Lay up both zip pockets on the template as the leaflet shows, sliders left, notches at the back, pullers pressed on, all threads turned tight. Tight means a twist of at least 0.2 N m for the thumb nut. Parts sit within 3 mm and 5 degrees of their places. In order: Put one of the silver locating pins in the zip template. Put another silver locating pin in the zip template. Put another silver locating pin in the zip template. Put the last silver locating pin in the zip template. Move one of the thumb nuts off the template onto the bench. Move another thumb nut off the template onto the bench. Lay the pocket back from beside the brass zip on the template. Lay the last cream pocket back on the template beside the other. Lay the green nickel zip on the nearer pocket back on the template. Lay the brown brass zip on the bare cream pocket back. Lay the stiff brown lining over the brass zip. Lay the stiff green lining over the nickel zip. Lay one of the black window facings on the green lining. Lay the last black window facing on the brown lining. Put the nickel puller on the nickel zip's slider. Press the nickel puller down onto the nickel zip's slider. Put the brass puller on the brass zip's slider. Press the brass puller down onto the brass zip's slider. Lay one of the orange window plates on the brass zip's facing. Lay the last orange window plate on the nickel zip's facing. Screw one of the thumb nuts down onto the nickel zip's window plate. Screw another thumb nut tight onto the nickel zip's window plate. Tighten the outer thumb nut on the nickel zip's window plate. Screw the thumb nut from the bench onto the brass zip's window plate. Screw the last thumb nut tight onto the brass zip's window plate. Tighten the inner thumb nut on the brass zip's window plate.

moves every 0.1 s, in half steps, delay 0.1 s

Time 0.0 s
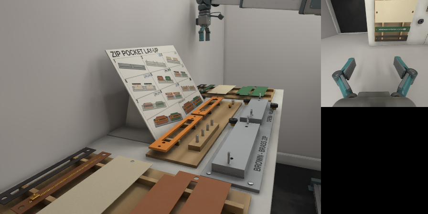C515 R565497572500600500449500414096e575445550

hold
B500502500
B500507500
B500515500
B500523500
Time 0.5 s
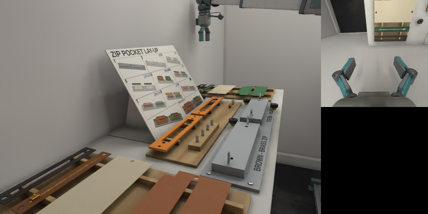C515 R564497570500600500449500414096e575445549

B500529500
B500536500
B500542499
B500548499
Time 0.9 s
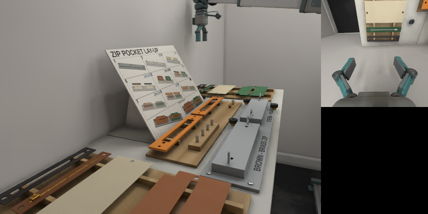C515 R557497559500600500449500414096e569445538

B500553500
B500558500
B500561499
B500565499
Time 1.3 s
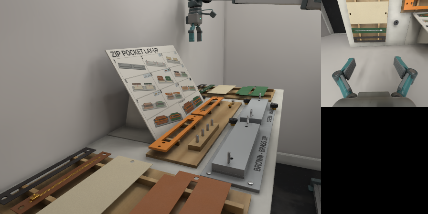C515 R545497538500600500449500414096e557445518

B500568499
B500569500
B499570500
B499571499
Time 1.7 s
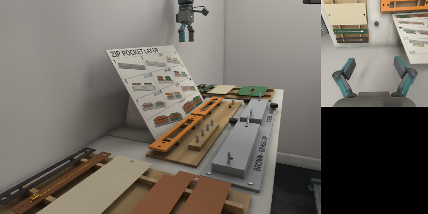C515 R530497512500600500449500414096e543445493

B500571499
B500569499
B500567500
B500565500
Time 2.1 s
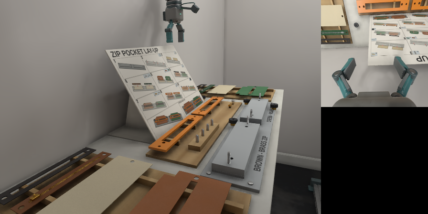C515 R515497485500600500449500414096e527445466

B499562499
B499557499
B500552500
B500547500
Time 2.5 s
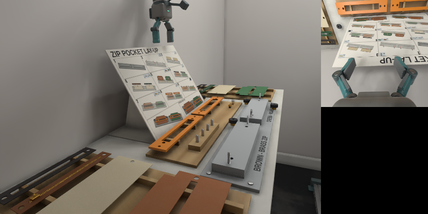C515 R502497462500600500449500414096e514445443

B500542499
B500536499
B499529500
B499522500
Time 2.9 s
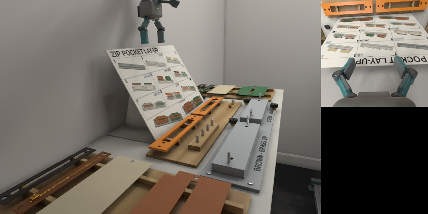C515 R493497447500600500449500414096e504445427

B500514500
B500507500
hold
hold
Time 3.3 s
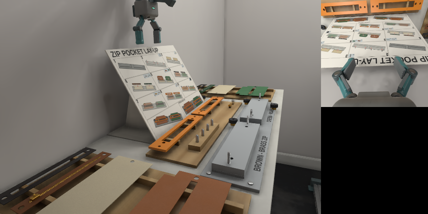C515 R491497443500600500449500414096e501445420

hold
hold
hold
R508510483500512500460
R515524464500524500460
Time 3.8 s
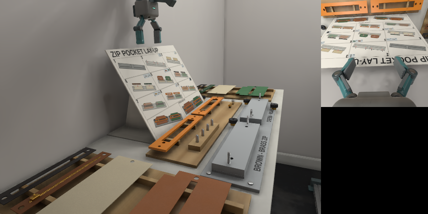C515 R491497443500600500449500414096e501445421

R529544435500544500460
R539560411500560500460
R548574392500572500460
R553580378500580500460
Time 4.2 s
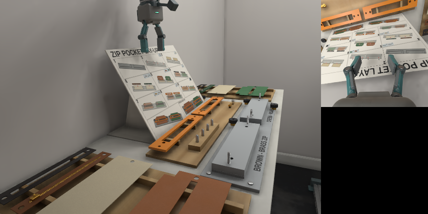C515 R495503434500600500432500427063e505451412

R556584373500584500474
R557584371500588500500
R557586371500588500500
R557586371500588500500
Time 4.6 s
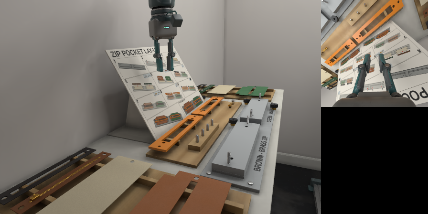C515 R504517414500600500406500465023e514463392

R557586371500588500500
R557586371498588500500
R554584376498584500500
R548580388500576500500
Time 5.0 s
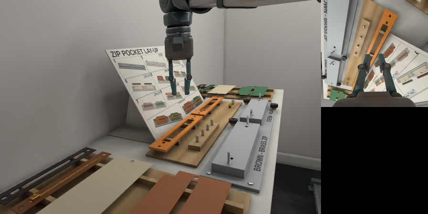C515 R513531393500600500401500514023e523476370

R536574416500556500500
R524564447500536500500
R512544473
R506522489500508500500
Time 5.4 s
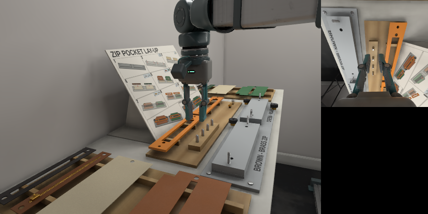C515 R520543378500600500412500548023e530487355

hold
hold
hold
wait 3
R496518501
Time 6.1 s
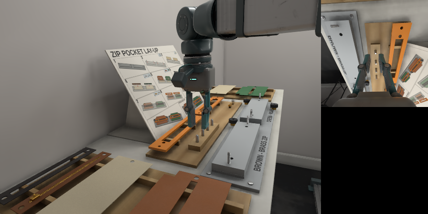C515 R520546376500600500414500551023e531489353

R494536503
R494552503
R497554504
R500538502
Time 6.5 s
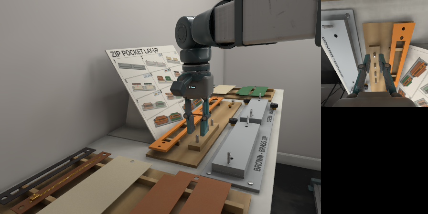C515 R519552377500600500414500551023e530493354

R500520500
hold
R500502500500500500478
hold
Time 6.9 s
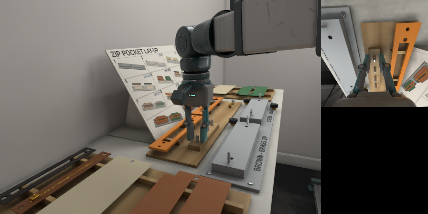C515 R519555377500600500414500551023e530497354

R500500500
hold
hold
hold
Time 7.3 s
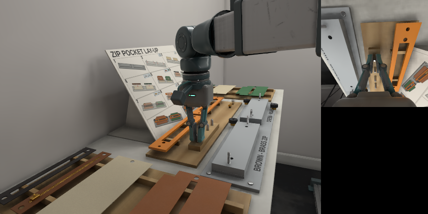C515 R519556377500600500414500551007e530497354

hold
hold
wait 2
R500480500
R500458498
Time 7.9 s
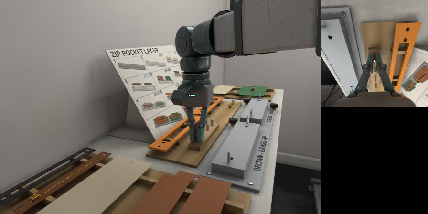C515 R519556377500600500414500551007e530497354

R508432483
R519422462
R538436433
R552464406
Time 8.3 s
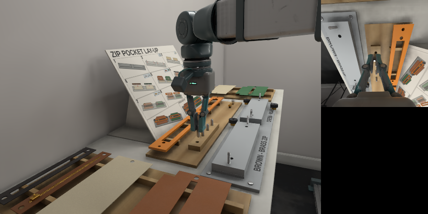C515 R521547375500600500414500551007e531489352

R560492391
R557510393
R546526418498500500500
R530536446
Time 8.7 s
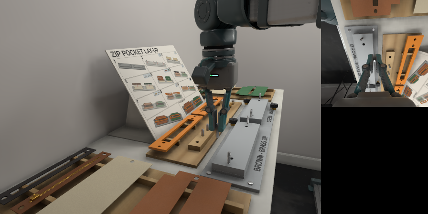C515 R529543359500600501414500551007e539486336

R516532472
hold
hold
R500502500
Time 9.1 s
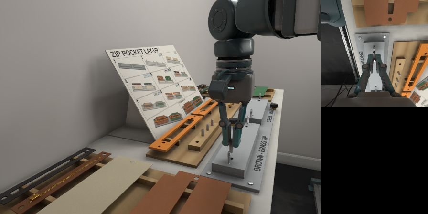C515 R533548352500600500414500551007e543490329

hold
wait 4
R500512500
R500526500
R500534500
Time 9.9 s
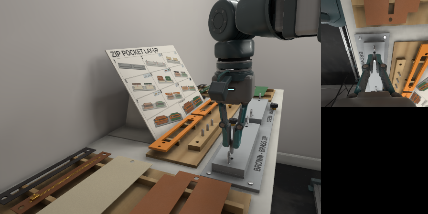C515 R533548352500600500414500551007e543490329

R500534498
R500526498
hold
hold
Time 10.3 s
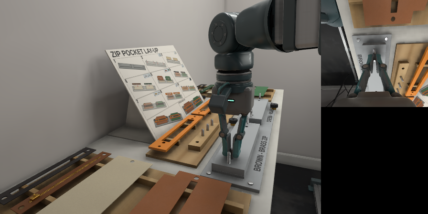C515 R533554352500600500414500551007e543495329

hold
R500502500500500500515
hold
hold
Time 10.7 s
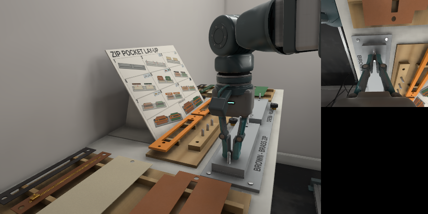C515 R533554352500600500414500551010e543495329

hold
hold
hold
R500478500
R499460506
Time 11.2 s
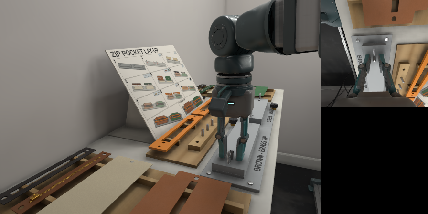C515 R533554352500600500414500551022e543495329

R492448531
R485454565
R476468598
R471484617
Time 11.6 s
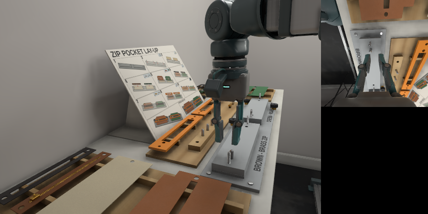C515 R532547358500600500414500551022e542490333

R468494627
R468500625
R475504606
R481506580
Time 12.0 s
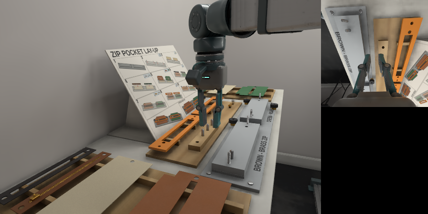C515 R527546378500600499414500551022e537488352

R489506549
hold
hold
hold
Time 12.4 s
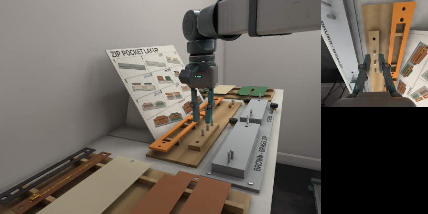C515 R525546386500600500414500551022e534489363

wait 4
R500518500
R500536500
R500550500
R500552500
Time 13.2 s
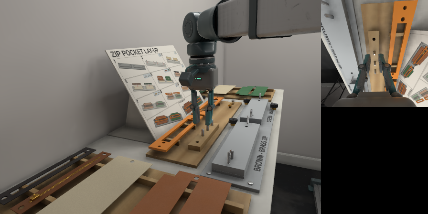C515 R525549386500600500414500551022e534491363

R500536500
R500520500
hold
R500502500500500500478
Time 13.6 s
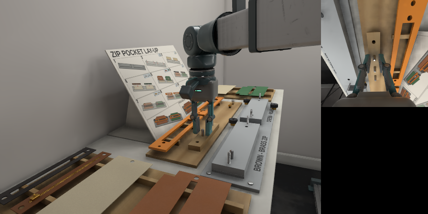C515 R525555386500600500414500551022e534497363

hold
hold
hold
hold
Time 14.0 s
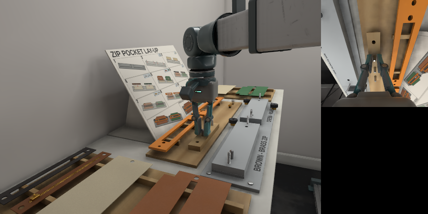C515 R525556386500600500414500551008e534497363

hold
hold
hold
R500476500
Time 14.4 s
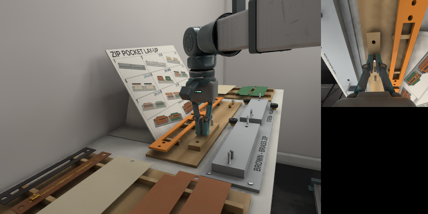C515 R525556386500600500414500551007e534497363

R506452501
R527428506
R557422512
R592440521
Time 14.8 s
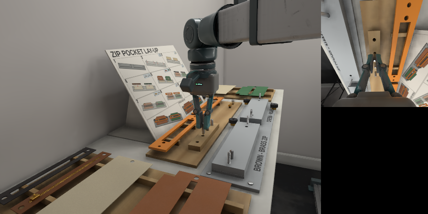C515 R526549386500600500414500551007e535492363

R619468527
R633494531
R633508531
R606526523
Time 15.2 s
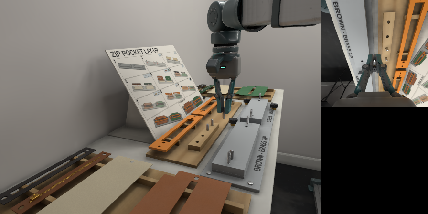C515 R543542390499600500414500551007e549486366

R572538516
R537534507
R516520504
hold
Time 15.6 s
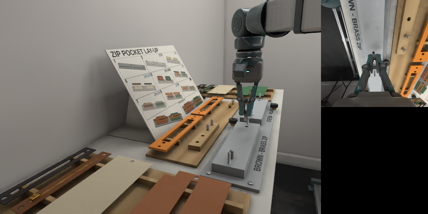C515 R557547393500600500414500551007e561490369

R502502500
hold
hold
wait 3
R500512500
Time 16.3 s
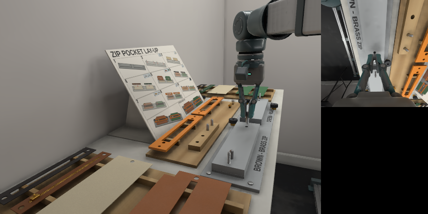C515 R558548394500600500414500551007e562490369

R500526500
R500534500
R500536500
R500524500
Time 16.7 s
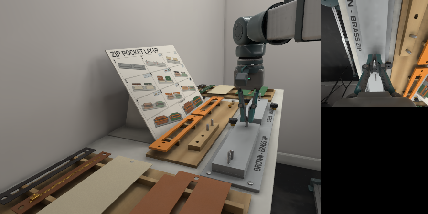C515 R558552394500600500414500551007e562493369

hold
hold
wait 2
R500500500500500500515
hold
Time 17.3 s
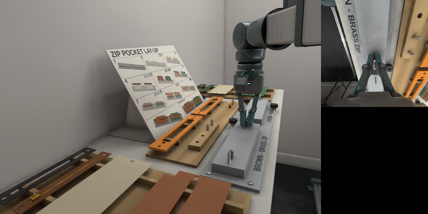C515 R558554394500600500414500551007e562495369

hold
hold
hold
hold
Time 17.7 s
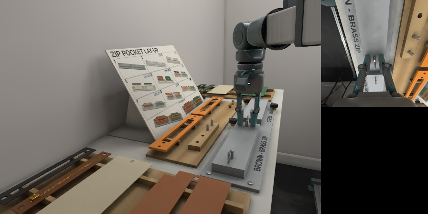C515 R558554394500600500414500551022e562495369

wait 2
R500478500
R494456501
R461448503
R421456505
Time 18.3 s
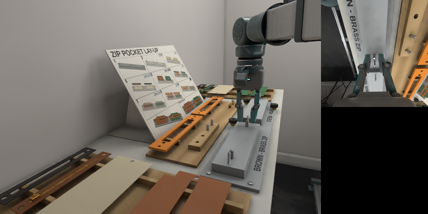C515 R557550394500600500414500551022e562493369

R386472506
R372486506
R384498506
R406506505
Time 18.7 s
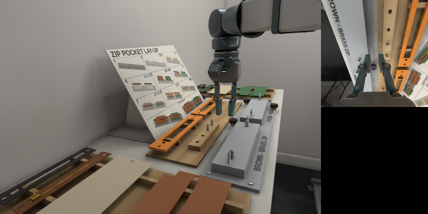C515 R540545395500600500414500551022e548488370

R443508502
R472504500
hold
hold
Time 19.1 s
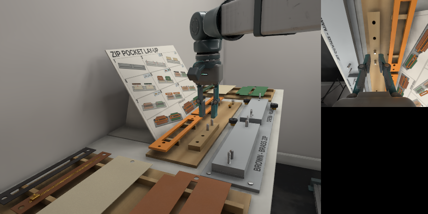C515 R530546395500600500414500551022e538489371

hold
R500500500502502500500
hold
hold
R500500502500500500500
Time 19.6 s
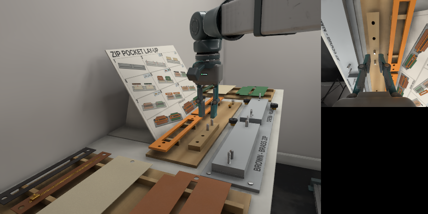C515 R530546395500600501414500551022e538489371

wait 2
R500500500
hold
R500510500
R500526500
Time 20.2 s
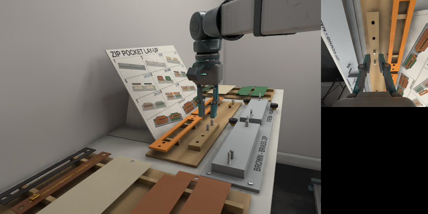C515 R530546395500600500414500551022e538489371

R500542500
R500552500
R500546498
R500528500
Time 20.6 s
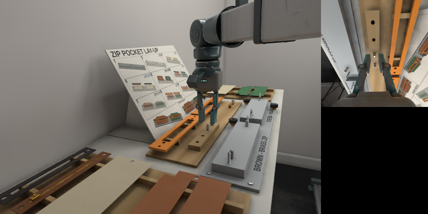C515 R530552395500600500414500551022e538494371

hold
R500504500
R500502500500500500478
hold
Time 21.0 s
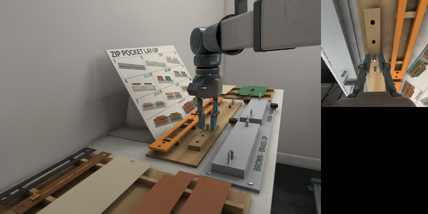C515 R530555395500600500414500551022e538497371

hold
hold
hold
hold
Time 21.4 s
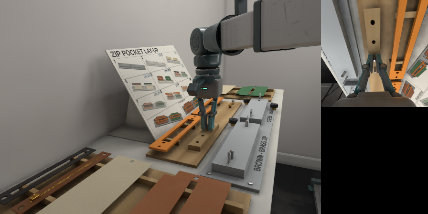C515 R530556395500600500414500551007e538497371

hold
hold
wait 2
R500480500
R502460500
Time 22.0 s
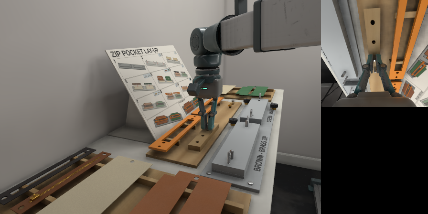C515 R530556395500600500414500551007e538497371

R513434506
R532424517
R560436533
R586460546
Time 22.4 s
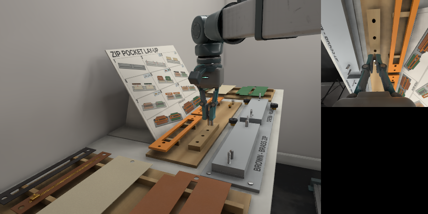C515 R532547396500600501414500551007e540489372

R603482555
R611494560
R615498561
R615500561
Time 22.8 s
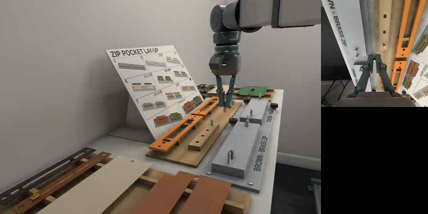C515 R547542404500600500414500551007e553485380

R611508558
R603516555
R579528541
R551536527
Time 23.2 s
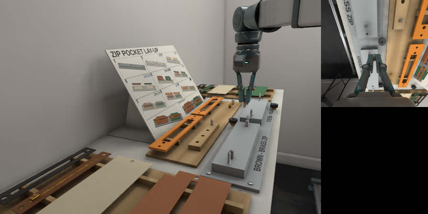C515 R565543414500600500414500551007e568486389

R525532512
hold
R504506501500498500500
hold
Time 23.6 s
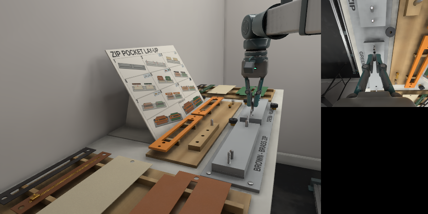C515 R572548417500600500414500551007e573490392

hold
hold
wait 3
R498512502
R498524502
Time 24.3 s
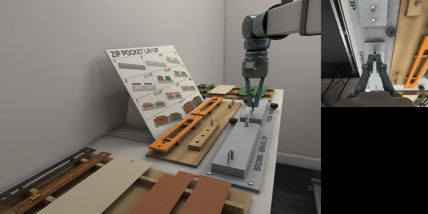C515 R572548417500600500414500550007e573490392

R498534502
R500536500
R500526500
hold
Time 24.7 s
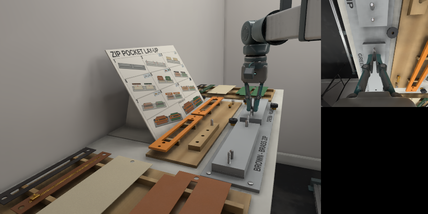C515 R572552417500600500414500550007e573494392

hold
hold
hold
R500500500500500500515
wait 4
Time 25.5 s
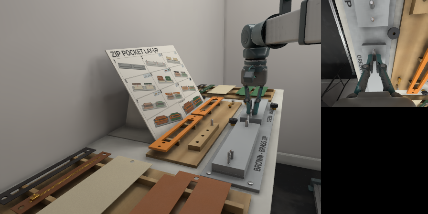C515 R572554417500600500414500550007e573496392

hold
hold
hold
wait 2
R500478500
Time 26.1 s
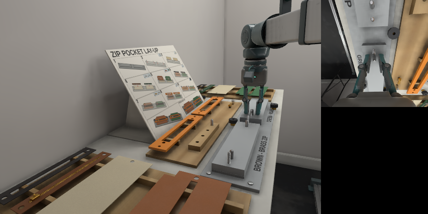C515 R572554417500600500414500550022e573496392

R494458497
R463448487
R427454474
R394472461
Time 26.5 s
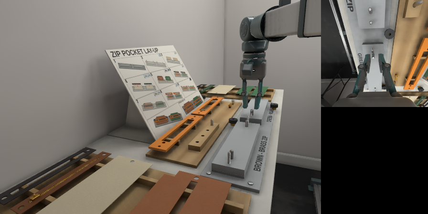C515 R569548416500600500414500551022e572491392

R377486455
R371494452
R373498454
R390504460
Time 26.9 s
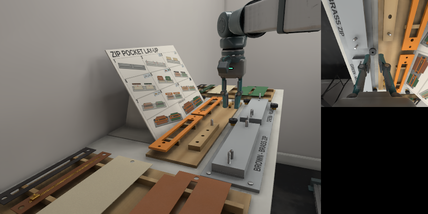C515 R549545409500600500414500550022e556488385

R415508470
R448506481
hold
hold
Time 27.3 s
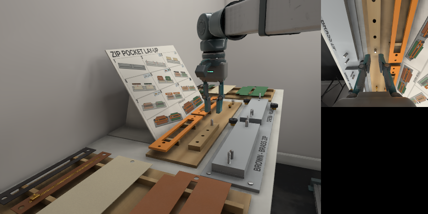C515 R536546404500600500414500551022e543489380

hold
hold
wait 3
R500518500
R500536500
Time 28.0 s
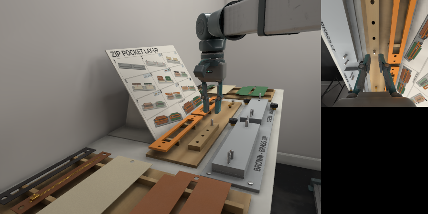C515 R536546404500600500414500550022e542489380

R500552500
R500552500
R500538500
R500520500
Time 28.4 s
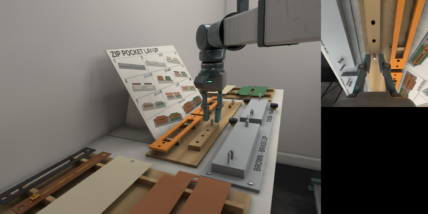C515 R536554404500600500414500550022e542495380

hold
R500502500500502500478
hold
hold
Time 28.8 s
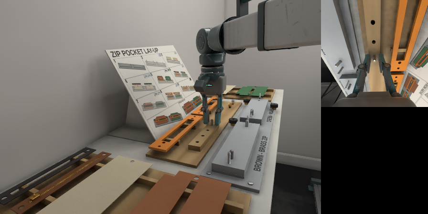C515 R536556404500600500414500551021e542497380

hold
hold
hold
hold
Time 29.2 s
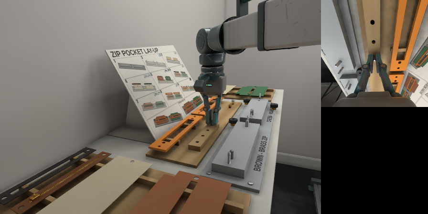C515 R535556404500600500414500551007e542497380

hold
R500478500
R502454502
R520430517
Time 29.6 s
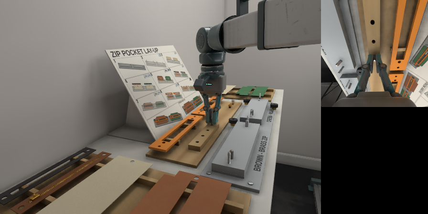C515 R535554404500600500414500551007e542496380

R541422538
R570440562
R592466582
R604488593
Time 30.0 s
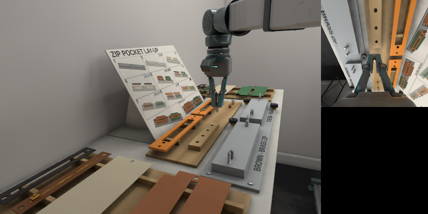C515 R543543411500600500414500551007e547487385

R609496598
R611498600
R611498598
R611500598
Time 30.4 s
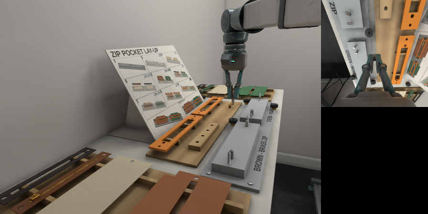C515 R560542427499600500414500551007e562485400

R609500598
R609500598
R611500600
R609504598
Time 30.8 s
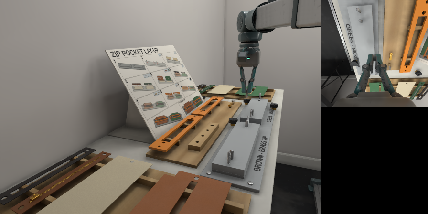C515 R578542443500600500414500551007e577485416

R604512593
R581528572
R554540548
R527534524
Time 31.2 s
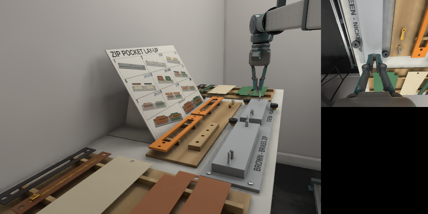C515 R594544457499600500414500551007e592487431

R513520510
hold
hold
hold
hold
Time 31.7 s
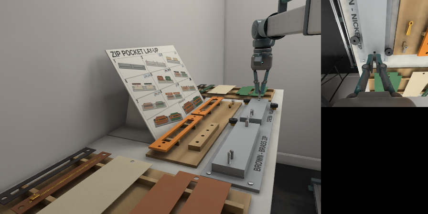C515 R596548459500600500414500551007e595491434

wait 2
R500512500
R500524500
R500534500
R500534500
R500526500
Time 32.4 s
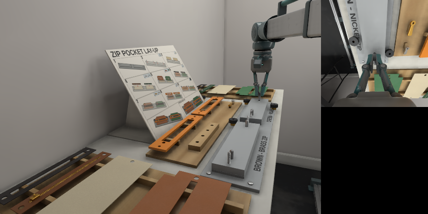C515 R596551459500600500414500551007e595493434

hold
hold
hold
R500500500500500500515
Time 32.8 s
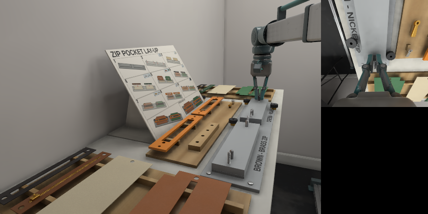C515 R596554459500600500414500551007e595496434

hold
hold
hold
hold
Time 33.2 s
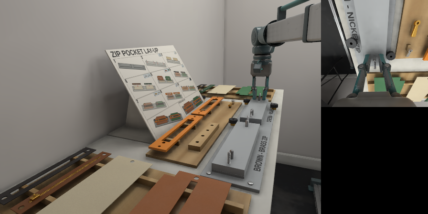C515 R596554459500600500414500551022e595496434

hold
R500482500
R500466498500496500500
R504452488500472500500
R509452477498446500514
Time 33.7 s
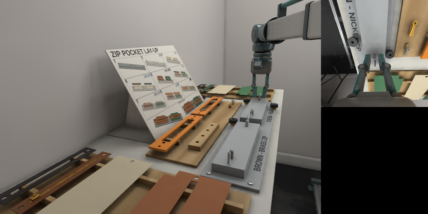C515 R596551459500600500413500550022e595494434

R515466464500416500500
R520480456500398500500
R521492450500386500500
R521498450500384500500
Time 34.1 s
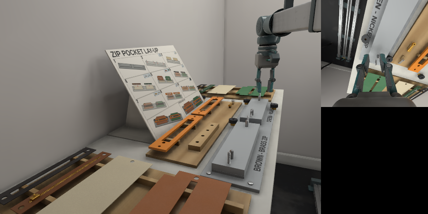C515 R599545453500600500400500506034e597488429

R521502452500388500500
R520506456500396500500
R515514466500416498500
R512520475500440498500
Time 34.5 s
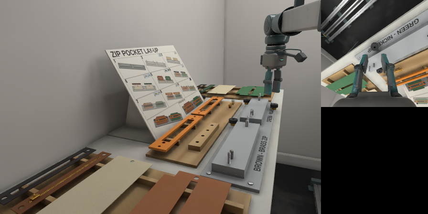C515 R602546446500600500415500447036e600488422

R506518487500464500500
hold
hold
hold
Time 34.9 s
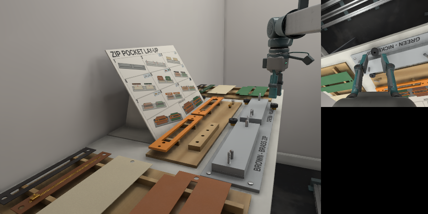C515 R603548443500600500428500430036e601491418

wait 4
R500518498
R498536498498500498500
R498552498
R498554500
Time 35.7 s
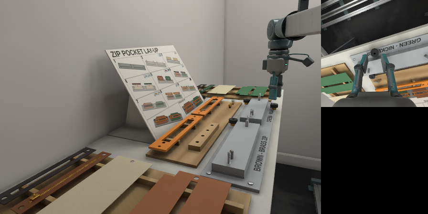C515 R603551443500600500428500430036e601493418

R500538500500500500500
hold
hold
hold
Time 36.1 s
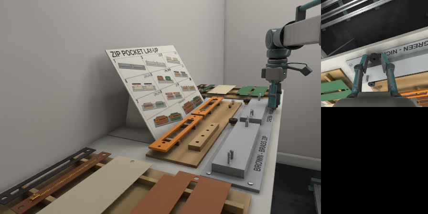C515 R603557443501600500428500430036e600499419

R500502500
hold
hold
R500500500500500500464
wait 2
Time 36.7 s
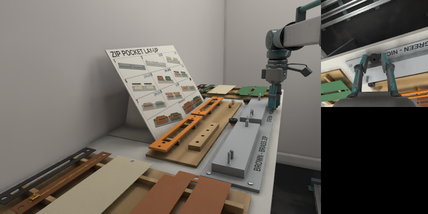C515 R603558443500600500428500430036e600499419

hold
hold
hold
hold
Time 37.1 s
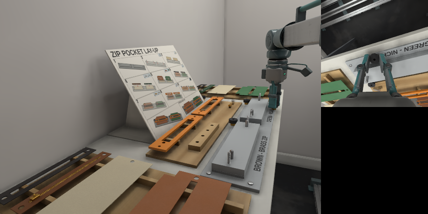C515 R603558443500600500428500430026e600499419

hold
R500478500
R500452502
R494418511
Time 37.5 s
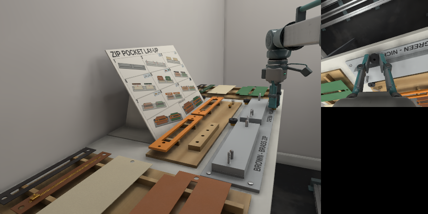C515 R603557443500600500428500430026e600499419

R488402527
R474416559
R459446593
R447476618
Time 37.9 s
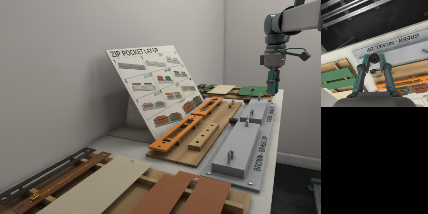C515 R601543447501600500428500430026e599487422

R443492629
R441500631
R443510629
R450542610
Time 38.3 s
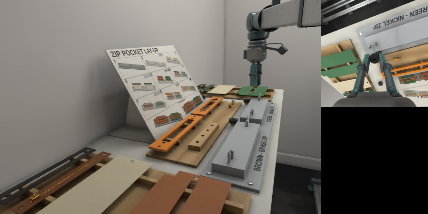C515 R593541467501600499428500430026e591484442

R460574585
R477590551
R488586525
R495566509
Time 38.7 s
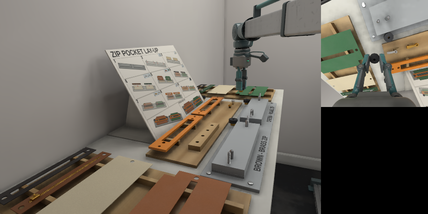C515 R586550482501600499428500430026e585492458

R498550502
hold
R500514500
hold
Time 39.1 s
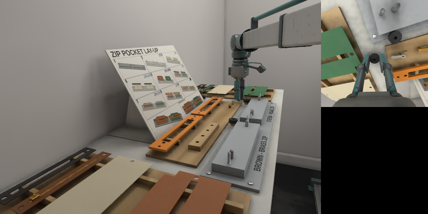C515 R585559483500600500428500430026e584501459

R500502500
hold
hold
R500500500500500500510
hold
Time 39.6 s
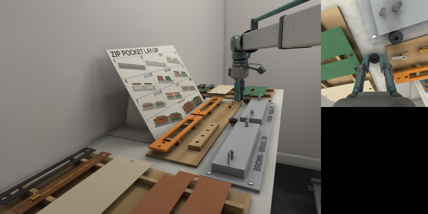C515 R585560483500600500428500430026e584501459

hold
hold
hold
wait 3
R500478500
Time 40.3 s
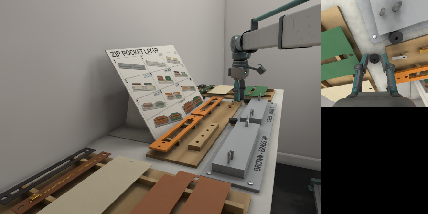C515 R585560483500600500428500430036e584501459

R501454496500498500500
R501426480500492500500
R504416456500482500500
R506432430500470500500
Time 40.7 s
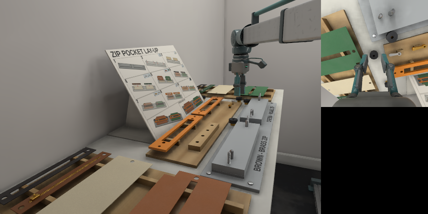C515 R585552482500600500430500429036e585496458

R508464412500462500500
R507496418500464500500
R505516436500472500500
R503518462
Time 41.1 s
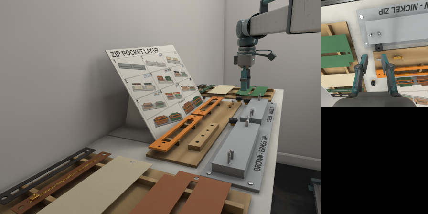C515 R586546469501600500445500417036e585489446

hold
hold
hold
hold
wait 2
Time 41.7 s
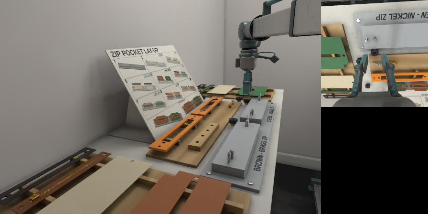C515 R587548466501600500449500414036e586491441

hold
R500520500
R498538500500498502500
R498554500
R500554500
R500540500
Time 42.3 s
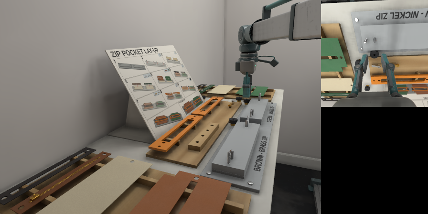C515 R586553466500600500450500414036e586495441

hold
hold
hold
hold
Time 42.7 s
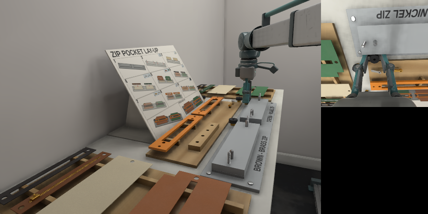C515 R586558466500600500450500414036e586499441

R500500500500500500465
hold
hold
hold
hold
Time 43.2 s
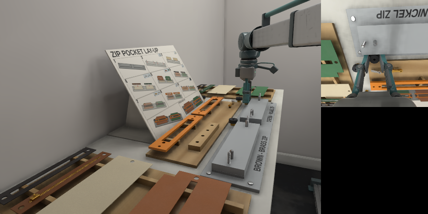C515 R586558466500600500450500414027e586499441

hold
hold
hold
R500480500
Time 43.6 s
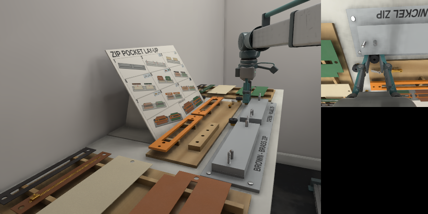C515 R586558466500600500450500414026e586499441

R500456502
R497424508
R492404517
R475416547
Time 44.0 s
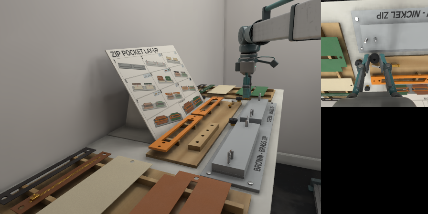C515 R586550466500600500450500414026e586494441

R459442579
R445478603
R442508611
R452546594
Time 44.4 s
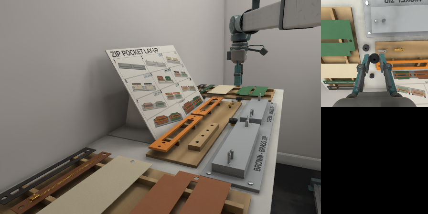C515 R580541479500600500450500414026e581485452

R464576568
R478588539
R490578517
R497560506
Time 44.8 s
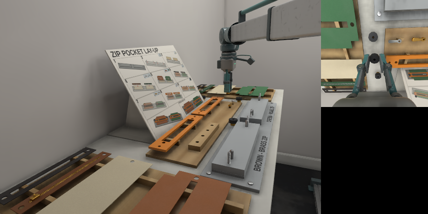C515 R574553490500600499450499414026e575493465

R500544500
R500526500
R500514500
hold
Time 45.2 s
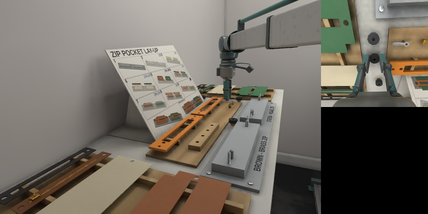C515 R574560490500600500450500414026e575501465

hold
hold
R500500500500500498510
hold
hold
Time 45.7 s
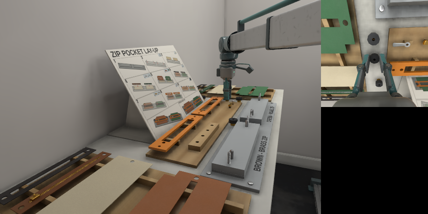C515 R574560490500600500450500414026e575501465

hold
hold
hold
R500478500
R500452498
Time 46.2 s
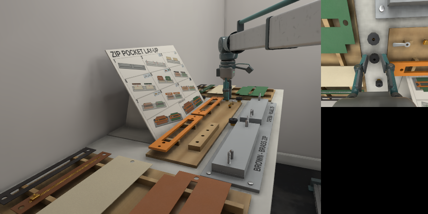C515 R574560490501600500450500414036e574501465

R495418491500502500500
R487400480500506500540
R465414451498516500540
R443444419498524498540
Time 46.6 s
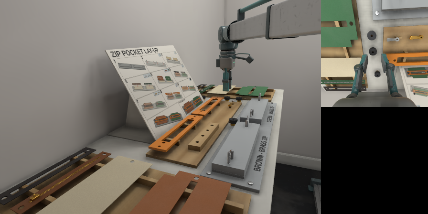C515 R573547488500600500448500415036e574492464

R426472395498530498540
R419488384499532496540
R420496382499534496536
R418500381499534496500
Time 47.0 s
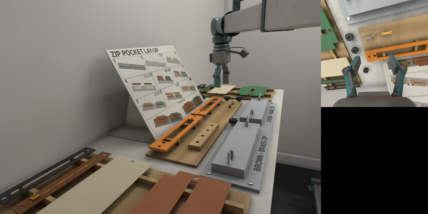C515 R561542472502600499435501424081e564485450

R418500381499534496500
R416500379499534496500
R418500379499534496500
R418500379499534496500
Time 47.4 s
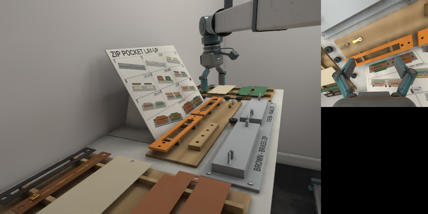C515 R547542452504600498421502438096e551485431

R418500381499534496500
R418500381499534496500
R418500381499534496500
R418500379499534496500
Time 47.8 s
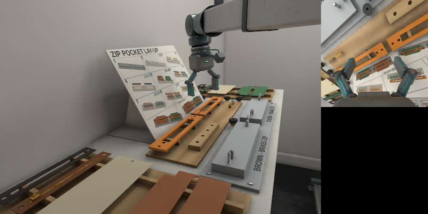C515 R534542433507600497411504455096e538485412

R418500379501534496500
R418500379501534496500
R418500381501534496500
R418500381501532496500
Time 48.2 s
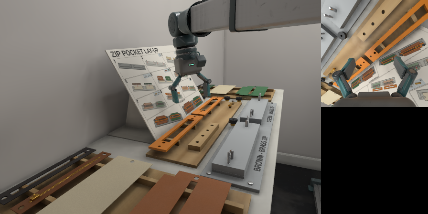C515 R520542413509600496404507473096e526486394

R418500381501532496500
R418500379499534496500
R418500379499534496500
R418500381501534494500
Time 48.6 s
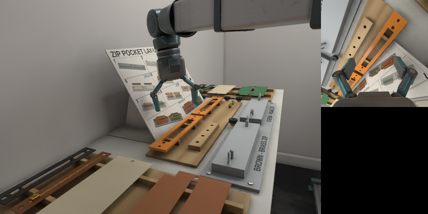C515 R507542393510599494401510492096e514486376

R418500381501534494500
R418500379501534494500
R418500379501534494500
R418500379501534494500
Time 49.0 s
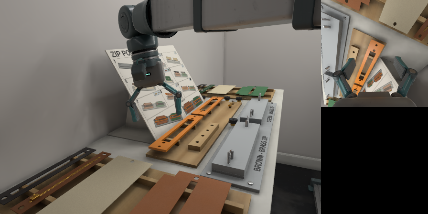C515 R493542374513599493402513511096e502486359

R418500381503534494500
R418500381503534496500
R418500381503532496500
R418504381501532494500
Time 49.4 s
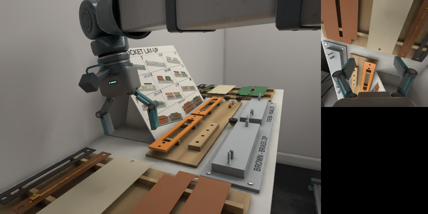C515 R480542354515599492406516530096e490486342

R421518386501532494500
R430536397501528494500
R450552426501520496500
R470558457500512498500
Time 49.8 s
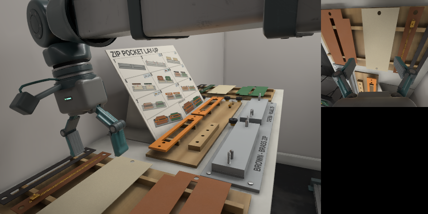C515 R467545336517598491413519546096e478488327

R486544482
hold
hold
hold
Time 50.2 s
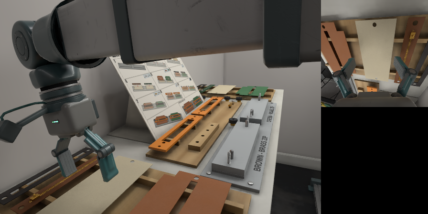C515 R465552332517598490415520549096e475495323

hold
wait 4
R500518498
R500534498
R500548498
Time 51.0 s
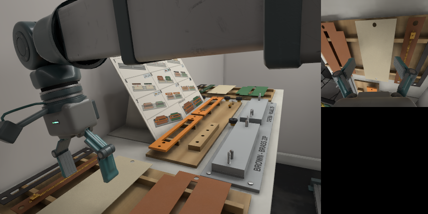C515 R465553332517598490415519549096e475495323

R502550500
R505536497502500502500
R509522495
R509510495503500506500
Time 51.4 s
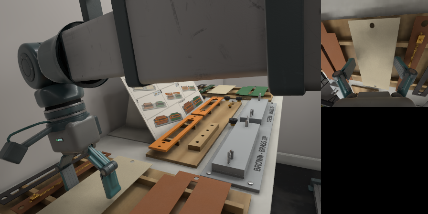C515 R465560332517598490415519549096e475502322

R506506497505500509500
R502504498507500511500
R502504498507500511500
R500504500507500511500
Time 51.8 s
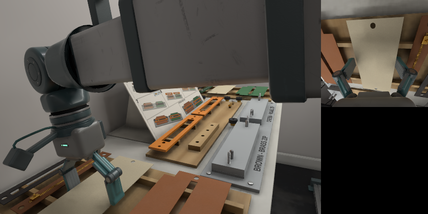C515 R466562331513599493414515549096e479502320

R500504500505500509500
R500504500503500506500
hold
hold
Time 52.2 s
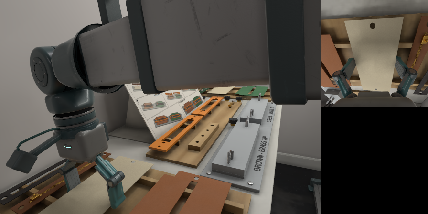C515 R466562331507600496414509550096e482502319

hold
R500500500500500500490
R500500500500500500492
hold
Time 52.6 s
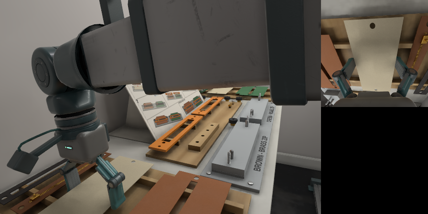C515 R466562331507600496414508550096e482503318

R500500500500500500490
hold
hold
hold
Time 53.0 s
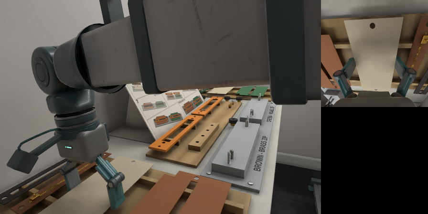C515 R466562331507600496414508550095e482502318

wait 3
R500480500
R502454500
R510420503
R525402512
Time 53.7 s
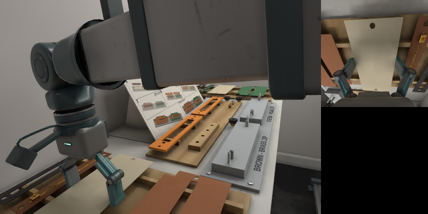C515 R466560331507600496414508550094e482500318

R557416528
R591446543
R616474555
R627490560
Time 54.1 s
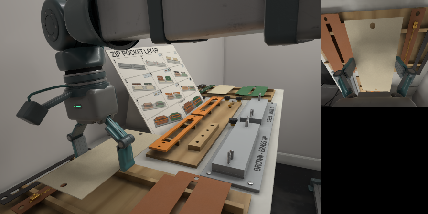C515 R474546335506600496414508550094e489489321

R629496562
R631498563502502498500
R631500563
R631500563
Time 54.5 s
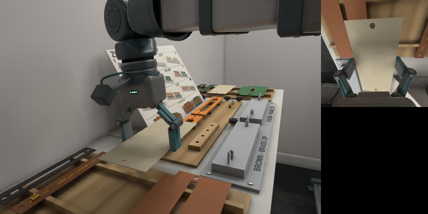C515 R495545345506600496414507550094e507488329

R629500562
R629500562
R631500561
R631502561
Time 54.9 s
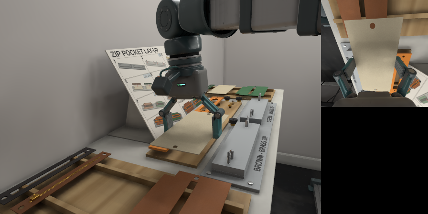C515 R516545356506600496414507550094e525488336

R627512560
R615524557
R587540542
R555548526
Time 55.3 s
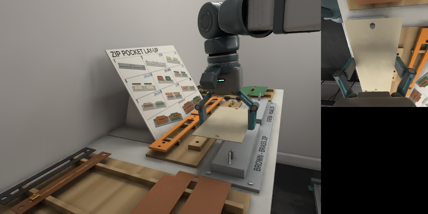C515 R536546365506600496414507550094e542489344

R527540512
hold
hold
hold
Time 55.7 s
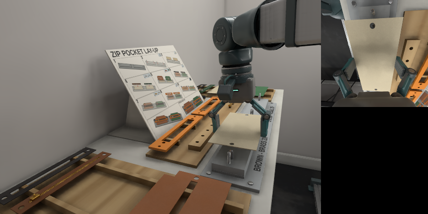C515 R543553369507600496414508550094e547494347

hold
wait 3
R500510500500502500500
R500520500
R498528500
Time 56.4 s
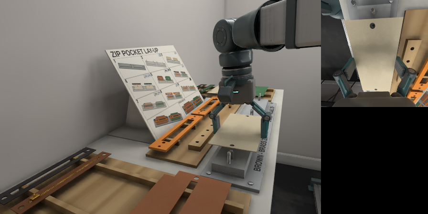C515 R543554369507600496414508551094e547495347

R498532502
R500532502
R500530500
R500520500
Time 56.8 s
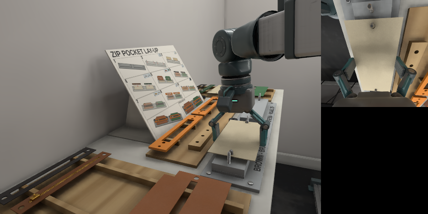C515 R543559369507600496414508551094e547499347

hold
hold
hold
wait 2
R500502500500500500510
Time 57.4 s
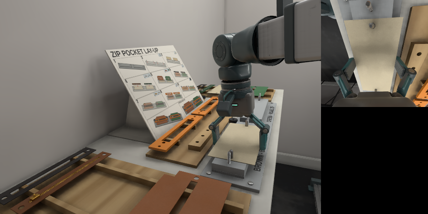C515 R543561369507600496414508551094e547501348

hold
hold
hold
hold
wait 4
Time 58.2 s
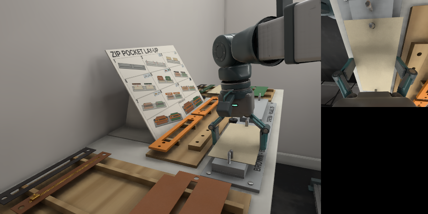C515 R543561369507600496414508551096e547501348

R500494502495500491500
R498486502490500484500
R495476503490500484500
R496462501
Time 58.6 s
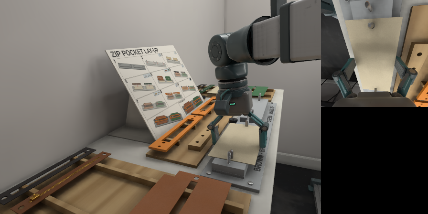C515 R543560369512599493415514551096e545501349

R498438500
R500418500
R500416500
R500428500
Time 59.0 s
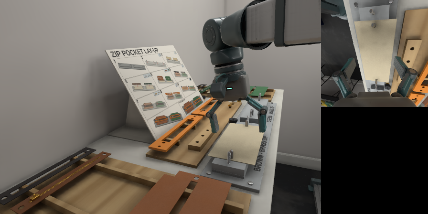C515 R543550369514599491415517551096e543494351

R500454500
hold
R500492500
hold
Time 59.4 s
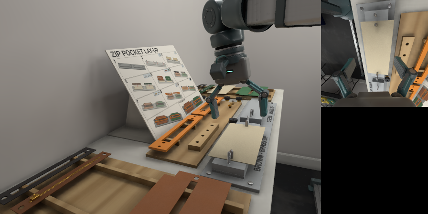C515 R543542369514599491415517550096e543486351

hold
hold
B500496500
B501487500
B501474500
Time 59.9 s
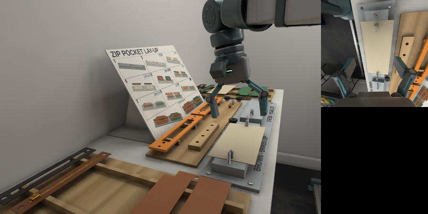C515 R543542369514599491415517551096e543486351

B500461500
B500450501
B500443501
B501440501
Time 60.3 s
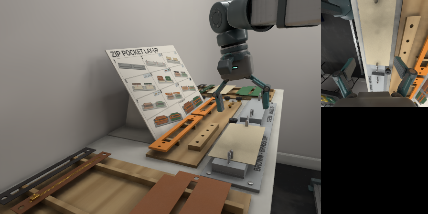C515 R551542383514599491415517550096e551486365

B501440500
B500443500
B500449500
B500457501
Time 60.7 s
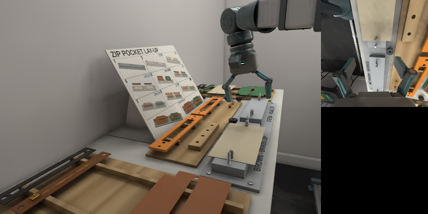C515 R564542406514599491415517550096e564486387

B500469501
B501482500
hold
hold
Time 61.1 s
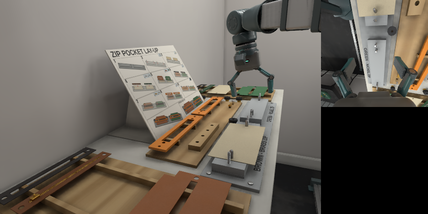C515 R571542419514599491415517550096e571486400

hold
hold
hold
hold
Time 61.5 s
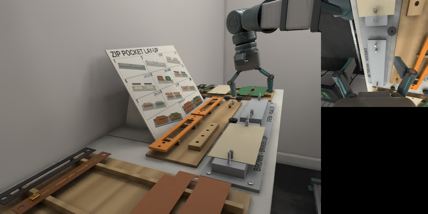C515 R571542418514599491415517550096e571486400

R501500520
R502500547
R504500583
R507500610
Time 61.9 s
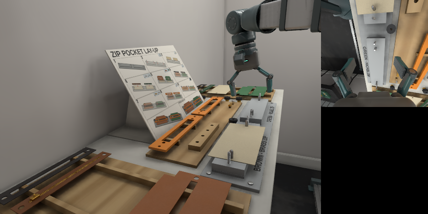C515 R571542421514599491415517550096e571486402

R506500628
R507500638500502498500
R507500640
R508500643
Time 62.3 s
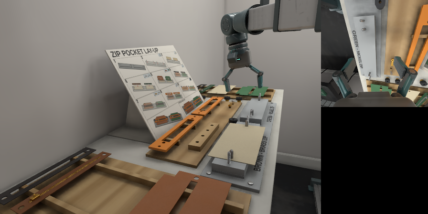C515 R572542440514599491415517550096e571486421

R508500643
R508500643
R508500643
R508500643500500500500
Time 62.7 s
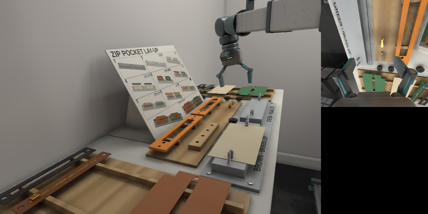C515 R573542463515598491416518551096e571486445

R508500643
R508500643500502498500
R508500643
R508500643
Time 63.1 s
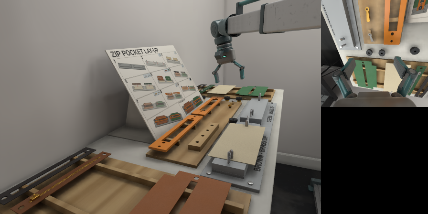C515 R574542487515598490416518551096e571486468

R506500642
R509504641
R507520634
R507538620500502500500
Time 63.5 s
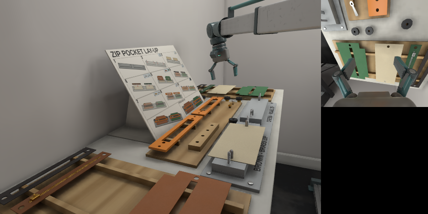C515 R575542510516598490416519552096e571486491

R504554585
R503558551
R501542522
hold
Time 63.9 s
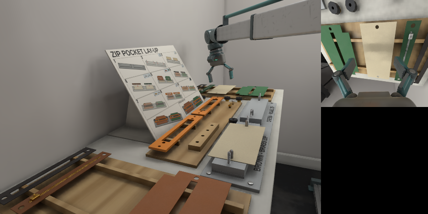C515 R576549526516598489417519552096e572493507

hold
hold
hold
hold
hold
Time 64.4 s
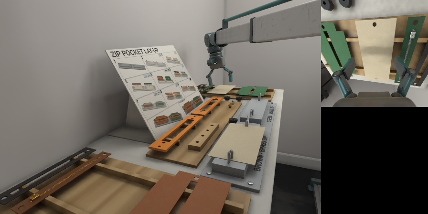C515 R577552527516598490417519552096e572495508

hold
R500518498
R498536498500498498500
R498550498
R500550498
R505536497500500500500
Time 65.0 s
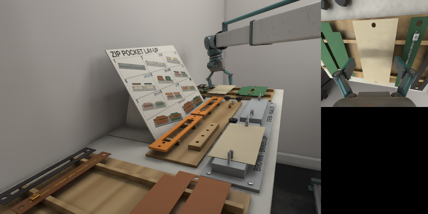C515 R576556527516598490417519552096e571499508

R509522495502500502500
R509510495503500506500
R505506497505500509500
R502504498507500511500
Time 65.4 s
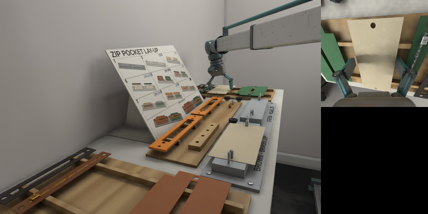C515 R577561526515598491416518552096e573503507

R502506500507500511500
R502504500507500509500
R502504500507500509500
hold
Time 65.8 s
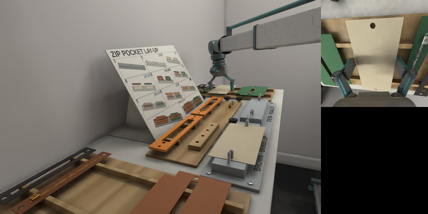C515 R578562526510599494416511552096e576504505

hold
hold
hold
R498500500500500500490
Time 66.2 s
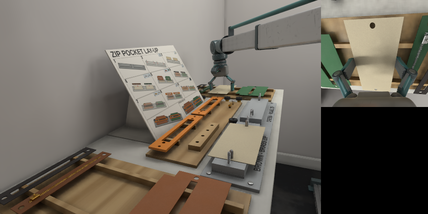C515 R578562526507600496415508552096e578504504

R498500500500500500490
R500500500500500500490
hold
R500502500
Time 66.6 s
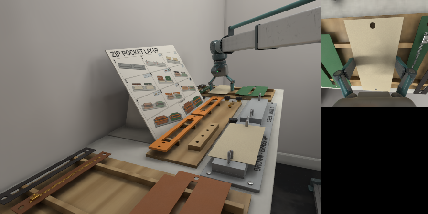C515 R578562526507600496415508552095e577504504

hold
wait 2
R500482500
R500458498
R501424492
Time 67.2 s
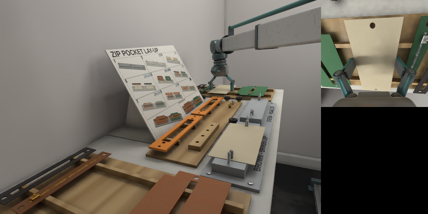C515 R578561526507600496415508552094e577503504

R501404478
R502416444
R503440409
R504470381
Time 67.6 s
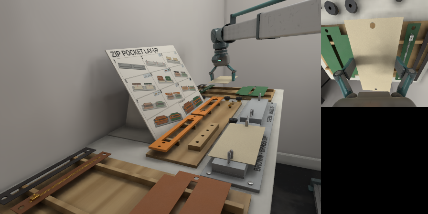C515 R578548521507600496415508552094e578491500

R506486370
R507496364
R507500362498498502500
R505500361
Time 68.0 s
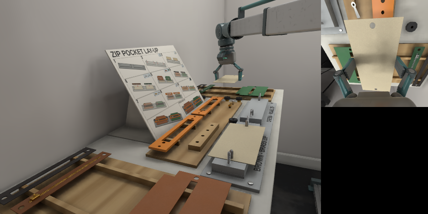C515 R579545500507600496415508552094e579488480

R505500363
R505500363
R505500361
R505500361500498500500
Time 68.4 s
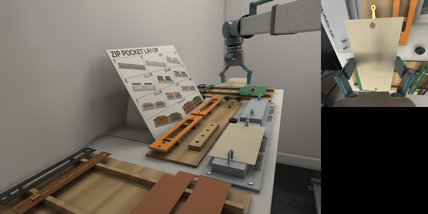C515 R580545477506600496415508552094e581488458

R505500361
R507500362
R507502364
R506512370
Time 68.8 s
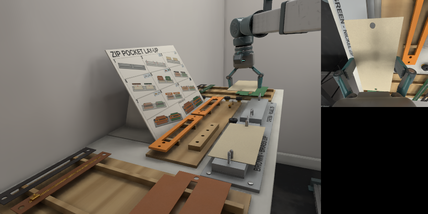C515 R581545455506600496414507551094e582488435

R505526379
R504540412
R502548444
R502538474
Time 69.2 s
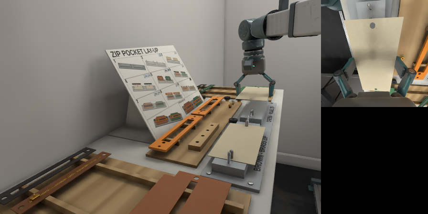C515 R582549436506600496414507551094e583491415

hold
hold
hold
hold
hold
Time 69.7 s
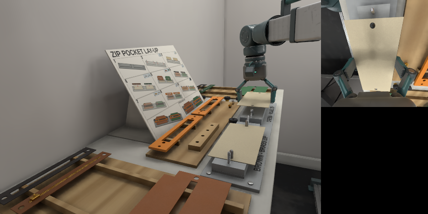C515 R582553434506600496414508551094e584495412

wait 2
R500510500
R500520500500498500500
R500530500
R500532500
R500530500
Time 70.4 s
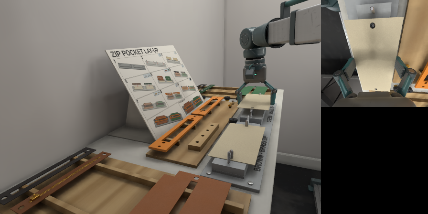C515 R582556434506600496414508550094e584497412

R500528500
R500520500
hold
R498504500
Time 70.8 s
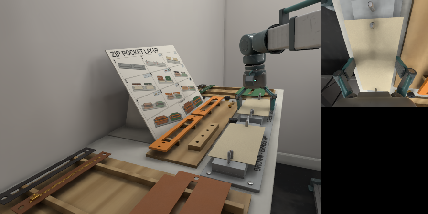C515 R582560434506600496414508550094e584501412

hold
hold
R500502500500500500510
hold
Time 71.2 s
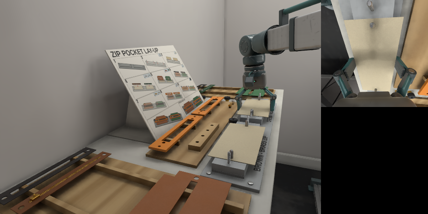C515 R582561434507600496414508550094e583501412

R500502500
hold
hold
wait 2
R498494502493500491500
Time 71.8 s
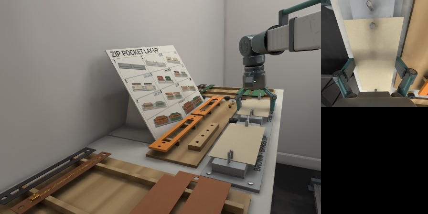C515 R582561434507600496414508550096e583501412

R496486501490500484500
R495472503490500484500
R497456504
R497428506
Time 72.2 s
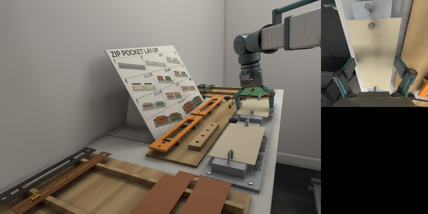C515 R581558435514599492415516550096e580500415

R496408516498500498460
R489414549502500500460
R482438586502502502460
R476466616503502505460
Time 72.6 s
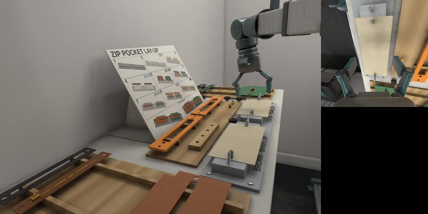C515 R580545439515599492415517550085e578490418

R471486631503502506462
R471496635503500506500
R471498637503500506500
R470500639503500505500
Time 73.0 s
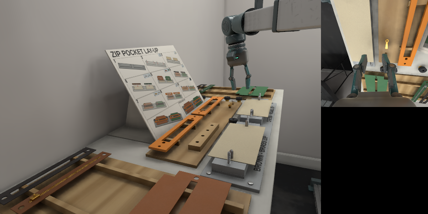C515 R576542460511599493415513551040e575486437

R470500639505502505500
R470500639505502505500
R473500638505502507500
R473500638503500506500
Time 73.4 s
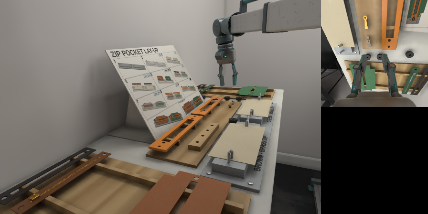C515 R571542482509600495415510552040e572486458

R471500637503500506500
R470500639503500506500
R470500639505502507500
R471500637
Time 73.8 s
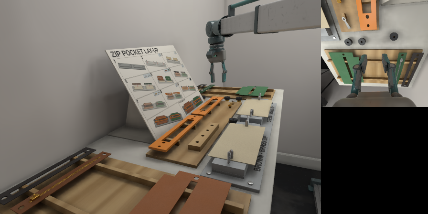C515 R566542505505600497415506552040e569485480

R471502637505502505500
R469508633505500507500
R472518625
R479532594503500505500
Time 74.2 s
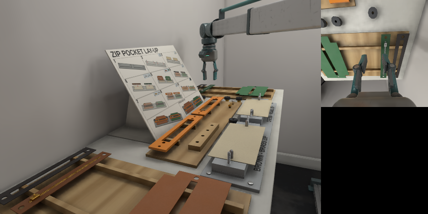C515 R561543527502600499415502553040e566486501

R487542563
R494534529
R498520512
hold
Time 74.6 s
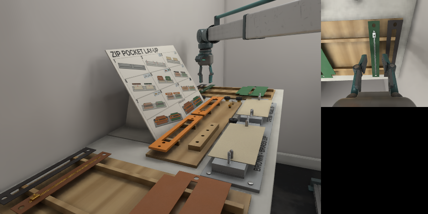C515 R559548538500600500415501553040e564491513

hold
hold
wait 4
R500516500
R498534500
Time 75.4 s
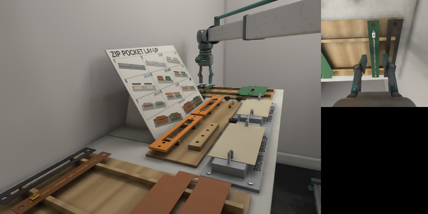C515 R559549538500600500415500553040e564491513

R498548500
R500552500
R500538500
hold
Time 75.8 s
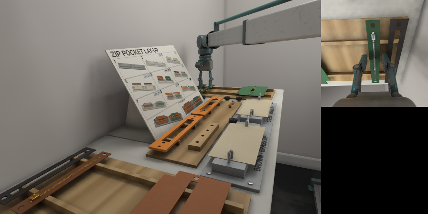C515 R559556538500600500415500553040e564497513

hold
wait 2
R500500500500500502486
hold
hold
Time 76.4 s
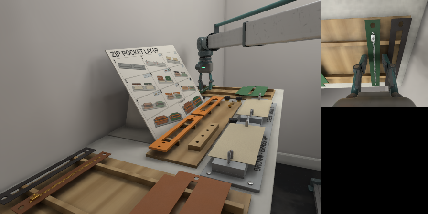C515 R559558538500600500415500553040e564499513

hold
hold
hold
R500502500500500500497
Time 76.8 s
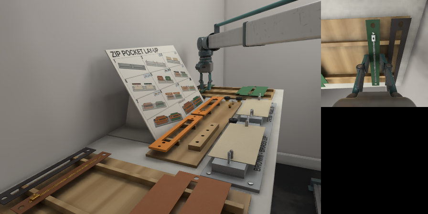C515 R559558538500600500415500553027e564499513

hold
R500502500500500500490
hold
R500502500500500500505
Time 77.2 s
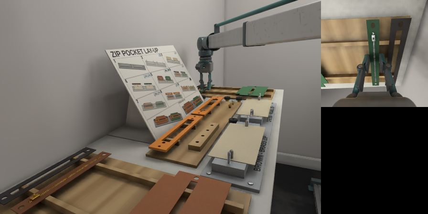C515 R559558538500600500415500553025e564499513

hold
R500500500500500500505
hold
hold
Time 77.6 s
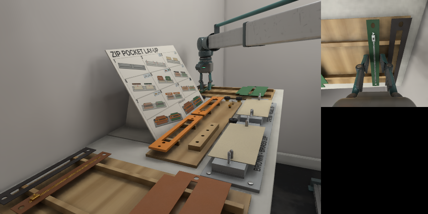C515 R559558538500600500415500553030e564500513

R500500500
hold
hold
R500486500
R500470500
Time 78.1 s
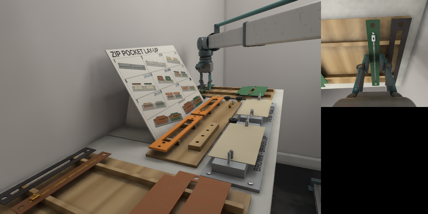C515 R559558538500600500415500553027e564499513

R500468500
R500478500
hold
hold
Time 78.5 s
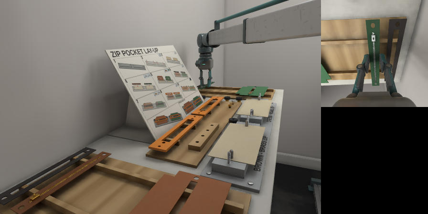C515 R559553538500600500415499553027e564496513

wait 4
R500500500500500500494
hold
hold
hold
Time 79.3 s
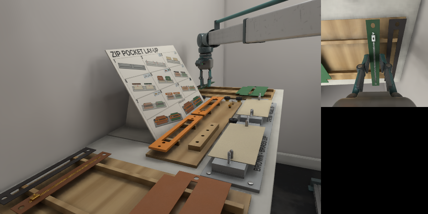C515 R559553538500600500415500553026e564495513

hold
R500500500500500500490
R500500500500500500490
hold
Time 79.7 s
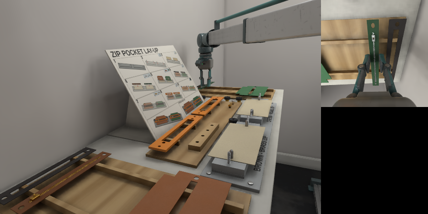C515 R559553538500600500415500553023e564495513

R500500500500500500505
hold
hold
hold
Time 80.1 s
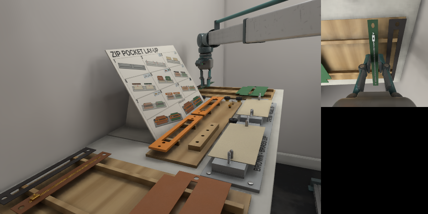C515 R559553538500600500415500553021e564495513

R500500500500500500497
hold
hold
hold
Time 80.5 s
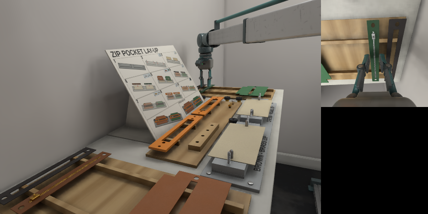C515 R559553538500600500415500553025e564495513

hold
R500500500500500500517
hold
hold
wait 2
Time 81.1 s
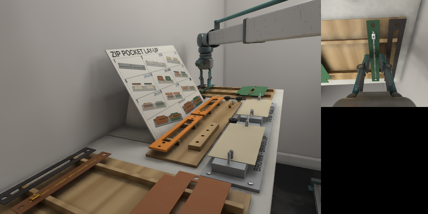C515 R559553538500600500415500553031e564495513

hold
R500502500
R500510500
R500518500
R500524500
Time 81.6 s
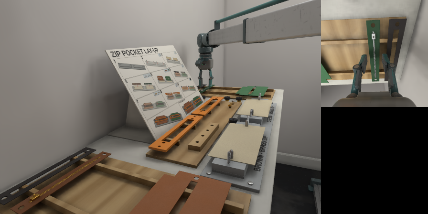C515 R559554538500600500415500553040e564496513

R500524500
R500516500
hold
hold
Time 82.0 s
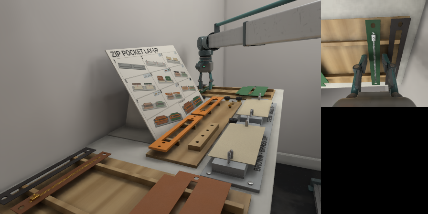C515 R559557538500600500415500553040e564499513

hold
R500502500500500500485
hold
R500500500
hold
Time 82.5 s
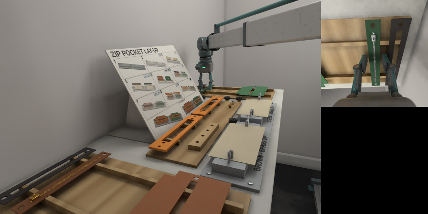C515 R559558538500600500415500553036e564499513

hold
hold
hold
R500500500500500500497
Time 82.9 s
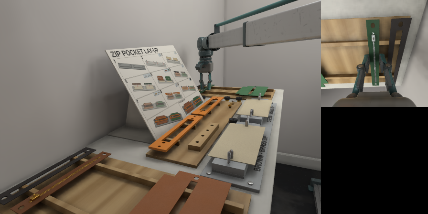C515 R559558538500600500415500553026e564499513

hold
R500500500500500500496
R500500500500500500490
hold
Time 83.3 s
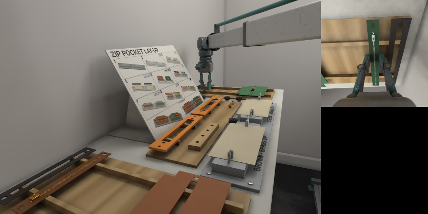C515 R559558538500600500415500553024e564499513

R500500500500500500505
hold
R500500500500500500505
hold
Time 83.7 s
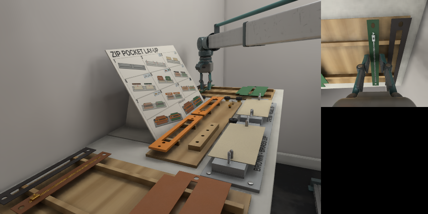C515 R559558538500600500415500553028e564499513

hold
hold
R500500500500500500497
hold
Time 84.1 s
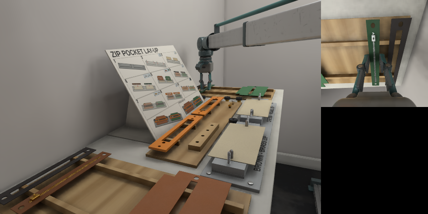C515 R559558538500600500415500553026e564499513

R500500500500500500496
R500500500500500500510
hold
hold
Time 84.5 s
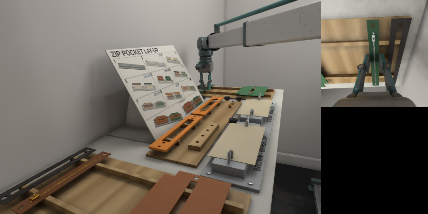C515 R559558538500600500415500553024e564499513

R500500500500500500490
R500500500500500500491
hold
hold
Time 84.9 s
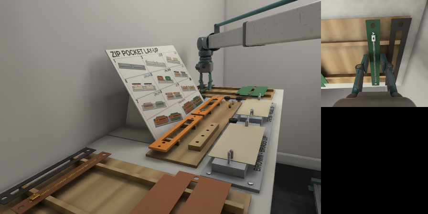C515 R559558538500600500415500553028e564499513

hold
hold
R500500500500500500503
hold
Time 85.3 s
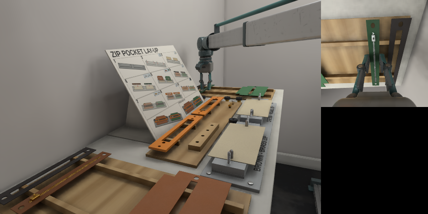C515 R559558538500600500415500553028e564499513

hold
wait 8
R500486500
R500472500
R500458500
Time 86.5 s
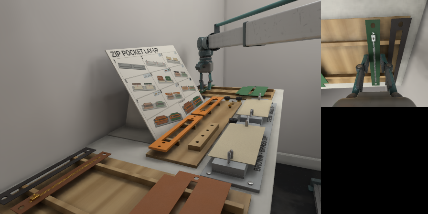C515 R559557538500600500415500553029e564499513

R500456500
R500468500
hold
hold
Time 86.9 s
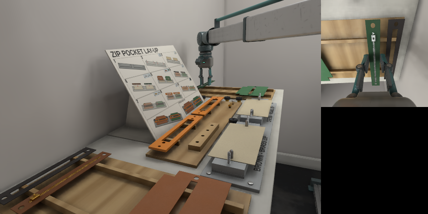C515 R559551538500600500415500553029e564493513

hold
hold
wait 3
R500478500
R501458492
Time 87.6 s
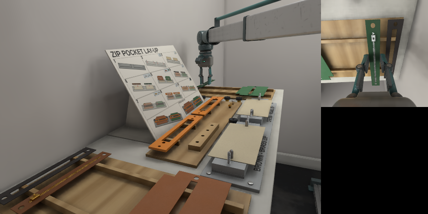C515 R559550538500600500415500553029e564493513

R510450461
R517456424
R523474390
R528488371
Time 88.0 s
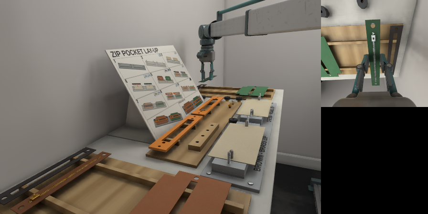C515 R560543531500600500415500553029e565487508

R529496363500498500500
R532498361
R532500361
R532500359
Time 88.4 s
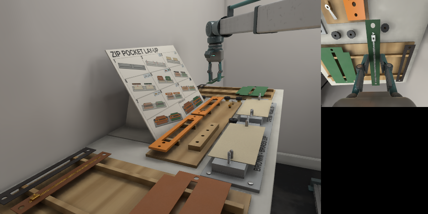C515 R565542508500600501415499552029e570485486

R530500359
R530500359
R530500361498498500500
R532500361
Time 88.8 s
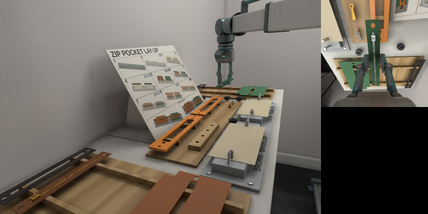C515 R570542485500600501415499552029e575485463

R532500359
R532500359
R532500359
R530500361
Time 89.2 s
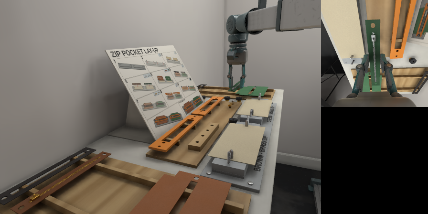C515 R576542462500600500414499551029e580485441

R529506363
R528514371500498500500
R522528400
R515540433
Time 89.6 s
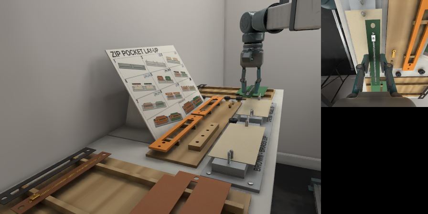C515 R580543440500600501414499551029e585486418

R507534467
R504520486
hold
hold
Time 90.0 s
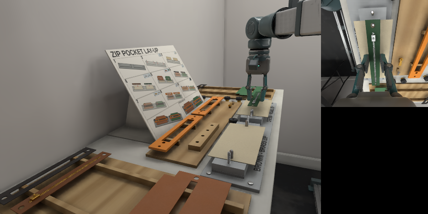C515 R582548434500600500414499551029e587490410

hold
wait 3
R498514500
R498526500498500498500
R498536500
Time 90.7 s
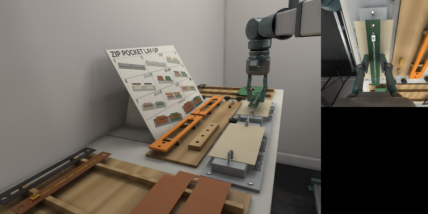C515 R582549434500600500414500551029e587491410

R500536500
R500526500
hold
hold
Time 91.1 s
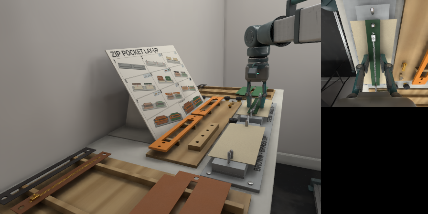C515 R582554434501600499414501551029e586495410

R500502500
hold
hold
R500500500500500500507
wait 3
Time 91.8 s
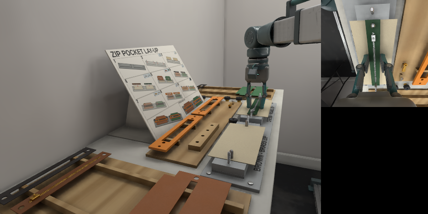C515 R582555434500600500414501551032e586496410

hold
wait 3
R500488500
R500472500
R500452500
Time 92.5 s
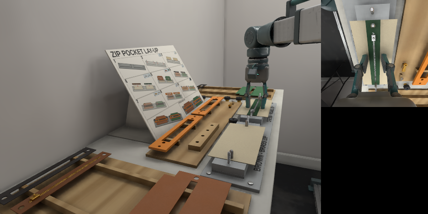C515 R582555434501600500414501551036e586496410

R500440500
R500442500
R500450500
R500468500
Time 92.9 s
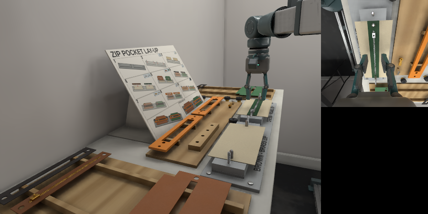C515 R582546434501600500414501551036e586489410

hold
hold
hold
hold
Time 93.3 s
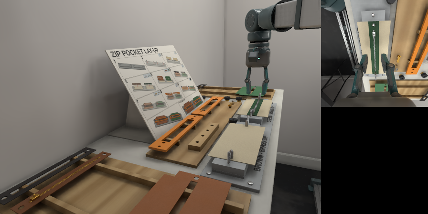C515 R582542434501600500414501551036e586485410

B500502500
B499510500
B499521500
B500532500
B500541499
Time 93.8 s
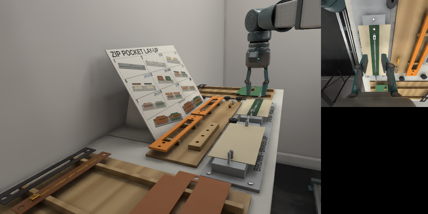C515 R580542431500600499414501551036e584485406

B500549499
B500555500
B499561500
B499564499
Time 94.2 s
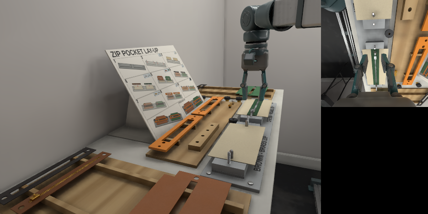C515 R569542413500600499414501551036e574485389

B500566499
B500565499
B499563499
B499559500
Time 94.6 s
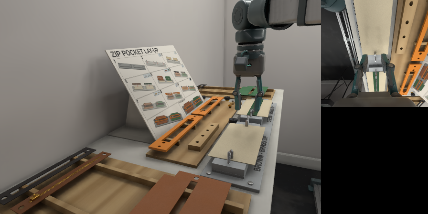C515 R555542388501600500414501551036e559485364

B500554500
B500546500
B499538499
B499528499
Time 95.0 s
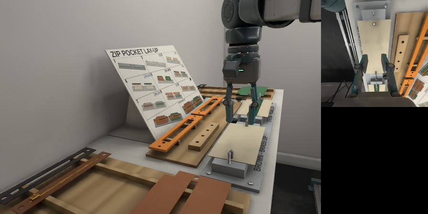C515 R543542367501600500414501551036e547485343

B500518500
B500508500
hold
hold
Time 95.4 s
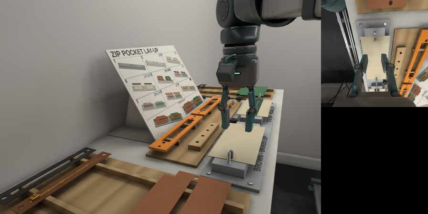C515 R538542359501600500414501551036e543485335

hold
hold
hold
hold
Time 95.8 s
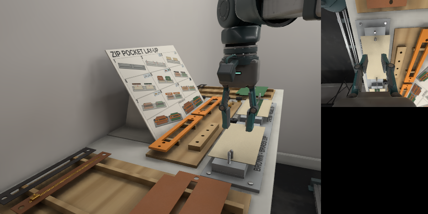C515 R539542360501600500414501551036e543485336

R480500497500500500504
R459500492
R425500485
R400500482
R382500477
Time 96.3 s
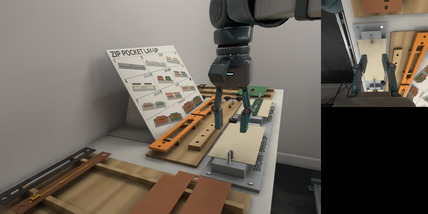C515 R533542359501600500414501551040e539485335

R374500476
R370500476
R368500475
R366500475500498502500
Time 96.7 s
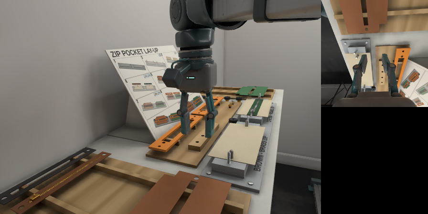C515 R513542355501600500414501551040e522485332

R366500473
R366500473
R368500473
R368500475
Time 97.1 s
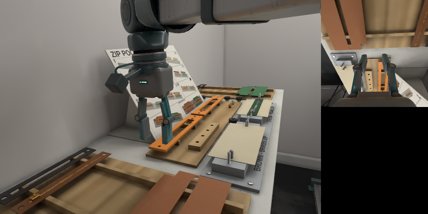C515 R492542351501600500414501550040e503485329

R368500475
R366500475
R368502475
R372508476
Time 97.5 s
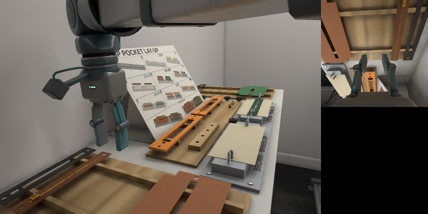C515 R470542347501600500414501550040e484485327

R382518477
R409532483
R441542488
R473534494
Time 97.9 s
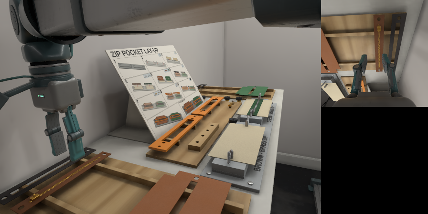C515 R451544343501600500414501550040e467487325

hold
hold
R500502500
hold
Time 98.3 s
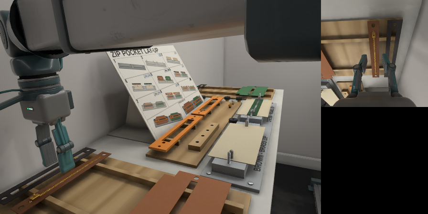C515 R447549342500600500414500550040e464491324

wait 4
R500518500502498500500
R500534502
R500548502
R500550500
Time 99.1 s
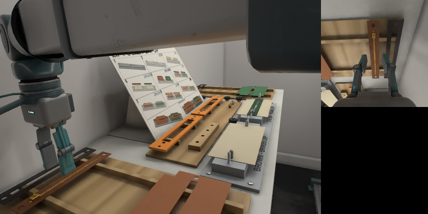C515 R447551342500600500413500550040e464493324

R500536500
hold
hold
hold
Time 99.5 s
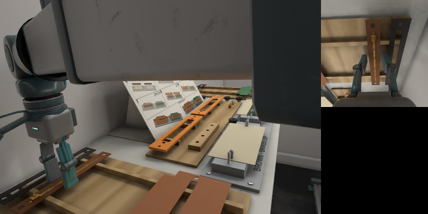C515 R447557342500600500413500550040e464499324

hold
R500500500500500500489
hold
hold
hold
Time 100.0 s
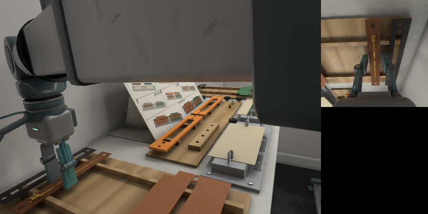C515 R447558342500600500413500550031e464499324

hold
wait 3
R500478500
R502454500
R516424504
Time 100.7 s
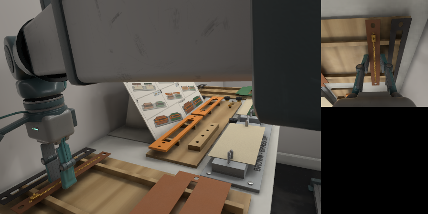C515 R447557342500600500413500550029e464498324

R537410509
R572426520
R603456529
R625482534
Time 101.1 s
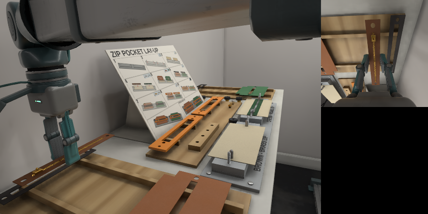C515 R452544344500600500413500550029e469487325

R634494535
R636498535
R638498538
R638500538500502500500
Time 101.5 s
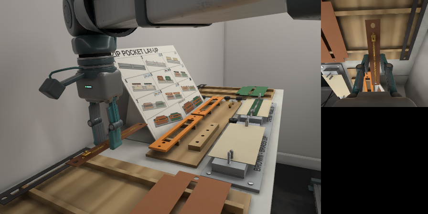C515 R473542350500600500413500550029e488485329

R638500538
R638500538
R638500538
R638500538
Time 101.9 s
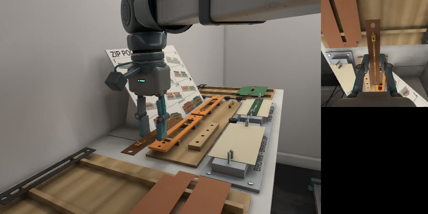C515 R496542356499600500414499550029e507485334

R638500538
R638500538
R638500538
R636506535
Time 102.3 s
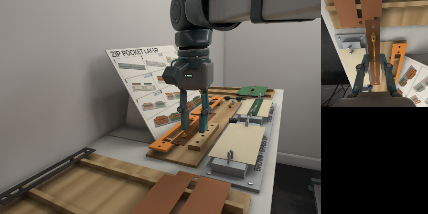C515 R518542362499600500414499550029e527485338

R629514534
R599530526
R564540517
R533534509
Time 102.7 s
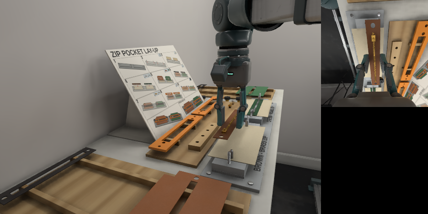C515 R539544368499600500414499550029e544487343

R514520502
hold
hold
hold
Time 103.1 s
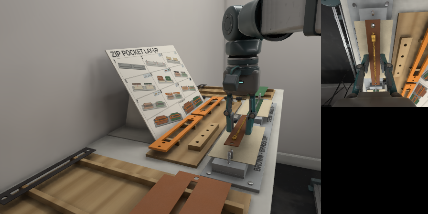C515 R543548369499600500414499550029e547491344

hold
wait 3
R500512502
R500526502
R498536502
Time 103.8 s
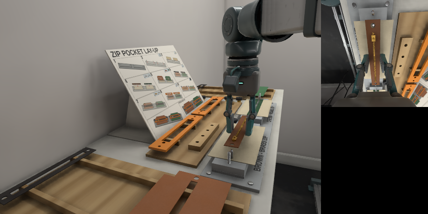C515 R543549369500600500414500550029e547491344

R498536500
R500526500
hold
hold
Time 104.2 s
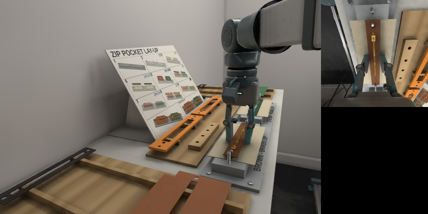C515 R543554369500600500414500550029e547496344

hold
hold
R500500500500502498507
hold
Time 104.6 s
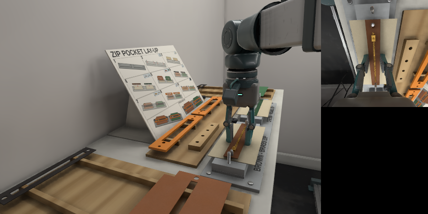C515 R543555369500600500414500550029e547496344

hold
hold
hold
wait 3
R500480500
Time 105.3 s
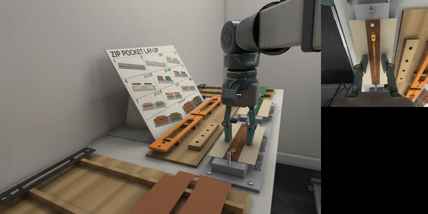C515 R543555369501600500414500551037e547496344

R496458497
R484434484
R466426467500498500524
R441440443
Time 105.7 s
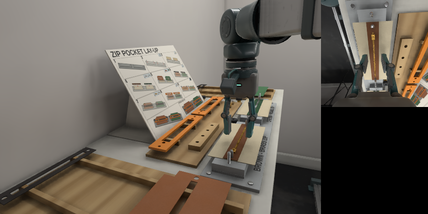C515 R542548368500600500414500551037e546492343

R422466424
R409488413
R404496408
R402498406
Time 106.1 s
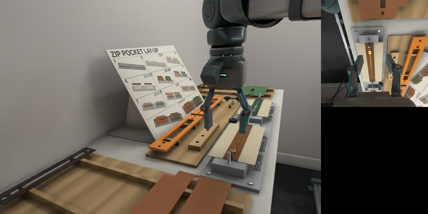C515 R529542356501600500414500550061e537485333

R400500403
R400500403498500502500
R402500404
R402500406
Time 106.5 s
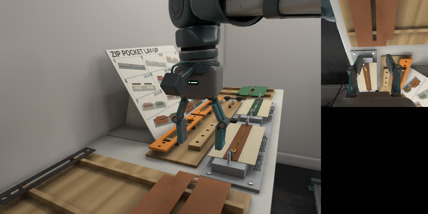C515 R513542340501600500414501550061e524485319

R402502406
R404510408
R413520415
R434534436
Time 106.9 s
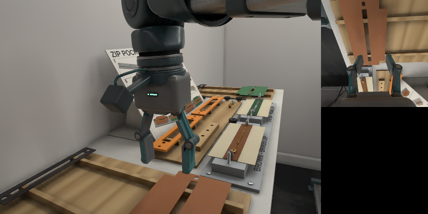C515 R497543325501600500414501550060e512486305

R457544460
R479536479
hold
hold
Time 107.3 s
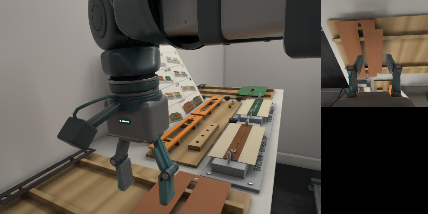C515 R490549318501600500414501550061e505490298

R500502500
hold
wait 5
R500518500
R500534500502498500500
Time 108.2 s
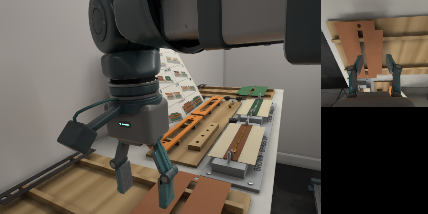C515 R490549318500600500414500550061e505491298

R500548500
R500550500
R500536498
R500520500
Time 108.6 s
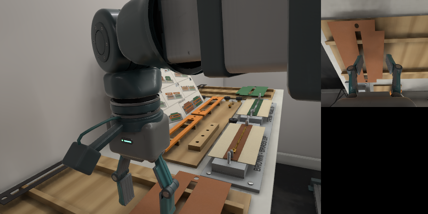C515 R490555318500600500413500550061e505496298

hold
hold
hold
R500500500500500500489
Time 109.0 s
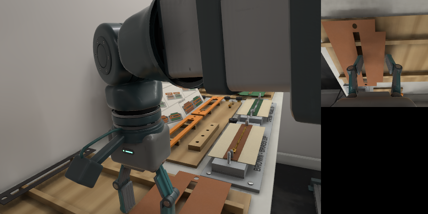C515 R490558318500600500413500550061e505498298

hold
hold
hold
hold
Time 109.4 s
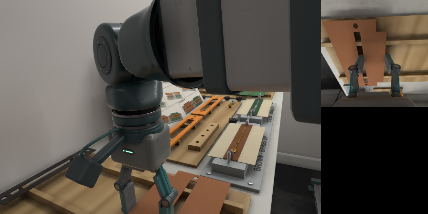C515 R490558318500600500413500550055e505498298

hold
R500500500500500500490
hold
hold
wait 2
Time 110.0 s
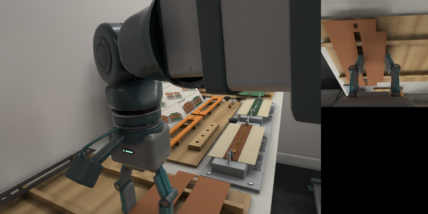C515 R490558318500600500413500550055e505498298

R500480500
R502456502
R509426509
R519410521
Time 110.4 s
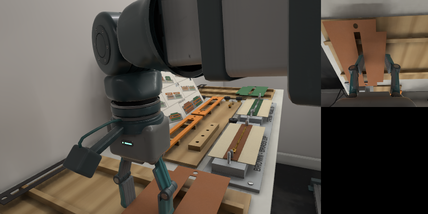C515 R490554318500600500413500550055e505496298

R540424548
R562450575
R577478596
R586492605
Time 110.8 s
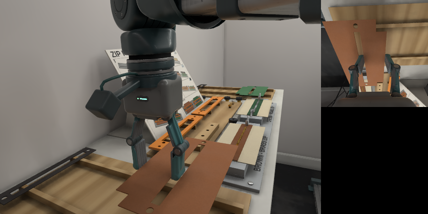C515 R497542326500600500413500550055e509486303

R588498607500502498500
R588498607
R588500607
R590500608
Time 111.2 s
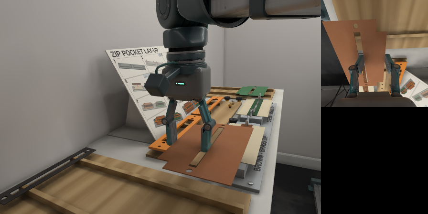C515 R511542344500600500414500550055e520485319

R590500608
R588502605500500500500
R585508603
R579518596
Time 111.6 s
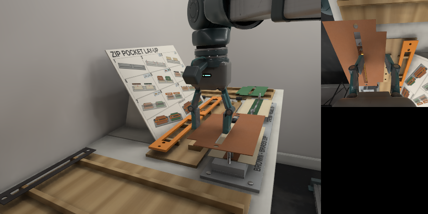C515 R526542361500600500414500550055e531485335

R560532573
R540542546
R521534523
hold
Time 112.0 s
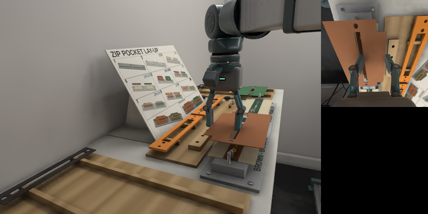C515 R535547372500600499414500550055e540489348

hold
hold
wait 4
R498512500
R498524500
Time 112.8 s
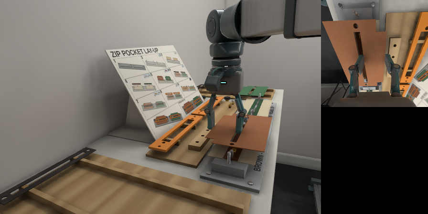C515 R536549373500600500414500550055e541491349

R498534500
R500536500
R500526500
hold
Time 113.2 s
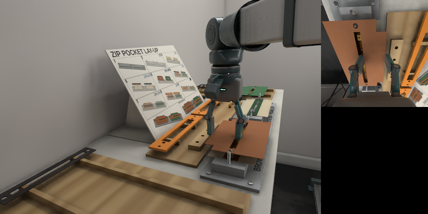C515 R536553373500600500414500550055e541495349

hold
hold
R500500500500500500510
R500500500500500500506
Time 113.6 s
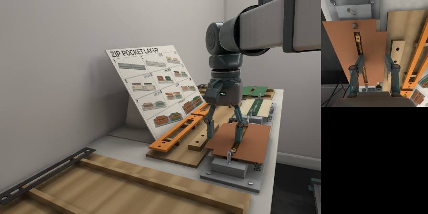C515 R536555373500600500414500550055e540496349

hold
hold
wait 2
R500488500
R500472500
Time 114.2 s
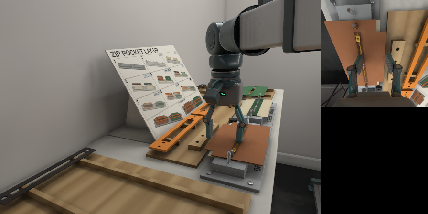C515 R536555373500600500414500550061e540496349

R500452500
R500440500
R500440500
R500450500
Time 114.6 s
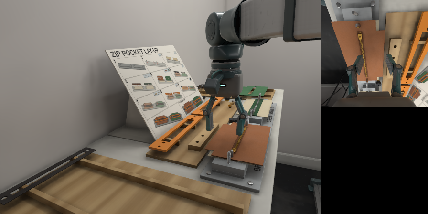C515 R536549373500600500414500550061e541491349

R500468500
R500484500
hold
hold
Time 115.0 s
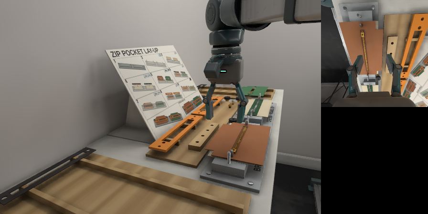C515 R536542373500600500414500550061e540485349

hold
B500499500
B500495500
B501488500
B501478500
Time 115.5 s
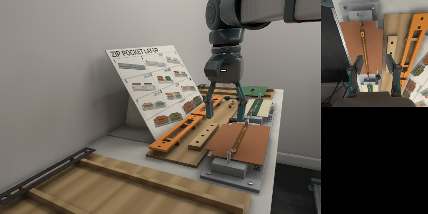C515 R536542374500600500414500550061e541485349

B500469500
B500461500
B500454500
B501448501
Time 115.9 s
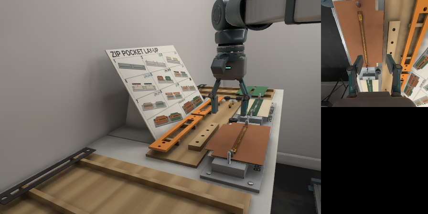C515 R542542385500600500414500550061e547485360

B501443501
B501438500
B501435500
B500433500
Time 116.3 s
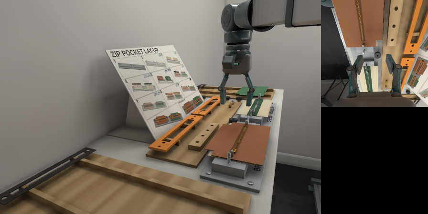C515 R555542406500600500414500550061e560485382

B501432500
B501431500
B500432501
B501435501
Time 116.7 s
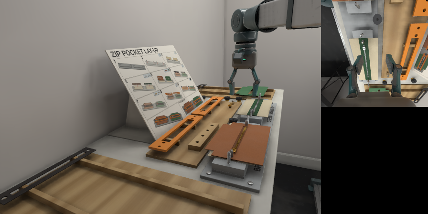C515 R570542432500600500414500550061e575485408

B501439500
B500444500
B500450500
B501456500
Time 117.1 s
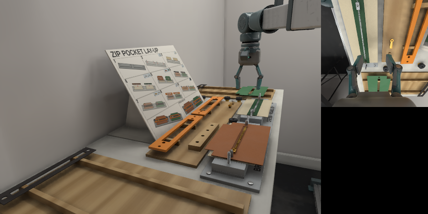C515 R584542456500600500413500550061e589485431

B501463500
B500471500
B500480500
B500488500
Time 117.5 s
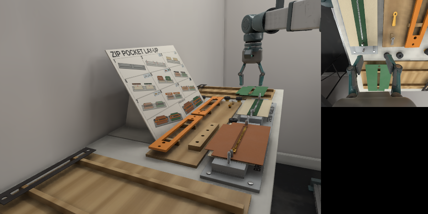C515 R592542470500600500413500550061e597485446

hold
hold
hold
hold
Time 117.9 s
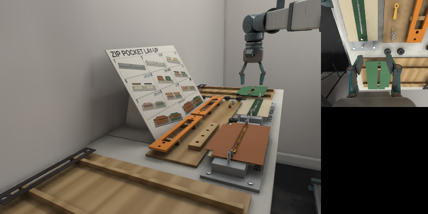C515 R594542473500600500413500550061e599485448

hold
R503500521
R508500544
R515500577500502500500
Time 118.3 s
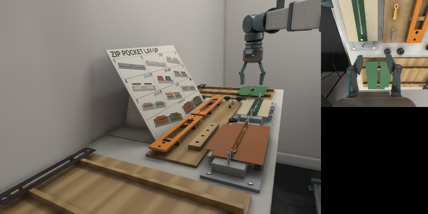C515 R594542473500600500413500550061e599485449

R522500604
R525500623500504500500
R526502631
R526510631500504500500
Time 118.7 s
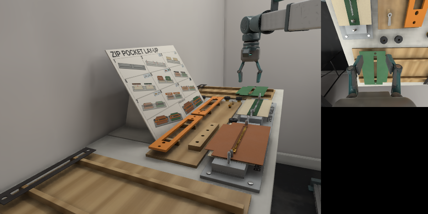C515 R597542488500600500414500551061e601485464

R525520623
R517534593
R512544558502502500500
R506536527
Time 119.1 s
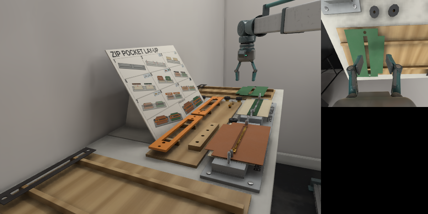C515 R601545508500600499415500552061e604488484

hold
hold
hold
hold
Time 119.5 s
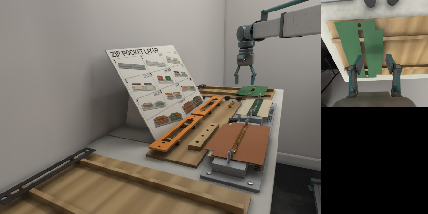C515 R601549512500600500415500553061e605491487

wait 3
R500518500
R500536500
R500550500
R498550500
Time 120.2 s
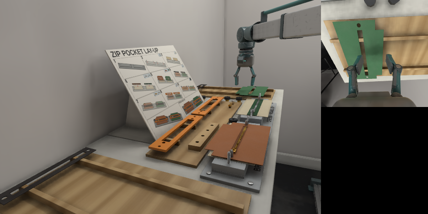C515 R601551511500600500415500553061e605494487

R498536500
hold
hold
hold
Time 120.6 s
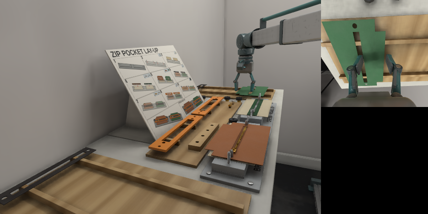C515 R601558511500600500415500553061e604499487

hold
R502500500500500500489
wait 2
R500500500
hold
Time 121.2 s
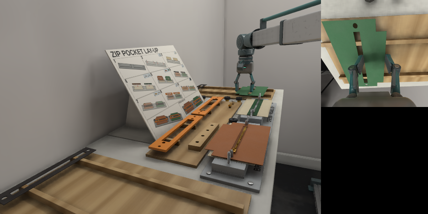C515 R601558511500600500415500553055e604499487

hold
R500500500500500500491
hold
hold
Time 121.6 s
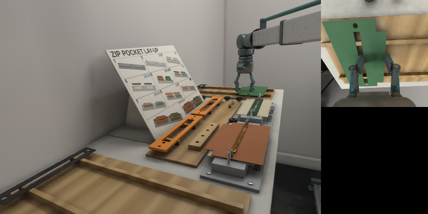C515 R601558511500600500415500553055e604499487

R500478500
R498452498
R494420485
R487406466
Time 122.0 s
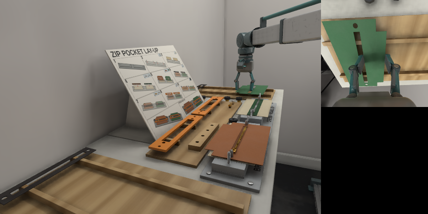C515 R601555511500600500415500553055e604497487

R474422430
R462454398500498500500
R455480375
R450494366
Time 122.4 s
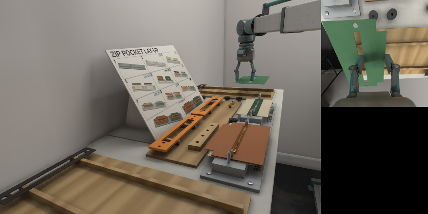C515 R598543502500600500415500553055e601486477

R450498364498498500500
R450500364
R450500364
R448500364
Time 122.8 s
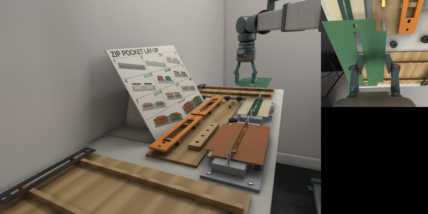C515 R590542480500600500415500552055e595485456

R448500364500498500500
R450500364
R450506366
R455514373
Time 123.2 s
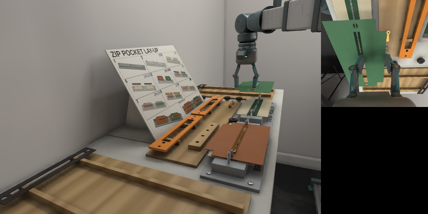C515 R581542458500600500414500551055e588485434

R465532402
R477542436
R488536468
hold
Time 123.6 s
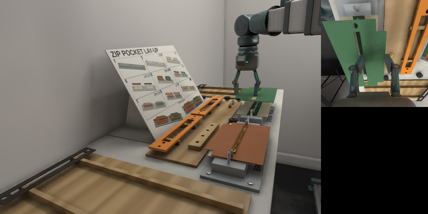C515 R575546440500600500414500551055e584489417

R499508496
hold
hold
hold
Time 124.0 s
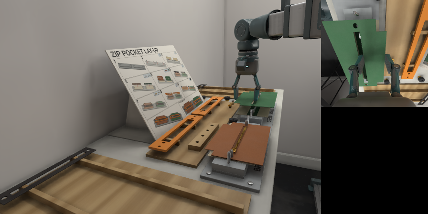C515 R574549439500600500414500551055e584491416

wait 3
R500512500500498500500
R500524502
R500534502
R500534502
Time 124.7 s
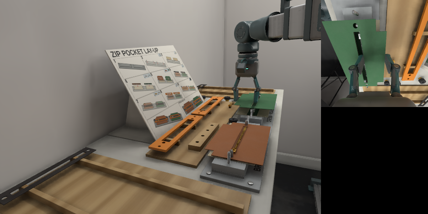C515 R574551439500600500414500550055e584492416

R500526500
hold
hold
hold
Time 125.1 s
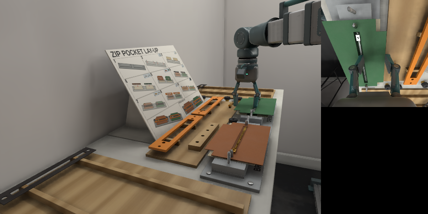C515 R574555439500600500413500550055e584496416

R500500500500500500510
R500500500500500500506
hold
hold
hold
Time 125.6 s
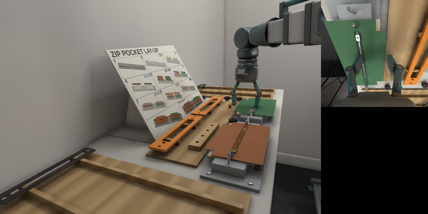C515 R574555439500600500413500550063e584496416

hold
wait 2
R500480500
R499458504
R495434522
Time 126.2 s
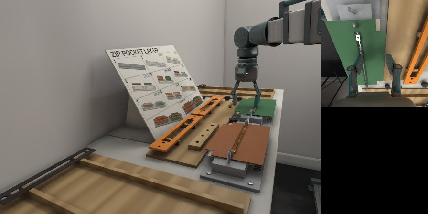C515 R574553439500600500413500550061e584495416

R487424547500500500487
R478440582
R473466609
R468488627498502500500
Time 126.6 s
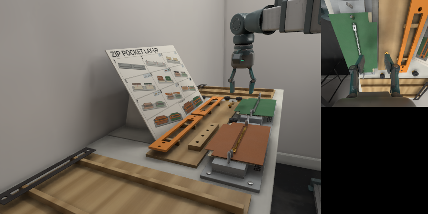C515 R572543447500600500413500550048e582487422

R467496633
R465500634
R465500634
R465500634
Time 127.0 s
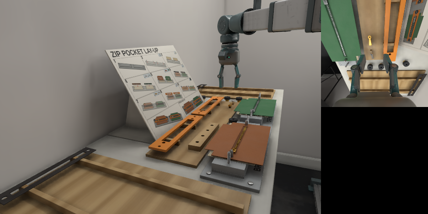C515 R567542469500600499414501551048e576485443

R467500635502502500500
R467500635
R467500635
R467500635
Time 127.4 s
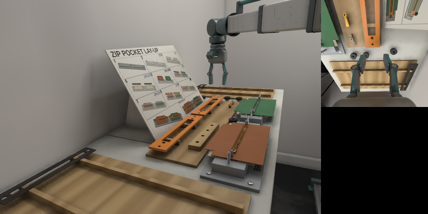C515 R561542491500600499414500552048e570485465

R467500635
R465500634
R465500634500502500500
R465500634
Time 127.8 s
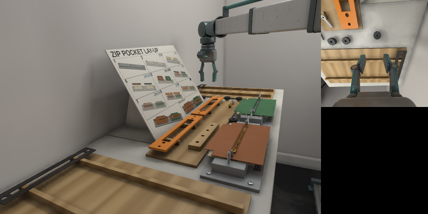C515 R556542513500600500414500552048e564485487

R465502634
R468508631
R469516623
R477530594
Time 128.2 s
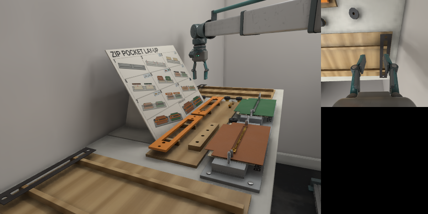C515 R550542535500600499415501552048e558485509

R483540560
R492534529
R496520512
hold
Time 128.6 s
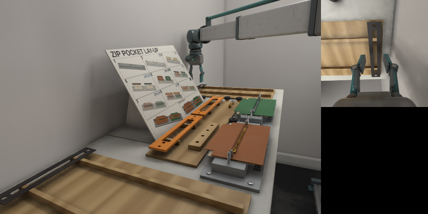C515 R547548545500600499415501552048e555490521

hold
hold
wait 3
R500512502
R500522502502502500500
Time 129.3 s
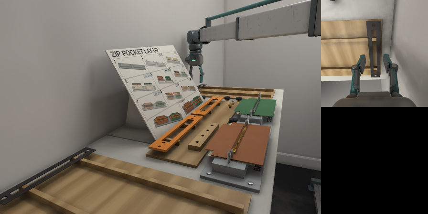C515 R547548545500600500415500552048e555491521

R500534502
R500538500
R500538500
R500534500
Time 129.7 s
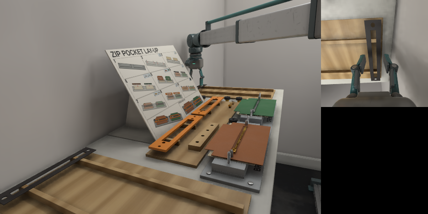C515 R547554545500600500415500553048e555495521

R500524500
hold
hold
hold
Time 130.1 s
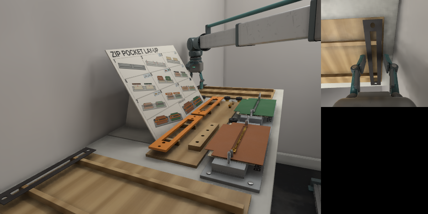C515 R547557545500600500415500553048e555499521

hold
R500500500500500500486
hold
hold
hold
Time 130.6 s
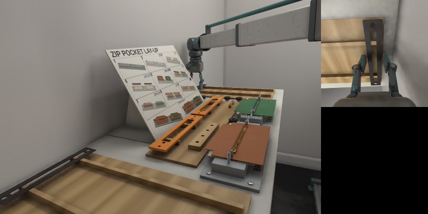C515 R547557545500600500415500553039e555499521

R500500500500500500493
hold
hold
hold
R500478500
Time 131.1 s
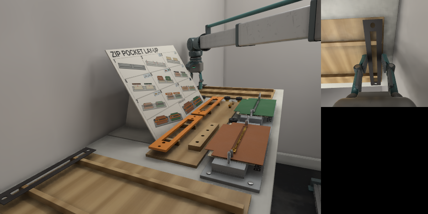C515 R547557545500600500415500553037e555499521

R500452498
R507422481
R514408460
R525428423
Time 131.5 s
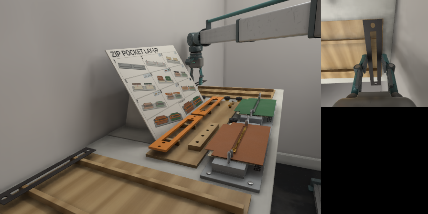C515 R548549544500600500415500553037e555494520

R533456392
R540484370498498500500
R542494360
R542498358
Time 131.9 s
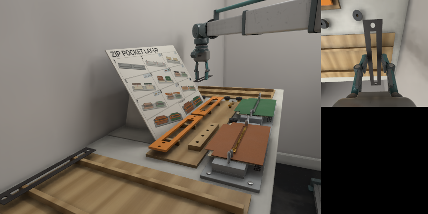C515 R553542527500600500415500553037e560485505

R544500359
R544500359
R544500361
R544500361500498500500
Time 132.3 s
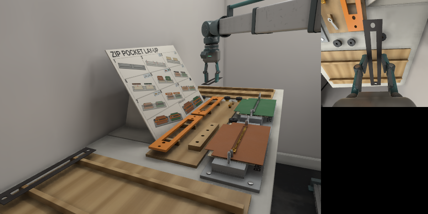C515 R560542503500600500415500552037e568485483

R542500358
R544500359
R544500359
R544500359
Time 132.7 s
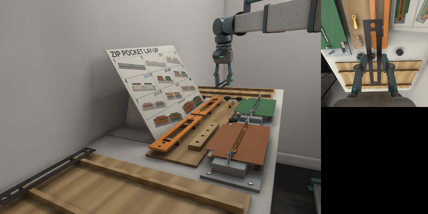C515 R567542480500600501414500552037e575485459

R544500359
R542500358498498500500
R544500361
R543504363
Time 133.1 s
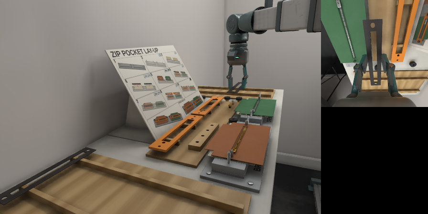C515 R575542457500600500414500551037e582485436

R540512370
R531528397
R522540432
R511534465
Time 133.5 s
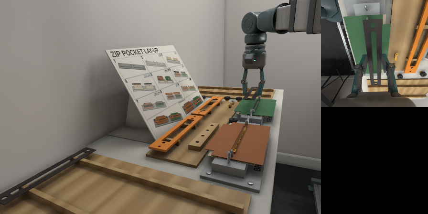C515 R581545437500600500414500551037e589487415

hold
hold
R500502498
hold
hold
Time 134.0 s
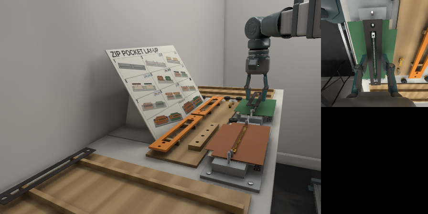C515 R582548434500600500414500551037e590490411

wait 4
R500512500
R500526500
R500534500
R500536500
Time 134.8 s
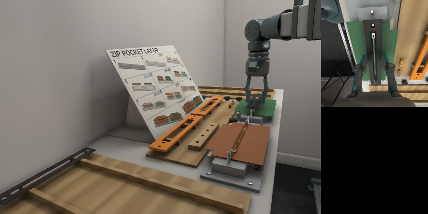C515 R582550434500600500414500551037e590492411

R500526500
hold
hold
hold
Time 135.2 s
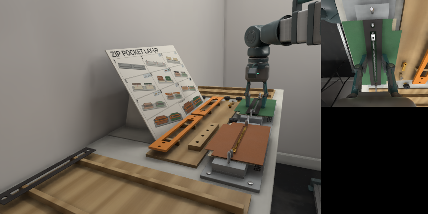C515 R582554434500600500414500551037e590495411

R500500500500500500510
R500500500500500500508
hold
hold
hold
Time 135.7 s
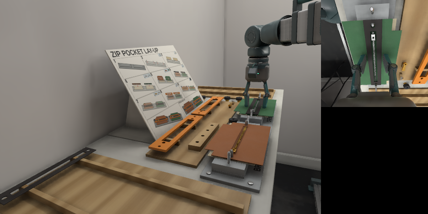C515 R582554434500600500414500551045e590495411

hold
R500488500
R500474500
R500454500
R500444500
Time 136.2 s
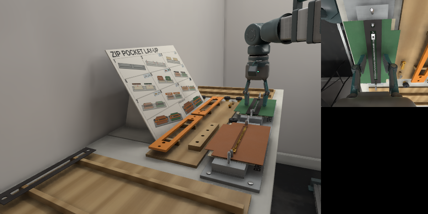C515 R582552434500600500414500551045e590494411

R500444500
R500452500
R500470500
hold
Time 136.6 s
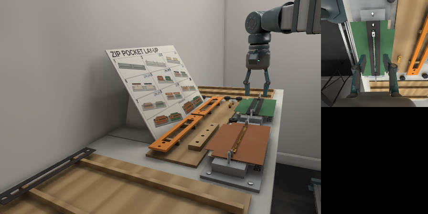C515 R582543434500600500414500551045e590487411

hold
R500498500
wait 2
B500503500
B500511500
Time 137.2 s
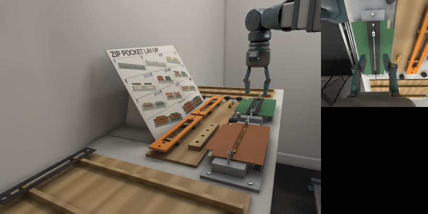C515 R582542434500600500414500551045e590485411

B500523500
B500535500
B499545500
B499552500
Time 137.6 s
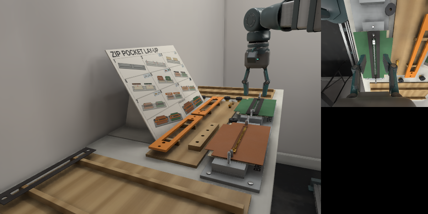C515 R577542427500600500414500551045e586485403

B500558500
B500562500
B499564500
B499563500
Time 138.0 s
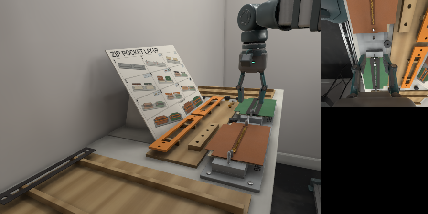C515 R564542405500600500414500551045e573485382

B500560500
B500555501
B499548501
B499539500
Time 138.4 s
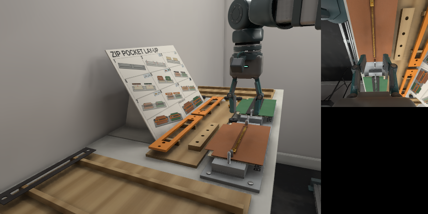C515 R550542382500600500414500551045e559485359

B500529500
B500518500
hold
hold
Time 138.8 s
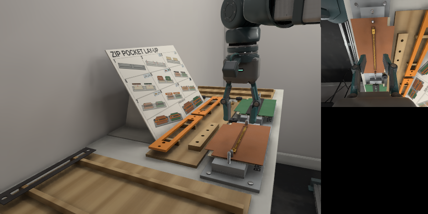C515 R543542370500600500414500551045e552485347

hold
R500500500
hold
hold
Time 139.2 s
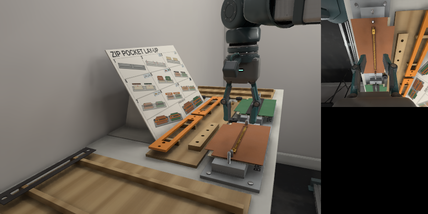C515 R544542370500600500414500551045e552485347

R496500499500500500503
R478500495
R455500492
R423500485
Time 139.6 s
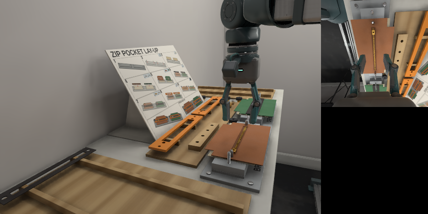C515 R543542370500600500414500551048e552485347

R394500481
R376500477
R366500475
R362500473
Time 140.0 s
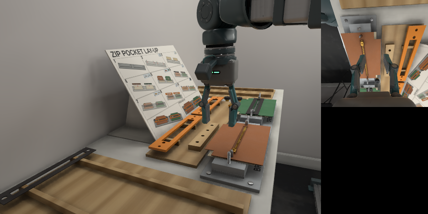C515 R528542367500600500414500551048e539485345

R360500472
R360500472
R360500472
R360500472500498502500
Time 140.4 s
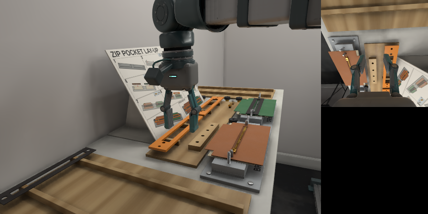C515 R505542363501600500414501551048e520485343

R360500472
R360500474
R360500474
R360500474
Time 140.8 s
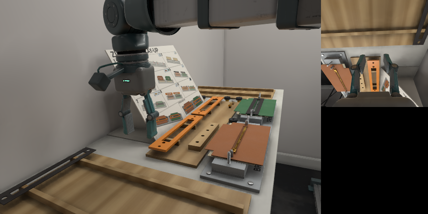C515 R483542358500600500413500550048e500485340

R360500472
R360500472
R360502472
R364508473
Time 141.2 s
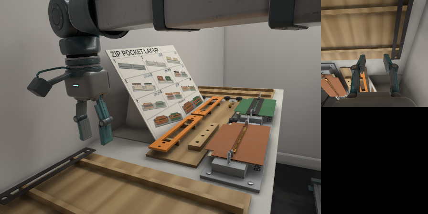C515 R460542354500600500413500550048e479485338

R372516476
R402530480
R437540487
R469534494
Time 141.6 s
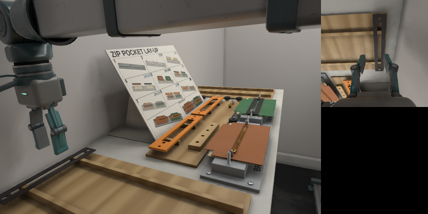C515 R439544350500600500413500550048e460487336

hold
hold
hold
R500502500
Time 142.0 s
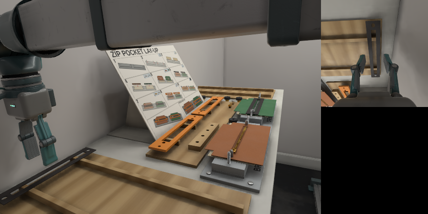C515 R435548349500600500413500550048e456491336

hold
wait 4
R500518500
R502534500
R502548500
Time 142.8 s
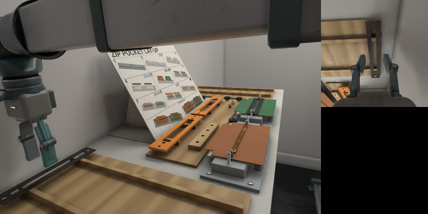C515 R435550349500600500413500550048e456491336

R502550500
R500536500
hold
hold
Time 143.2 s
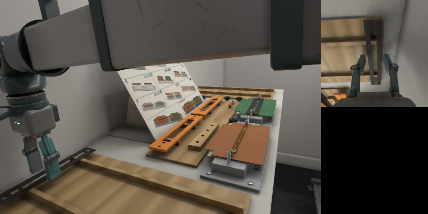C515 R435557349500600500413500550048e456498336

R500502500
hold
hold
R500500500500500498485
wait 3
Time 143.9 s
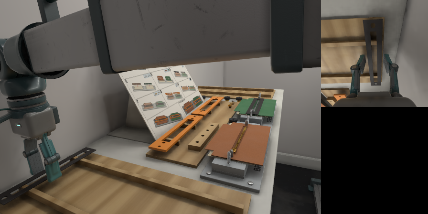C515 R435558349500600500413500550048e456499336

hold
hold
hold
R500500500500500500494
hold
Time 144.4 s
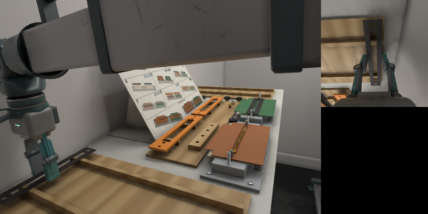C515 R435558349501600500413501550037e456499336

hold
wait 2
R500478500
R502454500
R516424504
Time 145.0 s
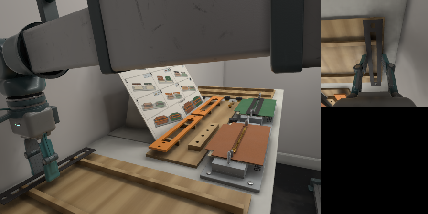C515 R435557349501600500413501550037e456498336

R535410507
R571426512
R602454518
R626482522
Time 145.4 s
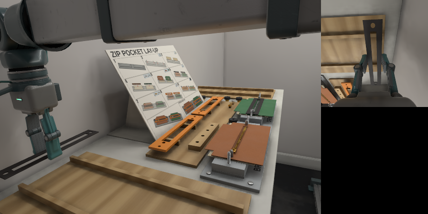C515 R440544350500600500413500550037e460487336

R636494525
R638498525500500500500
R640498526
R638500523
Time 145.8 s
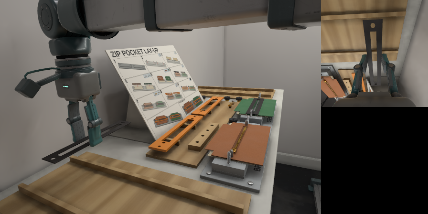C515 R461542354500600500413500550037e480485338

R640500524
R638500523
R640500526
R638500525
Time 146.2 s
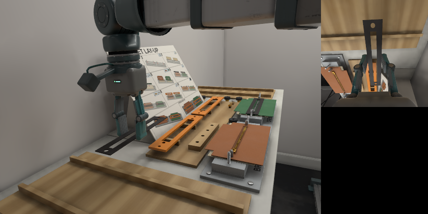C515 R484542358500600500413500550037e501485340

R638500523
R638500523
R640500524
R640500526
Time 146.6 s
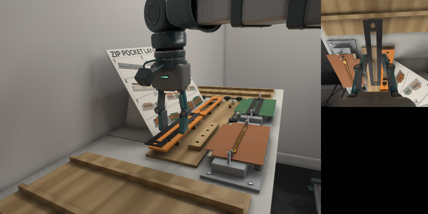C515 R507542362500600500413500550037e522485342

R640502526
R636506523
R628514522
R598528518
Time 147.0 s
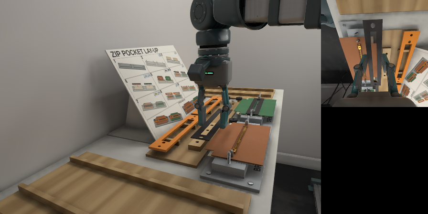C515 R530542367500600500413500550037e541486344

R563538511
R531534506
hold
hold
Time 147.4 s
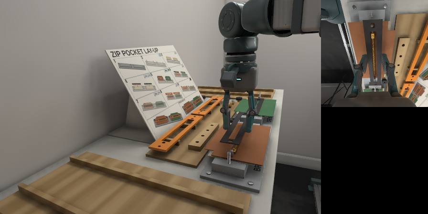C515 R543547369500600500413500550037e551490346

hold
hold
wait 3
R500512498500502500500
R500524498
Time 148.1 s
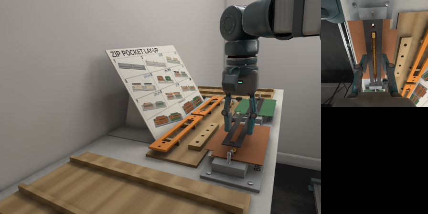C515 R543548369500600500413500550037e552490346

R500534498
R500534498
R500526500
hold
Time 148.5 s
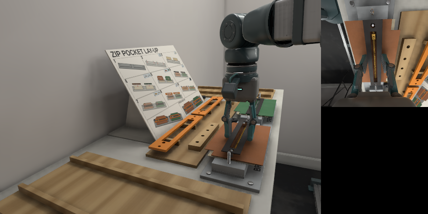C515 R543553369500600500414500551037e552494346

hold
hold
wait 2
R500500500500500500510
R500500500500500500508
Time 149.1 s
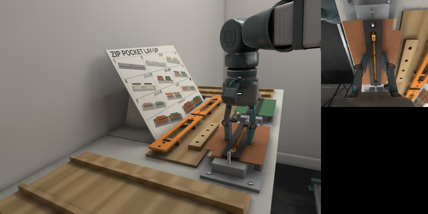C515 R543554369500600500414500551037e552495346

hold
hold
hold
hold
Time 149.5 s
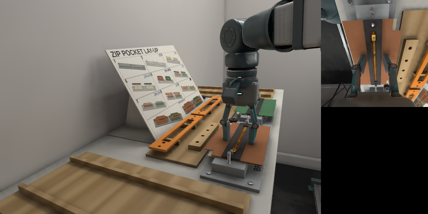C515 R543554369500600500414500551045e552495346

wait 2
R500480500
R501458504
R507436525498500502500
R515428551496498501474
R527446585492496503500
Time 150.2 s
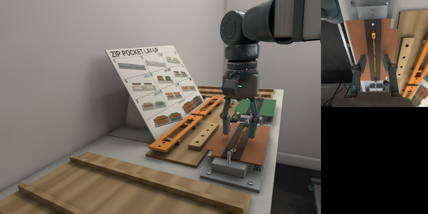C515 R543549370500600500414500551045e552491346

R535470610487494504500
R539490627485494506500
R540496633485494506500
R542498635487494506500
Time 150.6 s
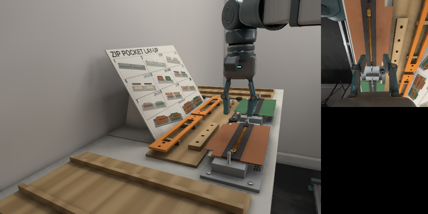C515 R548542385498600494413501548045e556486365

R542500633487494506500
R542500635487494506500
R542500633487494506500
R542500635487494506500
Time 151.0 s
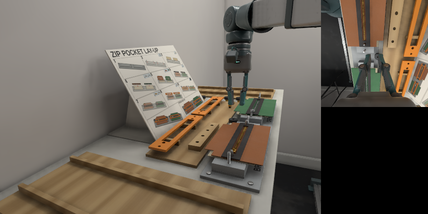C515 R555542407494599485411502545019e562486391

R542500633487494506500
R542500633487494506500
R542500633487494506500
R542500633487494506500
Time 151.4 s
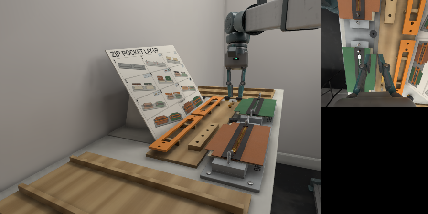C515 R561542429491597478409502542019e569487417

R542500635487494506500
R540500635487494506500
R540502633487494506500
R540506631487494506500
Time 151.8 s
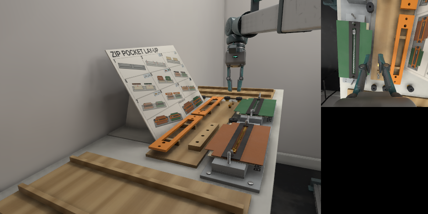C515 R568542451489595470408501539019e576488443

R537514622487494506500
R529530595491496505500
R520540561495498503500
R510534530
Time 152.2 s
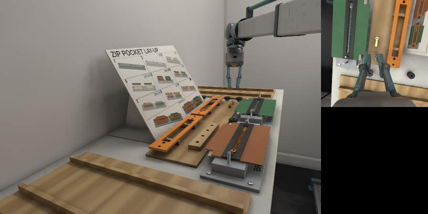C515 R574544471487592463407501536019e582491467

hold
R501508504500500500500
hold
hold
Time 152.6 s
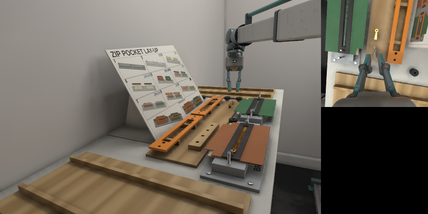C515 R575548475486591462406500535019e584495472

hold
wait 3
R497512494500504502500
R495524489500506502500
R494536485
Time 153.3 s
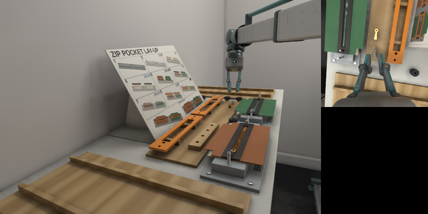C515 R575549475485591462407500536019e584495472

R494538483
R494538483500502500500
R494536485
R495526489
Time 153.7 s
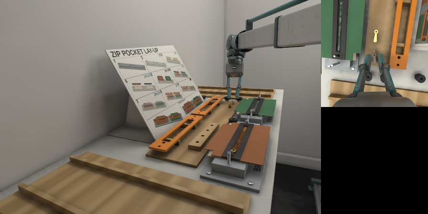C515 R574555472484591462408500538019e584501469

hold
hold
hold
R500502500
hold
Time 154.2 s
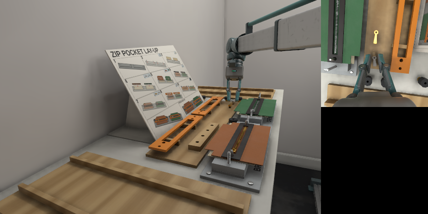C515 R574558471484591462408500538019e583504467

hold
R500500500500500500481
hold
hold
hold
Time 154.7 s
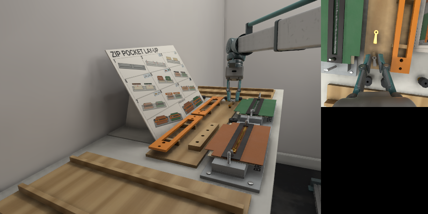C515 R574558471484591462408500538019e583504467

hold
hold
hold
hold
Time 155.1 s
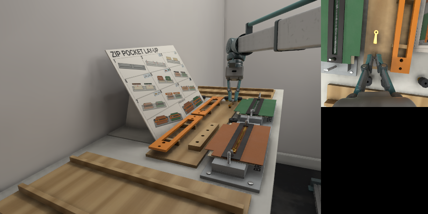C515 R574558471484591462408500538010e583504467

R500478500
R500456498
R500426488502500498500
R500410472506502497500
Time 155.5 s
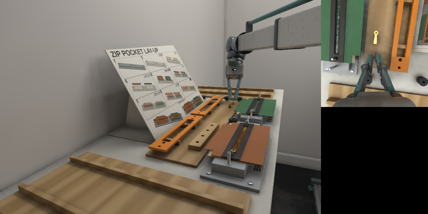C515 R574555471484591462408500538010e583501467

R501424437513504492500
R503450404520508489500
R503478379526510486500
R502490369529510484500
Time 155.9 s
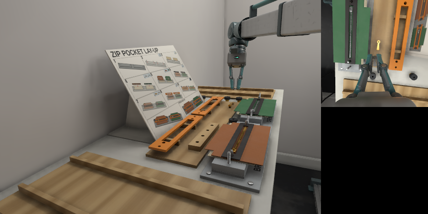C515 R574543463487594468408501540010e582489456

R502498367531510484500
R504502367531510484500
R504508369530510486500
R503514377528510488500
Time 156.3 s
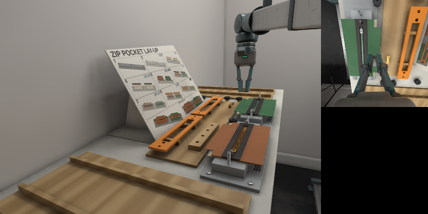C515 R574542441494599485411501546010e579486425

R501528405521508491500
R500538439513506494500
R502532470
R502520488
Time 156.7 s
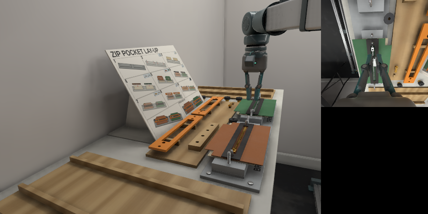C515 R575546424499600499413500550010e577489400

hold
hold
hold
hold
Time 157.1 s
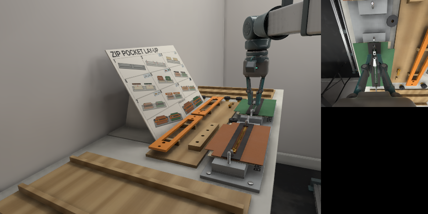C515 R575548423500600499414500551010e577491398

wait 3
R498506500500498500500
R498512500502496500500
R498518500
R500522500
R500522500
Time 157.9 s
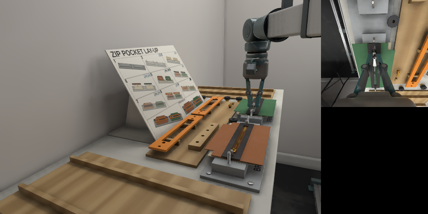C515 R575550423500600500413500549010e577492398

R500520500
R500514500
hold
hold
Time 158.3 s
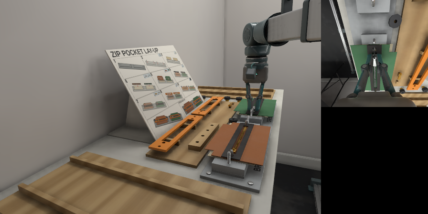C515 R575553423500600500413500549010e577495398

hold
R500504500500500500510
R500504500500500500507
R500502500
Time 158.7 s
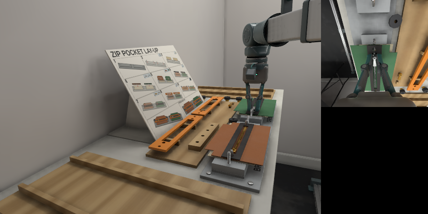C515 R575553423500600500413500549015e577495398

hold
hold
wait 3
R498490498
R498480498
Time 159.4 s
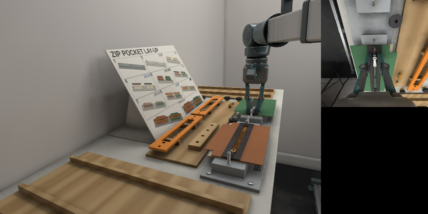C515 R575553423500600500413500549017e577495398

R498480498
hold
hold
hold
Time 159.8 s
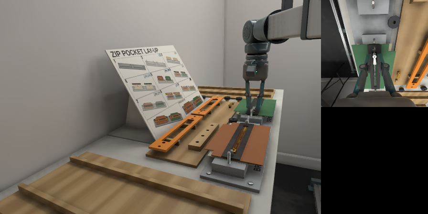C515 R575551422500600500413500549017e577493397

R500500500500500500490
hold
hold
hold
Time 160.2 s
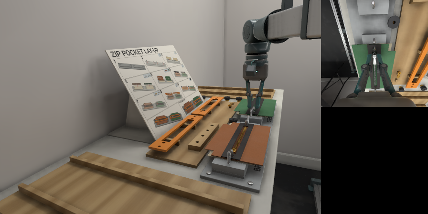C515 R575551422500600500413500549005e577493397

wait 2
R500504500
R500508500
R500514500
R500516500
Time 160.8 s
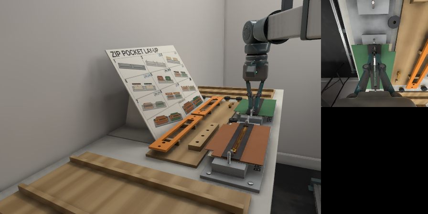C515 R575551422500600500413500549004e577493397

R500516500
R500520500
R500522500
hold
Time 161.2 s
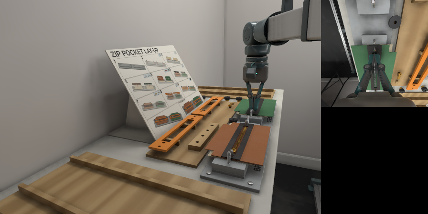C515 R575552422500600501413500549000e577494397

R500520500498500500497
hold
hold
hold
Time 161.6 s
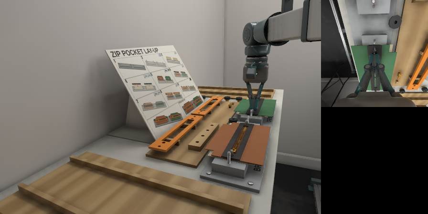C515 R575553422500600500413500549000e577495398

hold
R500500500
R497482506498500500513
R489468533
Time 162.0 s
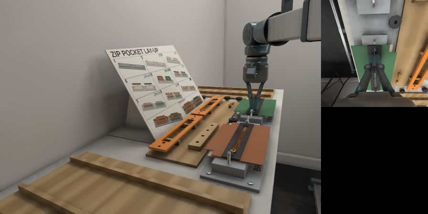C515 R575552422500600500413500549000e577494398

R481460564500502500500
R472470597
R467486617
R467494623500502500500
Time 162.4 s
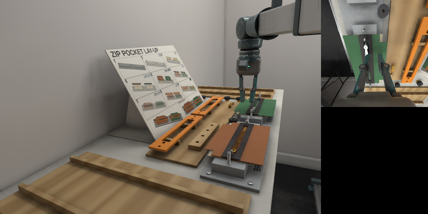C515 R572547433500600500413500550019e574490406

R467498619
R472506599502502500500
R480512574502502500500
R488512545
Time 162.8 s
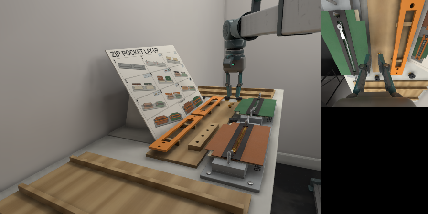C515 R567547451500600500414500551019e569490425

hold
hold
hold
hold
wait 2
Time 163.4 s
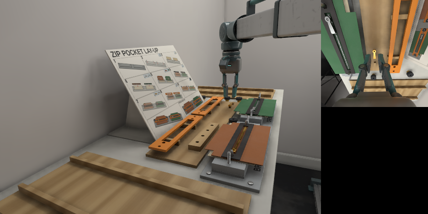C515 R565549455500600500414500551019e568491430

hold
R500512500
R500524500
R500534500
R500538500
R500538498
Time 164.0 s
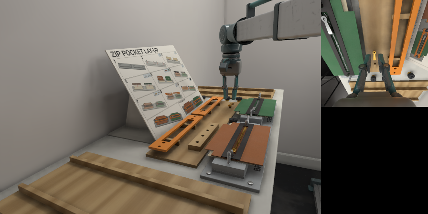C515 R565551455500600500414500551019e568494430

R500536500
R500524500
R500514500
hold
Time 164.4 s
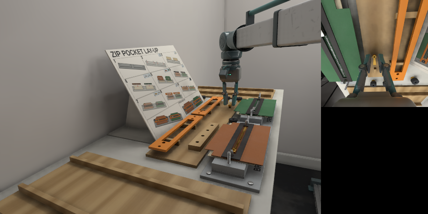C515 R565557455500600500414500551019e568499430

hold
hold
R500500500500502500481
hold
hold
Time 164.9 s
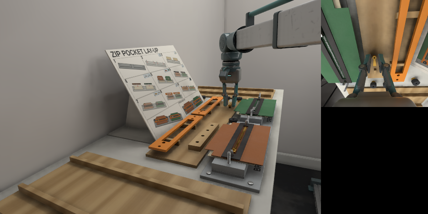C515 R565558455500600500414500551019e568499430

hold
hold
hold
hold
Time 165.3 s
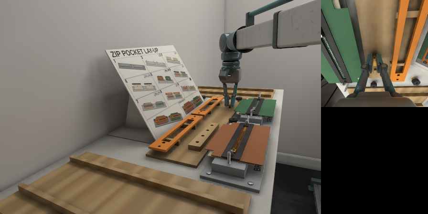C515 R565558455500600500415500552010e568499430

hold
R500478500
R498454498
R494422483
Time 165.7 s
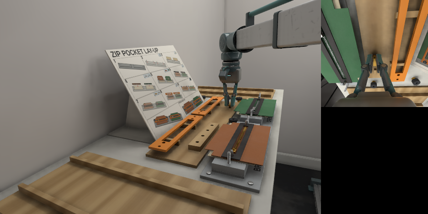C515 R565557455500600500415500552010e568499430

R489408462
R478424426
R468454395
R461482371498498500500
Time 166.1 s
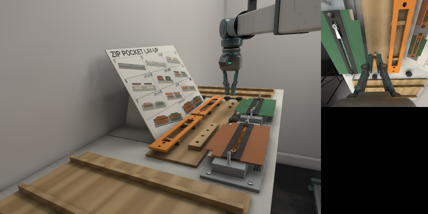C515 R564544450500600501415500552010e567487425

R461494363
R459498361
R459500361
R459500361
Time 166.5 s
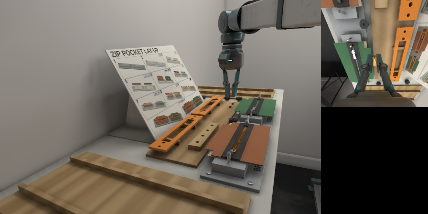C515 R557542429500600500414500551010e561485404

R459500361
R459500361
R457500359
R459500359
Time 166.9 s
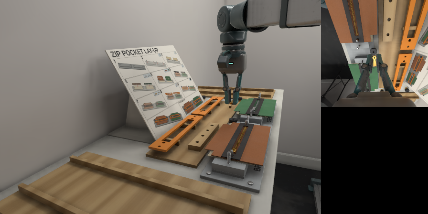C515 R551542406500600500414500551010e556485381

R459500359
R459500361
R459500361
R459506363
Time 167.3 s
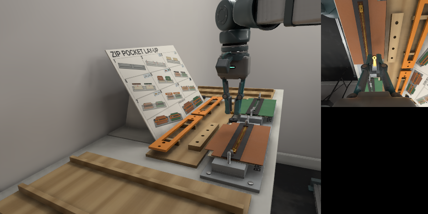C515 R544542383500600500414500551010e552485359

R462512369
R470528399
R481540433
R491534466
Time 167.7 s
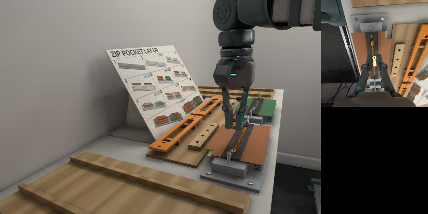C515 R538544362501600500414500551010e548487339

R496520487
hold
hold
hold
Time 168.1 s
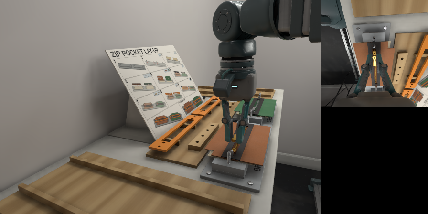C515 R536548357500600500414500551010e547490335

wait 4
R500508500500498500500
R500514500
R500520500
R500520500
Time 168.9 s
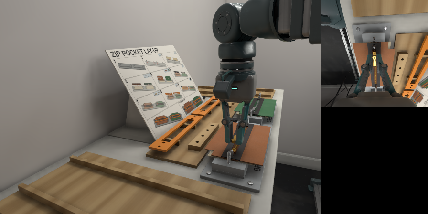C515 R536549358500600500414500551010e547491335

R500520500
R500520500
hold
R500508500
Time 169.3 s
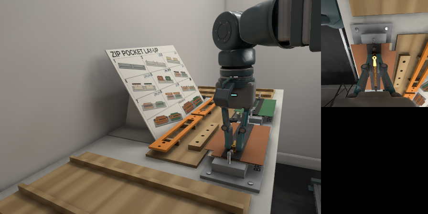C515 R536552358500600500414500550010e547494335

hold
hold
R500500500
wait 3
R500500500500500500510
R500500500500500500507
hold
hold
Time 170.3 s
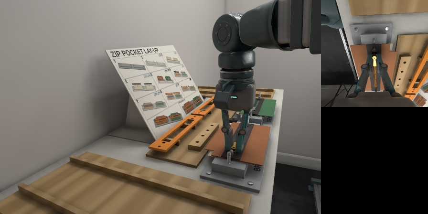C515 R536553358500600500414500550011e547494335

hold
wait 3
R498492498
R498484498
R498484498
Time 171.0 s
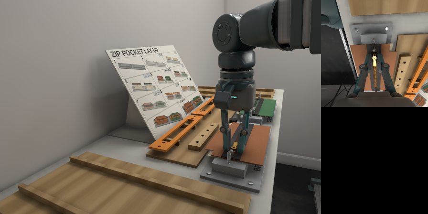C515 R536553357500600500414500550017e547494335

R500490498
hold
hold
R500500500500500500490
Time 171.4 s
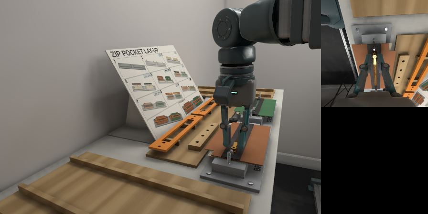C515 R536551357500600500414500550017e547492335

hold
hold
hold
hold
hold
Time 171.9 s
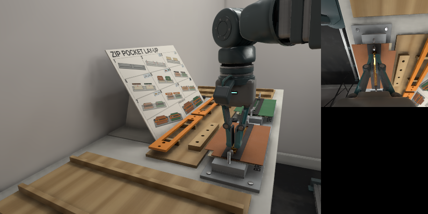C515 R536551357500600500414500550004e547492335

R500502500
R500508500
R500514500
R500516500
R500516500
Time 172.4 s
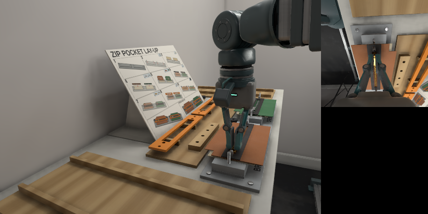C515 R536552357500600500414500550004e547493335

R500520500
R500522500
R500520500500500500497
hold
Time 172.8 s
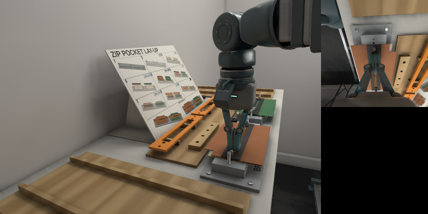C515 R536552357500600500414500550000e547494335

hold
R500520500498500500500
hold
hold
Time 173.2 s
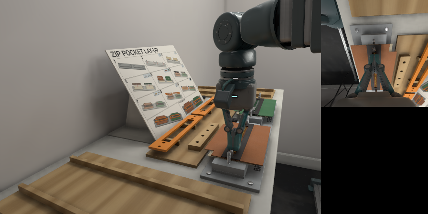C515 R536553357500600500414500550000e547494335

hold
R500502500
R498482502
R490452513
R478428529500500500540
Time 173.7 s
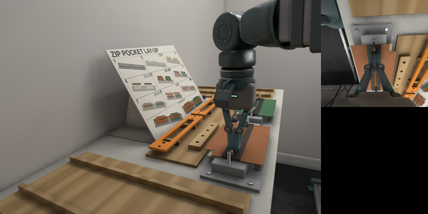C515 R536552357500600500414500550000e547494335

R460436555500500500540
R441462579500500500540
R428484595500500500540
R423494600500500500540
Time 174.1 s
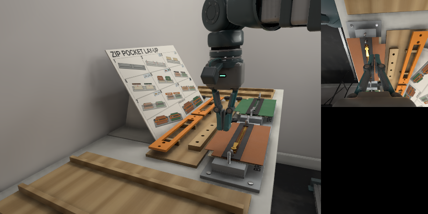C515 R531543364500600500414500550006e542486342

R423498602500500500540
R423500602
R426510599
R433520590
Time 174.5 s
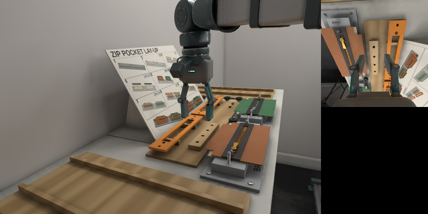C515 R518542381500600500414500550058e530485359

R450534566
R468542542
R485534520
hold
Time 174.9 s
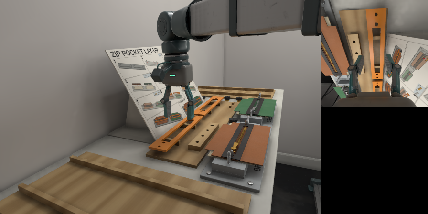C515 R509546393500600499414501550058e521489371

hold
hold
hold
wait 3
R500518500
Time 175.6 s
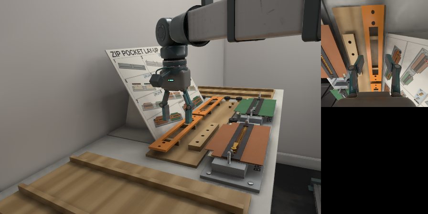C515 R508549394500600500414500550058e520491372

R500536500
R500548500500502500500
R500550500
R500536500
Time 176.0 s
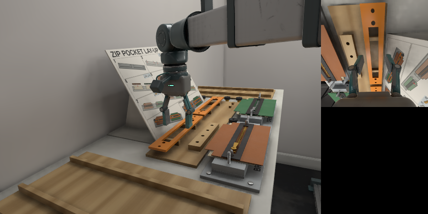C515 R508553394500600500414500551058e520495372

hold
hold
hold
hold
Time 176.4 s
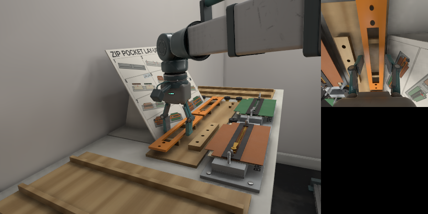C515 R508558394500600500414500551058e520499372

R500500500500500500481
hold
hold
hold
hold
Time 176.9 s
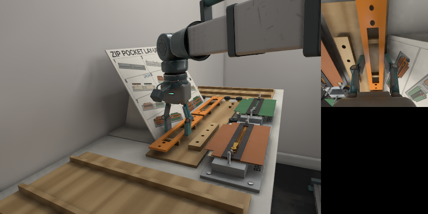C515 R508558394500600500414500551050e520499372

hold
hold
hold
R500478500
R502452498
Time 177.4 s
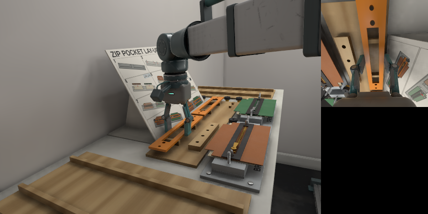C515 R508558394500600500414500551049e520499372

R516422490
R534408476
R565426457
R592456436
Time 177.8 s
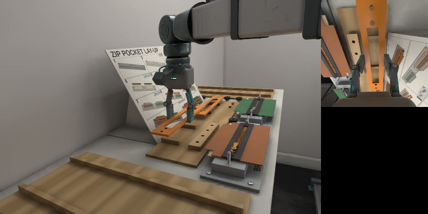C515 R512546392500600500414500551049e522490371

R610482422
R617496417500498500500
R617502417
R612510423
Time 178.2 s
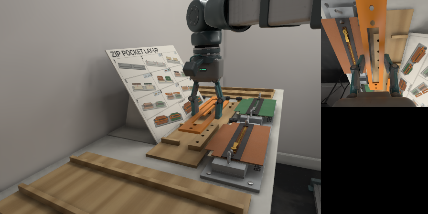C515 R529542380499600500414499551049e537485359

R587526440
R558538460
R531534478
hold
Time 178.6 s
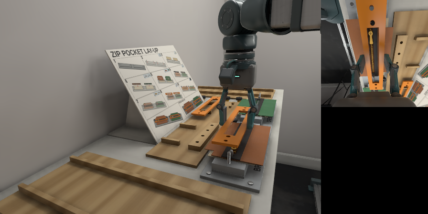C515 R543546370499600500414500550049e551488348

hold
hold
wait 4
R500514500502502500500
R500526502
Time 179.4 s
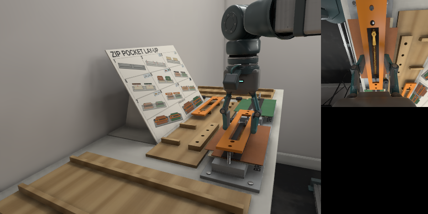C515 R544548370500600500414500550049e553490346

R500536500
R498536500
R498526500
R500514500
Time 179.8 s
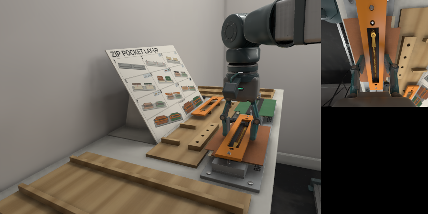C515 R544553370500600501414499551049e553494346

hold
hold
R500502500500500498510
R500502500500500498509
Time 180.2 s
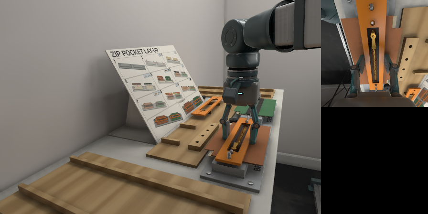C515 R544554370500600500414499551049e553495346

hold
R500500500500500500500
hold
hold
R500480500
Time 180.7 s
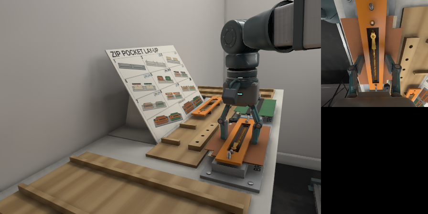C515 R544555370500600500414500551058e552496346

R499458504
R499436522
R500426546
R501444583
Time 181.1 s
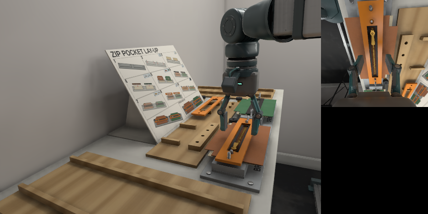C515 R544548372500600501414500551058e552491347

R501468609
R500488627
R499496635
R501498637
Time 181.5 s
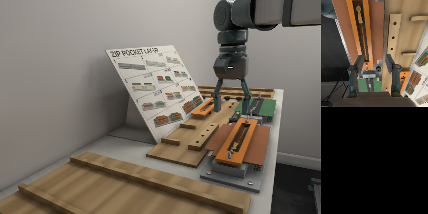C515 R544542389500600500414500551058e551485362

R501500637
R501500637
R501500635
R501500635
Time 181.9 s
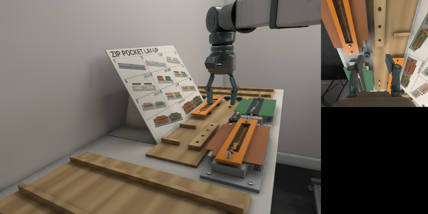C515 R544542411500600500414500551058e550485384

R501500635
R501500637
R499502635
R500508631
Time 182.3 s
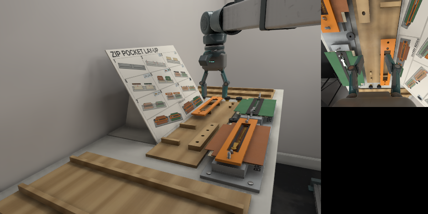C515 R544542434500600500414500551058e550485406

R501518621
R501532593
R500542561
R500536528
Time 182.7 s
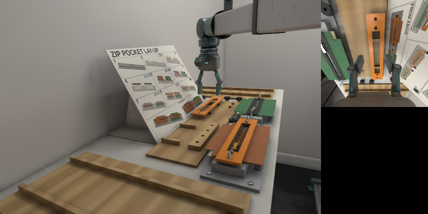C515 R544545452500600500414500551058e549487426

hold
hold
hold
hold
hold
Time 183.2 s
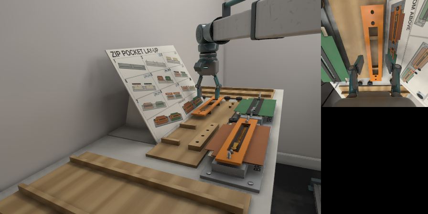C515 R544549454500600500414500551058e549491430

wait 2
R500518500500498500500
R500534500
R500548500
R500550500
R500536500
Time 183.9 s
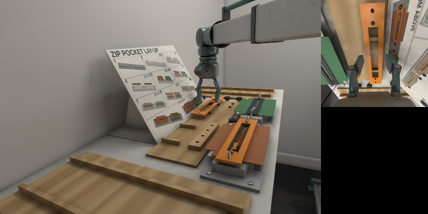C515 R544553454500600500414500550058e549495430

hold
R500508500
hold
hold
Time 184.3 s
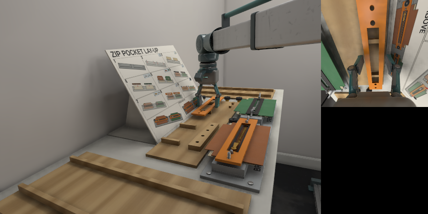C515 R544558454500600500414500550058e549499430

hold
R500500500500500500480
hold
hold
hold
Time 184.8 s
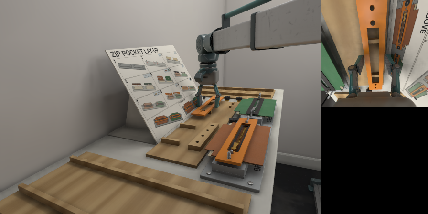C515 R544558454500600500414500550053e549499430

hold
hold
hold
hold
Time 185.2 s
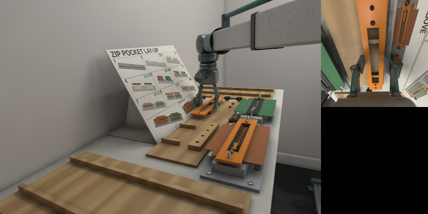C515 R544558454500600500414500550049e549499430

R500478500
R502452498
R515422492
R537408483
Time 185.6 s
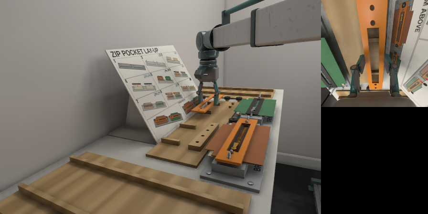C515 R544553454500600500414500550049e549497430

R569424465
R600454449
R622480438
R628494435
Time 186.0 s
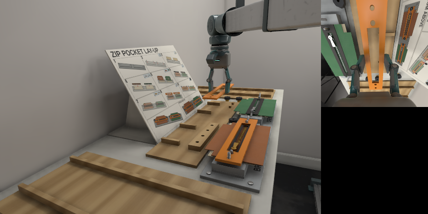C515 R556542449500600500414500550049e557486425

R628502435
R622510438
R595526453
R563538468498500500500
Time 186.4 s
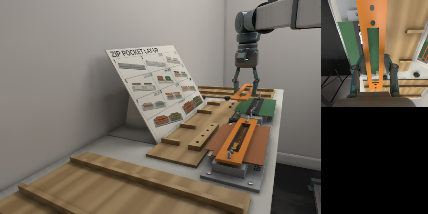C515 R576543438500600501414499550049e576486414

R532534484
hold
R506508497
R502502498
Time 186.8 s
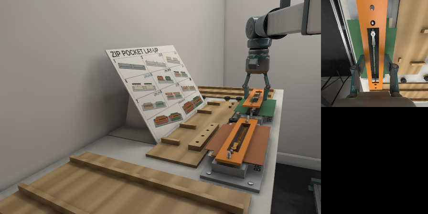C515 R582548435500600500414500550049e583490411

hold
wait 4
R500512500
R500526500
R500536502
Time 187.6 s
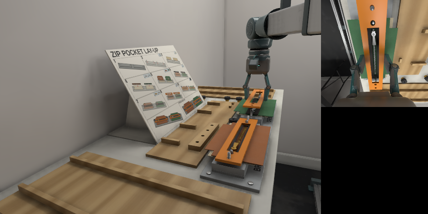C515 R582548435500600500414500550049e583491410

R500538502
R500526500
hold
R500504500502500500500
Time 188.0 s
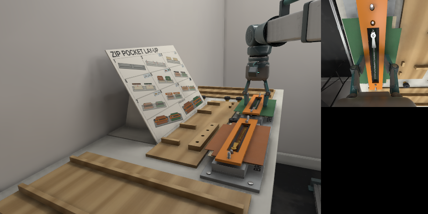C515 R582554435500600500414500550049e583496411

hold
hold
hold
R500500500500500500510
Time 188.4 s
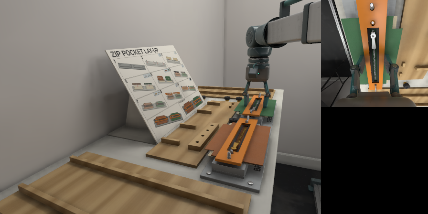C515 R582554435500600500414500550049e583496410

R500500500500500500509
hold
hold
hold
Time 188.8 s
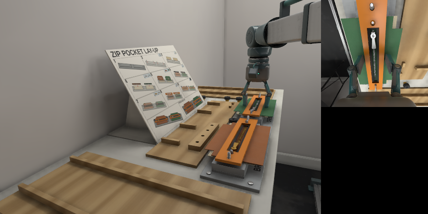C515 R582554435500600500414500550058e583496410

hold
R500478500
R499454504500496500500
R502428529500478500500
R504416559500454500478
R506436604500422500500
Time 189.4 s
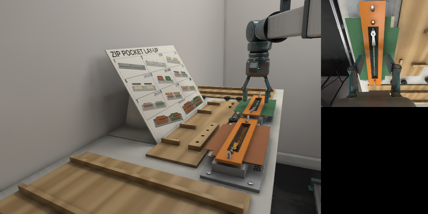C515 R582548436500600500412499548058e583491411

R509464639500394500500
R509488663500376500500
R510498671500370500500
R509514663500376500500
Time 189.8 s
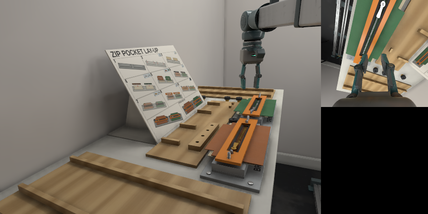C515 R583541456499600500400499498036e584484431

R508534645500388500500
R506552602502420500500
R504558559502452498500
R503544525502478498500
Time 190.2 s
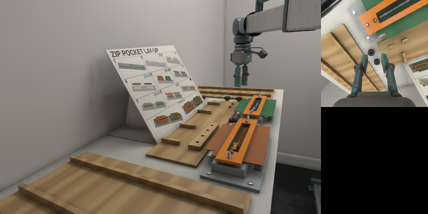C515 R585545480499600499421499439036e585488456

R501524508
hold
hold
hold
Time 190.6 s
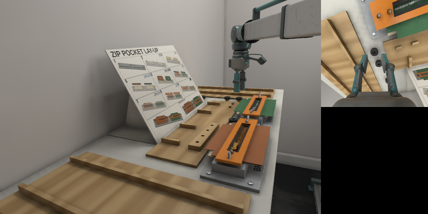C515 R585550483500600500427500431036e585493458

hold
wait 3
R500518500
R500538500
R500552500
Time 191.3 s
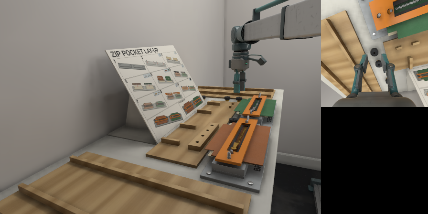C515 R585552483500600500427500431036e585493458

R500554500
R500538500
hold
hold
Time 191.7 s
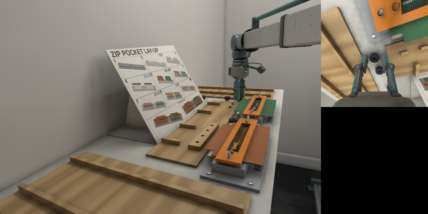C515 R585559483500600500427500431036e585500458

hold
hold
R500500500500500502464
hold
hold
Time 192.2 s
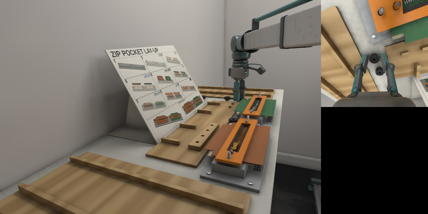C515 R585560483500600500427500431036e585501458

hold
hold
hold
hold
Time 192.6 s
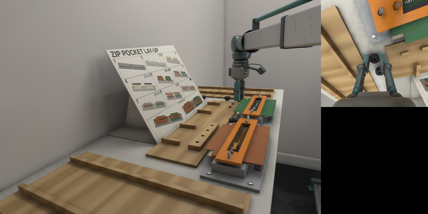C515 R585560483499600500427500431026e586501458

hold
R500478500
R502452500500498500500
R505414493500490500500
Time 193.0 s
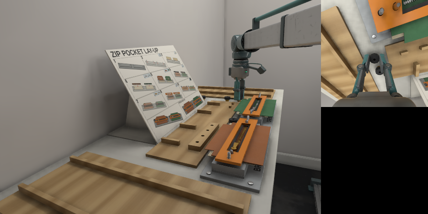C515 R585558483499600500427500431026e586501458

R515390482500476500500
R532404456500440500500
R550436432500406500500
R560470416500384500500
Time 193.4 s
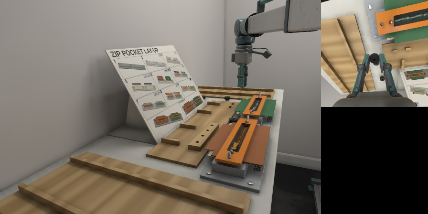C515 R588543479499600500442500418026e587487456

R561492414500382498500
R550510428500402498500
R537524449498428498500
R520524473498458500500
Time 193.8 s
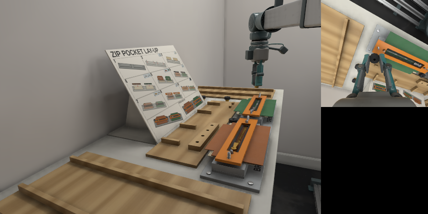C515 R597542466500600500500500400026e596485442

hold
hold
hold
hold
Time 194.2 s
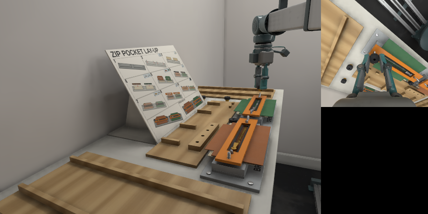C515 R599544464500600499513499401026e598487439

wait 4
R500510500
R500518498
R500526498
R500526500
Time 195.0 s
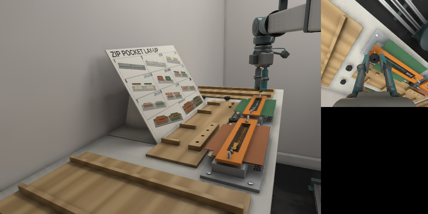C515 R599546464500600499513499401026e598488439

R500518500
hold
hold
hold
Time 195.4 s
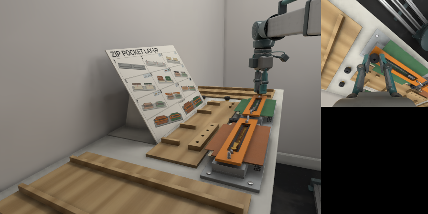C515 R599549464500600499513499401026e598491439

R502500500500546500500
R502500500500594500500
R502502500500630498500
R502502500500644498500
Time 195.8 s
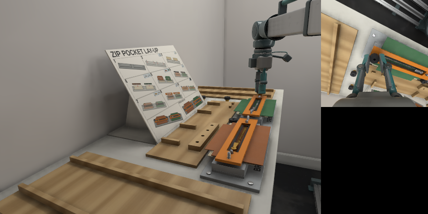C515 R599549464500600499483499401026e598491439

R502502500500648498500
R502502500500650498500
R502502498500650498500
R502502498498650498500
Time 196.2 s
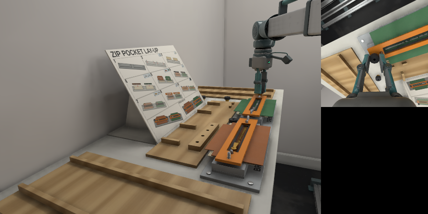C515 R599549464499600500416499446026e598491439

R502502498498650498500
R502502498498650498500
R502502498498650498500
R500502498498650498500
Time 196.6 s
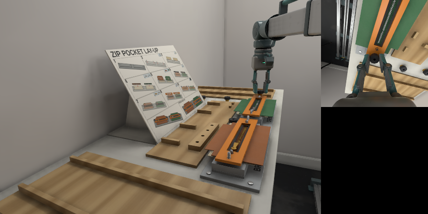C515 R599549464499600500404499527026e598491439

R500502498498650498500
R500502500498650498500
R500502500498650500500
R500502500496650499500
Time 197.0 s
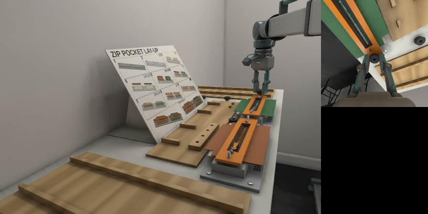C515 R599549464500600501456499590026e598491439

R500502500498650500500
R500502500498650500500
R500502500498650500500
R500502500498650500500
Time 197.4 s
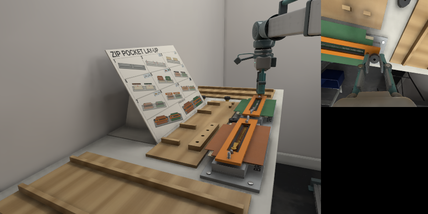C515 R599549464500600500538499593026e598491439

R500502500498650500500
R500502500498642502510
R500502500500602502508
R502502500500558502500
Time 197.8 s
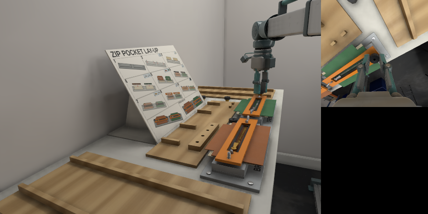C515 R599549464500600500593500536028e598491439

hold
R500500500500500500500
R500500500500452500500
R500500500500404500500
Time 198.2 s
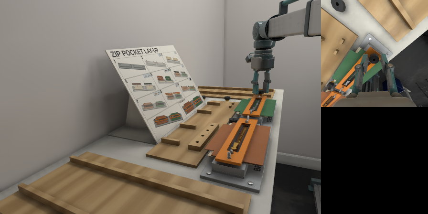C515 R599549464500600500597500522034e598492439

R500500500500366500500
R500500500500350500500
R500500500500344500500
R500500500500344500500
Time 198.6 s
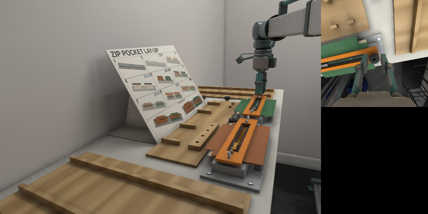C515 R599549464500600500559500581034e598492439

R500500500500342500500
R500500500500342502500
R500500500500342502500
R500500500500342502500
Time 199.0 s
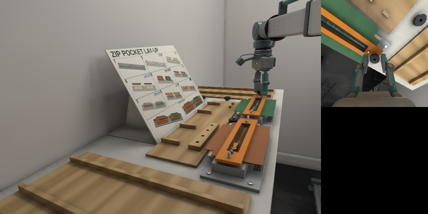C515 R599549464500600500474500597034e598492439

R500500500500342500500
R500500500500342500500
R500500500500342500500
R500500500500342500500
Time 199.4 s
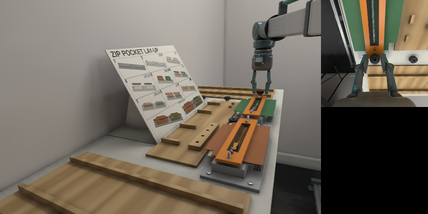C515 R599549464500600499409500541034e598492439

R500500500500344500500
R500500500500344502500
R500500500500342502500
R500500500500342502500
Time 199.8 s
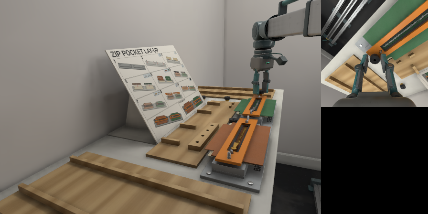C515 R599549464500600499411500455034e598492439

R500500500500342500500
R500500500500342500500
R500500500500342500500
R500500500500342502500
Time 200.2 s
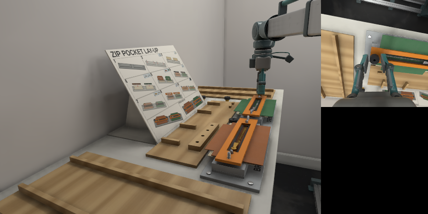C515 R599549464500600499479499402034e598492439

R500500500500342502500
R500500500500342502500
R500500500502342502500
R500500500502350500467
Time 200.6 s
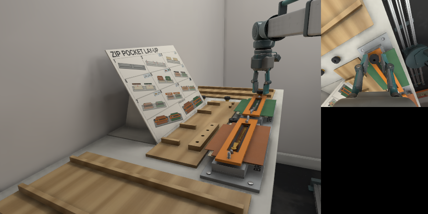C515 R599549464500600499563499422034e598492439

R500500500502392500500
R500500500500440500500
hold
hold
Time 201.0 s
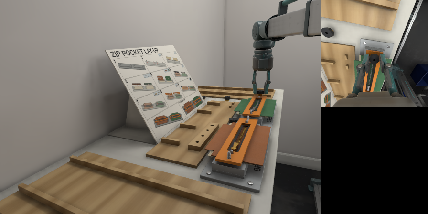C515 R599549464500600500595500468026e598492439

hold
hold
hold
R500500500500548500500
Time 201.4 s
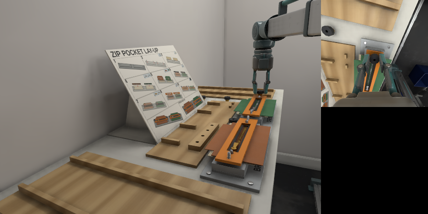C515 R599549464500600500595500470025e598492439

R500500500500598500500
R500500500500638498500
R500500500500652498500
R502500500500656498500
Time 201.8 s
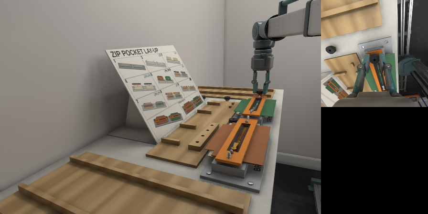C515 R599549464500600500567500426025e598492439

R502500500498656500500
R502500500498658500500
R500500500498658500500
R500500500498658500500
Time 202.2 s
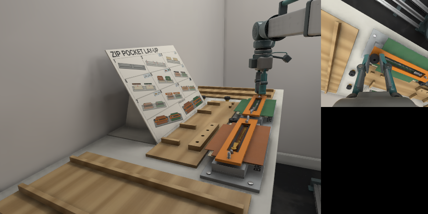C515 R599549464500600500486500401025e598492439

R500500500498658500500
R500500500498658500500
R502500500498658500500
R502500500498658500500
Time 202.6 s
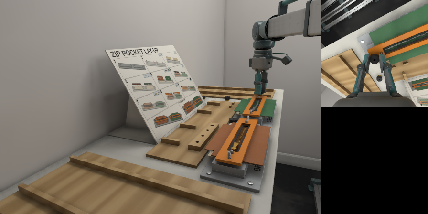C515 R599549464500600500414500449025e598492439

R502500500498658500500
R502500500500658500500
R502500500500658500500
R502500500500658500500
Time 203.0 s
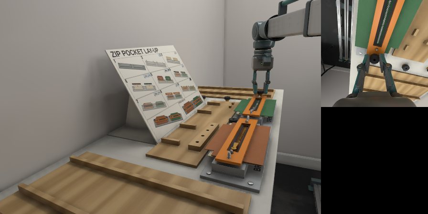C515 R599549464500600500406500534025e598492439

R502500500500658498500
R502500500498658498500
R502500500498658498500
R502500500498658498500
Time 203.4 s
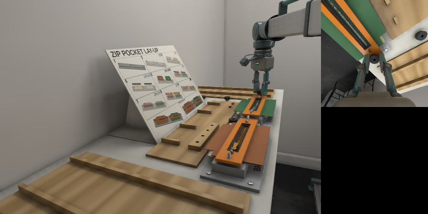C515 R599549464500600500467500595025e598492439

R502500500498658500500
R502500500498658500500
R502500500498658500500
R502500500498658500500
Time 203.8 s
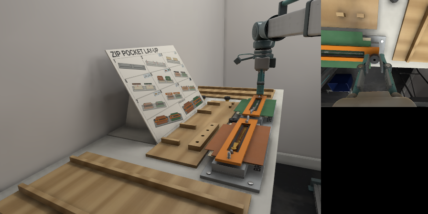C515 R599549464500600500553500585025e598492439

R502500500498650500510
R502500500500608500508
R502500500500562500500
hold
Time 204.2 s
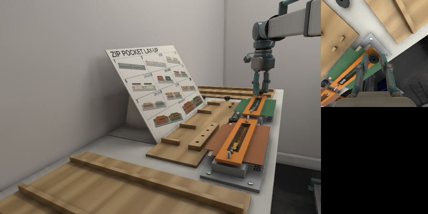C515 R599549464500600500597500526035e598492439

R498500500500500500500
R498500500500452500500
R500500500500402500500
R500500500500366500500
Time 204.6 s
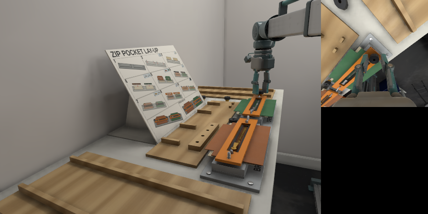C515 R599549464500600500594500533034e598492439

R500500500500350500500
R500500500500346500500
R500500500500344500500
R500500500500342500500
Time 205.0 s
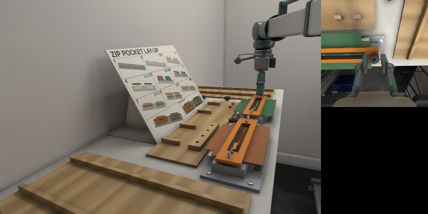C515 R599549464500600500540500592034e598492439

R500500500500342502500
R500500500500342502500
R500500500500342500500
R500500500500342500500
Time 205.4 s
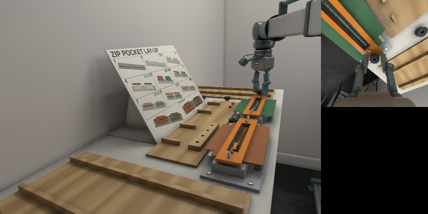C515 R599549464500600500454500589034e598492439

R500500500500342500500
R500500500500342500500
R500500500500342500500
R500500500500342500500
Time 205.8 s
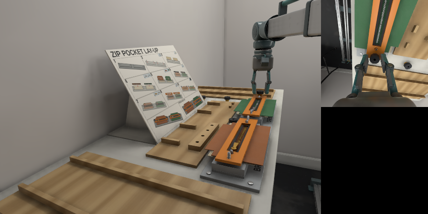C515 R599549464500600500402500520034e598492439

R500500500500342500500
R500500500500342500500
R500500500500342500500
R500500500500342502500
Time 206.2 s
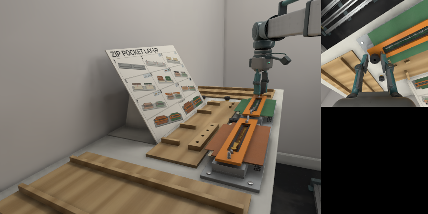C515 R599549464500600500423500436034e598492439

R500500500500344502500
R500500500500344500500
R500500500500342500500
R500500500500342500500
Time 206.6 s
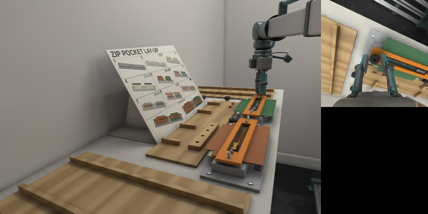C515 R599549464500600500501500400034e598492439

R500500500500342500500
R500500500500342502500
R500500500500350502467
R500500500500392502500
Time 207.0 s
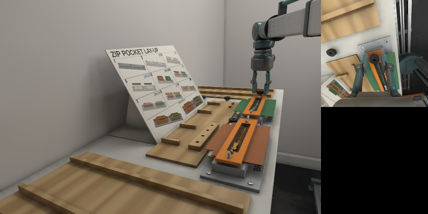C515 R599549464500600499578500437034e598492439

R500500500500440500500
hold
R500500498500492500500
hold
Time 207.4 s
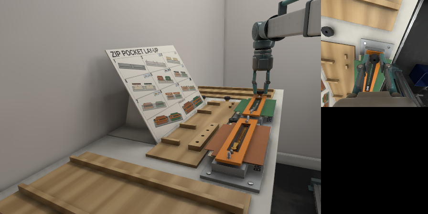C515 R599549464500600499595500469026e598492440

hold
hold
R500500498500550500500
R500500498500598500500
R500502498500638498500
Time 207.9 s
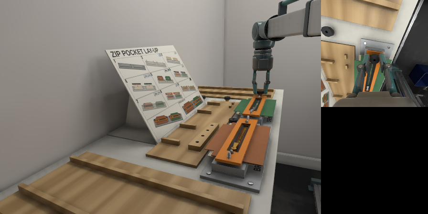C515 R599549464500600499594500465026e598492439

R500502498500652498500
R500502498500658498500
R500502498498658498500
R500502500498658500500
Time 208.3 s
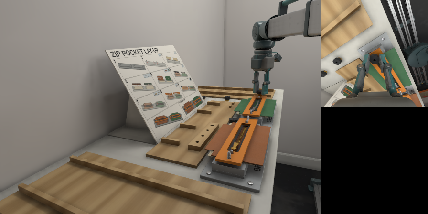C515 R599549464500600500540500408026e598492439

R500502500498658500500
R500502500498658500500
R500502500498658500500
R500502500498658500500
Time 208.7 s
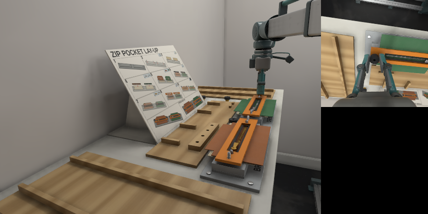C515 R599549464500600500454500411026e598492439

R500502500498658500500
R500502500498658500500
R500502500498658500500
R500502500500658500500
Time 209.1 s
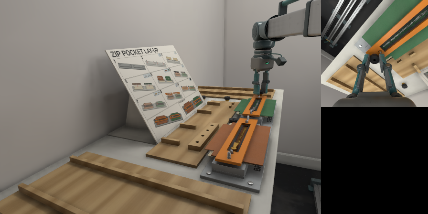C515 R599549464500600500402500480026e598492439

R502502500500658500500
R502502500500658500500
R502502500498658498500
R502502500498658498500
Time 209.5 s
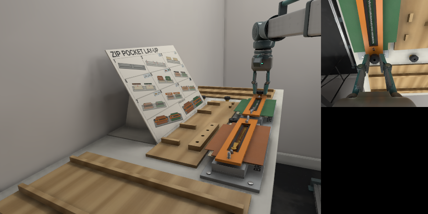C515 R599549464500600500422500563026e598492439

R502502500498658498500
R502502500498658498500
R502502500498658500500
R502502500498658500500
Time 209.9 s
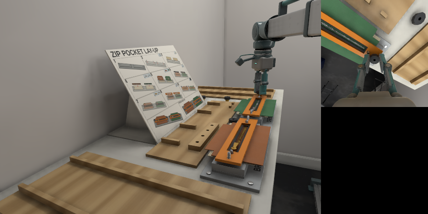C515 R599550464500600500500500600026e598492439

R502502500498658500500
R502502498498658500500
R502502498498650500510
R502502498498608500507
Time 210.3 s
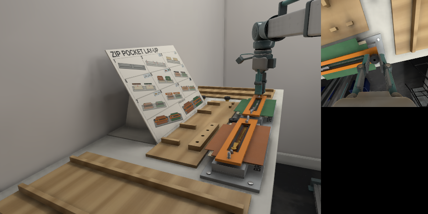C515 R599550464500600500578500563026e598492439

R502502498498560500500
hold
R500500500500500500500
R500500500500454500500
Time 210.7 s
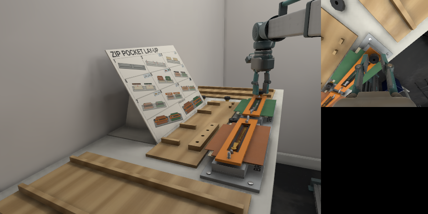C515 R599550464500600500598500521033e598492439

R500500500500404500500
R500500500500366500500
R500500500500350502500
R500500500500346502500
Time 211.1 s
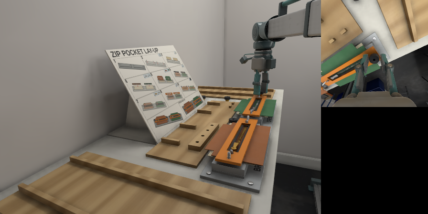C515 R599550464500600500581500558033e598492439

R500500500500344502500
R500500500500342500500
R500500500500342500500
R500500500500342500500
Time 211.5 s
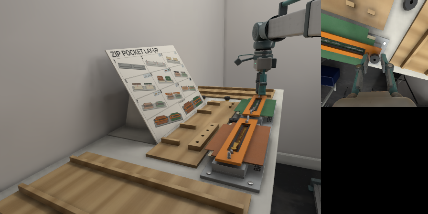C515 R599550464500600499508501600033e598492439

R500500500500342500500
R500500500500342502500
R500500500500342502500
R500500500500342502500
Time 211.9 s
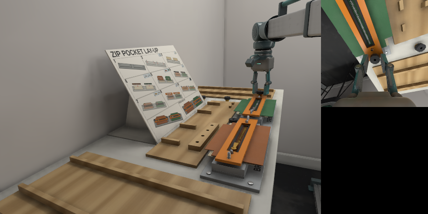C515 R599550464500600500427500569033e598492439

R500500500500342500500
R500500500500342500500
R500500500500342500500
R500500502500342500500
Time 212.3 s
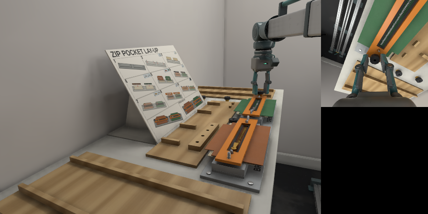C515 R599550464500600499401500487033e598492439

R500500502500342502500
R500500500500342502500
R500500500500342502500
R500500500502342500500
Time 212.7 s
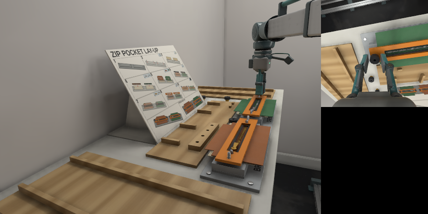C515 R599550464500600499448499414033e598492439

R500500500502344500500
R500500500500344500500
R500500500500342500500
R500500500500342500500
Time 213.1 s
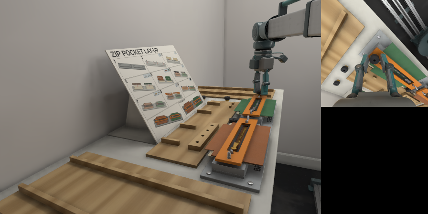C515 R599550464500600500533500406033e598492439

R500500500500350502467
R500500500500392502500
R500500500500438500500
hold
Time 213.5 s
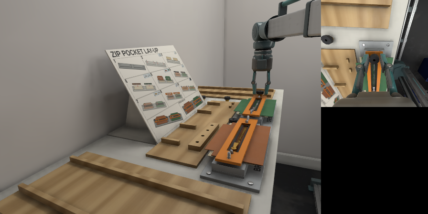C515 R599550464500600500592500460027e598492439

hold
hold
hold
hold
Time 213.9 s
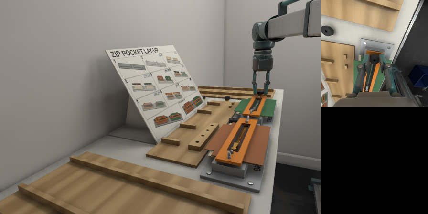C515 R599550464500600500596500470026e598492439

R500500498500550500500
R500500498500600500500
R500500498500638500500
R500500498498652500500
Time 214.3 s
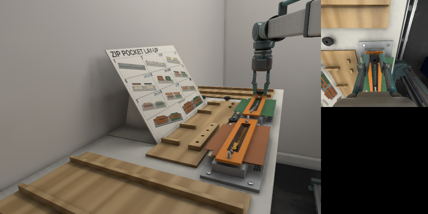C515 R599550464500600500582500442026e598492439

R500500498498656500500
R500500500498658500500
R500500500498658500500
R500500500498658500500
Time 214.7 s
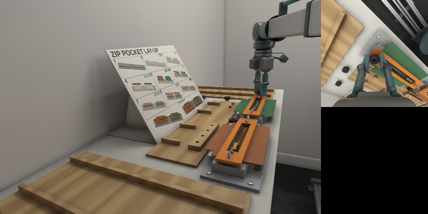C515 R599550464500600500508500400026e598492439

R500500500498658500500
R500500500498658500500
R500500500498658500500
R500500500498658500500
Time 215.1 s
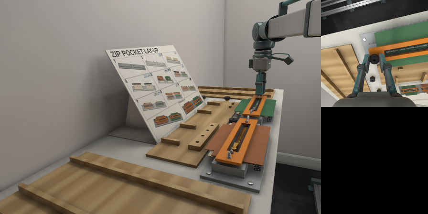C515 R599550464500600500428500431026e598492439

R500500500498658500500
R500500500498658500500
R502500500500658500500
R502500500500658500500
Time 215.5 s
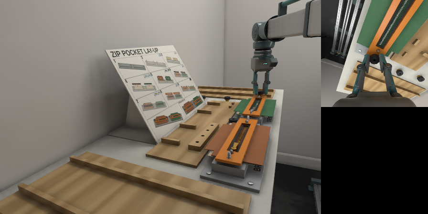C515 R599550464500600499401500513026e598492439

R502500500500658500500
R502500500500658500500
R502500500500658498500
R502500500500658498500
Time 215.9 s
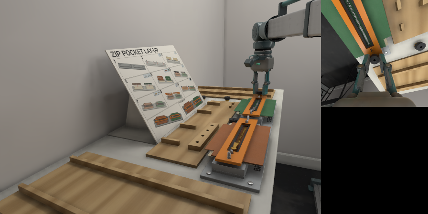C515 R599550464500600500447500585026e598492439

R502500500498658498500
R502500500498658498500
R502500500498658498500
R502500500498658500500
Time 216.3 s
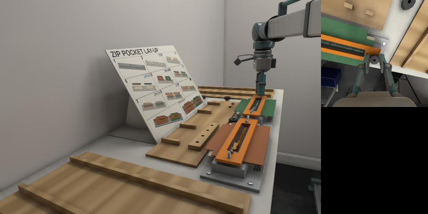C515 R599550464500600500533500595026e598492439

R502500498500658500500
R502500498500650500510
R502500498500610500508
hold
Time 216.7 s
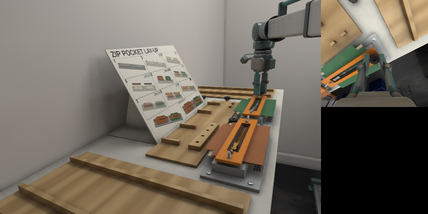C515 R599550464500600500593500537026e598492439

hold
hold
hold
hold
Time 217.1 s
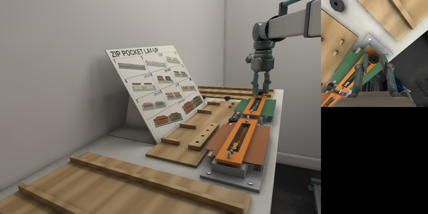C515 R599550464500600500598500520034e598492439

R498482502500496500500
R495464505500488500503
R486460514500458500500
R476470527500426500500
R465486535500398500500
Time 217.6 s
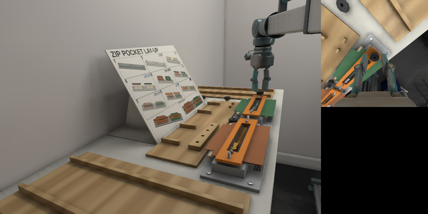C515 R598546465500600500596500527037e597489440

R460494543500382500500
R455498544500374500500
R457500545500370500500
R457500545500368500500
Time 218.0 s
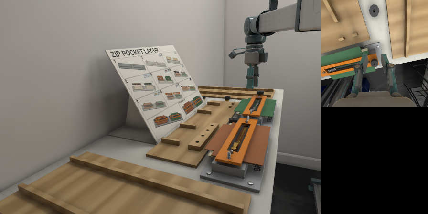C515 R592544471500600500563500578037e592487446

R457500545500368500500
R455500546500368500500
R455500546500370500500
R457502546500370500500
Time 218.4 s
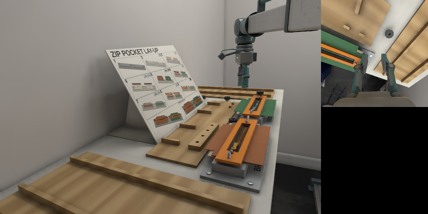C515 R585544478500600500493500600037e585487453

R457504545500370500500
R458512543500374502500
R462520539500384502500
R470532530500408500500
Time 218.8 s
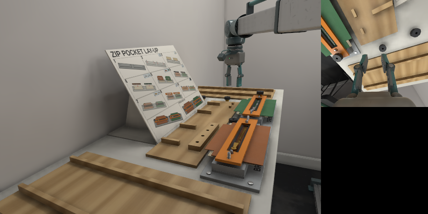C515 R578545486500600500429500570037e579488461

R479538521500436500500
R488530512500462500500
hold
R498506502
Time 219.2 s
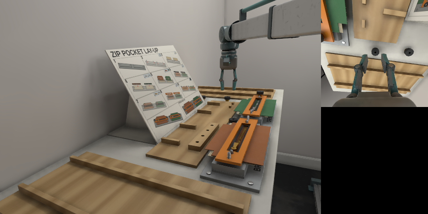C515 R574550490500600500406500534037e575492465

hold
hold
hold
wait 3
R500518500
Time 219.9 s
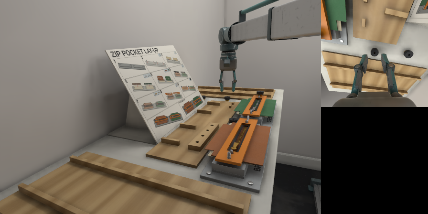C515 R574551490500600500405500531037e575493465

R500536500
R500552500
R500552500
R500538500502500500500
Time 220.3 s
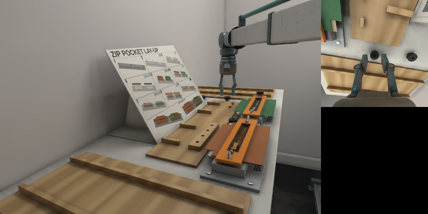C515 R574556490500600500405500531037e575497465

hold
hold
hold
hold
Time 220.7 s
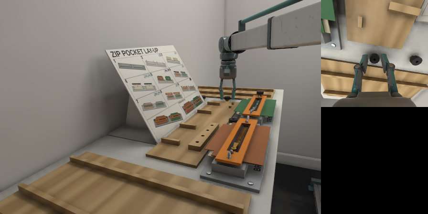C515 R574560490500600500405500531037e575501465

R500500500500500500464
hold
hold
hold
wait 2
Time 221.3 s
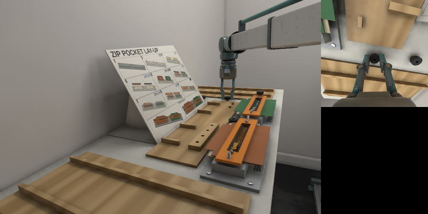C515 R574560490500600500405500531026e575501465

hold
hold
R500480500
R500458500
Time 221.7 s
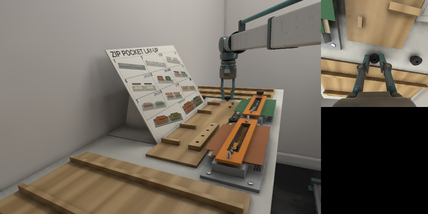C515 R574560490500600500405500531026e575501465

R499422496500498500500
R498400486500490500500
R497404449500460500500
R495428406498426500500
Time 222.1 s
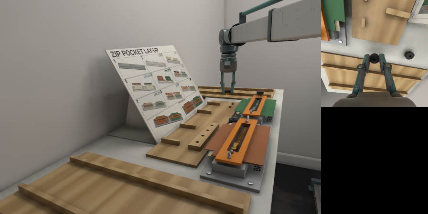C515 R574550489500600501404500529025e575492464

R492458372500398500500
R490480353500382500500
R489492347500376500500
R489498345498374500500
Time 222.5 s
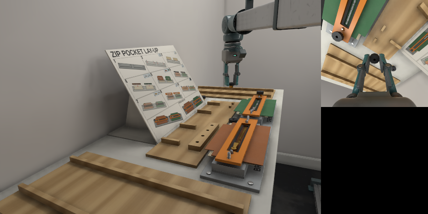C515 R573541472500600501402500481026e574484447

R489500345498374498500
R489500345500372500500
R490500343500372500500
R489500345500374500500
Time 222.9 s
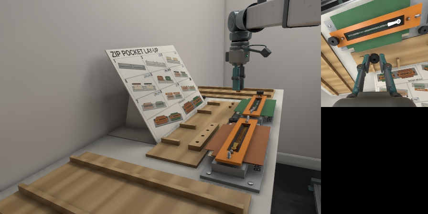C515 R571540446500600500438500421026e573484421

R491500351498378500500
R491504363498388500500
R494516396498414500500
R496526429500442500500
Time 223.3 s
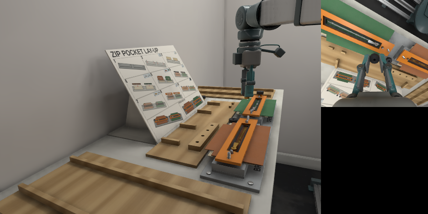C515 R569541422500600500503500400026e572484397

R497524463500468500500
R498514484
hold
hold
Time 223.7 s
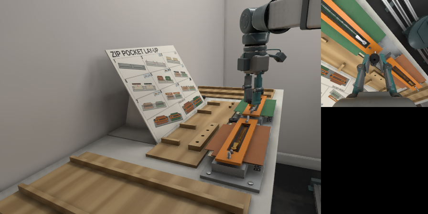C515 R569544413500600500528500404025e572487388

hold
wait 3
R500510500
R502518500
R502526500
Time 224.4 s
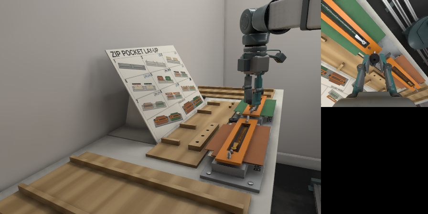C515 R569544413500600500528500404025e572487388

R502526500
R500518500
hold
hold
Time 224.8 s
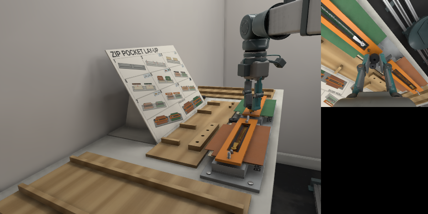C515 R569548413500600500528500404025e572491388

hold
hold
R502500500500546500500
R502500500500592500500
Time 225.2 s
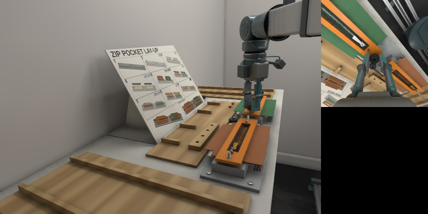C515 R569549413500600500529500404025e572491388

R502500500500630500500
R502500500500644500500
R502500498500648500500
R502500498500650500500
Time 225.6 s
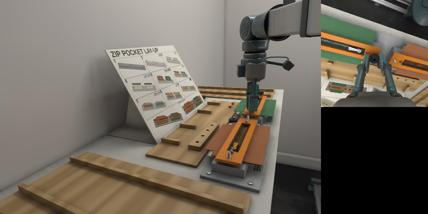C515 R569549413500600500470500405025e572491388

R500500498500650500500
R500500498500652500500
R500500498500652500500
R500500498500652500500
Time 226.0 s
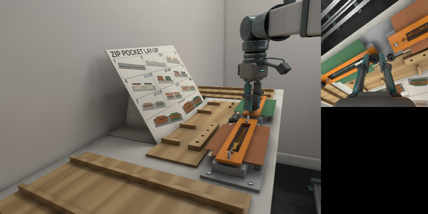C515 R569549413500600500409500458025e572491388

R500500498498650500500
R500500498498650500500
R500500498500650500500
R500500500500650500500
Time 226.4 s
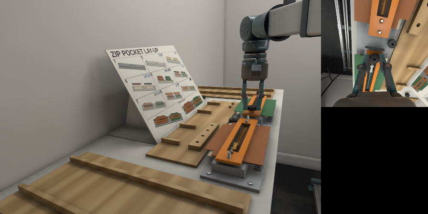C515 R569549413500600500409500541025e572491388

R500500500500648500500
R500500500500648500500
R498500500500650502500
R498500500500650502500
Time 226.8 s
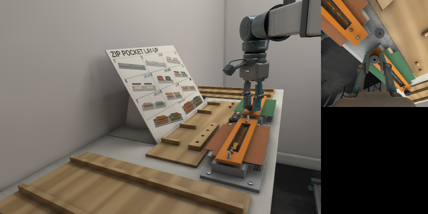C515 R569549413500600501470500595025e572491387

R500500500500650502500
R500500502500650502500
R500500502500650502500
R500502502500642500510
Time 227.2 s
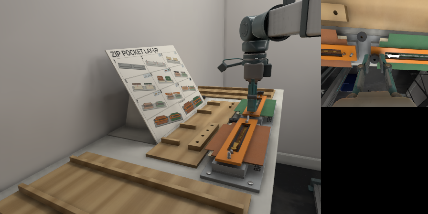C515 R569549413500600500551500586025e572491388

R500502502500602500508
R500500502500558502500
R500500500
R500500498500500500500
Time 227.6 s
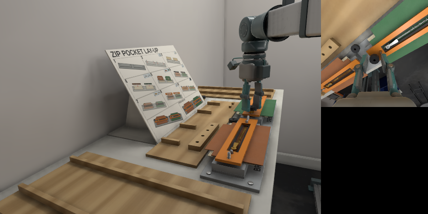C515 R569549413500600500592500539035e572491388

R500500498500452500500
R500500500500404500500
R500500500500366500500
R500500500500350500500
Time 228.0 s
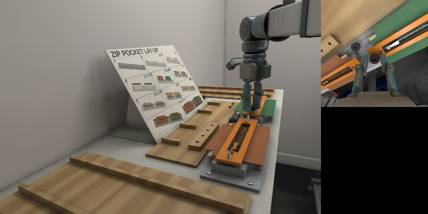C515 R569549413500600500583500556034e572491388

R500500500500344500500
R500500500500344500500
R500500500500342500500
R500500500500342500500
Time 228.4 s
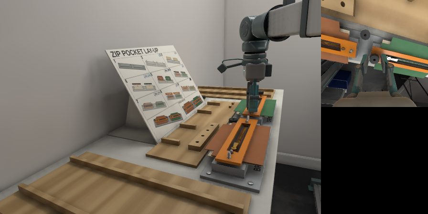C515 R569549413500600500513500599034e572491388

R500500500500342500500
R500500500500342500500
R500500500500342500500
R500500500500342500500
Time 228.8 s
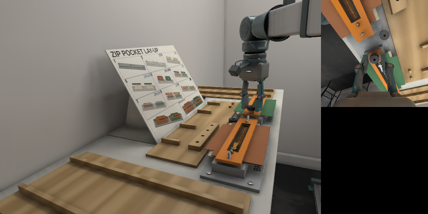C515 R569549413500600500431500572034e572491388

R500500500500342500500
R500500500500344500500
R500500500500344500500
R500500500500342500500
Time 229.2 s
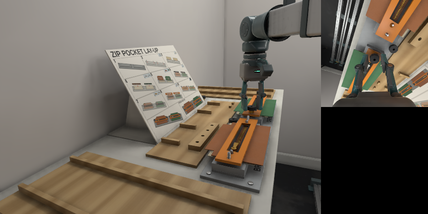C515 R569549413500600500400500492034e572491388

R500500500500342500500
R500500500500342500500
R500500500500342500500
R500500500500342500500
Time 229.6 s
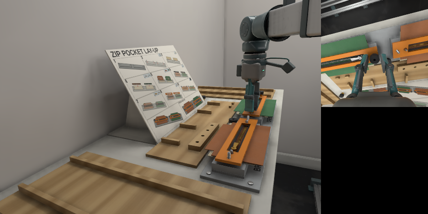C515 R569549413500600500443500418034e572491388

R500500500500342500500
R500500500502342500500
R500500500502342500500
R500500500500342500500
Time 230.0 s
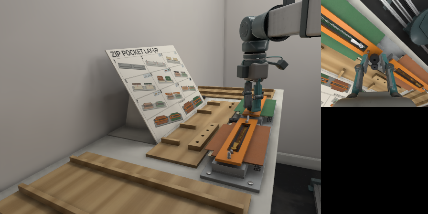C515 R569549413500600500528500404034e572491388

R500500500500342500500
R500500500500350500467
R500500500500392500500
R500500500500440500500
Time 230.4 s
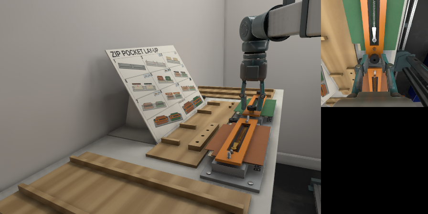C515 R569549413500600500592500461034e572491388

hold
hold
hold
hold
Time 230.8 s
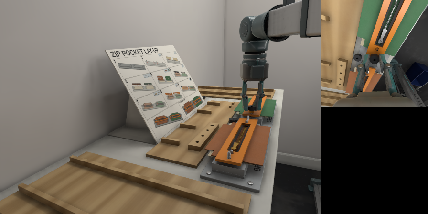C515 R569549413500600500599500486026e572491388

hold
R500500500500548500500
R500500500500598500500
R500500500500636500500
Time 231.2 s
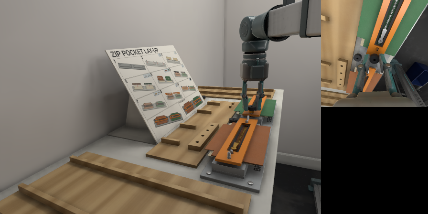C515 R569549413500600500598500481025e572491388

R500500500500652500500
R500500500500656500500
R500500500500658500500
R500500500500658500500
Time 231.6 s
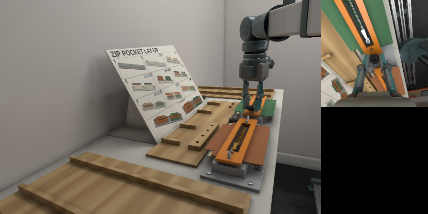C515 R569549413500600500555500416025e572491388

R500500500500658500500
R500500500500658500500
R500500500500658500500
R500500500500658500500
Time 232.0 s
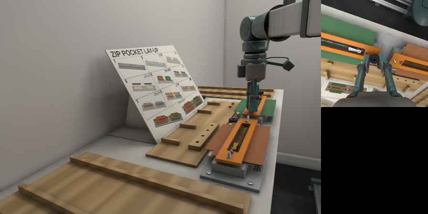C515 R569549413500600500470500405025e572491388

R500500500500658500500
R500500500500658500500
R500500500500658500500
R500500500500658500500
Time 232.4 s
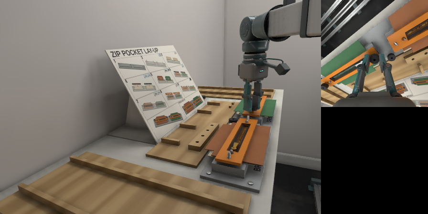C515 R569549413500600500407500464025e572491388

R500500500500658500500
R500500500500658500500
R500500500500658500500
R502502500500658500500
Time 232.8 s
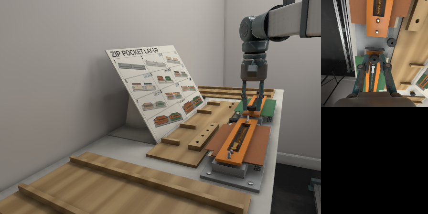C515 R569549413500600500413500549025e572491388

R502502500500658500500
R502502500500658500500
R502502500500658500500
R502502500500658500500
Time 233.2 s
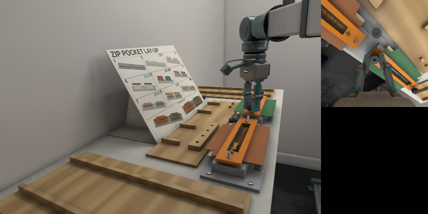C515 R569549413500600500483500599025e572492388

R502502500500658500500
R502502500500658500500
R502502500500650500510
R502502500500608500508
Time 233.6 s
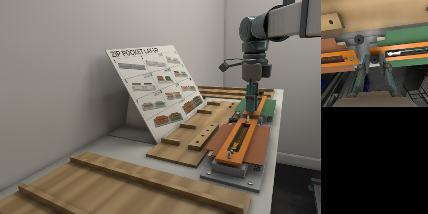C515 R569549413500600500566500575025e572492388

R500502500500560500500
hold
R500500500
hold
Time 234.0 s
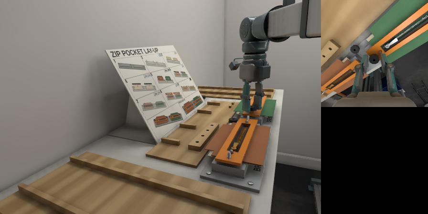C515 R569550413500600500593500537034e572492388

R500498500500492500500
R500500500500452500500
R500500500500404500500
R500500500500368500500
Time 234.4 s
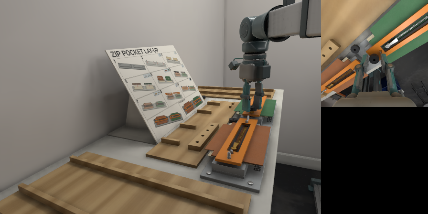C515 R569549413500600500590500543034e572492388

R500500500500350500500
R500500500500344500500
R500500500500342500500
R500500500500342500500
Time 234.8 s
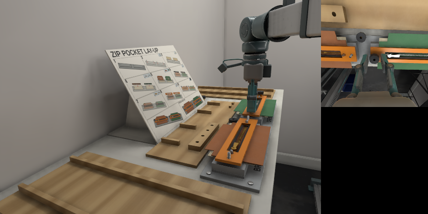C515 R569549413500600500534500594034e572492388

R500500500500342500500
R500500500500342500500
R500500500500342500500
R500500500500344500500
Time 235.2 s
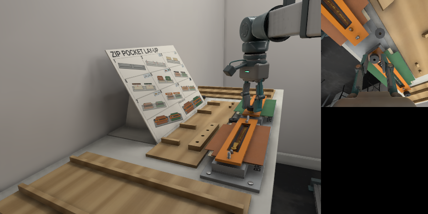C515 R569549413500600500448500586034e572492388

R500500500500344500500
R500500500500342500500
R500500500500342500500
R500500500500342500500
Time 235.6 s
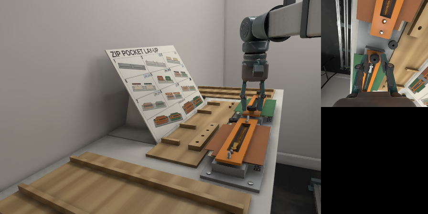C515 R569549413500600500401500514034e572492388

R500500500500342500500
R500500500500342498500
R500500500500342498500
R500500500500342500500
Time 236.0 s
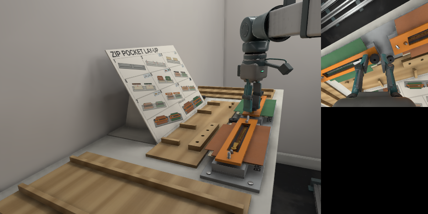C515 R569549413500600500427500432034e572492388

R500500500500342500500
R500500500500342500500
R500500500500342500500
R500500500500342500500
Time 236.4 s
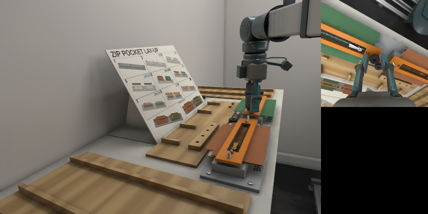C515 R569549413500600500507500400034e572492388

R500500500500342500500
R500500500500342500500
R500500500500352500467
R500500500500392500500
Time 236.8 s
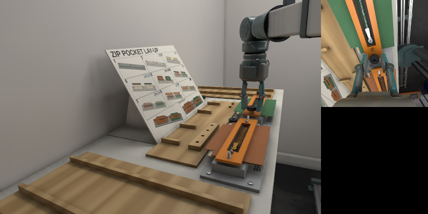C515 R569549413500600500582500442034e572492388

hold
hold
R500500498500492500500
hold
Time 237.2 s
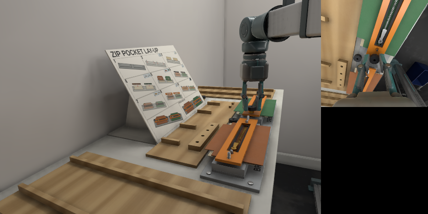C515 R569549413500600500599500485025e572492388

hold
hold
R500500498500550500500
R500500498500600500500
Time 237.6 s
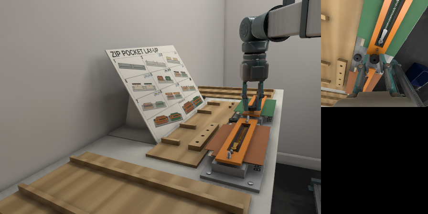C515 R569549413500600500599500487025e572492388

R500500498500638500500
R500500498500652500500
R500500498500656500500
R500500498500658500500
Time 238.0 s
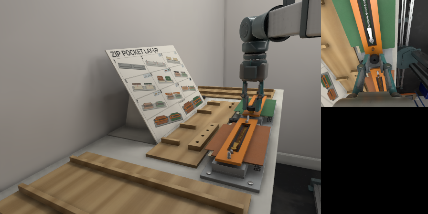C515 R569549413500600500572500430025e572492388

R500500500500658500500
R500500500500658500500
R500500500500658500500
R500500500500658500500
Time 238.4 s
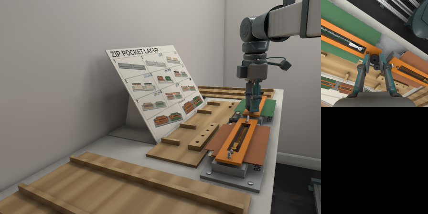C515 R569549413500600500491500400025e572492388

R500500500500658500500
R500500500500658500500
R500500500500658500500
R500500502500658500500
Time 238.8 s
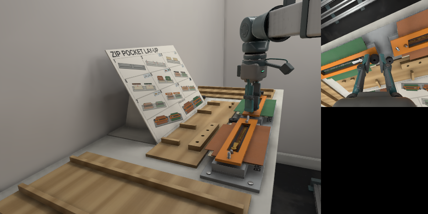C515 R569550412500600500417500444025e572492388

R500500502500658500500
R500500502500658500500
R500500502500658500500
R502500502500658500500
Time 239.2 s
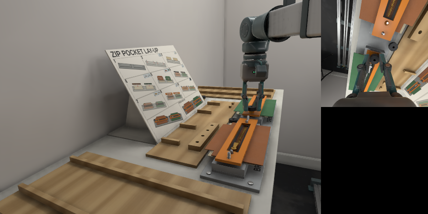C515 R569550412500600500404500529025e572492388

R502502500500658500500
R502502500500658500500
R502502500500658500500
R502502500500658500500
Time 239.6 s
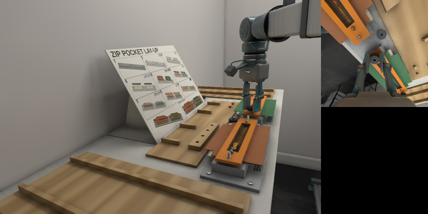C515 R569550413500600500462500593025e572492388

R502502500500658500500
R502502500500658500500
R502502500500658500500
R502502500500650500510
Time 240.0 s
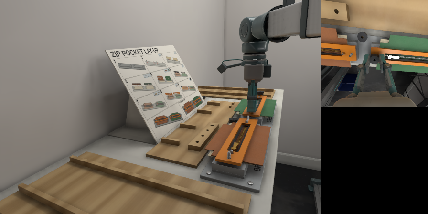C515 R569550413500600500548500588025e572492388

R502502498500608500508
R502502498500560500500
hold
hold
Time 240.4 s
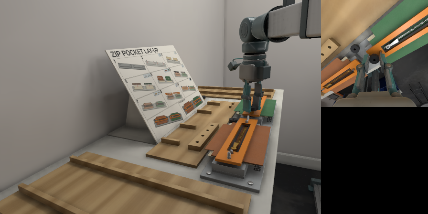C515 R569550413500600500592500539032e572492388

hold
R500498500500492500500
R500498500500452500500
R500500500500404500500
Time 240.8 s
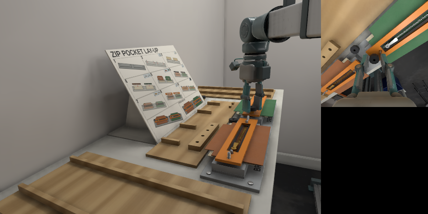C515 R569550413500600500593500537033e572492388

R500500500500368500500
R500500500500350500500
R500500500500344500500
R500500500500342500500
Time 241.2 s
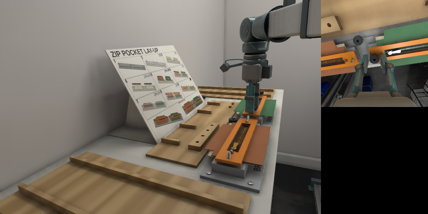C515 R569550413500600500554500584033e572492387

R500500500500342500500
R500500500500342500500
R500500500500342500500
R500500500500342500500
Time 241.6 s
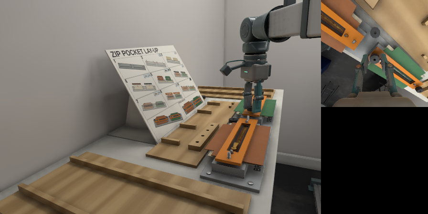C515 R569550413500600500469500595033e572492387

R500500500500344500500
R500500500500344500500
R500500500500342498500
R500500500500342498500
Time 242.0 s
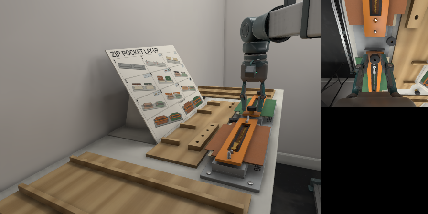C515 R569550413499600500407499536033e572492388

R498500500500342500500
R498500500500342500500
R500500500500342500500
R500500500500342500500
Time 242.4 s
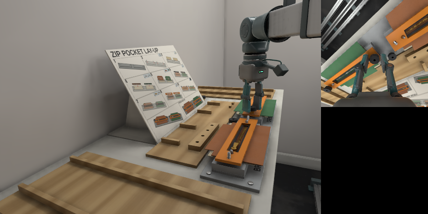C515 R569550412500600500413500450033e572492388

R500500500500342500500
R500500500500342500500
R500500500500342500500
R500500500500342500500
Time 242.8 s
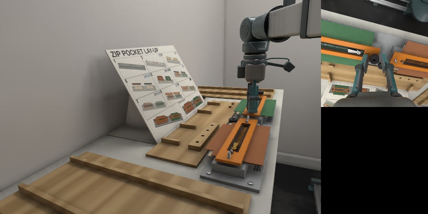C515 R569550413500600500484500401033e572492388

R500500500500342500500
R500500500500342500500
R500500500502342500500
R500500500502352500467
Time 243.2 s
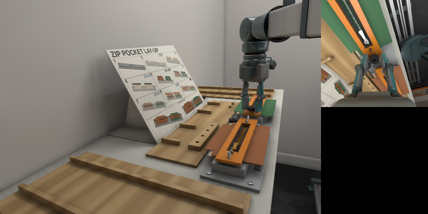C515 R569550412500600500567500426033e572492388

R500500500500392500500
R500500500500440500500
hold
R500500500500492500500
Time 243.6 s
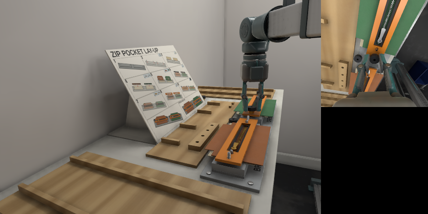C515 R569550413500600500599500483025e572492388

hold
hold
hold
R500500500500550500500
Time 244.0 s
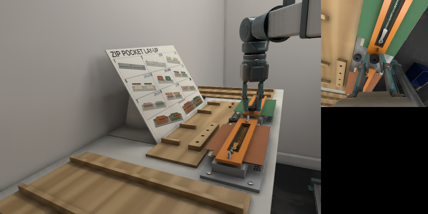C515 R569550413500600500599500487024e572492388

R500500500500598500500
R500500500500638500500
R500500500500650500500
R500500500500656500500
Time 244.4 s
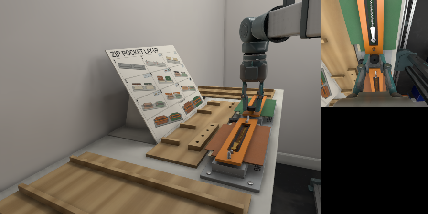C515 R569550413500600500579500439024e572492388

R500500500500658500500
R500500500500658500500
R500502500500658500500
R500502500500658500500
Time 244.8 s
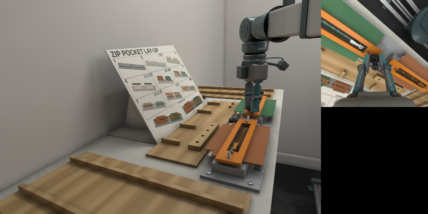C515 R569550413500600500503500400024e572492388

R500502500500658500500
R500502500500658500500
R500502500500658500500
R500502500500658500500
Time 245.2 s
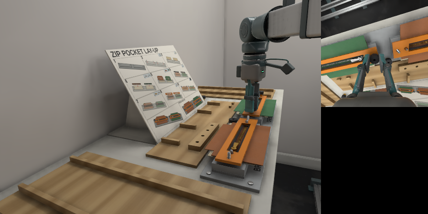C515 R569550413500600500424500435024e572492388

R500502500500658500500
R500502500500658500500
R500502500500658500500
R500502500500658500500
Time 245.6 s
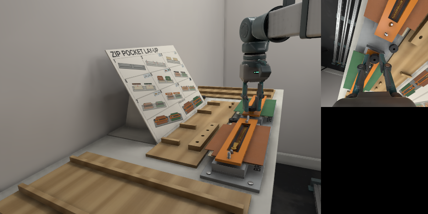C515 R569550413500600500402500518024e572492388

R500502500500658500500
R500502500500658500500
R500502500500658500500
R500502500500658500500
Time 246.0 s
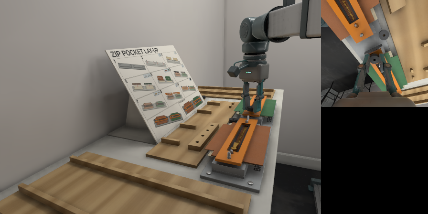C515 R569550413500600500452500588024e572492388

R500502500500658500500
R500502500500658500500
R500502500500658500500
R500502500500658500500
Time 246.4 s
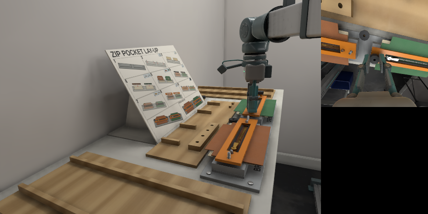C515 R569550413500600500538500592024e572492388

R500502500500650500510
R500502500500608500509
R500502500500560500500
hold
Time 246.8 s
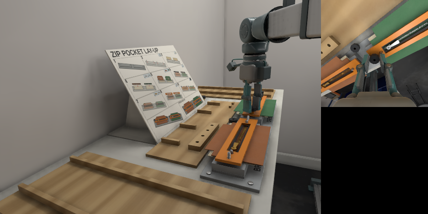C515 R569550413500600500591500542033e572492388

R500498500500500500500
R500500500500452500500
R500500500500404500500
R500500500500368500500
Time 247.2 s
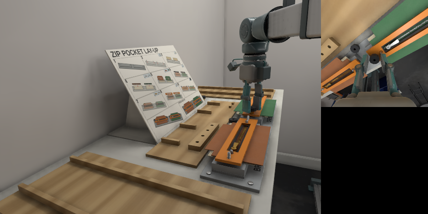C515 R569550413500600500587500549033e572492388

R500500500500350500500
R500500500500344500500
R500500500500342500500
R500500500500342500500
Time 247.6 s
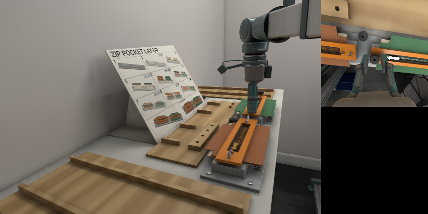C515 R569550413500600500523500597033e572492388

R500500500500342500500
R500500500500342500500
R500500500500342500500
R500500500500344500500
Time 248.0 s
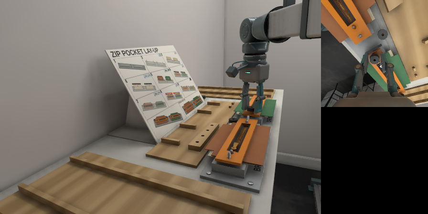C515 R569550413500600500439500579033e572492388

R500500500500344500500
R500500500500342500500
R500500500500342500500
R500500500500342500500
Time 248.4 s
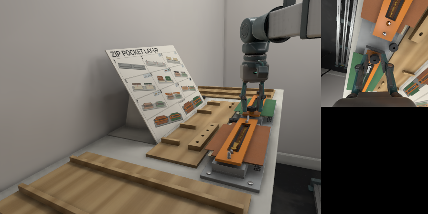C515 R569550413500600500400500503033e572492388

R500500500500342500500
R500500500500342500500
R500500500500342498500
R500500500500342498500
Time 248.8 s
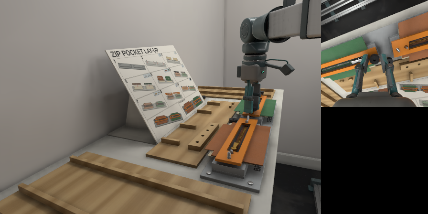C515 R569550413500600500435500424033e572492388

R500500500500342500500
R500500500500342500500
R500500500500342500500
R500500500500342500500
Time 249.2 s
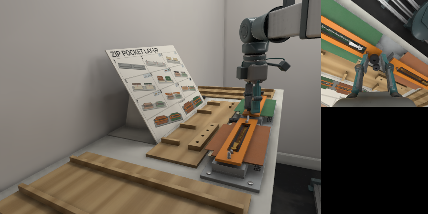C515 R569550413500600500518500402033e572492388

R500500500500342500500
R500500500500342500500
R500500500500352500467
R500500500500392500500
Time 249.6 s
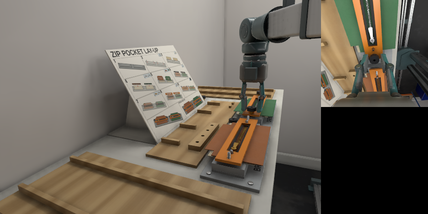C515 R569550413500600500588500452033e572492388

hold
hold
R500500500500492500500
hold
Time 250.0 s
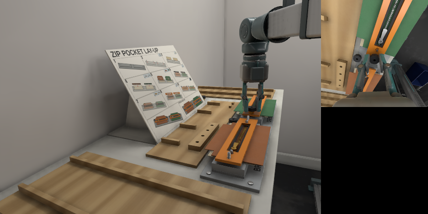C515 R569550413500600500599500486025e572492388

hold
hold
R500500500500540500500
R500500500500578500500
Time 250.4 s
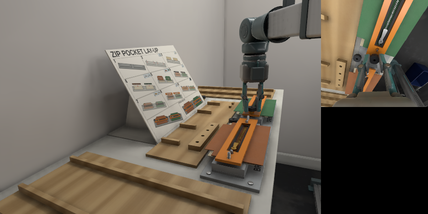C515 R569550413500600500599500486024e572492388

R500500500500608500500
R500500500500620500500
R500500500500624500500
R500500500500624500500
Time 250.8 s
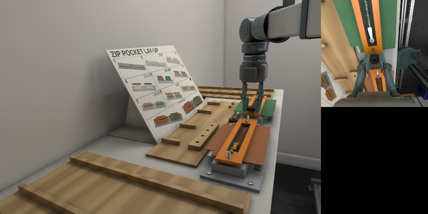C515 R569550413500600500575500434024e572492388

R500500500500624500500
R500500500500624500500
R500500500500626500500
R500500500500626500500
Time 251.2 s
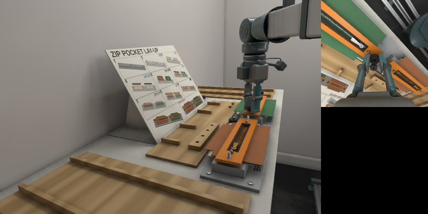C515 R569550413500600500514500401024e572492388

R500500500500626500500
R500500500500624500500
R500500500500624500500
R500500500500624500500
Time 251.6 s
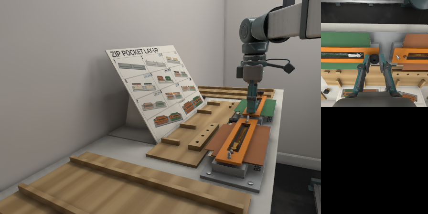C515 R569550413500600500447500415024e572492388

R500500500500626500500
R500500500500626500500
R500500500500626500500
R500500500500624500500
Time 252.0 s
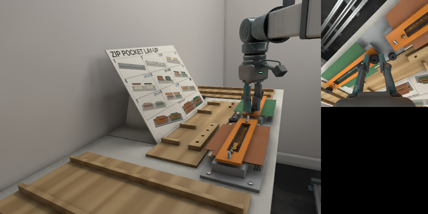C515 R569550413500600500404500470024e572492388

R500500500500624500500
R500498500500624500500
R500498500500626500500
R500498500500626500500
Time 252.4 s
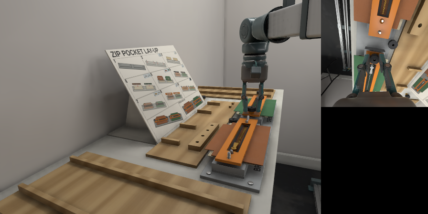C515 R569550413500600500408500539024e572492388

R500498500500626500500
R500498500500624500500
R500498500500624500500
R500498500500626500500
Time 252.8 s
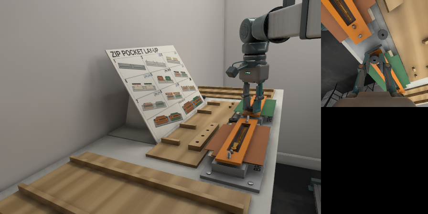C515 R569550413500600500455500589024e572492388

R500498500500626500500
R500498500500622500500
R500500500500496500500
hold
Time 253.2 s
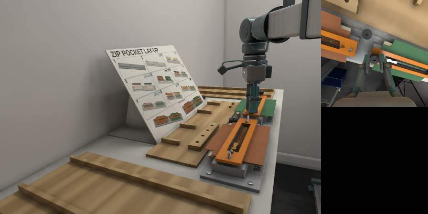C515 R569550413500600500520500598024e572492388

hold
hold
hold
R500500500500510500500
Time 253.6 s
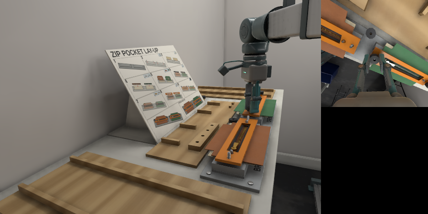C515 R569550413500600500496500600024e572492388

R500500500500522500500
R500500500500524500500
hold
hold
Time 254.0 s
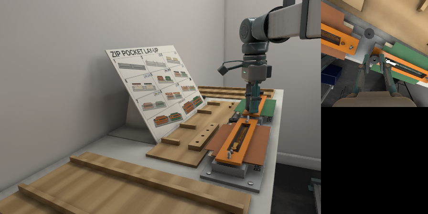C515 R569550413500600500505500600024e572492388

hold
hold
R500500500500516500500
R500500500500526500500
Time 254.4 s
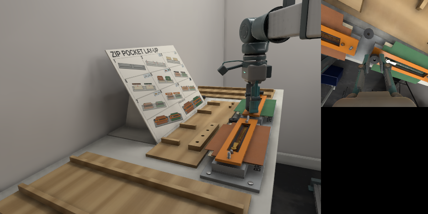C515 R569550413500600500507500600024e572492388

R500500500500526500500
hold
hold
hold
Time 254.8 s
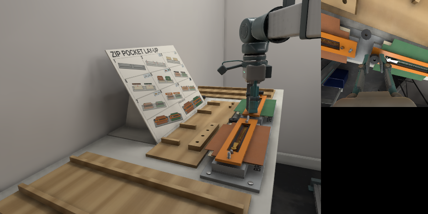C515 R569550413500600500518499598024e572492388

hold
R500500500500502500510
hold
hold
hold
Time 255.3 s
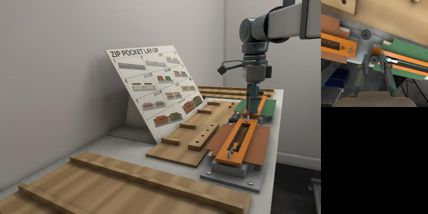C515 R569550413500600500519499598033e572492388

hold
hold
R500478500500498500500
R501460504500490500500
R510454516500460500503
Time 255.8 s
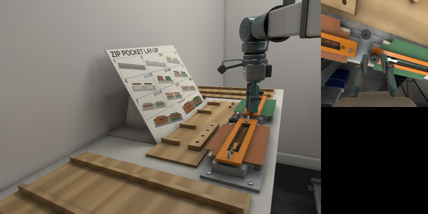C515 R569549413500600500519499598034e572492388

R518464529500424500503
R524480542500394500503
R528492548500378500500
R531498551500370500500
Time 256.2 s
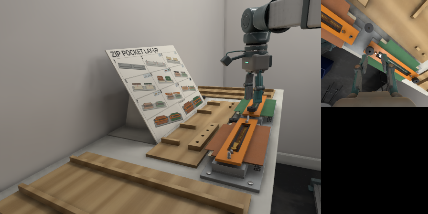C515 R572543417500600501477499597037e573486391

R531498553500366500500
R531500553500364498500
R531500553500364498500
R531500551500366498500
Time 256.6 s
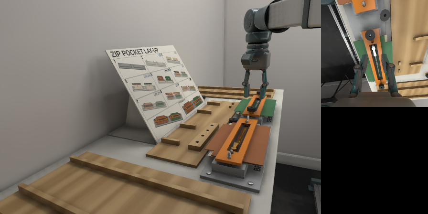C515 R577543426500600500416500555037e578486400

R531500551500366500500
R529500551500364500500
R531500553500364500500
R531500553500364498500
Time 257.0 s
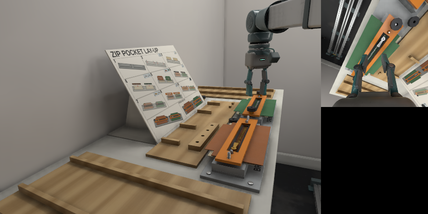C515 R582543434500600500402500482037e582486408

R531500553500366498500
R529500551500366498500
R529500551500364500500
R531500551500364500500
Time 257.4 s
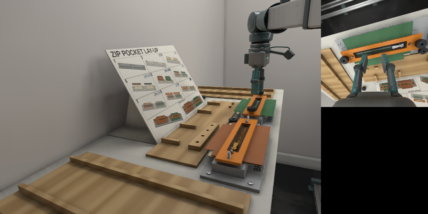C515 R587543443500600500441500419037e586486417

R531500551500364500500
R531500553500364500500
R531500553500364500500
R531502553500366500500
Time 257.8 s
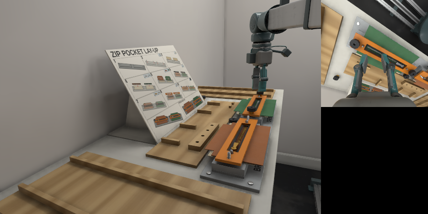C515 R592543451500600500514500401037e591486425

R531504551500366500500
R530510549502370500500
R526520546502380500500
R521532537500404500500
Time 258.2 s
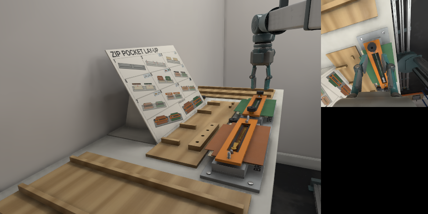C515 R597544460500600500577500436037e595487434

R514540526500432500500
R508530513500460500500
hold
R502506502
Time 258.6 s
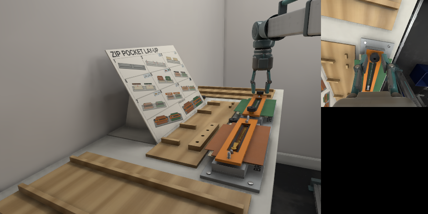C515 R599549464500600500595500469037e598491439

hold
hold
hold
R500500500500500500463
hold
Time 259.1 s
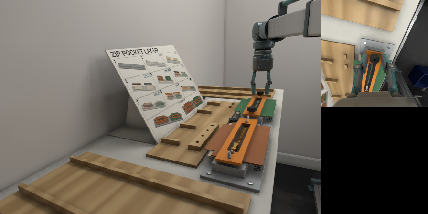C515 R599550464500600500596500471037e598492439

hold
hold
hold
hold
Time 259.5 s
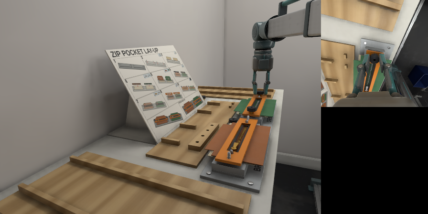C515 R599550464500600500596500471025e598492439

hold
hold
R500500500500540500500
R500500500500578500500
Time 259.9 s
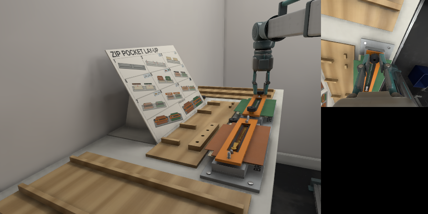C515 R599550464500600500596500471025e598492439

R500500500500608500500
R500500500500620500500
R500500500500624500500
R500500500500624500500
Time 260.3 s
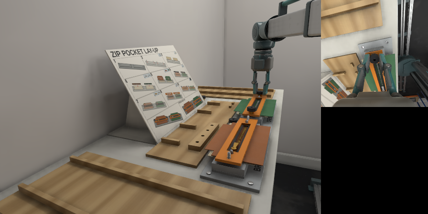C515 R599550464500600500570500429025e598492439

R500500500500624500500
R500500500500624500500
R500500500500624500500
R500500500500626500500
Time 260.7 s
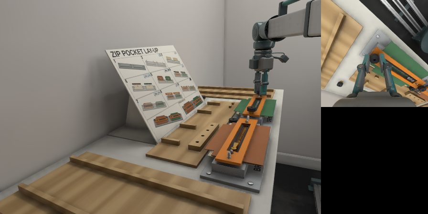C515 R599550464500600500507500400025e598492439

R500500500500626500500
R500500500500626500500
R500500500500624500500
R500500500500624500500
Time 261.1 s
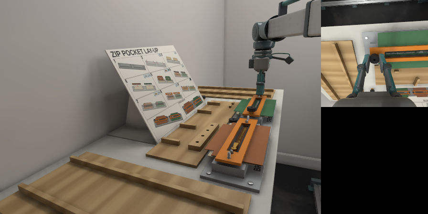C515 R599550464500600500441500419025e598492439

R500500500500624500500
R500498500500626500500
R500498500500626500500
R500498500500626500500
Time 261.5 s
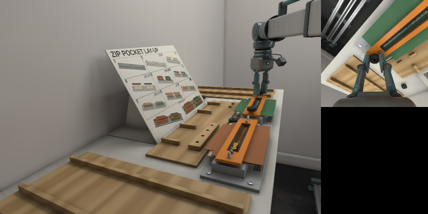C515 R599550464500600500403500476025e598492439

R500498500500624500500
R500498500500624500500
R500498500500624500500
R500498500500626500500
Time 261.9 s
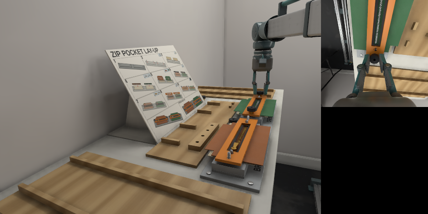C515 R599550464500600500411500545025e598492439

R500498500500626500500
R500498500500626500500
R500498500500624500500
R500498500500624500500
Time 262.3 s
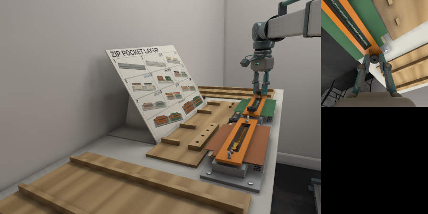C515 R599550464500600500461500592025e598492439

R500498500500626500500
R500498500500622500500
R500498500500600500500
R500500500500474500500
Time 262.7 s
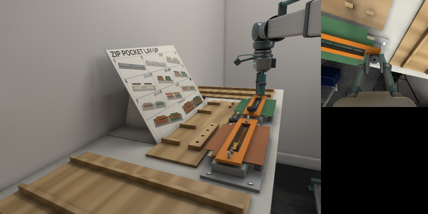C515 R599550464500600500529500596025e598492439

hold
hold
hold
hold
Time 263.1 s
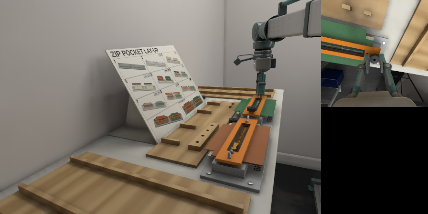C515 R599550464500600500523500597024e598492439

R500500500500508500500
R500500500500520500500
R500500500500522500500
hold
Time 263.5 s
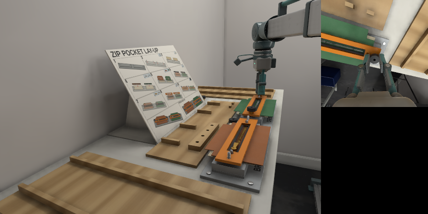C515 R599550464500600500522500598024e598492439

R500500500500510500500
hold
hold
hold
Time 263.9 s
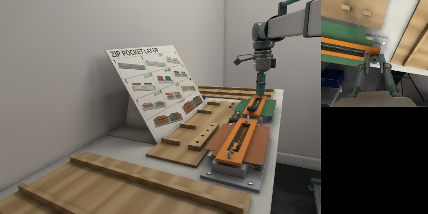C515 R599550464500600500528500596024e598492439

R500500500500502500510
hold
hold
hold
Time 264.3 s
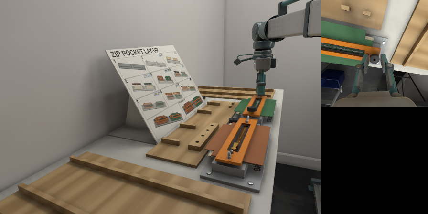C515 R599550464500600500528500596035e598492439

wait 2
R500478500
R495456503500496500500
R473444518500468500503
R446448539500436500503
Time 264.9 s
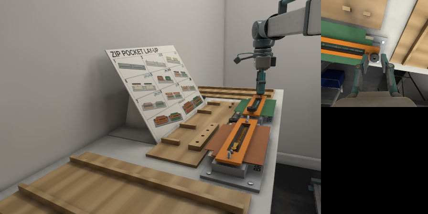C515 R599547464500600500528500596034e597490439

R419466559500402500503
R403484571500382500503
R396494578500370500500
R392498580500366500500
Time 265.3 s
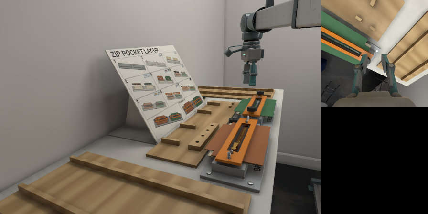C515 R588541472500600500483500599037e588484447

R392498582500364500500
R390500579500364500500
R390500579500364500500
R392504580500366500500
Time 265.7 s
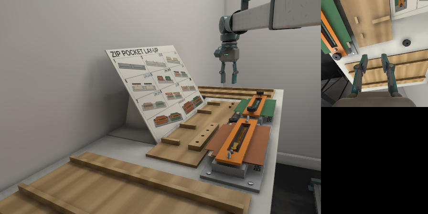C515 R570540485500600500420500560037e572484460

R396518576500370502500
R405534570500382502500
R430552551500414502500
R459558531500448500500
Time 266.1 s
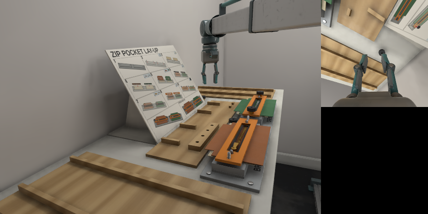C515 R553543498500600500400500490037e557486473

R482544514
hold
R498508500
hold
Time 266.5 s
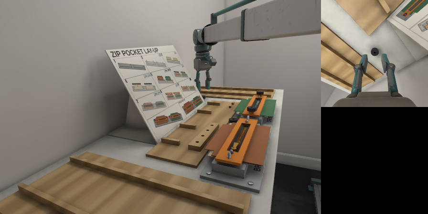C515 R548550501500600500405500468037e552492477

hold
hold
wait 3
R500518502
R500536502
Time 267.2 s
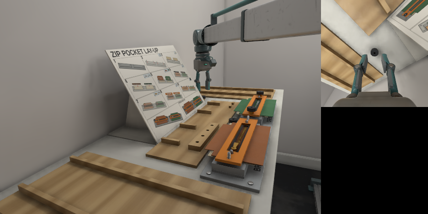C515 R548550501500600500405500468037e552493477

R500552502
R500554500
R500538500
R500520500
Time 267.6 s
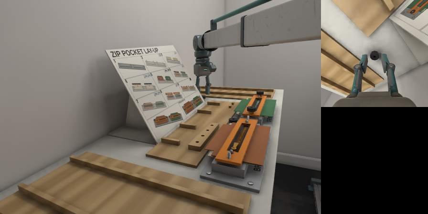C515 R548557502500600500405500468037e552499477

hold
hold
hold
R500502500502498500463
hold
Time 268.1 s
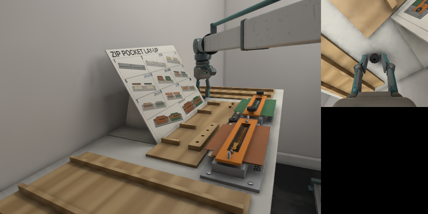C515 R548560502500600500405500468037e552501477

R500500500
R500500500500500500500
hold
hold
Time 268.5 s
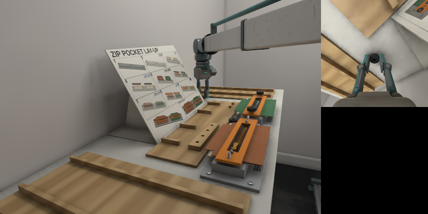C515 R548560502500600501405500467025e552501477

hold
hold
R500476500
R500450498
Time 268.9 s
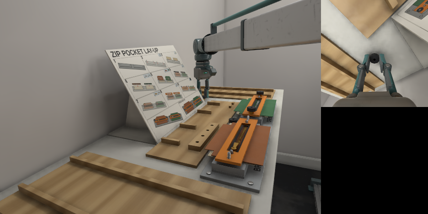C515 R548560502500600500405500468024e552501477

R501412490500496500500
R502390474500488500500
R508404430500468500500
R514436385500448500500
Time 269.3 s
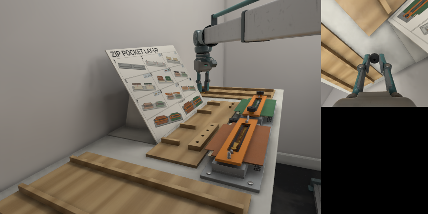C515 R548549500500600500406500466024e552491475

R519470349498434500500
R519488333498426500500
R520496329498424500500
R520498327500422500500
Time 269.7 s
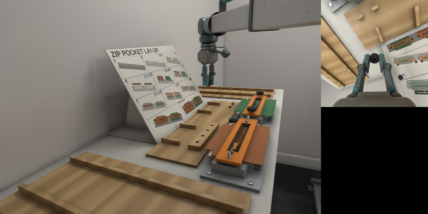C515 R551541479500600500422500437024e555484454

R520500327500422500500
R520500327500422500500
R520500327498424500500
R522500327498424500500
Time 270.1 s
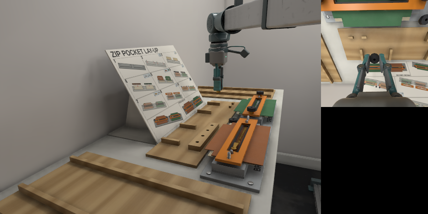C515 R554540451500600501457501410024e558484426

R522500327498422500500
R520500329498422500500
R519500333500424500500
R518504345500430500500
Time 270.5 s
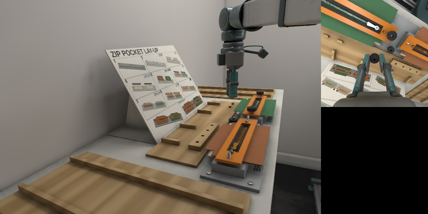C515 R558540423500600500499500400024e562484398

R515516379500446500500
R510526417498462500500
R504524454
R503514480498490500500
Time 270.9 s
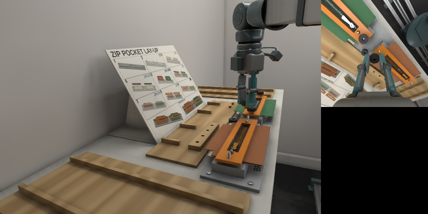C515 R560542401500600500532500405024e565486376

hold
hold
hold
hold
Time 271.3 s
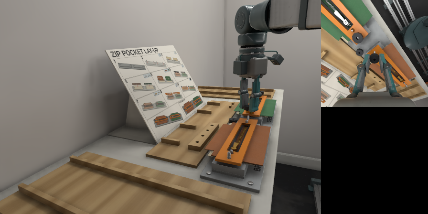C515 R561544398500600500536500407024e565487374

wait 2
R500510500
R500520500
R500526500
R500526500
R500518500
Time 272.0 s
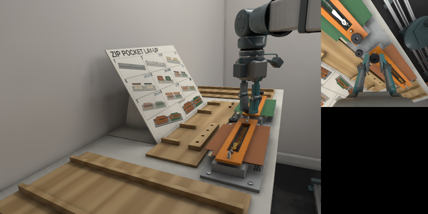C515 R561547398500600499536500407024e565489374

hold
hold
hold
R500502500500546500500
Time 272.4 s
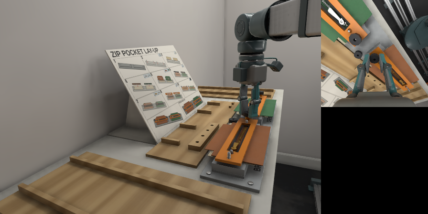C515 R560549398500600500536500407024e565491374

R500502500500594500500
R500502500500630500500
R500502500500644498500
R500502500500648498500
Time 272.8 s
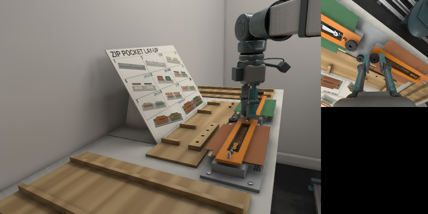C515 R560549398499600500497500400024e565491374

R500502500500650498500
R500502500500650498500
R500502500500650498500
R500502498500650500500
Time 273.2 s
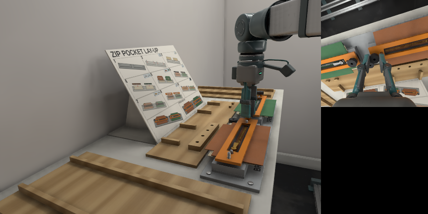C515 R560549398500600500424500435024e565491374

R500502498500650500500
R500502498498650500500
R500502498498650500500
R500502498498650500500
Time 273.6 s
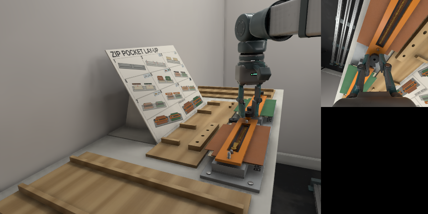C515 R561549399500600500401500514024e565491374

R500502498498650500500
R500502500498650500500
R498502500498650500500
R498502500498650500500
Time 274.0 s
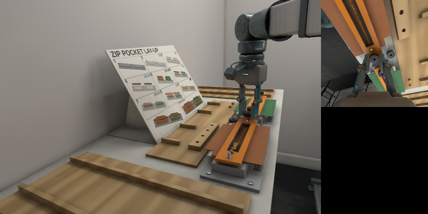C515 R561549398500600500445500583024e565491374

R498502500498650500500
R498502500498650500500
R498502500500650500500
R500502500500650500500
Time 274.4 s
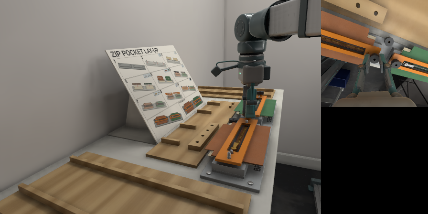C515 R561549398501600500526500597024e565491374

R500502500500642500510
R500502500500604502509
hold
hold
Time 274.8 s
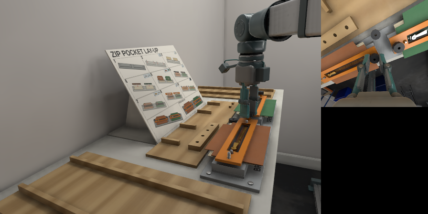C515 R561549398500600500586500551026e565491374

R500500500500498500500
R500500500500452500500
R500500500500404500500
R500500500500368500500
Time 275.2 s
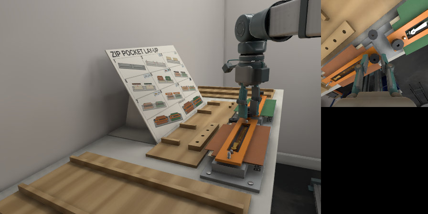C515 R561549398500600500587500549034e565491374

R500500500500350500500
R500500500500344500500
R500500500500344500500
R500500500500342500500
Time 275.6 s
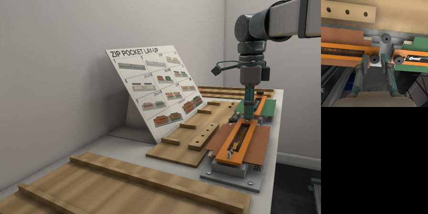C515 R561549398500600500528500596034e565491374

R500500502500342500500
R500500502500342500500
R500500500500342500500
R500500500500342500500
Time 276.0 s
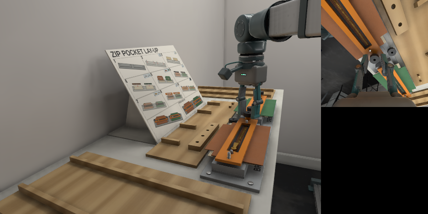C515 R561549398500600500443500582034e565491374

R500500500500342500500
R500500500500342500500
R500500500500342500500
R500500500500344500500
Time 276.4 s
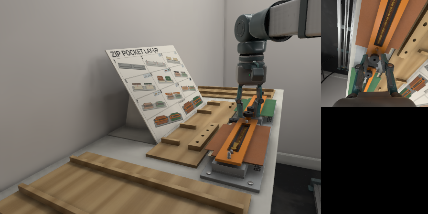C515 R561549398500600500400500507034e565491374

R500500500500344500500
R500500500500342500500
R500500500500342500500
R500500500500342500500
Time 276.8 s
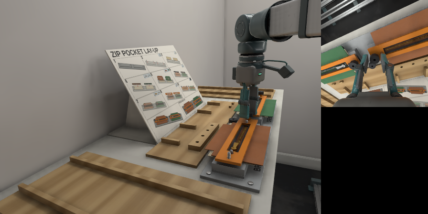C515 R561549398500600500431500427034e565491374

R500500500500342500500
R500500500500342500500
R500500500500342500500
R500500500500342500500
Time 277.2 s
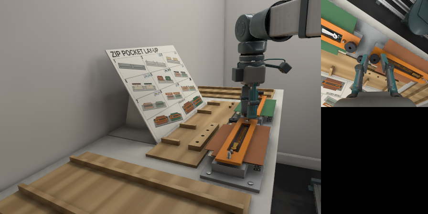C515 R561549398500600500513500401034e565491374

R500500500500342500500
R500500500500342500500
R500500500500350500467
R500500500500392500500
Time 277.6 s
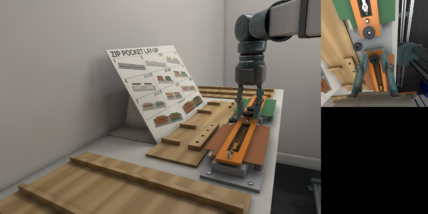C515 R561549398500600500585500448034e565491374

R500500500500440500500
hold
hold
hold
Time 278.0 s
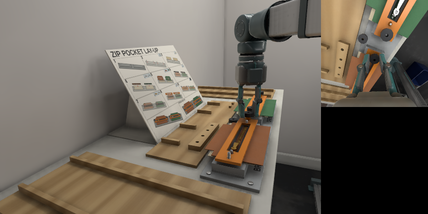C515 R560549398500600500600500492025e565491374

hold
hold
hold
hold
R500500500500548500500
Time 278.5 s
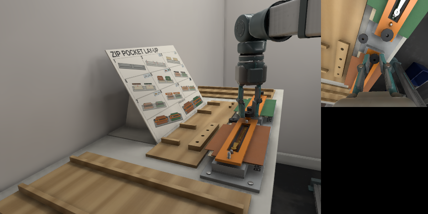C515 R561549398500600500600500493025e565491374

R500500500500598500500
R500500500500636500500
R500500500500650500500
R500500500500656500500
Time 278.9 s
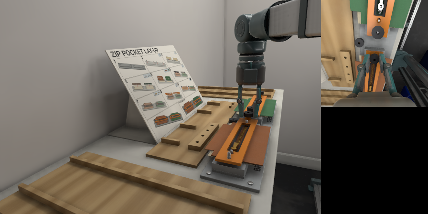C515 R561549398500600500588500453025e565491374

R500500500500658500500
R500500500500658500500
R500500500500658500500
R500500500500658500500
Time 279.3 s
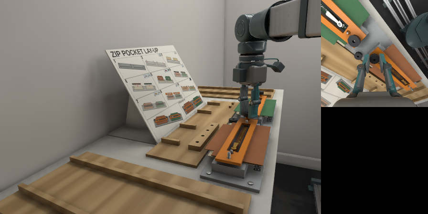C515 R561549398500600500520500402025e565491374

R500500500500658500500
R500500500500658500500
R500500500500658500500
R500500500500658498500
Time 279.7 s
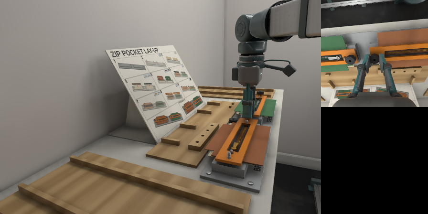C515 R561549398499600500437500423025e565491374

R500500500500658498500
R500500500500658500500
R500500500500658500500
R500500500500658500500
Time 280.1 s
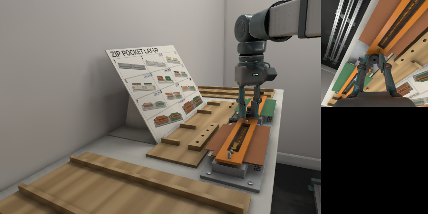C515 R560549398500600500400500500025e565491374

R500500500500658500500
R500500500500658500500
R500500500500658500500
R500502500500658500500
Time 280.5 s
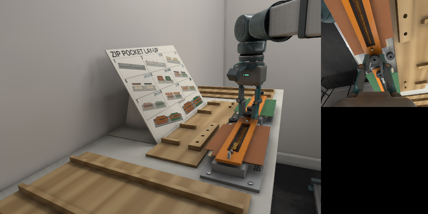C515 R560549398500600500437500578024e565491374

R500502500500658500500
R500502500500658500500
R500502500500658500500
R500502500498658500500
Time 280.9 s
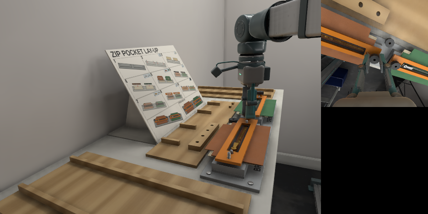C515 R560549398500600500521500598024e565492374

R500502500498650500510
R500502500498608500509
R500502500500560500500
R500500500500524500500
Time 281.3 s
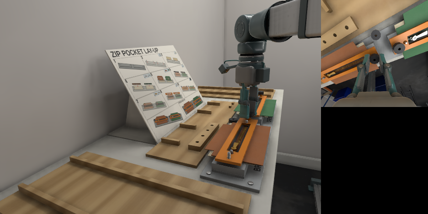C515 R560549398500600500586500552025e565492374

R500498500500508500500
hold
R500500500500492500500
R500500500500450500500
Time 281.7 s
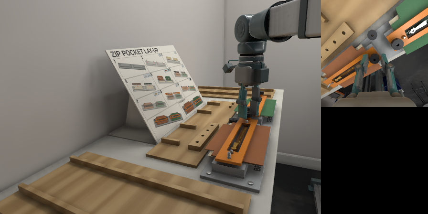C515 R561549398500600500591500542034e565492374

R500500500500404500500
R500500500500368500500
R500500500500350500500
R500500500500344500500
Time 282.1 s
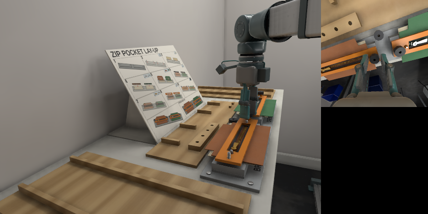C515 R561549398500600500566500575034e565492374

R500500500500342500500
R500500500500342500500
R500500500500342500500
R500500500500342500500
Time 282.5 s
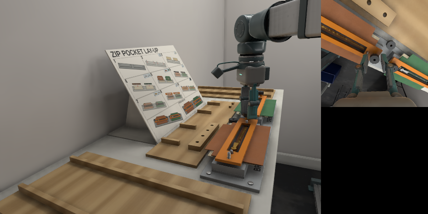C515 R561549398500600500484500599034e565492374

R500500500500342500500
R500500500500344500500
R500500500500344500500
R500500500498342500500
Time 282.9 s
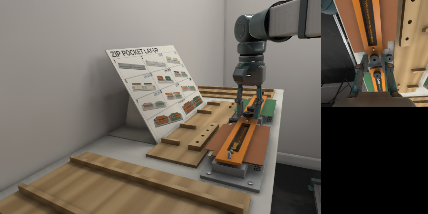C515 R560549398500600500413500550034e565492374

R500500500498342500500
R500500500500342500500
R500500500500342502500
R500500500500342502500
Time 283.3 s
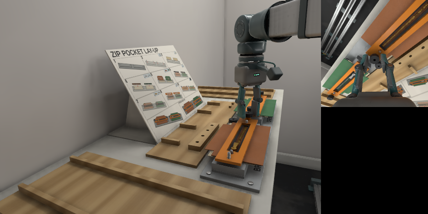C515 R561549398500600500407500464034e565492374

R500500500500342500500
R500500500500342500500
R500500500500342500500
R500500500500342500500
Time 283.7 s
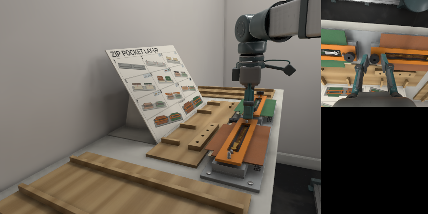C515 R561549398500600500469500405034e565492374

R500500500500342500500
R500500500500342500500
R500500500500342502500
R500500500500342502500
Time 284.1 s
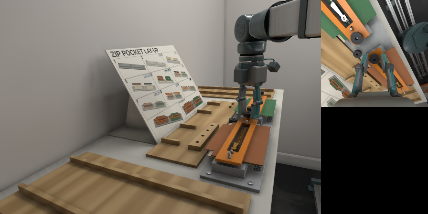C515 R561549398500600499555499416034e565492374

R500500500500352502467
R500500500500392500500
hold
hold
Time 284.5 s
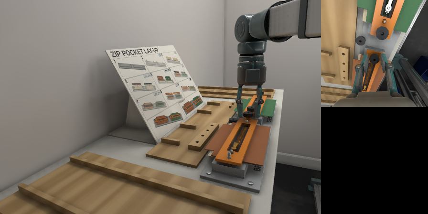C515 R561549398500600499598500482030e565492374

R500500500500492500500
hold
hold
hold
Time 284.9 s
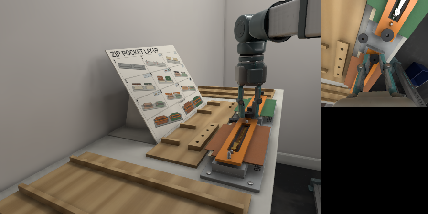C515 R560549398500600499600500493025e565492374

R500500500500550500500
R500502500500598500500
R500502500500636500500
R500502500500650500500
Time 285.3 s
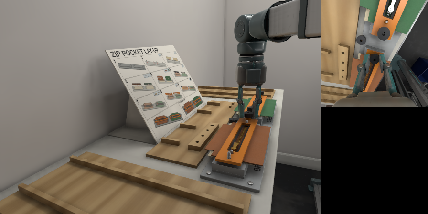C515 R560549398500600499596500472025e565492374

R500502500500656498500
R500502500500658498500
R500502500500658498500
R500502500500658498500
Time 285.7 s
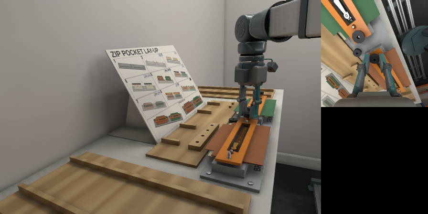C515 R560549398499600500541500409025e565492374

R500502500500658500500
R500502500500658500500
R500502500500658500500
R500502500500658500500
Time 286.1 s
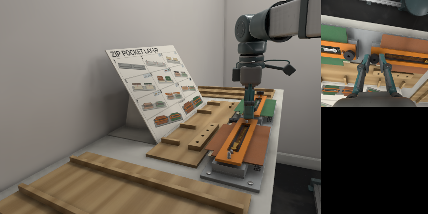C515 R560550398500600500455500410025e565492374

R500502500498658500500
R500502500498658500500
R500502500498658500500
R500502500500658500500
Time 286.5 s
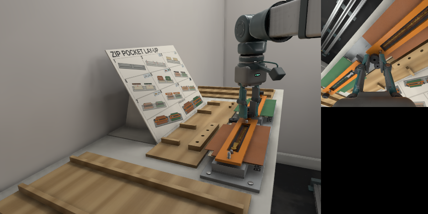C515 R560550398500600500402500478025e565492374

R500502500500658500500
R500502500500658500500
R500502500500658500500
R500502500500658500500
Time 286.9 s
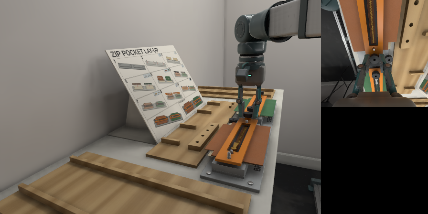C515 R561550398500600500422500562025e565492374

R500502500500658500500
R500502500500658500500
R500502500498658500500
R500502500498658500500
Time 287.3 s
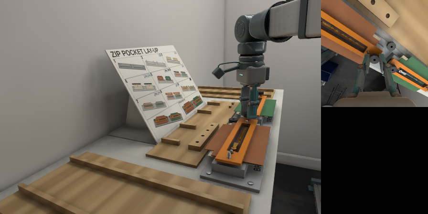C515 R561550398500600500499500600025e565492374

R500502500498658500500
R500502500498650500510
R500502500498608500508
R500502500500562500500
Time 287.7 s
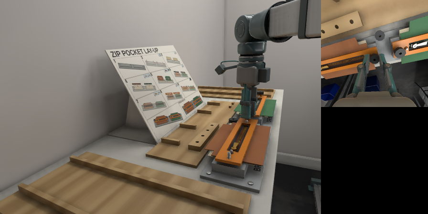C515 R561550398500600500576500565025e565492374

hold
R500500500500500500500
R500500500500452500500
R500500500500402500500
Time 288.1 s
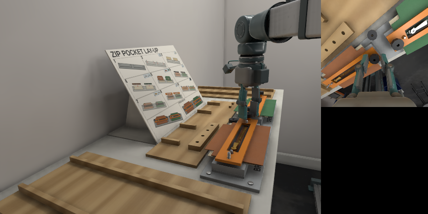C515 R561550398500600500590500543033e565492374

R500500500500366500500
R500500500500350500500
R500500500500346500500
R500500500500344500500
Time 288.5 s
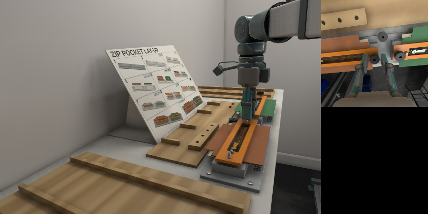C515 R561550398500600500548500588033e565492374

R500500500500342500500
R500500500500342500500
R500500500500342500500
R500500500500342500500
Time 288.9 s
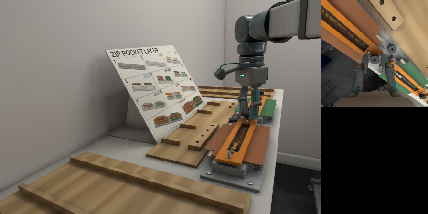C515 R561550398500600500463500593033e565492374

R500500500500342500500
R500500500500342500500
R500500500500342500500
R500500500500342500500
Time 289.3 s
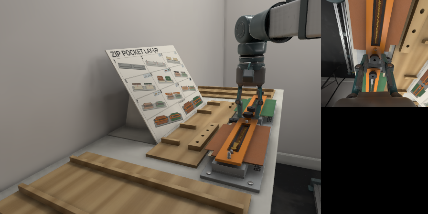C515 R561550398500600500404500529033e565492374

R500500500500342500500
R500500500500342500500
R500500500500342500500
R500500500500342500500
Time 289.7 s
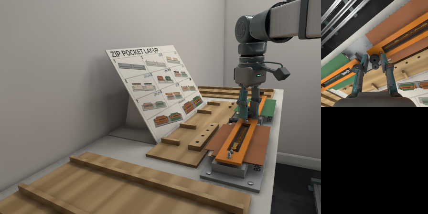C515 R561550398500600500417500444033e565492374

R500500500500344500500
R500500500500344500500
R500500500500342500500
R500500500500342500500
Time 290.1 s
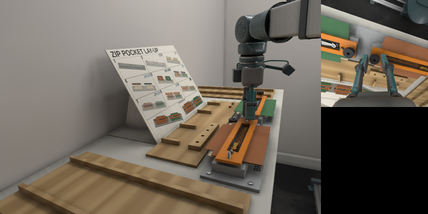C515 R561550398500600500491500400033e565492374

R500500500500342500500
R500500500500342500500
R500500500500342500500
R500500500500350500467
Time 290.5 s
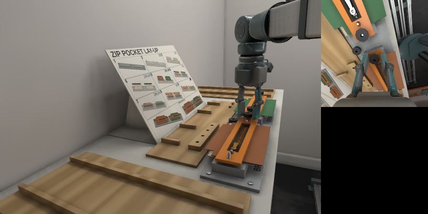C515 R561550398500600499572500430033e565492374

R500500500500392500500
R500500500500440500500
hold
R500500500500492500500
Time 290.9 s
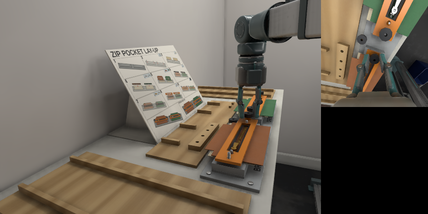C515 R560550398500600499599500490026e565492374

hold
hold
hold
R500500500500550500500
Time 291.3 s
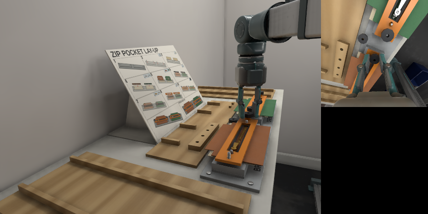C515 R560550398500600499600500493025e565492374

R500500500500598500500
R500500500500636500500
R500500500500650500500
R500500500500656500500
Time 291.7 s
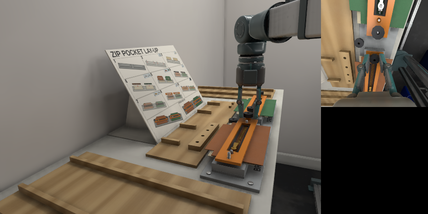C515 R560550398500600499588500453025e565492374

R500500500500658500500
R500500500500658500500
R500500500500658500500
R500500500500658500500
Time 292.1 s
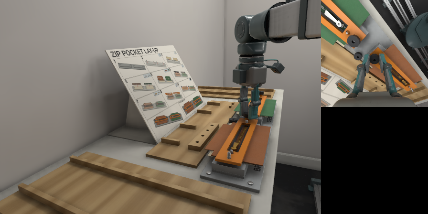C515 R560550398500600499520500402025e565492374

R500500500500658498500
R500500500500658498500
R500500500500658498500
R500500500500658500500
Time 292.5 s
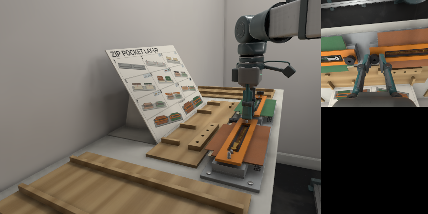C515 R560550398500600500437500423025e565492374

R500500500500658500500
R500500500500658498500
R500500500500658498500
R500500500500658498500
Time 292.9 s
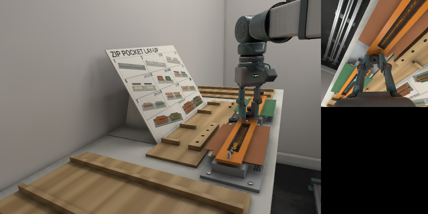C515 R561550398500600500400500500025e565492374

R500500500500658498500
R500500500500658498500
R500500500498658498500
R500500500498658500500
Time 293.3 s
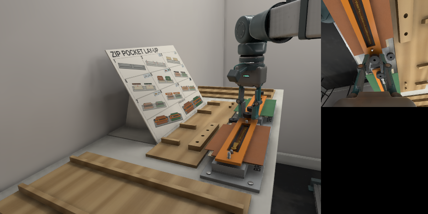C515 R561550398500600500437500578025e565492374

R500500500498658500500
R500500500498658500500
R500500500498658500500
R500500500498658500500
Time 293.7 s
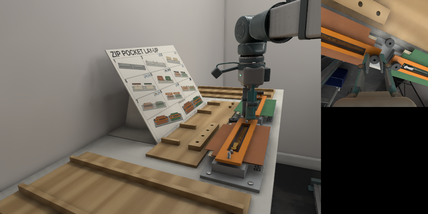C515 R561550398500600500521500598025e565492374

R500500500498650500510
R500500500498608500509
R500500500498562500500
hold
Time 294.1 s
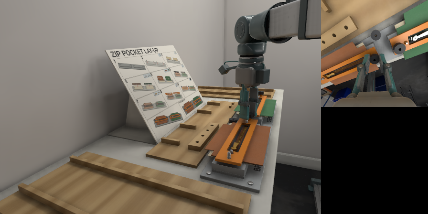C515 R561550398500600500586500552025e565492374

hold
hold
hold
hold
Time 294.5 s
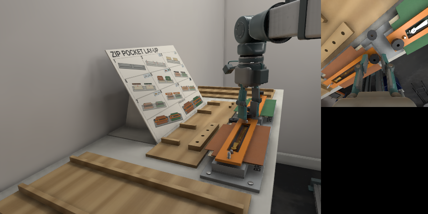C515 R561550398500600499591500542034e565492374

R500482500
R500464500
R500450500
R500450500
R500462500
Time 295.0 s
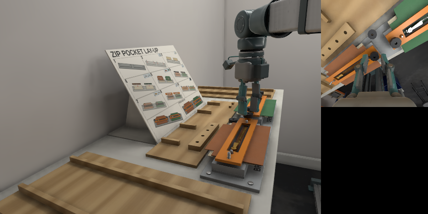C515 R561546398500600499591500542034e565488374

hold
hold
hold
hold
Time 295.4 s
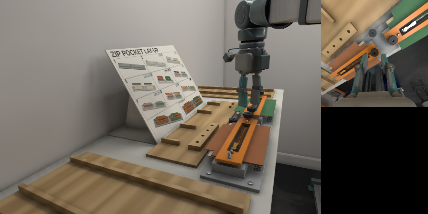C515 R561541398500600499591500542034e565485374

B500501500
B500510500
B500525500
B500537499
B500540499
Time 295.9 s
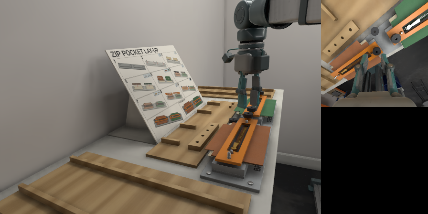C515 R558541395500600499591501542034e563484370

R500500500 B499533500
B499517500
hold
hold
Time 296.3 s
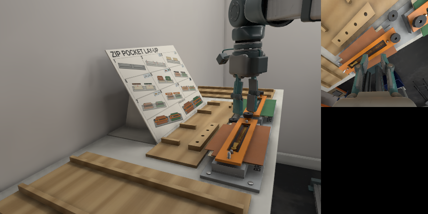C515 R551541382500600500591500542034e556484358

hold
hold
hold
hold
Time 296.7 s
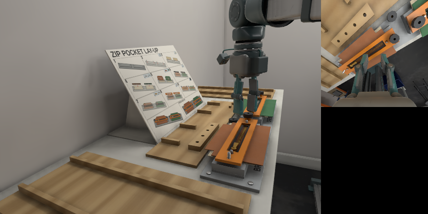C515 R552541383500600499591500542034e556484359

hold
R501500506500482500503
R502500514500462500500
R502500527500432500500
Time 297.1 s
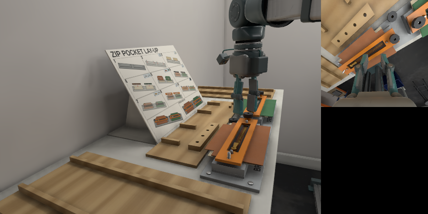C515 R552541383500600499590500544034e556484359

R503500537500408500500
R504498545500386500500
R503498549500374502500
R503498551500368502500
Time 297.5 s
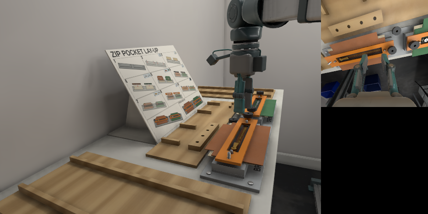C515 R552541388500600499562500579037e556484364

R505500551500364502500
R505500553500364500500
R505500553502364500500
R505502553502364500500
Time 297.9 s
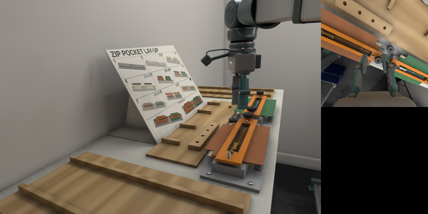C515 R553541397500600499491501600037e557484372

R505506551500364500500
R503514549500368500500
R504524547500378500500
R503536537500404500500
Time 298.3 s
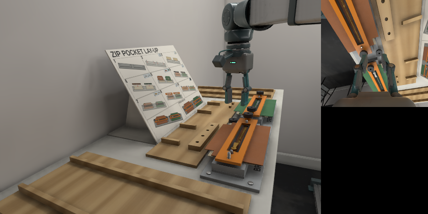C515 R554542405500600500425500566037e557485380

R502542527500432500500
R500534514500460500500
hold
hold
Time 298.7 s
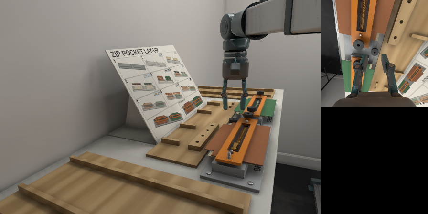C515 R554547410500600500403500526037e557490386

R500502500
hold
hold
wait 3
R500518500
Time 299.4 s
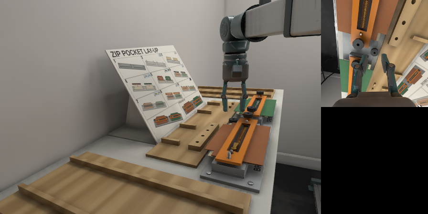C515 R554548410500600500403500523037e557491386

R500536500
R500552502
R500554502
R500538500
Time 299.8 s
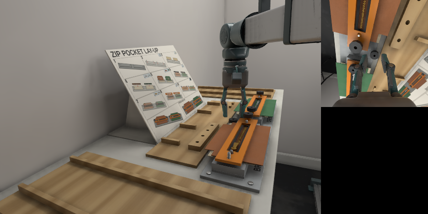C515 R554554410500600500403500523037e557495386

R500522500
hold
hold
hold
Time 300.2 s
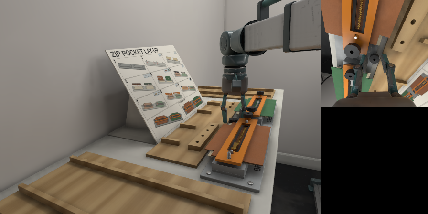C515 R554558411500600500403500523037e557499386

R500500500500500500463
hold
hold
hold
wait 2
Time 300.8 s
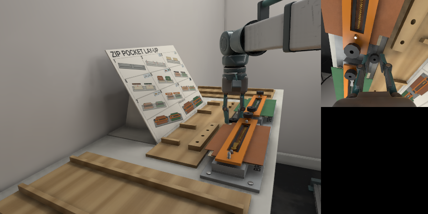C515 R554558411500600500403500523027e557499386

hold
hold
R500478500
R500454498500498500500
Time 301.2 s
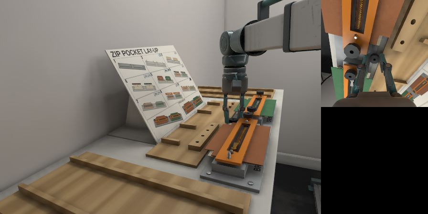C515 R554558411500600500403500523026e557499386

R497420490500490500500
R491402475500474500500
R479416445500440500500
R468444413500408500500
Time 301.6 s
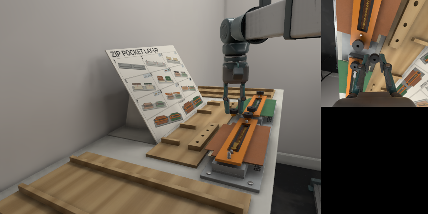C515 R553547409500600500402500518026e557490384

R459474391500384500500
R456490383500374502500
R456496381500370502500
R456500379500368500500
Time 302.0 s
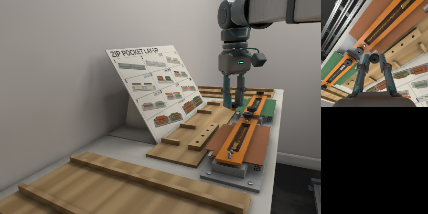C515 R548540394500600500408500461026e552484369

R454500378500368500500
R454500378498368500500
R454500378498368500500
R456500381498368500500
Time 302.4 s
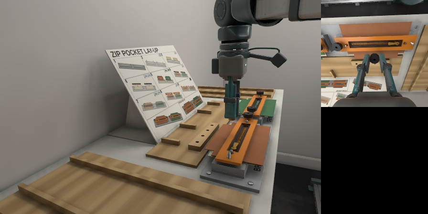C515 R540540374500600500458500409026e547484350

R460502385500374500500
R462504394500384502500
R470516415500408502500
R478526440498434502500
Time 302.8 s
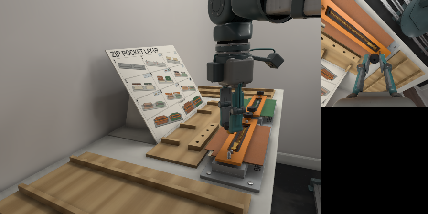C515 R533541355500600500528500404026e542484331

R488524468498462500500
R494514485
hold
hold
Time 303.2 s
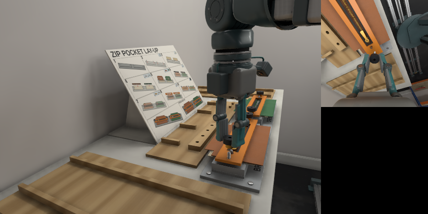C515 R531544347500600499555500416026e540487325

R500500500
hold
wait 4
R500508500
R500518500
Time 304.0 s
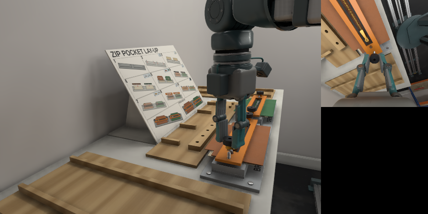C515 R530544347500600499555499417026e540487324

R500526500
R500526500
R500518500
hold
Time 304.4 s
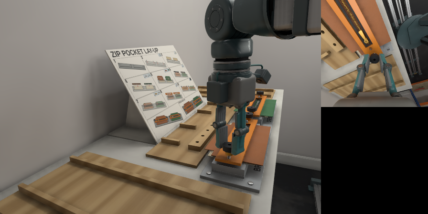C515 R530548347500600499555499417026e540490324

hold
hold
R502500500500546500500
R502500500500594500500
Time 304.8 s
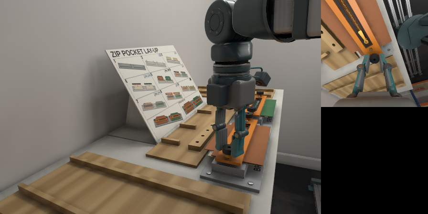C515 R530549347500600500554500416026e540491324

R502500500500630500500
R500500500500644498500
R500500500500648498500
R500500500500650498500
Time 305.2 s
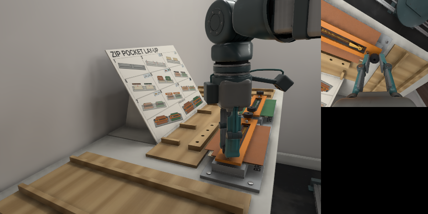C515 R530549347500600500488500401026e540491324

R500500500500650498500
R500500500500650498500
R500500500500650498500
R500500500500650498500
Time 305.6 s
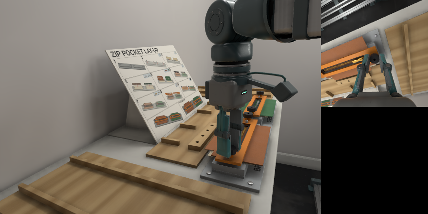C515 R530549347500600500418500443026e540491324

R500500500500650498500
R500500500500648498500
R500500500501648496500
R500500500501650496500
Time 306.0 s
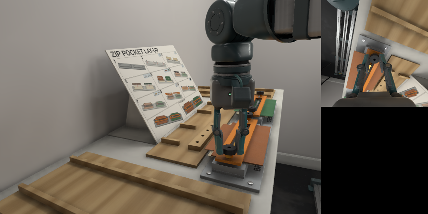C515 R530549347500600500403500523026e540491324

R500500500499650496500
R500500500498650498500
R498500500498650498500
R498500500498650498500
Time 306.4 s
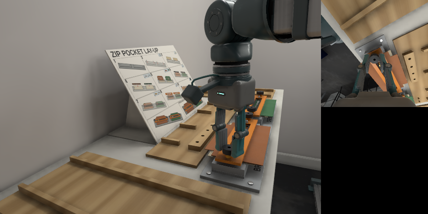C515 R530549347500600500452500588026e540491324

R500500500498650498500
R500500500500650500500
R500500500500650500500
R500500500500642500510
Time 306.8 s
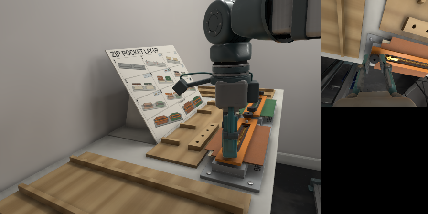C515 R530549347501600499534500594026e540491324

R500500500500604500507
hold
hold
R500500500502500500500
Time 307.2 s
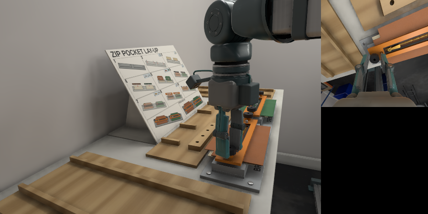C515 R530549347500600499578500562033e540491325

R500500500502454500500
R500500500500404502500
R500500500500366502500
R500500500500350500500
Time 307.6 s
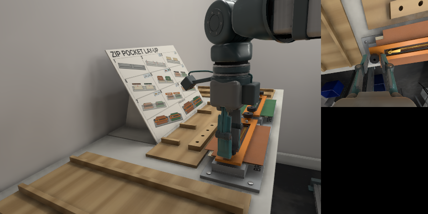C515 R530549347500600500556500583033e540491324

R500500500500344500500
R500500500500342500500
R500500500500342500500
R500500500500342500500
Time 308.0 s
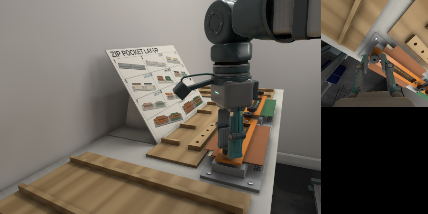C515 R530549347500600500473500596033e540491324

R500500500500342500500
R500500500500342500500
R500500500500344500500
R500500500498344500500
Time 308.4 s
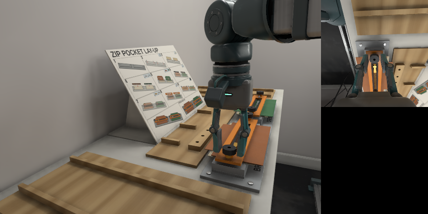C515 R530549347500600500408500539033e540491324

R500500500498342500500
R500500500500342500500
R500500500500342502500
R500500500500342502500
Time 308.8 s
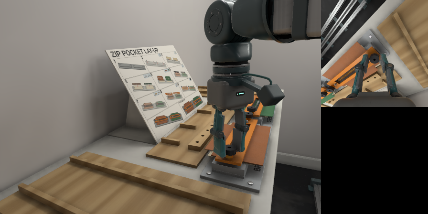C515 R530549347500600500411500454033e540491324

R500500500500342500500
R500500500500342500500
R500500500500342500500
R500500500500342500500
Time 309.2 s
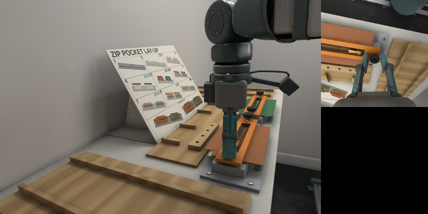C515 R530549347500600500480500402033e540491324

R500500500500342500500
R500500500500342500500
R500500500500342500500
R500500500500342502500
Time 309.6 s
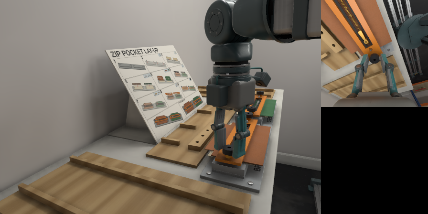C515 R530549347500600500564500423033e540491324

R500500500500342502500
R500500500500352502467
R500500500500392500500
hold
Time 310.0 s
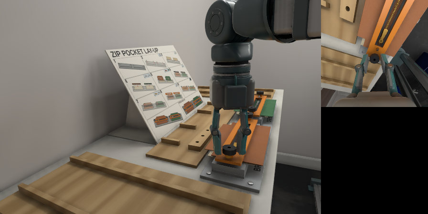C515 R530549347500600499600500498033e540491324

hold
R500500500500492500500
hold
hold
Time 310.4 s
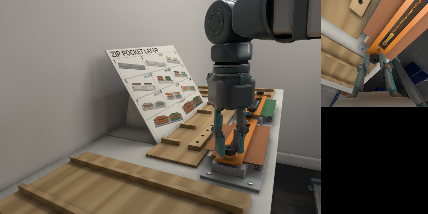C515 R530549347500600499599500515026e540491325

hold
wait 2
R500500500500550500500
R500500500500598500500
R500502500500636500500
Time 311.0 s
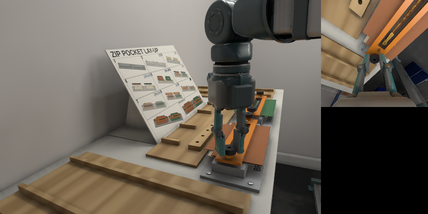C515 R530549347500600499600500510025e540491325

R500502500500650500500
R500502500500656498500
R500502500500658498500
R500502500500658498500
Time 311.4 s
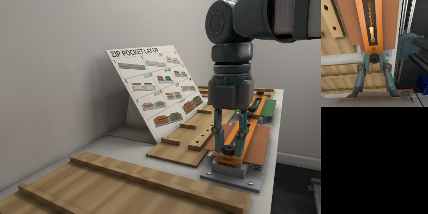C515 R530549347500600500577500436025e540491324

R500502500500658500500
R500502500500658500500
R500502500500658500500
R500502500500658500500
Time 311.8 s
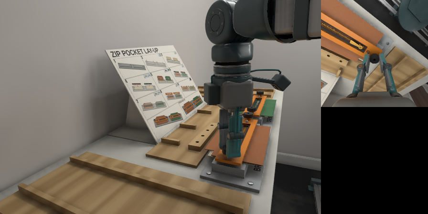C515 R530549347500600500498500400025e540491324

R500502500498658500500
R500502500498658500500
R500502500498658500500
R500502500500658500500
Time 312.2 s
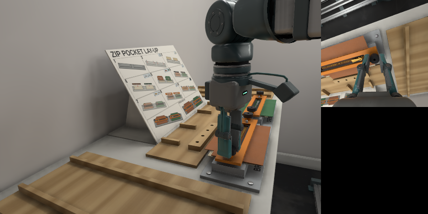C515 R530549347500600500421500438025e540491324

R500502500500658500500
R500502500500658500500
R500502500498658500500
R500502500498658500500
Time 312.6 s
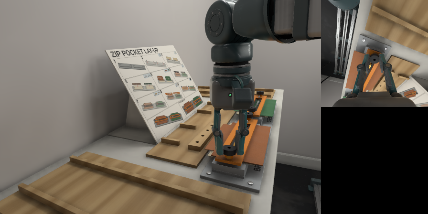C515 R530549347500600500403500522025e540491324

R500502500498658500500
R500502500500658498500
R500502500498658498500
R500502500498658500500
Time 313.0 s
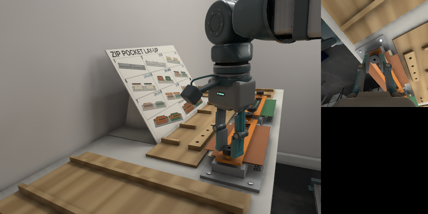C515 R530549347500600500456500590025e540491324

R500502500500658500500
R500502500500658500500
R500502500498650500510
R500502500498608500508
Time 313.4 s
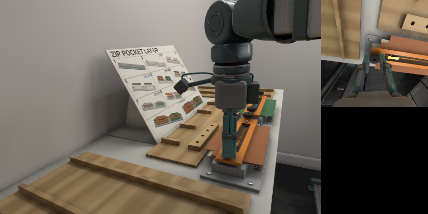C515 R530549347500600500542500591025e540491324

R500502500500562500500
hold
R500500500500500500500
R500500500500452500500
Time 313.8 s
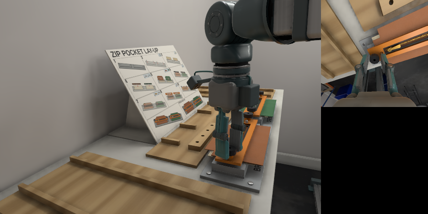C515 R530549347500600500579500562034e540491324

R500500500500402500500
R500500500500366500500
R500500500500350500500
R500500500500346500500
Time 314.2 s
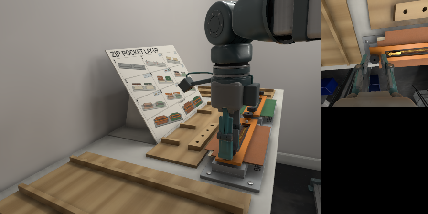C515 R530549347500600500547500588034e540491324

R500500500500344500500
R500500500500342500500
R500500500500342500500
R500500500498342500500
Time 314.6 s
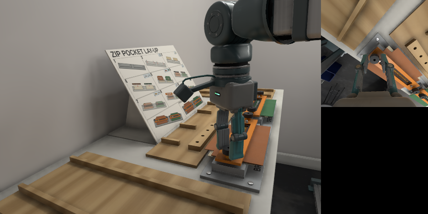C515 R530549347500600500463500593034e540491324

R500500500498342500500
R500500500500342502500
R500500500500342502500
R500500500500342502500
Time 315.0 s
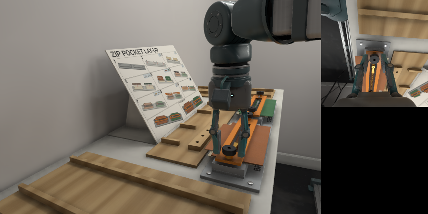C515 R530549347500600500404501529034e540491324

R500500500500342500500
R500500500500342500500
R500500500500342500500
R500500500500342500500
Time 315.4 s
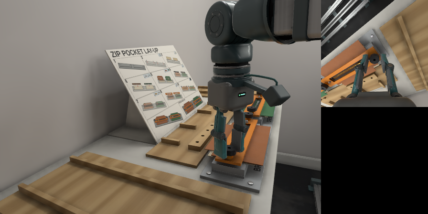C515 R530549347500600500417500444034e540491324

R500500500500342500500
R500500500500342500500
R500500500500342500500
R500500500500344500500
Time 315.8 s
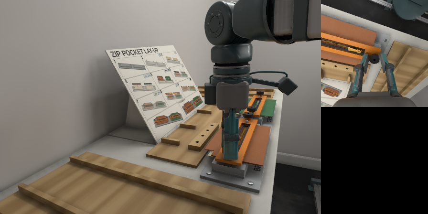C515 R530549347500600500491500400034e540491324

R500500500500344502500
R500500500500342502500
R500500500500342502500
R500500500500342500500
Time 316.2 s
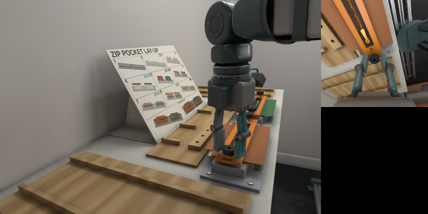C515 R530549347500600500572500430034e540491324

R500500500500350500467
R500500500500392500500
R500500500500440500500
R500500500500476500500
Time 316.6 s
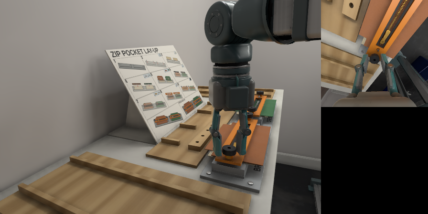C515 R530549347500600499600500505032e540491325

hold
hold
hold
hold
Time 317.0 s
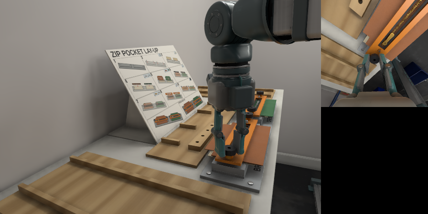C515 R530549347500600499599500515026e540491325

R500500500500548500500
R500500500500598500500
R500500500500636500500
R500500500500652500500
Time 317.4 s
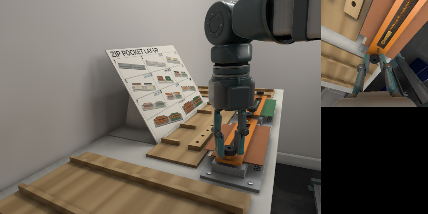C515 R530549347500600499600500494026e540491325

R500500500500656500500
R500500500500658498500
R500500500500658498500
R500500500500658498500
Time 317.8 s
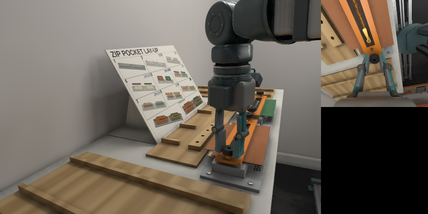C515 R530549347500600500560500420026e540491324

R500500500500658498500
R500500500500658498500
R500500500500658500500
R500500500500658500500
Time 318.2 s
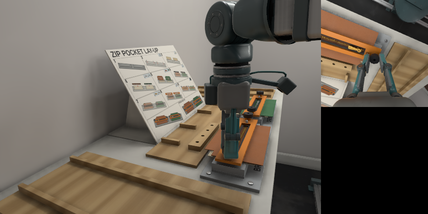C515 R530550347500600500476500403026e540491324

R500500500500658500500
R500500500500658498500
R500500500500658498500
R500500500500658498500
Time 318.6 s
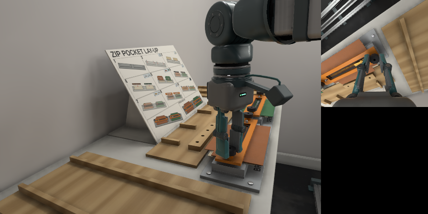C515 R530550347500600500410500457026e540491324

R500500500500658498500
R500500500498658498500
R500500500498658498500
R500500500498658498500
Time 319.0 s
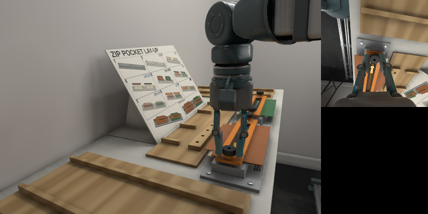C515 R530550347500600500410500543026e540491324

R500500500498658500500
R500500500498658500500
R500500500498658500500
R500500500498658500500
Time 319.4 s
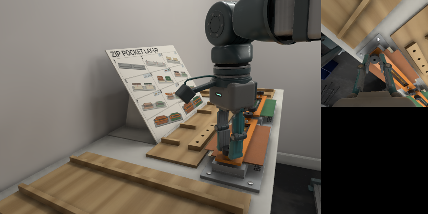C515 R530550347500600500477500597026e540491324

R500500500498658500500
R500500500498650500510
R500500500498608500508
R500500500498560500500
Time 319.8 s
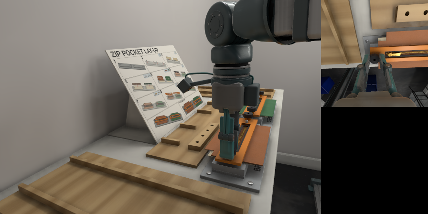C515 R530550347500600500560500580027e540492324

hold
R500500500500500500500
R500500500500454500500
R500500500500404500500
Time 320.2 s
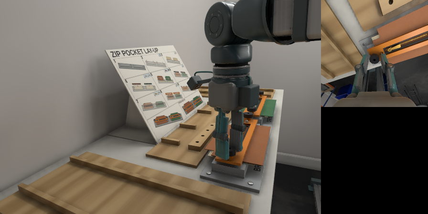C515 R530550347500600499578500562034e540492325

R500500500500366500500
R500500500500350502500
R500500500500344502500
R500500500500344502500
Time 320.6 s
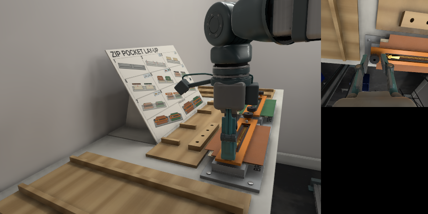C515 R530550347500600499528500596034e540492324

R500500500500342500500
R500500500500342500500
R500500500500342500500
R500500500500342500500
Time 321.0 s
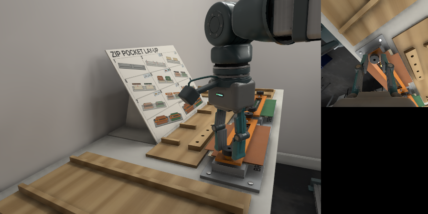C515 R530550347500600500443500582034e540492324

R500500500500342500500
R500500500500342500500
R500500500500342500500
R500500500500342500500
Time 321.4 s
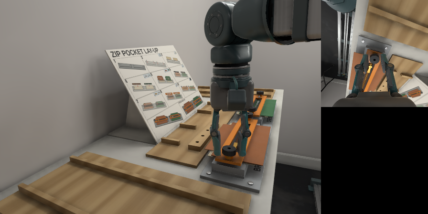C515 R530550347500600500400500507034e540492324

R500500500500342500500
R500500500500342500500
R500500500498344500500
R500500500498344500500
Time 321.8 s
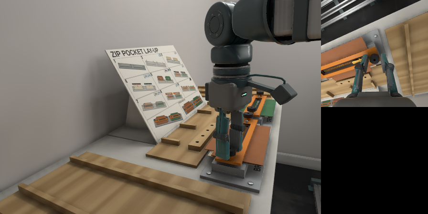C515 R530550347500600500432500427034e540492324

R500500500500342502500
R500500500500342502500
R500500500500342502500
R500500500500342500500
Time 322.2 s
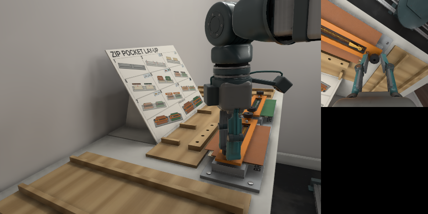C515 R530550347500600500513500401034e540492324

R500500500500342500500
R500500500500342500500
R500500500500342500500
R500500500500350500467
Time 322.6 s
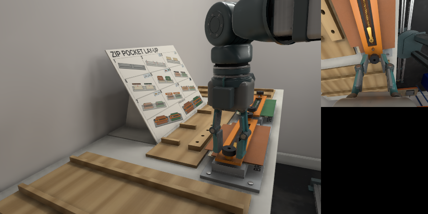C515 R530550347500600499585500448034e540492324

R500500500500392502500
R500500500500440502500
hold
R500500500500492500500
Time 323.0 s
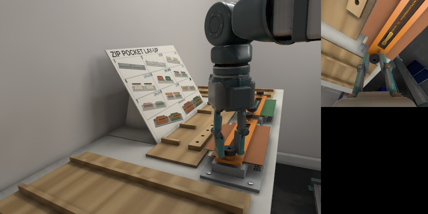C515 R530550347500600499599500512027e540492325

hold
hold
hold
R500500500500550500500
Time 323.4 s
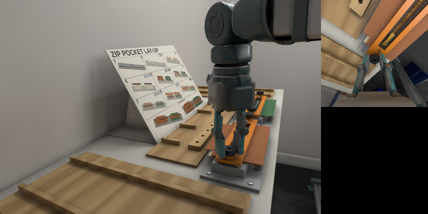C515 R530550347500600499599500515026e540492325

R500500500500598500500
R500500500500636500500
R500500500500650500500
R500500500500656498500
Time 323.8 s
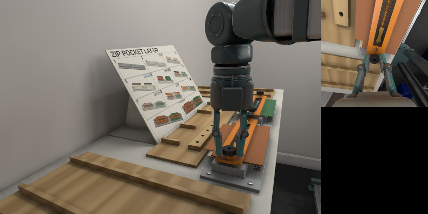C515 R530550347500600499593500464026e540492324

R500500500500658498500
R500500500500658498500
R500500500500658498500
R500500500500658498500
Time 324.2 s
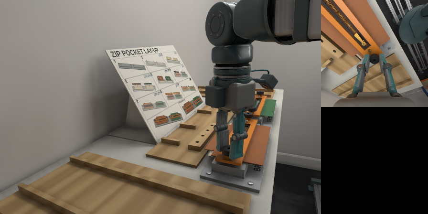C515 R530550347500600500531500405026e540492324

R500500500500658500500
R500500500500658500500
R500500500500658500500
R500500500500658500500
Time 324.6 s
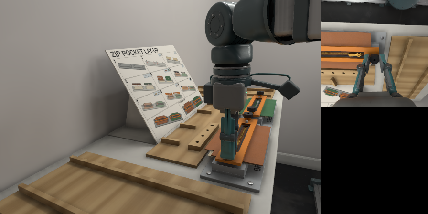C515 R530550347500600500446500416026e540492324

R500500500500658500500
R500500500500658500500
R500500500500658500500
R500500500498658500500
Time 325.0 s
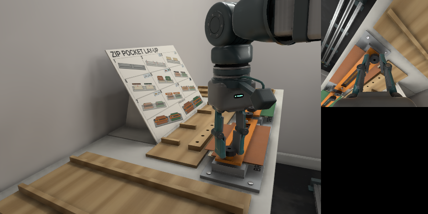C515 R530550347500600500401500489026e540492324

R500500500498658500500
R500500500498658500500
R500500500500658500500
R500500500500658498500
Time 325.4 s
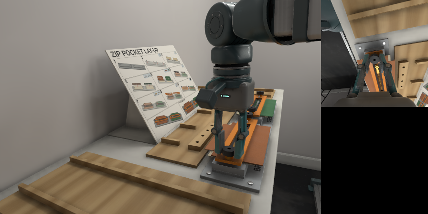C515 R530550347500600500429500570026e540492324

R500502500500658498500
R500502500500658498500
R500502500500658500500
R500502500500658500500
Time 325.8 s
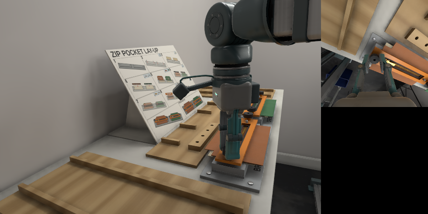C515 R530550347500600500510500600026e540492324

R500502500500650500510
R500502500500608500507
R500500500500562500500
hold
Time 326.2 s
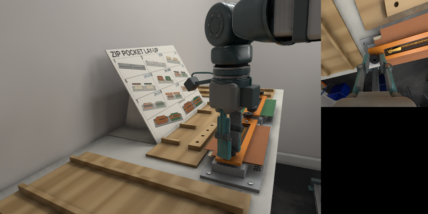C515 R530550347500600500575500566029e540492324

R500500500500500500500
R500500500500452500500
R500500500500402500500
R500500500500366500500
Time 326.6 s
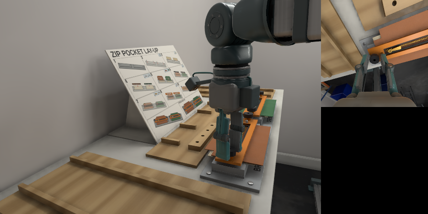C515 R530550347500600500570500571033e540492324

R500500500500350500500
R500500500500346500500
R500500500500344500500
R500500500500342500500
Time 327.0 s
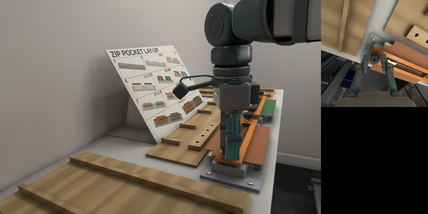C515 R530550347500600500495500600033e540492324

R500500500498342500500
R500500500498342500500
R500500500500342500500
R500500500500342502500
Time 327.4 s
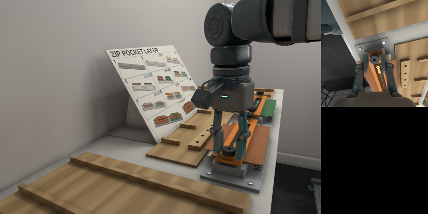C515 R530550347501600500419501559033e540492324

R500500500500342502500
R500500500500342500500
R500500500500342500500
R500500500500342500500
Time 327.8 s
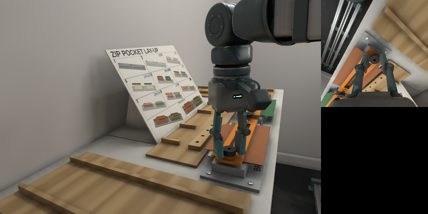C515 R530550347500600500403500474033e540492324

R500500500500342500500
R500500500500344500500
R500500500500344500500
R500500500500342500500
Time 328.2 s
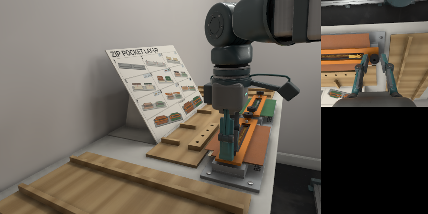C515 R530550347500600500459500409033e540492324

R500500500500342500500
R500500500500342500500
R500500500500342502500
R500500500500342502500
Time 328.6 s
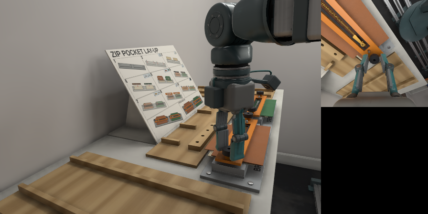C515 R530550347500600500545500411033e540492324

R500500500500342500500
R500500500500342500500
R500500500500350500467
R500500500500392500500
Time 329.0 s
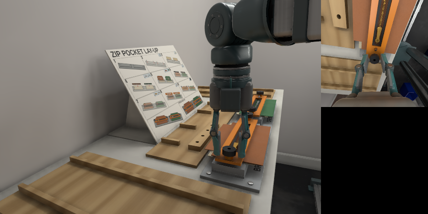C515 R530550347500600500598500478033e540492324

R500500500500440500500
hold
R500500500500492500500
hold
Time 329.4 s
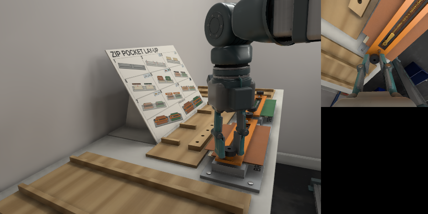C515 R530550347500600500599500515026e540492324

hold
hold
R500500500500540500500
R500500500500578500500
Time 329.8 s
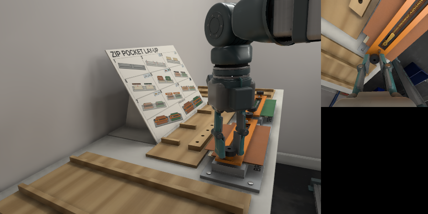C515 R530550347500600500599500515026e540492324

R500500500500608500500
R500500500500620500500
R500500500500624500500
R500500500500624500500
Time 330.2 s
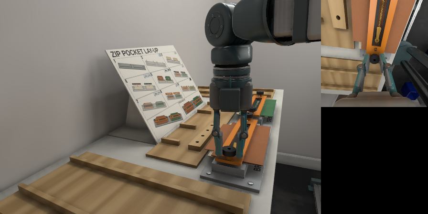C515 R530550347500600500591500458026e540492324

R500500500500624500500
R500500500500624500500
R500500500500626498500
R500500500500626498500
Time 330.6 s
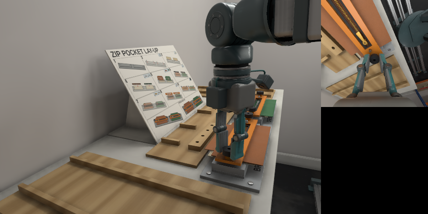C515 R530550347500600500542500409026e540492324

R500500500500626498500
R500500500500624500500
R500500500500624500500
R500500500500624500500
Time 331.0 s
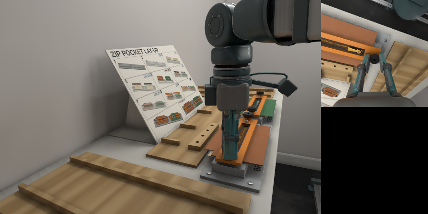C515 R530550347500600500473500404026e540492324

R500500500500626500500
R500500500500626500500
R500500500500626500500
R500500500500624498500
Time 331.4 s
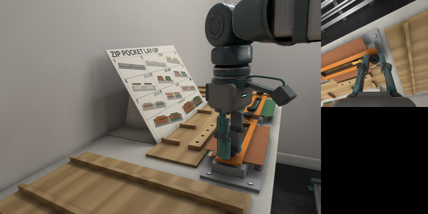C515 R530550347500600500417500444026e540492324

R500500500500624498500
R500500500500624498500
R500500500500626498500
R500500500500626498500
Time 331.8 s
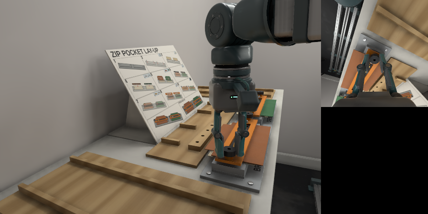C515 R530550347500600500401500511026e540492324

R500500500498626498500
R500498500498624498500
R500498500498624500500
R500498500498626500500
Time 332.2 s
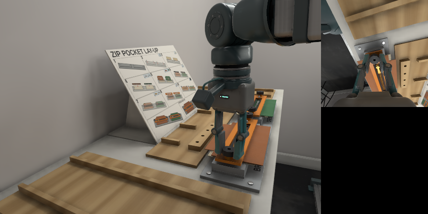C515 R530550347500600500432500573026e540492324

R500498500498626500500
R500498500498626500500
R500498500498626500500
R500498500498622500500
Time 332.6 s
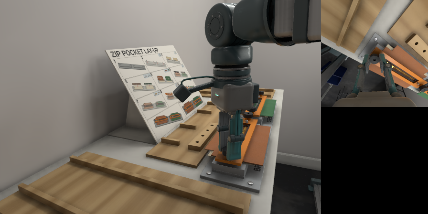C515 R530550347500600500495500600026e540492324

R500500500500480500500
hold
hold
hold
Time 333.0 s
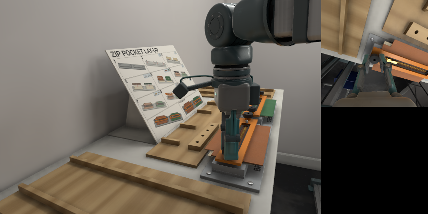C515 R530550347500600500505500600025e540492324

hold
R500500500500506500500
R500500500500520500500
R500500500500524500500
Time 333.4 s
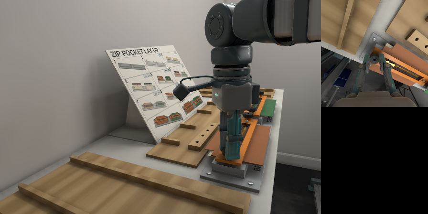C515 R530550347500600500497500600024e540492324

hold
hold
hold
hold
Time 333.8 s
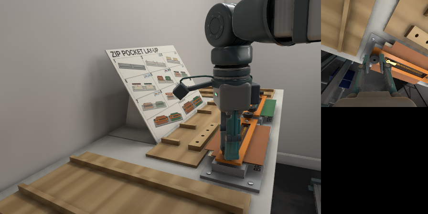C515 R530550347500600500505500600024e540492324

R500500500500504500510
hold
hold
hold
hold
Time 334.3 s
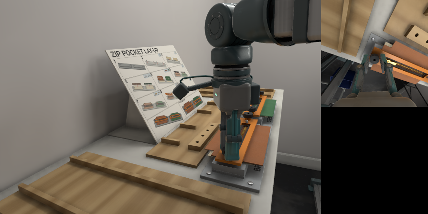C515 R530550347500600500506500600034e540492324

hold
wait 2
R500478500500498500500
R503458505500490500503
R510454516500458500503
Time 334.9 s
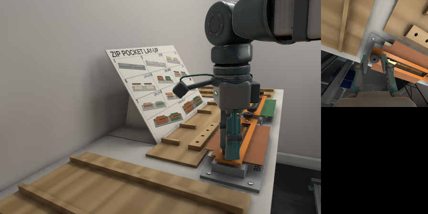C515 R530549347500600500506500600034e540491324

R518466529500422500503
R524482542500392500503
R528492548500376500500
R529496551500368500500
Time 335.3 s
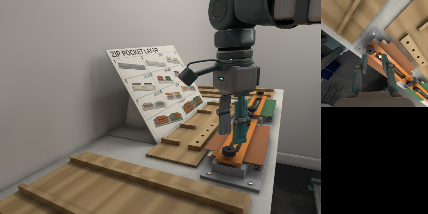C515 R533543352500600500464500593037e542486328

R529498553500364500500
R531500553500364500500
R531500553500364500500
R531500551500364500500
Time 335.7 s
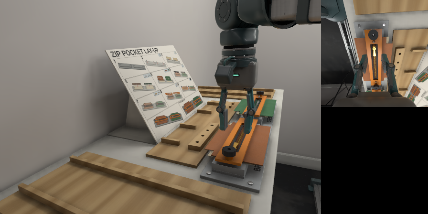C515 R538543360499600500410500543037e546486336

R531500551502362500500
R531500551502362500500
R531500553502362500500
R529500553500364498500
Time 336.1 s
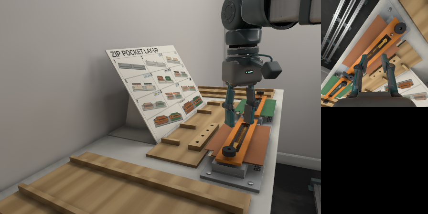C515 R543543369499600500405499467037e550486344

R531500553500364498500
R531500551500364498500
R531500551500364500500
R531500551500362500500
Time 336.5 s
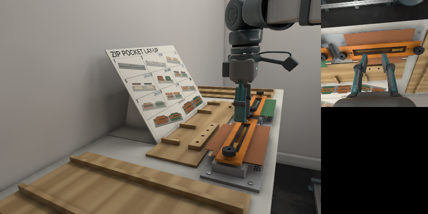C515 R548543377500600500455500411037e553486352

R529500551500362500500
R531500553500362500500
R531500553500364500500
R531502553500364500500
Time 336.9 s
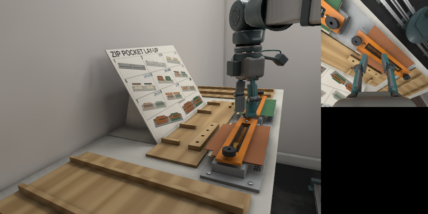C515 R553543386500600499530499405037e557486360

R529504551502364500500
R530512549502368500500
R526520546500378500500
R521532537500402500500
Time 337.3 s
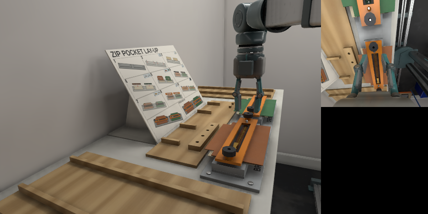C515 R558544394500600500587500451037e561487369

R516538527500430500500
R510530514500460500500
hold
hold
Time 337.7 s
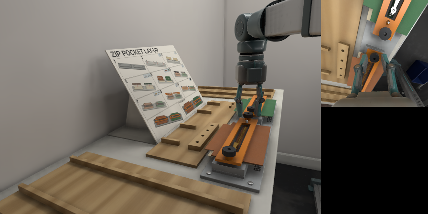C515 R561549398500600500599500487037e563491374

R500502500
hold
hold
R500500500500500500463
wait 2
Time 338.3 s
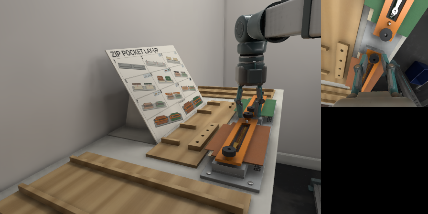C515 R561550398500600500599500489037e563492374

hold
hold
hold
hold
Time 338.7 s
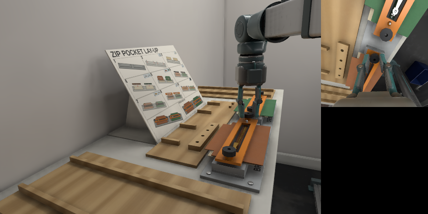C515 R561550398500600500599500489026e563492374

hold
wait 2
R500500500500538500500
R500500500500578500500
R500500500500608500500
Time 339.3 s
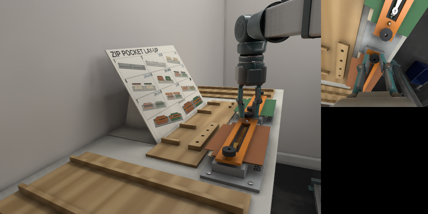C515 R561550398500600500599500485026e563492374

R500500500500620500500
R500500500500622500500
R500500500500624500500
R500500500500624500500
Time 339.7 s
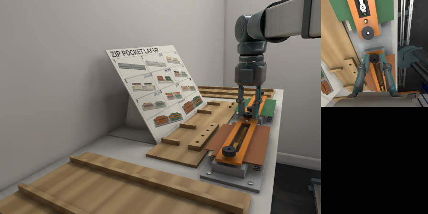C515 R561550398500600500571500429026e563492374

R500500500500626500500
R500500500500626500500
R500500500500626500500
R500500500500624500500
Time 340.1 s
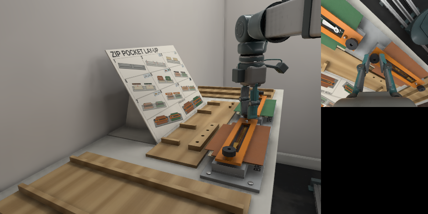C515 R561550398500600500508500400026e563492374

R500500500500624500500
R500500500500624500500
R500500500500626500500
R500500500500626500500
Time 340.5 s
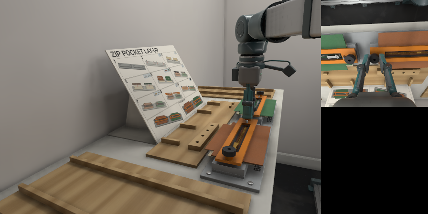C515 R561550398500600500442500419026e563492374

R500500500500626500500
R500500500500624500500
R500500500500624500500
R500500502500624500500
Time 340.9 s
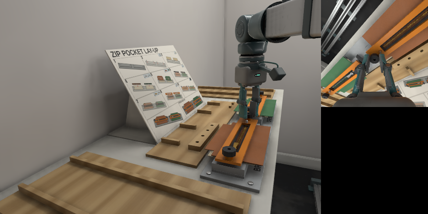C515 R561550398500600500403500476026e563492373

R500500502500626500500
R500500502500626500500
R500500502500626500500
R500500500500624500500
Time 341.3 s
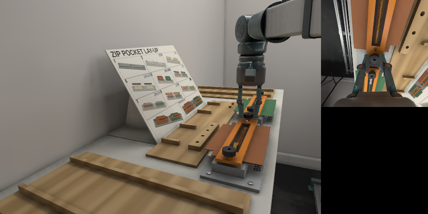C515 R560550398500600500410500544026e563492373

R500500500500624500500
R500500500500626500500
R500500500500622500500
R502500500500600500500
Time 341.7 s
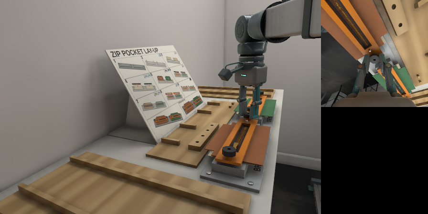C515 R560550398500600500459500591026e563492373

R500500500500488500500
hold
hold
hold
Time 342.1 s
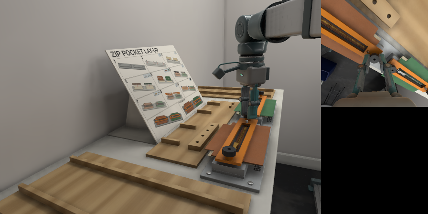C515 R561550398500600500480500598025e563492373

hold
R498500500500510500500
R498500500500524500500
R498500500500524500500
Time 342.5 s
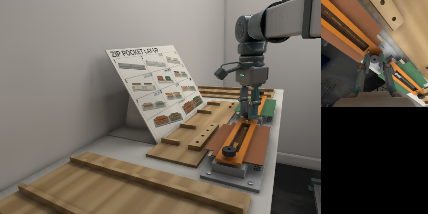C515 R561550398500600500472500596025e563492373

R500500500
hold
hold
hold
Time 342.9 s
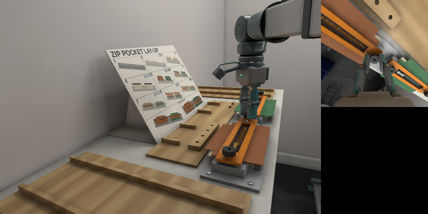C515 R560550398500600500481500598024e563492373

R500500500500516500500
R500500500500526500500
R500500500500526500500
hold
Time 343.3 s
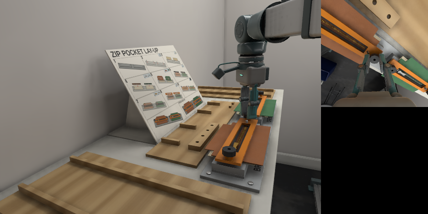C515 R560550398500600500487500599024e563492373

hold
hold
hold
R500500500500502500510
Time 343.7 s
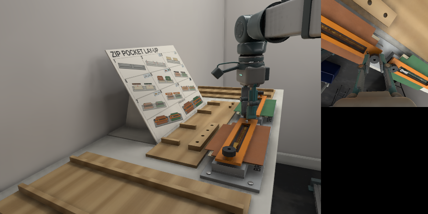C515 R560550398500600500493500600024e563492373

hold
hold
hold
hold
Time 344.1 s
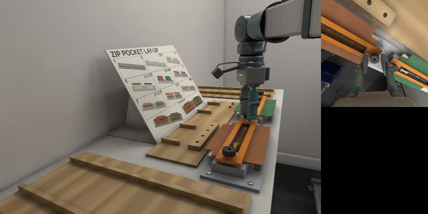C515 R560550398500600500494500600034e563492373

hold
R500482500
R500460500500500500536
R500432500
R500416500
R500416500
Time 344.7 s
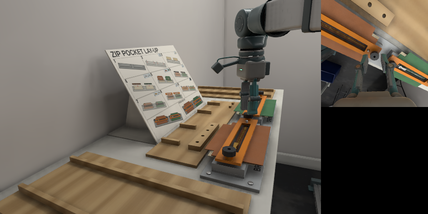C515 R560544398500600500494500600035e563487373

R500430500
R500454500
hold
hold
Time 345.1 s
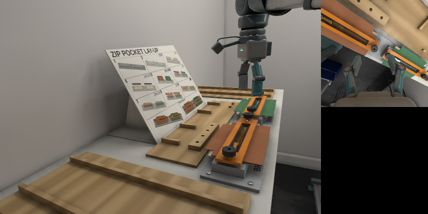C515 R560532398500600501494500600070e563477373

hold
hold
hold
hold
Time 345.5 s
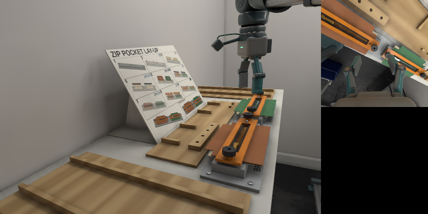C515 R560531398500600500494500600070e563476373

hold
hold
hold
hold
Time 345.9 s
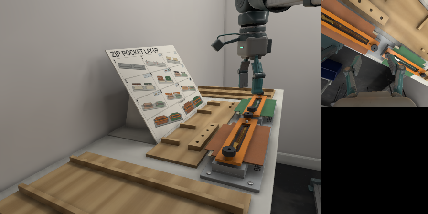C515 R560531398500600500494500600070e563476373

hold
hold
hold
hold
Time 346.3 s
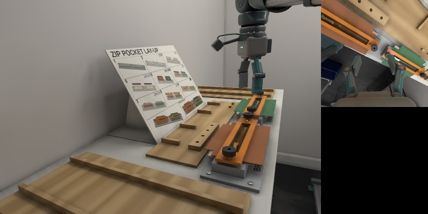C515 R560531398500600500494500600070e563476373

done
